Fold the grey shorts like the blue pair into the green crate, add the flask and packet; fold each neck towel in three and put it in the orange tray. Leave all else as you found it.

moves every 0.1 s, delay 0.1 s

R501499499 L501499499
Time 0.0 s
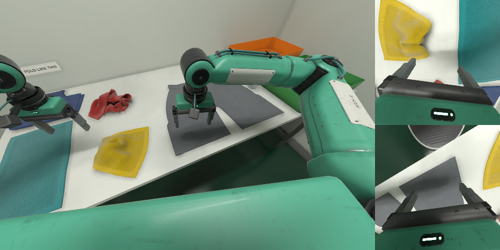C553 R503598323500600500401500489110e593556335 L392596314500600500401500489110e335554242 E493552

E490495
E464485
E433471
E411462
E408460
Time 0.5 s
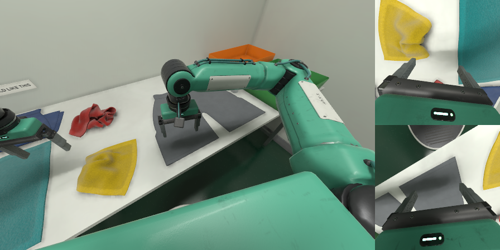C548 R486600322501600500404501472110e574557349 L379598294501600500404501472110e336556213 E483548

E427469
hold
hold
hold
hold
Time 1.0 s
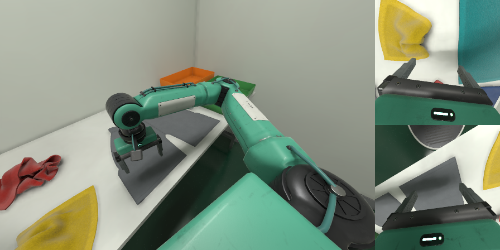C541 R459603313501600500417501445110e534560366 L365600255501600500417501445110e348559165 E466540

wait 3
E505500
E522500
E549500
E580500
E609500
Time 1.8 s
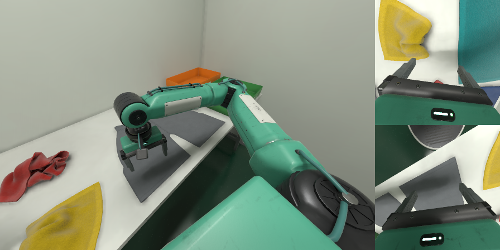C541 R466603316501600500413501451110e545560362 L368600265501600500413501451110e343559177 E470540

E633500
E650500
E659500
E658500
E649500
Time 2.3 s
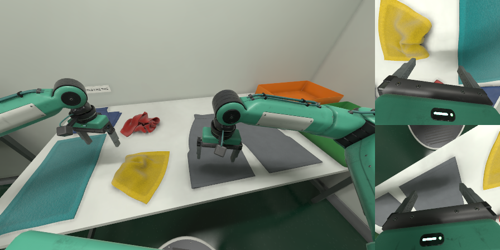C541 R531603315500600499402501520110e621560298 L423600340500600499402501520110e347559289 E511540

E632500
E607500
E577500
hold
hold
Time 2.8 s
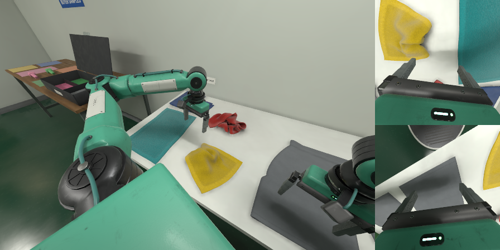C541 R578603273500600499437501578110e637560203 L511600361500600499437501578110e419559370 E550540

hold
hold
hold
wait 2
B500500502
B500500511
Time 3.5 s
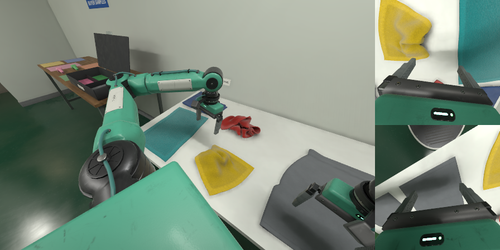C541 R581603268500600499442501582110e635560194 L520600360500600499442501582110e429559375 E554540

B500500528
B500500545
B500500556
B500500559
B500500556
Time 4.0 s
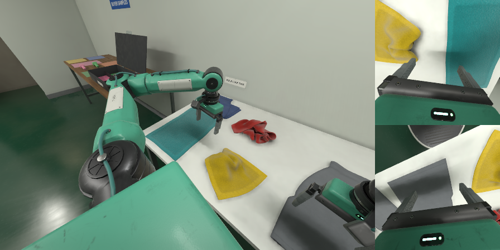C541 R581603268500600499442500582110e635560194 L520600360500600499442500582110e429559375 E554540

B500500548
B500500534
B500500516
hold
hold
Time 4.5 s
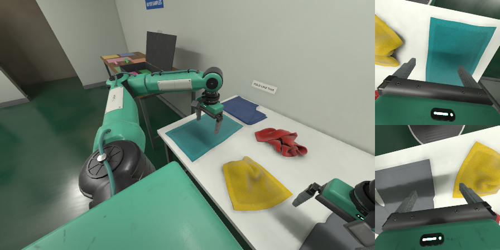C541 R581603267500600499442501582110e635560194 L520600360500600499443501582110e429559375 E554540

hold
hold
hold
R500496498 L500496498
R500491498e500492500 L500490498e502491501
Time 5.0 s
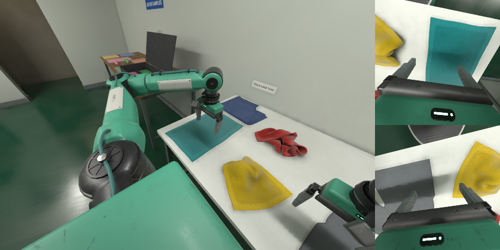C541 R581603268500600499442501582110e635560194 L520600360500600499442501582110e429559375 E554540

R500484499e500485500 L500483499e501483501
R500479499e500479500 L500478499e501477501
R499475498e500476500 L500475498e502476501
R500471498e500474500 L500470498e502476501
R500472499e500476501 L500471499e502476501
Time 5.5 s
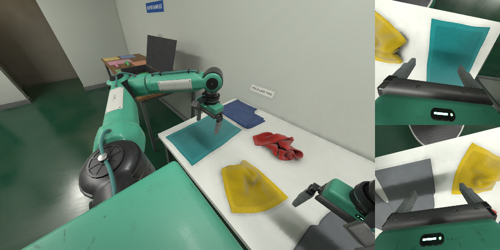C541 R581603267500600499442501582110e635560194 L520600360500600499442501582110e429559375 E554540

R500475499e500478501 L500475499e502477501
R500476499e500478500 L500476499e502478501
R500478499e500478500 L499477498e501478500
R499481498e500482500 L499480498e501480500
R499483498e500485500 L500483499e502484501
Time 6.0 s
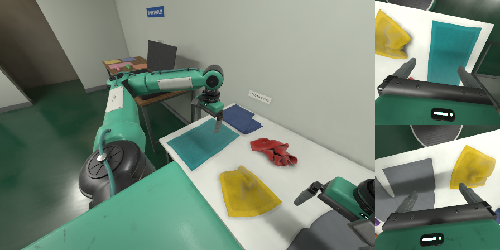C541 R581601268500600499442501582110e635559194 L520598360500600499443501582110e429558375 E554540

R500481499e500483500 L500482499e502483501
R500481499e500482500 L500480498e502481501
R500481498e500482500 L500480498e502480501
R500482498e500482500 L499481498e501480500
R500485499e500484500 L499484499e501482500
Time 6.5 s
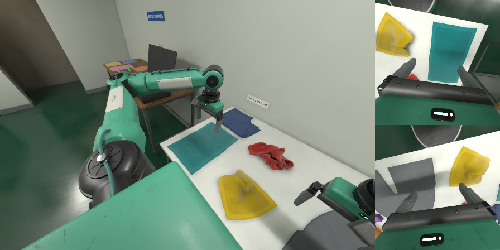C541 R581601267500600499442501582110e635559194 L520599360500600499442500582110e429559375 E554540

R499490499e500489500 L500490499e501487501
hold
hold
hold
hold
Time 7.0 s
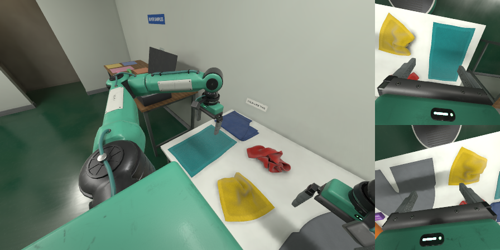C541 R581603268500600499442501582110e635560194 L520601360500600499442501582110e429559375 E554540

hold
R500499498 E496501
E476505
E445511
E411519
E383525
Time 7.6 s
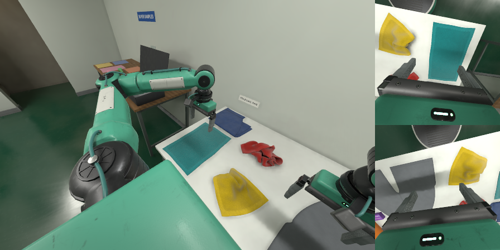C542 R577602275500600499435501576110e637560206 L508600362500600499435501576110e416558368 E549541

E368528
E367528
E382525
E409519
E445511
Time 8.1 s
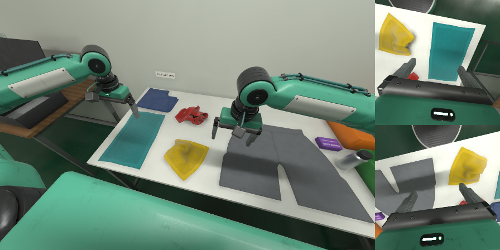C550 R531599316500600499402501520110e621557299 L423597341500600499402501520110e347555290 E511549

hold
hold
hold
hold
hold
hold
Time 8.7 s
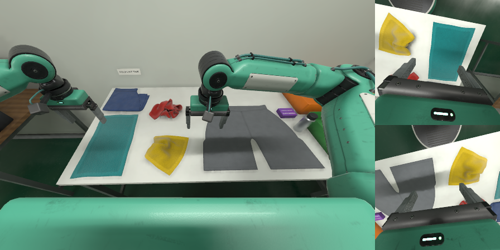C552 R513599321501600499400501501110e605556322 L403596326501600499400501501110e338555260 E500552

hold
B501495497
B504487491
B507477485
B509468479
L505498500 B510459474
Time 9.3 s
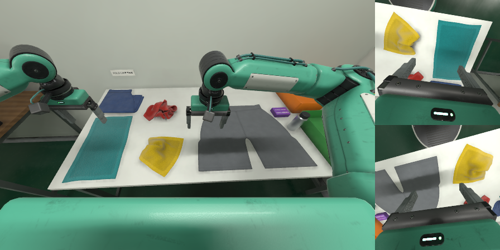C552 R515599321501600499400501501110e604556323 L404597326501600499400501501110e337555259 E500552

B512452470
B514446465
B515442462
B516438459
B516436458
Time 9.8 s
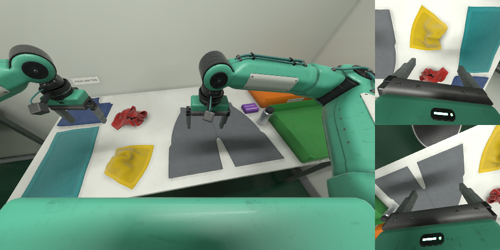C552 R514599321501600499400501501110e601556323 L403596326501600499400501501110e334555257 E500552

B516435457
B516435458
B516437459
B515441461
B513446464
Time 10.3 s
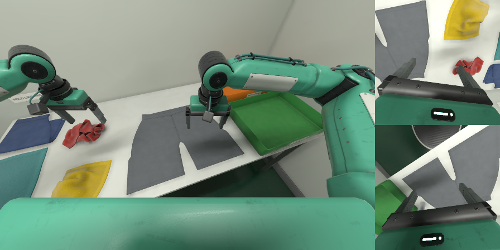C552 R513599321500600499400500501110e600556323 L403596325500600499400500501110e333555256 E500552

B512452469
B511460474
B509468478
B506476484
B504486491
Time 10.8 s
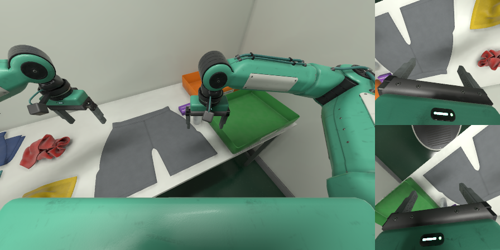C552 R513599321500600499400500501110e602556322 L403596325500600499400500501110e335555258 E500552

hold
hold
hold
hold
hold
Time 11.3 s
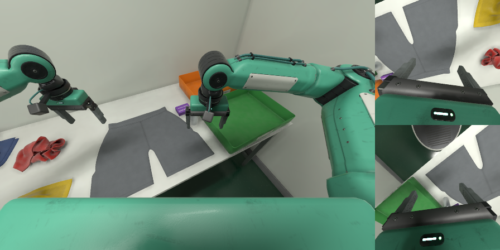C552 R514599321501600499400501501110e606556322 L403596325501600499400501501110e339555260 E500552

hold
hold
hold
hold
hold
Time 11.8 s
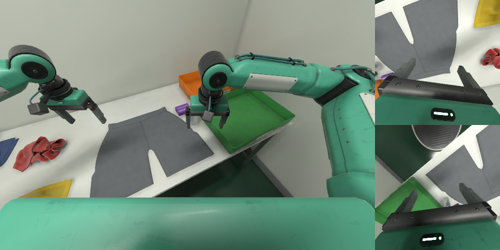C552 R513599321501600499400501501110e605556322 L403596325501600499400501501110e338555260 E500552

E503501
E519504
E541508
E556511
E552510
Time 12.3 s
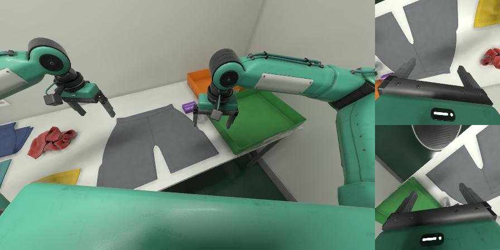C554 R523598319500600499401501511110e614556311 L413596335500600499401501511110e342554276 E506553

hold
hold
hold
hold
hold
hold
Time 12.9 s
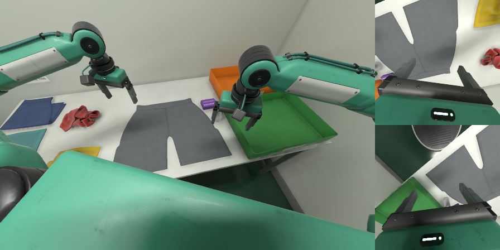C555 R536598315500600499403501525110e625555293 L429595346500600499403501526110e350554299 E514554

hold
R501501499 L501500499
R501506499e500508500 L501506499e501507502
R501514498e500516500 L501514498e501516502
R501521499e500521500 L500521499e501520501
R500525499e500524500 L500525499e500521500
R500524499e500524500 L501523499e501522501
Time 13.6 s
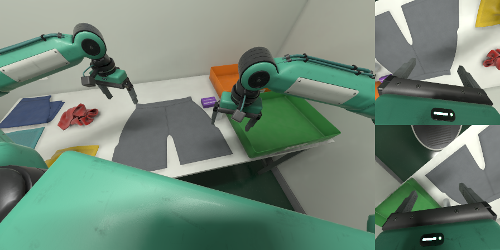C555 R536599315500600499403501525110e625556293 L429596346500600499403500526110e350554299 E514554

R501522498e500523500 L501521499e501523502
R501520498e500522500 L501519498e501521502
R501515499e500518500 L501515498e501516501
R500515499e500518500 L501515499e501518502
R501515499e500518500 L501514499e502521503
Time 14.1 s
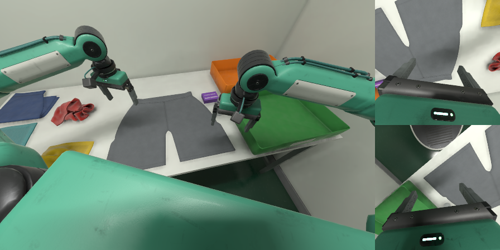C555 R536599315500600499403501525110e625556293 L429597346500600499403500526110e350554299 E514554

R501509499e500512500 L501509499e501513502
Le501504502
hold
hold
hold
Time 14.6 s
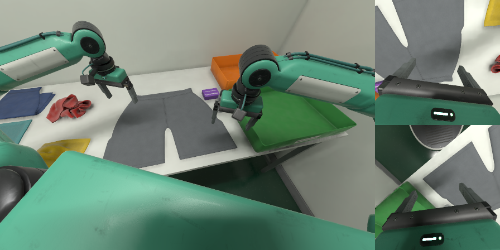C555 R536598315500600499403501525110e625555293 L430595346500600499403501526110e350554299 E514554

hold
R503500501500504501496 L517500513500505501496
R506501502500509501493 L533501527499510501493
R508502503499511501500 L539503533498511502500
R507503503499510501496 L538504532499511502496
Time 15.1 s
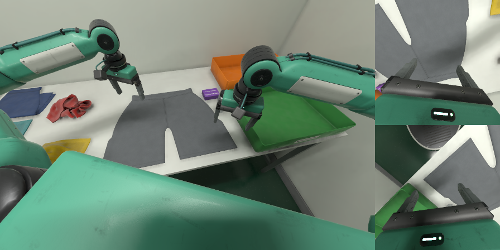C555 R537598316500600499406500534103e626555292 L439596354499600498406500535103e356553308 E514554

R505503502500510501500 L535504529500511501500
R505504501500510501496 L534504528500511501496e535495533
R506505501499510501500 L533505527499511501500
R506506502499510501497 L532506527499512502497
R506507503500511501500 L531508526500512502500
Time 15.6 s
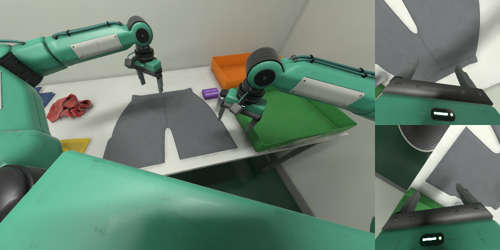C555 R540600317497600498414499552092e628557289 L458599371495600496416498554092e376550328 E514554

R505508502500511501496 L529509525500511501496
R505509501499510501500 L528509523499511501500
R505509502499510501496 L527510522499511501496
R505510502500510501500 L525511522500511501500e534501516
R504511502500510501497 L524511521500511501497
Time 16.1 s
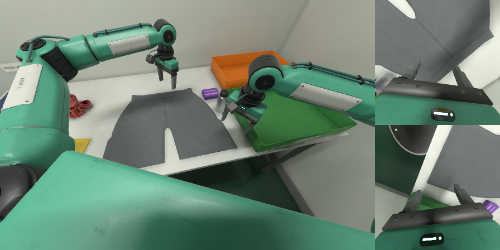C555 R543605319495600497426498568084e631560287 L473605384492600495430498571084e395552340 E514554

R504511502500510501500 L523511519500511502500
R504511502499510501496 L522512518499511502496
R504512502499510501500 L520512518499511501500
R504512502500510501496 L519513517499511501496
R503512501500510501500 L518514515500511501500
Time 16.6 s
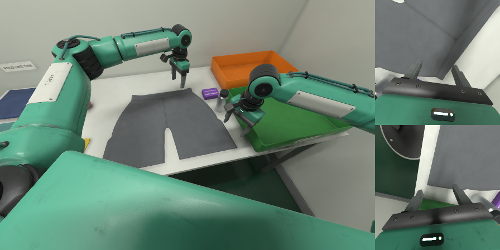C555 R545612320493600497441498581073e633564284 L485612395488599495446498584073e412554346 E514554

R503513501499510501497 L517514514500511501497
R503514501499511501500 L515514513499511502500
R503513502500511501496 L515514513499511502496
R503513501500510501500e502505496 L513514512500512501500
R503514501499510501500 L512515510500511501500
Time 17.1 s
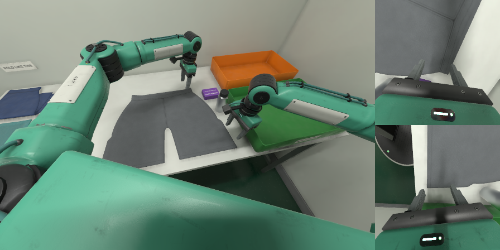C555 R547620322491600498458498591066e634569281 L494620404484599496466498594066e427558349 E514554

R502515501499509501500 L510516508499508502500
R502517501499508501497 L509517508499505503497
R502520501499507502500 L508519508499504504500
R502522501500507502500 L507522506499503504500
R502524501499508501500 L506523505499503503500
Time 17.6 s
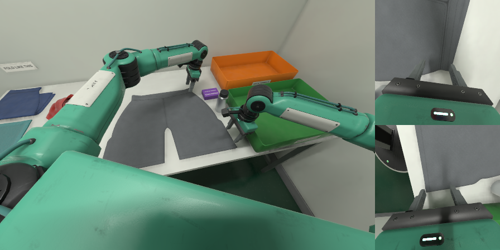C555 R548631323488599497474499596063e636574279 L500631409478597495478500598063e441563349 E514554

R501522501499507501500 L504522504499503503500
R500513500500504501500 L502513502500502502500e518506497
hold
hold
hold
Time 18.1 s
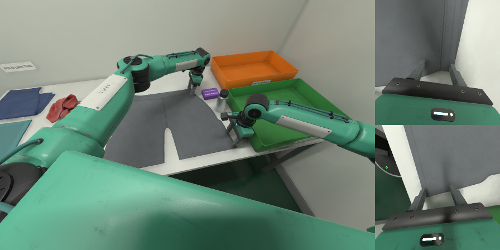C555 R549638323486599498482500598063e636579277 L501638410474597495481500598063e450568348 E514554

hold
hold
L499499498
hold
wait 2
R499502499 L499502499
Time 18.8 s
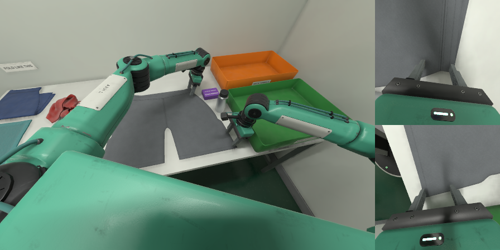C555 R549638323486599498482500598063e636579277 L501638410474597495481500598063e450568348 E514554

R499506500 L499505499
R499508500 L499507499
R499507500 L499507499
R499507499 L499507498
R499507499 L499506499
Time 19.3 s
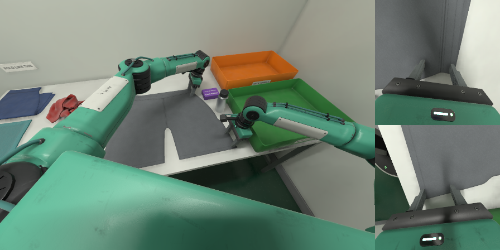C555 R549642323486599498482500598063e636581277 L501642410474597495481500598063e450569348 E514554

R500504499 L499503499500500500497
R500501499500500500497 L500501498500500500496
hold
R499499500500500500490 L499501499499500500503
hold
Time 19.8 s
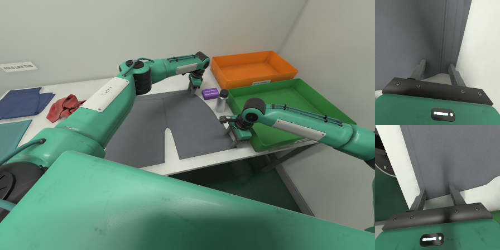C555 R549644323486599498482500598053e636582277 L501643411474597496481499598059e451570348 E514554

R500499500500500500510
hold
hold
R499500499
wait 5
R499501499
R499501499500500500491e499497502 L499501498500501500492
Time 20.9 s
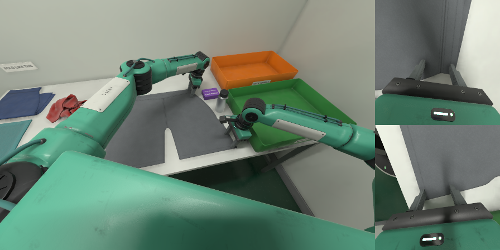C555 R549644323486599497482500598062e635582277 L501643411474596495481500598062e451570348 E514554

R499501500 L500501497
R499501502500500500494 L500501496500500499490
R498501503 L500501496500500499493
R498501503501500500492 L500501496499500500490
R499500503 L500501495
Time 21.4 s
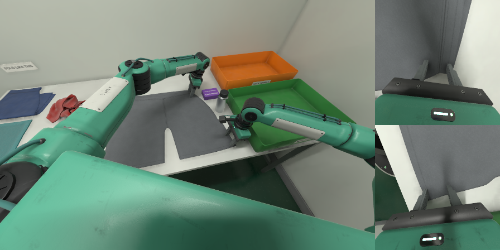C555 R549644324486599497482501598048e635581278 L502643410475597496482499598048e450570348 E514554

R499501502500500500493 L500501495500500500490
R499501502 L499501495500500500490
R498500502500500500493 L499501496499500500495
R498501503 L500501496
R499501503501500500493 L500501495500500500492
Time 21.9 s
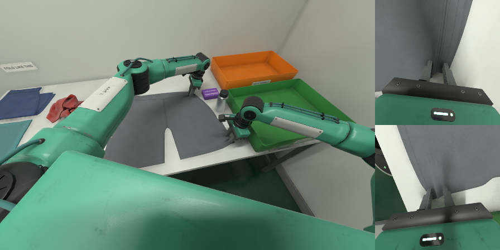C555 R548644325486599497482501598027e634581279 L502643409474597496482500598028e449570348 E514554

R499500502 L500501495
R499500502500500500493 L500501496499500500493
R499501503 L500501496
R499501503501500500493 L500501495500500499493
R499500504501500500493 L500501494500500499493
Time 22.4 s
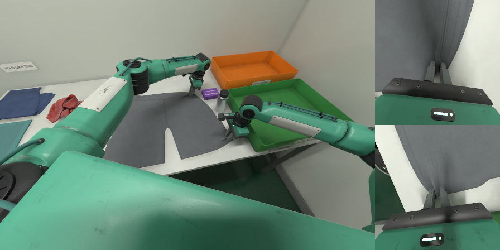C555 R548644327486599497481501598014e634581279 L502643407474596495482500598014e448570348 E514554

R499501504 L500501494
R499501503 L500501495
L500501497
R499501500500500500490
hold
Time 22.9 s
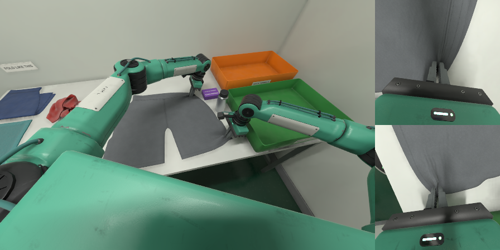C555 R548644329486599497481500598006e633581280 L502643405475597496482500598007e446570349 E514554

hold
R496485499500500499500 L498493498500500499500
R493470498501500498500 L497485498500500497500
R491464497501500498500 L495481498501499496500
R490465496500500498500 L495481497501499496500
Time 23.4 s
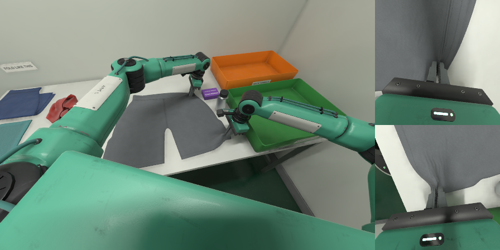C555 R546638328488599498481500598005e632578281 L502640405476597496482500598006e443569349 E514554

R490468497500500497500 L496483498501500496500e489492501
R489470497500500497500 L496485499500500496500e490491500
R488472497501500498500 L496486499500500496500
R487473496501500498500 L495487498501500496500
R486475495500500497500e488484514 L495488498501500496500
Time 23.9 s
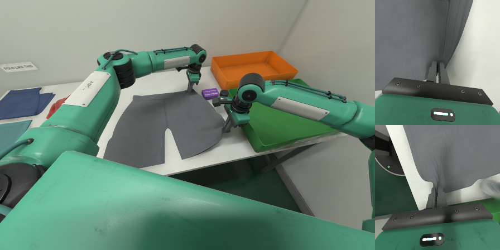C555 R541621327492600499482500598005e628570288 L500632404484599497482500598006e435564349 E514554

R485475496500500497500e486482515 L495488498501500496500
R485477496500500497500 L496489498501500496500
R484478496501499497500 L496489498501500496500
R483479496501500497500 L496490498501500496500
R483480495500500497500 L495491498500500496500
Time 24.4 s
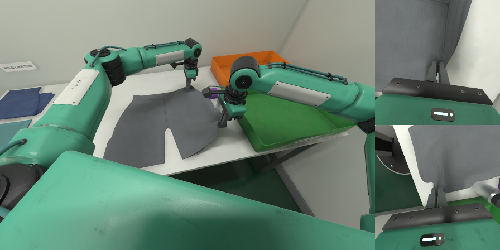C555 R533607326497600500481500598005e621561295 L498626404491600499482500598006e427562349 E514554

R482481495500500497500 L495492498500500496500
R481481495501500498500 L495492498501500496500
R480482495501500498500 L495491498501500496500
R480483495501500497500e479477511 L495491498501500495500
R479484494500500497500e479469509 L495493498501500495500
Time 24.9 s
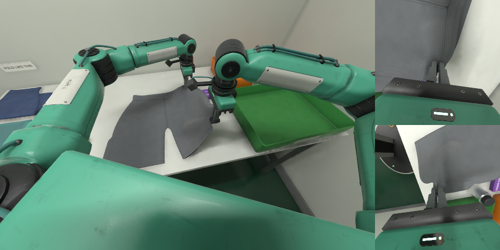C555 R522597324503600501482500598005e610553303 L495621403499600500482500598006e420561348 E514554

R478484494500500497500e476473509 L494493498501500496500
R478485494501500497500e476476508 L494493498501500496500
R479487494501500498500e477473505 L495494498501500496500
R487492496e485482502 L497496498
Re496495500
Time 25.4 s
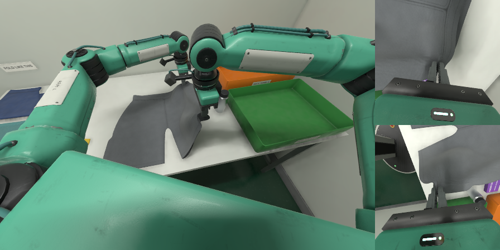C555 R510589321508600501482500598005e597537307 L492618403508600501482500598006e413561346 E514554

hold
hold
hold
hold
L500499498
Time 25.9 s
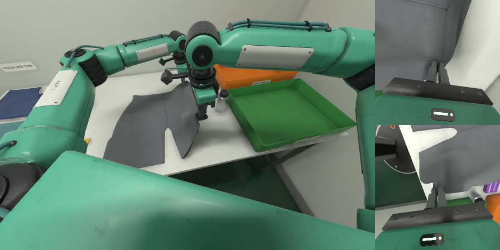C555 R509589321508600501482500598005e596535307 L492618403508600501482500598006e412561346 E514554

R501498498 L501499498
hold
hold
hold
hold
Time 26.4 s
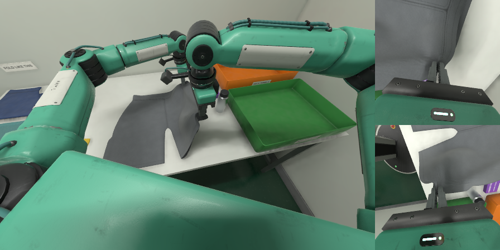C555 R509588321508600501482500598005e596535307 L492618403508600501482500598006e412561346 E514554

hold
B498503500
B494512500
L499498498 B489523499
R496499498 B484534499
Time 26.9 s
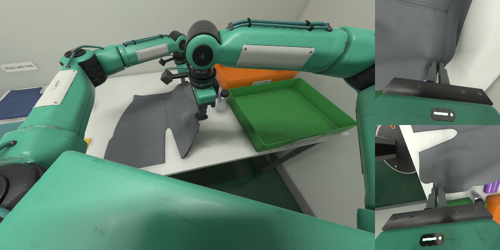C555 R509588321508600501482500598005e595535307 L491618403508600501482500598006e411561346 E514554

B479543500
L497499499500500499500 B475550499
B473554499
B473556499
L501499499 B473555499
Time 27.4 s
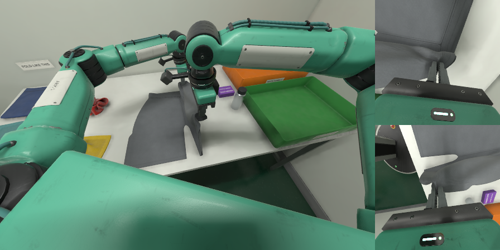C555 R509588321508600502482500598005e596535307 L491618402508600501482500598006e411561346 E514554

B475552499
B478546500
B481539500
B486529500
B491517500
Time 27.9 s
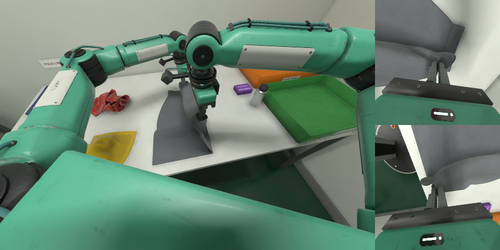C555 R510589321509600501482500598005e598535307 L492618403509600501482500598006e413561346 E514554

hold
hold
hold
hold
hold
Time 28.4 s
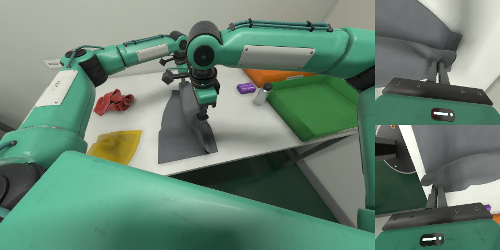C555 R510589321508600501482500598005e596535307 L492618403508600501482500598006e412561346 E514554

hold
hold
hold
hold
hold
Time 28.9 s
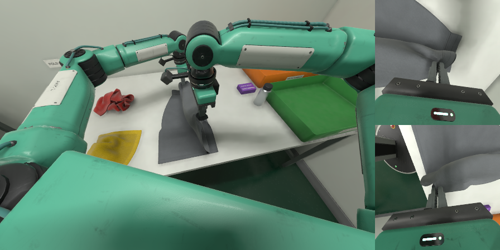C555 R509589321508600501482500598005e596535307 L492618403509600501482500598006e412561346 E514554

hold
hold
hold
R511494502500498499500 L504497500501500498500
R521490506500496497500 L507495501501500495500
R521491506500495496500e513491492 L507495500501500494500
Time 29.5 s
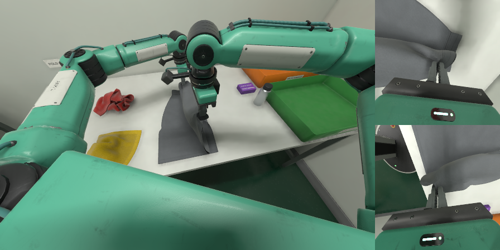C555 R511588322509600501481500598005e598535307 L492617403510599502482500598006e412561346 E514554

R515496503501495496500e506489494 L505498500502499495500
R508504501501495496500e501491497 L503501500502499494500
R503511500500495496500e497495500 L501503500501500493500
R501516499500496497500e495503503 L500506500501500493500
R500519499500496497500e494508505 L499508499502500494500
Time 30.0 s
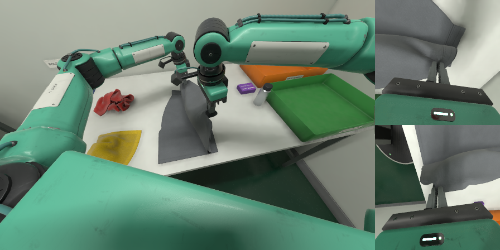C555 R518588324516599503471502596005e600530304 L494618404521598504481500598006e408564345 E514554

R497519498500496497500e492507506 L499506499502500494500
R492516497500496497500 L498505499501500495500
R485514495500497497500 L497505498501500496500
R480514494500497497500 L495505498501500496500
R477515494500497497500 L494506498501500495500
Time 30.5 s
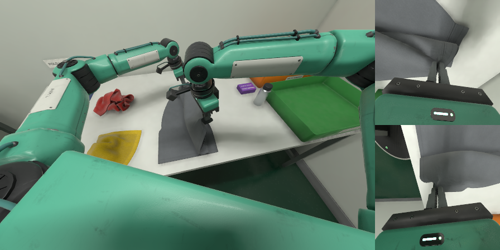C555 R514598323522598504465504594005e593533308 L493622404531595506481500598006e402568343 E514554

R476515494500497497500 L495505498501500495500
R477517494500498497500 L495506497501500495500
R479519495500498497500 L496506497501500495500
R479520495500498498500 L495507498501500495500
R478520494500498498500 L495508498501500495500
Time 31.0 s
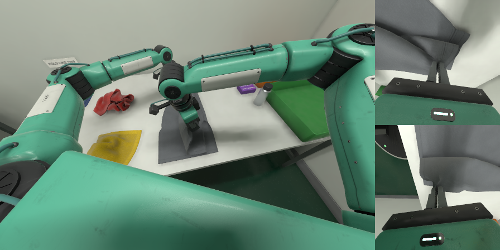C555 R502608321528596505461507592005e577537314 L490625403540591508481500598006e396572340 E514554

R478520494500497497500 L494508499501500495500
R479520494501497497500 L494507498502500495500
R480520495501499498500 L495507498501500495500
R480519495500500498500 L495508498501500496500
R481519495500500498500 L495508498501500496500
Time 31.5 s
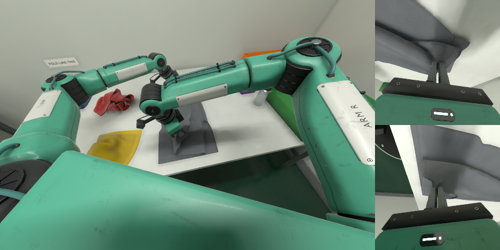C555 R490620319532594506458508590005e562544317 L487630403549587509481500598006e390577336 E514554

R482519495501499498500 L495507497501500495500
R482518495501499498500e476517500 L494507498501500495500
R482517495501500498500e476519499 L495507498501500496500
R483517496 L495507498501500496500e495503496
R484517495500500498500 L495507498501500497500e495502495
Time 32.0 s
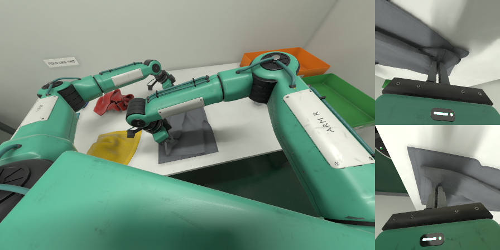C555 R479629317537593507458510590005e548551317 L484634402556582511481500598006e386581332 E514554

R484516495e478516497 L495506498501500497500
R485516495501500498500e484528497 L496508497501500497500e499508498
R492509498e491523498 L497503498
hold
hold
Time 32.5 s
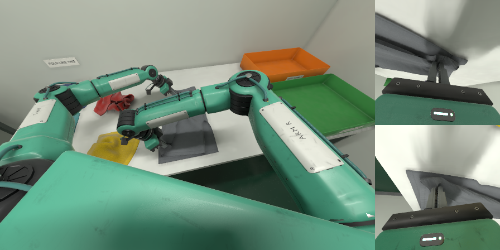C555 R471639315540591507459511591005e538562316 L482639401560579512481500598006e383583329 E514554

L501499499
hold
hold
R513484501500500501500 L508489500500500501500
R525470504 L516480502499500503500
R531465505499500502500 L520477503499500504500
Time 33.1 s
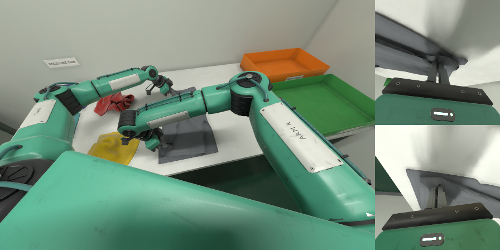C555 R473637315540591508459510590005e541561316 L483638402560579512481500598006e384583330 E514554

R531466504 L520478503499500504500
R530468505500500501500 L519479502500500504500
R530469505500500501500e532469498 L519479502500500504500
R532469504e532461495 L520480502499500504500
R532468504500501501500e532465493 L520480502499500503500
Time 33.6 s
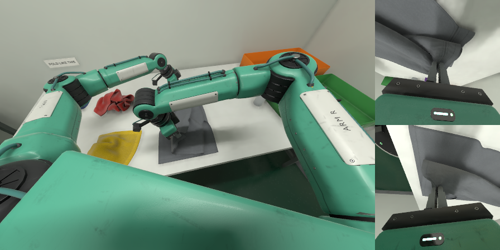C555 R489619319536593507458509590005e560548317 L493626404554584510481500598006e393577337 E514554

R532469505500502501500e531463490 L521481503500500503500
R533470505500502501500e532467488 L522481503500500503500
R533471505500502501500e534478488 L521482503500500503500
R533473505500502501500e534485488 L521483503500500504500
R532475505 L522484503500500504500
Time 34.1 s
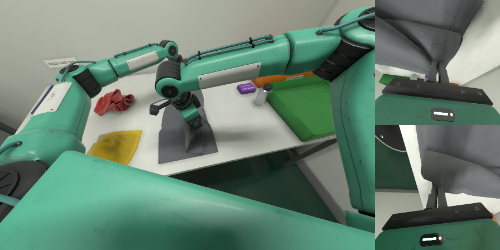C555 R507602322534594507461508592005e578530312 L504617406549587509481500598006e404571343 E514554

R532478505501501501500 L522486503499500503500
R534480506501502500500e532487484 L523488503499500502500
R536481506e529478479 L525489503500500502500
R537483506500501500500e529481478 L525490503500500503500
R535484505501501500500 L524491503
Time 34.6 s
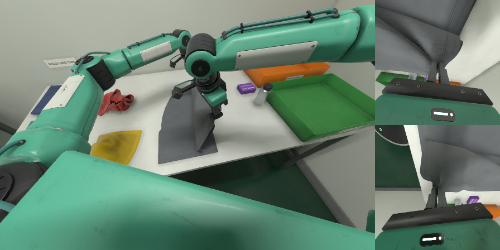C555 R525590325534594506463507593005e596521302 L516610408544590508482500598006e418566347 E514554

R528488504501502500500 L520493502500499502500
R519493503 L513495502500499502500
R508498501500501499500 L505498501
R500503499 L499502499501500499500
R496507498501500498500 L495504498501500497500
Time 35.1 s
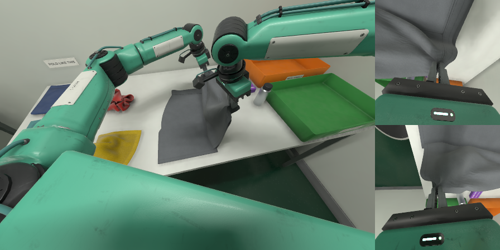C555 R538585328534594506465506594005e606518295 L525607410540591508481500598006e428563349 E514554

R495510498 L494505498501500497500e492504499
R494512498500500498500 L493506498500500498500
R493513497 L493506497500500498500
R490514497500499499500 L492507497501500497500
R487516496500498498500 L491508497501500497500
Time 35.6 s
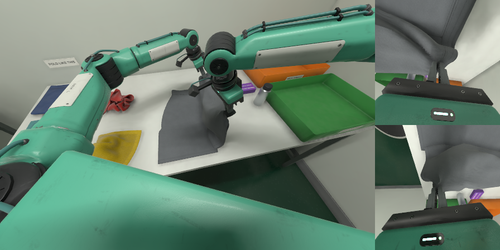C555 R536592327537593507466507594005e602520299 L522611409544589508481500598006e423566348 E514554

R482518495500498497500 L489509497501500496500
R478519495 L488510496501500496500
R476520494500499498500 L486511496500500497500
R475521494500498498500 L486510497500501497500
R475520494500498498500e468510513 L487510496501500497500
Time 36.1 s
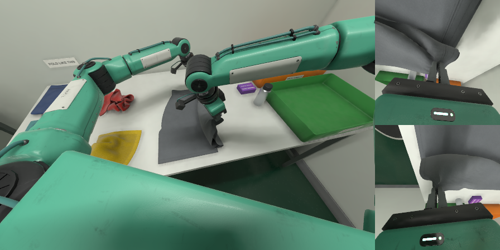C555 R525602325540591507464508593005e591525306 L516617408550586510481500598006e414571346 E514554

R476520494500499498500 L487510496501500497500
R478518494500499498500 L488509496501500496500
R479518494 L488509497501500496500
R480518494500499499500 L489509496501500497500
R481517495500498498500 L489508496500500497500e489505495
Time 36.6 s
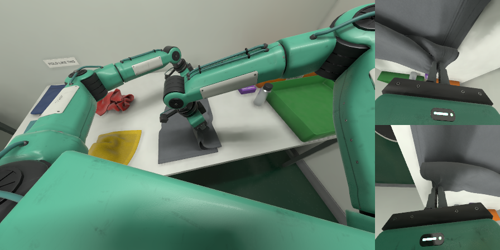C555 R512613323544590508462510592005e575530312 L509622407556582511481500598006e405577342 E514554

R481516495 L489508496500500497500
R480516495500499499500 L489508497501500497500
R481516495500499498500 L490508496501500497500
R482515495500499498500 L489507497501500497500
R482514495 L490508497501500497500
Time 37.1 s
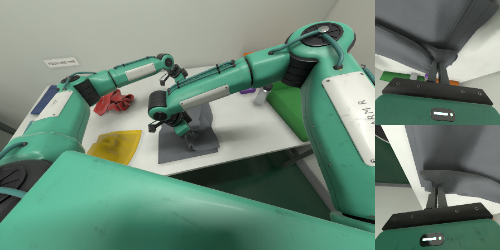C555 R501623321547588509460512591005e560537316 L502628405560579512481500598006e398580339 E514554

R482514495e482520503 L490508497501500497500
R482514495500500500500 L490508496500500497500
R482513495500500499500 L490507497500500497500
R483512495 L491506497501500497500
R484511495 L491505497501500497500
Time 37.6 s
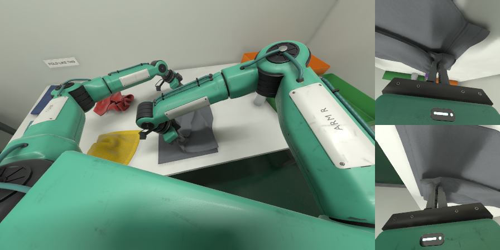C555 R491631319549587509460513591005e549546317 L496633404565575512481500598006e392584335 E514554

R491506497 L495503497
R498502498
L501499499
R501499499
hold
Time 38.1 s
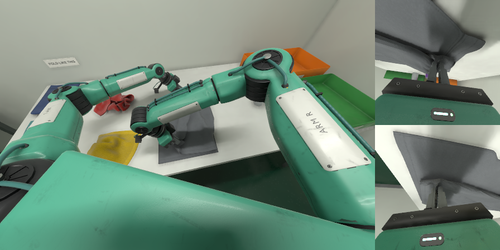C555 R486635318549587509460513591005e545549317 L494634404567573513481500598006e389586333 E514554

hold
hold
hold
R498499497500500499500 L497499498501500499500
R495499496 L493499497501500498500
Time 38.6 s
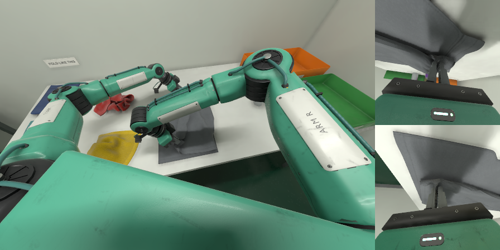C555 R486634318549587509460513591005e544549317 L494635404567573513481500598006e389586333 E514554

R495499496500499499500 L491499497500500498500
R497499497501500499510 L493498498500500498504
R498499497501500499505 L496498499
R498499497500500500513 L498499499500500500510
R499499497 L498499499
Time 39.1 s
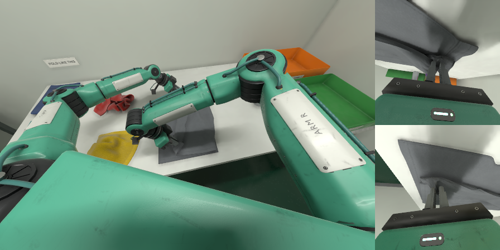C555 R484634316551586510460513591009e541549316 L490634403569571513481500598019e386587331 E514554

R500499498500500500516 L499498500500500500510
R499498498 L498497500
R498497497500500500512 L498497500500500500512
R497496496500500501500 L496496500500500501500
R495495495500500502513 L494495500500500503512
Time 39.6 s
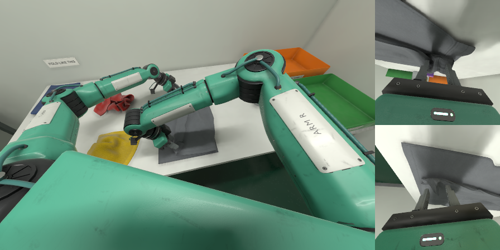C555 R483634316550586510460513591042e540549316 L489634404569571513481500598043e386587330 E514554

R494492495500500502500 L491492499500500504500
R495488496499500503507 L489488498499500504508
R497479498498498506500 L485480495497498507500e494483501
R500470500497496508508 L483472492495496511507e494474503
R503464501496495509500 L481465489494496513500e494473502
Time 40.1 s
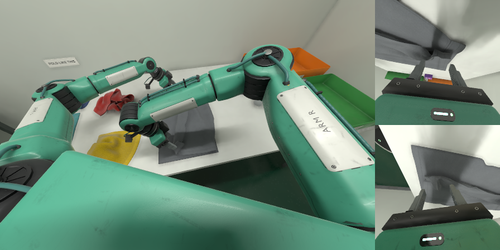C555 R480626314543590509457512589070e543547316 L482627403561578512479502598070e383581330 E514554

R505463503495494509500 L480464487494496513500e496475502
R508467505496493508500 L481468489495495511500e495478500
R511472505497492507503 L484473490496495508504e495482499
R515475505497491506500 L486476490497495507500
R519476506497490505500 L487476490497495507500
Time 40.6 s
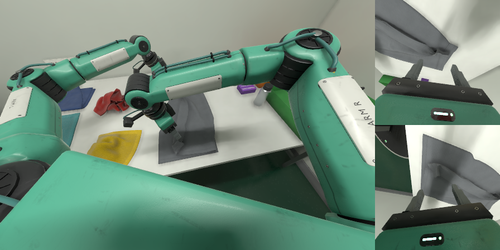C555 R484609317528596506444511582073e558539316 L471610398544589509469505595074e379568330 E514554

R523477508497490505500 L487477490496495507500
R527478509497491506503 L488479491496494507503
R531480510497491506500e543496492 L489481491497494507500
R535482510497491506500 L489482491497495507500
R539484511497491505500 L490484491496495507500
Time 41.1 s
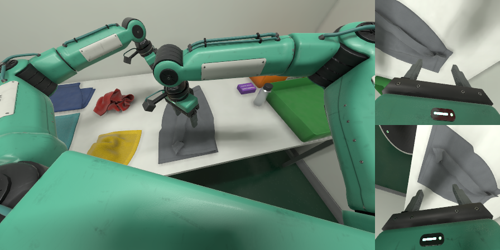C555 R498597323516599505429508570076e579536313 L464599393531595507458506591077e377561329 E514554

R542487512497491505504 L491486491496495507503
R545489513497491506500 L493490491497495508500
R544491513497492505500 L494492492497495507500
R528495507498495503500 L497495494498497504500
R509498501
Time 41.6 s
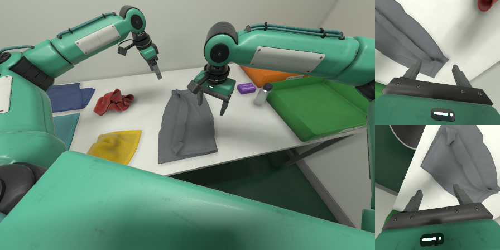C555 R521591330505600501418503557080e605539304 L459594389518598504449506586080e377556330 E514554

hold
hold
hold
hold
L503498498
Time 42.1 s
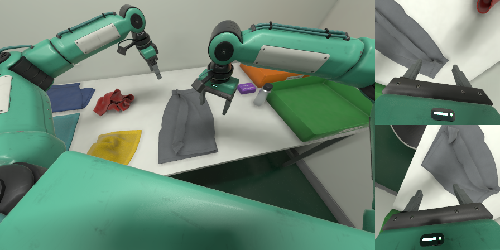C555 R521591330505600501417504556080e608540303 L459594389517598503449506586080e378556330 E514554

R501500499
L502499499
hold
R501499499
hold
R498503500500502500500 L509502500500501501503
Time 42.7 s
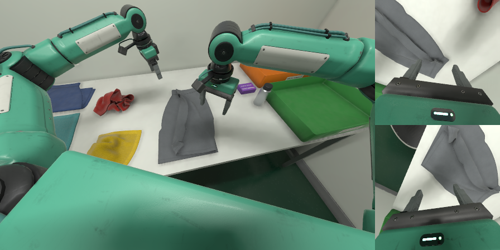C555 R522591330505600501417504556080e608540303 L460594389517598503449506586080e378556330 E514554

R492513503500507501500 L526510503500504503500
R488520505501511501503 L539518505500506504503e534503522
R488523506501513501500 L542521505500507504500e537503522
R488523505500513501500 L539520504500507504503e536505519
R487523504500512502500 L535520503500507503500e535506517
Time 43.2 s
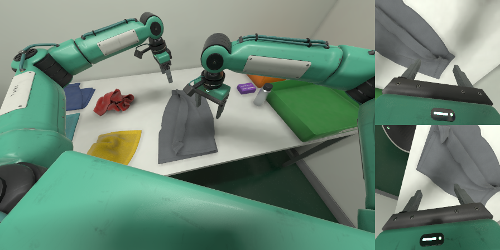C555 R517599332504600500427503568083e604544306 L474601391513599502456504590085e390557338 E514554

R489523504500512502503 L533521503500507503500
R490523503501512501500 L531521503501506504500
R491523503501513501500e491511505 L528522503501506504505
R492524502500513502500e493513504 L524522502500507504500
R493524501500512502504e495514503 L520523502500507504500
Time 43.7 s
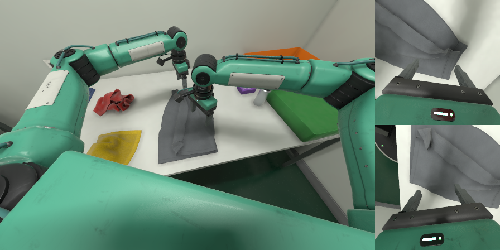C555 R511613335502600500445501583086e598551309 L491613393506600500468501595093e408561345 E514554

R494525501501512501500 L518523501500507503500
R495525501501511501500 L515524500500506503500
R496528500500507501500 L513527500501504502500
R497532499500504501500 L512530501501503500503
R497533499500503500500 L511532500500503499500e514513501
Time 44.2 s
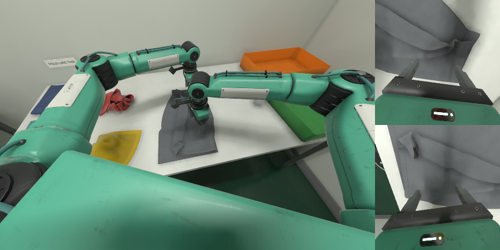C555 R507627336500600500463500593090e596559311 L501627395499600500479500598093e420566348 E514554

R497529500500503500500 L508529500500503500500e512511500
R497521499501502500500 L506521499500503500500
R495513497501501500500 L502513498500502500500
R491505496 L496504498
R487501494500499500500 L489500498501500500497
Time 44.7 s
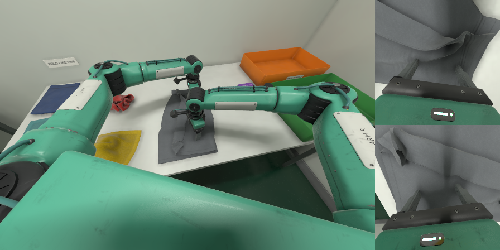C555 R505642335500600500467500594090e593567311 L504641395500600499484501599096e425572348 E514554

R482499491 L483499497
R477499488500498500500 L479499496
R475499487e479500506 L475499495
R474499486500498500500 L474499495
R475499486 L475499495
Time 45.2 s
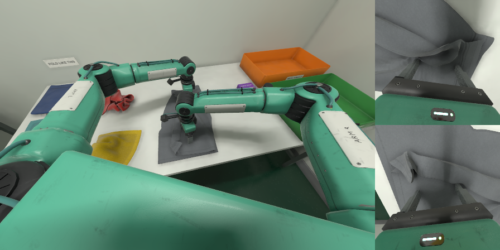C555 R494642331500600500465500594090e584568314 L495641394500600500484500599093e415572346 E514554

R477500487500498501500 L478499495500501500503
R479500488500497501500 L480499496
R480499488500497500500 L482499496
R480499488500497500500 L482499496500500500497
R480499488500497500500 L482499496
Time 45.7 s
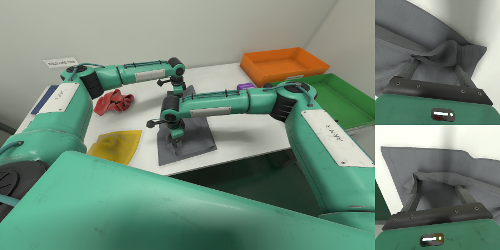C555 R482642324500600500461500592090e572570316 L483642392500600500485500599096e404572343 E514554

R480499488500497500500 L482499496e488497496
R480499488500497500500 L483499496
R480499487500497500500e480499501 L483498496
R480499487501496500500 L483499496
R480499488501496501500 L484499496500500501503
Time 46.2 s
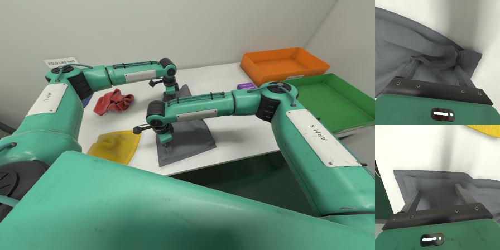C555 R470642318500600499455501589090e561571317 L473641390501600500485500599093e395571339 E514554

R484499490 L487499497
R493499494500499500500 L494499498
hold
hold
L501499499500500500500
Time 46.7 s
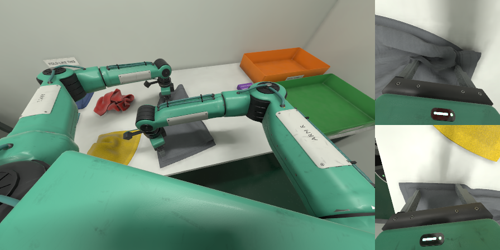C555 R464642315500600500452500588090e555571317 L467642389500600500485500599094e392571338 E514554

L500499499500500500497
hold
hold
L501498499500500500509
hold
hold
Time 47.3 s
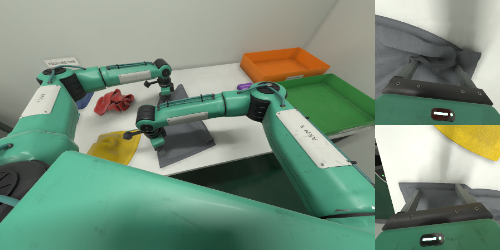C555 R464642315500600500452500588090e555571317 L467641389500600500484500599096e391571337 E514554

hold
R501488499 L502489499500499500500
R502478499 L504478499500498500500
R503474499 L504474499500498500500
R505474500500499500497 L502476499500498500500
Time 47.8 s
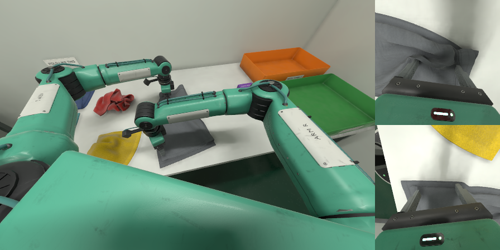C555 R464637315500600500452500588090e556569317 L468637389500600500483500599095e392569338 E514554

R509475501500497500500 L499477499500496500500
R515475502500494500500e515483501 L497478497500494500496
R523474503500492500500 L494479495500493501500
R530474505500492500497 L492479494500493500497e493488497
R536475507500493500500 L489481493500493500500e490489495
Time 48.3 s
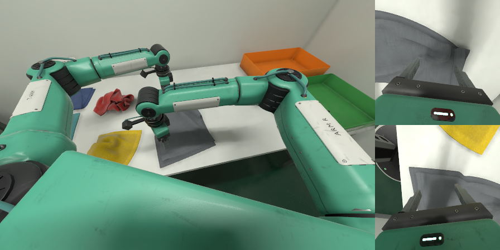C555 R471624316500600500445500583087e563560318 L467625389500600500474500597091e390565337 E514554

R540476508500493500500 L487481492500493500500e488494493
R542477508500492500500 L486482491500494500500e488495493
R543478509500492499496 L486482491500494500496
R542480509500492499500 L486482491500493500500
R540480509500492500500 L487482492500493500500
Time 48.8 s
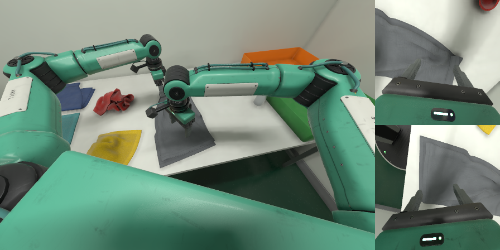C555 R492610321500600500433500574080e585553314 L459615385500600500462500593085e382559333 E514554

R539483509500492500500 L486484492500493501500
R537485510500492499500 L487484492500493500500
R536486511500491499500 L487484492500493500500
R535486512500491500500e529494485 L486484491500494500497
R536486514500491500500e526494485 L487485491500494500500
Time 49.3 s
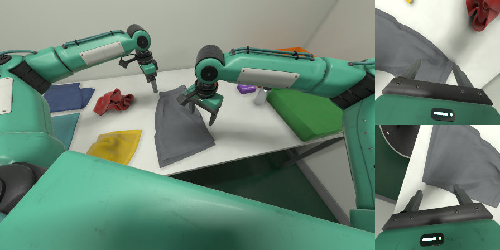C555 R513601327500600500422500562080e604550307 L452606381500600500450500587085e375557328 E514554

R536487516500491500500e524495485 L487486491500493500500
R536489517500491500500e523499485 L486486491500493501500
R537489518500491499500 L485486492500493500500
R537491519501491499500 L485486491500493500500
R534492517501492500500 L485488491500494500497
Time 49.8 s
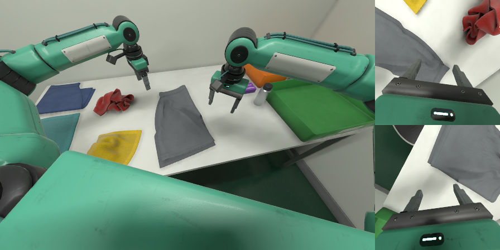C555 R533595336500600499412500548080e617548298 L443599377500600500439500579082e368555322 E514554

R521495510500495500500 L492492494
L498497497499499500500
R501500500
hold
hold
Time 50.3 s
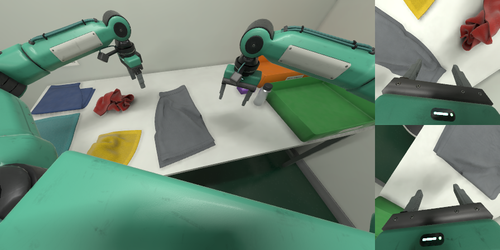C555 R542594342500600500409500541080e622548294 L439596375500600500435501576079e366554319 E514554

hold
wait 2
R500499499 L500499499
L499499499
R500499498
hold
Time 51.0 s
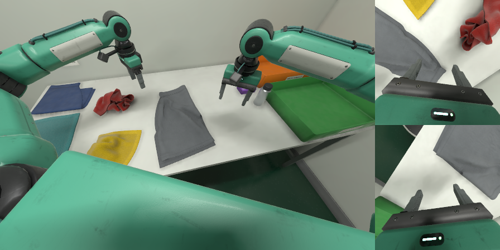C555 R542594342500600500409500541080e622548295 L439596375500600500435501576079e365554319 E514554

hold
R488512509500507500500 L511510485501502501500
R475525518500514500500 L521521472501505501503
R471530520500516500500 L523526469500507500500
R473528519501516500503 L522525471500507499500
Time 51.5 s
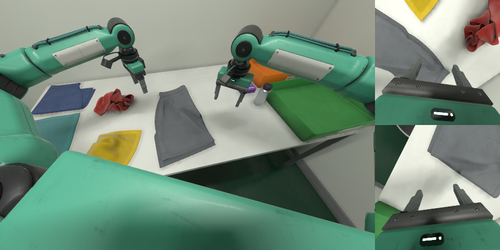C555 R537599346500600499413500550080e616551299 L443601369499600500438499578082e365556319 E514554

R475527518501516501500e473511517 L521524472500506499500
R477526516500516501500 L519523473500506500500
R479525514500516500500 L517523476499506500500
R481525513501516500500 L515524479499506500500e506506506
R484524512501516500500 L514523482500507500500
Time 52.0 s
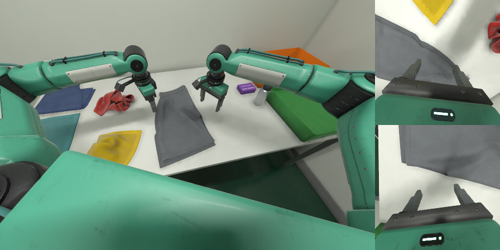C555 R523615356500600499433501574083e602558308 L454615355500600500448500585082e367561321 E514554

R486523509500515501500 L512521484500507500500
R487522508501511501500 L511521485500505500500
R488522507501507500500 L510522487500503500500
R489521507501506500500 L509522488500503500500
R490521506500506500500 L507521490500503500500
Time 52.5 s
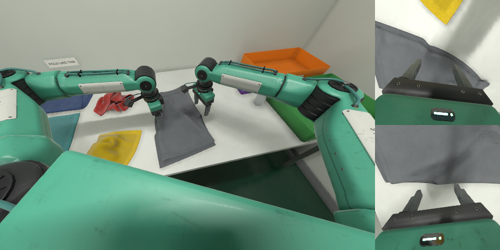C555 R515628362500600500452500588083e593566312 L460628346500600500457500590082e370565324 E514554

R493518504500506500500 L505518492500503500500
R496516502500505501500e492507502 L504515494500503500500
R499513501501503501500 L503513496
R500511499501501500500 L501511498
R500510498 L500510499
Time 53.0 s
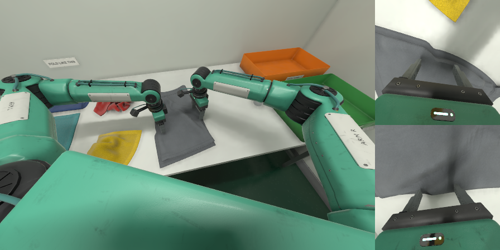C555 R512638364500600500461500592083e588571313 L463638343500600500461500592082e373570325 E514554

R500509499 L500508500
R501507499 L501506500
R501505499 L501505499
hold
R501501499
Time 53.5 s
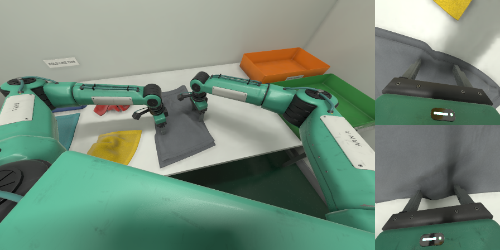C555 R511643364500600500461500592083e588573312 L462643343500600500461500592082e373572325 E514554

L500501499501500500503
hold
L500500499500500500500
L501500499500500500497
hold
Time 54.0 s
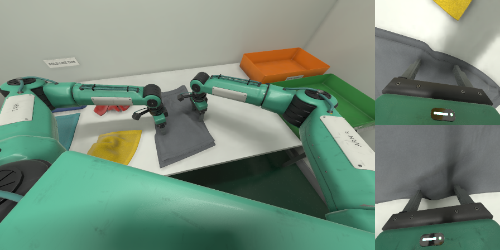C555 R511643364500600501461499592083e588573313 L462643343500600500461500592085e373572325 E514554

hold
hold
L500501499
R501501499499501500492 L500501499500500500494
hold
R501501499500500500500
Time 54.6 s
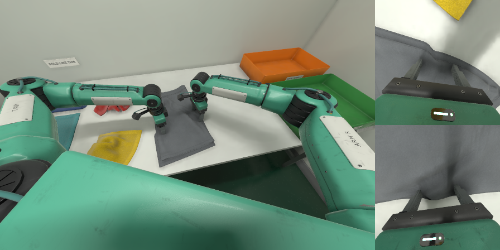C555 R511644364500600500461500592083e588574313 L462643343500600500461500592076e373572325 E514554

hold
L501501499
hold
hold
hold
R500501499500500500493 L500501499500500500492
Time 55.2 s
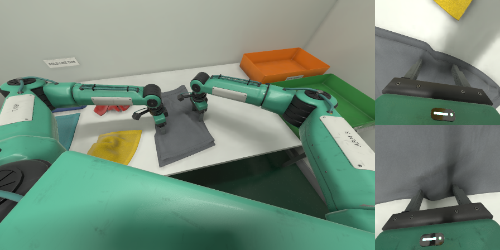C555 R511644364500600500461499592076e588574313 L463643343500600500461500592076e373572325 E514554

hold
hold
hold
hold
L501501499500500501504
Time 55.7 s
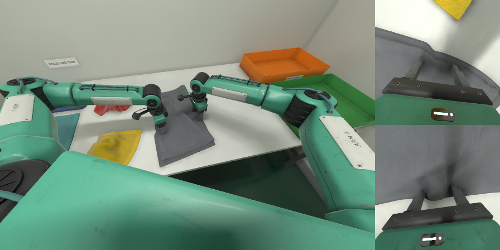C555 R511644364500600500461499592069e588574313 L462643343500600500461501592069e373572325 E514554

R501500498500500500492 L501501499500500501493
hold
L500501499
hold
R501500499499500500493 L500501499501500500492
hold
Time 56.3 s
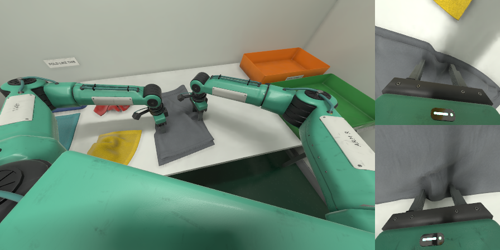C555 R511644364500600501461499592062e588574313 L463643343500600500462500592062e373572325 E514554

hold
R500500499500500500492 L500501499500500500492
hold
hold
R501500499500500500493 L500501499500499500493
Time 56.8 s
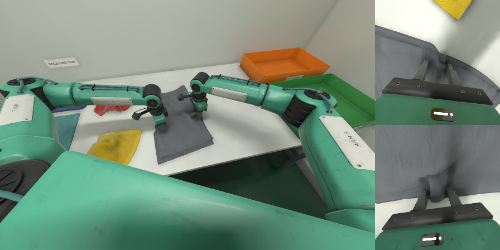C555 R511644364500600500461500592047e587574313 L462643343500600500462500592047e373572325 E514554

hold
hold
R501501499500500500492 L500501499500500501492
hold
hold
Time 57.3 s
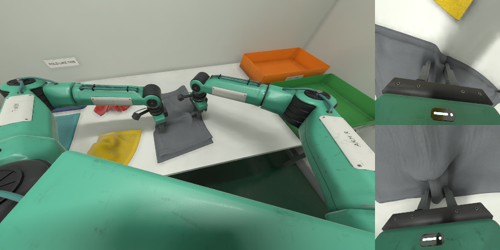C555 R511644364500600500461500592033e588574313 L462643343500600500461500592034e373572325 E514554

R501500499500500500492 L500501499500500500492
hold
hold
R501501499500500500493 L501501499500500500492
hold
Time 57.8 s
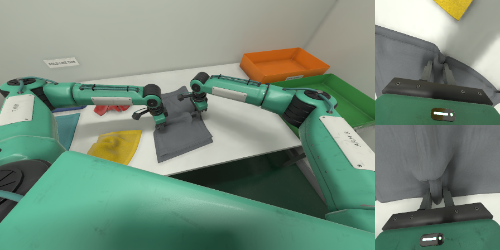C555 R511644364500600500461500592026e588574313 L462643343500600500461500592027e373572325 E514554

R501501499500500500490 L500502499500500500490
R501501499500500500490 L500501499500500501490
R501501499500500500493 L500502499500500501493
R501501500500500500493 L500502499500500500493
R501501500500500499495 L500502499500500500494
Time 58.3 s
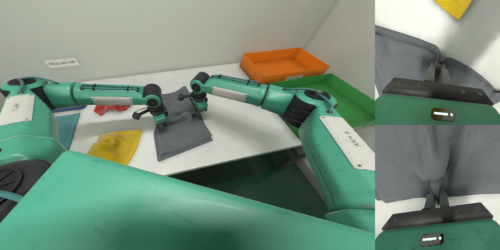C555 R511643364499600500461500592011e588574313 L463643343500600500461500592013e373572325 E514554

R500501499500500499495 L500503499500500500494
R501501499501500500495 L500503499500500501494
hold
hold
hold
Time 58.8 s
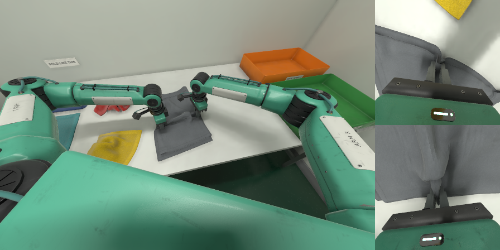C555 R511643364500600500461499592010e588574313 L463643343500600500461500592011e373572326 E514554

R501492499 L498493499e498494500
R501482499 L497484499e496490499
R502476499 L499479498e496491499
R502475499 L500476497e498490500
R503476499 L500475498
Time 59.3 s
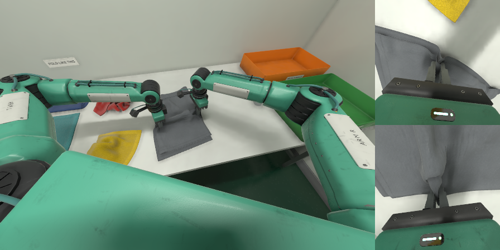C555 R511637364500600500461500592009e589570312 L462637343500600500461500592011e372569324 E514554

R503475499 L501475498500500500500
R504474498500501500500 L503475498500501500500
R506473497500502500500e505486499 L504474498500502500500
R510473495500502500500e508485498 L507473497500502500500
R513473493500502500500e511485497 L510472496500502500500
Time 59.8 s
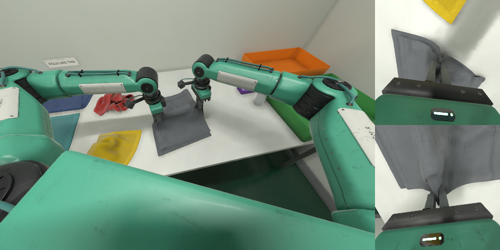C555 R513624364500600500462500593009e591564312 L463624342500600500463500593010e372563325 E514554

R515473492500503500500 L512473496500502500500
R516472491499503500500 L514473496500502500500
R517474491499502500500 L514474496500502501500
R517477490500502500500 L515476495500503501500
R519479490500503499500 L516478495500503500500
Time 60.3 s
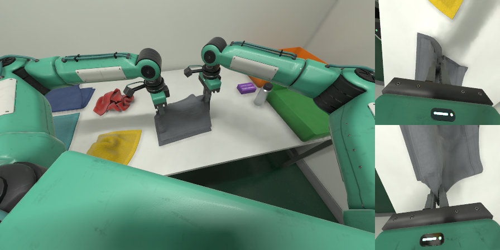C555 R521609360499600500466500594009e599555309 L469609341500600500466500594010e377558329 E514554

R520479490500503500500 L517480495500503500500e517488511
R521480490500504500500 L518481495500504500500
R523482489500504500500 L520481495500504500500
R524483488500504500500 L522482495500503500500
R525482488500504500500 L524483494500503500500
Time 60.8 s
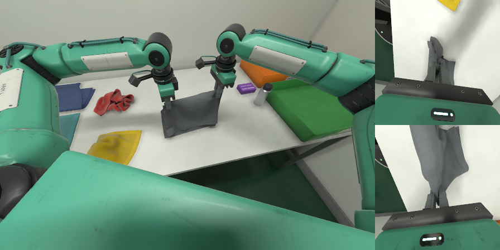C555 R531599355499600500473500596009e609551304 L478598339500600500473500596010e386552335 E514554

R527483487500503499500e521492485 L525484494501504500500
R528485486500503499500e521492484 L526485494500504500500
R529486485500504500500e522494482 L527486494500503500500
R528488486499504500500e521496482 L527487494500503500500
R518492491 L517492496
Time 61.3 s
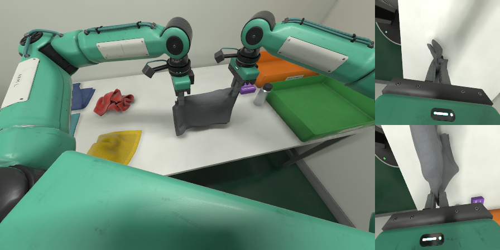C555 R546590348500600501479499598009e621546294 L492590336500600500479500598010e401547342 E514554

L505497498
hold
hold
hold
hold
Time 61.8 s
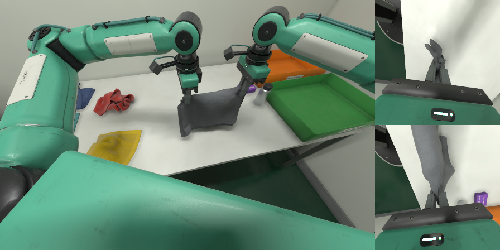C555 R550588346500600499481501598009e625546291 L496588336500600500481500598010e405546343 E514554

hold
R500496499e500498500 L500495499e500495500
R500489499e500492500 L499489499e500489500
R500482499e500485501 L500482499e500484500
R500477498e499480501 L500477498e501481500
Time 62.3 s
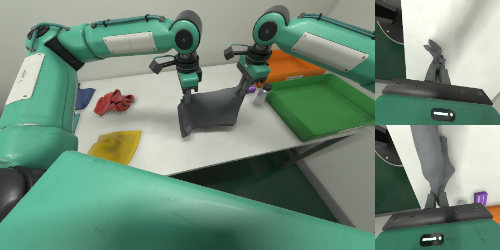C555 R550588346500600500481500598009e624545291 L496588336500600500481500598010e405545343 E514554

R500476498e499481501 L500477498e501481500
R500479499e499483501 L499479499e500483500
R500482499e499484501 L499481499e500484500
R500484499e500486501 L500485499e500486501
R500481499e500483501 L500482499e501483501
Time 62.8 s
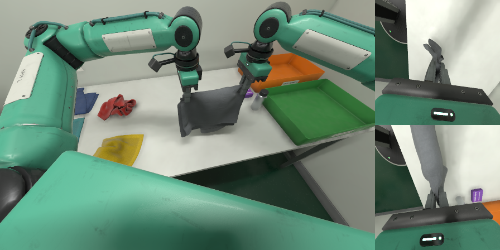C555 R550587346500600499481500598009e624545291 L496586336500600500481500598010e405544343 E514554

R500478499e500479501 L500478498e500480500
R500477498e499479500 L500477498e501480501
R500478498e500481501 L499479499e500481500
R500479499e499481501 L499479499e500480500
R500480499e499481501 L500479499e500481500
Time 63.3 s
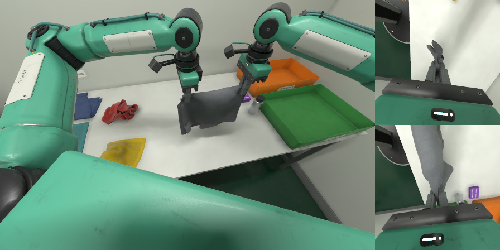C555 R550587346500600500481500598009e624545291 L496587336500600500481500598010e405545343 E514554

R500483499e500484501 L500483499e501485501
R500490499e500489501 L500490498e500489501
hold
hold
hold
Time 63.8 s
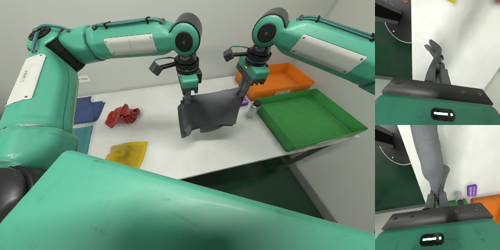C555 R550589346500600500481500598009e624546292 L496589336500600500481500598010e405546343 E514554

hold
hold
hold
hold
B501498500
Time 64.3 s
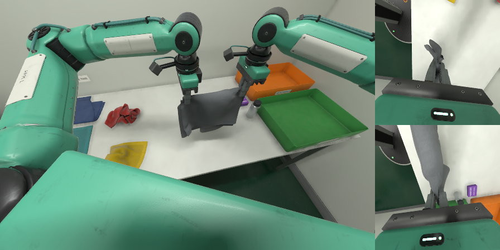C555 R550589346500600500481500598009e624546291 L496589335500600500481500598010e405546343 E514554

B503494500
B506487500
B510480500
B514473501
B517466501
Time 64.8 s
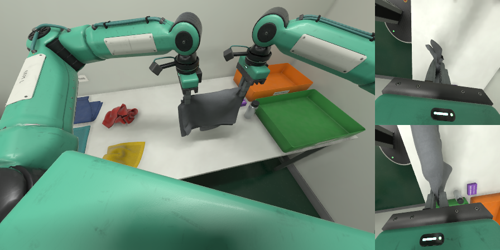C555 R551589346500600500481500598009e626546292 L497588336500600500481500598010e406546344 E514554

B519460500
R501498498 B521456500
B524451500
B526447500
B528443500
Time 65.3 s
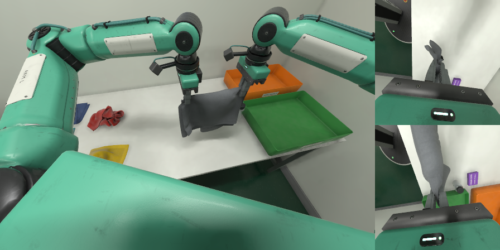C555 R551589346500600500481500598009e625546292 L497588336500600500481500598010e405546344 E514554

B529440500
B530439501
B530438501
B531437500
L499499499 B531436500
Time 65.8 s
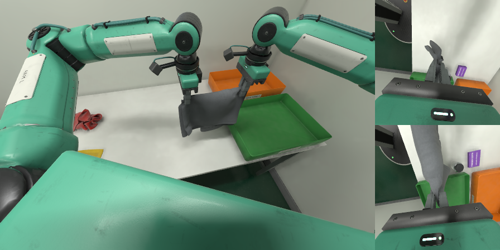C555 R550589346500600499481500598009e624546291 L496589335500600500481500598010e405546343 E514554

B530438500
B529441500
B528443500
B526446500
B524451500
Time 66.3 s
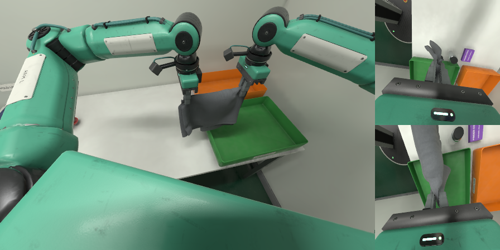C555 R550589346500600500481500598009e624546291 L496589336500600500481500598010e404546343 E514554

B522456500
B519461501
B516466501
B513472500
B510479500
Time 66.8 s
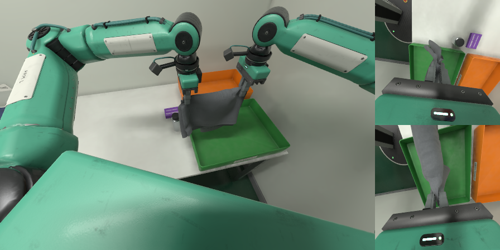C555 R550589346500600499481500598009e624546291 L496589335500600500481500598010e404546343 E514554

B507486500
B504493500
hold
hold
hold
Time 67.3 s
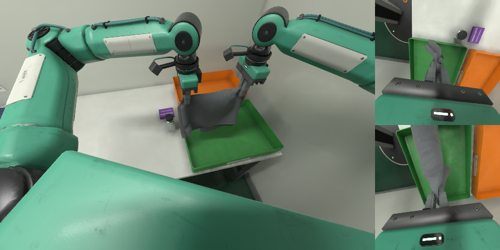C555 R550589346500600500481500598009e624546291 L496589335500600500481500598010e404546343 E514554

hold
hold
hold
hold
hold
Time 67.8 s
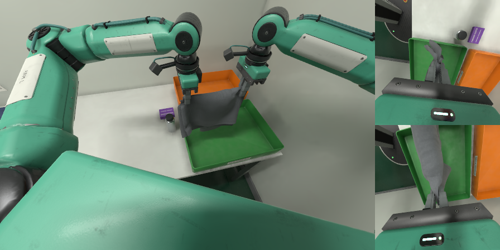C555 R550589346500600500481500598009e624546291 L496589336500600500481500598010e405546343 E514554

hold
hold
hold
R500499499
hold
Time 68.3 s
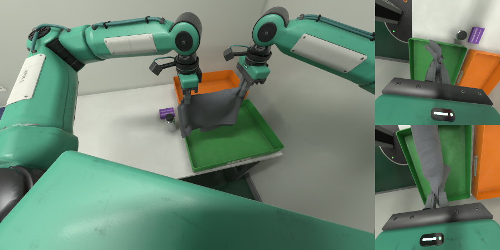C555 R550589346500600500481500598009e624546291 L496589336500600500481500598010e405546343 E514554

hold
hold
R509499511 L509499510
R519499525500499500500 L519500522500499500500
R523500530 L522501526
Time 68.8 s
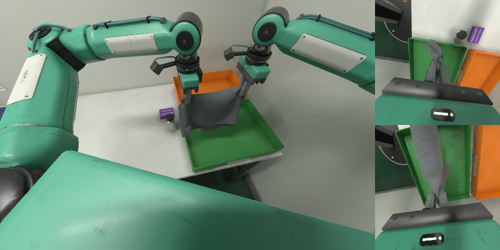C555 R552589348500600500481500598009e625546292 L498588338500600500481500598010e407546344 E514554

R520501528 L520501525
R516501525501499500500 L515501524501499500500
R512500524 L511501522
R508501523501499499500 L508502521
R505502522e487498510 L504503521501499500500
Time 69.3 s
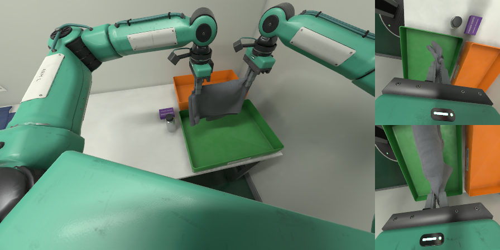C555 R562590364499600499479501598009e622548294 L508590352500600499479501598010e416547346 E514554

R501505522 L500505521e504502501
R498508522501500500500 L498508521e502504501
R497513523 L497513522e501507501
R497516523 L496517523
R497520521 L496520521
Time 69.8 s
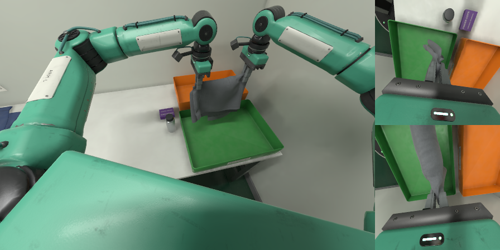C555 R563595377500600500479500598009e615549300 L509595364500600500478500598010e418549347 E514554

R497521518 L497521518
R498521512 L498522512
R499521507 L498521508
R500520503 L499520503
R500520500 L500520500
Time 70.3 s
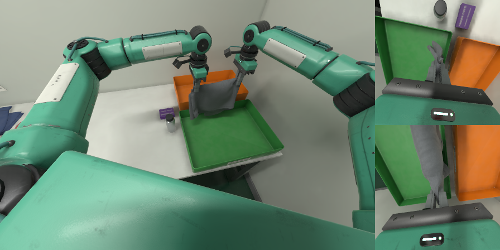C555 R562607386500600500478500598009e608555304 L508607373500600500478500598010e418556347 E514554

R500519499 L500520498e500508500
R500519498 L500520498
R500519497e498509501 L500519497
R501519495e500507500 L500519495
R502519492 L501518492
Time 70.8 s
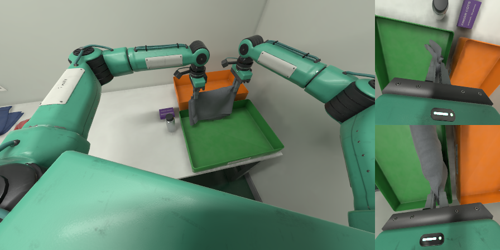C555 R562618386500600500478500598009e608561304 L508618373500600500478500598010e418561347 E514554

R502518490 L502518490
R503515488 L503515488
R503513486 L503514486
R504511483501500500500 L503511483501500500500
R505508480502500500500 L504508480502500500500
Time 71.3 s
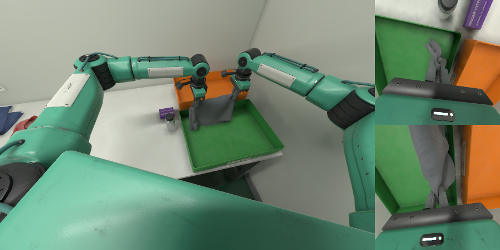C555 R563628381500600500478500598009e612565301 L509628368500600500478500598010e418566347 E514554

R506506476502500501500 L505506477502500500500
R506505474502500501500 L506505474502500500500
R506506473502500500500 L506506473502500501500e506501501
R506507474502500500500 L505507474502500501500
R505509477502500501500 L505509476502500500500
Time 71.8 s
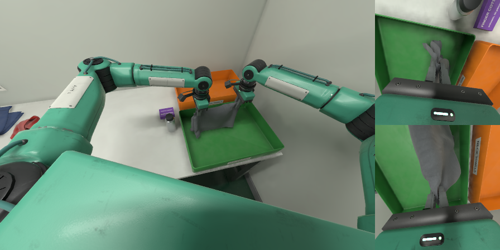C555 R566633368500600504478496597009e623568293 L512633356499600504478496598010e419568347 E514554

R505512479e513503487 L505512478502500500500
R505514480501501500500e511505488 L504514480
R504516480502501500500e510508488 L504516481501500501500
R503518481 L504518480502500501500
R504518481502500500500 L504518480502500500500
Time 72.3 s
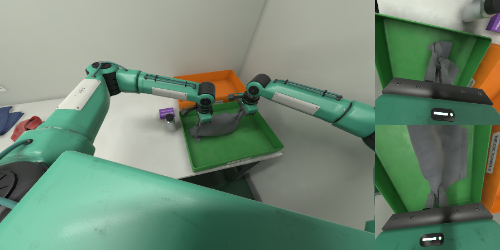C555 R568641357499600508479492597009e631571284 L514640344498600507478493597010e423572348 E514554

R504519481 L503518481
R504518481501500500500 L503518482502500500500
R504518481502500501500 L503518482
R504517482503500501500 L503518481502500501500
R504517481 L504517480502500501500
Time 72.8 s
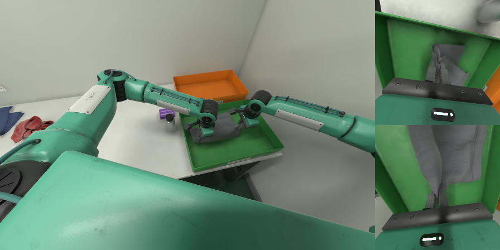C555 R571651347498599511479489597009e637576277 L517651335498599511478489597010e428579347 E514554

R504517481502500500500 L504517481503500500500
R503517482502500500500 L503517482
R503516484502500500500e506505489 L503516483502500500500e512510498
R503515485502500500500e505504490 L502515485e512508498
R502514485e505505490 L502514485501500500500
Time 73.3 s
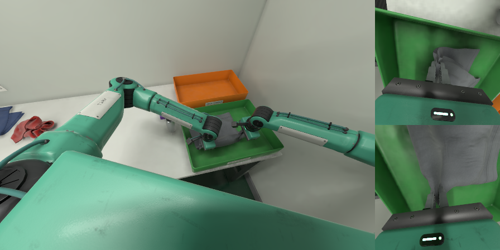C555 R573661337497599515479485597009e641580269 L519661325497599515479485596010e435586346 E514554

R503512486501500500500e504507490 L502513485501500500500
R502511488e505504491 L502511487501500500500
R501506492501500500500 L500506492
hold
hold
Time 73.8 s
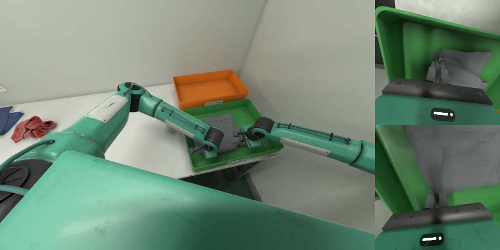C555 R574668331497598517479483596009e643583265 L520667318497599517479483596010e439590345 E514554

hold
R499501499499500500500 L499502498
R499503498498500500500 L500503498499500500500
R500503497498500499500 L500503497498500500500
R500501497498500499510 L499502497497500499510
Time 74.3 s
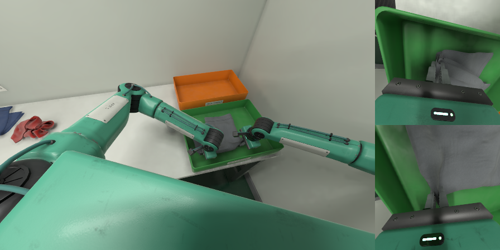C555 R574669331497599516479484596009e643583265 L520668318497599516479484596010e439591344 E514554

R500500497 L499501497
R499499497499500500512 L499500497499500500500
R499499496499500500500 L500499496499500500500
R500499496499500499511 L500499496499500500512
R500499496499500499500 L499499496499500500500
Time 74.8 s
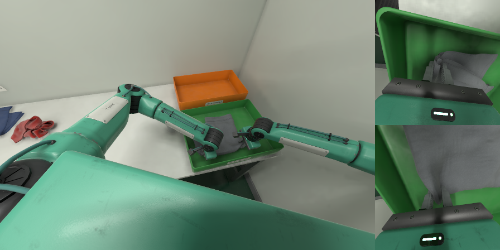C555 R575669329497599513478487597021e642583265 L521669317498599513479487597020e438592344 E514554

R499499496499500500510 L499499496499500499510
R500499495499500500500 L500500496499500499500
R500499495498500500500 L500499495498500500500
R501497493497500499500 L501497492497500500500
R501495491496500499500 L502496490497500499500
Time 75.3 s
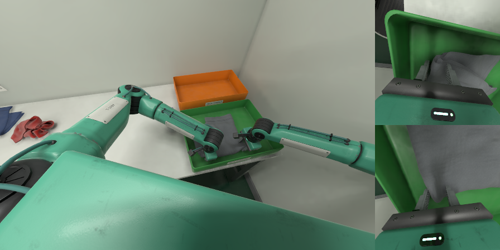C555 R575669327498599510478489597042e643583264 L521669315498599510479490597042e439593344 E514554

R501493489496500499500 L501493490496500499500
R501490489496500499503 L501490490496500499503
R501484492496500499500 L501484492496500499500
R500479494497500499504 L500479494497500499504
R500474495498500499500e502488501 L499474496498500499500
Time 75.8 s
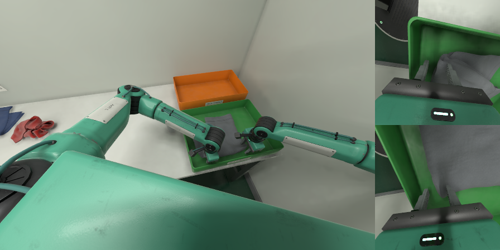C555 R576664322499600503478497598045e644581264 L522664310499600503479497598045e438592344 E514554

R499470496498499500506e503484501 L499471497498499500506
R498468499499496500500 L497468499499495500500
R498468501499492500506 L493467500499492500506
R497466503500490499500 L486465503500490500500e486481505
R495465505500490499506 L481464505500490500506e481477505
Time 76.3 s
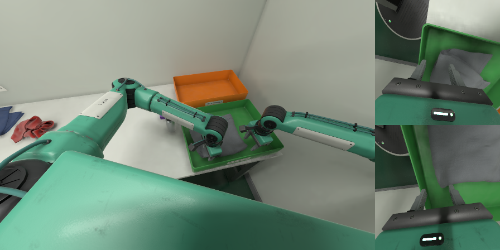C555 R576649322500600500472500596058e646573263 L521648309500600500472500596058e436585346 E514554

R494465506500490500500 L477464506500490500500e477480503
R495466507500489500506 L475467506500490500506e474483501
R496470507500489500500 L473472506500490500500
R497473507500490500504 L473477506500490500503
R498477505500491500500 L472483505500489500500
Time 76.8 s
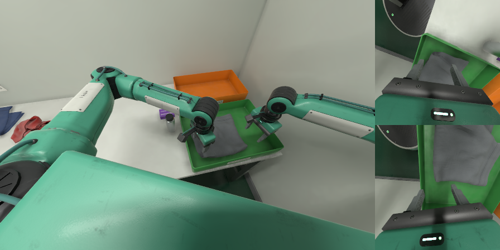C555 R574631325500600501453499588070e645565266 L509630313500600500454500589070e423575347 E514554

R498479505500491500503 L471486505500489500504
R499481505500490499500 L469488505500489500500
R500482505500490499503 L467488505500489500503
R500483505500491500500 L464490505500489501500
R501484505500491500504e498491504 L462491505500489501503
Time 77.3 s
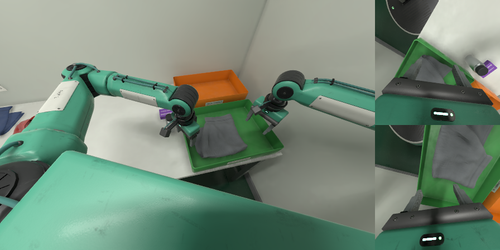C555 R574619329500600500438500578080e644560268 L493622316501600500436500577080e404570343 E514554

R502485505500491500500 L460491505500488500500
R503486505500491500503 L458492505500488500504
R503488505500491500500 L456494505500489500500
R504489506500490499503 L454495505500489500503
R505492506500490499500 L452496504500489501500
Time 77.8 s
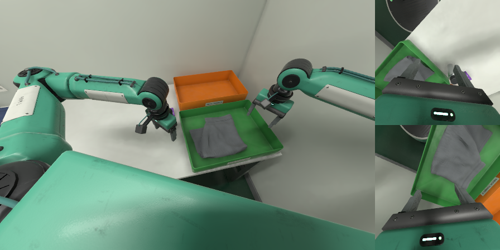C555 R576613332500600500425500566087e644557269 L471619320501600500421500561087e378567330 E514554

R505494505500492500500 L454497504500490501500
R503496502500495500500 L471498502500494500500
hold
L501500500
hold
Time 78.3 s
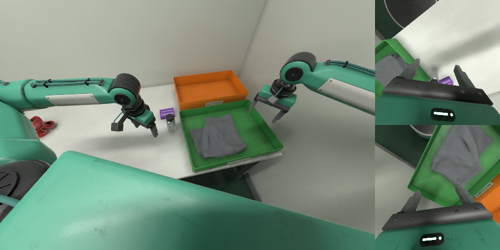C555 R578610335500600500418500557090e644556270 L453618322501600500413501550090e360565314 E514554

hold
hold
hold
R499499498
hold
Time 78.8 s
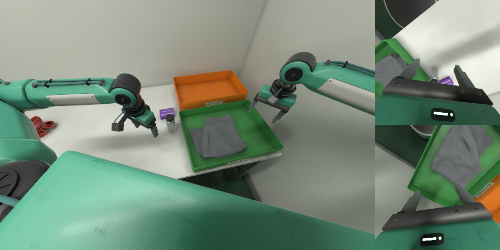C555 R578610335500600500418500557090e644556270 L453618322500600500413500550090e360565314 E514554

hold
L500499499500499500500
hold
R489499502 L493499502500502500500
R470500508501502500500 L482499507500505500500
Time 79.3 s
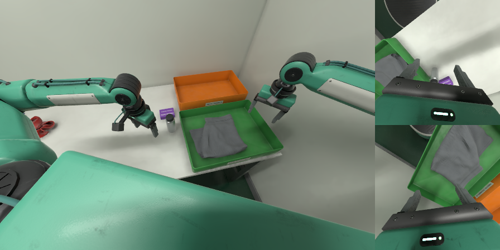C555 R577610335500600500418500557090e644556270 L453618322500600500413500549090e360565314 E514554

R456501513500503500500e474498536 L473500511500506500500
R451501514500503500500e470497538 L470501512500507500500e482493474
R452501513500503500497e468500536 L471500513500507500500e484492474
R455502512501503501500e468500533 L474499513500507500500
R457504511501503501500 L475501512500507501500
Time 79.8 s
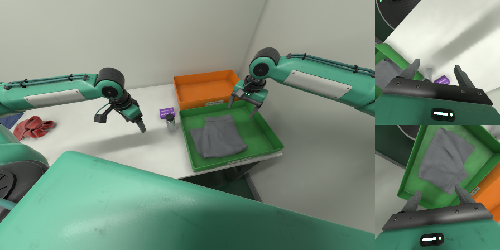C555 R553610342501600500421501561087e631555287 L439617329501600500420501560090e351562300 E514554

R458504511500503500500 L476500513501507501500
R458504511500503500500 L477500514501507500500
R458506510 L477501515500507500500
R459506510501502501497 L478501515500507501503
R460506509501503501497 L479501515500507501500
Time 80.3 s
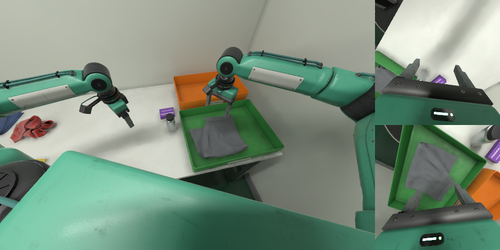C555 R530613349501600500424501565087e613556302 L425618337500600500429501570090e346560290 E514554

R461506508500503500500e465503518 L480501515500507500500
R462506508500503500500e463502517 L482501515501507500500
R461507508501503500500e463503515 L482502516501508500500
R460508507501503501500e460505514 L482503518500508500500
R458509507500503501500 L481503519500508501500
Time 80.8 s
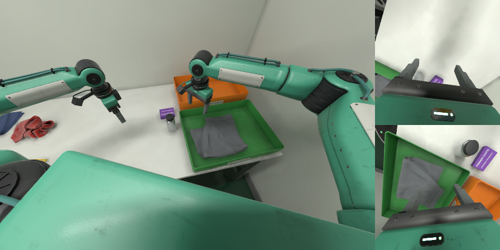C555 R508618355501600500428500569084e593558312 L414620347501600500440501580093e344560286 E514554

R457511508500503500500 L481503520501508501500
R457513507 L482504521501508500500
R458514506501502501500 L483505521500508500500
R461515506501503501500 L484506521500508500500
R467515505500503500500e462508501 L486507520501508500500
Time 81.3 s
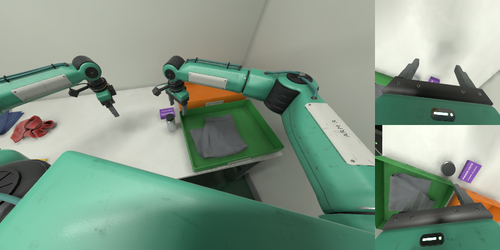C555 R484625359500600500432500573084e569563317 L404623359500600499453501588093e345561287 E514554

R473516503500503500500e466508500 L489507518501508501500
R481516502501503501500e477509499 L492507515500508501500
R490516500 L496507512500508500500
R497516499 L499508510501508500500
R499518499 L499509508501509500500
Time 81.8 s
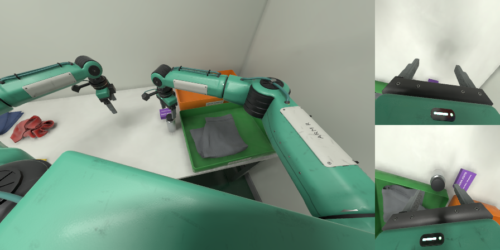C555 R473634361500600500435500576084e555568317 L399628368500600500467501595093e347562291 E514554

R500519499 L499510506500509500500
R500514498 L499508504500507500500
R500506498
hold
hold
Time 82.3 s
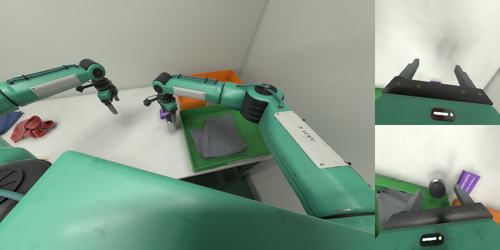C555 R472642361500600500435500576084e554573317 L399632371501600500479500598093e348563293 E514554

hold
R501499499 L501499499
hold
R502499500 L501499499
L502499499
R502499499
hold
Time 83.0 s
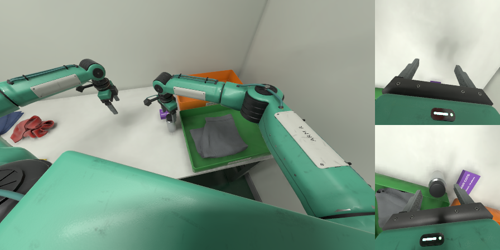C555 R472642361500600500435500576084e554573317 L399632371500600500478500598093e348563294 E514554

hold
R501513499500501500497
R501526499500501500496
R501528498500500500500
R501524499e493512497
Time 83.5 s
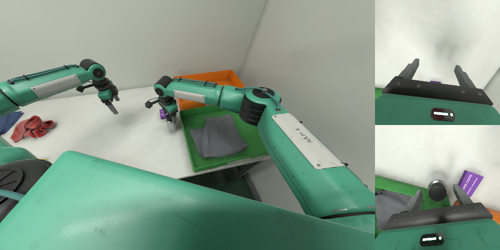C555 R473648361500600500435500576080e553576316 L399632371500600500478500598093e348563294 E514554

R501520499e492509498
R501515499
R501510498500500500497
R501506499500500500497
hold
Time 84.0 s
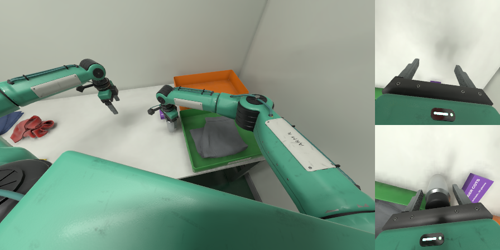C555 R473658361500600500435500576077e551581315 L399632371500600500478500598093e348563294 E514554

hold
R500499498501500500483
hold
hold
hold
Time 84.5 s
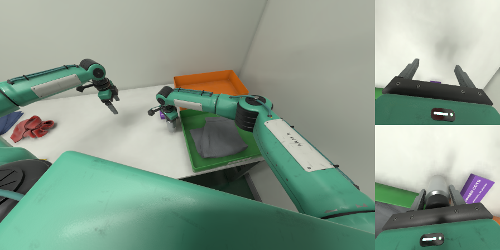C555 R473659361500600500435500576060e551582315 L399632371500600500478500598093e348563294 E514554

R501498499500500500460
R501498499500500500460
R501499499500500500490
R501499499500500500490
R501498498500500500490
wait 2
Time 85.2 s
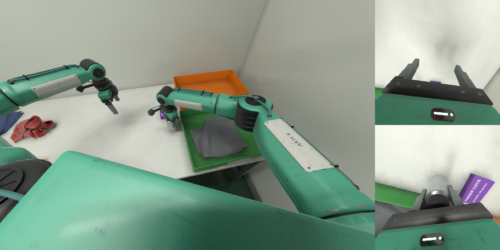C555 R473659361500600500435500576053e551582315 L399632371500600500478500598093e348563294 E514554

hold
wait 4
R500486498 L502499500
R500473498 L505500502
R501469499 L507500503
R502472498 L507500503
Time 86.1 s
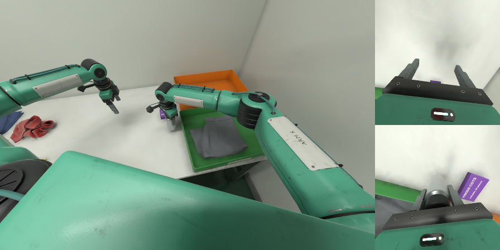C555 R473652361500600500435500576053e552579316 L400632372500600500478500598093e349563295 E514554

R501473499e501486502 L508501503
R501475498e501485502 L510501503
R507475498e506486502 L511501503e506501512
R515475497e514487502 L512502504e507500513
R525476497e525488501 L514501505
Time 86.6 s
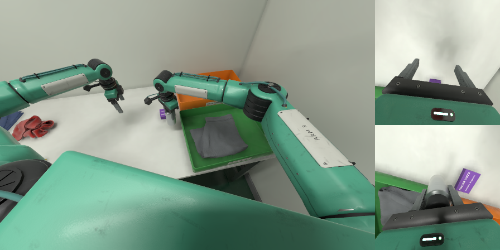C555 R475638361500600500435500576053e556571317 L405634375500600500478500598093e351564299 E514554

R532478497e530490500 L515502504
R536482496e532490499 L517502504
R538488495 L517503505
R539494496 L518504505
R539497496 L519503505
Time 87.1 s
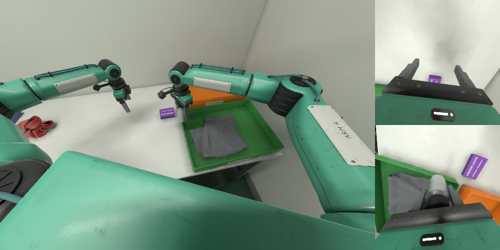C555 R493629359500600500435500576053e573565317 L413636378500600500478500598093e355565305 E514554

R541499495 L521503505
R544499494e537497490 L522503505
R547499493e538496488 L524504506
R550498493500500500500e541498484 L525504506
R551498494e540500482 L526504506
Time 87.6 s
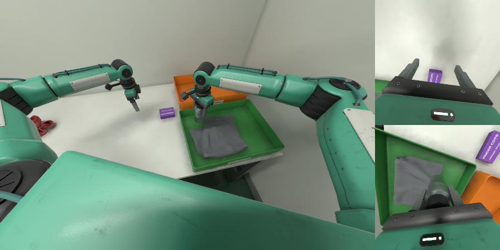C555 R516629357500600500435500576053e594564311 L425638381500600500478500598093e361568313 E514554

R552499494e538499481 L526505506
R553500493e537499479 L526505506
R553498493e536498477 L526504506
R552498493e535497475 L526504505
R551499494 L525506505
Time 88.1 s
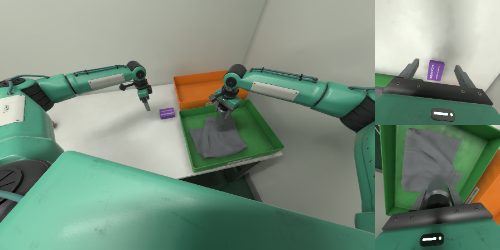C555 R545629353500600500435500576053e617563299 L439642385500600499478501598093e370570322 E514554

R550499495 L524505506
R548499495 L522506506
R545499495 L521506505
R542499496e519498479 L519506504
R539499497e516498481 L516506503
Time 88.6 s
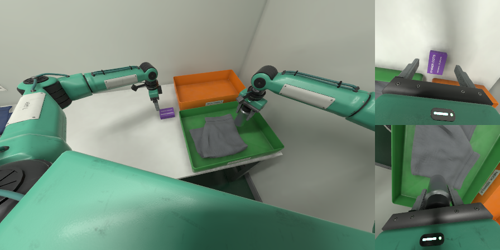C555 R571630351500600500435500576053e633563284 L451646389500600500478500598093e379574330 E514554

R536499499e513497484 L514507503
R534503499 L512509503
R533506500 L510510503e513504507
R531512500 L510510502
R528517500 L509510502
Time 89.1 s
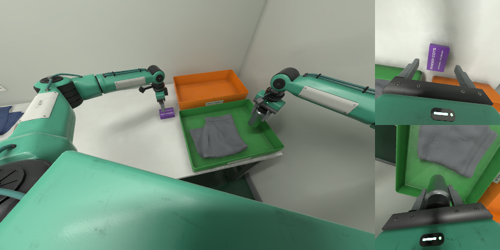C555 R590632351500600500435500576053e640562274 L458651391500600500478500598093e386577334 E514554

R521519500501500500500 L507511501
R514519500 L505509501
R507518500 L503508500
R502518500 L502507499
R499519499 L501506499
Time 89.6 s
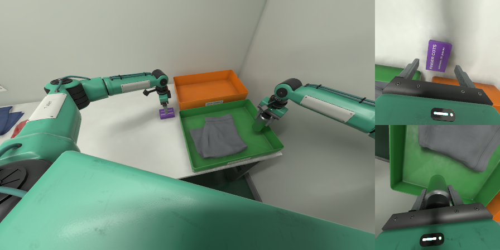C555 R599643351500600500435500576053e642567271 L461657392500600500478500598093e390579335 E514554

R499520499 L501506499
R500520499 L501505499
R500519499 L501504499
R499512499
hold
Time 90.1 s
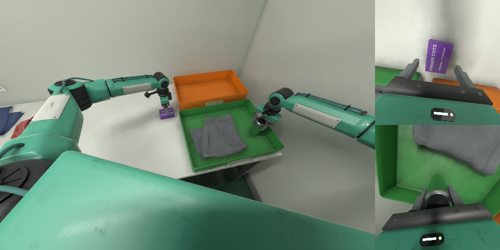C555 R599655351500600500435500576053e641573271 L462660392500600500478500598093e391581335 E514554

hold
L499499499
hold
hold
R499499499 L499499499
L498499499
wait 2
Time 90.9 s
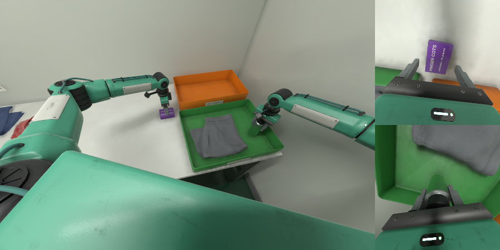C555 R599655351500600500435500576053e641573272 L462660392500600500478500598093e391581335 E514554

hold
R500502499 L500509499500500500497
R499504499 L499518499
R499505499e497500505 L499520500
R500504500 L499516500
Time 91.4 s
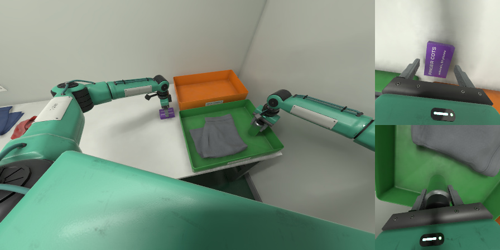C555 R598657351500600500435500576053e640574272 L461665392500600500478500598090e392583335 E514554

R500502499 L500513499e507505502
R500502498 L500510499501500500496e506502502
R500502499 L500507499
R500501499 L500505498
L500502499
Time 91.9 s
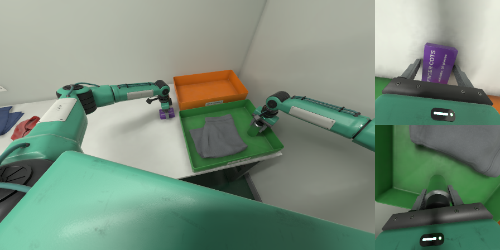C555 R599659351500600500435500576053e640574273 L461672392500600500478500598086e393586335 E514554

hold
L499499499
hold
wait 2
R500500499500500500510
hold
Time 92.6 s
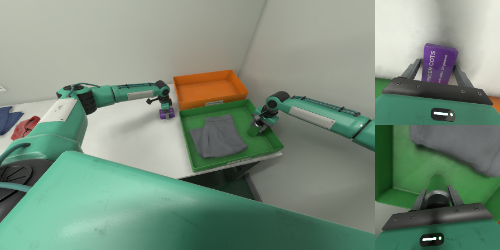C555 R599659351500600500435500576053e640574273 L461673392500600500478500598086e393586335 E514554

R500499499500500500527
hold
L500499499
hold
R499498499
R499497499
R500495499
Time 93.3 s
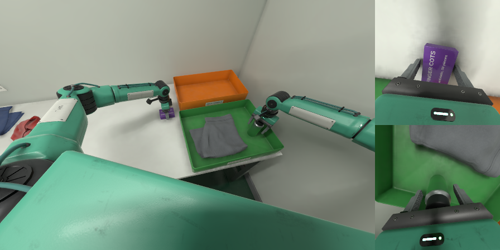C555 R599658351500600500435500576080e640574273 L461673392500600500478500598086e393586335 E514554

R500489499
R500482499
R500473498
R500465499
R499463499
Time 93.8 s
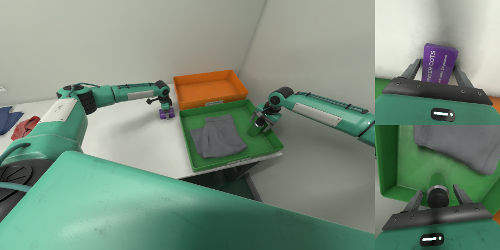C555 R599651351500600500435500576080e641571272 L461673392500600500478500598086e393586335 E514554

R499464498500499500500
R494467493500495500500e502485499
R489469488500491500500e503485497
R481471481500489500500e503488496
R478473478500490500500e502491497
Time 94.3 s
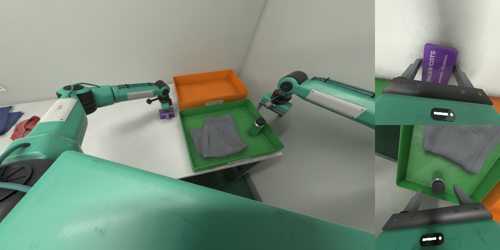C555 R596632349500600500430500571080e643562269 L461672392500600500478500598086e393586335 E514554

R486484485500494500500e500494500
R495495495
R499499499499499500500
hold
R500499499500500500500
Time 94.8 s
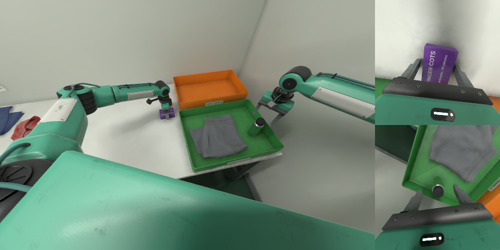C555 R590625343500600500423500564080e644560268 L461673392500600500478500598086e394586335 E514554

L500499499500500500497
hold
L500499499500500500497
hold
L499499499500500500497
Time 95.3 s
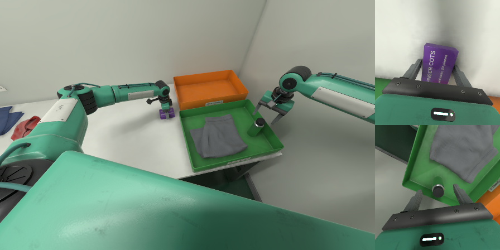C555 R590625343500600500423500564080e644559268 L461673392500600500478500598080e394586335 E514554

hold
L500499499500500500497
hold
L500499499500500500497
hold
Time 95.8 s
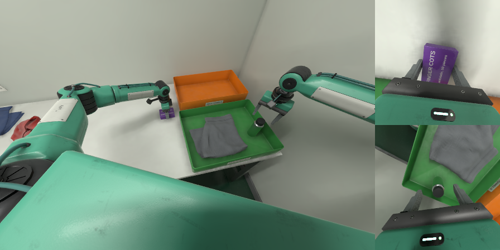C555 R590625343500600500423500564080e644559268 L461673392500600500478500598074e394586335 E514554

L500499499500500500497
hold
L500499499500500500497
hold
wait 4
L500491499
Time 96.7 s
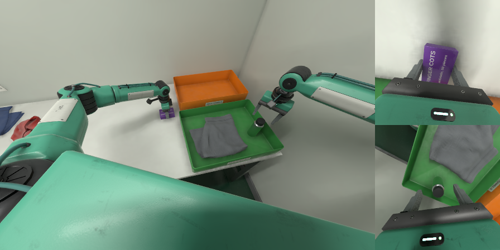C555 R590625343500600500423500564080e644559268 L461673392500600500478500598069e394586335 E514554

L500483499
L499479499
L499478499
L500477499
L502475498
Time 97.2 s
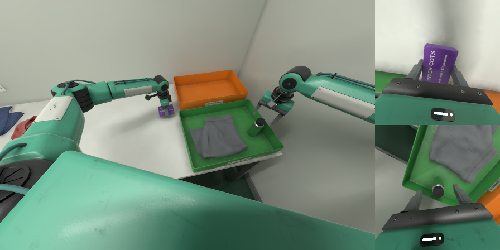C555 R590625343500600500423500564080e644559268 L461664392500600500478500598069e392583335 E514554

L507470496
L513466493
L521468490e508488507
L527475486e513490509
L531485485e517497509
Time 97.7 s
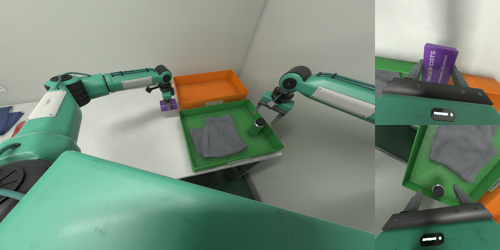C555 R590625343500600500423500564080e645559268 L468648389500600500478500598069e392577337 E514554

L534495484e522502510
L538500482e525504510
L541500481e528506510
L542500480e530505510
L540500481e530504509
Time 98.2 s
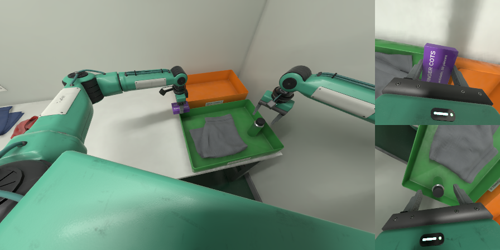C555 R590625343500600500423500564080e644559268 L489646380500600500478500598069e403577342 E514554

L535501484
L529503487
L522509490
L517517492
L512524494
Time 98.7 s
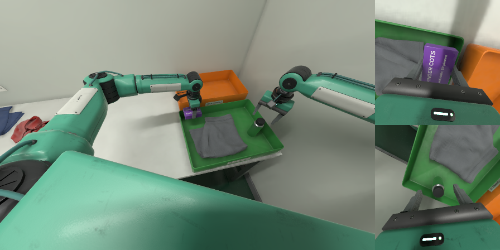C555 R590625343500600500423500564080e644559268 L505649373500600500478500598069e416580345 E514554

L508527496
L504524498
L500520498
L499517499e504506499
L499517499
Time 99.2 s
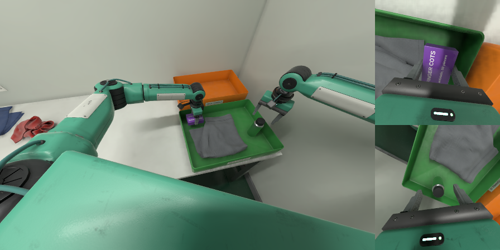C555 R590625343500600500423500564080e644559268 L508663371500600500478500598069e421587344 E514554

R499499499 L499514500
L499512499
L499507499
L499502499
hold
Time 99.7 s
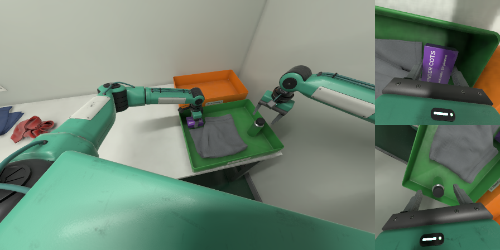C555 R590625343500600500423500564080e644559268 L508669371500600500478500598069e422590343 E514554

hold
L499501500
L499502500
L499503500
L499503501
L499503500
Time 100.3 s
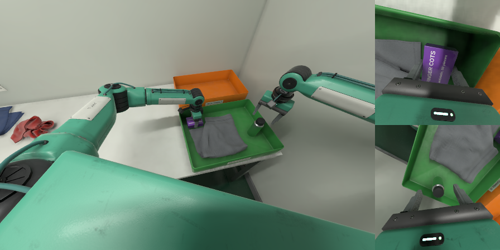C555 R590625343500600500423500564080e644559268 L508671372500600500478500598069e423591343 E514554

L499503500
hold
hold
hold
R499499499500499500500 L499500499500500500490
R498499499500498500500 L499500499500500500490
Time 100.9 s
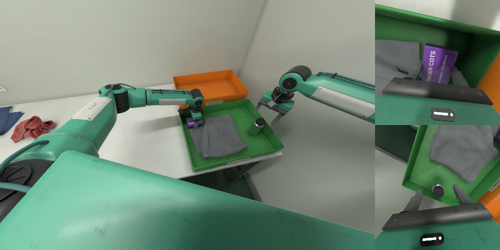C555 R590625343500600500423500563080e644559268 L508672372500600500478500598069e423591343 E514554

R498498499500497500500 L499500499500500500490
R497497499500497500500 L499500499500500500512
R497496499500497500500 L499499499
R496496499500496500500
R492495498500491499500 L499497500
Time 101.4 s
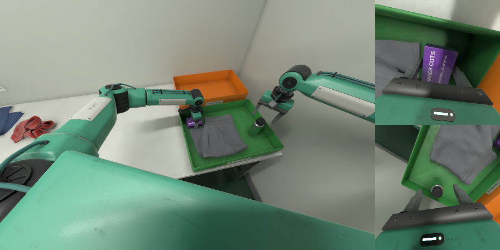C555 R589624343500600500419500559080e644559268 L508672372500600500478500598080e423591343 E514554

R489495497501486499500 L499496500
R489495497501485500500 L499490499
R490495497500486500500 L500482499
R490495497500486500500 L500472499
R490496497500486500497 L499466499
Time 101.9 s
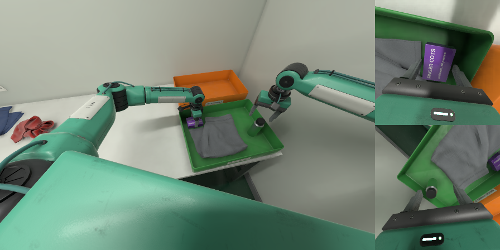C555 R584622342500600500407500537080e643559270 L508666372500600500478500598080e422589344 E514554

R490496497500486500500e496496507 L499462499e497481505
R490496497500485500500 L499462498e498480505
R490496497500485500500 L494463497500501500500e493482503
R490497497500485500500 L488464494500501500497e486482501
R490497497500485499500 L481463490500501500500e480483499
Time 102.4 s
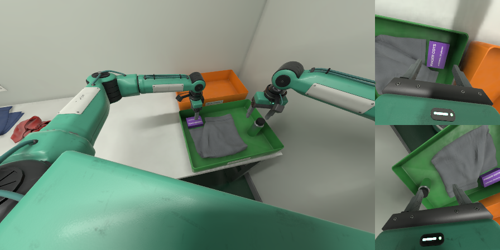C555 R579620341500600500400500510077e642557272 L507646371500600500479500598080e418580346 E514554

R490496497500485499497 L474464487500502500500e473484496
R489497497500485500500 L471469485
R489498497500486500500 L470474485500501500500
R490499497500487500500 L471480484500502500500
R490499498500487500500 L472484483499502500497
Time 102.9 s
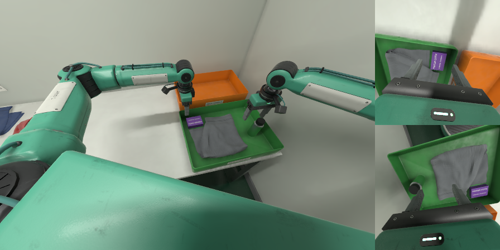C555 R574619340500600500402500481074e640557275 L493629364500600501482499598077e403571343 E514554

R489499498500487500500 L472486482499502500500
R489499498500487500500 L472487480500503501500
R489499497500488500500 L471488478
R489499497500488500500 L470489478500502500500
R488500498501487500500 L468491476500502500500
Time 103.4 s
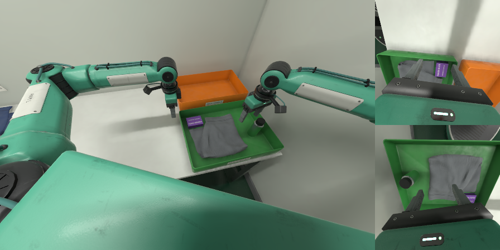C555 R568619339500600500409500458074e638557278 L477622354500600500486500599074e387568336 E514554

R488500499501487500497 L468493475499502500497e471493480
R488499498500488500500e493499509 L467495473499502500497
R489499498500489500500e493496508 L469496474500502500500
R493499499500493500500e496498505 L481498483500502500500
hold
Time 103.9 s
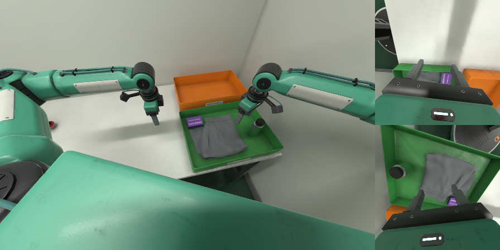C555 R562620339500600500421500439071e635557282 L460620341501600501490499600071e370564323 E514554

L501499500
R501500499500500500500
hold
hold
hold
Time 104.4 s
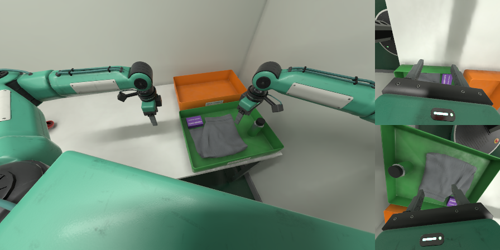C555 R561619339500600500422500438071e635557282 L459620341500600500491500600071e368564322 E514554

hold
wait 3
L501499498
hold
hold
hold
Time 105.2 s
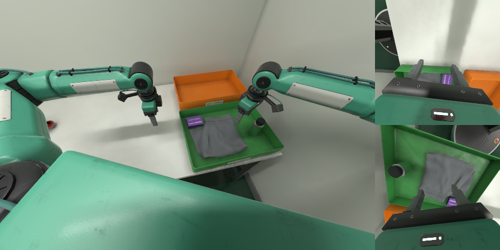C555 R562619339500600500422500438071e635557282 L460620341500600500491500600071e368564322 E514554

B500501500
B499504501
R500499499 B498508503
B497513504
B497518505
B496523507
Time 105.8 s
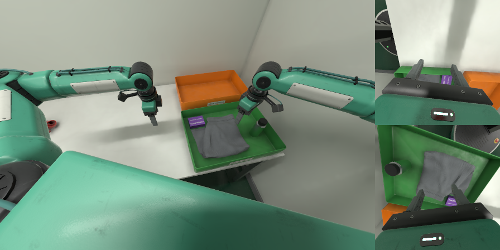C555 R561620339500600500422500438071e634557282 L459620341500600500491500600071e367564322 E514554

B495526509
B494530509
B493534510
B492539512
B491542514
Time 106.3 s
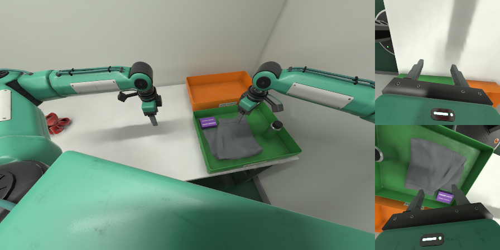C555 R561620339500600500422500438071e634557282 L459620341500600500491500600071e368564322 E514554

B490546514
B490549515
B489552516
B488555518
B487558519
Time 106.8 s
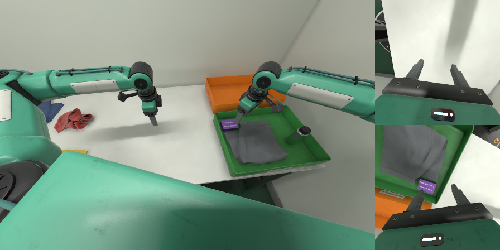C555 R561619339500600500422500438071e634557282 L460620341500600500491500600071e368564322 E514554

B487561519
B487564519
B486565520
B485567522
B485569522
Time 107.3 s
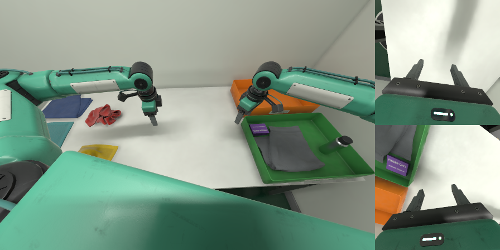C555 R562619339500600500422500438071e634557282 L460620341500600500491500600071e368564322 E514554

B485570522
B485571522
B485572523
B484572523
B484572523
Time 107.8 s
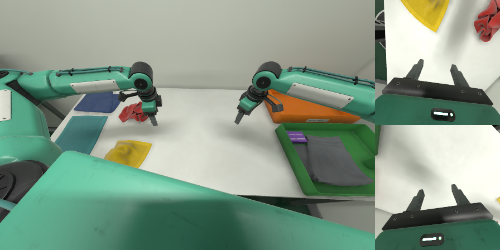C555 R562619339500600500422500438071e635557282 L460620341500600500491500600071e368564322 E514554

B485572522
B485573522
B484572522
B484570522
B485569522
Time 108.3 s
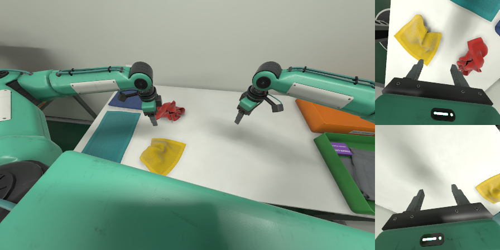C555 R562619339500600500422500438071e635557282 L460620341501600500491500600071e368564322 E514554

B486568522
B486566521
B486564520
B487562519
B487560519
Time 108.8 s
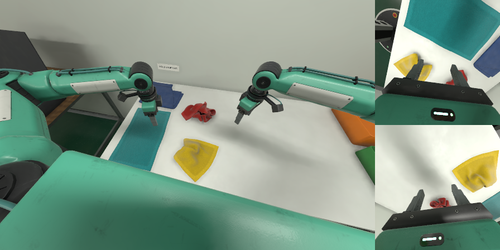C555 R562619339500600500422500438071e635557282 L460620341501600500491500600071e369564322 E514554

B488557518
B488554517
B489551516
B490547515
B491544514
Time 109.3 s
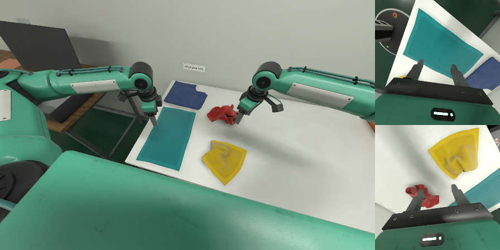C555 R562619339500600500422500438071e635557282 L460620341501600500491500600071e369564322 E514554

B492540512
L501499499 B493537511
B493533510
B494528509
B495524508
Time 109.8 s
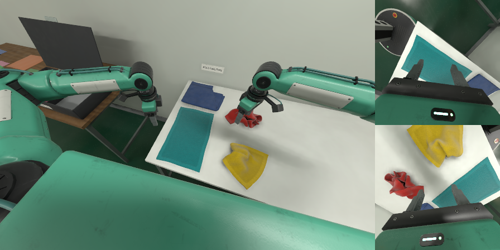C555 R562619339500600500422500438071e635557282 L460620341501600500491500600071e369564322 E514554

B496520507
B497516505
B498511503
B499507502
hold
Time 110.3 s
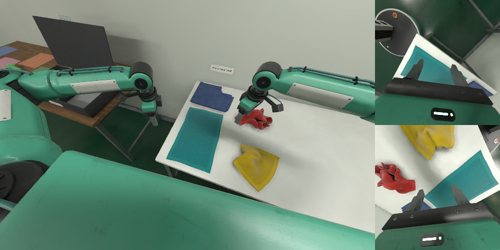C555 R562619339500600500422500438071e635557282 L460620341501600500491500600071e369564322 E514554

hold
hold
E491501
E470504
E449506
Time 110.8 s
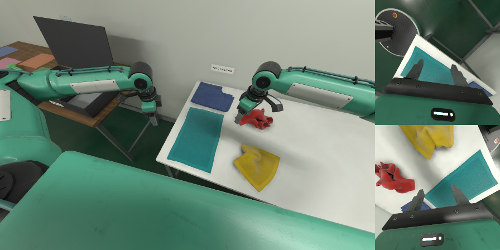C555 R561619340500600500422500437071e634557283 L459620341500600500490500599071e367564321 E514554

E443507
E458505
hold
hold
hold
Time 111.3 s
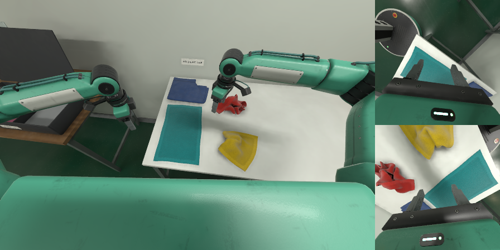C557 R534619352500600500439500421071e618556314 L435619329500600500467500594071e350564289 E501556

hold
hold
hold
R492515491500495500503 L511515502500504500503
R483531482500491500504 L521530506500508500504
R480536481500489500500 L524535507500509500500
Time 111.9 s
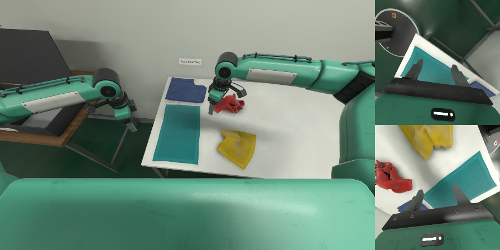C557 R530624350500600500443500418075e617558316 L437624330501600500470500596075e351565290 E500556

R481534482500489500500 L522533507500509500500
R482532482500489500500 L520532505500509500500
R483530483501489500503e486516507 L520530504501509500503
R484529484501489501500e487514506 L518529504501509500500
R486529486500489501500e487515505 L517528504501508500500
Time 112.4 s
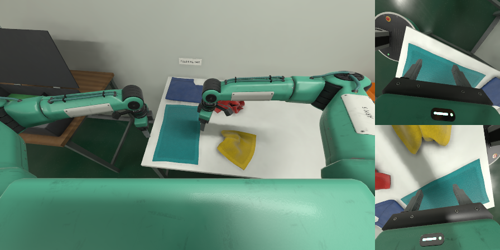C557 R520642341500600500462500407078e609568320 L448642333500600500487500599078e361575300 E500556

R488527488500489500500e487514505 L514527503500508500500
R489526488500489500500 L513526503500509500500
R489525489500491500500 L512525502501507500500e514510510
R489525490500494500500 L512524502501505500503
R490523492500495501500 L510523502500504500500
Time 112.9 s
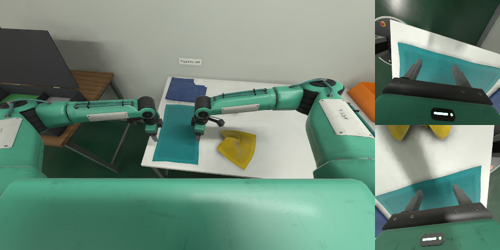C557 R513657334500600500480500402078e602576323 L456657335500600500502500600078e368582306 E500556

R492522492500494500500 L509522501500504500500
R494519493500494500500 L507519501500504500500
R496516496501495500500 L505516500500504500500
R498514497 L502513499
R500512498 L501511499
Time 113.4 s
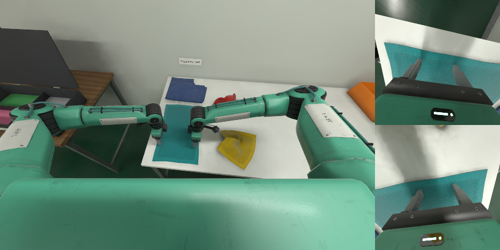C557 R509669331500600500490500400078e597583323 L459669336500600500509500600081e374588309 E500556

R501510499 L501509499
R500508500 L501508499
R500506500 L500506499
R500504499 L500504499
R500502499 L500501499500500500497
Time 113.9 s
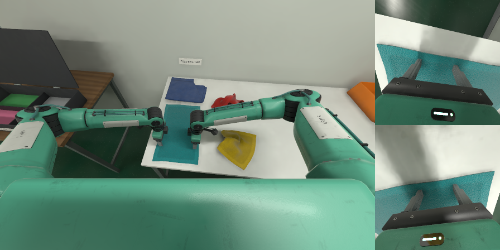C557 R509674331500600500490500400078e596586323 L459673336500600500509500600081e375591309 E500556

hold
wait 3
R501501499
R501501499500500500490 L499501500501500500490
R501501499500500500490 L499501500501500500490
L500501499
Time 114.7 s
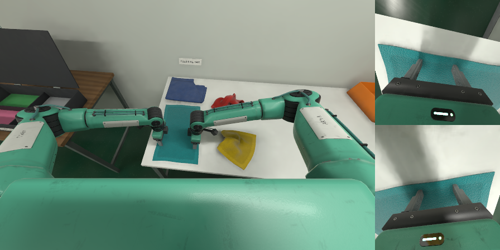C557 R509674332500600500490500400069e596587323 L459673336500600500510500600069e375591309 E500556

hold
R500501499500500500493 L500501499500500500493
hold
hold
R501501499500500500493 L500501499500500501492
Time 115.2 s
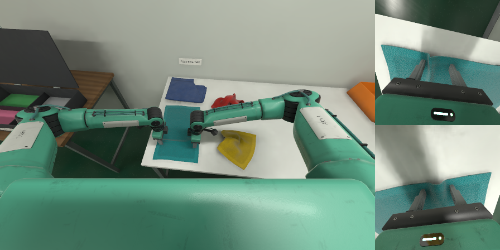C557 R509674332500600500490500400062e595587323 L459673336500600500510500600062e375591309 E500556

hold
L500501499500500500500
hold
hold
R501501500500500500491 L500501499500500500493
hold
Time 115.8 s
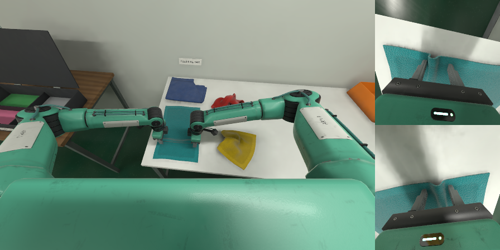C557 R509674332500600500490500400047e596587323 L459673336500600500510500600048e375591309 E500556

hold
hold
R501501499500500500493 L500501499500500500492
hold
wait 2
R501501499500500500492 L500501499500500500492
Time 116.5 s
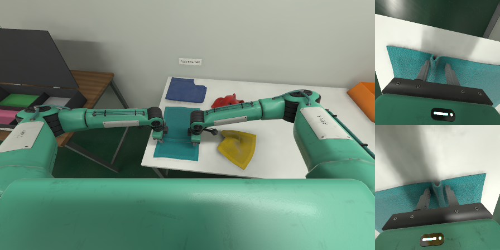C557 R509674332500600500490500400039e596587323 L460673336500600500510500599040e375591309 E500556

hold
hold
hold
R501501500500500500493 L499501499500499500492
hold
hold
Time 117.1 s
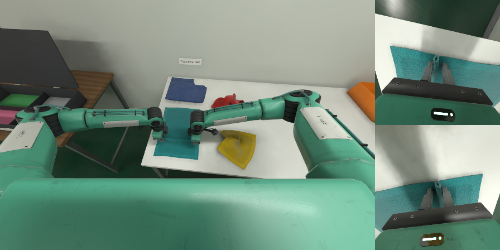C557 R509674332500600500491500400025e596587323 L459673336500600500509500600024e375591309 E500556

hold
R501501499500500500492 L500501499500500501493
hold
hold
R501501499500501500491 L500501499500500500491
R501501499500501500491 L500501499500500500491
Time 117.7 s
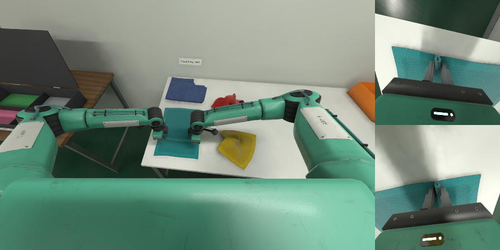C557 R509674332500600500491500400017e596587323 L459673336500600500509500600018e375591309 E500556

L500501499500500500495
L500501499500500500495
L500501499500500500495
hold
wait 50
R501490501502500500500e500490503 L500490501502500500500
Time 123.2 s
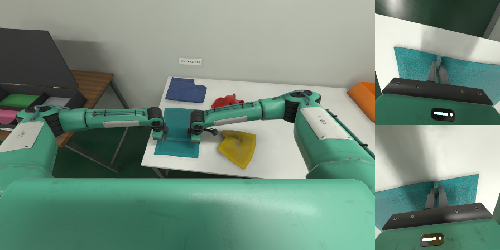C557 R509674331500600500490500400008e596587323 L460673336500600500510500600006e375591309 E500556

R501478503503500499500e502484504 L500478503503500500500
R501473504503500499500 L500474505503500500500
R502474505504500500500 L501474506504500500500
R502476508504500500500 L501476508505500500500
R502477512505500499500 L501478511505500500500
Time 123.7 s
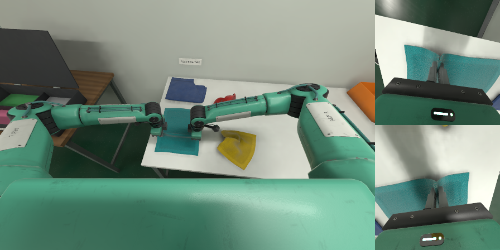C557 R509664333500600505490505401008e597580324 L460664338500600505510495599006e373586309 E500556

R502478514505500499500 L501478515505500499500
R502479517505500499500 L501479517505500499500
R502482518506500500500 L502481518506500500500e501489505
R503484518506500500500 L502484518506500500500e504490506
R503486517505500499500 L502486518505500500500
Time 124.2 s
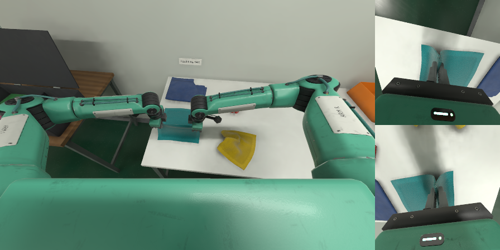C557 R510653342501599515490515402008e599573325 L460652347502599515510485598006e373581310 E500556

R503488517505500499500 L502487517505500500500
R502489517505500500500e498489502 L501489518505500499500
R502490518505500500500e498490502 L501490518505500499500
R502491518504500499500e499496501 L502491518505500500500
R503494517504500499500e498498501 L502493517505500500500
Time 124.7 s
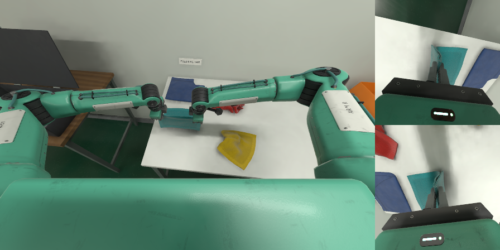C557 R511646353502597524490524403008e599567325 L461646357503597523510477597006e374577312 E500556

R502496510503500500495 L501496510
hold
hold
L500499499
hold
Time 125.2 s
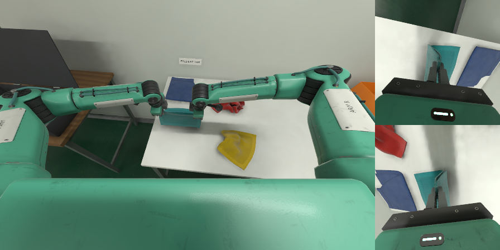C557 R512645357502596527491527404005e598566325 L462644362503596527510473596006e375577313 E500556

hold
hold
hold
hold
hold
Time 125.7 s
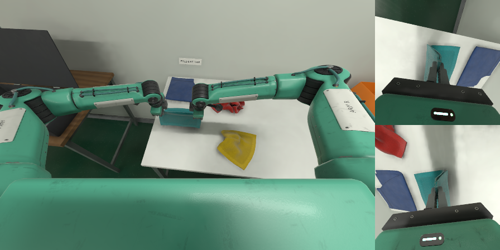C557 R512645357502596527491527404005e598566325 L462644362503596527510473596006e375577313 E500556

hold
hold
hold
hold
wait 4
R500503494503500499500 L500502494503499500500
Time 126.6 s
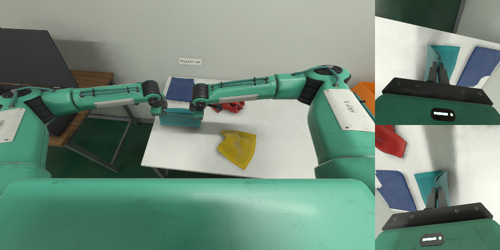C557 R512645357502596527491527404005e598566325 L462644362503596527510473596006e375577313 E500556

R500507489506500499500 L499506489506499500500
R499508487506500500500 L499508486507500500500
R499508487506500500500 L499508486506500499500
R500509486506500499500 L499509487506500499500
R500510486506500499500 L499510486506500500500
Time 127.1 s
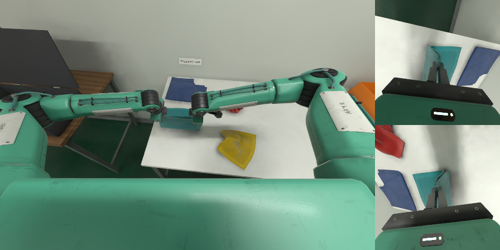C557 R511648353503594535491535407005e598569325 L461648357504593535509464593006e372580310 E500556

R499511485507500499500 L499511485507500500500
R499512484507500499500 L499511485507500500500
R499512484506500499500 L498512484506500500500
R499512484506500500500 L498513483506500499500
R500513483506500500500 L499513483506500499500
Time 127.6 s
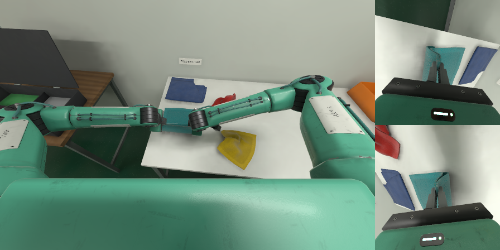C557 R510655345504589546492546412005e596575325 L460654350504589546508454588006e369585306 E500556

R499513483506500499500 L499513483506500500500
R500513483506501499500e489512501 L499512483506500500500e499510494
R499512483505501499500 L498512484506500500500
R499512483505500499500 L499512483505500500500
R500512483505500500500 L499511483504500500500
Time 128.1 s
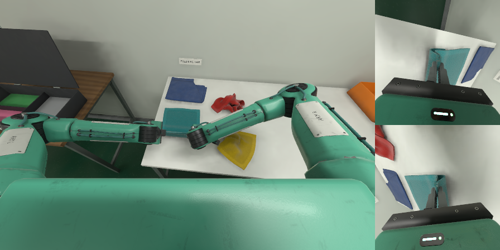C557 R510662336505583555492555417005e591583325 L460662341505583555508444583006e367592301 E500556

R500511484505500500500 L499511484505500500500
R500510484505500499500 L499511484505500500500
R499509485505500499500 L499510485505500500500
R499509486504500500500 L499508487504500499500
R500504492 L499504492503500500500
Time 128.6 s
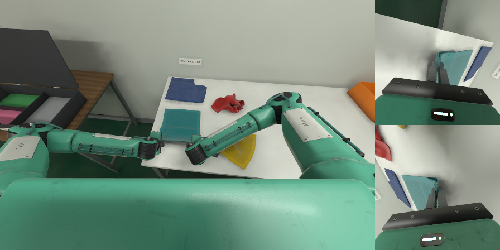C557 R509668327506578562492563422005e586592324 L459668332506578562508437578006e367599296 E500556

R501501497
L501499499
hold
R501499499501500500510 L500499499500500500510
R501498499501500499506 L500498499500500500506
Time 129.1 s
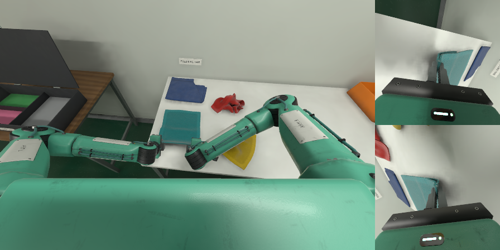C557 R509670325506577563492564423005e585594324 L459669330506577564508436576006e366601295 E500556

R501498498500500499513 L500497498500500500515
R500497497 L501497497
R500495496500500500512 L501496496500500500515
R500494495 L500494495
R500493494500500501505 L499493494500500500505
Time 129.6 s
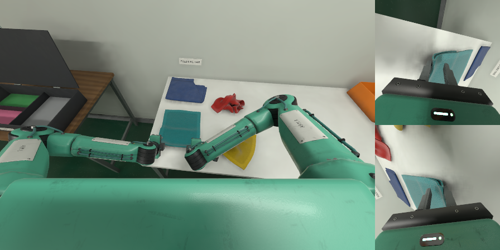C557 R509669325506577564493564423034e585594324 L459668330506577564508436576034e366600295 E500556

R500490489498500501500 L499490489498500500500
R500487484495500500505e500494502 L500486484495500501505
R499483482493500500500e500492503 L500483482493500501500
R499481484493500501507e503491502 L499481484493500501507e498487505
R500480493490500501500 L500479493491500501500
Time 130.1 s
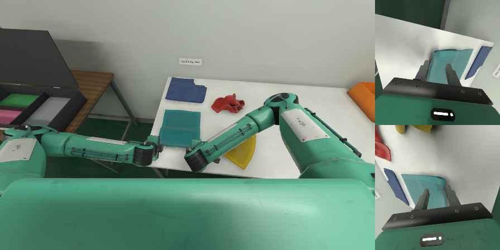C557 R508663318506581559492559419044e585592325 L458662323506581559508441580044e364598295 E500556

R501478503488500501506 L501479503487500501506
R502477510487500501500 L502478511486500501500
R503478516486500501507 L503478516486500502507
R503483519486500501500 L503483519486500502500
R502488521487500502505 L503488521487500501505
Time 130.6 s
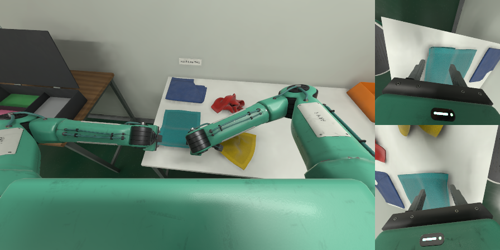C557 R508651321504592539491539408064e593582325 L458651326504592539509461592064e365587301 E500556

R502494523489500502500 L503493523488499501500
R503498526490500501506 L502498525490499501506
R503501529490500501500 L503502528490500501500
R503503532491500501505e503495500 L503504532490500501505
R504507536491500501500 L504506536491500501500
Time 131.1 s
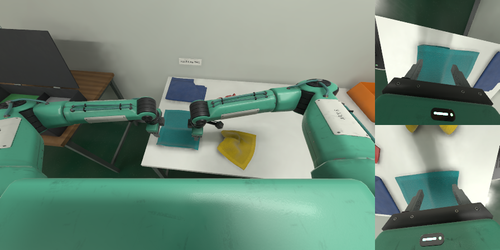C557 R510649335502598517491517402075e600577324 L459649340501598517509482598075e370582307 E500556

R503509535491500501500 L504508535492500500500e520499516
R502505522495500501500 L502505521495500500500
L501501506
hold
hold
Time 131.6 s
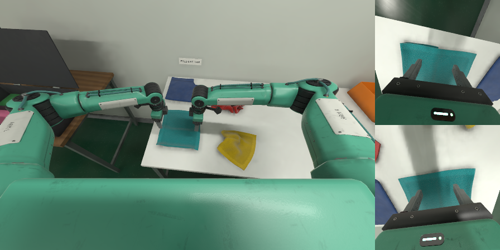C557 R511652348500600505490505401080e599576323 L461652353501600505510495599080e377581313 E500556

R500500499500500500500
hold
L499500500
R501499499
hold
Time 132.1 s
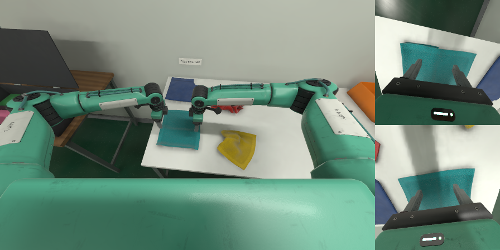C557 R511652349500600505490505401080e599576324 L461652354501600506510494599080e376581313 E500556

L500499499
hold
hold
R501512503499500500509 L501512503498500500509
R501525506497500500517 L502524506497500500517
R502528506496500501500 L503528506496500501500
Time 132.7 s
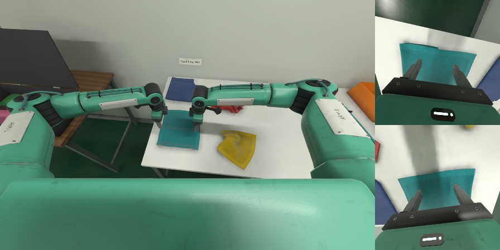C557 R511654350500600505490505401089e599578324 L461654355501600504509496599087e377582314 E500556

R502525505496500501509 L503525505496500501509
R501521503497500500500 L502520503497500500500
R500517501497500500500 L500517501497500500500
R500514500 L500514500
R500512500e496505500 L501512499
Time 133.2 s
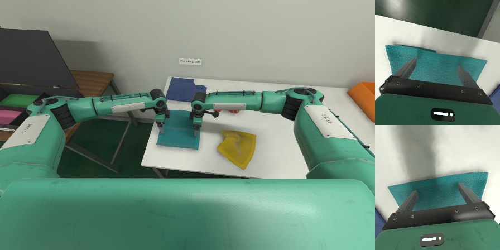C557 R512668352500600497490497401106e595585323 L461667357500600497510503600106e383589315 E500556

R500510499e496503501 L501510499
R500509499 L500509499
R501507499 L500507499
R500504499 L500504499
R500502499 L500502499
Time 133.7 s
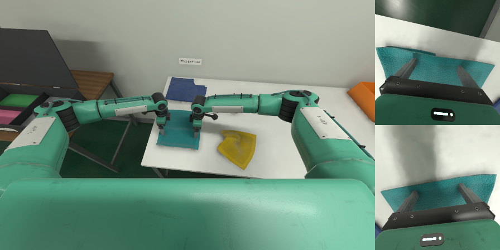C557 R512673352500600497490497401106e594587323 L462673357500600497510503599106e384591314 E500556

hold
L500502499
hold
R500501499500500500490 L500502499500500500490
R500501499500500500490 L500502499500500500490
R501502499500500500497 L500502499500500500490
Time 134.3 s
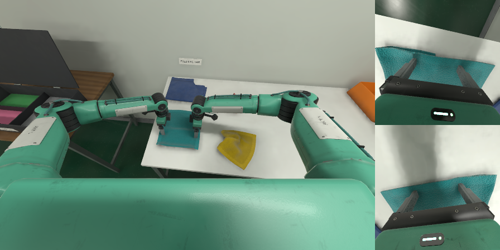C557 R512674352500600497490497401096e594588323 L462673358500600497510503599104e384592315 E500556

hold
hold
hold
R501501499500500500490 L500502499500500500490
R501501499500500500490 L500502499500500500490
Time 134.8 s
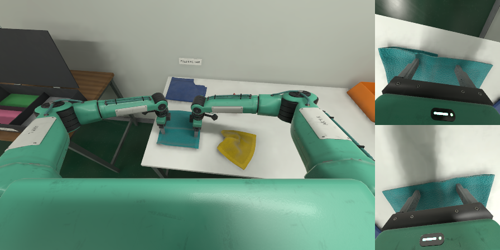C557 R512674352500600497490497401085e594588323 L462673358500600497510503599085e384592315 E500556

R500501499500500500497 L500502499500500500497
hold
hold
hold
R501502499500500500490 L500502499500500500490
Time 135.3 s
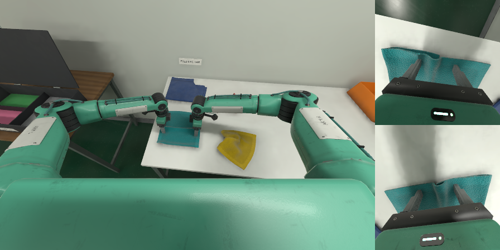C557 R512674352500600497490497401081e594588323 L462673358500600497510503599082e384592315 E500556

L500502499500500500490
R501501499500500500497 L500502499500500500497
hold
hold
hold
R500502499500500500490 L500502499500500500490
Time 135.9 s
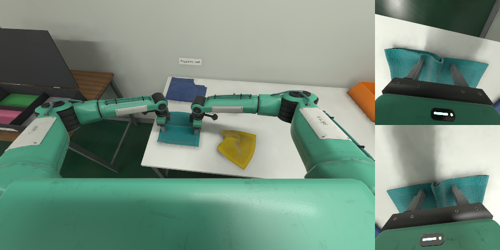C557 R512674352500600496491496401069e594588323 L462673358500600496510504599070e384592315 E500556

L500502499500500500490
R501501499500500500497 L500502499500500500497
hold
hold
hold
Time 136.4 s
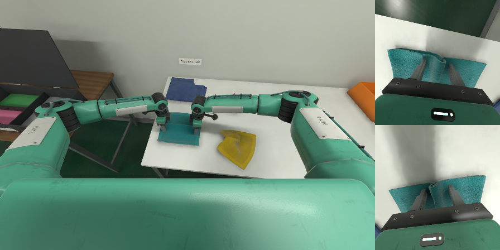C557 R512674352500600496491496401057e594588323 L462673358500600496510504599058e384592315 E500556

R501502500501500500490 L500502499501500500490
L500502499501500500490
R500501499500500500497 L499502499500500500497
hold
hold
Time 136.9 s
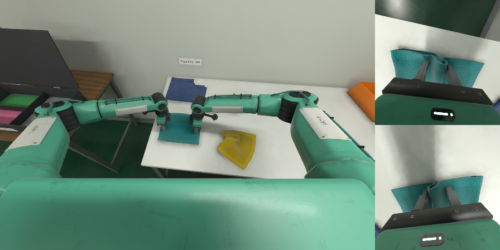C557 R512674352499600496491496401044e594588323 L462673358500600496510504599046e384592315 E500556

R501502499500500500490 L500502499501500501490
hold
R501501500501500500497 L500502499500500500497
hold
hold
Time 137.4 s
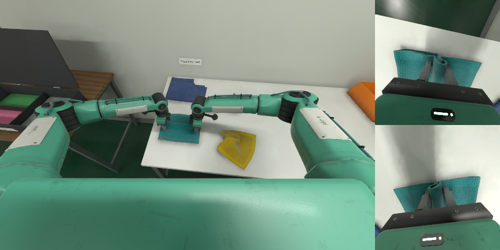C557 R512674352499600496491496401032e594588323 L462673357500600496510504599034e384592315 E500556

R501502499500500500490 L500502499501500500490
hold
L500502499500500500497
hold
hold
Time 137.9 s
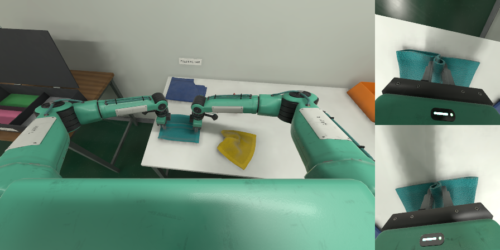C557 R512674352499600496491496401023e594588323 L462673357500600496510504599022e384592315 E500556

R501502500500500500490 L500502500501499500490
R501502500500500500490 L500502500501499500490e501498501
R501502499501500500493 L499502499500500500493
R501502499501500499493 L500502500500500500493
R501502499500500499495 L500502500500500500494
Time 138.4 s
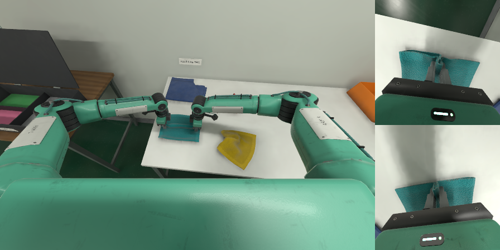C557 R512674352499600497491497400010e594588323 L462673357500600496509504599012e384591315 E500556

R500502499500500500495 L500502499501500500494
L500502499501500500495
L499502499500500500495
L499502500500500500495
hold
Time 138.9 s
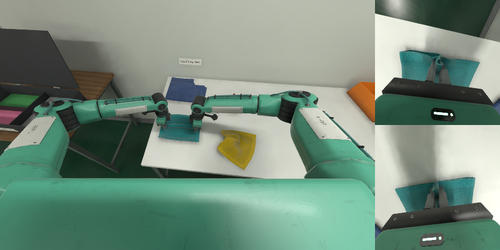C557 R512674352500600497491497400009e594588323 L462673357500600497509503600010e384591315 E500556

L500502499
R501502499
R501499499 L500500499
R501494499501501500500 L499495499
R501488499 L499489499501500500500
R501482498502500500500 L500483499502500500500
R501479498 L500479499502500500500
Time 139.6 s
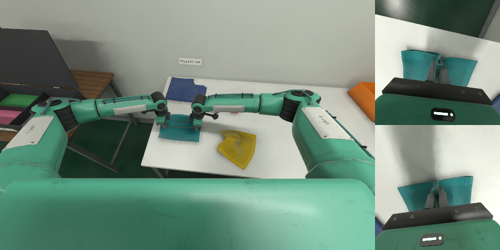C557 R512670352499600498490498401008e595587322 L462670357500600498509502600009e383590314 E500556

R501478499501500499500 L500478499502500500500
R500476498501501499500 L500476500501502500500
R499473496501505500500e502486503 L499473502500506501500
R497469495500508500500 L498470504500508501500
R495466492500509500500 L497466506500509500500e498481504
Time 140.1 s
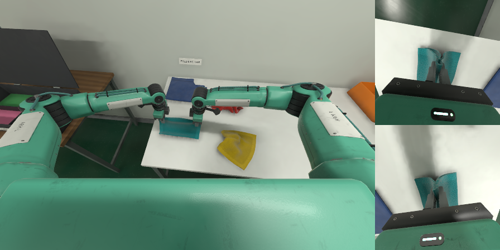C557 R512657351500600500485500401008e597580323 L461657358500600500515500599009e381584315 E500556

R492464490500510500500 L495464508500510500500e498479504
R491464489500510500500 L495463509500510500500
R490465489499510500500 L495464510500510500500
R489465490499513500500 L495464511500513500500
R487466490500515500500 L494465511500515500500
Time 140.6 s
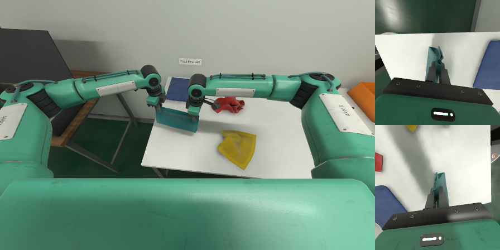C557 R506638347500600500467500406008e597572325 L459637363500600500534500594009e379574316 E500556

R484466489500515500500 L493465511500515501500
R482466489500515500500e484483507 L493465511500515501500
R479465489500516500500 L493466512500515500500
R477465488499516500500 L493466513500515500500
R476467488499515500500 L492466513500516500500
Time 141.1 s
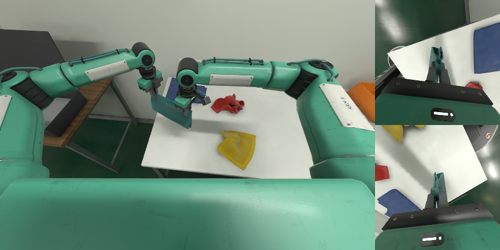C557 R496620342500600501440500420008e589564329 L455619370500600500559500581009e378565317 E500556

R479472490500513500500 L493471511500513501500
R489484494 L496484506501507501500
L500495502
R502500499 L501499500
hold
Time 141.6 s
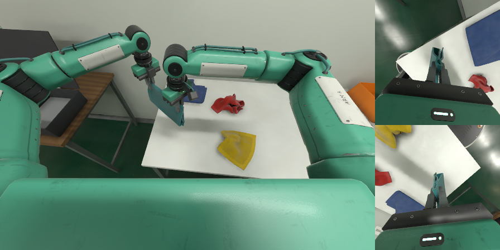C557 R489610339500600500429500429008e581559331 L453610374500600500571500570009e379560318 E500556

hold
hold
hold
hold
hold
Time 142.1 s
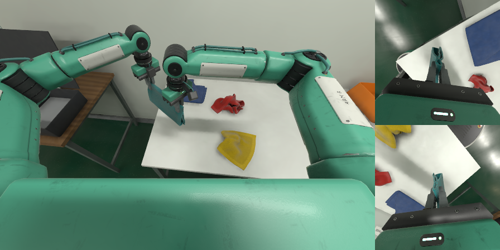C557 R488610339500600500429500429008e581559331 L453610374500600500571500570009e379560318 E500556

hold
hold
hold
hold
hold
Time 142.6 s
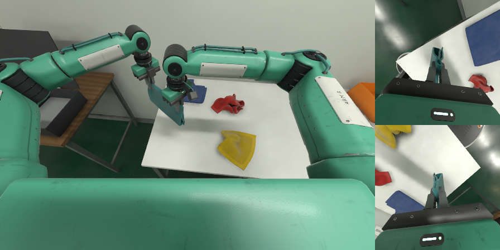C557 R488610339500600500429500429008e581559331 L453610374500600500571500570009e379560318 E500556

hold
hold
hold
hold
hold
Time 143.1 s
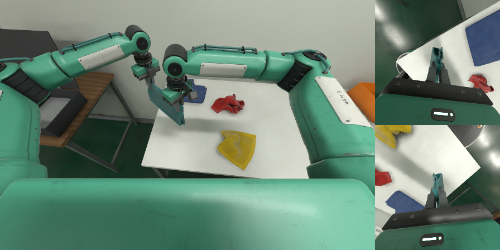C557 R488610339500600500429500429008e581559331 L453610374500600500571500570009e379560318 E500556

hold
hold
hold
hold
hold
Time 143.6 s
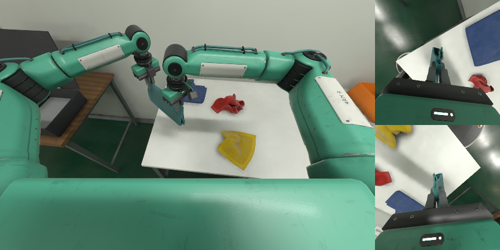C557 R488610339500600500429500429008e581559331 L453610374500600500571500570009e379560318 E500556

hold
hold
hold
hold
hold
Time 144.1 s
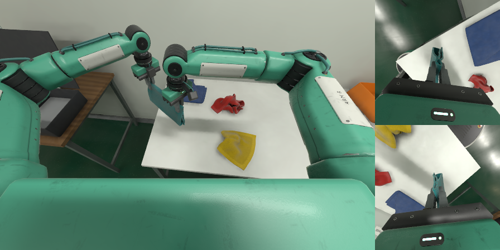C557 R488610339500600500429500429008e581559331 L453610374500600500571500570009e379560318 E500556

hold
hold
hold
hold
R490500511 L487500511
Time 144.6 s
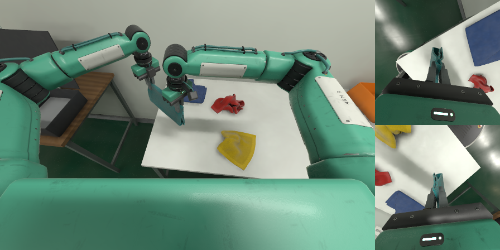C557 R488610339500600500429500429008e581559331 L453610374500600500571500570009e379560318 E500556

R477500523 L475500524
R470500528 L469500529e499497500
R470500529500500500500e467497504 L468500529e500496501
R472499528 L470499528
R473498528 L471498528
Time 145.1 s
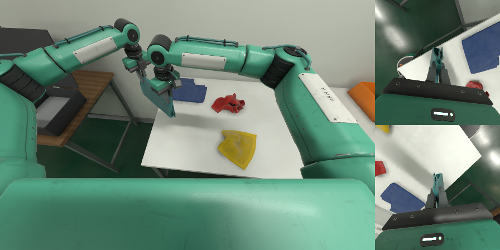C557 R475609352500600500429500429008e568557333 L439609388500600500571500571009e378558317 E500556

R473500528 L471499528
R472499528 L471498528
R472500528 L471498528
R474500526 L473498526
R485500516 L483498515
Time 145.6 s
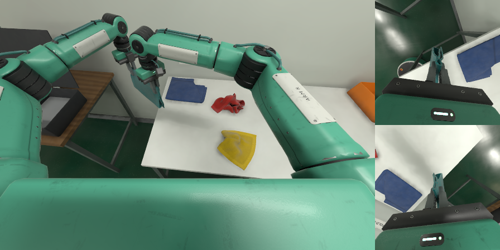C557 R459609368500600499429500429008e548556333 L423609404500600500571500571009e381558319 E500556

L495498504
L502498499
L503498499500500500500
L501499499
L500500499
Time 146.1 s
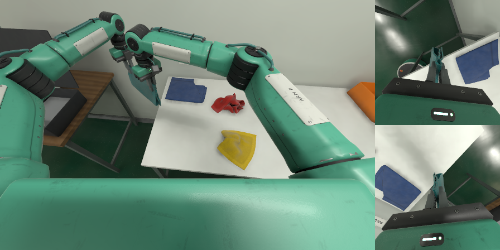C557 R456608370500600500429500429008e541556332 L420608407501600500571500571009e383558320 E500556

hold
hold
B501497498
B503492495
B505487492
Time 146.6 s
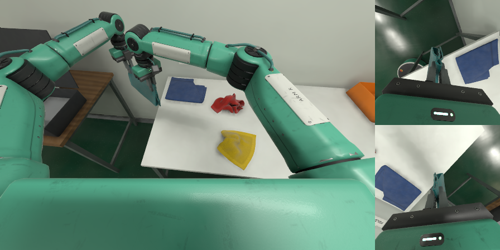C557 R456609371500600500429500429008e541556332 L421608407501600500571499571009e384558320 E500556

B507483489
R505500500 B509478486
B511473483
B512468480
B513464477
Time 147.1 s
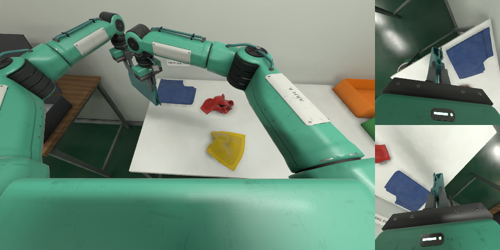C557 R456609371500600500429500429008e540556332 L421609407501600500571500571009e382558319 E500556

B515460475
B517456473
B518452470
B519448467
B520445466
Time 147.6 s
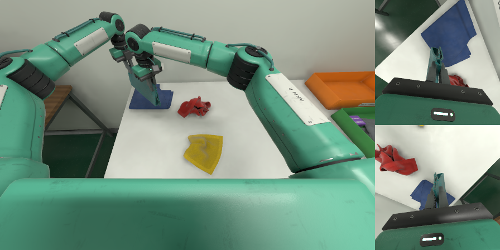C557 R456609370500600500429500429008e538556331 L421609406501600500571500571009e380558318 E500556

B521443464
B522440462
B523438461
B523435460
B524434459
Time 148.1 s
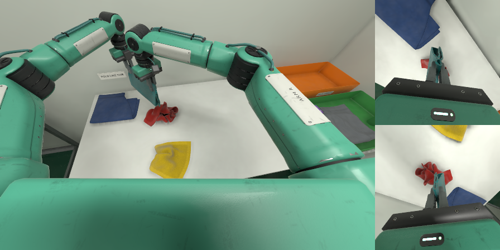C557 R456609370500600500429500429008e537556331 L421608406501600500571500571009e379558317 E500556

B524433458
B524431457
B524431457
B525431457
B525431457
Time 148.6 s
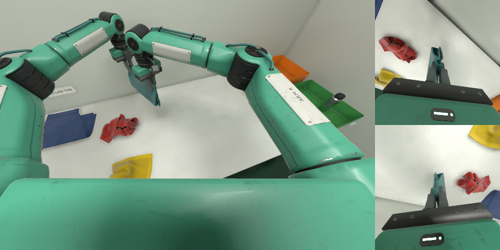C557 R456608370500600500429500429008e536556331 L420608406501600500571500571009e378558316 E500556

B525432457
B524433457
B524433458
B523435460
B522438461
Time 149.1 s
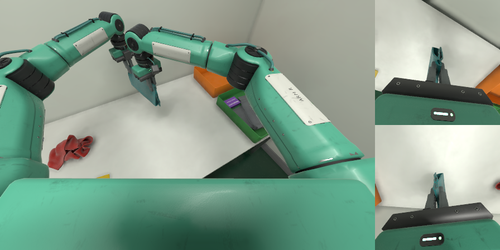C557 R456608370500600500429500429008e536556331 L420608406501600500571500571008e378558317 E500556

B522439462
B521442464
B520445465
B519448467
B518452470
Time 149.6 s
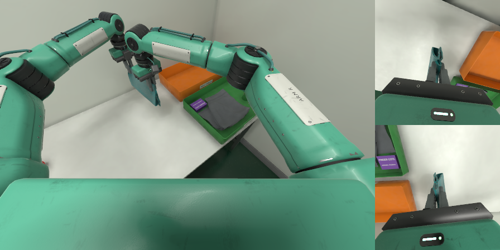C557 R456608370500600500429500429008e537556331 L420608406500600500571500571008e379558317 E500556

B517455472
B516459474
B514464477
B512468480
B511472482
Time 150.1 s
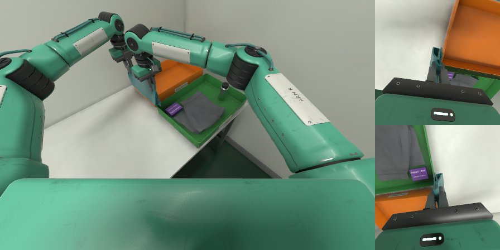C557 R456608370500600500429500429008e538556331 L420608406500600500571500571008e380558318 E500556

B509477485
B507481488
B505486492
B504491495
hold
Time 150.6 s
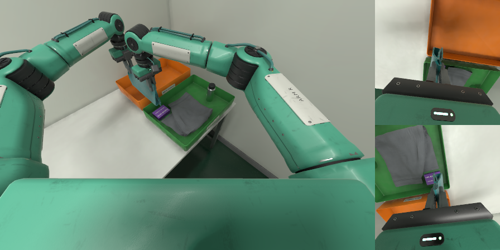C557 R456608370500600500429500429008e540556331 L420608406500600500571500571008e382558319 E500556

hold
hold
hold
hold
hold
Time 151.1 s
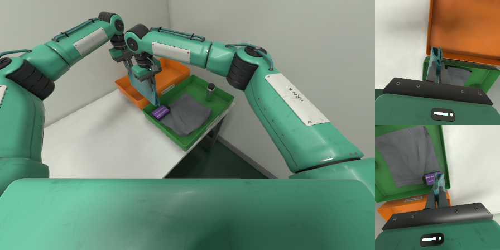C557 R456608370500600500429500429008e541556332 L420608406501600500571500571008e383558320 E500556

hold
hold
hold
R501499499
E506492
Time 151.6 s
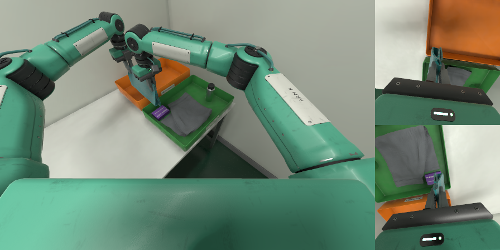C557 R456608370500600500429500429008e541556332 L420608406501600500571500571008e383558320 E500556

E517478
E524468
E521472
R503500499
hold
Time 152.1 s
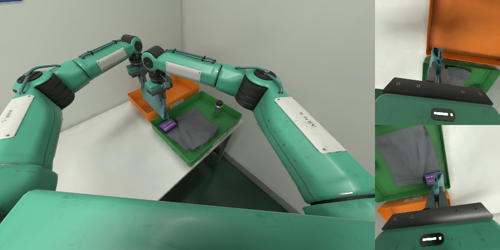C550 R468611372500600500423500436008e549559326 L436611411501600500577500564008e392560328 E505549

hold
hold
hold
hold
hold
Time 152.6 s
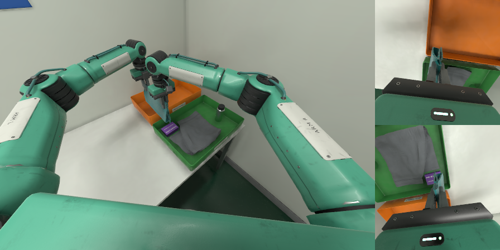C550 R469611372500600500423500437008e551559325 L438611412501600500577500563008e393561330 E506549

hold
hold
hold
B501500500
B504499500
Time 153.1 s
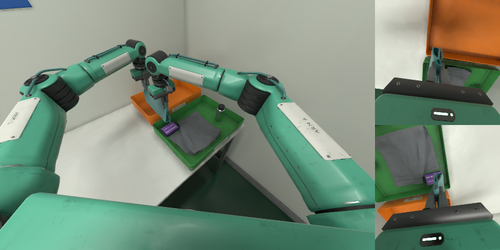C550 R469611372500600500423500437008e551559325 L438611412501600500577500563008e393561330 E506549

B510497500
B517495500
B523493500
B528492500
B533491500
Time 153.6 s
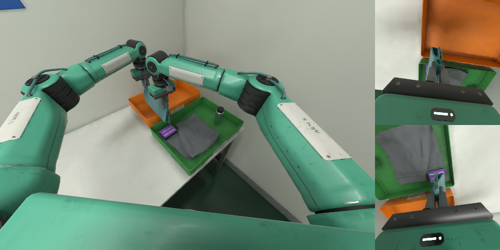C549 R470611373500600500423500437008e550559324 L438611412501600500577500563008e393561329 E506549

B538490500
B542488500
B545487500
B547487500
B550486500
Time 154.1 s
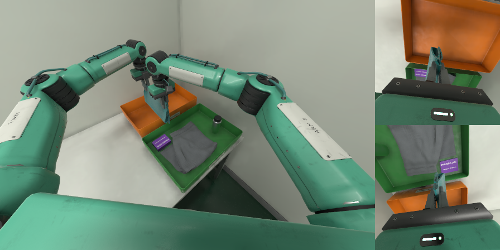C550 R470611372500600500423500437008e550559323 L438611412501600500577500563008e392561327 E506549

B552485500
B552485501
B551486500
B551486500
B549486500
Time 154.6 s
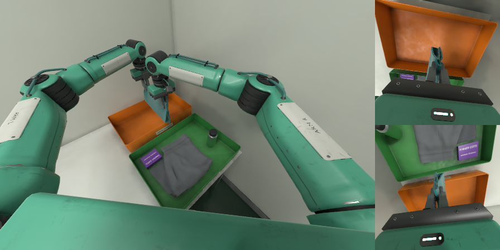C550 R469611372500600500423500437008e549559323 L438611412500600500577500563008e392561327 E506549

B547487500
B544488500
B541488500
B537489500
B532491500
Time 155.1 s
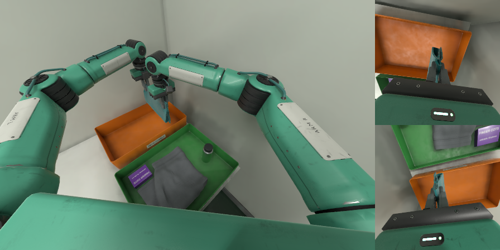C550 R469611372500600500423500437008e550559323 L438611412501600500577500563008e392561327 E506549

B526493500
B521494500
B515496500
B509498500
hold
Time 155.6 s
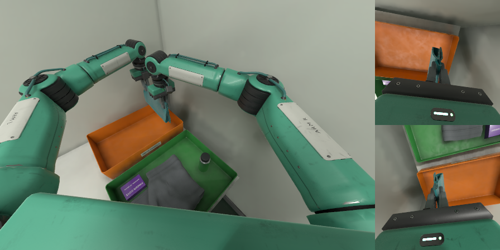C550 R469611372500600500423500437008e550559324 L438611411500600500577500563008e392561328 E506549

hold
R501499498
hold
hold
hold
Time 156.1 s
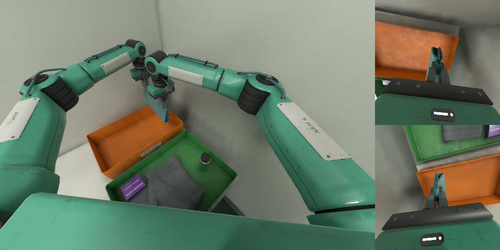C550 R469611372500600500423500437008e550559326 L438611412501600500577500563008e393561330 E506549

hold
hold
hold
hold
hold
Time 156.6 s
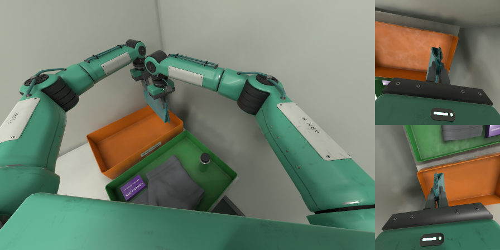C550 R469611372500600500423500437008e550559326 L438611412500600500577500563008e393561330 E506549

hold
hold
hold
hold
L501499498
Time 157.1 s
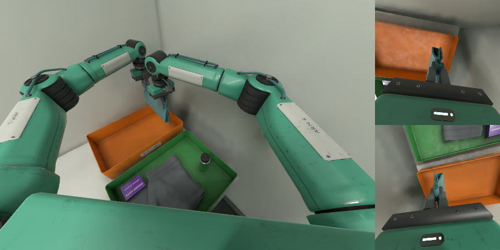C550 R469611372500600500423500437008e550559325 L438611412500600500577500563008e393561330 E506549

hold
hold
hold
hold
hold
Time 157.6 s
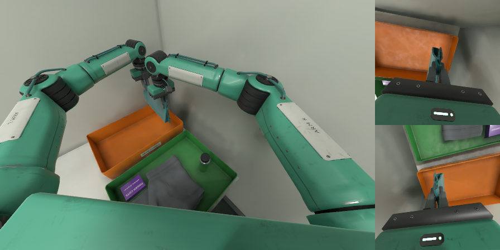C550 R469611372500600500423500437008e550559325 L438611412501600500577500563008e393561329 E506549

hold
hold
hold
hold
hold
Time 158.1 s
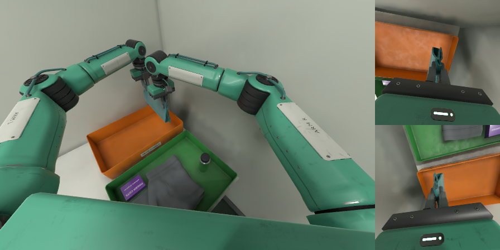C550 R469611372500600500423500437008e550559325 L438611412501600500577500563008e393561329 E506549

R503501500 L502500500
R506507508501500499500 L504506506501500499500
R510514516502499498500 L506513512502499498500
R511519518502499498500 L507517515502499498500
R510521517502499498500 L508519514502499499500
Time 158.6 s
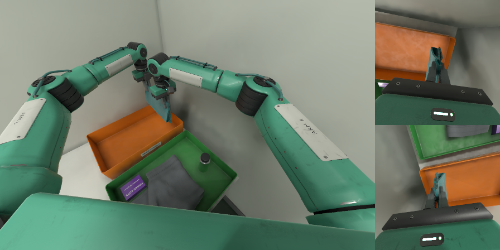C550 R471615377502600501423502436008e549560326 L439615416503600501577497564008e395562331 E506549

R510522514503499497500 L507519511503499499500
R510522511503499497500 L507520509503500498500
R510524509502499497500 L507522507503500497500
R509527508502500498500 L508524506503500497500
R509529507503500498500e495511499 L508527506503500498500
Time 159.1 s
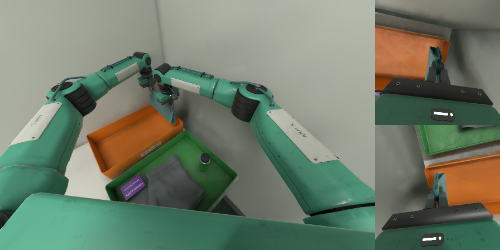C550 R475628384506600505424508435008e547566325 L443627422507600505576492565008e402569333 E506549

R508529505503500498500e494511499 L508528505502500498500
R506527504503500498500 L506528503502500498500
R505526502502500497500 L504526502503500498500
R503523500503500497500 L503523500503500497500
R502521498503500497500 L502521498503500496500e500511497
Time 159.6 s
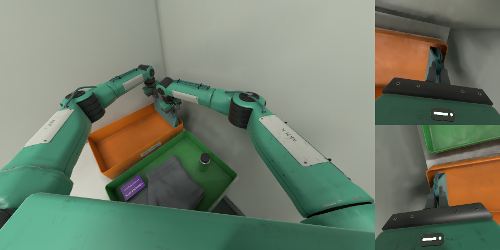C550 R478643386511599509425514435008e545573324 L445643425510599509575486565008e405577333 E506549

R502520498503500497500 L501518498504500496500
R501517498503500496500 L500516498504500497500
R499515496503500497500 L499514496503501498500
R496511495503500498500 L496512494502501498500
R494510492502501498500 L494510492502500498500
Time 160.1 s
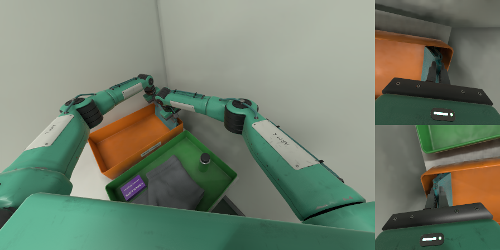C550 R478654386516598514426522436008e542578323 L445653424516598514575478563008e402583331 E506549

R492509490502501498500 L492508491502500498500
R491509489502500498500 L490508490502500498500
R491509490 L490509489501500498500
R492509490501500498500 L491509490501500498500
R492510490502500498500 L492510490501500498500
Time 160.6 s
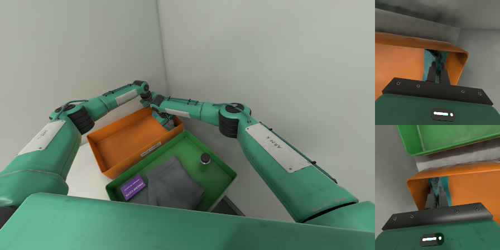C550 R473660382519597517427526437008e537582321 L440659420520597517574474563008e394586326 E506549

R491511490 L491510490502500499500
R491511490501500499500 L490511490502500499500
R491510490501500499500 L491511490
R492510490501500499500 L492509491501500499500
R494509492501500499500 L492508492501500499500
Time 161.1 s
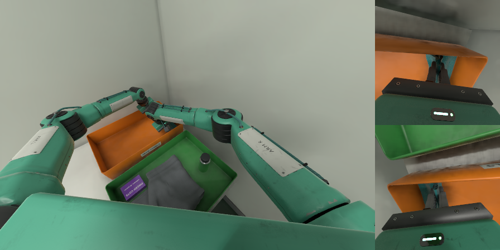C550 R467666377522596519427529437008e532585319 L435666415522596519573471562008e387590322 E506549

R493507493501500499500e486502494 L493507493501500499500
R494506493501500499500 L494506493501500499500
R495504494501500499500 L494505494501500499500
R497502495 L497502496
hold
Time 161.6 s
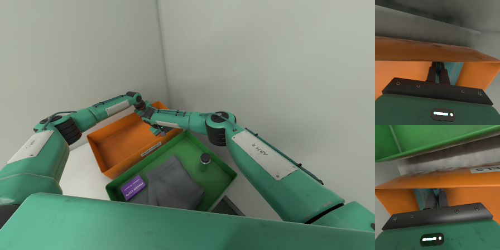C550 R463670374523595520428531438008e527587317 L431670412523595520572469562008e383592318 E506549

hold
hold
hold
R502499498 L501498499
L502497499e504498504
hold
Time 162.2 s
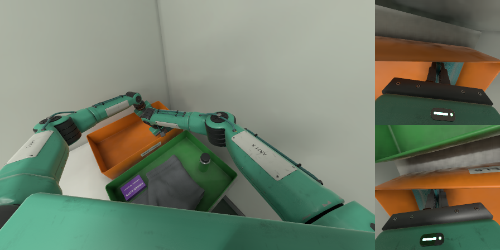C550 R464670374523595520428531438008e527587317 L431670412523595520572469562008e382592318 E506549

hold
hold
R500498498500500501510 L499498498499500501510
R499498497499500502518 L498498497498500502518
R499498496498500503500 L498498496498500503500
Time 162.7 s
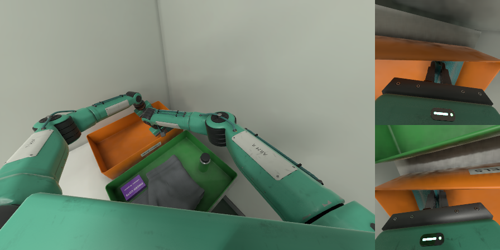C550 R464670373523595520428530438015e527587317 L431670412523595519572470562018e382591318 E506549

R498498496497500503513 L498498496498500503513
R498498496498500502500 L498498496498500503500
R497497495498500502513 L497497496498500502513
R497497495498500503500 L497496495498500502500
R497496495498500503500 L496496495498500503500
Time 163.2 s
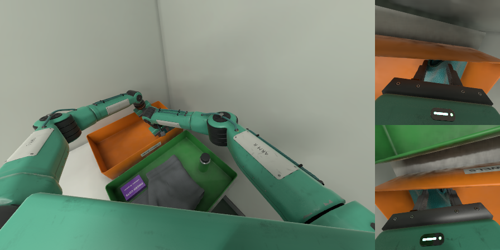C550 R462670372518597516426524437052e528588317 L429669410518597515574476563052e383590319 E506549

R496494494497500503500 L496494494497500504500
R495490494497500504504 L495490493497500504504
R496487494497500505500 L495486494497500504500
R496483493496500505500 L495483494496500505500
R496476493495500505500 L497476494495500505500
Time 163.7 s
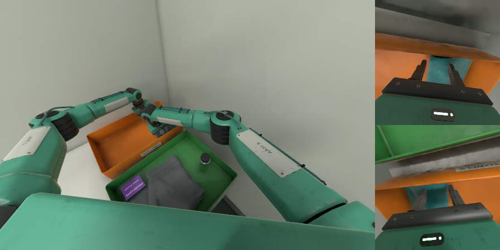C550 R459666370511599510425515436056e531587318 L426665408512599510575484564056e382587319 E506549

R497469495495500506504 L497470494495500506504
R498464496495500506500 L497464496495500506500e505481508
R499461496495500505500 L498460496495500506500e506479509
R501460497497500503500e507481506 L501459497e504481506
R503461496499500501504e506479505 L503460497499500501504
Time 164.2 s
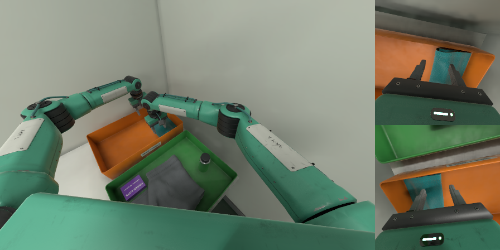C550 R457649367501600501424502435060e537580321 L424649406501600501576498565060e382578322 E506549

R506460495e508479505 L505460496
R509459495 L508459496
R512459495 L512459496
R514462495 L512461497
R509476496 L508476497
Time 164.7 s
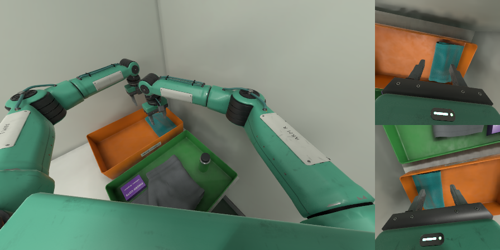C550 R460627366500600500424501435064e544569324 L427627405500600501576500565064e381568323 E506549

L503492498
L500499499
R500500499
hold
hold
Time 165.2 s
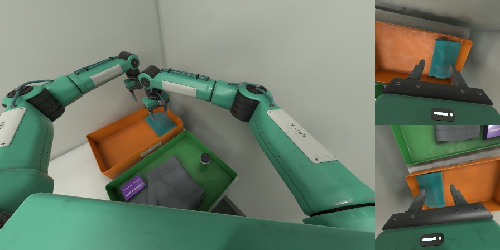C550 R462622365500600500424500435064e547566325 L429621404500600500576500565064e381566323 E506549

R502499498 L502498498
L502498498
hold
L501499499
hold
hold
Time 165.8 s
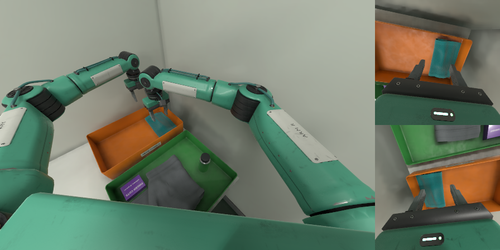C550 R462622365500600500424500435064e547566325 L429621404500600500576500565064e381566323 E506549

B498501501
B491504504
R501498498 B481509508
B471514513
B461519517
B454522520
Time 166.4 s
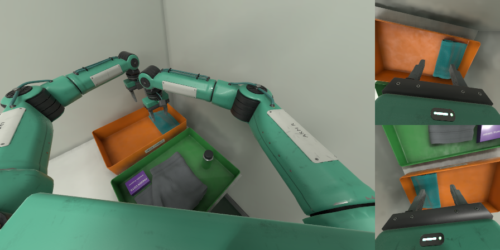C550 R462622364500600500424500435064e545566323 L428621403500600500576500565064e379566321 E506549

L501498498500500500500 B448525522
L502499499 B444526524
B441527526
B441527526
B443527525
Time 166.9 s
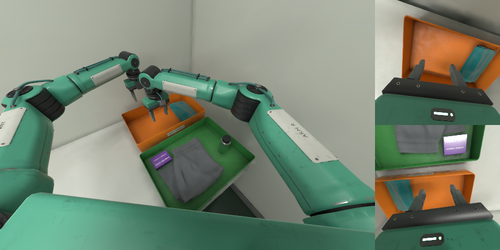C550 R462622365500600500424500435064e547566325 L429621404500600500576500565064e381566322 E506549

B446526524
B451523522
B457520519
B465516515
B475512511
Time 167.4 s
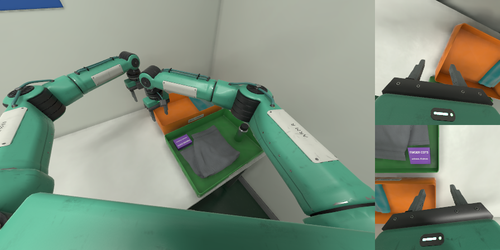C549 R463622365501600500424501435064e548566326 L429621404500600500576500565064e382566324 E506549

B485508507
hold
B497504503
B496509506
B492516509
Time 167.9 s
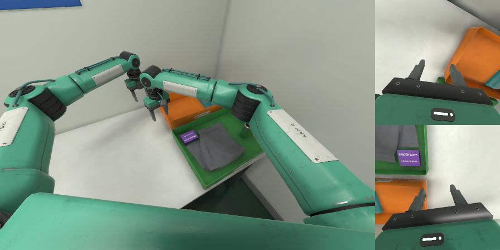C550 R463622366500600500424500435064e546566325 L429621404500600500576500565064e382566323 E506549

B488523513
B484530517
B482535521
B480540524
B477544526
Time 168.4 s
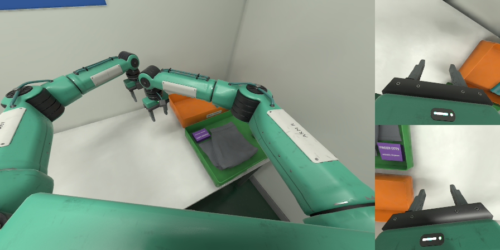C550 R462621365500600500424500435064e546566325 L428621404500600500576500565064e380566323 E506549

B474548529
B472553532
B471556534
B469558535
B467560537
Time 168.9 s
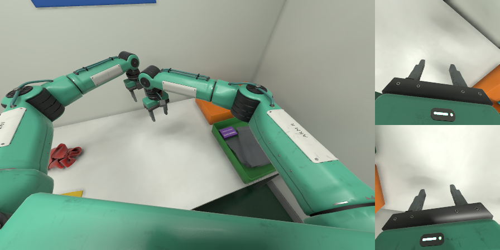C550 R462621365500600500424500435064e546566325 L428621404500600500576500565064e381566323 E506549

B467562538
B467563538
B467562537
B467562537
B467561537
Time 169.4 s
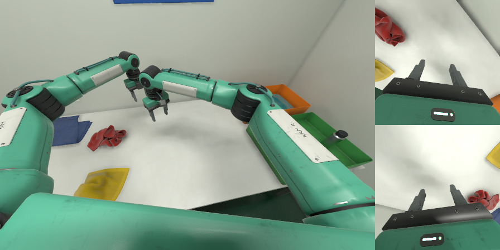C550 R463622365500600500424500435064e547566325 L429621404500600500576500565064e382566323 E506549

B468558535
B470555534
B472553532
B475549529
B477544527
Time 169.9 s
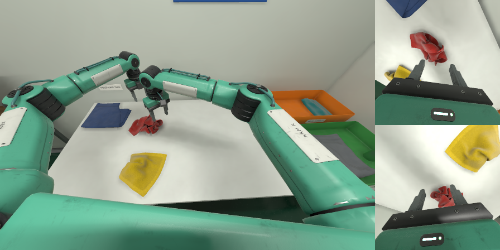C550 R463621365500600500424500435064e547566325 L429621404500600500576500565064e382566323 E506549

B479539524
B482534520
B486529517
B489523514
B492516510
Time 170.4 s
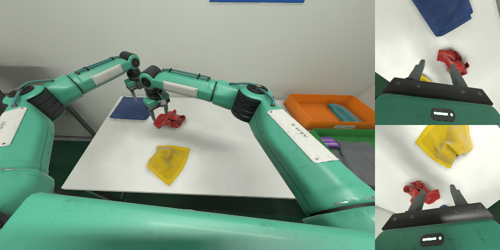C549 R463621365501600500424500435064e548566326 L430621404500600500576500565064e382566324 E506549

B495510506
hold
hold
hold
hold
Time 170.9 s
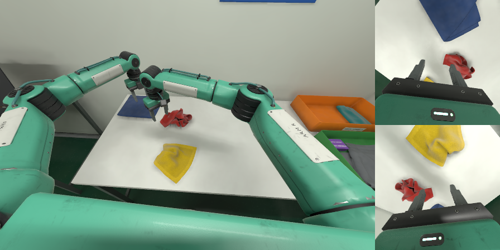C550 R463622365500600500424500435064e547566325 L429621404500600500576500565064e382566323 E506549

hold
hold
hold
hold
E498503
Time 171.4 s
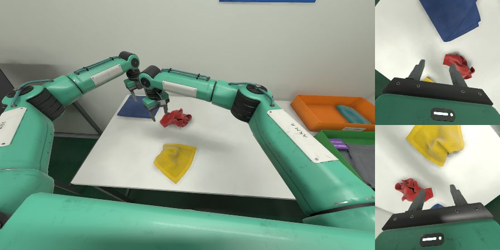C550 R462622365500600500424500435064e547566325 L429621404500600500576500565064e381566323 E506549

E490515
E480531
E476537
E482528
hold
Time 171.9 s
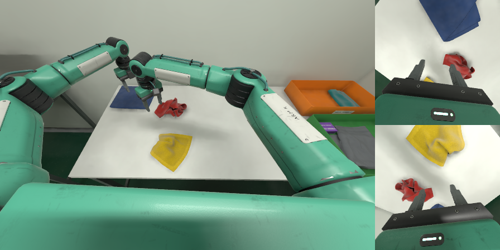C555 R454620364500600500428500430064e540564329 L418619400500600500572500570064e375564316 E502554

hold
hold
hold
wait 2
R512500497500493500500 L493500490500495500500
R522502495500486500500 L486501481500489500500
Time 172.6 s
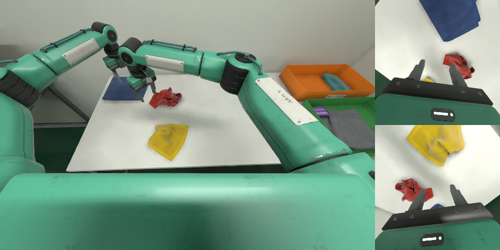C558 R449619363500600500431500428064e537563331 L412618398500600500569500572064e373563313 E500557

R525503494500483500500 L485501477500487500500
R524503494500483500500 L488502477500488500500
R524503495500484500500 L490503478500488500500
R523504495500484500497 L492504478500488500497
R522504495500483500500 L494504477500488500500
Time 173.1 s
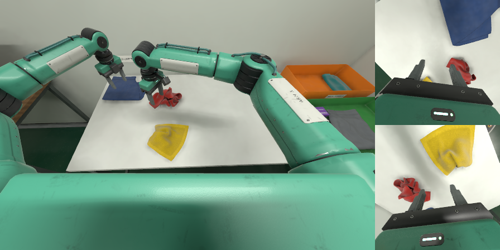C558 R461621360500600500455500411064e551565333 L404620387500600500551500586064e362564303 E500557

R521504495500483500500e519499501 L495504476500488500500
R520505495500484500500 L497504475500487500500
R519505495500484500500 L498505475500487500500
R517506495500483500500 L499505476499488500500e490500486
R515506495500483500497 L500506475499488500497e491499487
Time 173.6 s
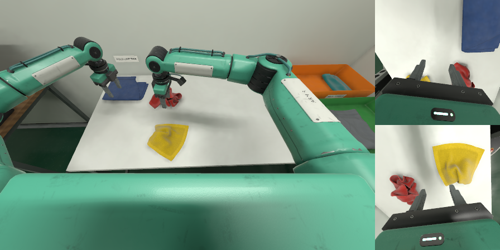C558 R472624358500600500485500401061e562566334 L401623375500600501529499596061e354566294 E500557

R514506495500484500500 L500506475500488500500
R513507495500484500500 L501506474500488500500
R512507495500484500500 L503505473500488500500
R511507495500483500500 L506506472500487500500
R511507495500483500500 L511507471500487500500
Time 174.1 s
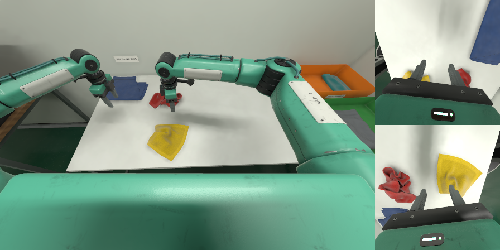C558 R479628356500600500517500402058e569568333 L401627361500600500506500600058e348566284 E500557

R510508495500483500497 L516508469500487500497
R510509495501484500497 L520509468500487500497
R509510495501484500500 L523509467500487500500
R508510495500483500500 L526510467500487499500e499503497
R508510495500483500500 L529511467500488499500e501504501
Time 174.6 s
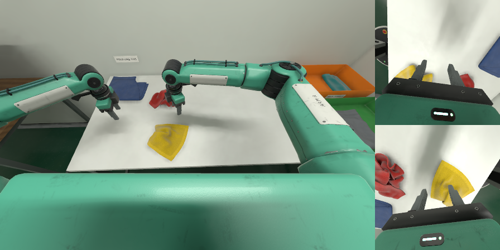C558 R484633354500600500548500412055e574570332 L410632344499600501481499598055e345568278 E500557

R508511496500483500500e505502499 L531511468499488500500e504506507
R507511496500484500500 L533511470499487500500
R506511496500484500500 L533512472500487500500
R505512496500483500500 L533513473500487500500
R504513496500483500500 L533513476500487499500
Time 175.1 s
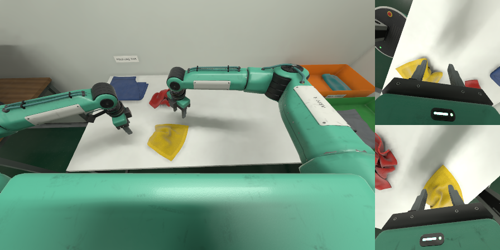C558 R487640352500600500573500432055e577572332 L426638327499600500458499591055e347572281 E500557

R504514496500484500500 L533513479500487499500
R504514496500486500500 L535515481500488500500
R504514496501487500500 L538516482500488500500e524520527
R503516497501487500500 L542518483500488500500e529522530
R503518497500488500497 L544519485500489500497
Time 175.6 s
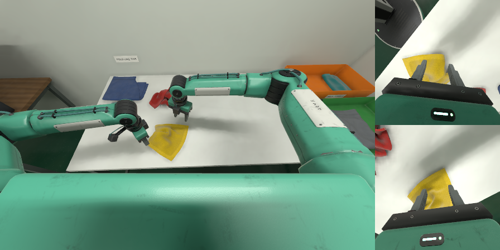C558 R489648350500600500590500456055e578576331 L445647316500600500437500578055e356582292 E500557

R502519497500488501500 L544520486500489500500
R502518497500488501500 L541520488500489499500
R502518497500488500500 L532520490500489499500
R501518498500488500500e495505500 L524519493500489500500
R500516499501493500500 L515517495
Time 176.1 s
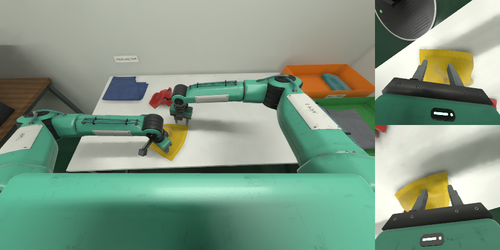C558 R490658349500600500598500479052e578580330 L466658309500600500422500563052e374597305 E500557

R500515499501498500500 L509516497500498500500
R500515499 L505515498
R501514499 L503513498
R501509499 L502508499
hold
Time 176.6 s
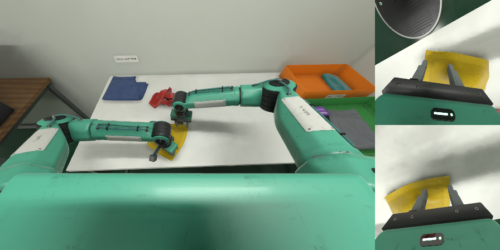C558 R490667349500600500599500485052e576584329 L471667308500600500418500558052e380603305 E500557

hold
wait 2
R500499499 L500499499
R499499499 L499500499
R498499499 L499500499
hold
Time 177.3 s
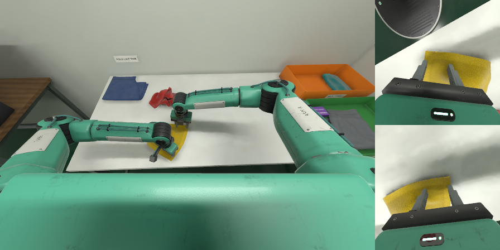C558 R489668349500600500599500485052e576584329 L471668308500600500418500558052e379604305 E500557

L500499499
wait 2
R501502499 L500502499
R502506499 L500506499
R502508499 L500508499
R501508500 L501507499
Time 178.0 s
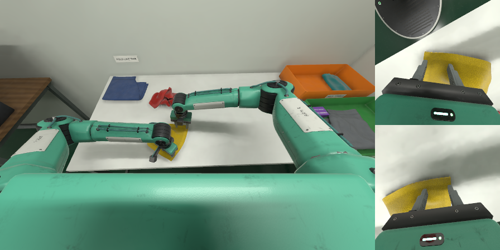C558 R489670349500600500599500485052e576585329 L471669308500600500418500558052e379604304 E500557

R501508499 L500507499
R501507499 L500507499e500500500
R501504499 L500506499
hold
hold
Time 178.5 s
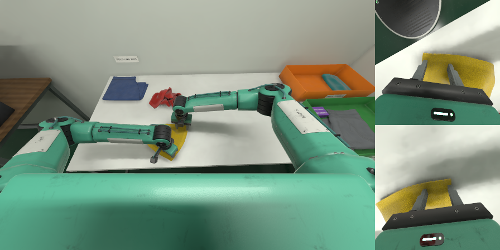C558 R490674349500600500599500485052e575588329 L471672308499600501418499558052e379605305 E500557

hold
L500497498499500499495
L500491496499500499490
L500493493499500499493
L500497491
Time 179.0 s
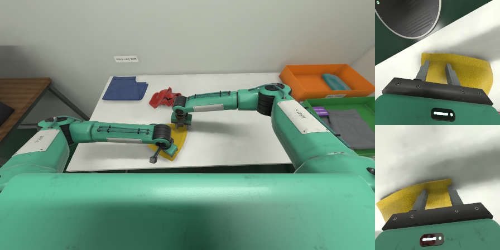C558 R490674349500600500599500485052e575588328 L471670307499600500418499558043e379604304 E500557

L500500493
L500502497
L500504499
L500505500
L500505500
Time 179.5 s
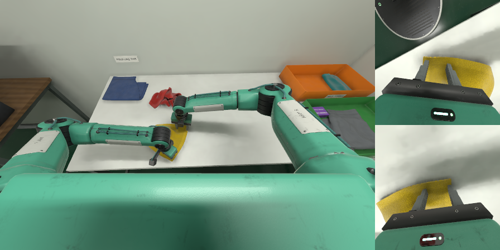C558 R490674349500600500599500485052e575588328 L470671305500600500418500558045e379605303 E500557

L501506499
hold
hold
hold
R501501500500500500490 L500503499500500499490
L500503499500500499490
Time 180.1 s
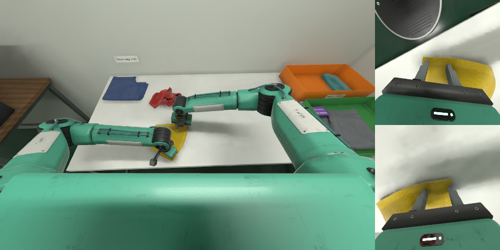C558 R490674349500600500599500485052e575588329 L470672305499600500418499558045e379606303 E500557

hold
L501503498
R500501499500500500490 L501503498499500500494
hold
R501501499
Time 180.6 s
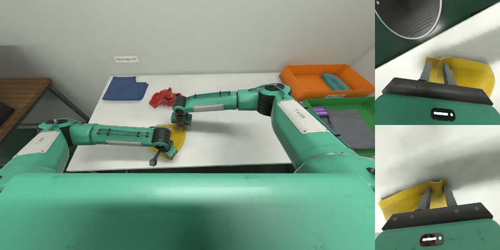C558 R490674349500600500599500485033e575588329 L470673306500600501418499558030e379606303 E500557

hold
R501501499500500500490 L501503498499500500492
R501501499500500500490
hold
hold
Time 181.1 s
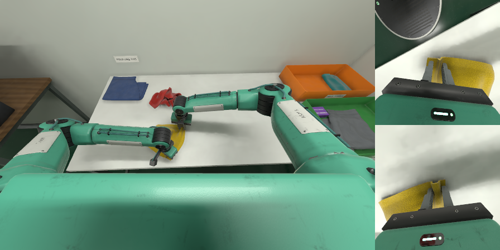C558 R490674349500600500599500485023e575588329 L470673306499600500418499558022e379606303 E500557

R501501499500500500492 L500503498500500499493
hold
hold
hold
R501501499500500500492 L501503498499500500492
R501501499500500500492 L501503498499500500492
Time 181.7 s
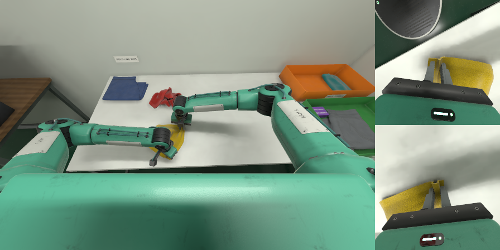C558 R490674349500600500599500485016e575588329 L470672306500600501418499558016e379606303 E500557

R501501499500500500494
R501501499500500500494
R501501499500500500494
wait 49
R501492500500503500500 L502495498
R502484500500505500500 L503487497499499500500
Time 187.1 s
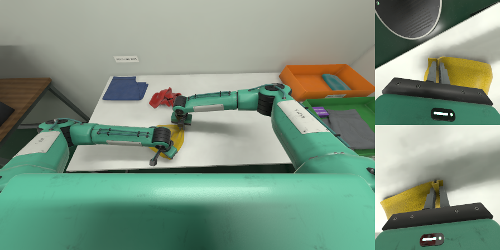C558 R490674349500600500599500485011e575588329 L470672306499600501418499558008e379606303 E500557

R503478500500506500500 L503480497
R503476499500506500500 L503477498500498499500e500490506
R503475499500506500500 L502475498
R504473499500506500500 L501474499500499500500
R506472500499508500500e508485502 L501472500
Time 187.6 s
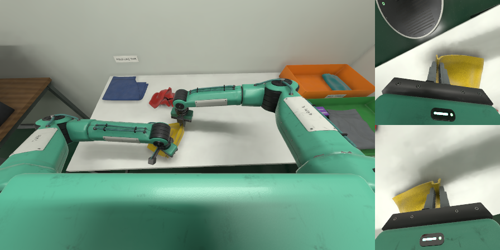C558 R491663349500600501597500474011e578583329 L471662305500600500417500556007e379602305 E500557

R508470500499511500500e509483502 L502470501500502500500
R510466500500512500500 L501467503500503500500
R513464499500513500500 L501465505500503500500
R516464499500513500500 L501464506500503501500
R517464500500512500500 L501464506500503501500
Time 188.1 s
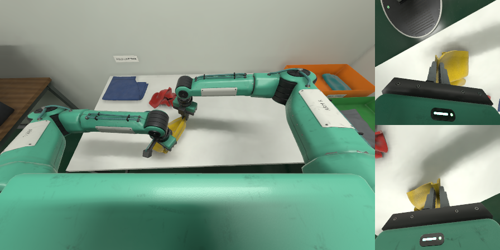C558 R495645350500600500589500455011e585573330 L472645306500600500419500558007e379594310 E500557

R517465500500512500500 L501465507500503500500
R517466499500512500500 L500466508500503500500e502477509
R517468498499512500500 L501468508500507500500
R517470498499512500500 L502470509500511500500
R518472499500512499500e515484495 L503472511500512500500
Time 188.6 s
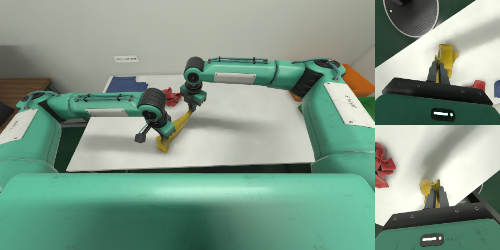C558 R504626350499600500576501435010e595564327 L472626311500600500424500565007e380583315 E500557

R518472498500512499500e514482495 L503472513500512500500
R519472498500512500500 L504473514500512501500e506478509
R520473498500512500500 L504473514500512501500e503470508
R520474497500512500500 L506473515500512500500e505469507
R519474497500512500500 L506473515500512500500
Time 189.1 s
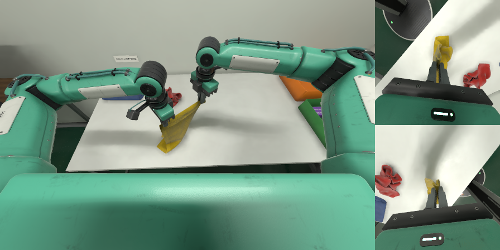C558 R514611349500600500559500419006e604556323 L474611319500600500441500581007e382571319 E500557

R519474497500512500500 L506474515500512500500e508481506
R519473497500512499500 L506473515500512500500e506471505
R518473495500513499500 L506473515500513500500
R518472494500514500500 L507472515500514500500
R518473493500514500490 L509473514500514501500e512481506
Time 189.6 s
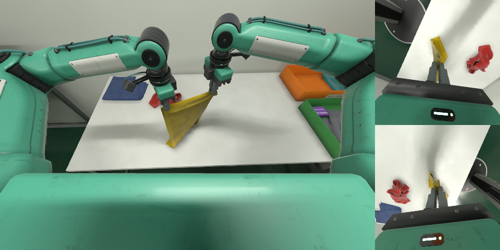C558 R524597348500600500538501408006e612548318 L477596328500600500462500592007e386556322 E500557

R518473492499514500500 L510473515500514501500e512469504
R518473491499514499500 L511473515500514500500e512472503
R517473490500515499500 L511473515501514500500e513481504
R517473489500515500500 L512473515501514500495e515476503
R516474488500513500500 L511475515500513501500e514476502
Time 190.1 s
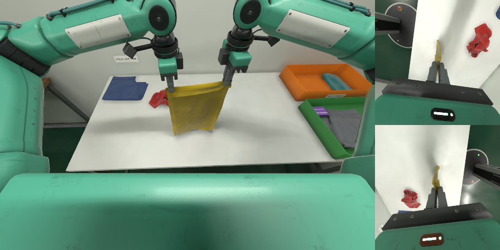C558 R534582344500600500512500401005e620542312 L483581337500600500488500599007e392544325 E500557

R510484492500508499500 L507484509500508501500e511487502
hold
hold
hold
hold
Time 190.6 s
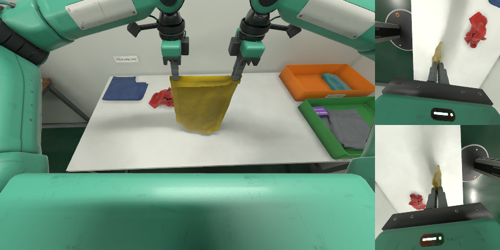C558 R538575341500600500499500400005e623538308 L487575341500600500501500600005e397537325 E500557

R500499498500500500500
hold
R500500499
hold
hold
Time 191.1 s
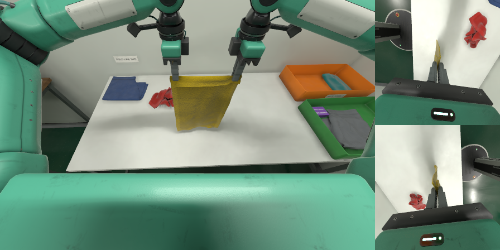C558 R538575341499600500499500400005e623538308 L487575341500600500501500600005e397537325 E500557

hold
hold
hold
hold
hold
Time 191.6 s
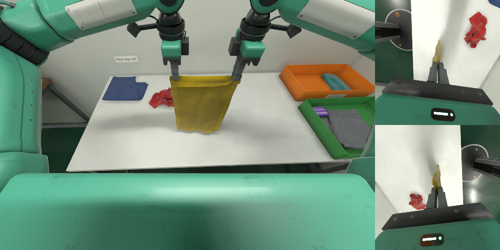C558 R538575341499600500499500400005e623538308 L487575341500600500501500600005e397537325 E500557

hold
hold
hold
hold
hold
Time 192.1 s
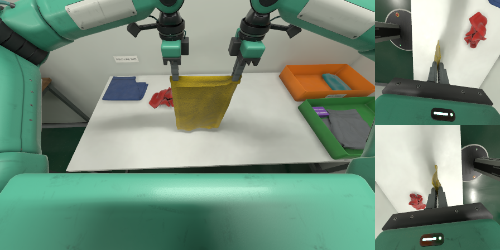C558 R538575341499600500499500400005e623538308 L487575341500600500501500600005e397537325 E500557

hold
hold
hold
hold
hold
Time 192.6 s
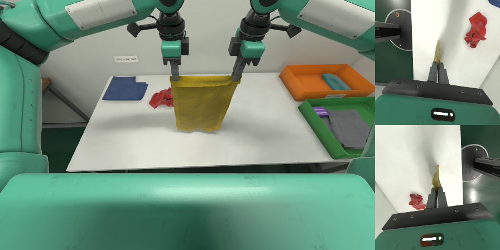C558 R538575341499600500499500400005e623538308 L487575341500600500501500600005e397537325 E500557

hold
hold
hold
hold
hold
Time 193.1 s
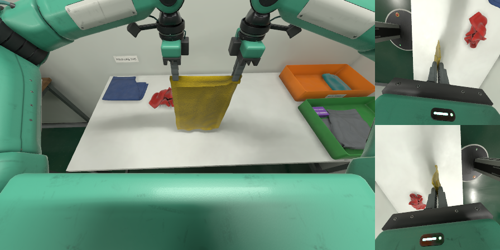C558 R538575341499600500499500400005e623538308 L487575341500600500501500600005e397537325 E500557

hold
hold
hold
hold
hold
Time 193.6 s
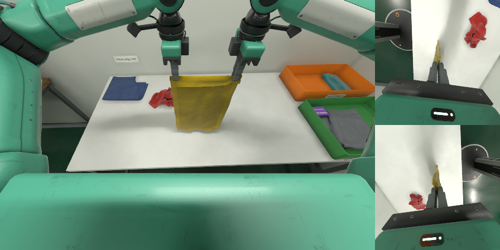C558 R538575341499600500499500400005e623538308 L487575341500600500501500600005e397537325 E500557

hold
hold
hold
hold
hold
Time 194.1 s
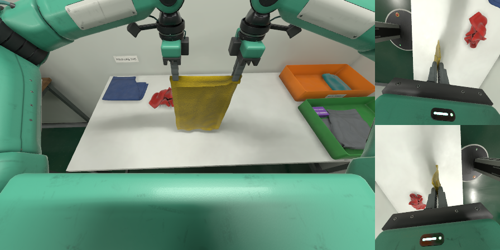C558 R538575341499600500499500400005e623538308 L487575341500600500501500600005e397537325 E500557

hold
R500510500 L498509500
R500519501 L498517501
R500522503 L498520503
R500521505 L498519505
R499519508 L498518507
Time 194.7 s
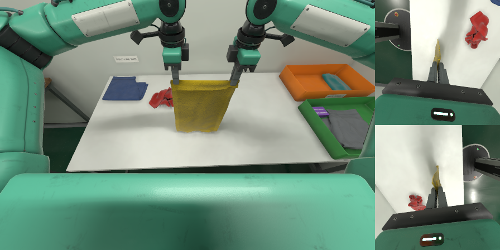C558 R538581342500600500499500400005e624542309 L487580342500600500501500600005e396540326 E500557

R499517510 L498517510
R500516514 L497516513
R500515517 L498516516
R500515518 L498516517
R500516518e495505505 L498516518
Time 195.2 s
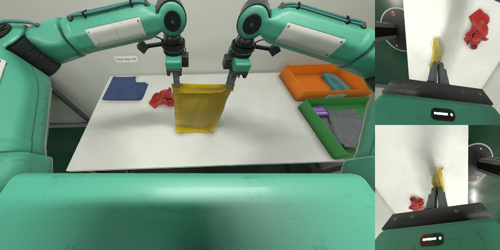C558 R538591349500600500499500400005e622547311 L487589349500600500501500600005e397545327 E500557

R500517518 L498517518
R499516519 L498518519e503508502
R499518520 L498519520
R500519522 L498519521
R500520522 L498521521
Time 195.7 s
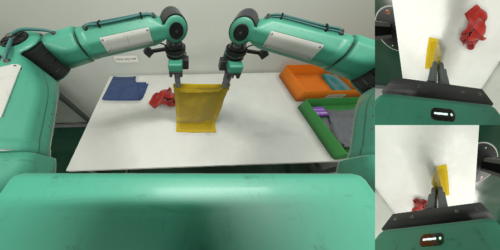C558 R538599359500600500499500400005e619550313 L487598359500600500501500600005e399549328 E500557

R500520521 L498521520
R499520518 L498520518
R499519515 L498519515
R500518511 L498518510
R500516507 L498517506
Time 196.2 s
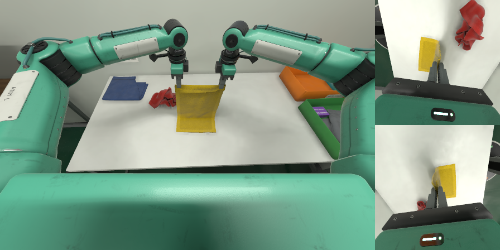C558 R538610370500600500499500400005e615555317 L487608370500600500501500600005e403555330 E500557

R500514502 L498516501
R500514497e500505500 L498514498
R500513494500500500500e500504500 L498513495e498505499
R499513493 L498513493
R499515491 L497515490
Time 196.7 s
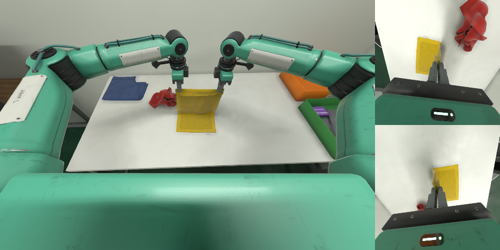C558 R538618371500600500499500400005e615558317 L487616371500600500501500600005e403559330 E500557

R500517489499500499500 L498517488499500500500
R500518485498500500500 L498518485498500500500
R500519482 L498520482
R500520480499500499500 L498521479499500501500
R500521478498500499500 L498521478
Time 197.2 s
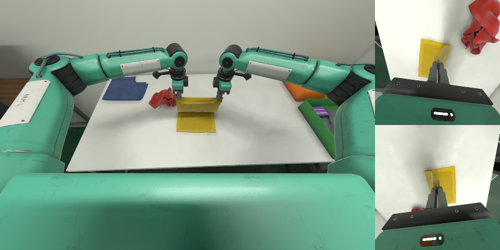C558 R538627364499600498499498400005e617563315 L487625365500600498501502600005e401564329 E500557

R500521477 L498521477498499500500
R500522477498500500500 L498522476e495511497
R500521477e504509496 L498522476499500501500
R500521477e502508497 L498522477498500501500
R500521477498500500500 L498521477497500500500
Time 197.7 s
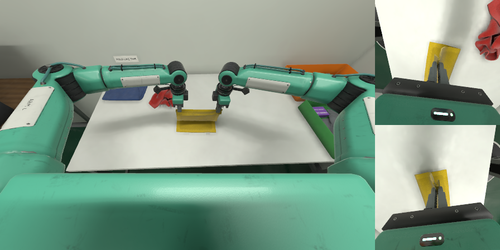C558 R538638353499600496499496400005e620568313 L487636353500600496501504600005e398569328 E500557

R500521477497500500500 L498521476497500500500
R500521476496500499500 L498523476497500501500
R500521476497499499500 L498522476497500501500
R500521476497499500500 L498522476497499500500
R500521476497500500500 L498521475497499500500
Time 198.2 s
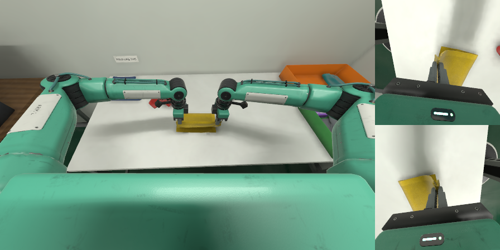C558 R538649341500600491499491400005e622574310 L487648341500600491501509600005e397577326 E500557

R500520477497500499500 L498520476497500501500
R500518479496500499500 L498519479497500501500
R500516481496500500500 L498518481496500500500
R500515483496499500500e498506500 L498516482496500500500
R500514484495499500500 L498514483495500500500e501508498
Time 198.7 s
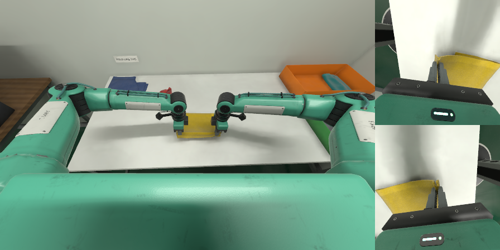C558 R538659330499599485499485401005e623580308 L487658330500599485501515599005e397584324 E500557

R500512486495500500500 L498512485495499501500
R500508490 L498507491
L499503495
hold
L498501498500500500500
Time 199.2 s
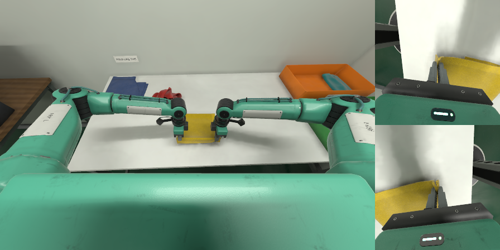C558 R538664325499598480499480402005e622582308 L486663325500598480501520598005e397587323 E500557

hold
hold
hold
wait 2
R501501492495499499500 L498501492495500501500
R501501487490499499500 L499502486490500501500
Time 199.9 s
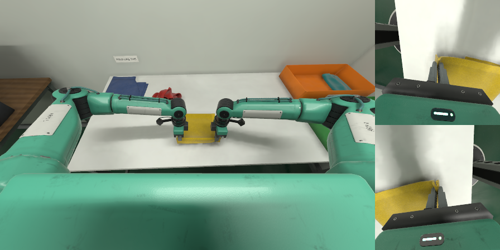C558 R538664325499598479499479402005e622582308 L486663325500598479501521598005e397587323 E500557

R500502487488500500500 L499503486488499500500
R500503489488500500500 L498504489488499500500
R500507493491499500500 L498507492491500500500
R500510496494499500500 L498510495494500501500
R500510497495499499500 L498511496495500501500
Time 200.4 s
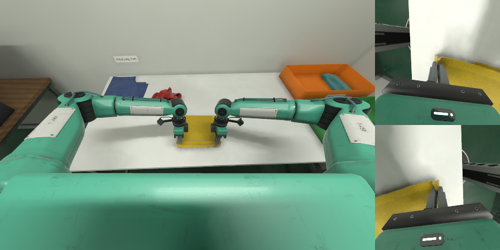C558 R538666320499592461499461408005e620585308 L487665320500592461501539592005e398591322 E500557

R500509497495500499510 L499510496496500501510
R500507496498500500508 L498507496499500501509
R500503496502499500515 L498503496501500500515
R499501494503499500500 L499501494503500500500
R499500493503500500519 L500501492503500500521
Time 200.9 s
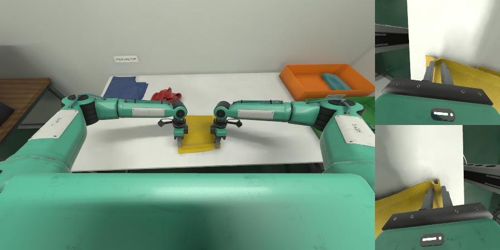C558 R538670319500591459499459409026e619587308 L486669319500591458501542591027e399593321 E500557

R500500492503500500500 L500500492503500500500
R500499492504500500510 L500499493504500500510
R499495493506500500500 L500494493507499500500
R498489494510500500510 L501488494510500500510
R498482495511500500500 L501482495511500500500e497486504
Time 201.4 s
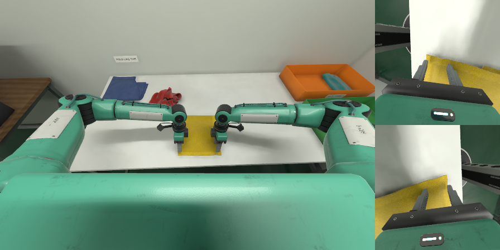C558 R538668315500594467499467406059e621586306 L486667315500595468500532595059e397593321 E500557

R499477499511500500518 L501478499511500500518e498484505
R499475512511500500500 L500476512511500500500e498481506
R499476525511500500517e500483505 L500476525510500500517
R500480537510500500500 L500479538510500500500
R500484546510500500509 L500484546510500500509
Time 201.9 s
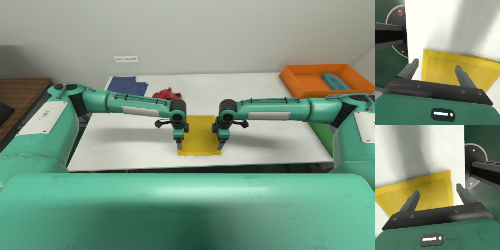C558 R538656322499599488499488401095e625579306 L487656323500599488501512599095e396583324 E500557

R499493545509500500500 L499493544509500500500
R499500537507500500500 L499500537507500500500
R499502521 L499502521504500500500
R500500506 L500500507
L500499499
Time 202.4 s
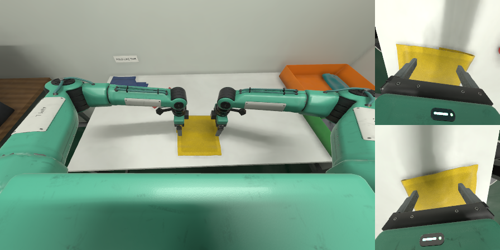C558 R538655341500600499499499400104e622577309 L487654341500600500501500600104e397579325 E500557

hold
hold
hold
R499500499 L499500499
R498500499 L498500499
hold
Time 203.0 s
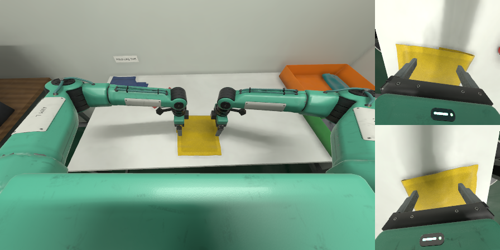C558 R538655341500600500499499400104e622577309 L487654341500600500501500600104e397579325 E500557

hold
hold
R501514497502500500500 L501515497501500500500
R501529495503500500503e497512499 L502530495502500500503
R501531495502500500500 L502531495503500500500
R501524497502500500500 L501525496e505510499
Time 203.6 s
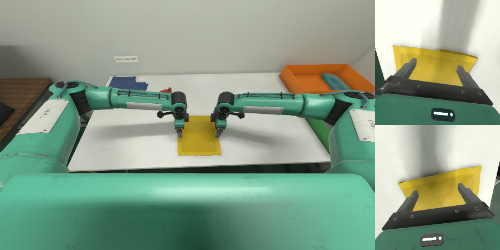C558 R538661340500600502499502400107e622579309 L487661340500600501501499600107e398583325 E500557

R500518497 L500519497e504508499
R499513498 L500514499501500500500
R500511499 L499511499
R500510499 L499509499
R499507499 L499506500
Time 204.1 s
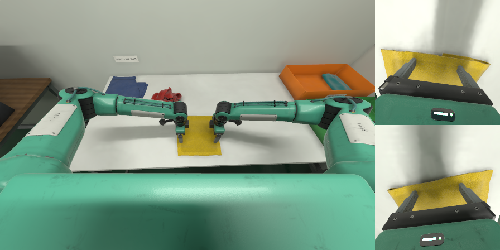C558 R538672339500600503499503400107e621584308 L488671339500600503501497600107e400588324 E500557

R499504499500500500497 L500504499500500500497
R500502499500500500496 L500503499500500500509
R500502499500500500509
L499503500
hold
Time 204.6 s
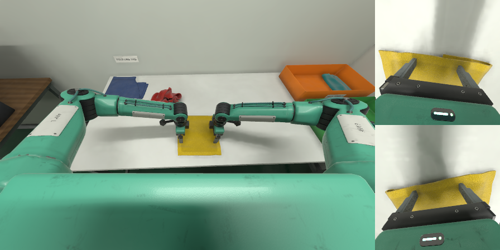C558 R538673340500600503500503400107e620585309 L488673340500600503501497600106e401589324 E500557

hold
R500502500501500500490 L499503500501500500500
hold
R500502499500500500505
R500502499500500500509
hold
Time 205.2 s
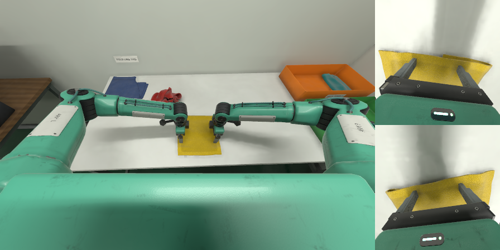C558 R538673340500600503500503400108e620585309 L488672340500600503501497600106e400589324 E500557

R500502499501500500490 L499503500501500500490
R500502499501500500490 L499503500501500500490
R500503499500500500490 L499503500501500500490
L499503499501500500495
R500502499501500500490
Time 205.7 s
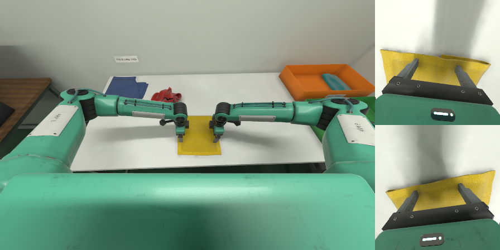C558 R538673340499600503500503400099e620585309 L488672340500600503501497600097e400589324 E500557

R500502499501500500491
hold
hold
R500503499500501499490 L499503500501500500490
R500503499500501499490 L499503500501500500490
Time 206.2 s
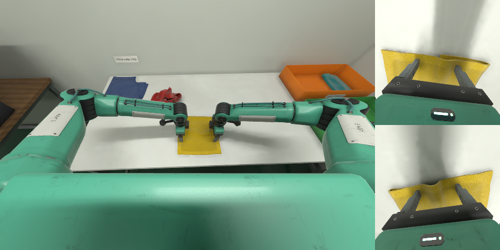C558 R538673340500600503499503400082e620585309 L488672340500600503501497600084e400589324 E500557

R500502499500500500497 L499503499500500500495
hold
hold
hold
R500503499500500500490 L499503500501500500490
R500503499500500500490 L499503500501500500490
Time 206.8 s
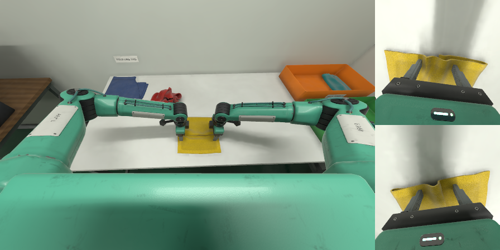C558 R538673340500600503499503400078e620585309 L488673340500600503501497600078e400589324 E500557

R500502499500500500494 L499503499500499500495
hold
hold
hold
R501502498500500500490 L498503499500500501490
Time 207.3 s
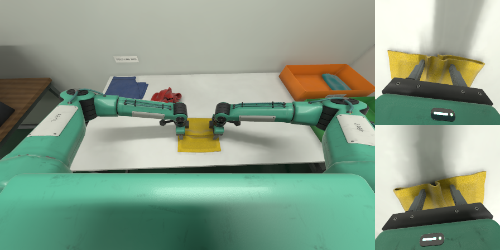C558 R538673340500600504499504400063e620586309 L488673340500600504500496600064e400589324 E500557

R501503498500500500490 L499503499500500501490
R500503498500500500496 L499503499500500500495
hold
hold
hold
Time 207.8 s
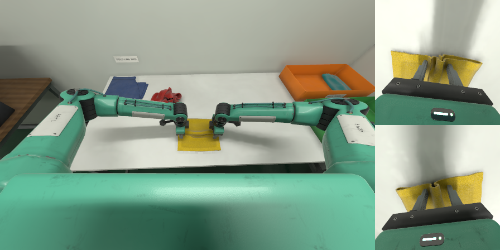C558 R538673340499600504499504400050e620586308 L488673340500600504501496600050e400589324 E500557

R501502499499500499490 L499503498500500500490
R501502499499500499490 L499503498500500500490
R500503499500500500495 L499503498499500500495
R500503498500500500500
hold
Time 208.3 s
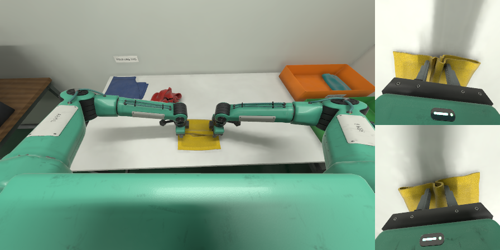C558 R538673340500600504499504400036e620586309 L488673340500600504501496600041e400589324 E500557

hold
hold
hold
R500502498499500500490 L499503498500500500490
R500502498499500500490 L499503498500500500490
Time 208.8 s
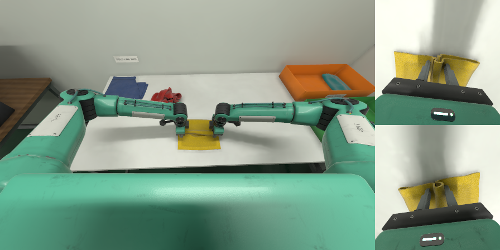C558 R538673340500600504499504400036e620586309 L488672340500600504500496600028e400589324 E500557

R501503498499500500490 L499503498499500501494
R501503498499500500495
L499503498499500500500
hold
R500503498500500499490 L499503498499500500490
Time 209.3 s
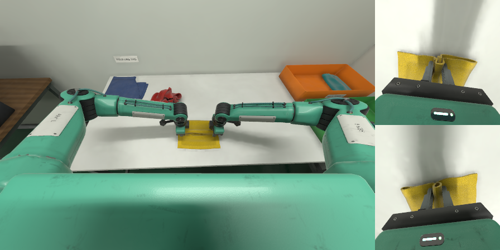C558 R538673340499600504499504400023e620586308 L488672340500600504500496600022e400589324 E500557

R500503498500500499490 L499503498499500500490
R500503498499500500492 L499504498499500500492
R500503498499500500492 L499504498499500500492
R501503498499500500495 L499503498499500500492
R500503498499500500495 L499504497500500500493
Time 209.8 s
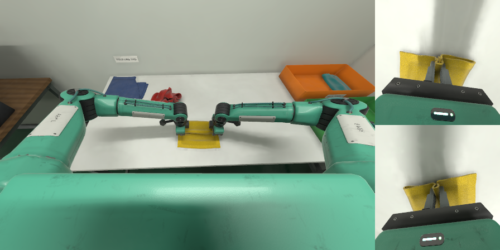C558 R538673340500600504499504400010e620586309 L488672340500600504500496600013e400589324 E500557

R500503498499500500495 L499504497500500500493
L498503497499500500494
hold
L499504498
hold
hold
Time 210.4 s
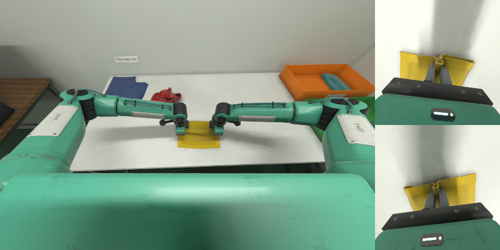C558 R538673340500600504499504400010e620586309 L488672340500600504500496600013e400589324 E500557

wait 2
R501497498 L499497498
R501490498498500500500 L499491498498500501500
R500484498498500500500 L499485498498500500500
R500480498498500500500 L499481498499500500500
R500477498 L499479498499500500500
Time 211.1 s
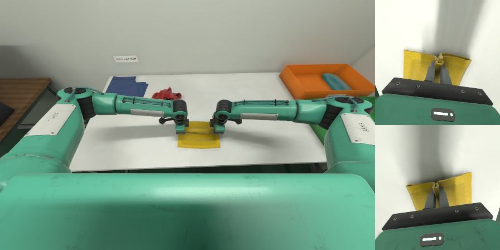C558 R538668339500600502499502400010e621584308 L488668339500600502500498600013e399587324 E500557

R499476499499500499500e500486504 L499477499498501500500e499486504
R498474500499502499500 L498474502499502500500
R496471501499503500500 L496471504500503500500
R494466502499503500500 L493466505500503500500
R491463502500503500500 L490463507500503500500
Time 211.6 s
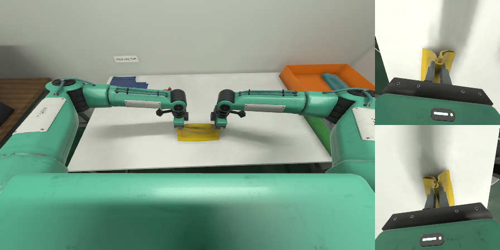C558 R537654340500600500496500400009e622577309 L487654341500600500504500600013e397580325 E500557

R487462503500504500500 L488462510500504500500
R485462504500504500500 L486462512500504501500
R485465505500503500500e487483512 L485465513500503501500e489478498
R484469506500504500500 L484468514500504500500e489480497
R481472507500506500500 L481472516500506500500e487484495
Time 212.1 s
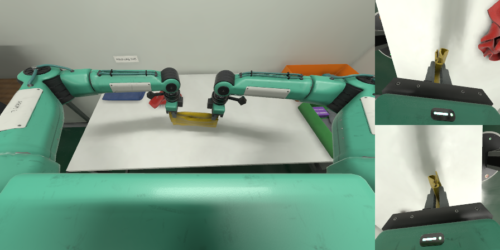C558 R530634343500600501490501400009e619569314 L480634347500600500510500600013e391568325 E500557

R478475507499508499500 L478475519500508500500e486485494
R472476509499509500500 L475476523500509500500
R468477512500510500500 L471477526500510500500
R465478513501510500500 L468478528500510500500
R462479513500509500500e462489518 L466480530500509501500
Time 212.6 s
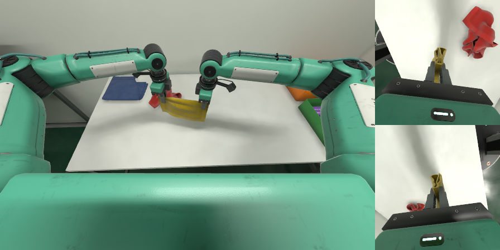C558 R515620349500600500474500403009e606562322 L466620360500600500526500597013e383559321 E500557

R461481514500509500500e459490517 L466481531501509501500
R460484515500509500500e459492515 L466483532501509500500
R460487514501509501500 L467487531500509500500
R461489514501510501500 L467489531500510501500
R462492514500510500500 L469491529501510501500
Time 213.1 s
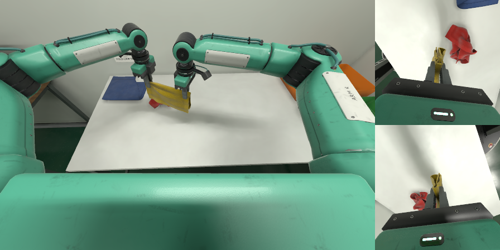C558 R493612357500600500459500409009e585557331 L448612378500600499541501591013e378555317 E500557

R463494513500510500500 L470493528501510500500
R463494513501510500500 L470494527501510500500
R462495513501510501500e457496503 L471495527501510501500e506497504
R461496514501510501500 L471495528500510501500e509495505
R461496514501510500500 L471496528500511500500
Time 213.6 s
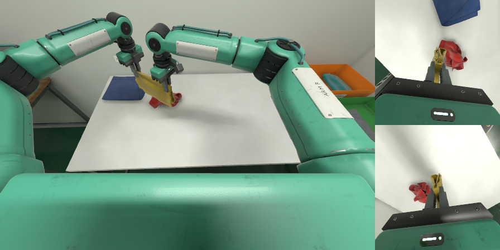C558 R472609365500600500442500418009e562556334 L431609394500600500558500582013e378554317 E500557

R460497514500511500500 L471497528501511500500
R462498513500510501500 L473497526501509501500
R478499507501506501500 L484498515501506501500
R495499502
hold
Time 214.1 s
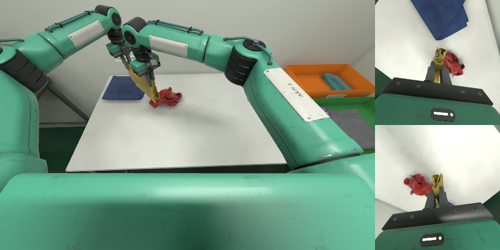C558 R455608372500600500431500428009e540555331 L418608407500600500569500572013e383553320 E500557

hold
hold
hold
hold
hold
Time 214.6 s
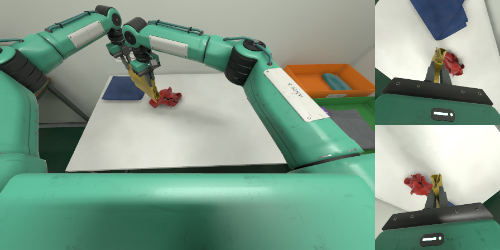C558 R455608372500600500431500428009e539555332 L418608407500600500569500572013e383553320 E500557

R503499498
hold
hold
hold
hold
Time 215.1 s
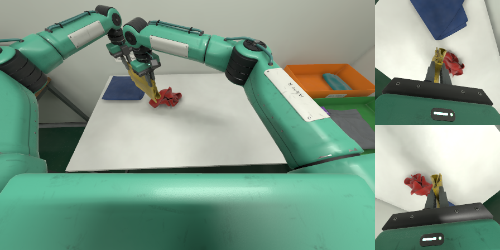C558 R455608372500600500431500428009e539555332 L418607407500600500569500572013e383553320 E500557

hold
hold
hold
hold
B502497496
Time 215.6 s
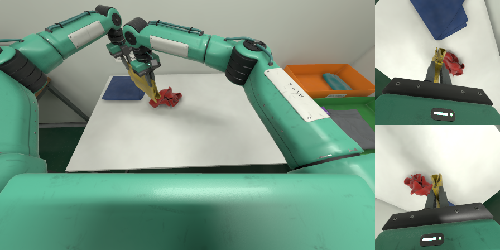C558 R455608372500600500431500428009e539555332 L418607407500600500569500572013e383553320 E500557

B506490488
B510481477
B514472467
B519465458
B522458450
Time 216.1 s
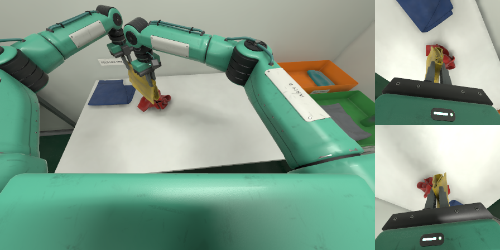C558 R456608372500600500431500428009e538555332 L420608407500600500569500572013e381553318 E500557

L500498499 B524452442
B526447436
B528444432
B529441429
B529440428
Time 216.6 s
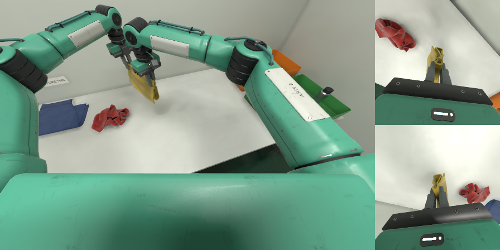C558 R455608372500600500431500428009e534555331 L419607407500600500569500572013e378553315 E500557

B530439427
B529440428
B527444432
B526448437
B524453443
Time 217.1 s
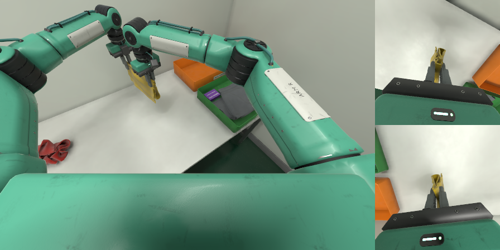C558 R455608372499600500431500428009e533555330 L418607406500600500569500572013e377553314 E500557

B521459451
B518466459
B514474468
B509482477
B505491488
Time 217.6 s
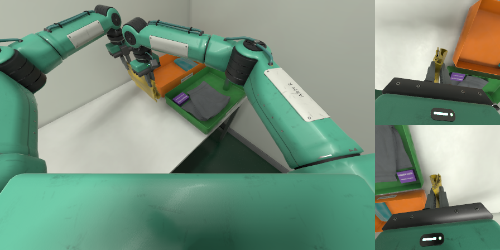C558 R454608371499600500431499428009e536555331 L418607406499600500569500572013e379553317 E500557

B503497497
B506499500
B512497501
R503500502 B519495501
B525493500
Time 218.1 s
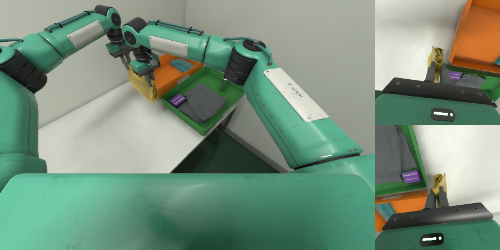C558 R455607373500600500431500428009e540555332 L418607408500600501569499572013e383554320 E500557

B531491500
B536489500
B540489500
B543488500
B547487501
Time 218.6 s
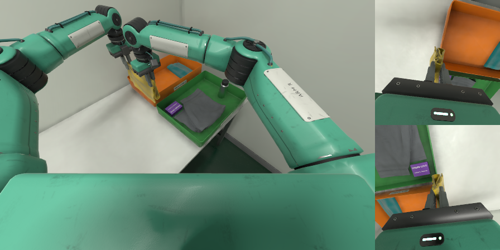C558 R455608372500600500431500428009e539555330 L418607407500600500569500572013e382553318 E500557

B550486501
B551485500
B551485499
B551485500
B550486500
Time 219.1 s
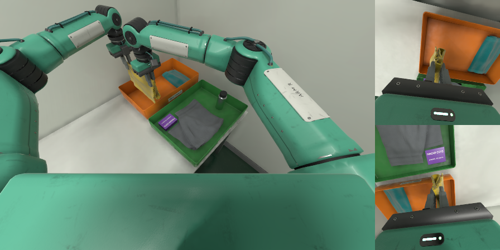C558 R455608372500600500431500428009e538555329 L418608407500600500569500572013e382553317 E500557

B548486500
B546487500
B542488500
B538489500
B533490500
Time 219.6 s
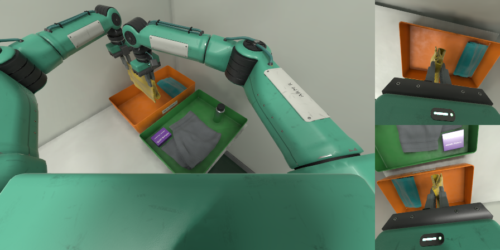C558 R455608372500600500431500428009e539555329 L418608407500600500569500572013e382553317 E500557

B528492500
B522494500
B516496500
B510497500
hold
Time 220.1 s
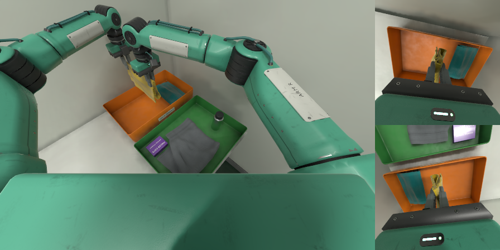C558 R455608372500600500431500428009e539555330 L418607406500600500569500572013e382553318 E500557

hold
hold
E500499
E508488
E518472
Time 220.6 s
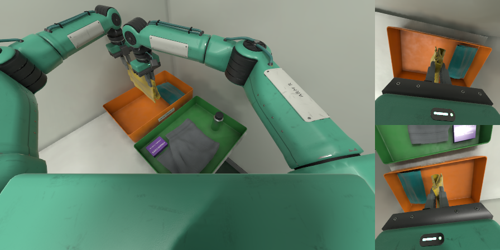C558 R455608372500600500431500428009e540555332 L419607407500600500569500572013e383553320 E500557

E525463
E520470
hold
hold
hold
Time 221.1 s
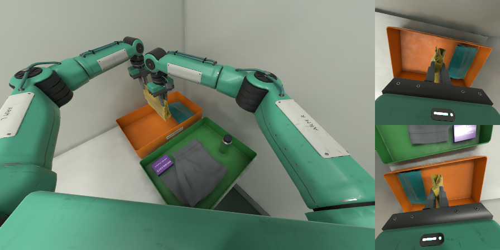C550 R469610374500600500424500435009e549558326 L436610412500600500576500565013e392556329 E506549

hold
hold
hold
hold
R506506504502500498500 L507505505502500498500
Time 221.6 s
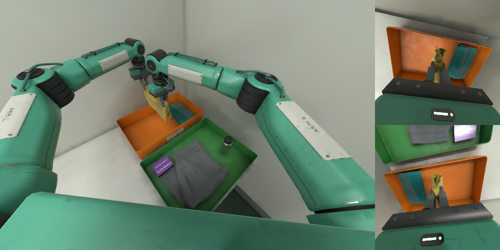C550 R469611374500600500424500435009e549558325 L436610412500600500576500565013e392556329 E506549

R512513510503501496500 L513512511503501496500
R514517512504501495500 L515517513504501496500
R513518512505501495500 L514518512505501496500
R512519510505502495500 L512518510505501495500
R511520508504501495500 L511519509504501495500
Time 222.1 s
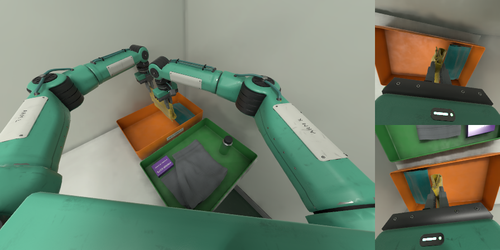C550 R474619380507600506424510436009e549560325 L442619418507600506576491564013e396561331 E506549

R510522508504500496500 L510522508504501495500
R511525508504501496500 L510525508505500495500
R511527507504501495500e495511498 L510527507505500495500
R509528506505500495500e492511498 L509528506505500495500e506517501
R507527505505500495500e491512498 L507527505505500495500e506514501
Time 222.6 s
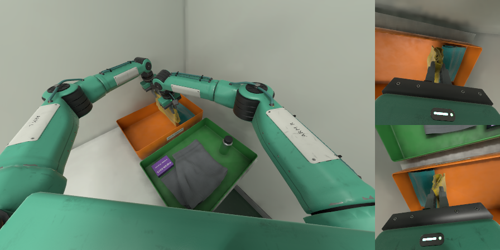C550 R480633385516598513425521438009e548565325 L448632423516598513575479562013e398569331 E506549

R506526503504500495500 L506525503504500495500
R505525502504500496500 L505525501504500496500
R504523501503500497500 L503523501503500497500
R503520500503500497500 L502520500503500498500
R502517499 L502517499503500497500
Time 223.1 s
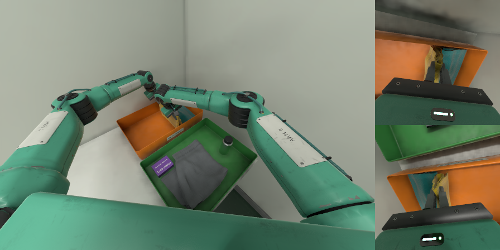C550 R482648387523595519427530439009e544572324 L450647425523595519574470561013e399578331 E506549

R499514497501500499500 L500513497
R497510495501500499500 L496509495
R494507492 L493507492
R491507490 L491507490
R490507489 L490506489
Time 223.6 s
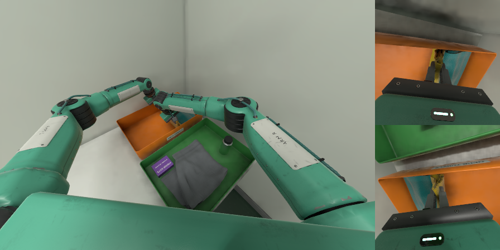C550 R480655385525595521427532440009e541577323 L448654423525595521573468560013e396582329 E506549

R490507489 L489506490
R490508490 L490508490
R491509491 L491510491
R492511491e489506495 L492511491500500500500
R492511491500500501500e488506496 L491511491500500501500
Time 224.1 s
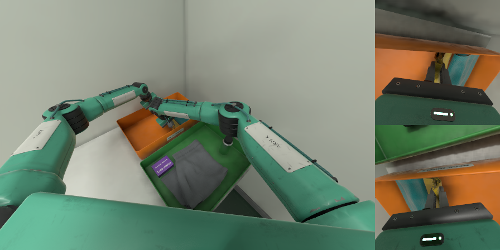C550 R474660380525595521427532440009e537581321 L442660419525595521573468560013e390585325 E506549

R492511491 L492511491
R492510491 L493510491
R493509491499500500500 L492509492499500500500
R493508492499500501500 L492507492499500501500
R494507492 L493507492
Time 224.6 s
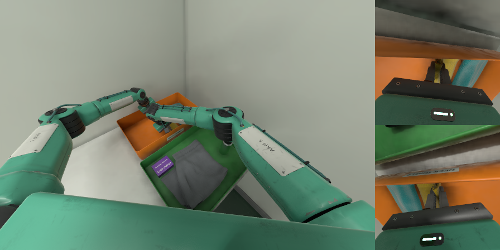C550 R469667376524595519427530439009e533584319 L437666415524595519573469561013e387587322 E506549

R494506493500500501500 L494506493500500501500e499501500
R497503495 L497503495
R500500497
hold
L501498499500500500500
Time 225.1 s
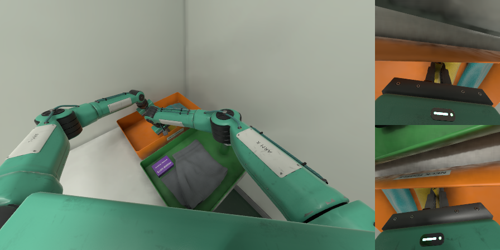C550 R467669374522596519426529439009e531586318 L435669413523596519574471561013e385587321 E506549

hold
hold
R501498499 L501498499
R502498499 L502497499
R502498499
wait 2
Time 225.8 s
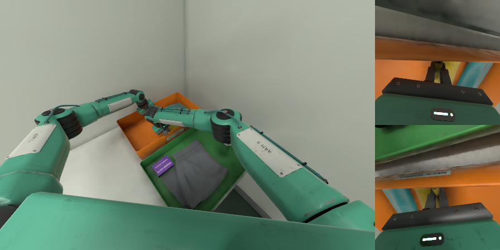C550 R467669374522596519426529439009e531586318 L435668413522596519574471561013e385587321 E506549

R500498498499500501510 L500498498499500501510
R499498497498500502518 L499498497498500502515
R498499496498500502500 L498498497499500502500
R498498496499500502513 L497498496499500502513
R497498496499500502500 L497497496498500502500
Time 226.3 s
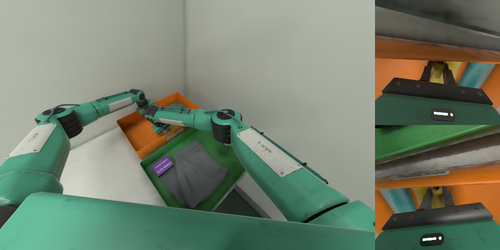C550 R466669373520597516426526438037e531586318 L434668412520597517574474561037e385587322 E506549

R497497496498500502514 L497497496498500502514
R497497495498500503500 L497497496498500502500
R497496495498500503500 L497496495498500503500
R497494495498500503500 L496493494498500504500
R496491494497500504504 L495490493497500504503
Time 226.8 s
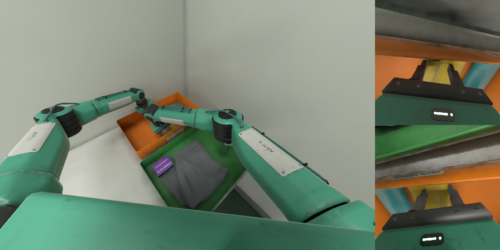C550 R464667371515598513425520437054e532586319 L432667410516598513576480562055e385585322 E506549

R495487493496500504500 L494487493496500504500
R495483493496500504500 L495483494496500505500
R496476494496500505500e506489504 L496476495496500505500
R497470495495500506500 L497470495495500506500
R498464496495500507500 L498464495495500506500
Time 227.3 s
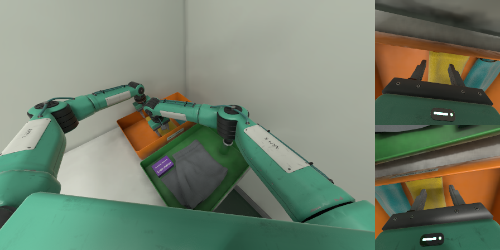C550 R461658369507600506423509436058e536583320 L429658408507600506577491563058e384580323 E506549

R498461495495500506503 L499461496495500506503e508479509
R501460496 L499460497
R502461496499500501500 L501460498
R503461496e505479504 L502460497
R505460495 L504459496
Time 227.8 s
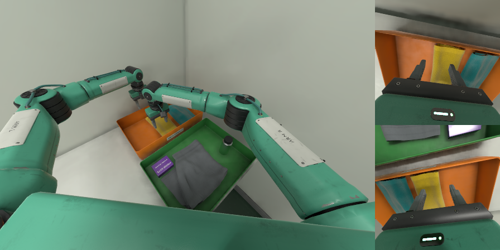C550 R460638367500600500423500436061e542575323 L428637407500600500577499564061e384570324 E506549

R507459495 L506459496
R507461495 L506461497e503482503
R505476497 L504475498e505488504
R502492498 L502491498
hold
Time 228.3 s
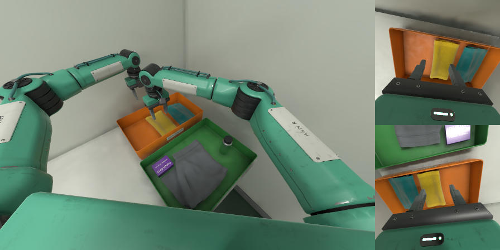C550 R462620366500600500423500436061e546564325 L430620406500600500577500564061e382561325 E506549

hold
hold
hold
R502499498
R502499498 L501498498
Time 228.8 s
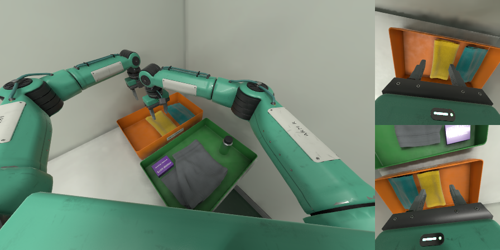C550 R462620366500600500423500436061e546564325 L430620405500600500577500564061e383561324 E506549

hold
hold
hold
B495503504
B485508510
L499498497 B474514516
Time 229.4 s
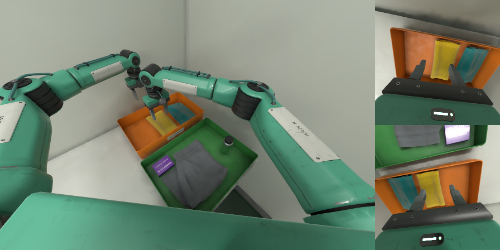C550 R462621365500600500423499437061e547564324 L429620405500600500577500564061e382561324 E506549

B464519522
B456523527
L500498497500500500500 B449526531
B446528534
B444529535
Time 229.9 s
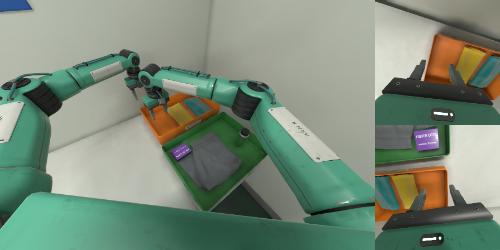C550 R462620365500600500423500436061e550564327 L430620405500600500577500564061e386561328 E506549

B444529535
B447527533
L502499499 B452524530
B459521526
B468517521
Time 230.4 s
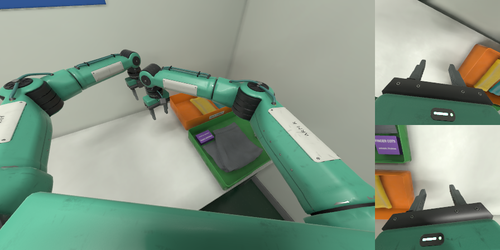C550 R463620366500600500423500436061e551564328 L431620406500600500577500564061e386561328 E506549

B478512514
B489506507
B497504504
B497508506
B493516511
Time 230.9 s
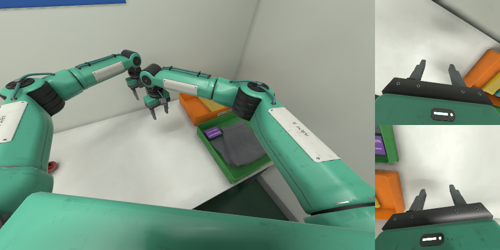C550 R463621366500600500423500436061e547564325 L430620406500600500577500564061e384561325 E506549

B489525517
B485534523
B482541528
B479547532
B477551536
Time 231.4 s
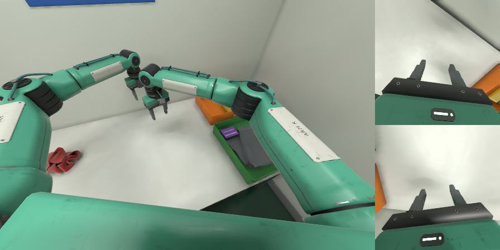C550 R462620366500600500423500436061e550564325 L430620405500600500577500564061e386561326 E506549

B474555539
B473558541
B471561543
B471562544
B471562544
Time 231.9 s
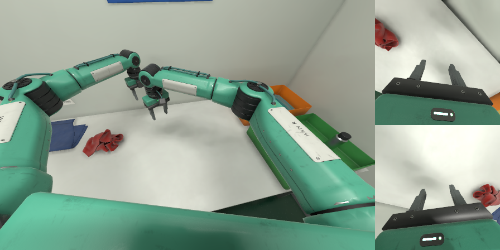C550 R462621365500600500423500436061e552564325 L430620405500600500577500564061e388561327 E506549

B472560543
B473557541
B476553538
B478549535
B480544531
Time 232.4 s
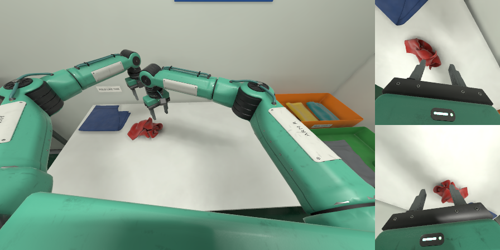C550 R463620366500600500423500436061e552564325 L431620405500600500577500564061e388561327 E506549

B483537526
B487530521
B491522515
B494513509
B497505504
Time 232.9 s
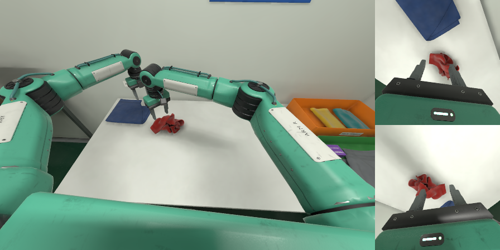C550 R464621366500600500423500436061e550564326 L431620406500600500577500564061e386561326 E506549

hold
hold
hold
hold
hold
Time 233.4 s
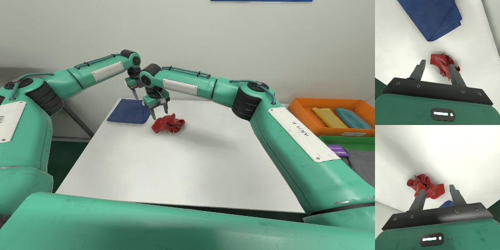C550 R463621366500600500423500436061e547564325 L430620405500600500577500564061e383561324 E506549

hold
hold
hold
hold
E499500
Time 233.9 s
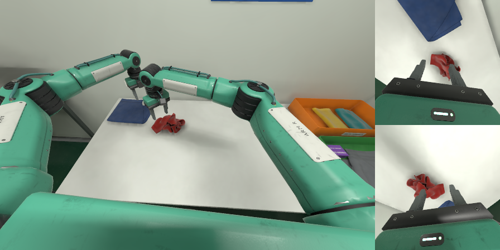C550 R463621366500600500423500436061e547564325 L430620405500600500577500564061e383561324 E506549

E490505
E479511
E475513
hold
hold
hold
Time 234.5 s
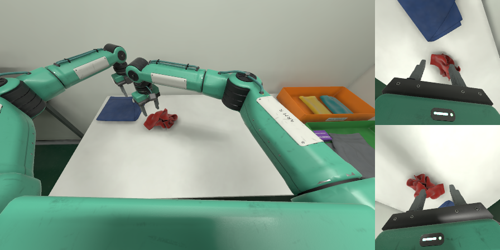C552 R451620363500600500429500430061e538563330 L415619399500600500571500570061e375560314 E501551

hold
hold
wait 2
R512497497501497502500 L502505496500493500500
R523496496501495504500 L504511493500486500497
R528495496501494505500 L505514492500484500500
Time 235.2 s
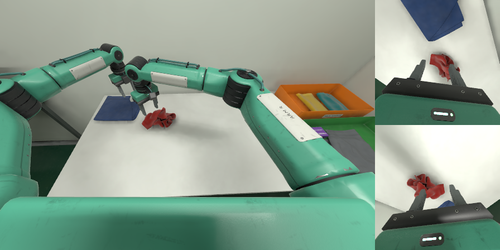C553 R453619362498600501431499427061e540563331 L414621398500600500565500576059e374561313 E500552

R527496495500494505500 L505514492500484500500
R526497494500494505500 L504514492500484500500
R526497494501493505500 L504513492500484500500
R527497494501493505500e534501500 L505514492500484500500
R528498494501494505500e534502498 L506514492500484500496e501505501
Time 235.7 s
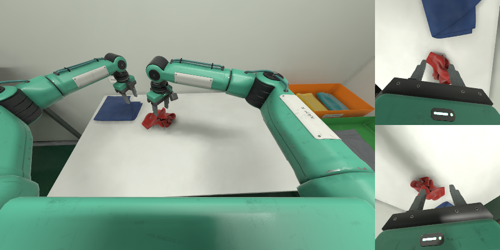C553 R467618359488599502441494419061e561566332 L415629394500600500539500592058e372565311 E500552

R528498494500494505500 L506513492500485500500
R528498493500494505500 L505513493500485500500
R529498493501494504500 L505514493500484500500
R529499493501494504500 L506513493501484501497
R529499492501493505500 L506513492501484501500
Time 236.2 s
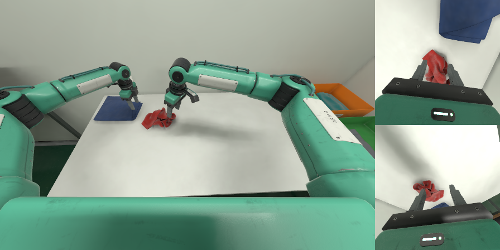C553 R482617356479598501452491413061e580568330 L418637391500600500509500600051e371568311 E500552

R530499492501493505500 L506514492500484500500
R530499492502494508500 L507513492500484500500
R530500492503494511500e542511481 L508513492500484500500
R532500491503493512500e545511476 L509513492500485500500e503506502
R533501490503493512500 L510513492500485500496e504505502
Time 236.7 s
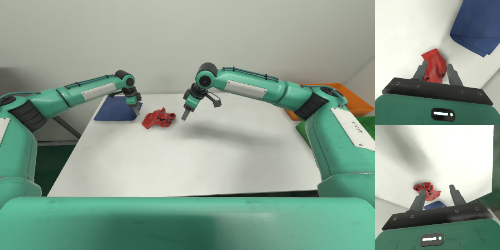C553 R498617352464593502465488407061e602573322 L421646387500600500479500598051e371572310 E500552

R533501489504493512500 L510513492500484500500e505506503
R532502489504493512500 L510514491500484500500
R531502489504493512500 L509514492500484500500
R529503489503493512500 L508514493500485500500
R527503490503493512500 L506513495501485499500
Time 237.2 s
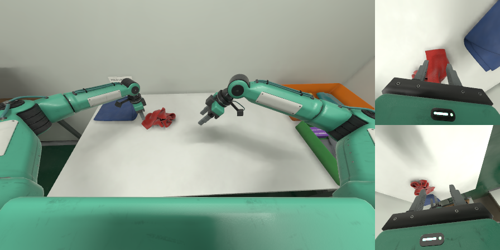C552 R515618347444583502480489403061e626580304 L426654383499600500450500587047e371575310 E500552

R524502491504493512500 L504513496501485499500
R521502492504494513500 L502514497500489500500
R518503493504496514500 L502514498500494500497
R517503493505496514500 L501514498500496500500
R515503493505496513500 L501513498500496500500
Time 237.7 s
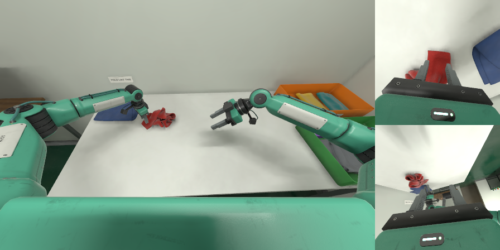C552 R527620343425566501493493400061e640586286 L428662382500600500434500575044e373580310 E500552

R513503494505496513500 L500513498500497500500
R511503495505497513500e507508481 L500513499500497500500e506504503
R507502497503498508500 L500508499
hold
hold
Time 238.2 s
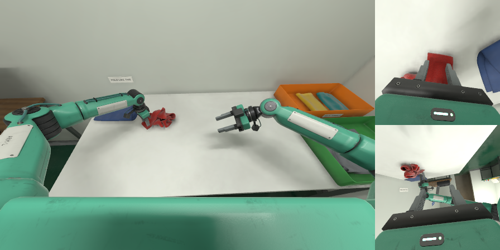C552 R533622340413550501499500400061e645590273 L428668381500600500430500571044e374582311 E500552

hold
hold
hold
R498499498 L498499499
R497499498
L498500499
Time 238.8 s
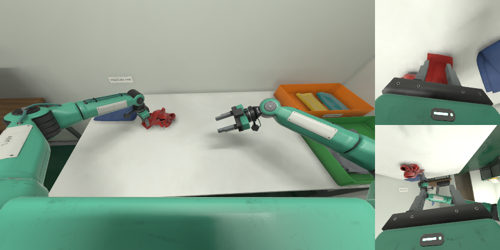C552 R532622340414550501499500400061e645590274 L427668381500600500430500571044e374582311 E500552

hold
hold
L500503499
L500507498
L500509497
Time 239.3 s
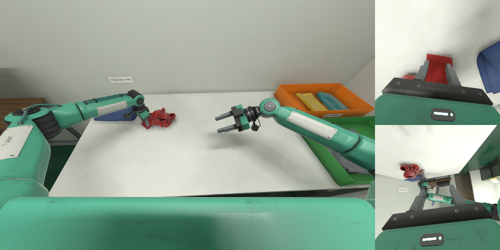C552 R532622340414550501499500400061e645590274 L427669381500600500430500571044e374583311 E500552

L500508498
L500508498
L500508498
L500505498
hold
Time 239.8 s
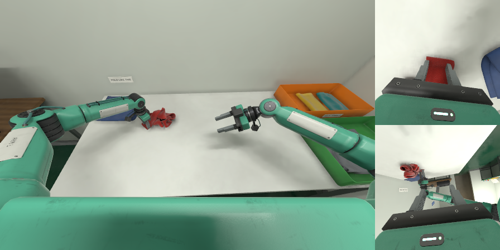C552 R532622340414550501499500400061e645590274 L427674381500600500430500571044e375585311 E500552

R499500500
hold
L499502498499500500490
R500499499 L499502498499500500490
hold
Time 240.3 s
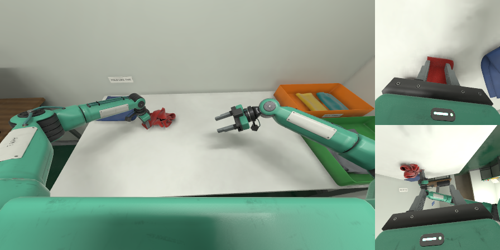C552 R532622341414550501499500400061e645590274 L427674381499600501430499571034e375585311 E500552

hold
L500502498500500499490
L500502498500500499490
L500502498499500500490
hold
L500502498499500500509
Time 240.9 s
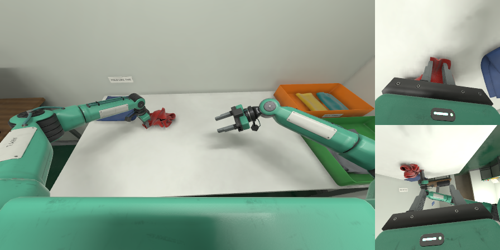C552 R532622340414550501499500400061e645590274 L427674381500600501430499571018e375585311 E500552

hold
hold
L499502498500500499490
hold
hold
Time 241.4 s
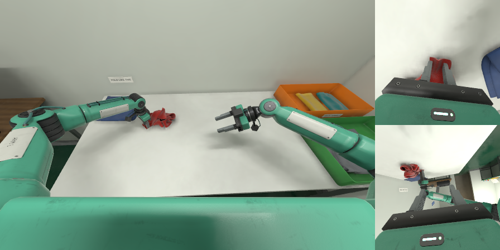C552 R532622340414550501499500400061e645590274 L427674381500600501430499571026e375585311 E500552

hold
L499502498499500500491
L499502498499500500491
hold
hold
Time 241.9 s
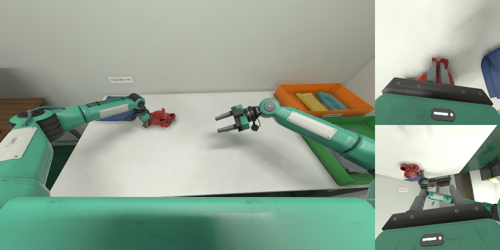C552 R532622340414550501499500400061e645590274 L427674381500600500430500571008e375585311 E500552

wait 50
L500496498
L500488498500501500500
L501482498
L502478498500501500495
L503476497
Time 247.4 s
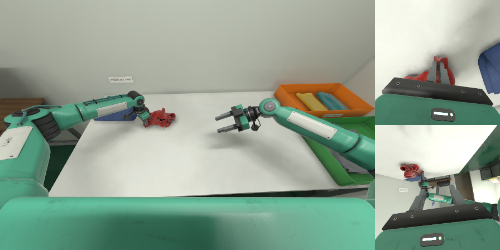C552 R532622340414550501499500400061e645590274 L428668380500600500431500572006e374584310 E500552

L504474498500501500500e498487502
L504473497500502500500e499487503
L504472497500502500500e498489501
L506469496500504499500e498488501
L509466495500506498500e497487500
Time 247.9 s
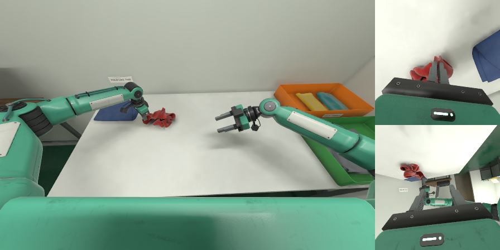C552 R532622340414550501499500400061e645590274 L430654379500600501433500574005e371577310 E500552

L511463493500507497500e497487500
L513460492500508497500e497485500
L516457491500508497500e499485501
L517456489500507497500e500484502
L516458489500507497500
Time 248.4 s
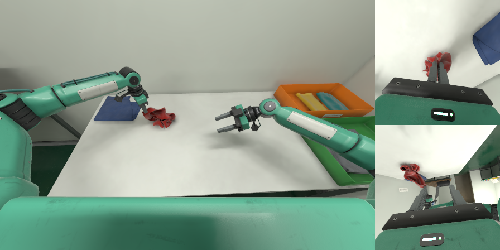C552 R532622340414550501499500400061e645590274 L438633375505600501444502583005e369569309 E500552

L515460489500508497500
L514461488500508497500
L514463487501508497500
L514464487501508497500
L514464486501508497500e500486500
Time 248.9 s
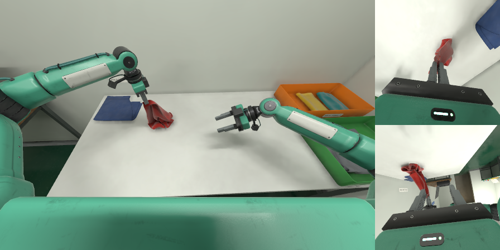C552 R532622340414550501499500400061e645590274 L446610369511599501457504590005e368561309 E500552

L514464485501509496500e502484501
L513465485501509496500
L513466484501508497500
L513466484501508497500
L513468484501508497500
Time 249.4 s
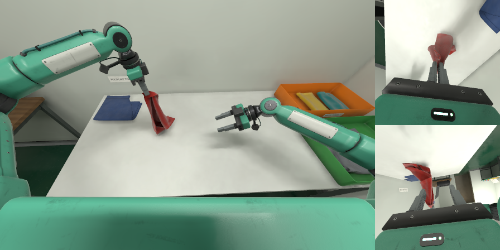C552 R532621340414550501499500400061e645590274 L453591362517599501471504596005e368553309 E500552

L513469485501508497500
L512470485501508496500
L512470485501507496500
L511472485502507496500e503488501
L511472485502507497500
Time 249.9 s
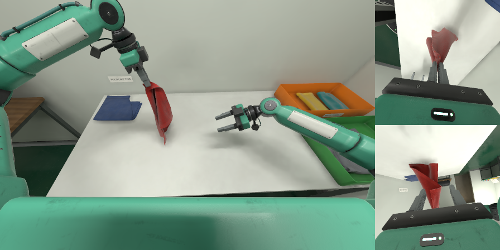C552 R532621340414550501499500400061e645590274 L460574354523597500485503599005e369548309 E500552

L511473484502507497500
L512475484502507496500
L511475485501507496500
L509477485501506497500
L505486490501504498500
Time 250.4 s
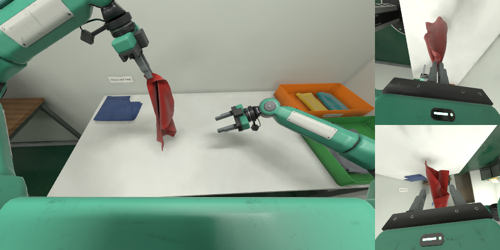C552 R532622340414550501499500400061e645590274 L466561346530596500498501600005e371543310 E500552

hold
hold
hold
hold
hold
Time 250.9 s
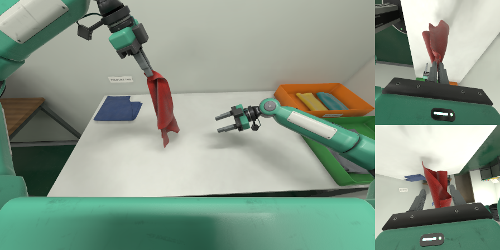C552 R532622340414550501499500400061e645590274 L467559345531595500501500600005e371542310 E500552

hold
hold
hold
hold
hold
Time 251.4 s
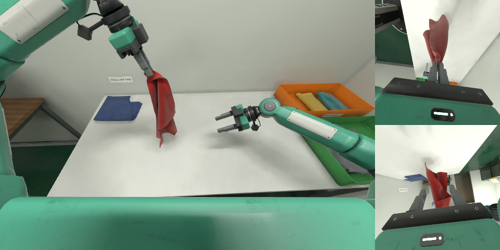C552 R532622340414550501499500400061e645590274 L467559345531595500501500600005e371542310 E500552

hold
hold
hold
hold
hold
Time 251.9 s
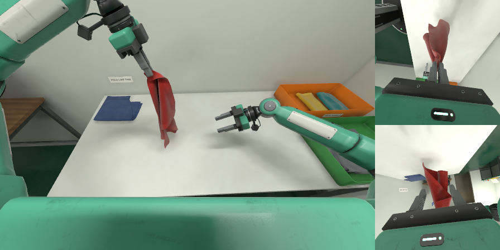C552 R532622340414550501499500400061e645590274 L467559345531595500501500600005e371542310 E500552

hold
hold
hold
hold
hold
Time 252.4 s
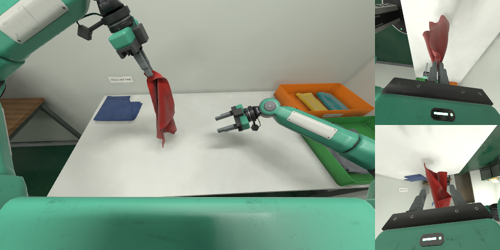C552 R532622340414550501499500400061e645590274 L467559345531595500501500600005e371542310 E500552

hold
hold
hold
hold
hold
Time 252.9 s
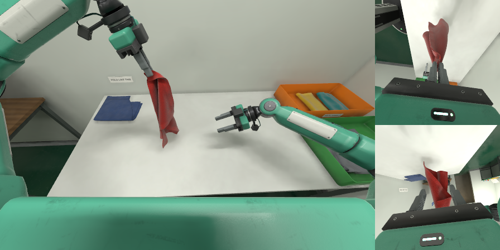C552 R532622340414550501499500400061e645590274 L467559345531595500501500600005e371542310 E500552

hold
hold
hold
hold
hold
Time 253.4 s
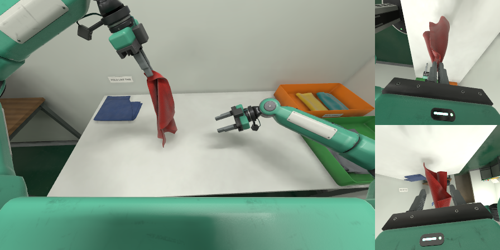C552 R532622340414550501499500400061e645590274 L467559345531595500501500600005e371542310 E500552

hold
hold
hold
hold
hold
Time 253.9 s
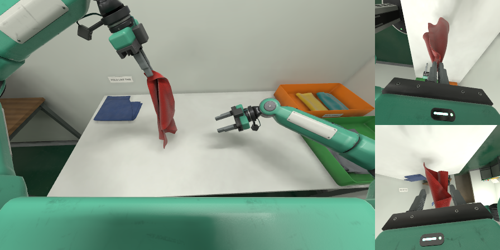C552 R532622340414550501499500400061e645590274 L467559345531595500501500600005e371542310 E500552

hold
hold
hold
hold
hold
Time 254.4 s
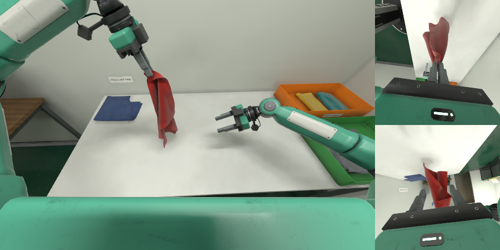C552 R532622340414550501499500400061e645590274 L467559345531595500501500600005e371542310 E500552

hold
hold
hold
hold
hold
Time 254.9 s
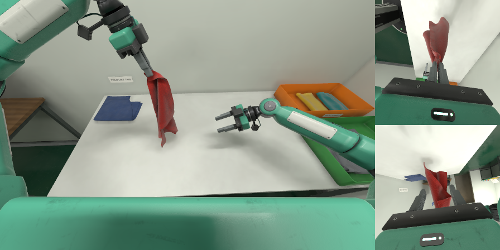C552 R532622340414550501499500400061e645590274 L467559345531595500501500600005e371542310 E500552

hold
hold
hold
hold
hold
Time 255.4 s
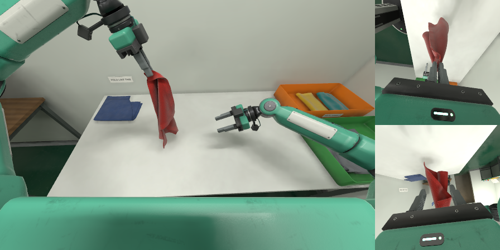C552 R532622340414550501499500400061e645590274 L467559345531595500501500600005e371542310 E500552

hold
hold
hold
hold
hold
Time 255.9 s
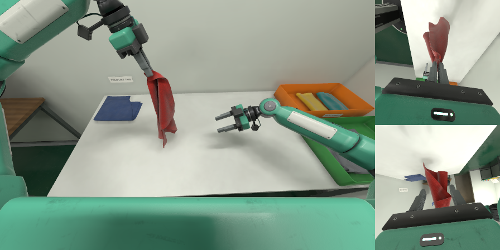C552 R532622340414550501499500400061e645590274 L467559345531595500501500600005e371542310 E500552

hold
hold
hold
R499498499500500501497 L499499499500501500500
R495495501500499502500 L498499500500505500500
R492491503500497504500 L498500501500509500500
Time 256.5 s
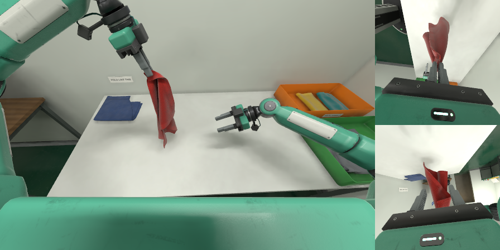C552 R532622341413549500500500400058e645590274 L467559345531595499502500600005e371542310 E500552

R490490505500496504500 L498500503500511500500
R490490505499496504496 L498499503500511500500
R489489504500496505500 L497499502500511500500
R489489503500496505500 L497499502501510500500e502501502
R488489503500496504500 L497499502501510500500
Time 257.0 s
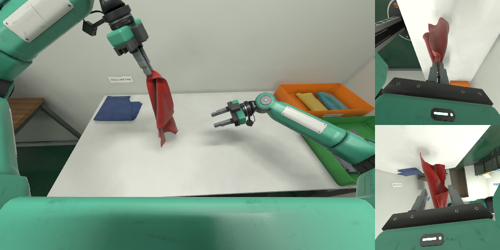C552 R526617343409542494507500400054e641594279 L466559347530595493522500598004e373544312 E500552

R488489503500496504496 L498499502500511500500
R487490503499497505500 L498499503500511500500
R487490503499497505500e489505513 L498499503500511500500
R488490503500496504500 L498499502500511500500
R487490502500496504496 L498499501500511500500
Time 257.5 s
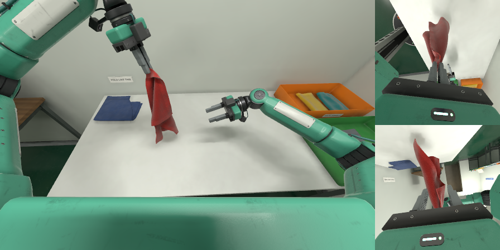C552 R520611346407534487514499401050e635597285 L465559349528595487541500591004e375544313 E500552

R486490502500497504500 L497499502500510500500
R486490502499497504500 L498499502500510500500e506498504
R486490502499496504500 L498499502500510500500e503493501
R485491502499496504496 L498499502500510500500e503490500
R484491502499497504500 L498499502500511500500
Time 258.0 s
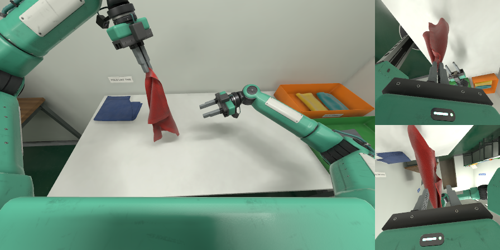C552 R512607348406526480521500402042e629600291 L464559351525595482558500582004e377544315 E500552

R484490502500497504500 L498499503501511500500
R484490502500497504500 L498499503500510500500e505493502
R483491502499497503496 L497499502500510500500e504487500
R482491501499497503500 L498499502500510500500
R482491500499497504500 L498499502500510500500e506493502
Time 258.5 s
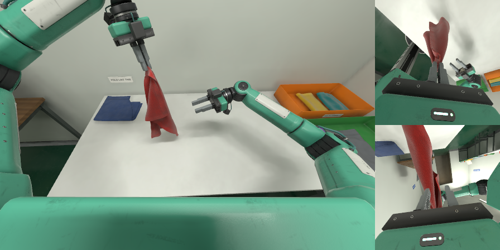C552 R503602350406520473527500404038e621603298 L463559353521595477573500569004e379539315 E500552

R482491501499497504500 L498499503500511500500e505488500
R483491501499497503500 L498498502501510500500e505488500
R490494500500498502500 L499499500501506500500
R497498498500499501497
hold
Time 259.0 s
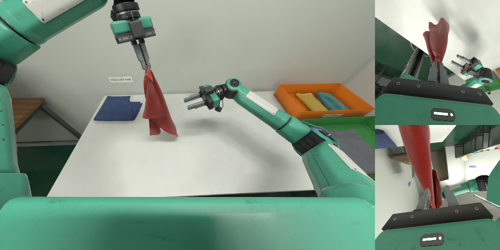C553 R495598350406514469532500405038e613605304 L462559354517595475582500557004e381535315 E500552

R500499499
L500499499
hold
hold
hold
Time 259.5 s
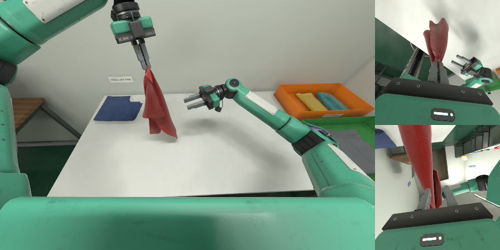C552 R495598350406514468532500405035e613605304 L462559354517595475582500557004e381535315 E500552

hold
hold
hold
hold
hold
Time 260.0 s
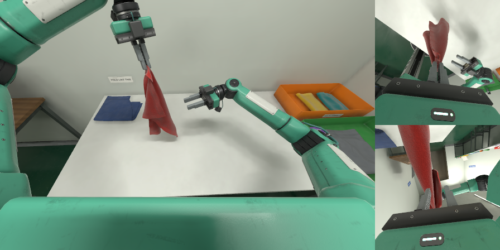C552 R495598350406514468532500405035e613605304 L462559354517595475582500557004e381535315 E500552

hold
hold
hold
R489501494500500500496
R478503489500500500492e490502506
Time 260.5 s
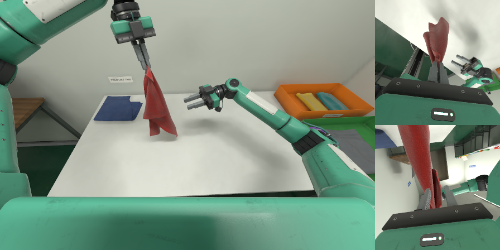C552 R495598350406514469532500405035e613605304 L462559354517595475582500557004e381535315 E500552

R474504487
R475503488500500500496
R477503488
R479502490
R481502491
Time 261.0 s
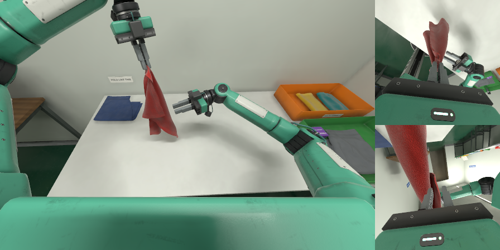C552 R481601344406514468532500405023e607608306 L462559354517595475582500557004e381535315 E500552

R481502491e489501506
R482502492
R483501493
R484502493
R485501493
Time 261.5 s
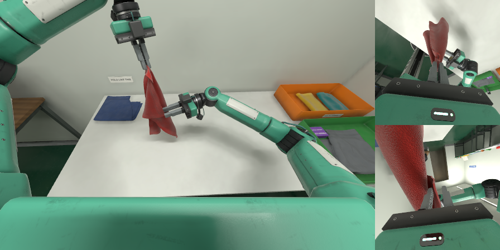C552 R471602341406514468532500405023e601609309 L462559354517595475582500557004e381535315 E500552

R487501495
R488501496
R493500496
hold
R501499499
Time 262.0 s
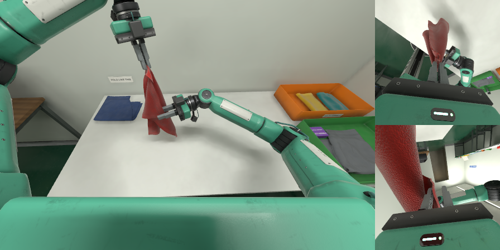C552 R465603339406514468532500405023e596610311 L462559354517595475582500557004e381535315 E500552

hold
hold
hold
hold
R501499499
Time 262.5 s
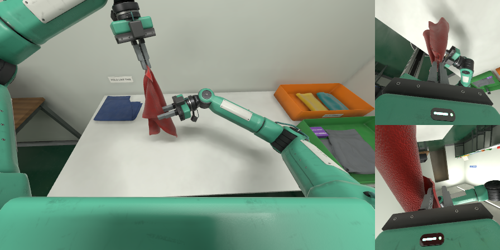C552 R465603339406514468532500405023e596610311 L462559354517595475582500557004e381535315 E500552

hold
hold
hold
hold
hold
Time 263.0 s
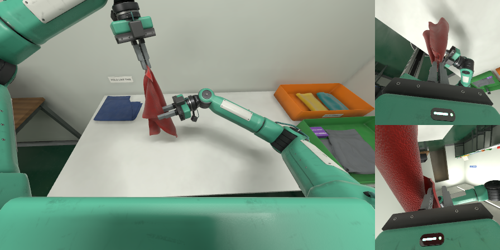C552 R465603339406514468532500405023e596610311 L462559354517595475582500557004e381535315 E500552

hold
hold
hold
hold
R501499499500500500488
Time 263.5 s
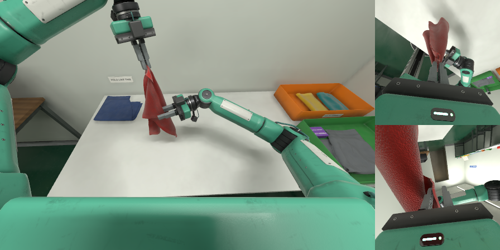C552 R465603339406514468532500405023e596610311 L462559354517595475582500557004e381535315 E500552

hold
hold
hold
R500500499501500500489
hold
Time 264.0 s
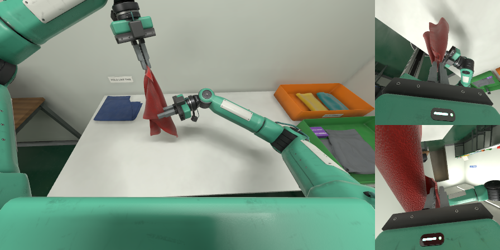C552 R465603339406514468532500405004e596610311 L462559354517595475582500557004e381535315 E500552

R500499498500500500500
hold
R501499499
hold
hold
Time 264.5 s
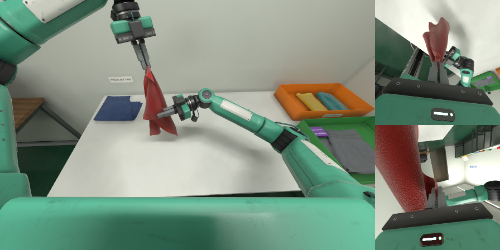C552 R465603339406514468532500405003e596610311 L462559354517595475582500557004e381535315 E500552

hold
hold
hold
hold
hold
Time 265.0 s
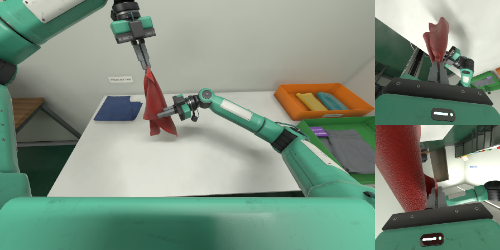C552 R465603339406514468532500405003e596610311 L462559354517595475582500557004e381535315 E500552

hold
hold
hold
hold
hold
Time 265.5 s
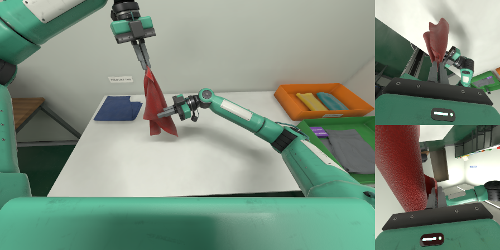C552 R465603339406514468532500405003e596610311 L462559354517595475582500557004e381535315 E500552

hold
R517497499502502494500e518482502 L502499496500495502500e501494499
R533495499504504487500e535467501 L504499494501489504500
R539493499505505485500e538462499 L505498492502487506500
R537494498504504486500e533463498 L505498492502487506500
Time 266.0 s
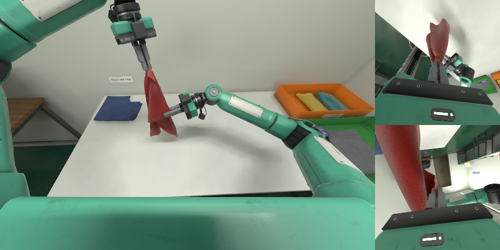C553 R475602339407526473528500404003e604603310 L463560353516596478576502565004e381533314 E500552

R534493499504504485500 L504499493502487505500
R531492500504504485500 L504499494502487505500
R528491500503504486500 L504500494501488504500
R527490499503504486500 L504500492501490503500
R526488498503503486500 L504501492501491503500
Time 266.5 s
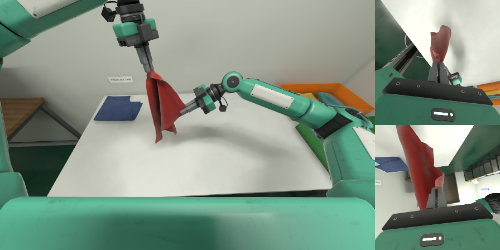C552 R492598339416552483520500402003e620583309 L465560350511598484558507581004e381529313 E500552

R525487497502503486500 L505502493502491503500
R523487497502503486500e509469498 L505503493502492502500
R522486498502503486500 L505503493501492502500
R521485498502503487500 L504503492501491503500
R520485497503503487500 L505504493502491503500
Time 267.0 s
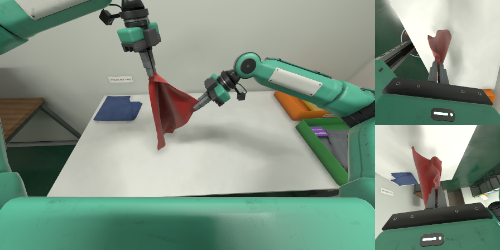C552 R506590339432573490514499401003e626566307 L468561346509599488544507590004e381527312 E500552

R518485497503503486500 L506504492502492502500e503494500
R517485498502503486500 L505504492501491502500
R516485498501503486500 L504505492501491502500
R515486498501503485500 L505506493502492502500
R515485498501503485500 L505505493502492502500
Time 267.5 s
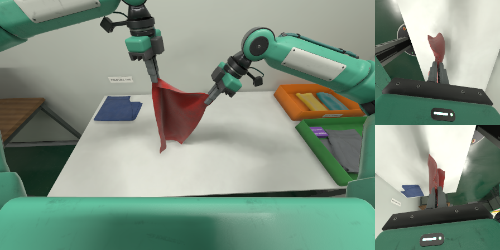C552 R516583338453588496508500400003e626553307 L471565343506600492528506596004e382524312 E500552

R515485497501503486500 L505506493502492502500
R514485496501502486500 L505506492502492502500
R513485497501502485500 L505507492502492502500
R512484498501503485500e487474504 L505508493502491501500
R512484498501503485500 L505509493502492501500
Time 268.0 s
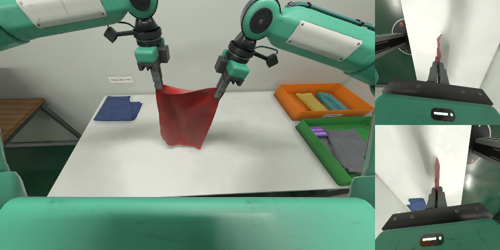C552 R523575337478598499503500400003e622541309 L474569339502600497513503599004e384523312 E500552

R511484497501503485500 L505509492502492502500
R509485497500503486500 L505508492502492502500e506495501
R505490498500502492500 L503505495
hold
hold
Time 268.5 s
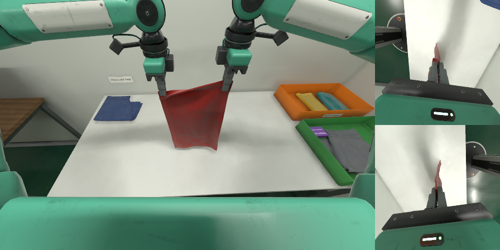C552 R528568337500600500499500400003e615530310 L476573337500600500501500600004e386521313 E500552

hold
hold
R500499498
hold
hold
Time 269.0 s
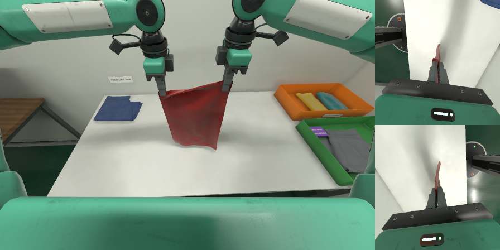C552 R528568337500600500499500400003e615530310 L476573337500600500501500600004e386521313 E500552

hold
hold
hold
hold
hold
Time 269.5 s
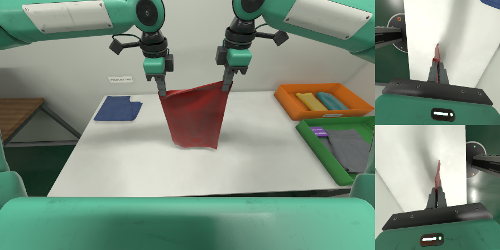C552 R528568337500600500499500400003e615530310 L476573337500600500501500600004e386521313 E500552

hold
hold
hold
hold
hold
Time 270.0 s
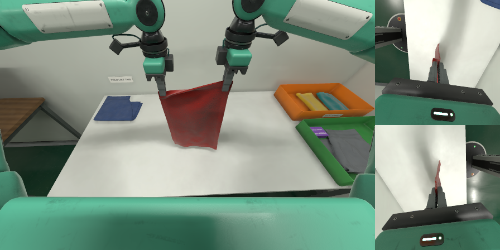C552 R528568337500600500499500400003e615530310 L476573337500600500501500600004e386521313 E500552

hold
hold
hold
hold
hold
hold
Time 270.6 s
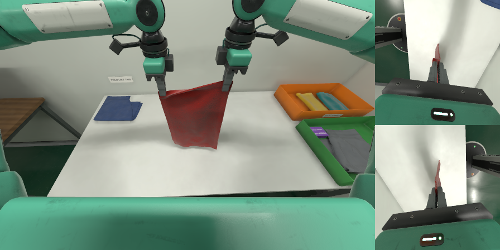C552 R528568337500600500499500400003e615530310 L476573337500600500501500600004e386521313 E500552

hold
hold
hold
R499500498
R500503499 L500501500
R500506501 L500502501
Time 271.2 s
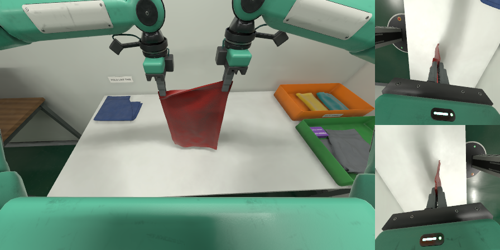C552 R528568337500600500499500400003e615530310 L476573337500600500501500600004e386521313 E500552

R500508501 L500503501
R500508501 L500503501501499500500
R500508501 L499503501
R500507501 L499503501
R500504500
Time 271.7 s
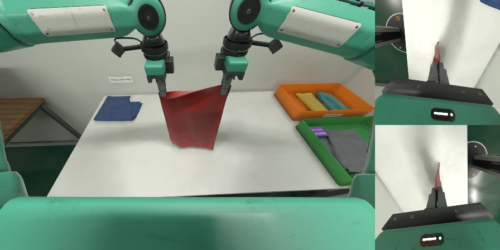C552 R528573338500600500499500400003e616532311 L476575338500600500501500600004e386522313 E500552

hold
hold
hold
hold
hold
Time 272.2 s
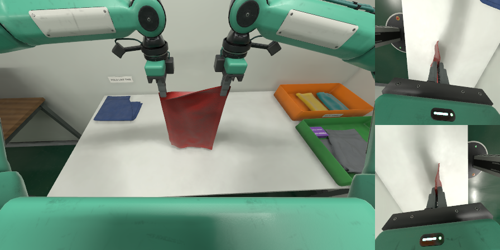C552 R528574338500600500499500400003e616533311 L476575338500600500501500600004e386522313 E500552

hold
hold
hold
hold
hold
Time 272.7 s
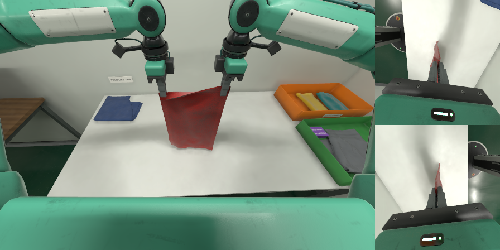C552 R528574338500600500499500400003e616533311 L476575338500600500501500600004e386522313 E500552

hold
hold
hold
hold
hold
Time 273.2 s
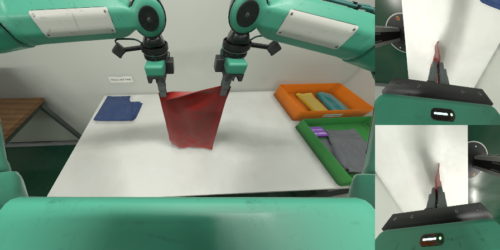C552 R528574338500600500499500400003e616533311 L476575338500600500501500600004e386522313 E500552

R500504504 L500504504
R500509510 L500509510
R500511514 L500511513
R499510514 L500510514
R499510513 L500510513
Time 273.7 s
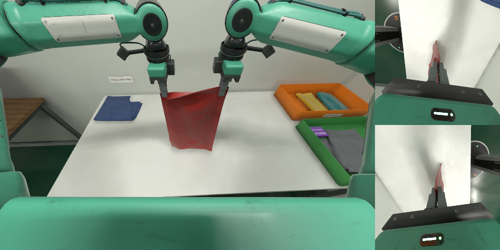C552 R528578343500600500499500400003e615535312 L476579343500600500501500600004e387524315 E500552

R500510512e496504504 L499510512
R500509513 L499510513
R500509514 L500510514
R500511514 L500511514
R500511514 L500511514e507505505
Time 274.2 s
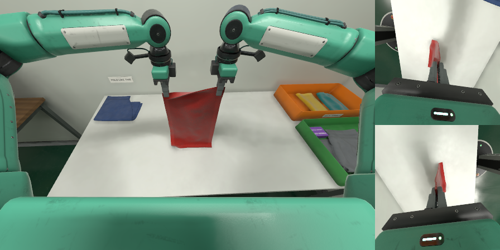C552 R528584351500600500499500400003e613538314 L476586351500600500501500600004e389529318 E500552

R500512515 L500512514
R499512514 L500512514
R499513515 L499513515
R500514516 L499514516
R500515515 L500515516
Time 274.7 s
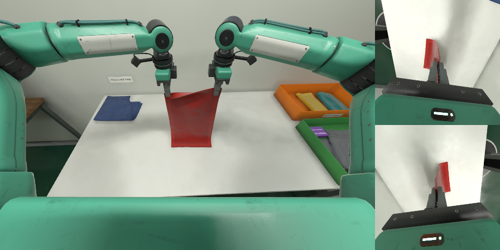C552 R528591360500600500499500400003e611542317 L476593360500600500501500600004e391532320 E500552

R500515515e494507505 L500515515
R500516516e492507506 L500516515
R499516516e490508507 L500517516
R499518517e491508506 L500518517
R500517516e491509506 L499517516
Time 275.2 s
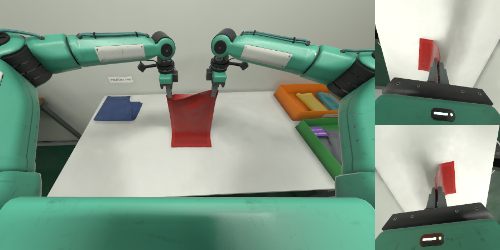C552 R528601369500600500499500400003e607546319 L476603369500600500501500600004e395538323 E500552

R500509509 L499509509
R500502501 L500502501
hold
hold
hold
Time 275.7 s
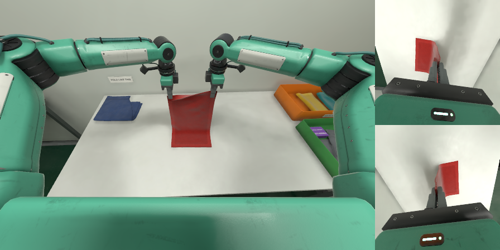C552 R528605372500600500499500400003e606548320 L476606373500600501501499600004e396541324 E500552

hold
R500499500 L500499500
L501499500
hold
R499499499
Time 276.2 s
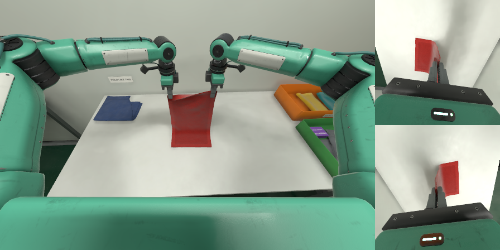C553 R528605373500600500499500400003e606548320 L476606373500600500501500600004e397541324 E500552

hold
hold
hold
hold
hold
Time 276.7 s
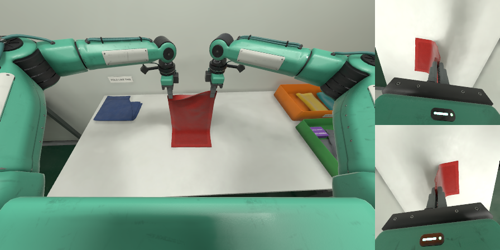C553 R528605373500600500499500400003e605548320 L476606373500600501501499600004e397541325 E500552

hold
hold
hold
hold
hold
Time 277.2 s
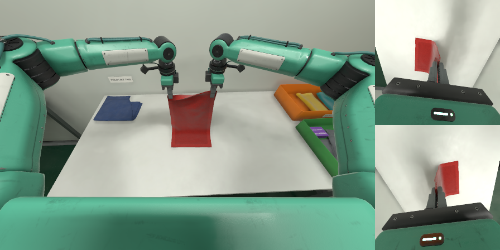C553 R528605373500600500499500400003e605548320 L476606373500600501501499600004e397541325 E500552

hold
hold
hold
hold
hold
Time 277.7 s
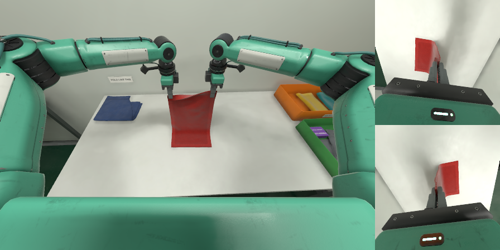C553 R528605373500600500499500400003e605548320 L476606373500600501501499600004e397541325 E500552

hold
hold
R500500498 L500500498
R501507495 L500508495
R502516491 L501516491
R501520488501500500500 L501519488499500500500e501507502
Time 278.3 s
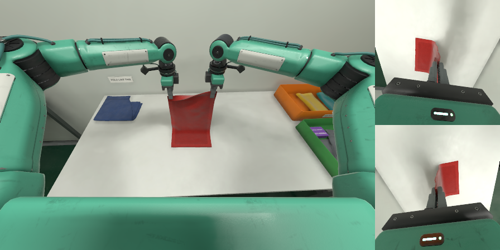C553 R528606372500600500499500400003e606549320 L476608372500600500501500600004e396542325 E500552

R500519485502500500500 L501519485
R501519482502500500500 L500519482499500500500
R501519480502500500500 L500519480498500500500
R500519478502500500500 L500518480
R500519478503500500500 L500519479499499500500
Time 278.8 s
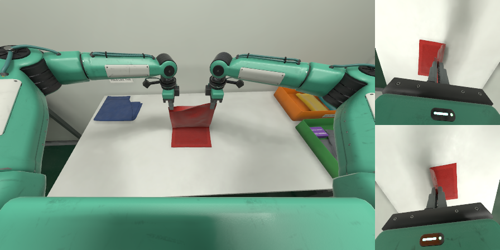C553 R529618364500600503499503400003e610555318 L477619364500600498501502600004e395546325 E500552

R500518477 L500519477498499500500
R500518477502500500500 L500518477498500500500e498508500
R500518478502500500500e506507496 L500517478e499506500
R500518479502500500500e505506497 L500517480499500500500e499504500
R500517480503500500500 L500516481498500500500e500511501
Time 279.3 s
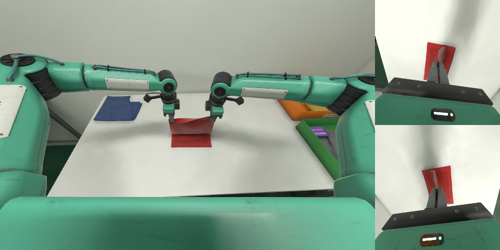C552 R529628352500600507500507400003e615559316 L477630353500600496501504600004e392550324 E500552

R500517481504501500500 L500516481497500500500e500512501
R500516482504501500500 L500516481497500500500e501510501
R500516482504500500500 L500516482498500500500e501511501
R500516482504500500500 L500515483498500500500
R500516482503500500500 L499515482498500500500
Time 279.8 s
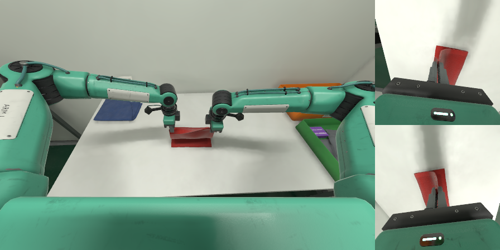C553 R529638342500599514499514401003e617564314 L477639343500600492501508600004e392555324 E500552

R500516482503500500500 L499515482497500500500
R500515482504500500500 L499515483
R500515483504500500500 L500516483498499500500
R500516482504500500500 L500515482497500500500
R500516482505500500500 L500516481496500500500
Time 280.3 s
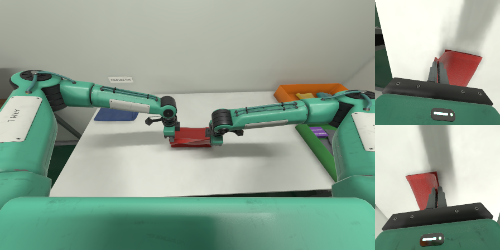C552 R529648333500598520499520402003e618570313 L477648334500599488500512599004e391561324 E500552

R500516482505500500500 L500516482496500500500e503510501
R499516481505500500500 L500516481496500500500
R500517481505500500500 L500515482495500500500
R500516482506500500500 L499515483495500500500
R500514483506500500500 L499515484495500500500
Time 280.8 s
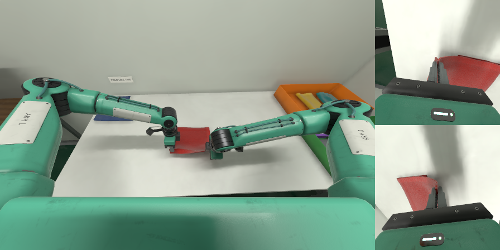C552 R529657323500596529499529404003e618578312 L477657324500598480501520598004e392567324 E500552

R499512485506500500500e495513500 L500513485495500500500
R499511486506500500500 L500511486495500500500
R500510488506500500500 L500509487496500500500
R500508488505500500500 L500508489496500500500
R500504493 L500504493
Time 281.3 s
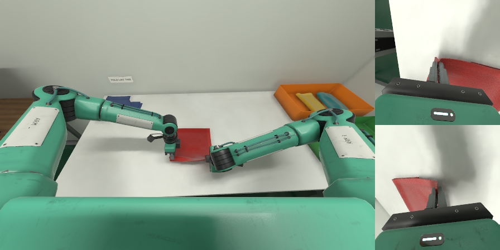C552 R529664315500592540499540408003e615587311 L477664317500596471501529596004e393573324 E500552

hold
hold
hold
R500501496502500500500 L500501496498500500500
R500504492504500500500 L500504493496500500500
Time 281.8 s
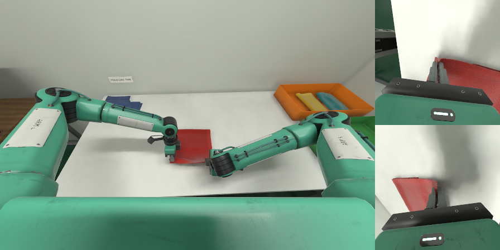C552 R529665314500591542499542409003e615589311 L477665315500595469501531595004e393574324 E500552

R500505492504500500500 L500505493495500500500
R500504493503500500500 L500504493495500500500
R500504494503500500500 L500504494496500500500
R500504494503500500500 L499504495496500500500
R499504495503500500500 L499505496496500500500e503503501
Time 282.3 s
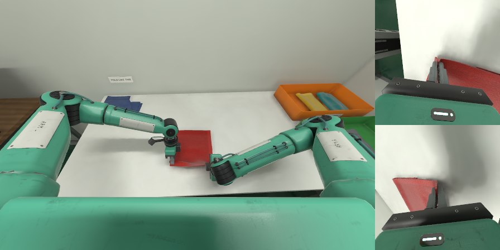C552 R529668310500588547499547412003e614593310 L477668312500593462501538593004e393578324 E500552

R500503496 L500504496497500500500
R500502497501500499500 L500502497498500500500
hold
R500499499501500500500
R500499499
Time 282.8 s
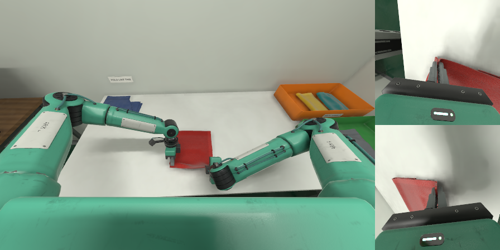C552 R529669309501587550500550413003e612596309 L477670311499591458501542591004e394579324 E500552

hold
hold
hold
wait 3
R500499499500500500510 L499500497501500500510
R500499498500500500522 L499500495502500500521
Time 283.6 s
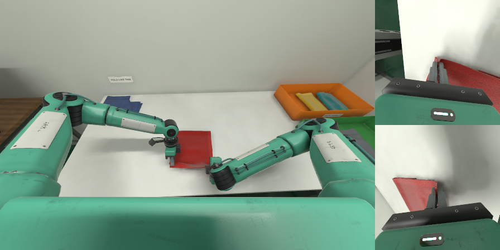C552 R529669309500587550499550413005e613596309 L477670311500591458500542591004e394579324 E500552

L500499494502500500500
R500499497500500500513 L500499494503500500513
R500498496 L500500494
R500497495500500500511 L500499494503500500510
R499493493496500500500e500493503 L500494494506500500500
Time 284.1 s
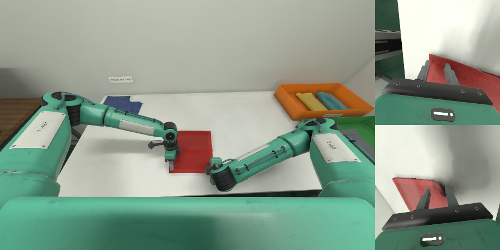C552 R529669308500587550499550413047e613596309 L477670308500592462500538592047e393578324 E500552

R500488492493500500511e502487504 L500488494510500500511
R500484491492500500500 L500482495512500500500
R500481492491500500508 L500479497511500500509
R500482500489500500500 L500480504510500500500
R500483510488500500508 L500482511509500500508
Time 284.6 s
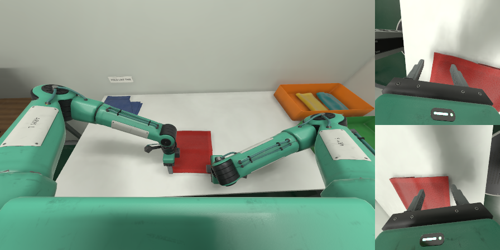C552 R529661304500593537499537407068e614590311 L477662307500598480500520598069e392572324 E500552

R500484520488500500500 L500483518509500500500
R500485526488500500509 L500484523509500500509
R500488528488500500500 L501487526509500500500e500486501
R500491528489500500506 L501491526509500500506e502487502
R500495526491500500500e499487504 L500496523
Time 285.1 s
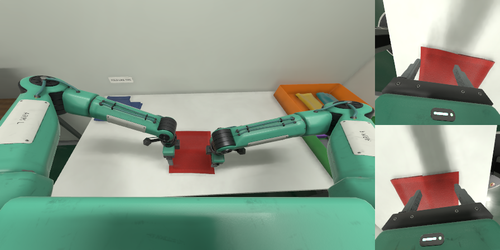C552 R529655317500599515499515401091e618578311 L477655319500600497500503600092e391565324 E500552

R499498524494500500506e497492504 L500498520502500500506
R499499523496500500500 L501499521
R499502520496500500507 L501502520500500500506
R499502521496500500500 L502502520
R499503519496500500500 L502502519
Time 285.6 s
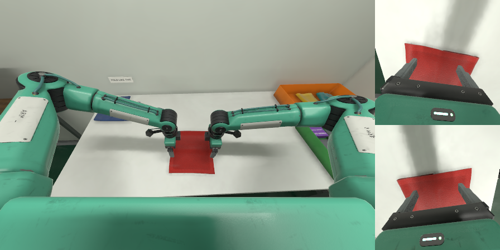C552 R529654330500600503499503400104e617574313 L478654331500600500500500600104e392562325 E500552

R499502511 L501501512
hold
hold
R500499498500500500500
R500499499
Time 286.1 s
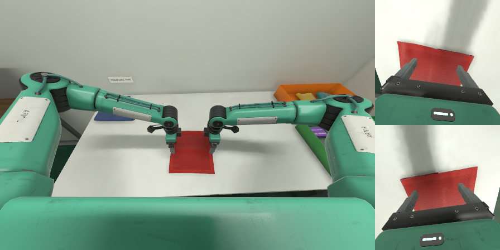C552 R529655335500600500499500400104e615574314 L478655335500600500500500600104e393562325 E500552

hold
R500501500 L500502499
R500512498501500500500 L500512497501500500500
R501523496502500500500 L501522496502500500503
R501526497503500500500 L501525497502500500500
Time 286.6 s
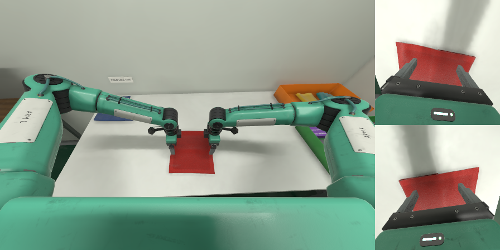C552 R529659334500600501499501400104e615575314 L478659335500600501500499600104e394564326 E500552

R501523498 L501522498502500500500
R500519498501500500500e496508501 L500519498502500500500
R499516498501500500500 L500516498
R499514499 L499514499
R500513499 L499512499
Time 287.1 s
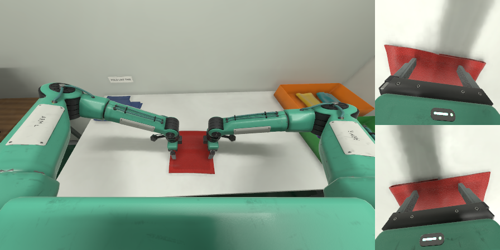C552 R529670334500600503499503400104e614581314 L479670334500600504500496600107e396571326 E500552

R500510499 L500510499e504504501
R500507499 L500507499
R500504499 L500503499
hold
hold
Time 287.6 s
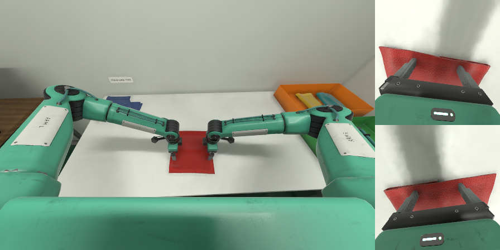C552 R529675334500600503499503400104e613584314 L479674334500600503501497600106e397574326 E500552

R500502499500500500490 L500503499500500500490
R500502499500500500490 L500503499501500500490
R500502499501500500490 L499503499501500500490
R500502499501500500497 L499503499501500500494
hold
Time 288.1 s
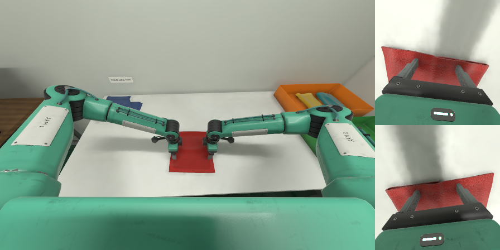C552 R529674334500600504499504400092e613584314 L479674334500600503501497600097e398574326 E500552

hold
hold
hold
R501502499500500500490 L499503500500500500490
R501502499500500500490 L499503500500500500490
R500502499500500500494 L499502500501500500496
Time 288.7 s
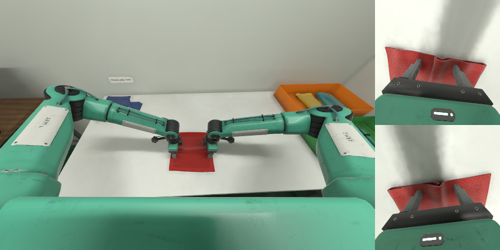C552 R529674334500600503500503400083e613584314 L479674334500600503501497600082e398574326 E500552

hold
hold
hold
R500502499500500500490 L499503499500500500490
R500502499500500500490 L499503499500500500490
R501502499500501500496 L499502499500500500495
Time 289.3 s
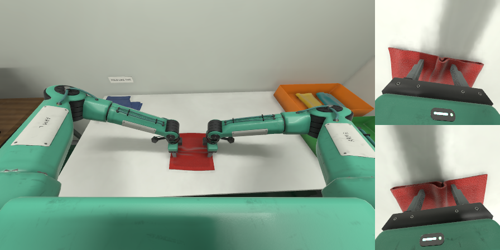C552 R529674334500600504500504400067e613584314 L479674334500600503501497600069e397574326 E500552

hold
R500502499500500500500
R500502498
R500502498500500500490 L499503499500500500490
R500502498500500500490 L499503499500500500490
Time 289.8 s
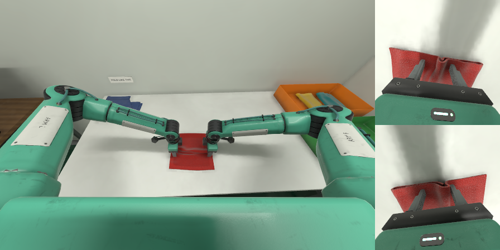C552 R529674334500600504499504400064e613584314 L479674334500600504501496600064e397574326 E500552

R500502498500500500495 L498502499500500501495
hold
hold
hold
R501502499499500500490 L499503499500500500490
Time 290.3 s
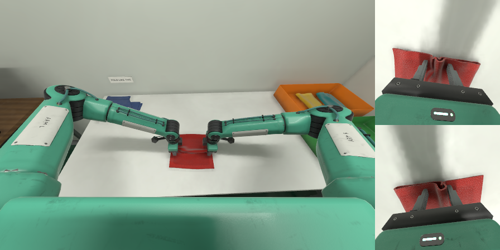C552 R529674334500600504499504400049e613584314 L479674334500600504501496600050e398574326 E500552

R501502499499500500490 L499503499500500500490
R500502499500500500495 L499502498500500500494
hold
hold
hold
R500502498499500499490 L499503499499500500490
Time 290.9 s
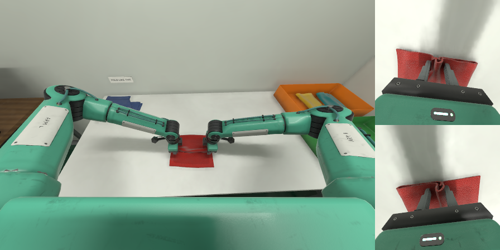C552 R529674334500600504499504400036e613584314 L479674334500600505501495600036e397574326 E500552

R500502498499500500490 L499503499499500500490
R501502498499500500495 L498502498499500500494
hold
hold
hold
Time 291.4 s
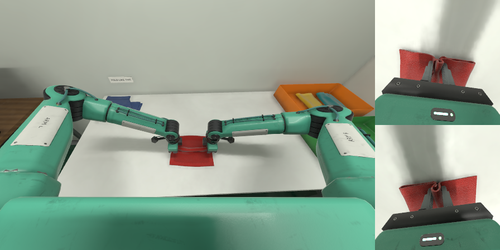C552 R529674334500600504499504400022e613584314 L479674334500600504501496600023e397574326 E500552

R501502498500500500490 L499503498500499501490
R500502498500500500490 L499503498500499501490
R500502498499500500493 L498503498499500500491
R501502498499500499493 L498503498499500500491
R501502498500500499494 L498503498499500500492
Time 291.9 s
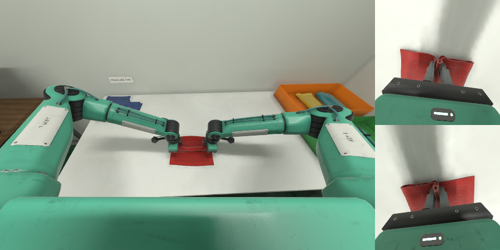C552 R529674334500600504499504400011e613584314 L479674335500600504501496600016e397574326 E500552

R501502499500500500495 L498503498499500500492
R501502499499500500495 L498504498499500501493
R501502499499500500495
hold
hold
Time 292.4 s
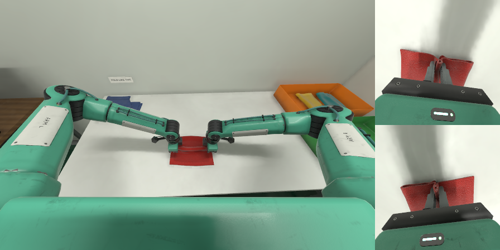C552 R529674334499600504500504400009e613584314 L479674335500600505501495600015e397574326 E500552

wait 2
R501496499 L498497498
R501489499499500499500 L498491498498500500500
R500484499 L499486498498500500493
R500481499498500500500 L499482498498500500494
R500479498 L500479498499500500494
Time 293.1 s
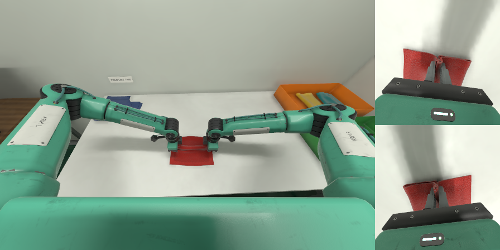C553 R529670334500600503500503400008e614582313 L479670334500600503501497600012e396572326 E500552

R500478498499500500500 L500478499499500500500
R500478499e501486503 L500478499499500500500e498485500
R499477499499500500500 L499477499499500500500
R499473499499501500500 L498474500499501500500
R499470499499502500500 L498471501
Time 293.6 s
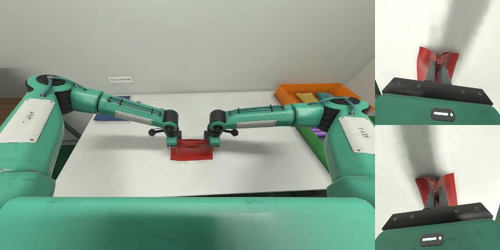C552 R529658334500600501500501400008e616575314 L479658334500600501501499600012e394564326 E500552

R497469499 L497468501500501500500
R495468499500501499500 L495467501500502501500
R494469498500501499500 L494469502e492480496
R493471499499502500500 L493472504499502500500e491482495
R490475500499505500500 L490475505499505500500
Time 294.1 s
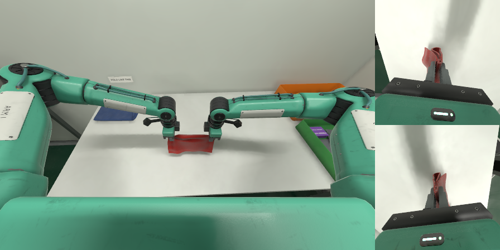C552 R527642334500600501497501400008e616567315 L477641335500600501503499600012e390554324 E500552

R485477500500507500500 L485477506500507500500
R478479500500507500500 L479479509500507500500
R472479500500508500500e475490515 L474480511500508500500
R467480500500508500500e470489517 L469480513500508500500
R463481500500508500500 L465481514500508501500e476491482
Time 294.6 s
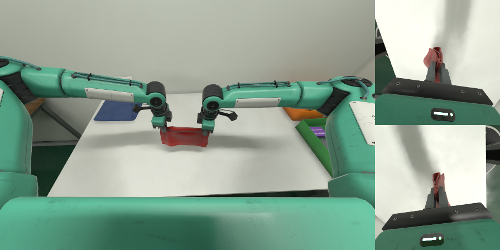C552 R517629335500600500485500401008e608562320 L467629340500600500515500599012e380548318 E500552

R461482500500508500500 L463482515500508501500e476492481
R459483500500508500500 L462484516500508500500e476495480
R458486500500507501500 L461486517500508500500
R458487501500507501500 L461486516500508501500
R460489501500508500500 L464488515501508501500
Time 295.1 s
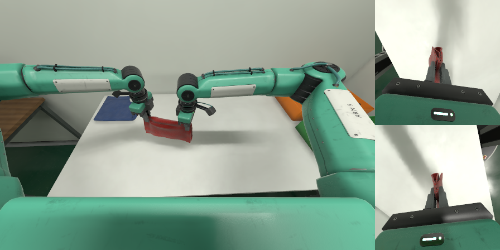C552 R495620336500600500471500404008e588557329 L447620349501600500529500596012e367544306 E500552

R462490501500508500500 L466489515501508501500
R464491501500508501500 L468491514500508501500e489500488
R466492501500508501500 L470492514500508501500e491500490
R467492501500508500500 L472492513500508501500e492501491
R466493501501508500500 L472493513500508500500e493499491
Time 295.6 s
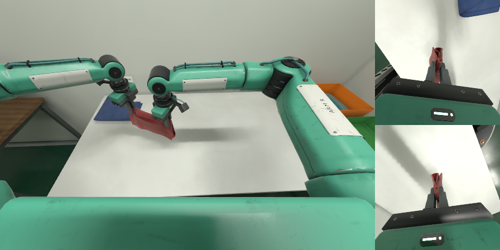C552 R474615337500600499457499410008e567555333 L428615358500600500542500591012e359545298 E500552

R465493502501508500500 L471493514501508500500
R465493503500508500500 L471493514501508501500
R465494502500508501500 L471493513500509501500
R466495502501507501500e464497495 L472494513500508501500
R466495503501507500500e462497493 L473494513500508500500
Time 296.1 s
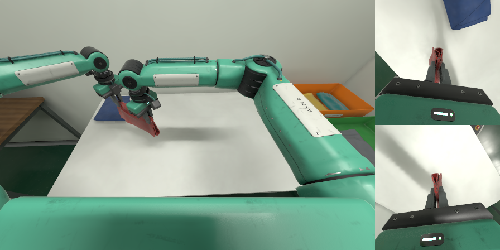C552 R454611339500600499444500417008e547554332 L412611366500600500556500583012e355545293 E500552

R465495503500508500500e461498491 L472495513501508500500
R464496502500508501500 L472496513501508501500
R464497503501508501500 L472496513500508501500
R465498504501508500500 L473497513500508501500
R469498504500507501500e464514485 L475498512501507501500
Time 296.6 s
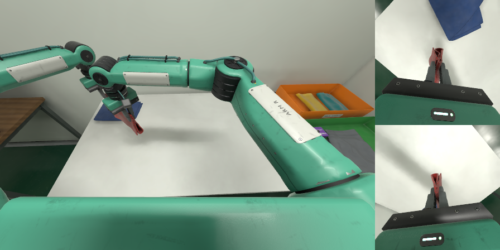C552 R434610341500600500433500426008e526553327 L396610374500600500567500574012e354546291 E500552

R482498502500505501500e478518491 L485498507501505501500e502501503
Le502496503
R503498499
L502500498500500500500
L500499499
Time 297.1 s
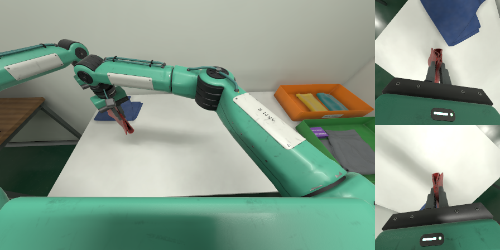C552 R425610342500600500428500431008e516558323 L389610378499600501572500569012e354546291 E500552

hold
R501499499
hold
hold
hold
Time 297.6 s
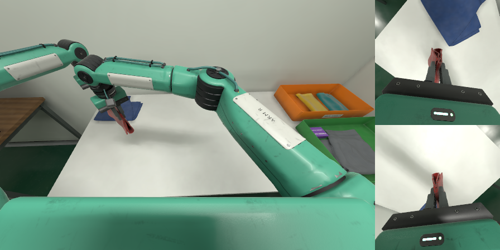C552 R425610342500600500428500431008e517558323 L389610378500600500572500570012e354546291 E500552

hold
hold
B501496494
B504489483
B507482471
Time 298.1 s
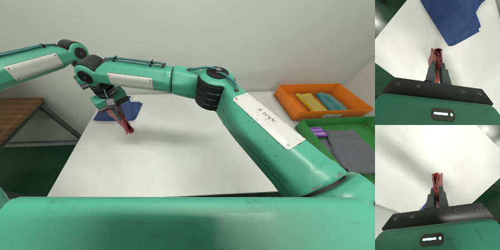C552 R425610342500600500428500431008e517558323 L389610378500600500572499570012e355546292 E500552

B509475460
B510468450
B512462442
B513458435
B514454429
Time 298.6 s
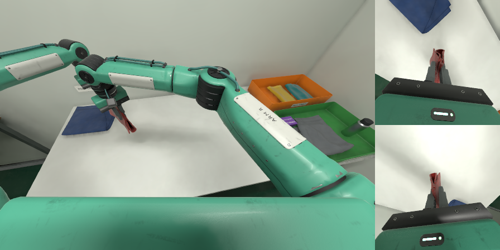C553 R426610342500600500428500431008e518558323 L390610378500600500572500570012e355546291 E500552

B514452425
B514451424
B514451424
B514452426
B513455430
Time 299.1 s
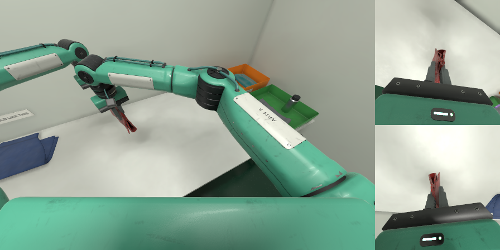C553 R425610342500600500428499431008e517557322 L389610378500600500572500570012e354546291 E500552

B512459436
B511465444
B510471453
L499499498500501500500 B508477463
B506484474
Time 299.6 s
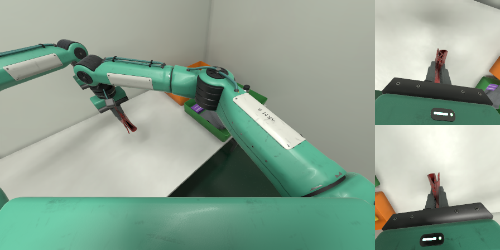C553 R424610342499600500428499431008e515557322 L389609378499600500572500570012e353546290 E500552

B503492486
B502497496
B506498501
B513496501
B520493500
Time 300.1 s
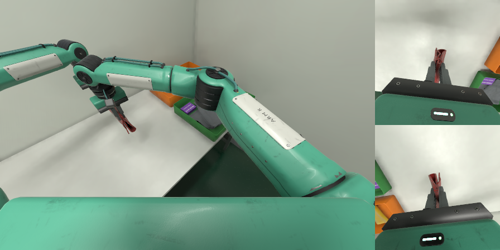C552 R424610342500600500428500431008e516558324 L389610378500600500572500570012e354546292 E500552

B527490500
B533487500
B538485500
B542484500
B546483500
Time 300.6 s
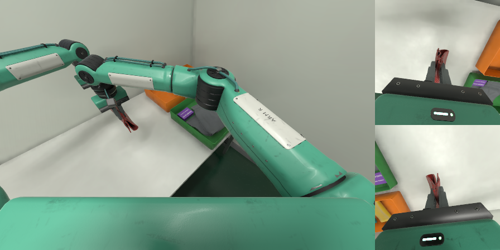C552 R425610343500600500428500431008e517558323 L389610378500600500572500570012e354546292 E500552

B550482500
L501499500 B553481500
B555479500
B556479500
B556479499
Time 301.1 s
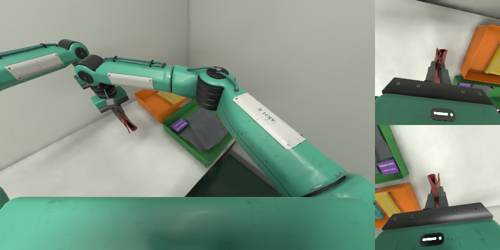C552 R425610342500600500428500431008e517558323 L389610378500600500572500570012e355546292 E500552

B555480499
B552480500
B550481500
B547483500
B542485500
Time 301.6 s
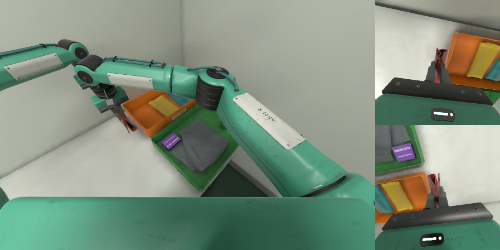C553 R425610342500600500428500431008e516558323 L389610378500600500572500570012e354546291 E500552

B538486499
B533487500
B527490500
B520492500
B513495500
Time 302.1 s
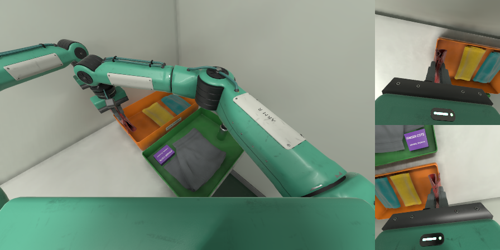C553 R425610342500600500428499431008e516557322 L389610377500600500572500570012e354546290 E500552

B507497500
hold
hold
hold
hold
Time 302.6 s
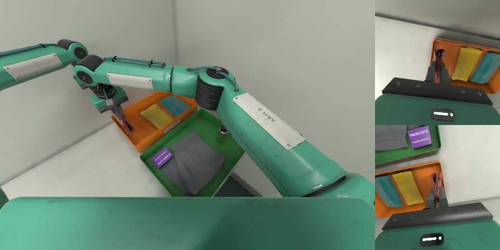C552 R425610342500600500428500431008e516558323 L389610378500600500572500570012e354546291 E500552

hold
hold
hold
L501498498
hold
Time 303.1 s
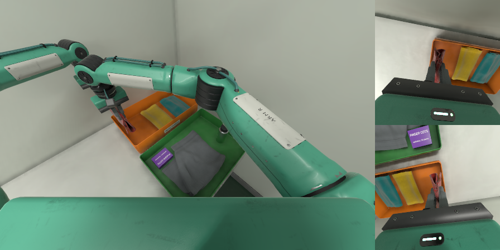C553 R425610342500600500428500431008e516558323 L389610378500600500572500570012e354546291 E500552

hold
hold
hold
hold
hold
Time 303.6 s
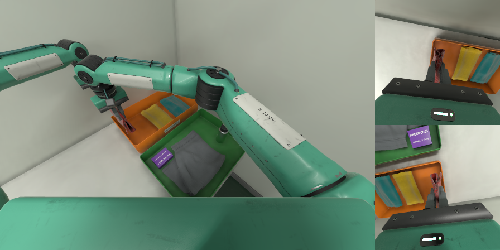C552 R425610342500600500428500431008e516558323 L389610378500600500572500570012e354546291 E500552

hold
hold
hold
hold
hold
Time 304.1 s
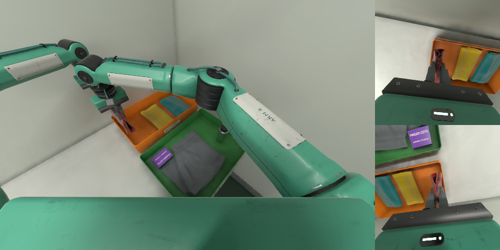C552 R425610342500600500428500431008e516558323 L389610378500600500572500570012e354546291 E500552

hold
R504507500 L504506500500500501500
R506515501499500501500 L506514502499500501500
R507520502 L507520503499500501500
R507523502499499501500 L507522502499500501500
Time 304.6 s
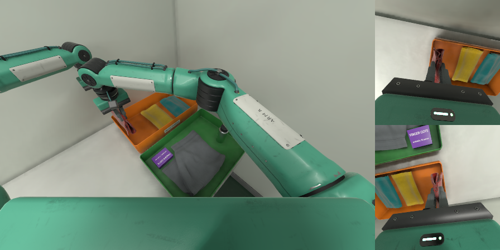C552 R426613343499600499428499430008e518560324 L390613379499600499571501570012e355547293 E500552

R506524501499499501500 L505523501499500502500
R505526500499500501500 L504525500
R504531500498500502500 L504530500499501502500e508509511
R503534500498500503500 L503534500498501502500e510510513
R503535500498501503500e501520498 L503535500498500503500e512513512
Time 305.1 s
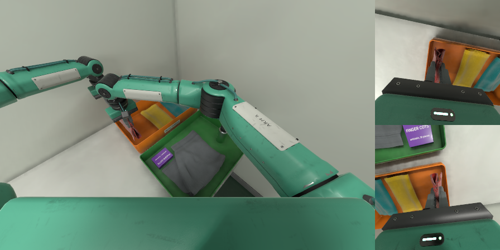C552 R428628344497600497429496429008e521570325 L393628380497600497571505570012e358552297 E500552

R502534499497501503500 L502534499498500503500e510514512
R500528498497500503500 L500528498497501504500
R499523497496500504500 L499523497496501504500
R499519497496500504500 L499519497496500504500
R500517498496500504500 L500517497496500504500
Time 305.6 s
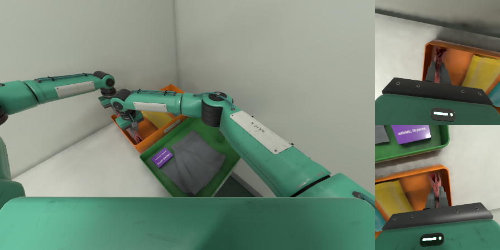C553 R428645343491599491430488430008e522580323 L393645379491599492571512569012e363558303 E500552

R502513500497500504500 L502513500496500504500
R505510502497500504500 L504510502497500504500
R508508505497501503500 L507508505497500504500
R509508507497500503500 L509507507497500503500
R509508508497500503500 L510507508497500503500
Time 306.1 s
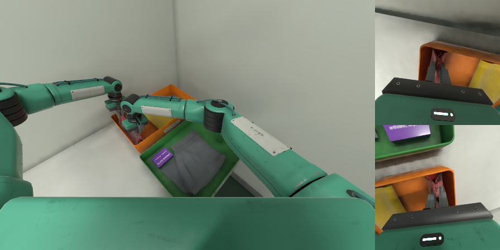C552 R429653345485598485430479431008e525587323 L394653381485598485569521569012e369562309 E500552

R510508508497500503500e504504500 L510508508498500503500
R510509507e504504499 L509509507498500503500
R509510507499500502500 L509509506
R509511506499500502500 L509510506499500501500
R509510507 L509511507499500501500
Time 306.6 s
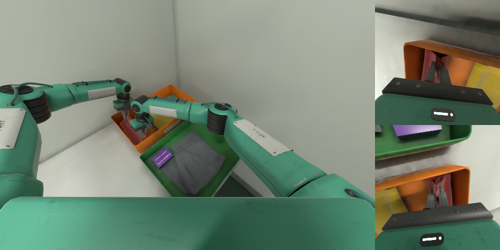C553 R434660349481596481432473432008e529590323 L398659385481596481568527568012e378566316 E500552

R509510507499500501500 L508510507499500502500
R509509507 L508509507
R509508507499500501500 L508508506
R508507506 L508507506
R508507505 L508507505
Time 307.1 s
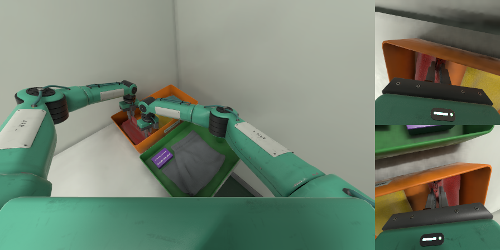C553 R438665354480596479432471432008e531594322 L403665389479596480568529568012e386572320 E500552

R507506505 L508506505
R505503503
hold
hold
hold
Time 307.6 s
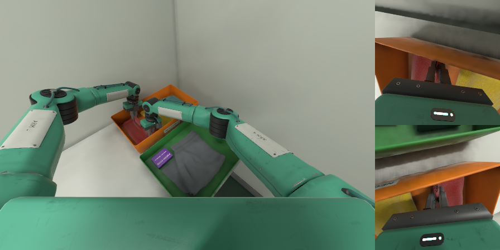C553 R441668356479596479432471433008e531595322 L405668392479596480568529568012e390574322 E500552

L501499499499500501500
hold
R502498498
R503498498
hold
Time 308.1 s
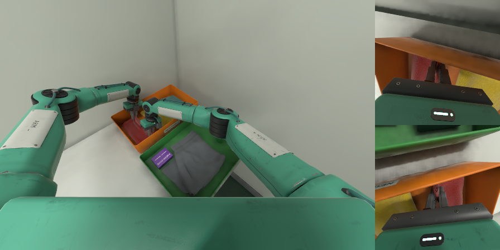C553 R441668356479596479432471433008e532595322 L405668392479596479568529567012e391575322 E500552

hold
hold
R502499499501500499510 L502498500501500499510
R503498500502500499519 L503498501502500498515
R503498501502500499500 L503498501502500498500
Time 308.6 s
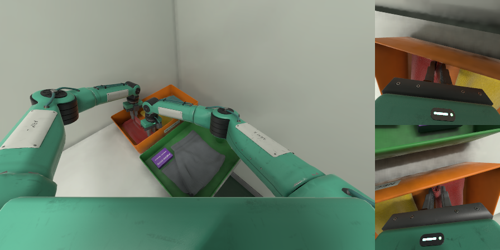C553 R442668356480596480432472432026e532595322 L406668392480596480568528568024e391575322 E500552

R504498502502501498514 L504498501502500498514
R505498502502500498500 L504498502502500498500e504499502
R505497502502500498513 L504497502502500499513
R505497503502500498500 L505496503502500498500
R505496503502500498500 L505495503502500498500
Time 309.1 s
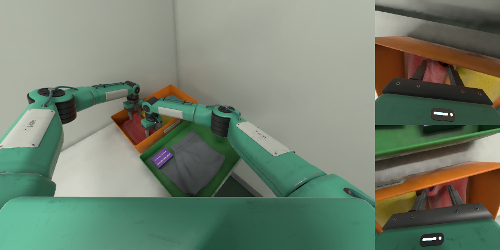C553 R443668358484597484431477432054e533594323 L408667394484597484569523569054e390573322 E500552

R506494503503500497500 L505494503503500497500
R507492504504500496504 L506491504504500497504
R507488504504500496500 L506487504504500496500
R506483504504500496500e499485504 L506483504504500496500
R505477503505500495500 L506477503505500495500
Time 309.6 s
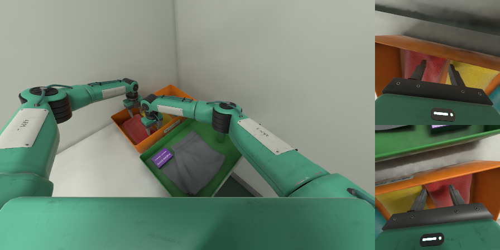C553 R446663361490599490430486430058e533590324 L410663397490599490570514570058e388572321 E500552

R505471501505500495500 L505470502506500495500
R504465500506500495500 L503464501506500495500
R504461501506500495503 L503461500505500495503e486482492
R502460499503500497500 L502460499503500496500e490480494
R501460498 L500460498
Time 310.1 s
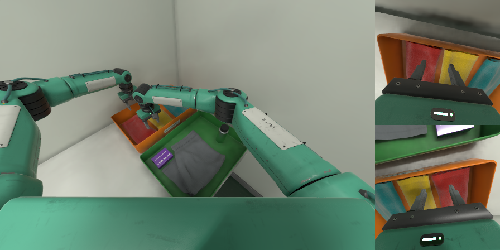C553 R448646362499600500429500430061e535578328 L412646398499600500571501570061e378564316 E500552

R499461496 L499460496
R498460494e497479502 L498459494
R496459491e496477501 L497459492
R496461491e493479501 L496461492
R498476494 L497475494
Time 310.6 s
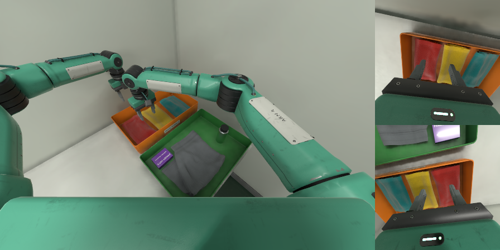C553 R446624360499600500429500430061e535567329 L410624396500600500571500570061e373553312 E500552

hold
hold
hold
hold
hold
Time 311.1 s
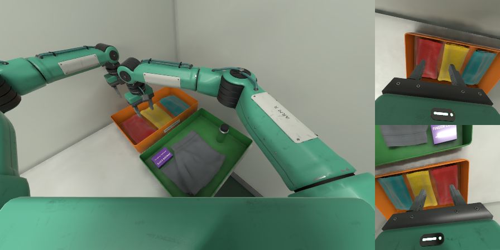C553 R446619359499600500429499430061e535562329 L410619395500600500571500570061e371550310 E500552

L502498498
R501499498 L503498498
L502498498
Le503498503
hold
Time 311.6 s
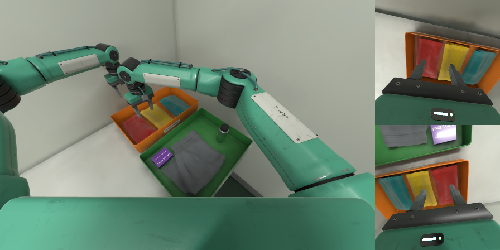C553 R446619359499600500429499430061e535562329 L410619395500600500571500570061e371550310 E500552

hold
R505492486500498499509 L501491486500499500509
R508483474500497499518 L500483475500497500518
R509479469500497500500 L500479469501496500500
R509479469500496501510 L500480468500497500510
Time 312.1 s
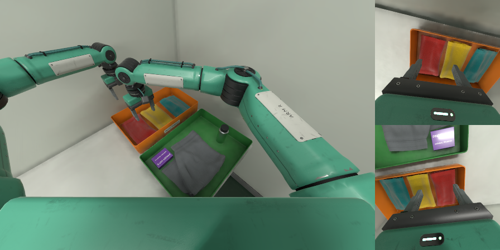C553 R447616352500600500431500428079e537561330 L410615388500600500569500573079e367548306 E500552

R510480471500496500500 L500481470500497500500e486492484
R509482472500497500509 L500482471500497500510e487492484
R509482472500497500500 L499481471499497500500e487493483
R509481470500497499510 L499480470499496500509e488495484
R509480470499497499500 L500481470500496500500e488496483
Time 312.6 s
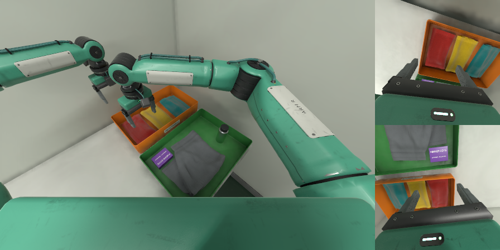C553 R452606336500600501436500423107e544556331 L409605372500600500564500577107e358544295 E500552

R508482472499497500500 L500483472500497500500e489495483
R506489483500498500500 L501489482e495498492
R503496494500499500500
hold
hold
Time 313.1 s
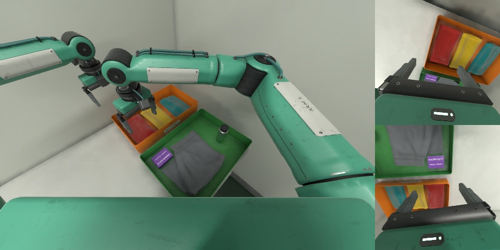C552 R454600328500600500439500421108e546553332 L409600363500600500561500579108e352542289 E500552

hold
hold
L501498498
hold
hold
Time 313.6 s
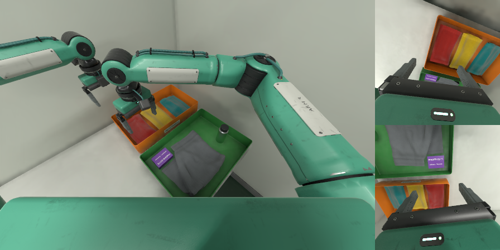C552 R454600328500600500439500421108e546553332 L409600363500600500561500579108e353542288 E500552

hold
hold
hold
hold
hold
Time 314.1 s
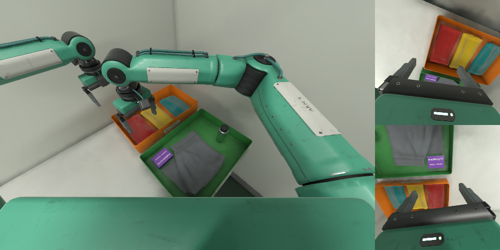C552 R454600328500600500439500421108e546553332 L409600363500600500561500579108e353542288 E500552

hold
hold
hold
hold
hold
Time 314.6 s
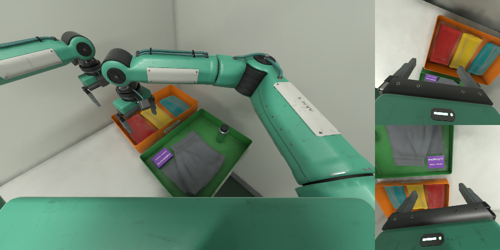C552 R454600328500600500439500421108e546553332 L409600363500600500561500579108e353542288 E500552

done
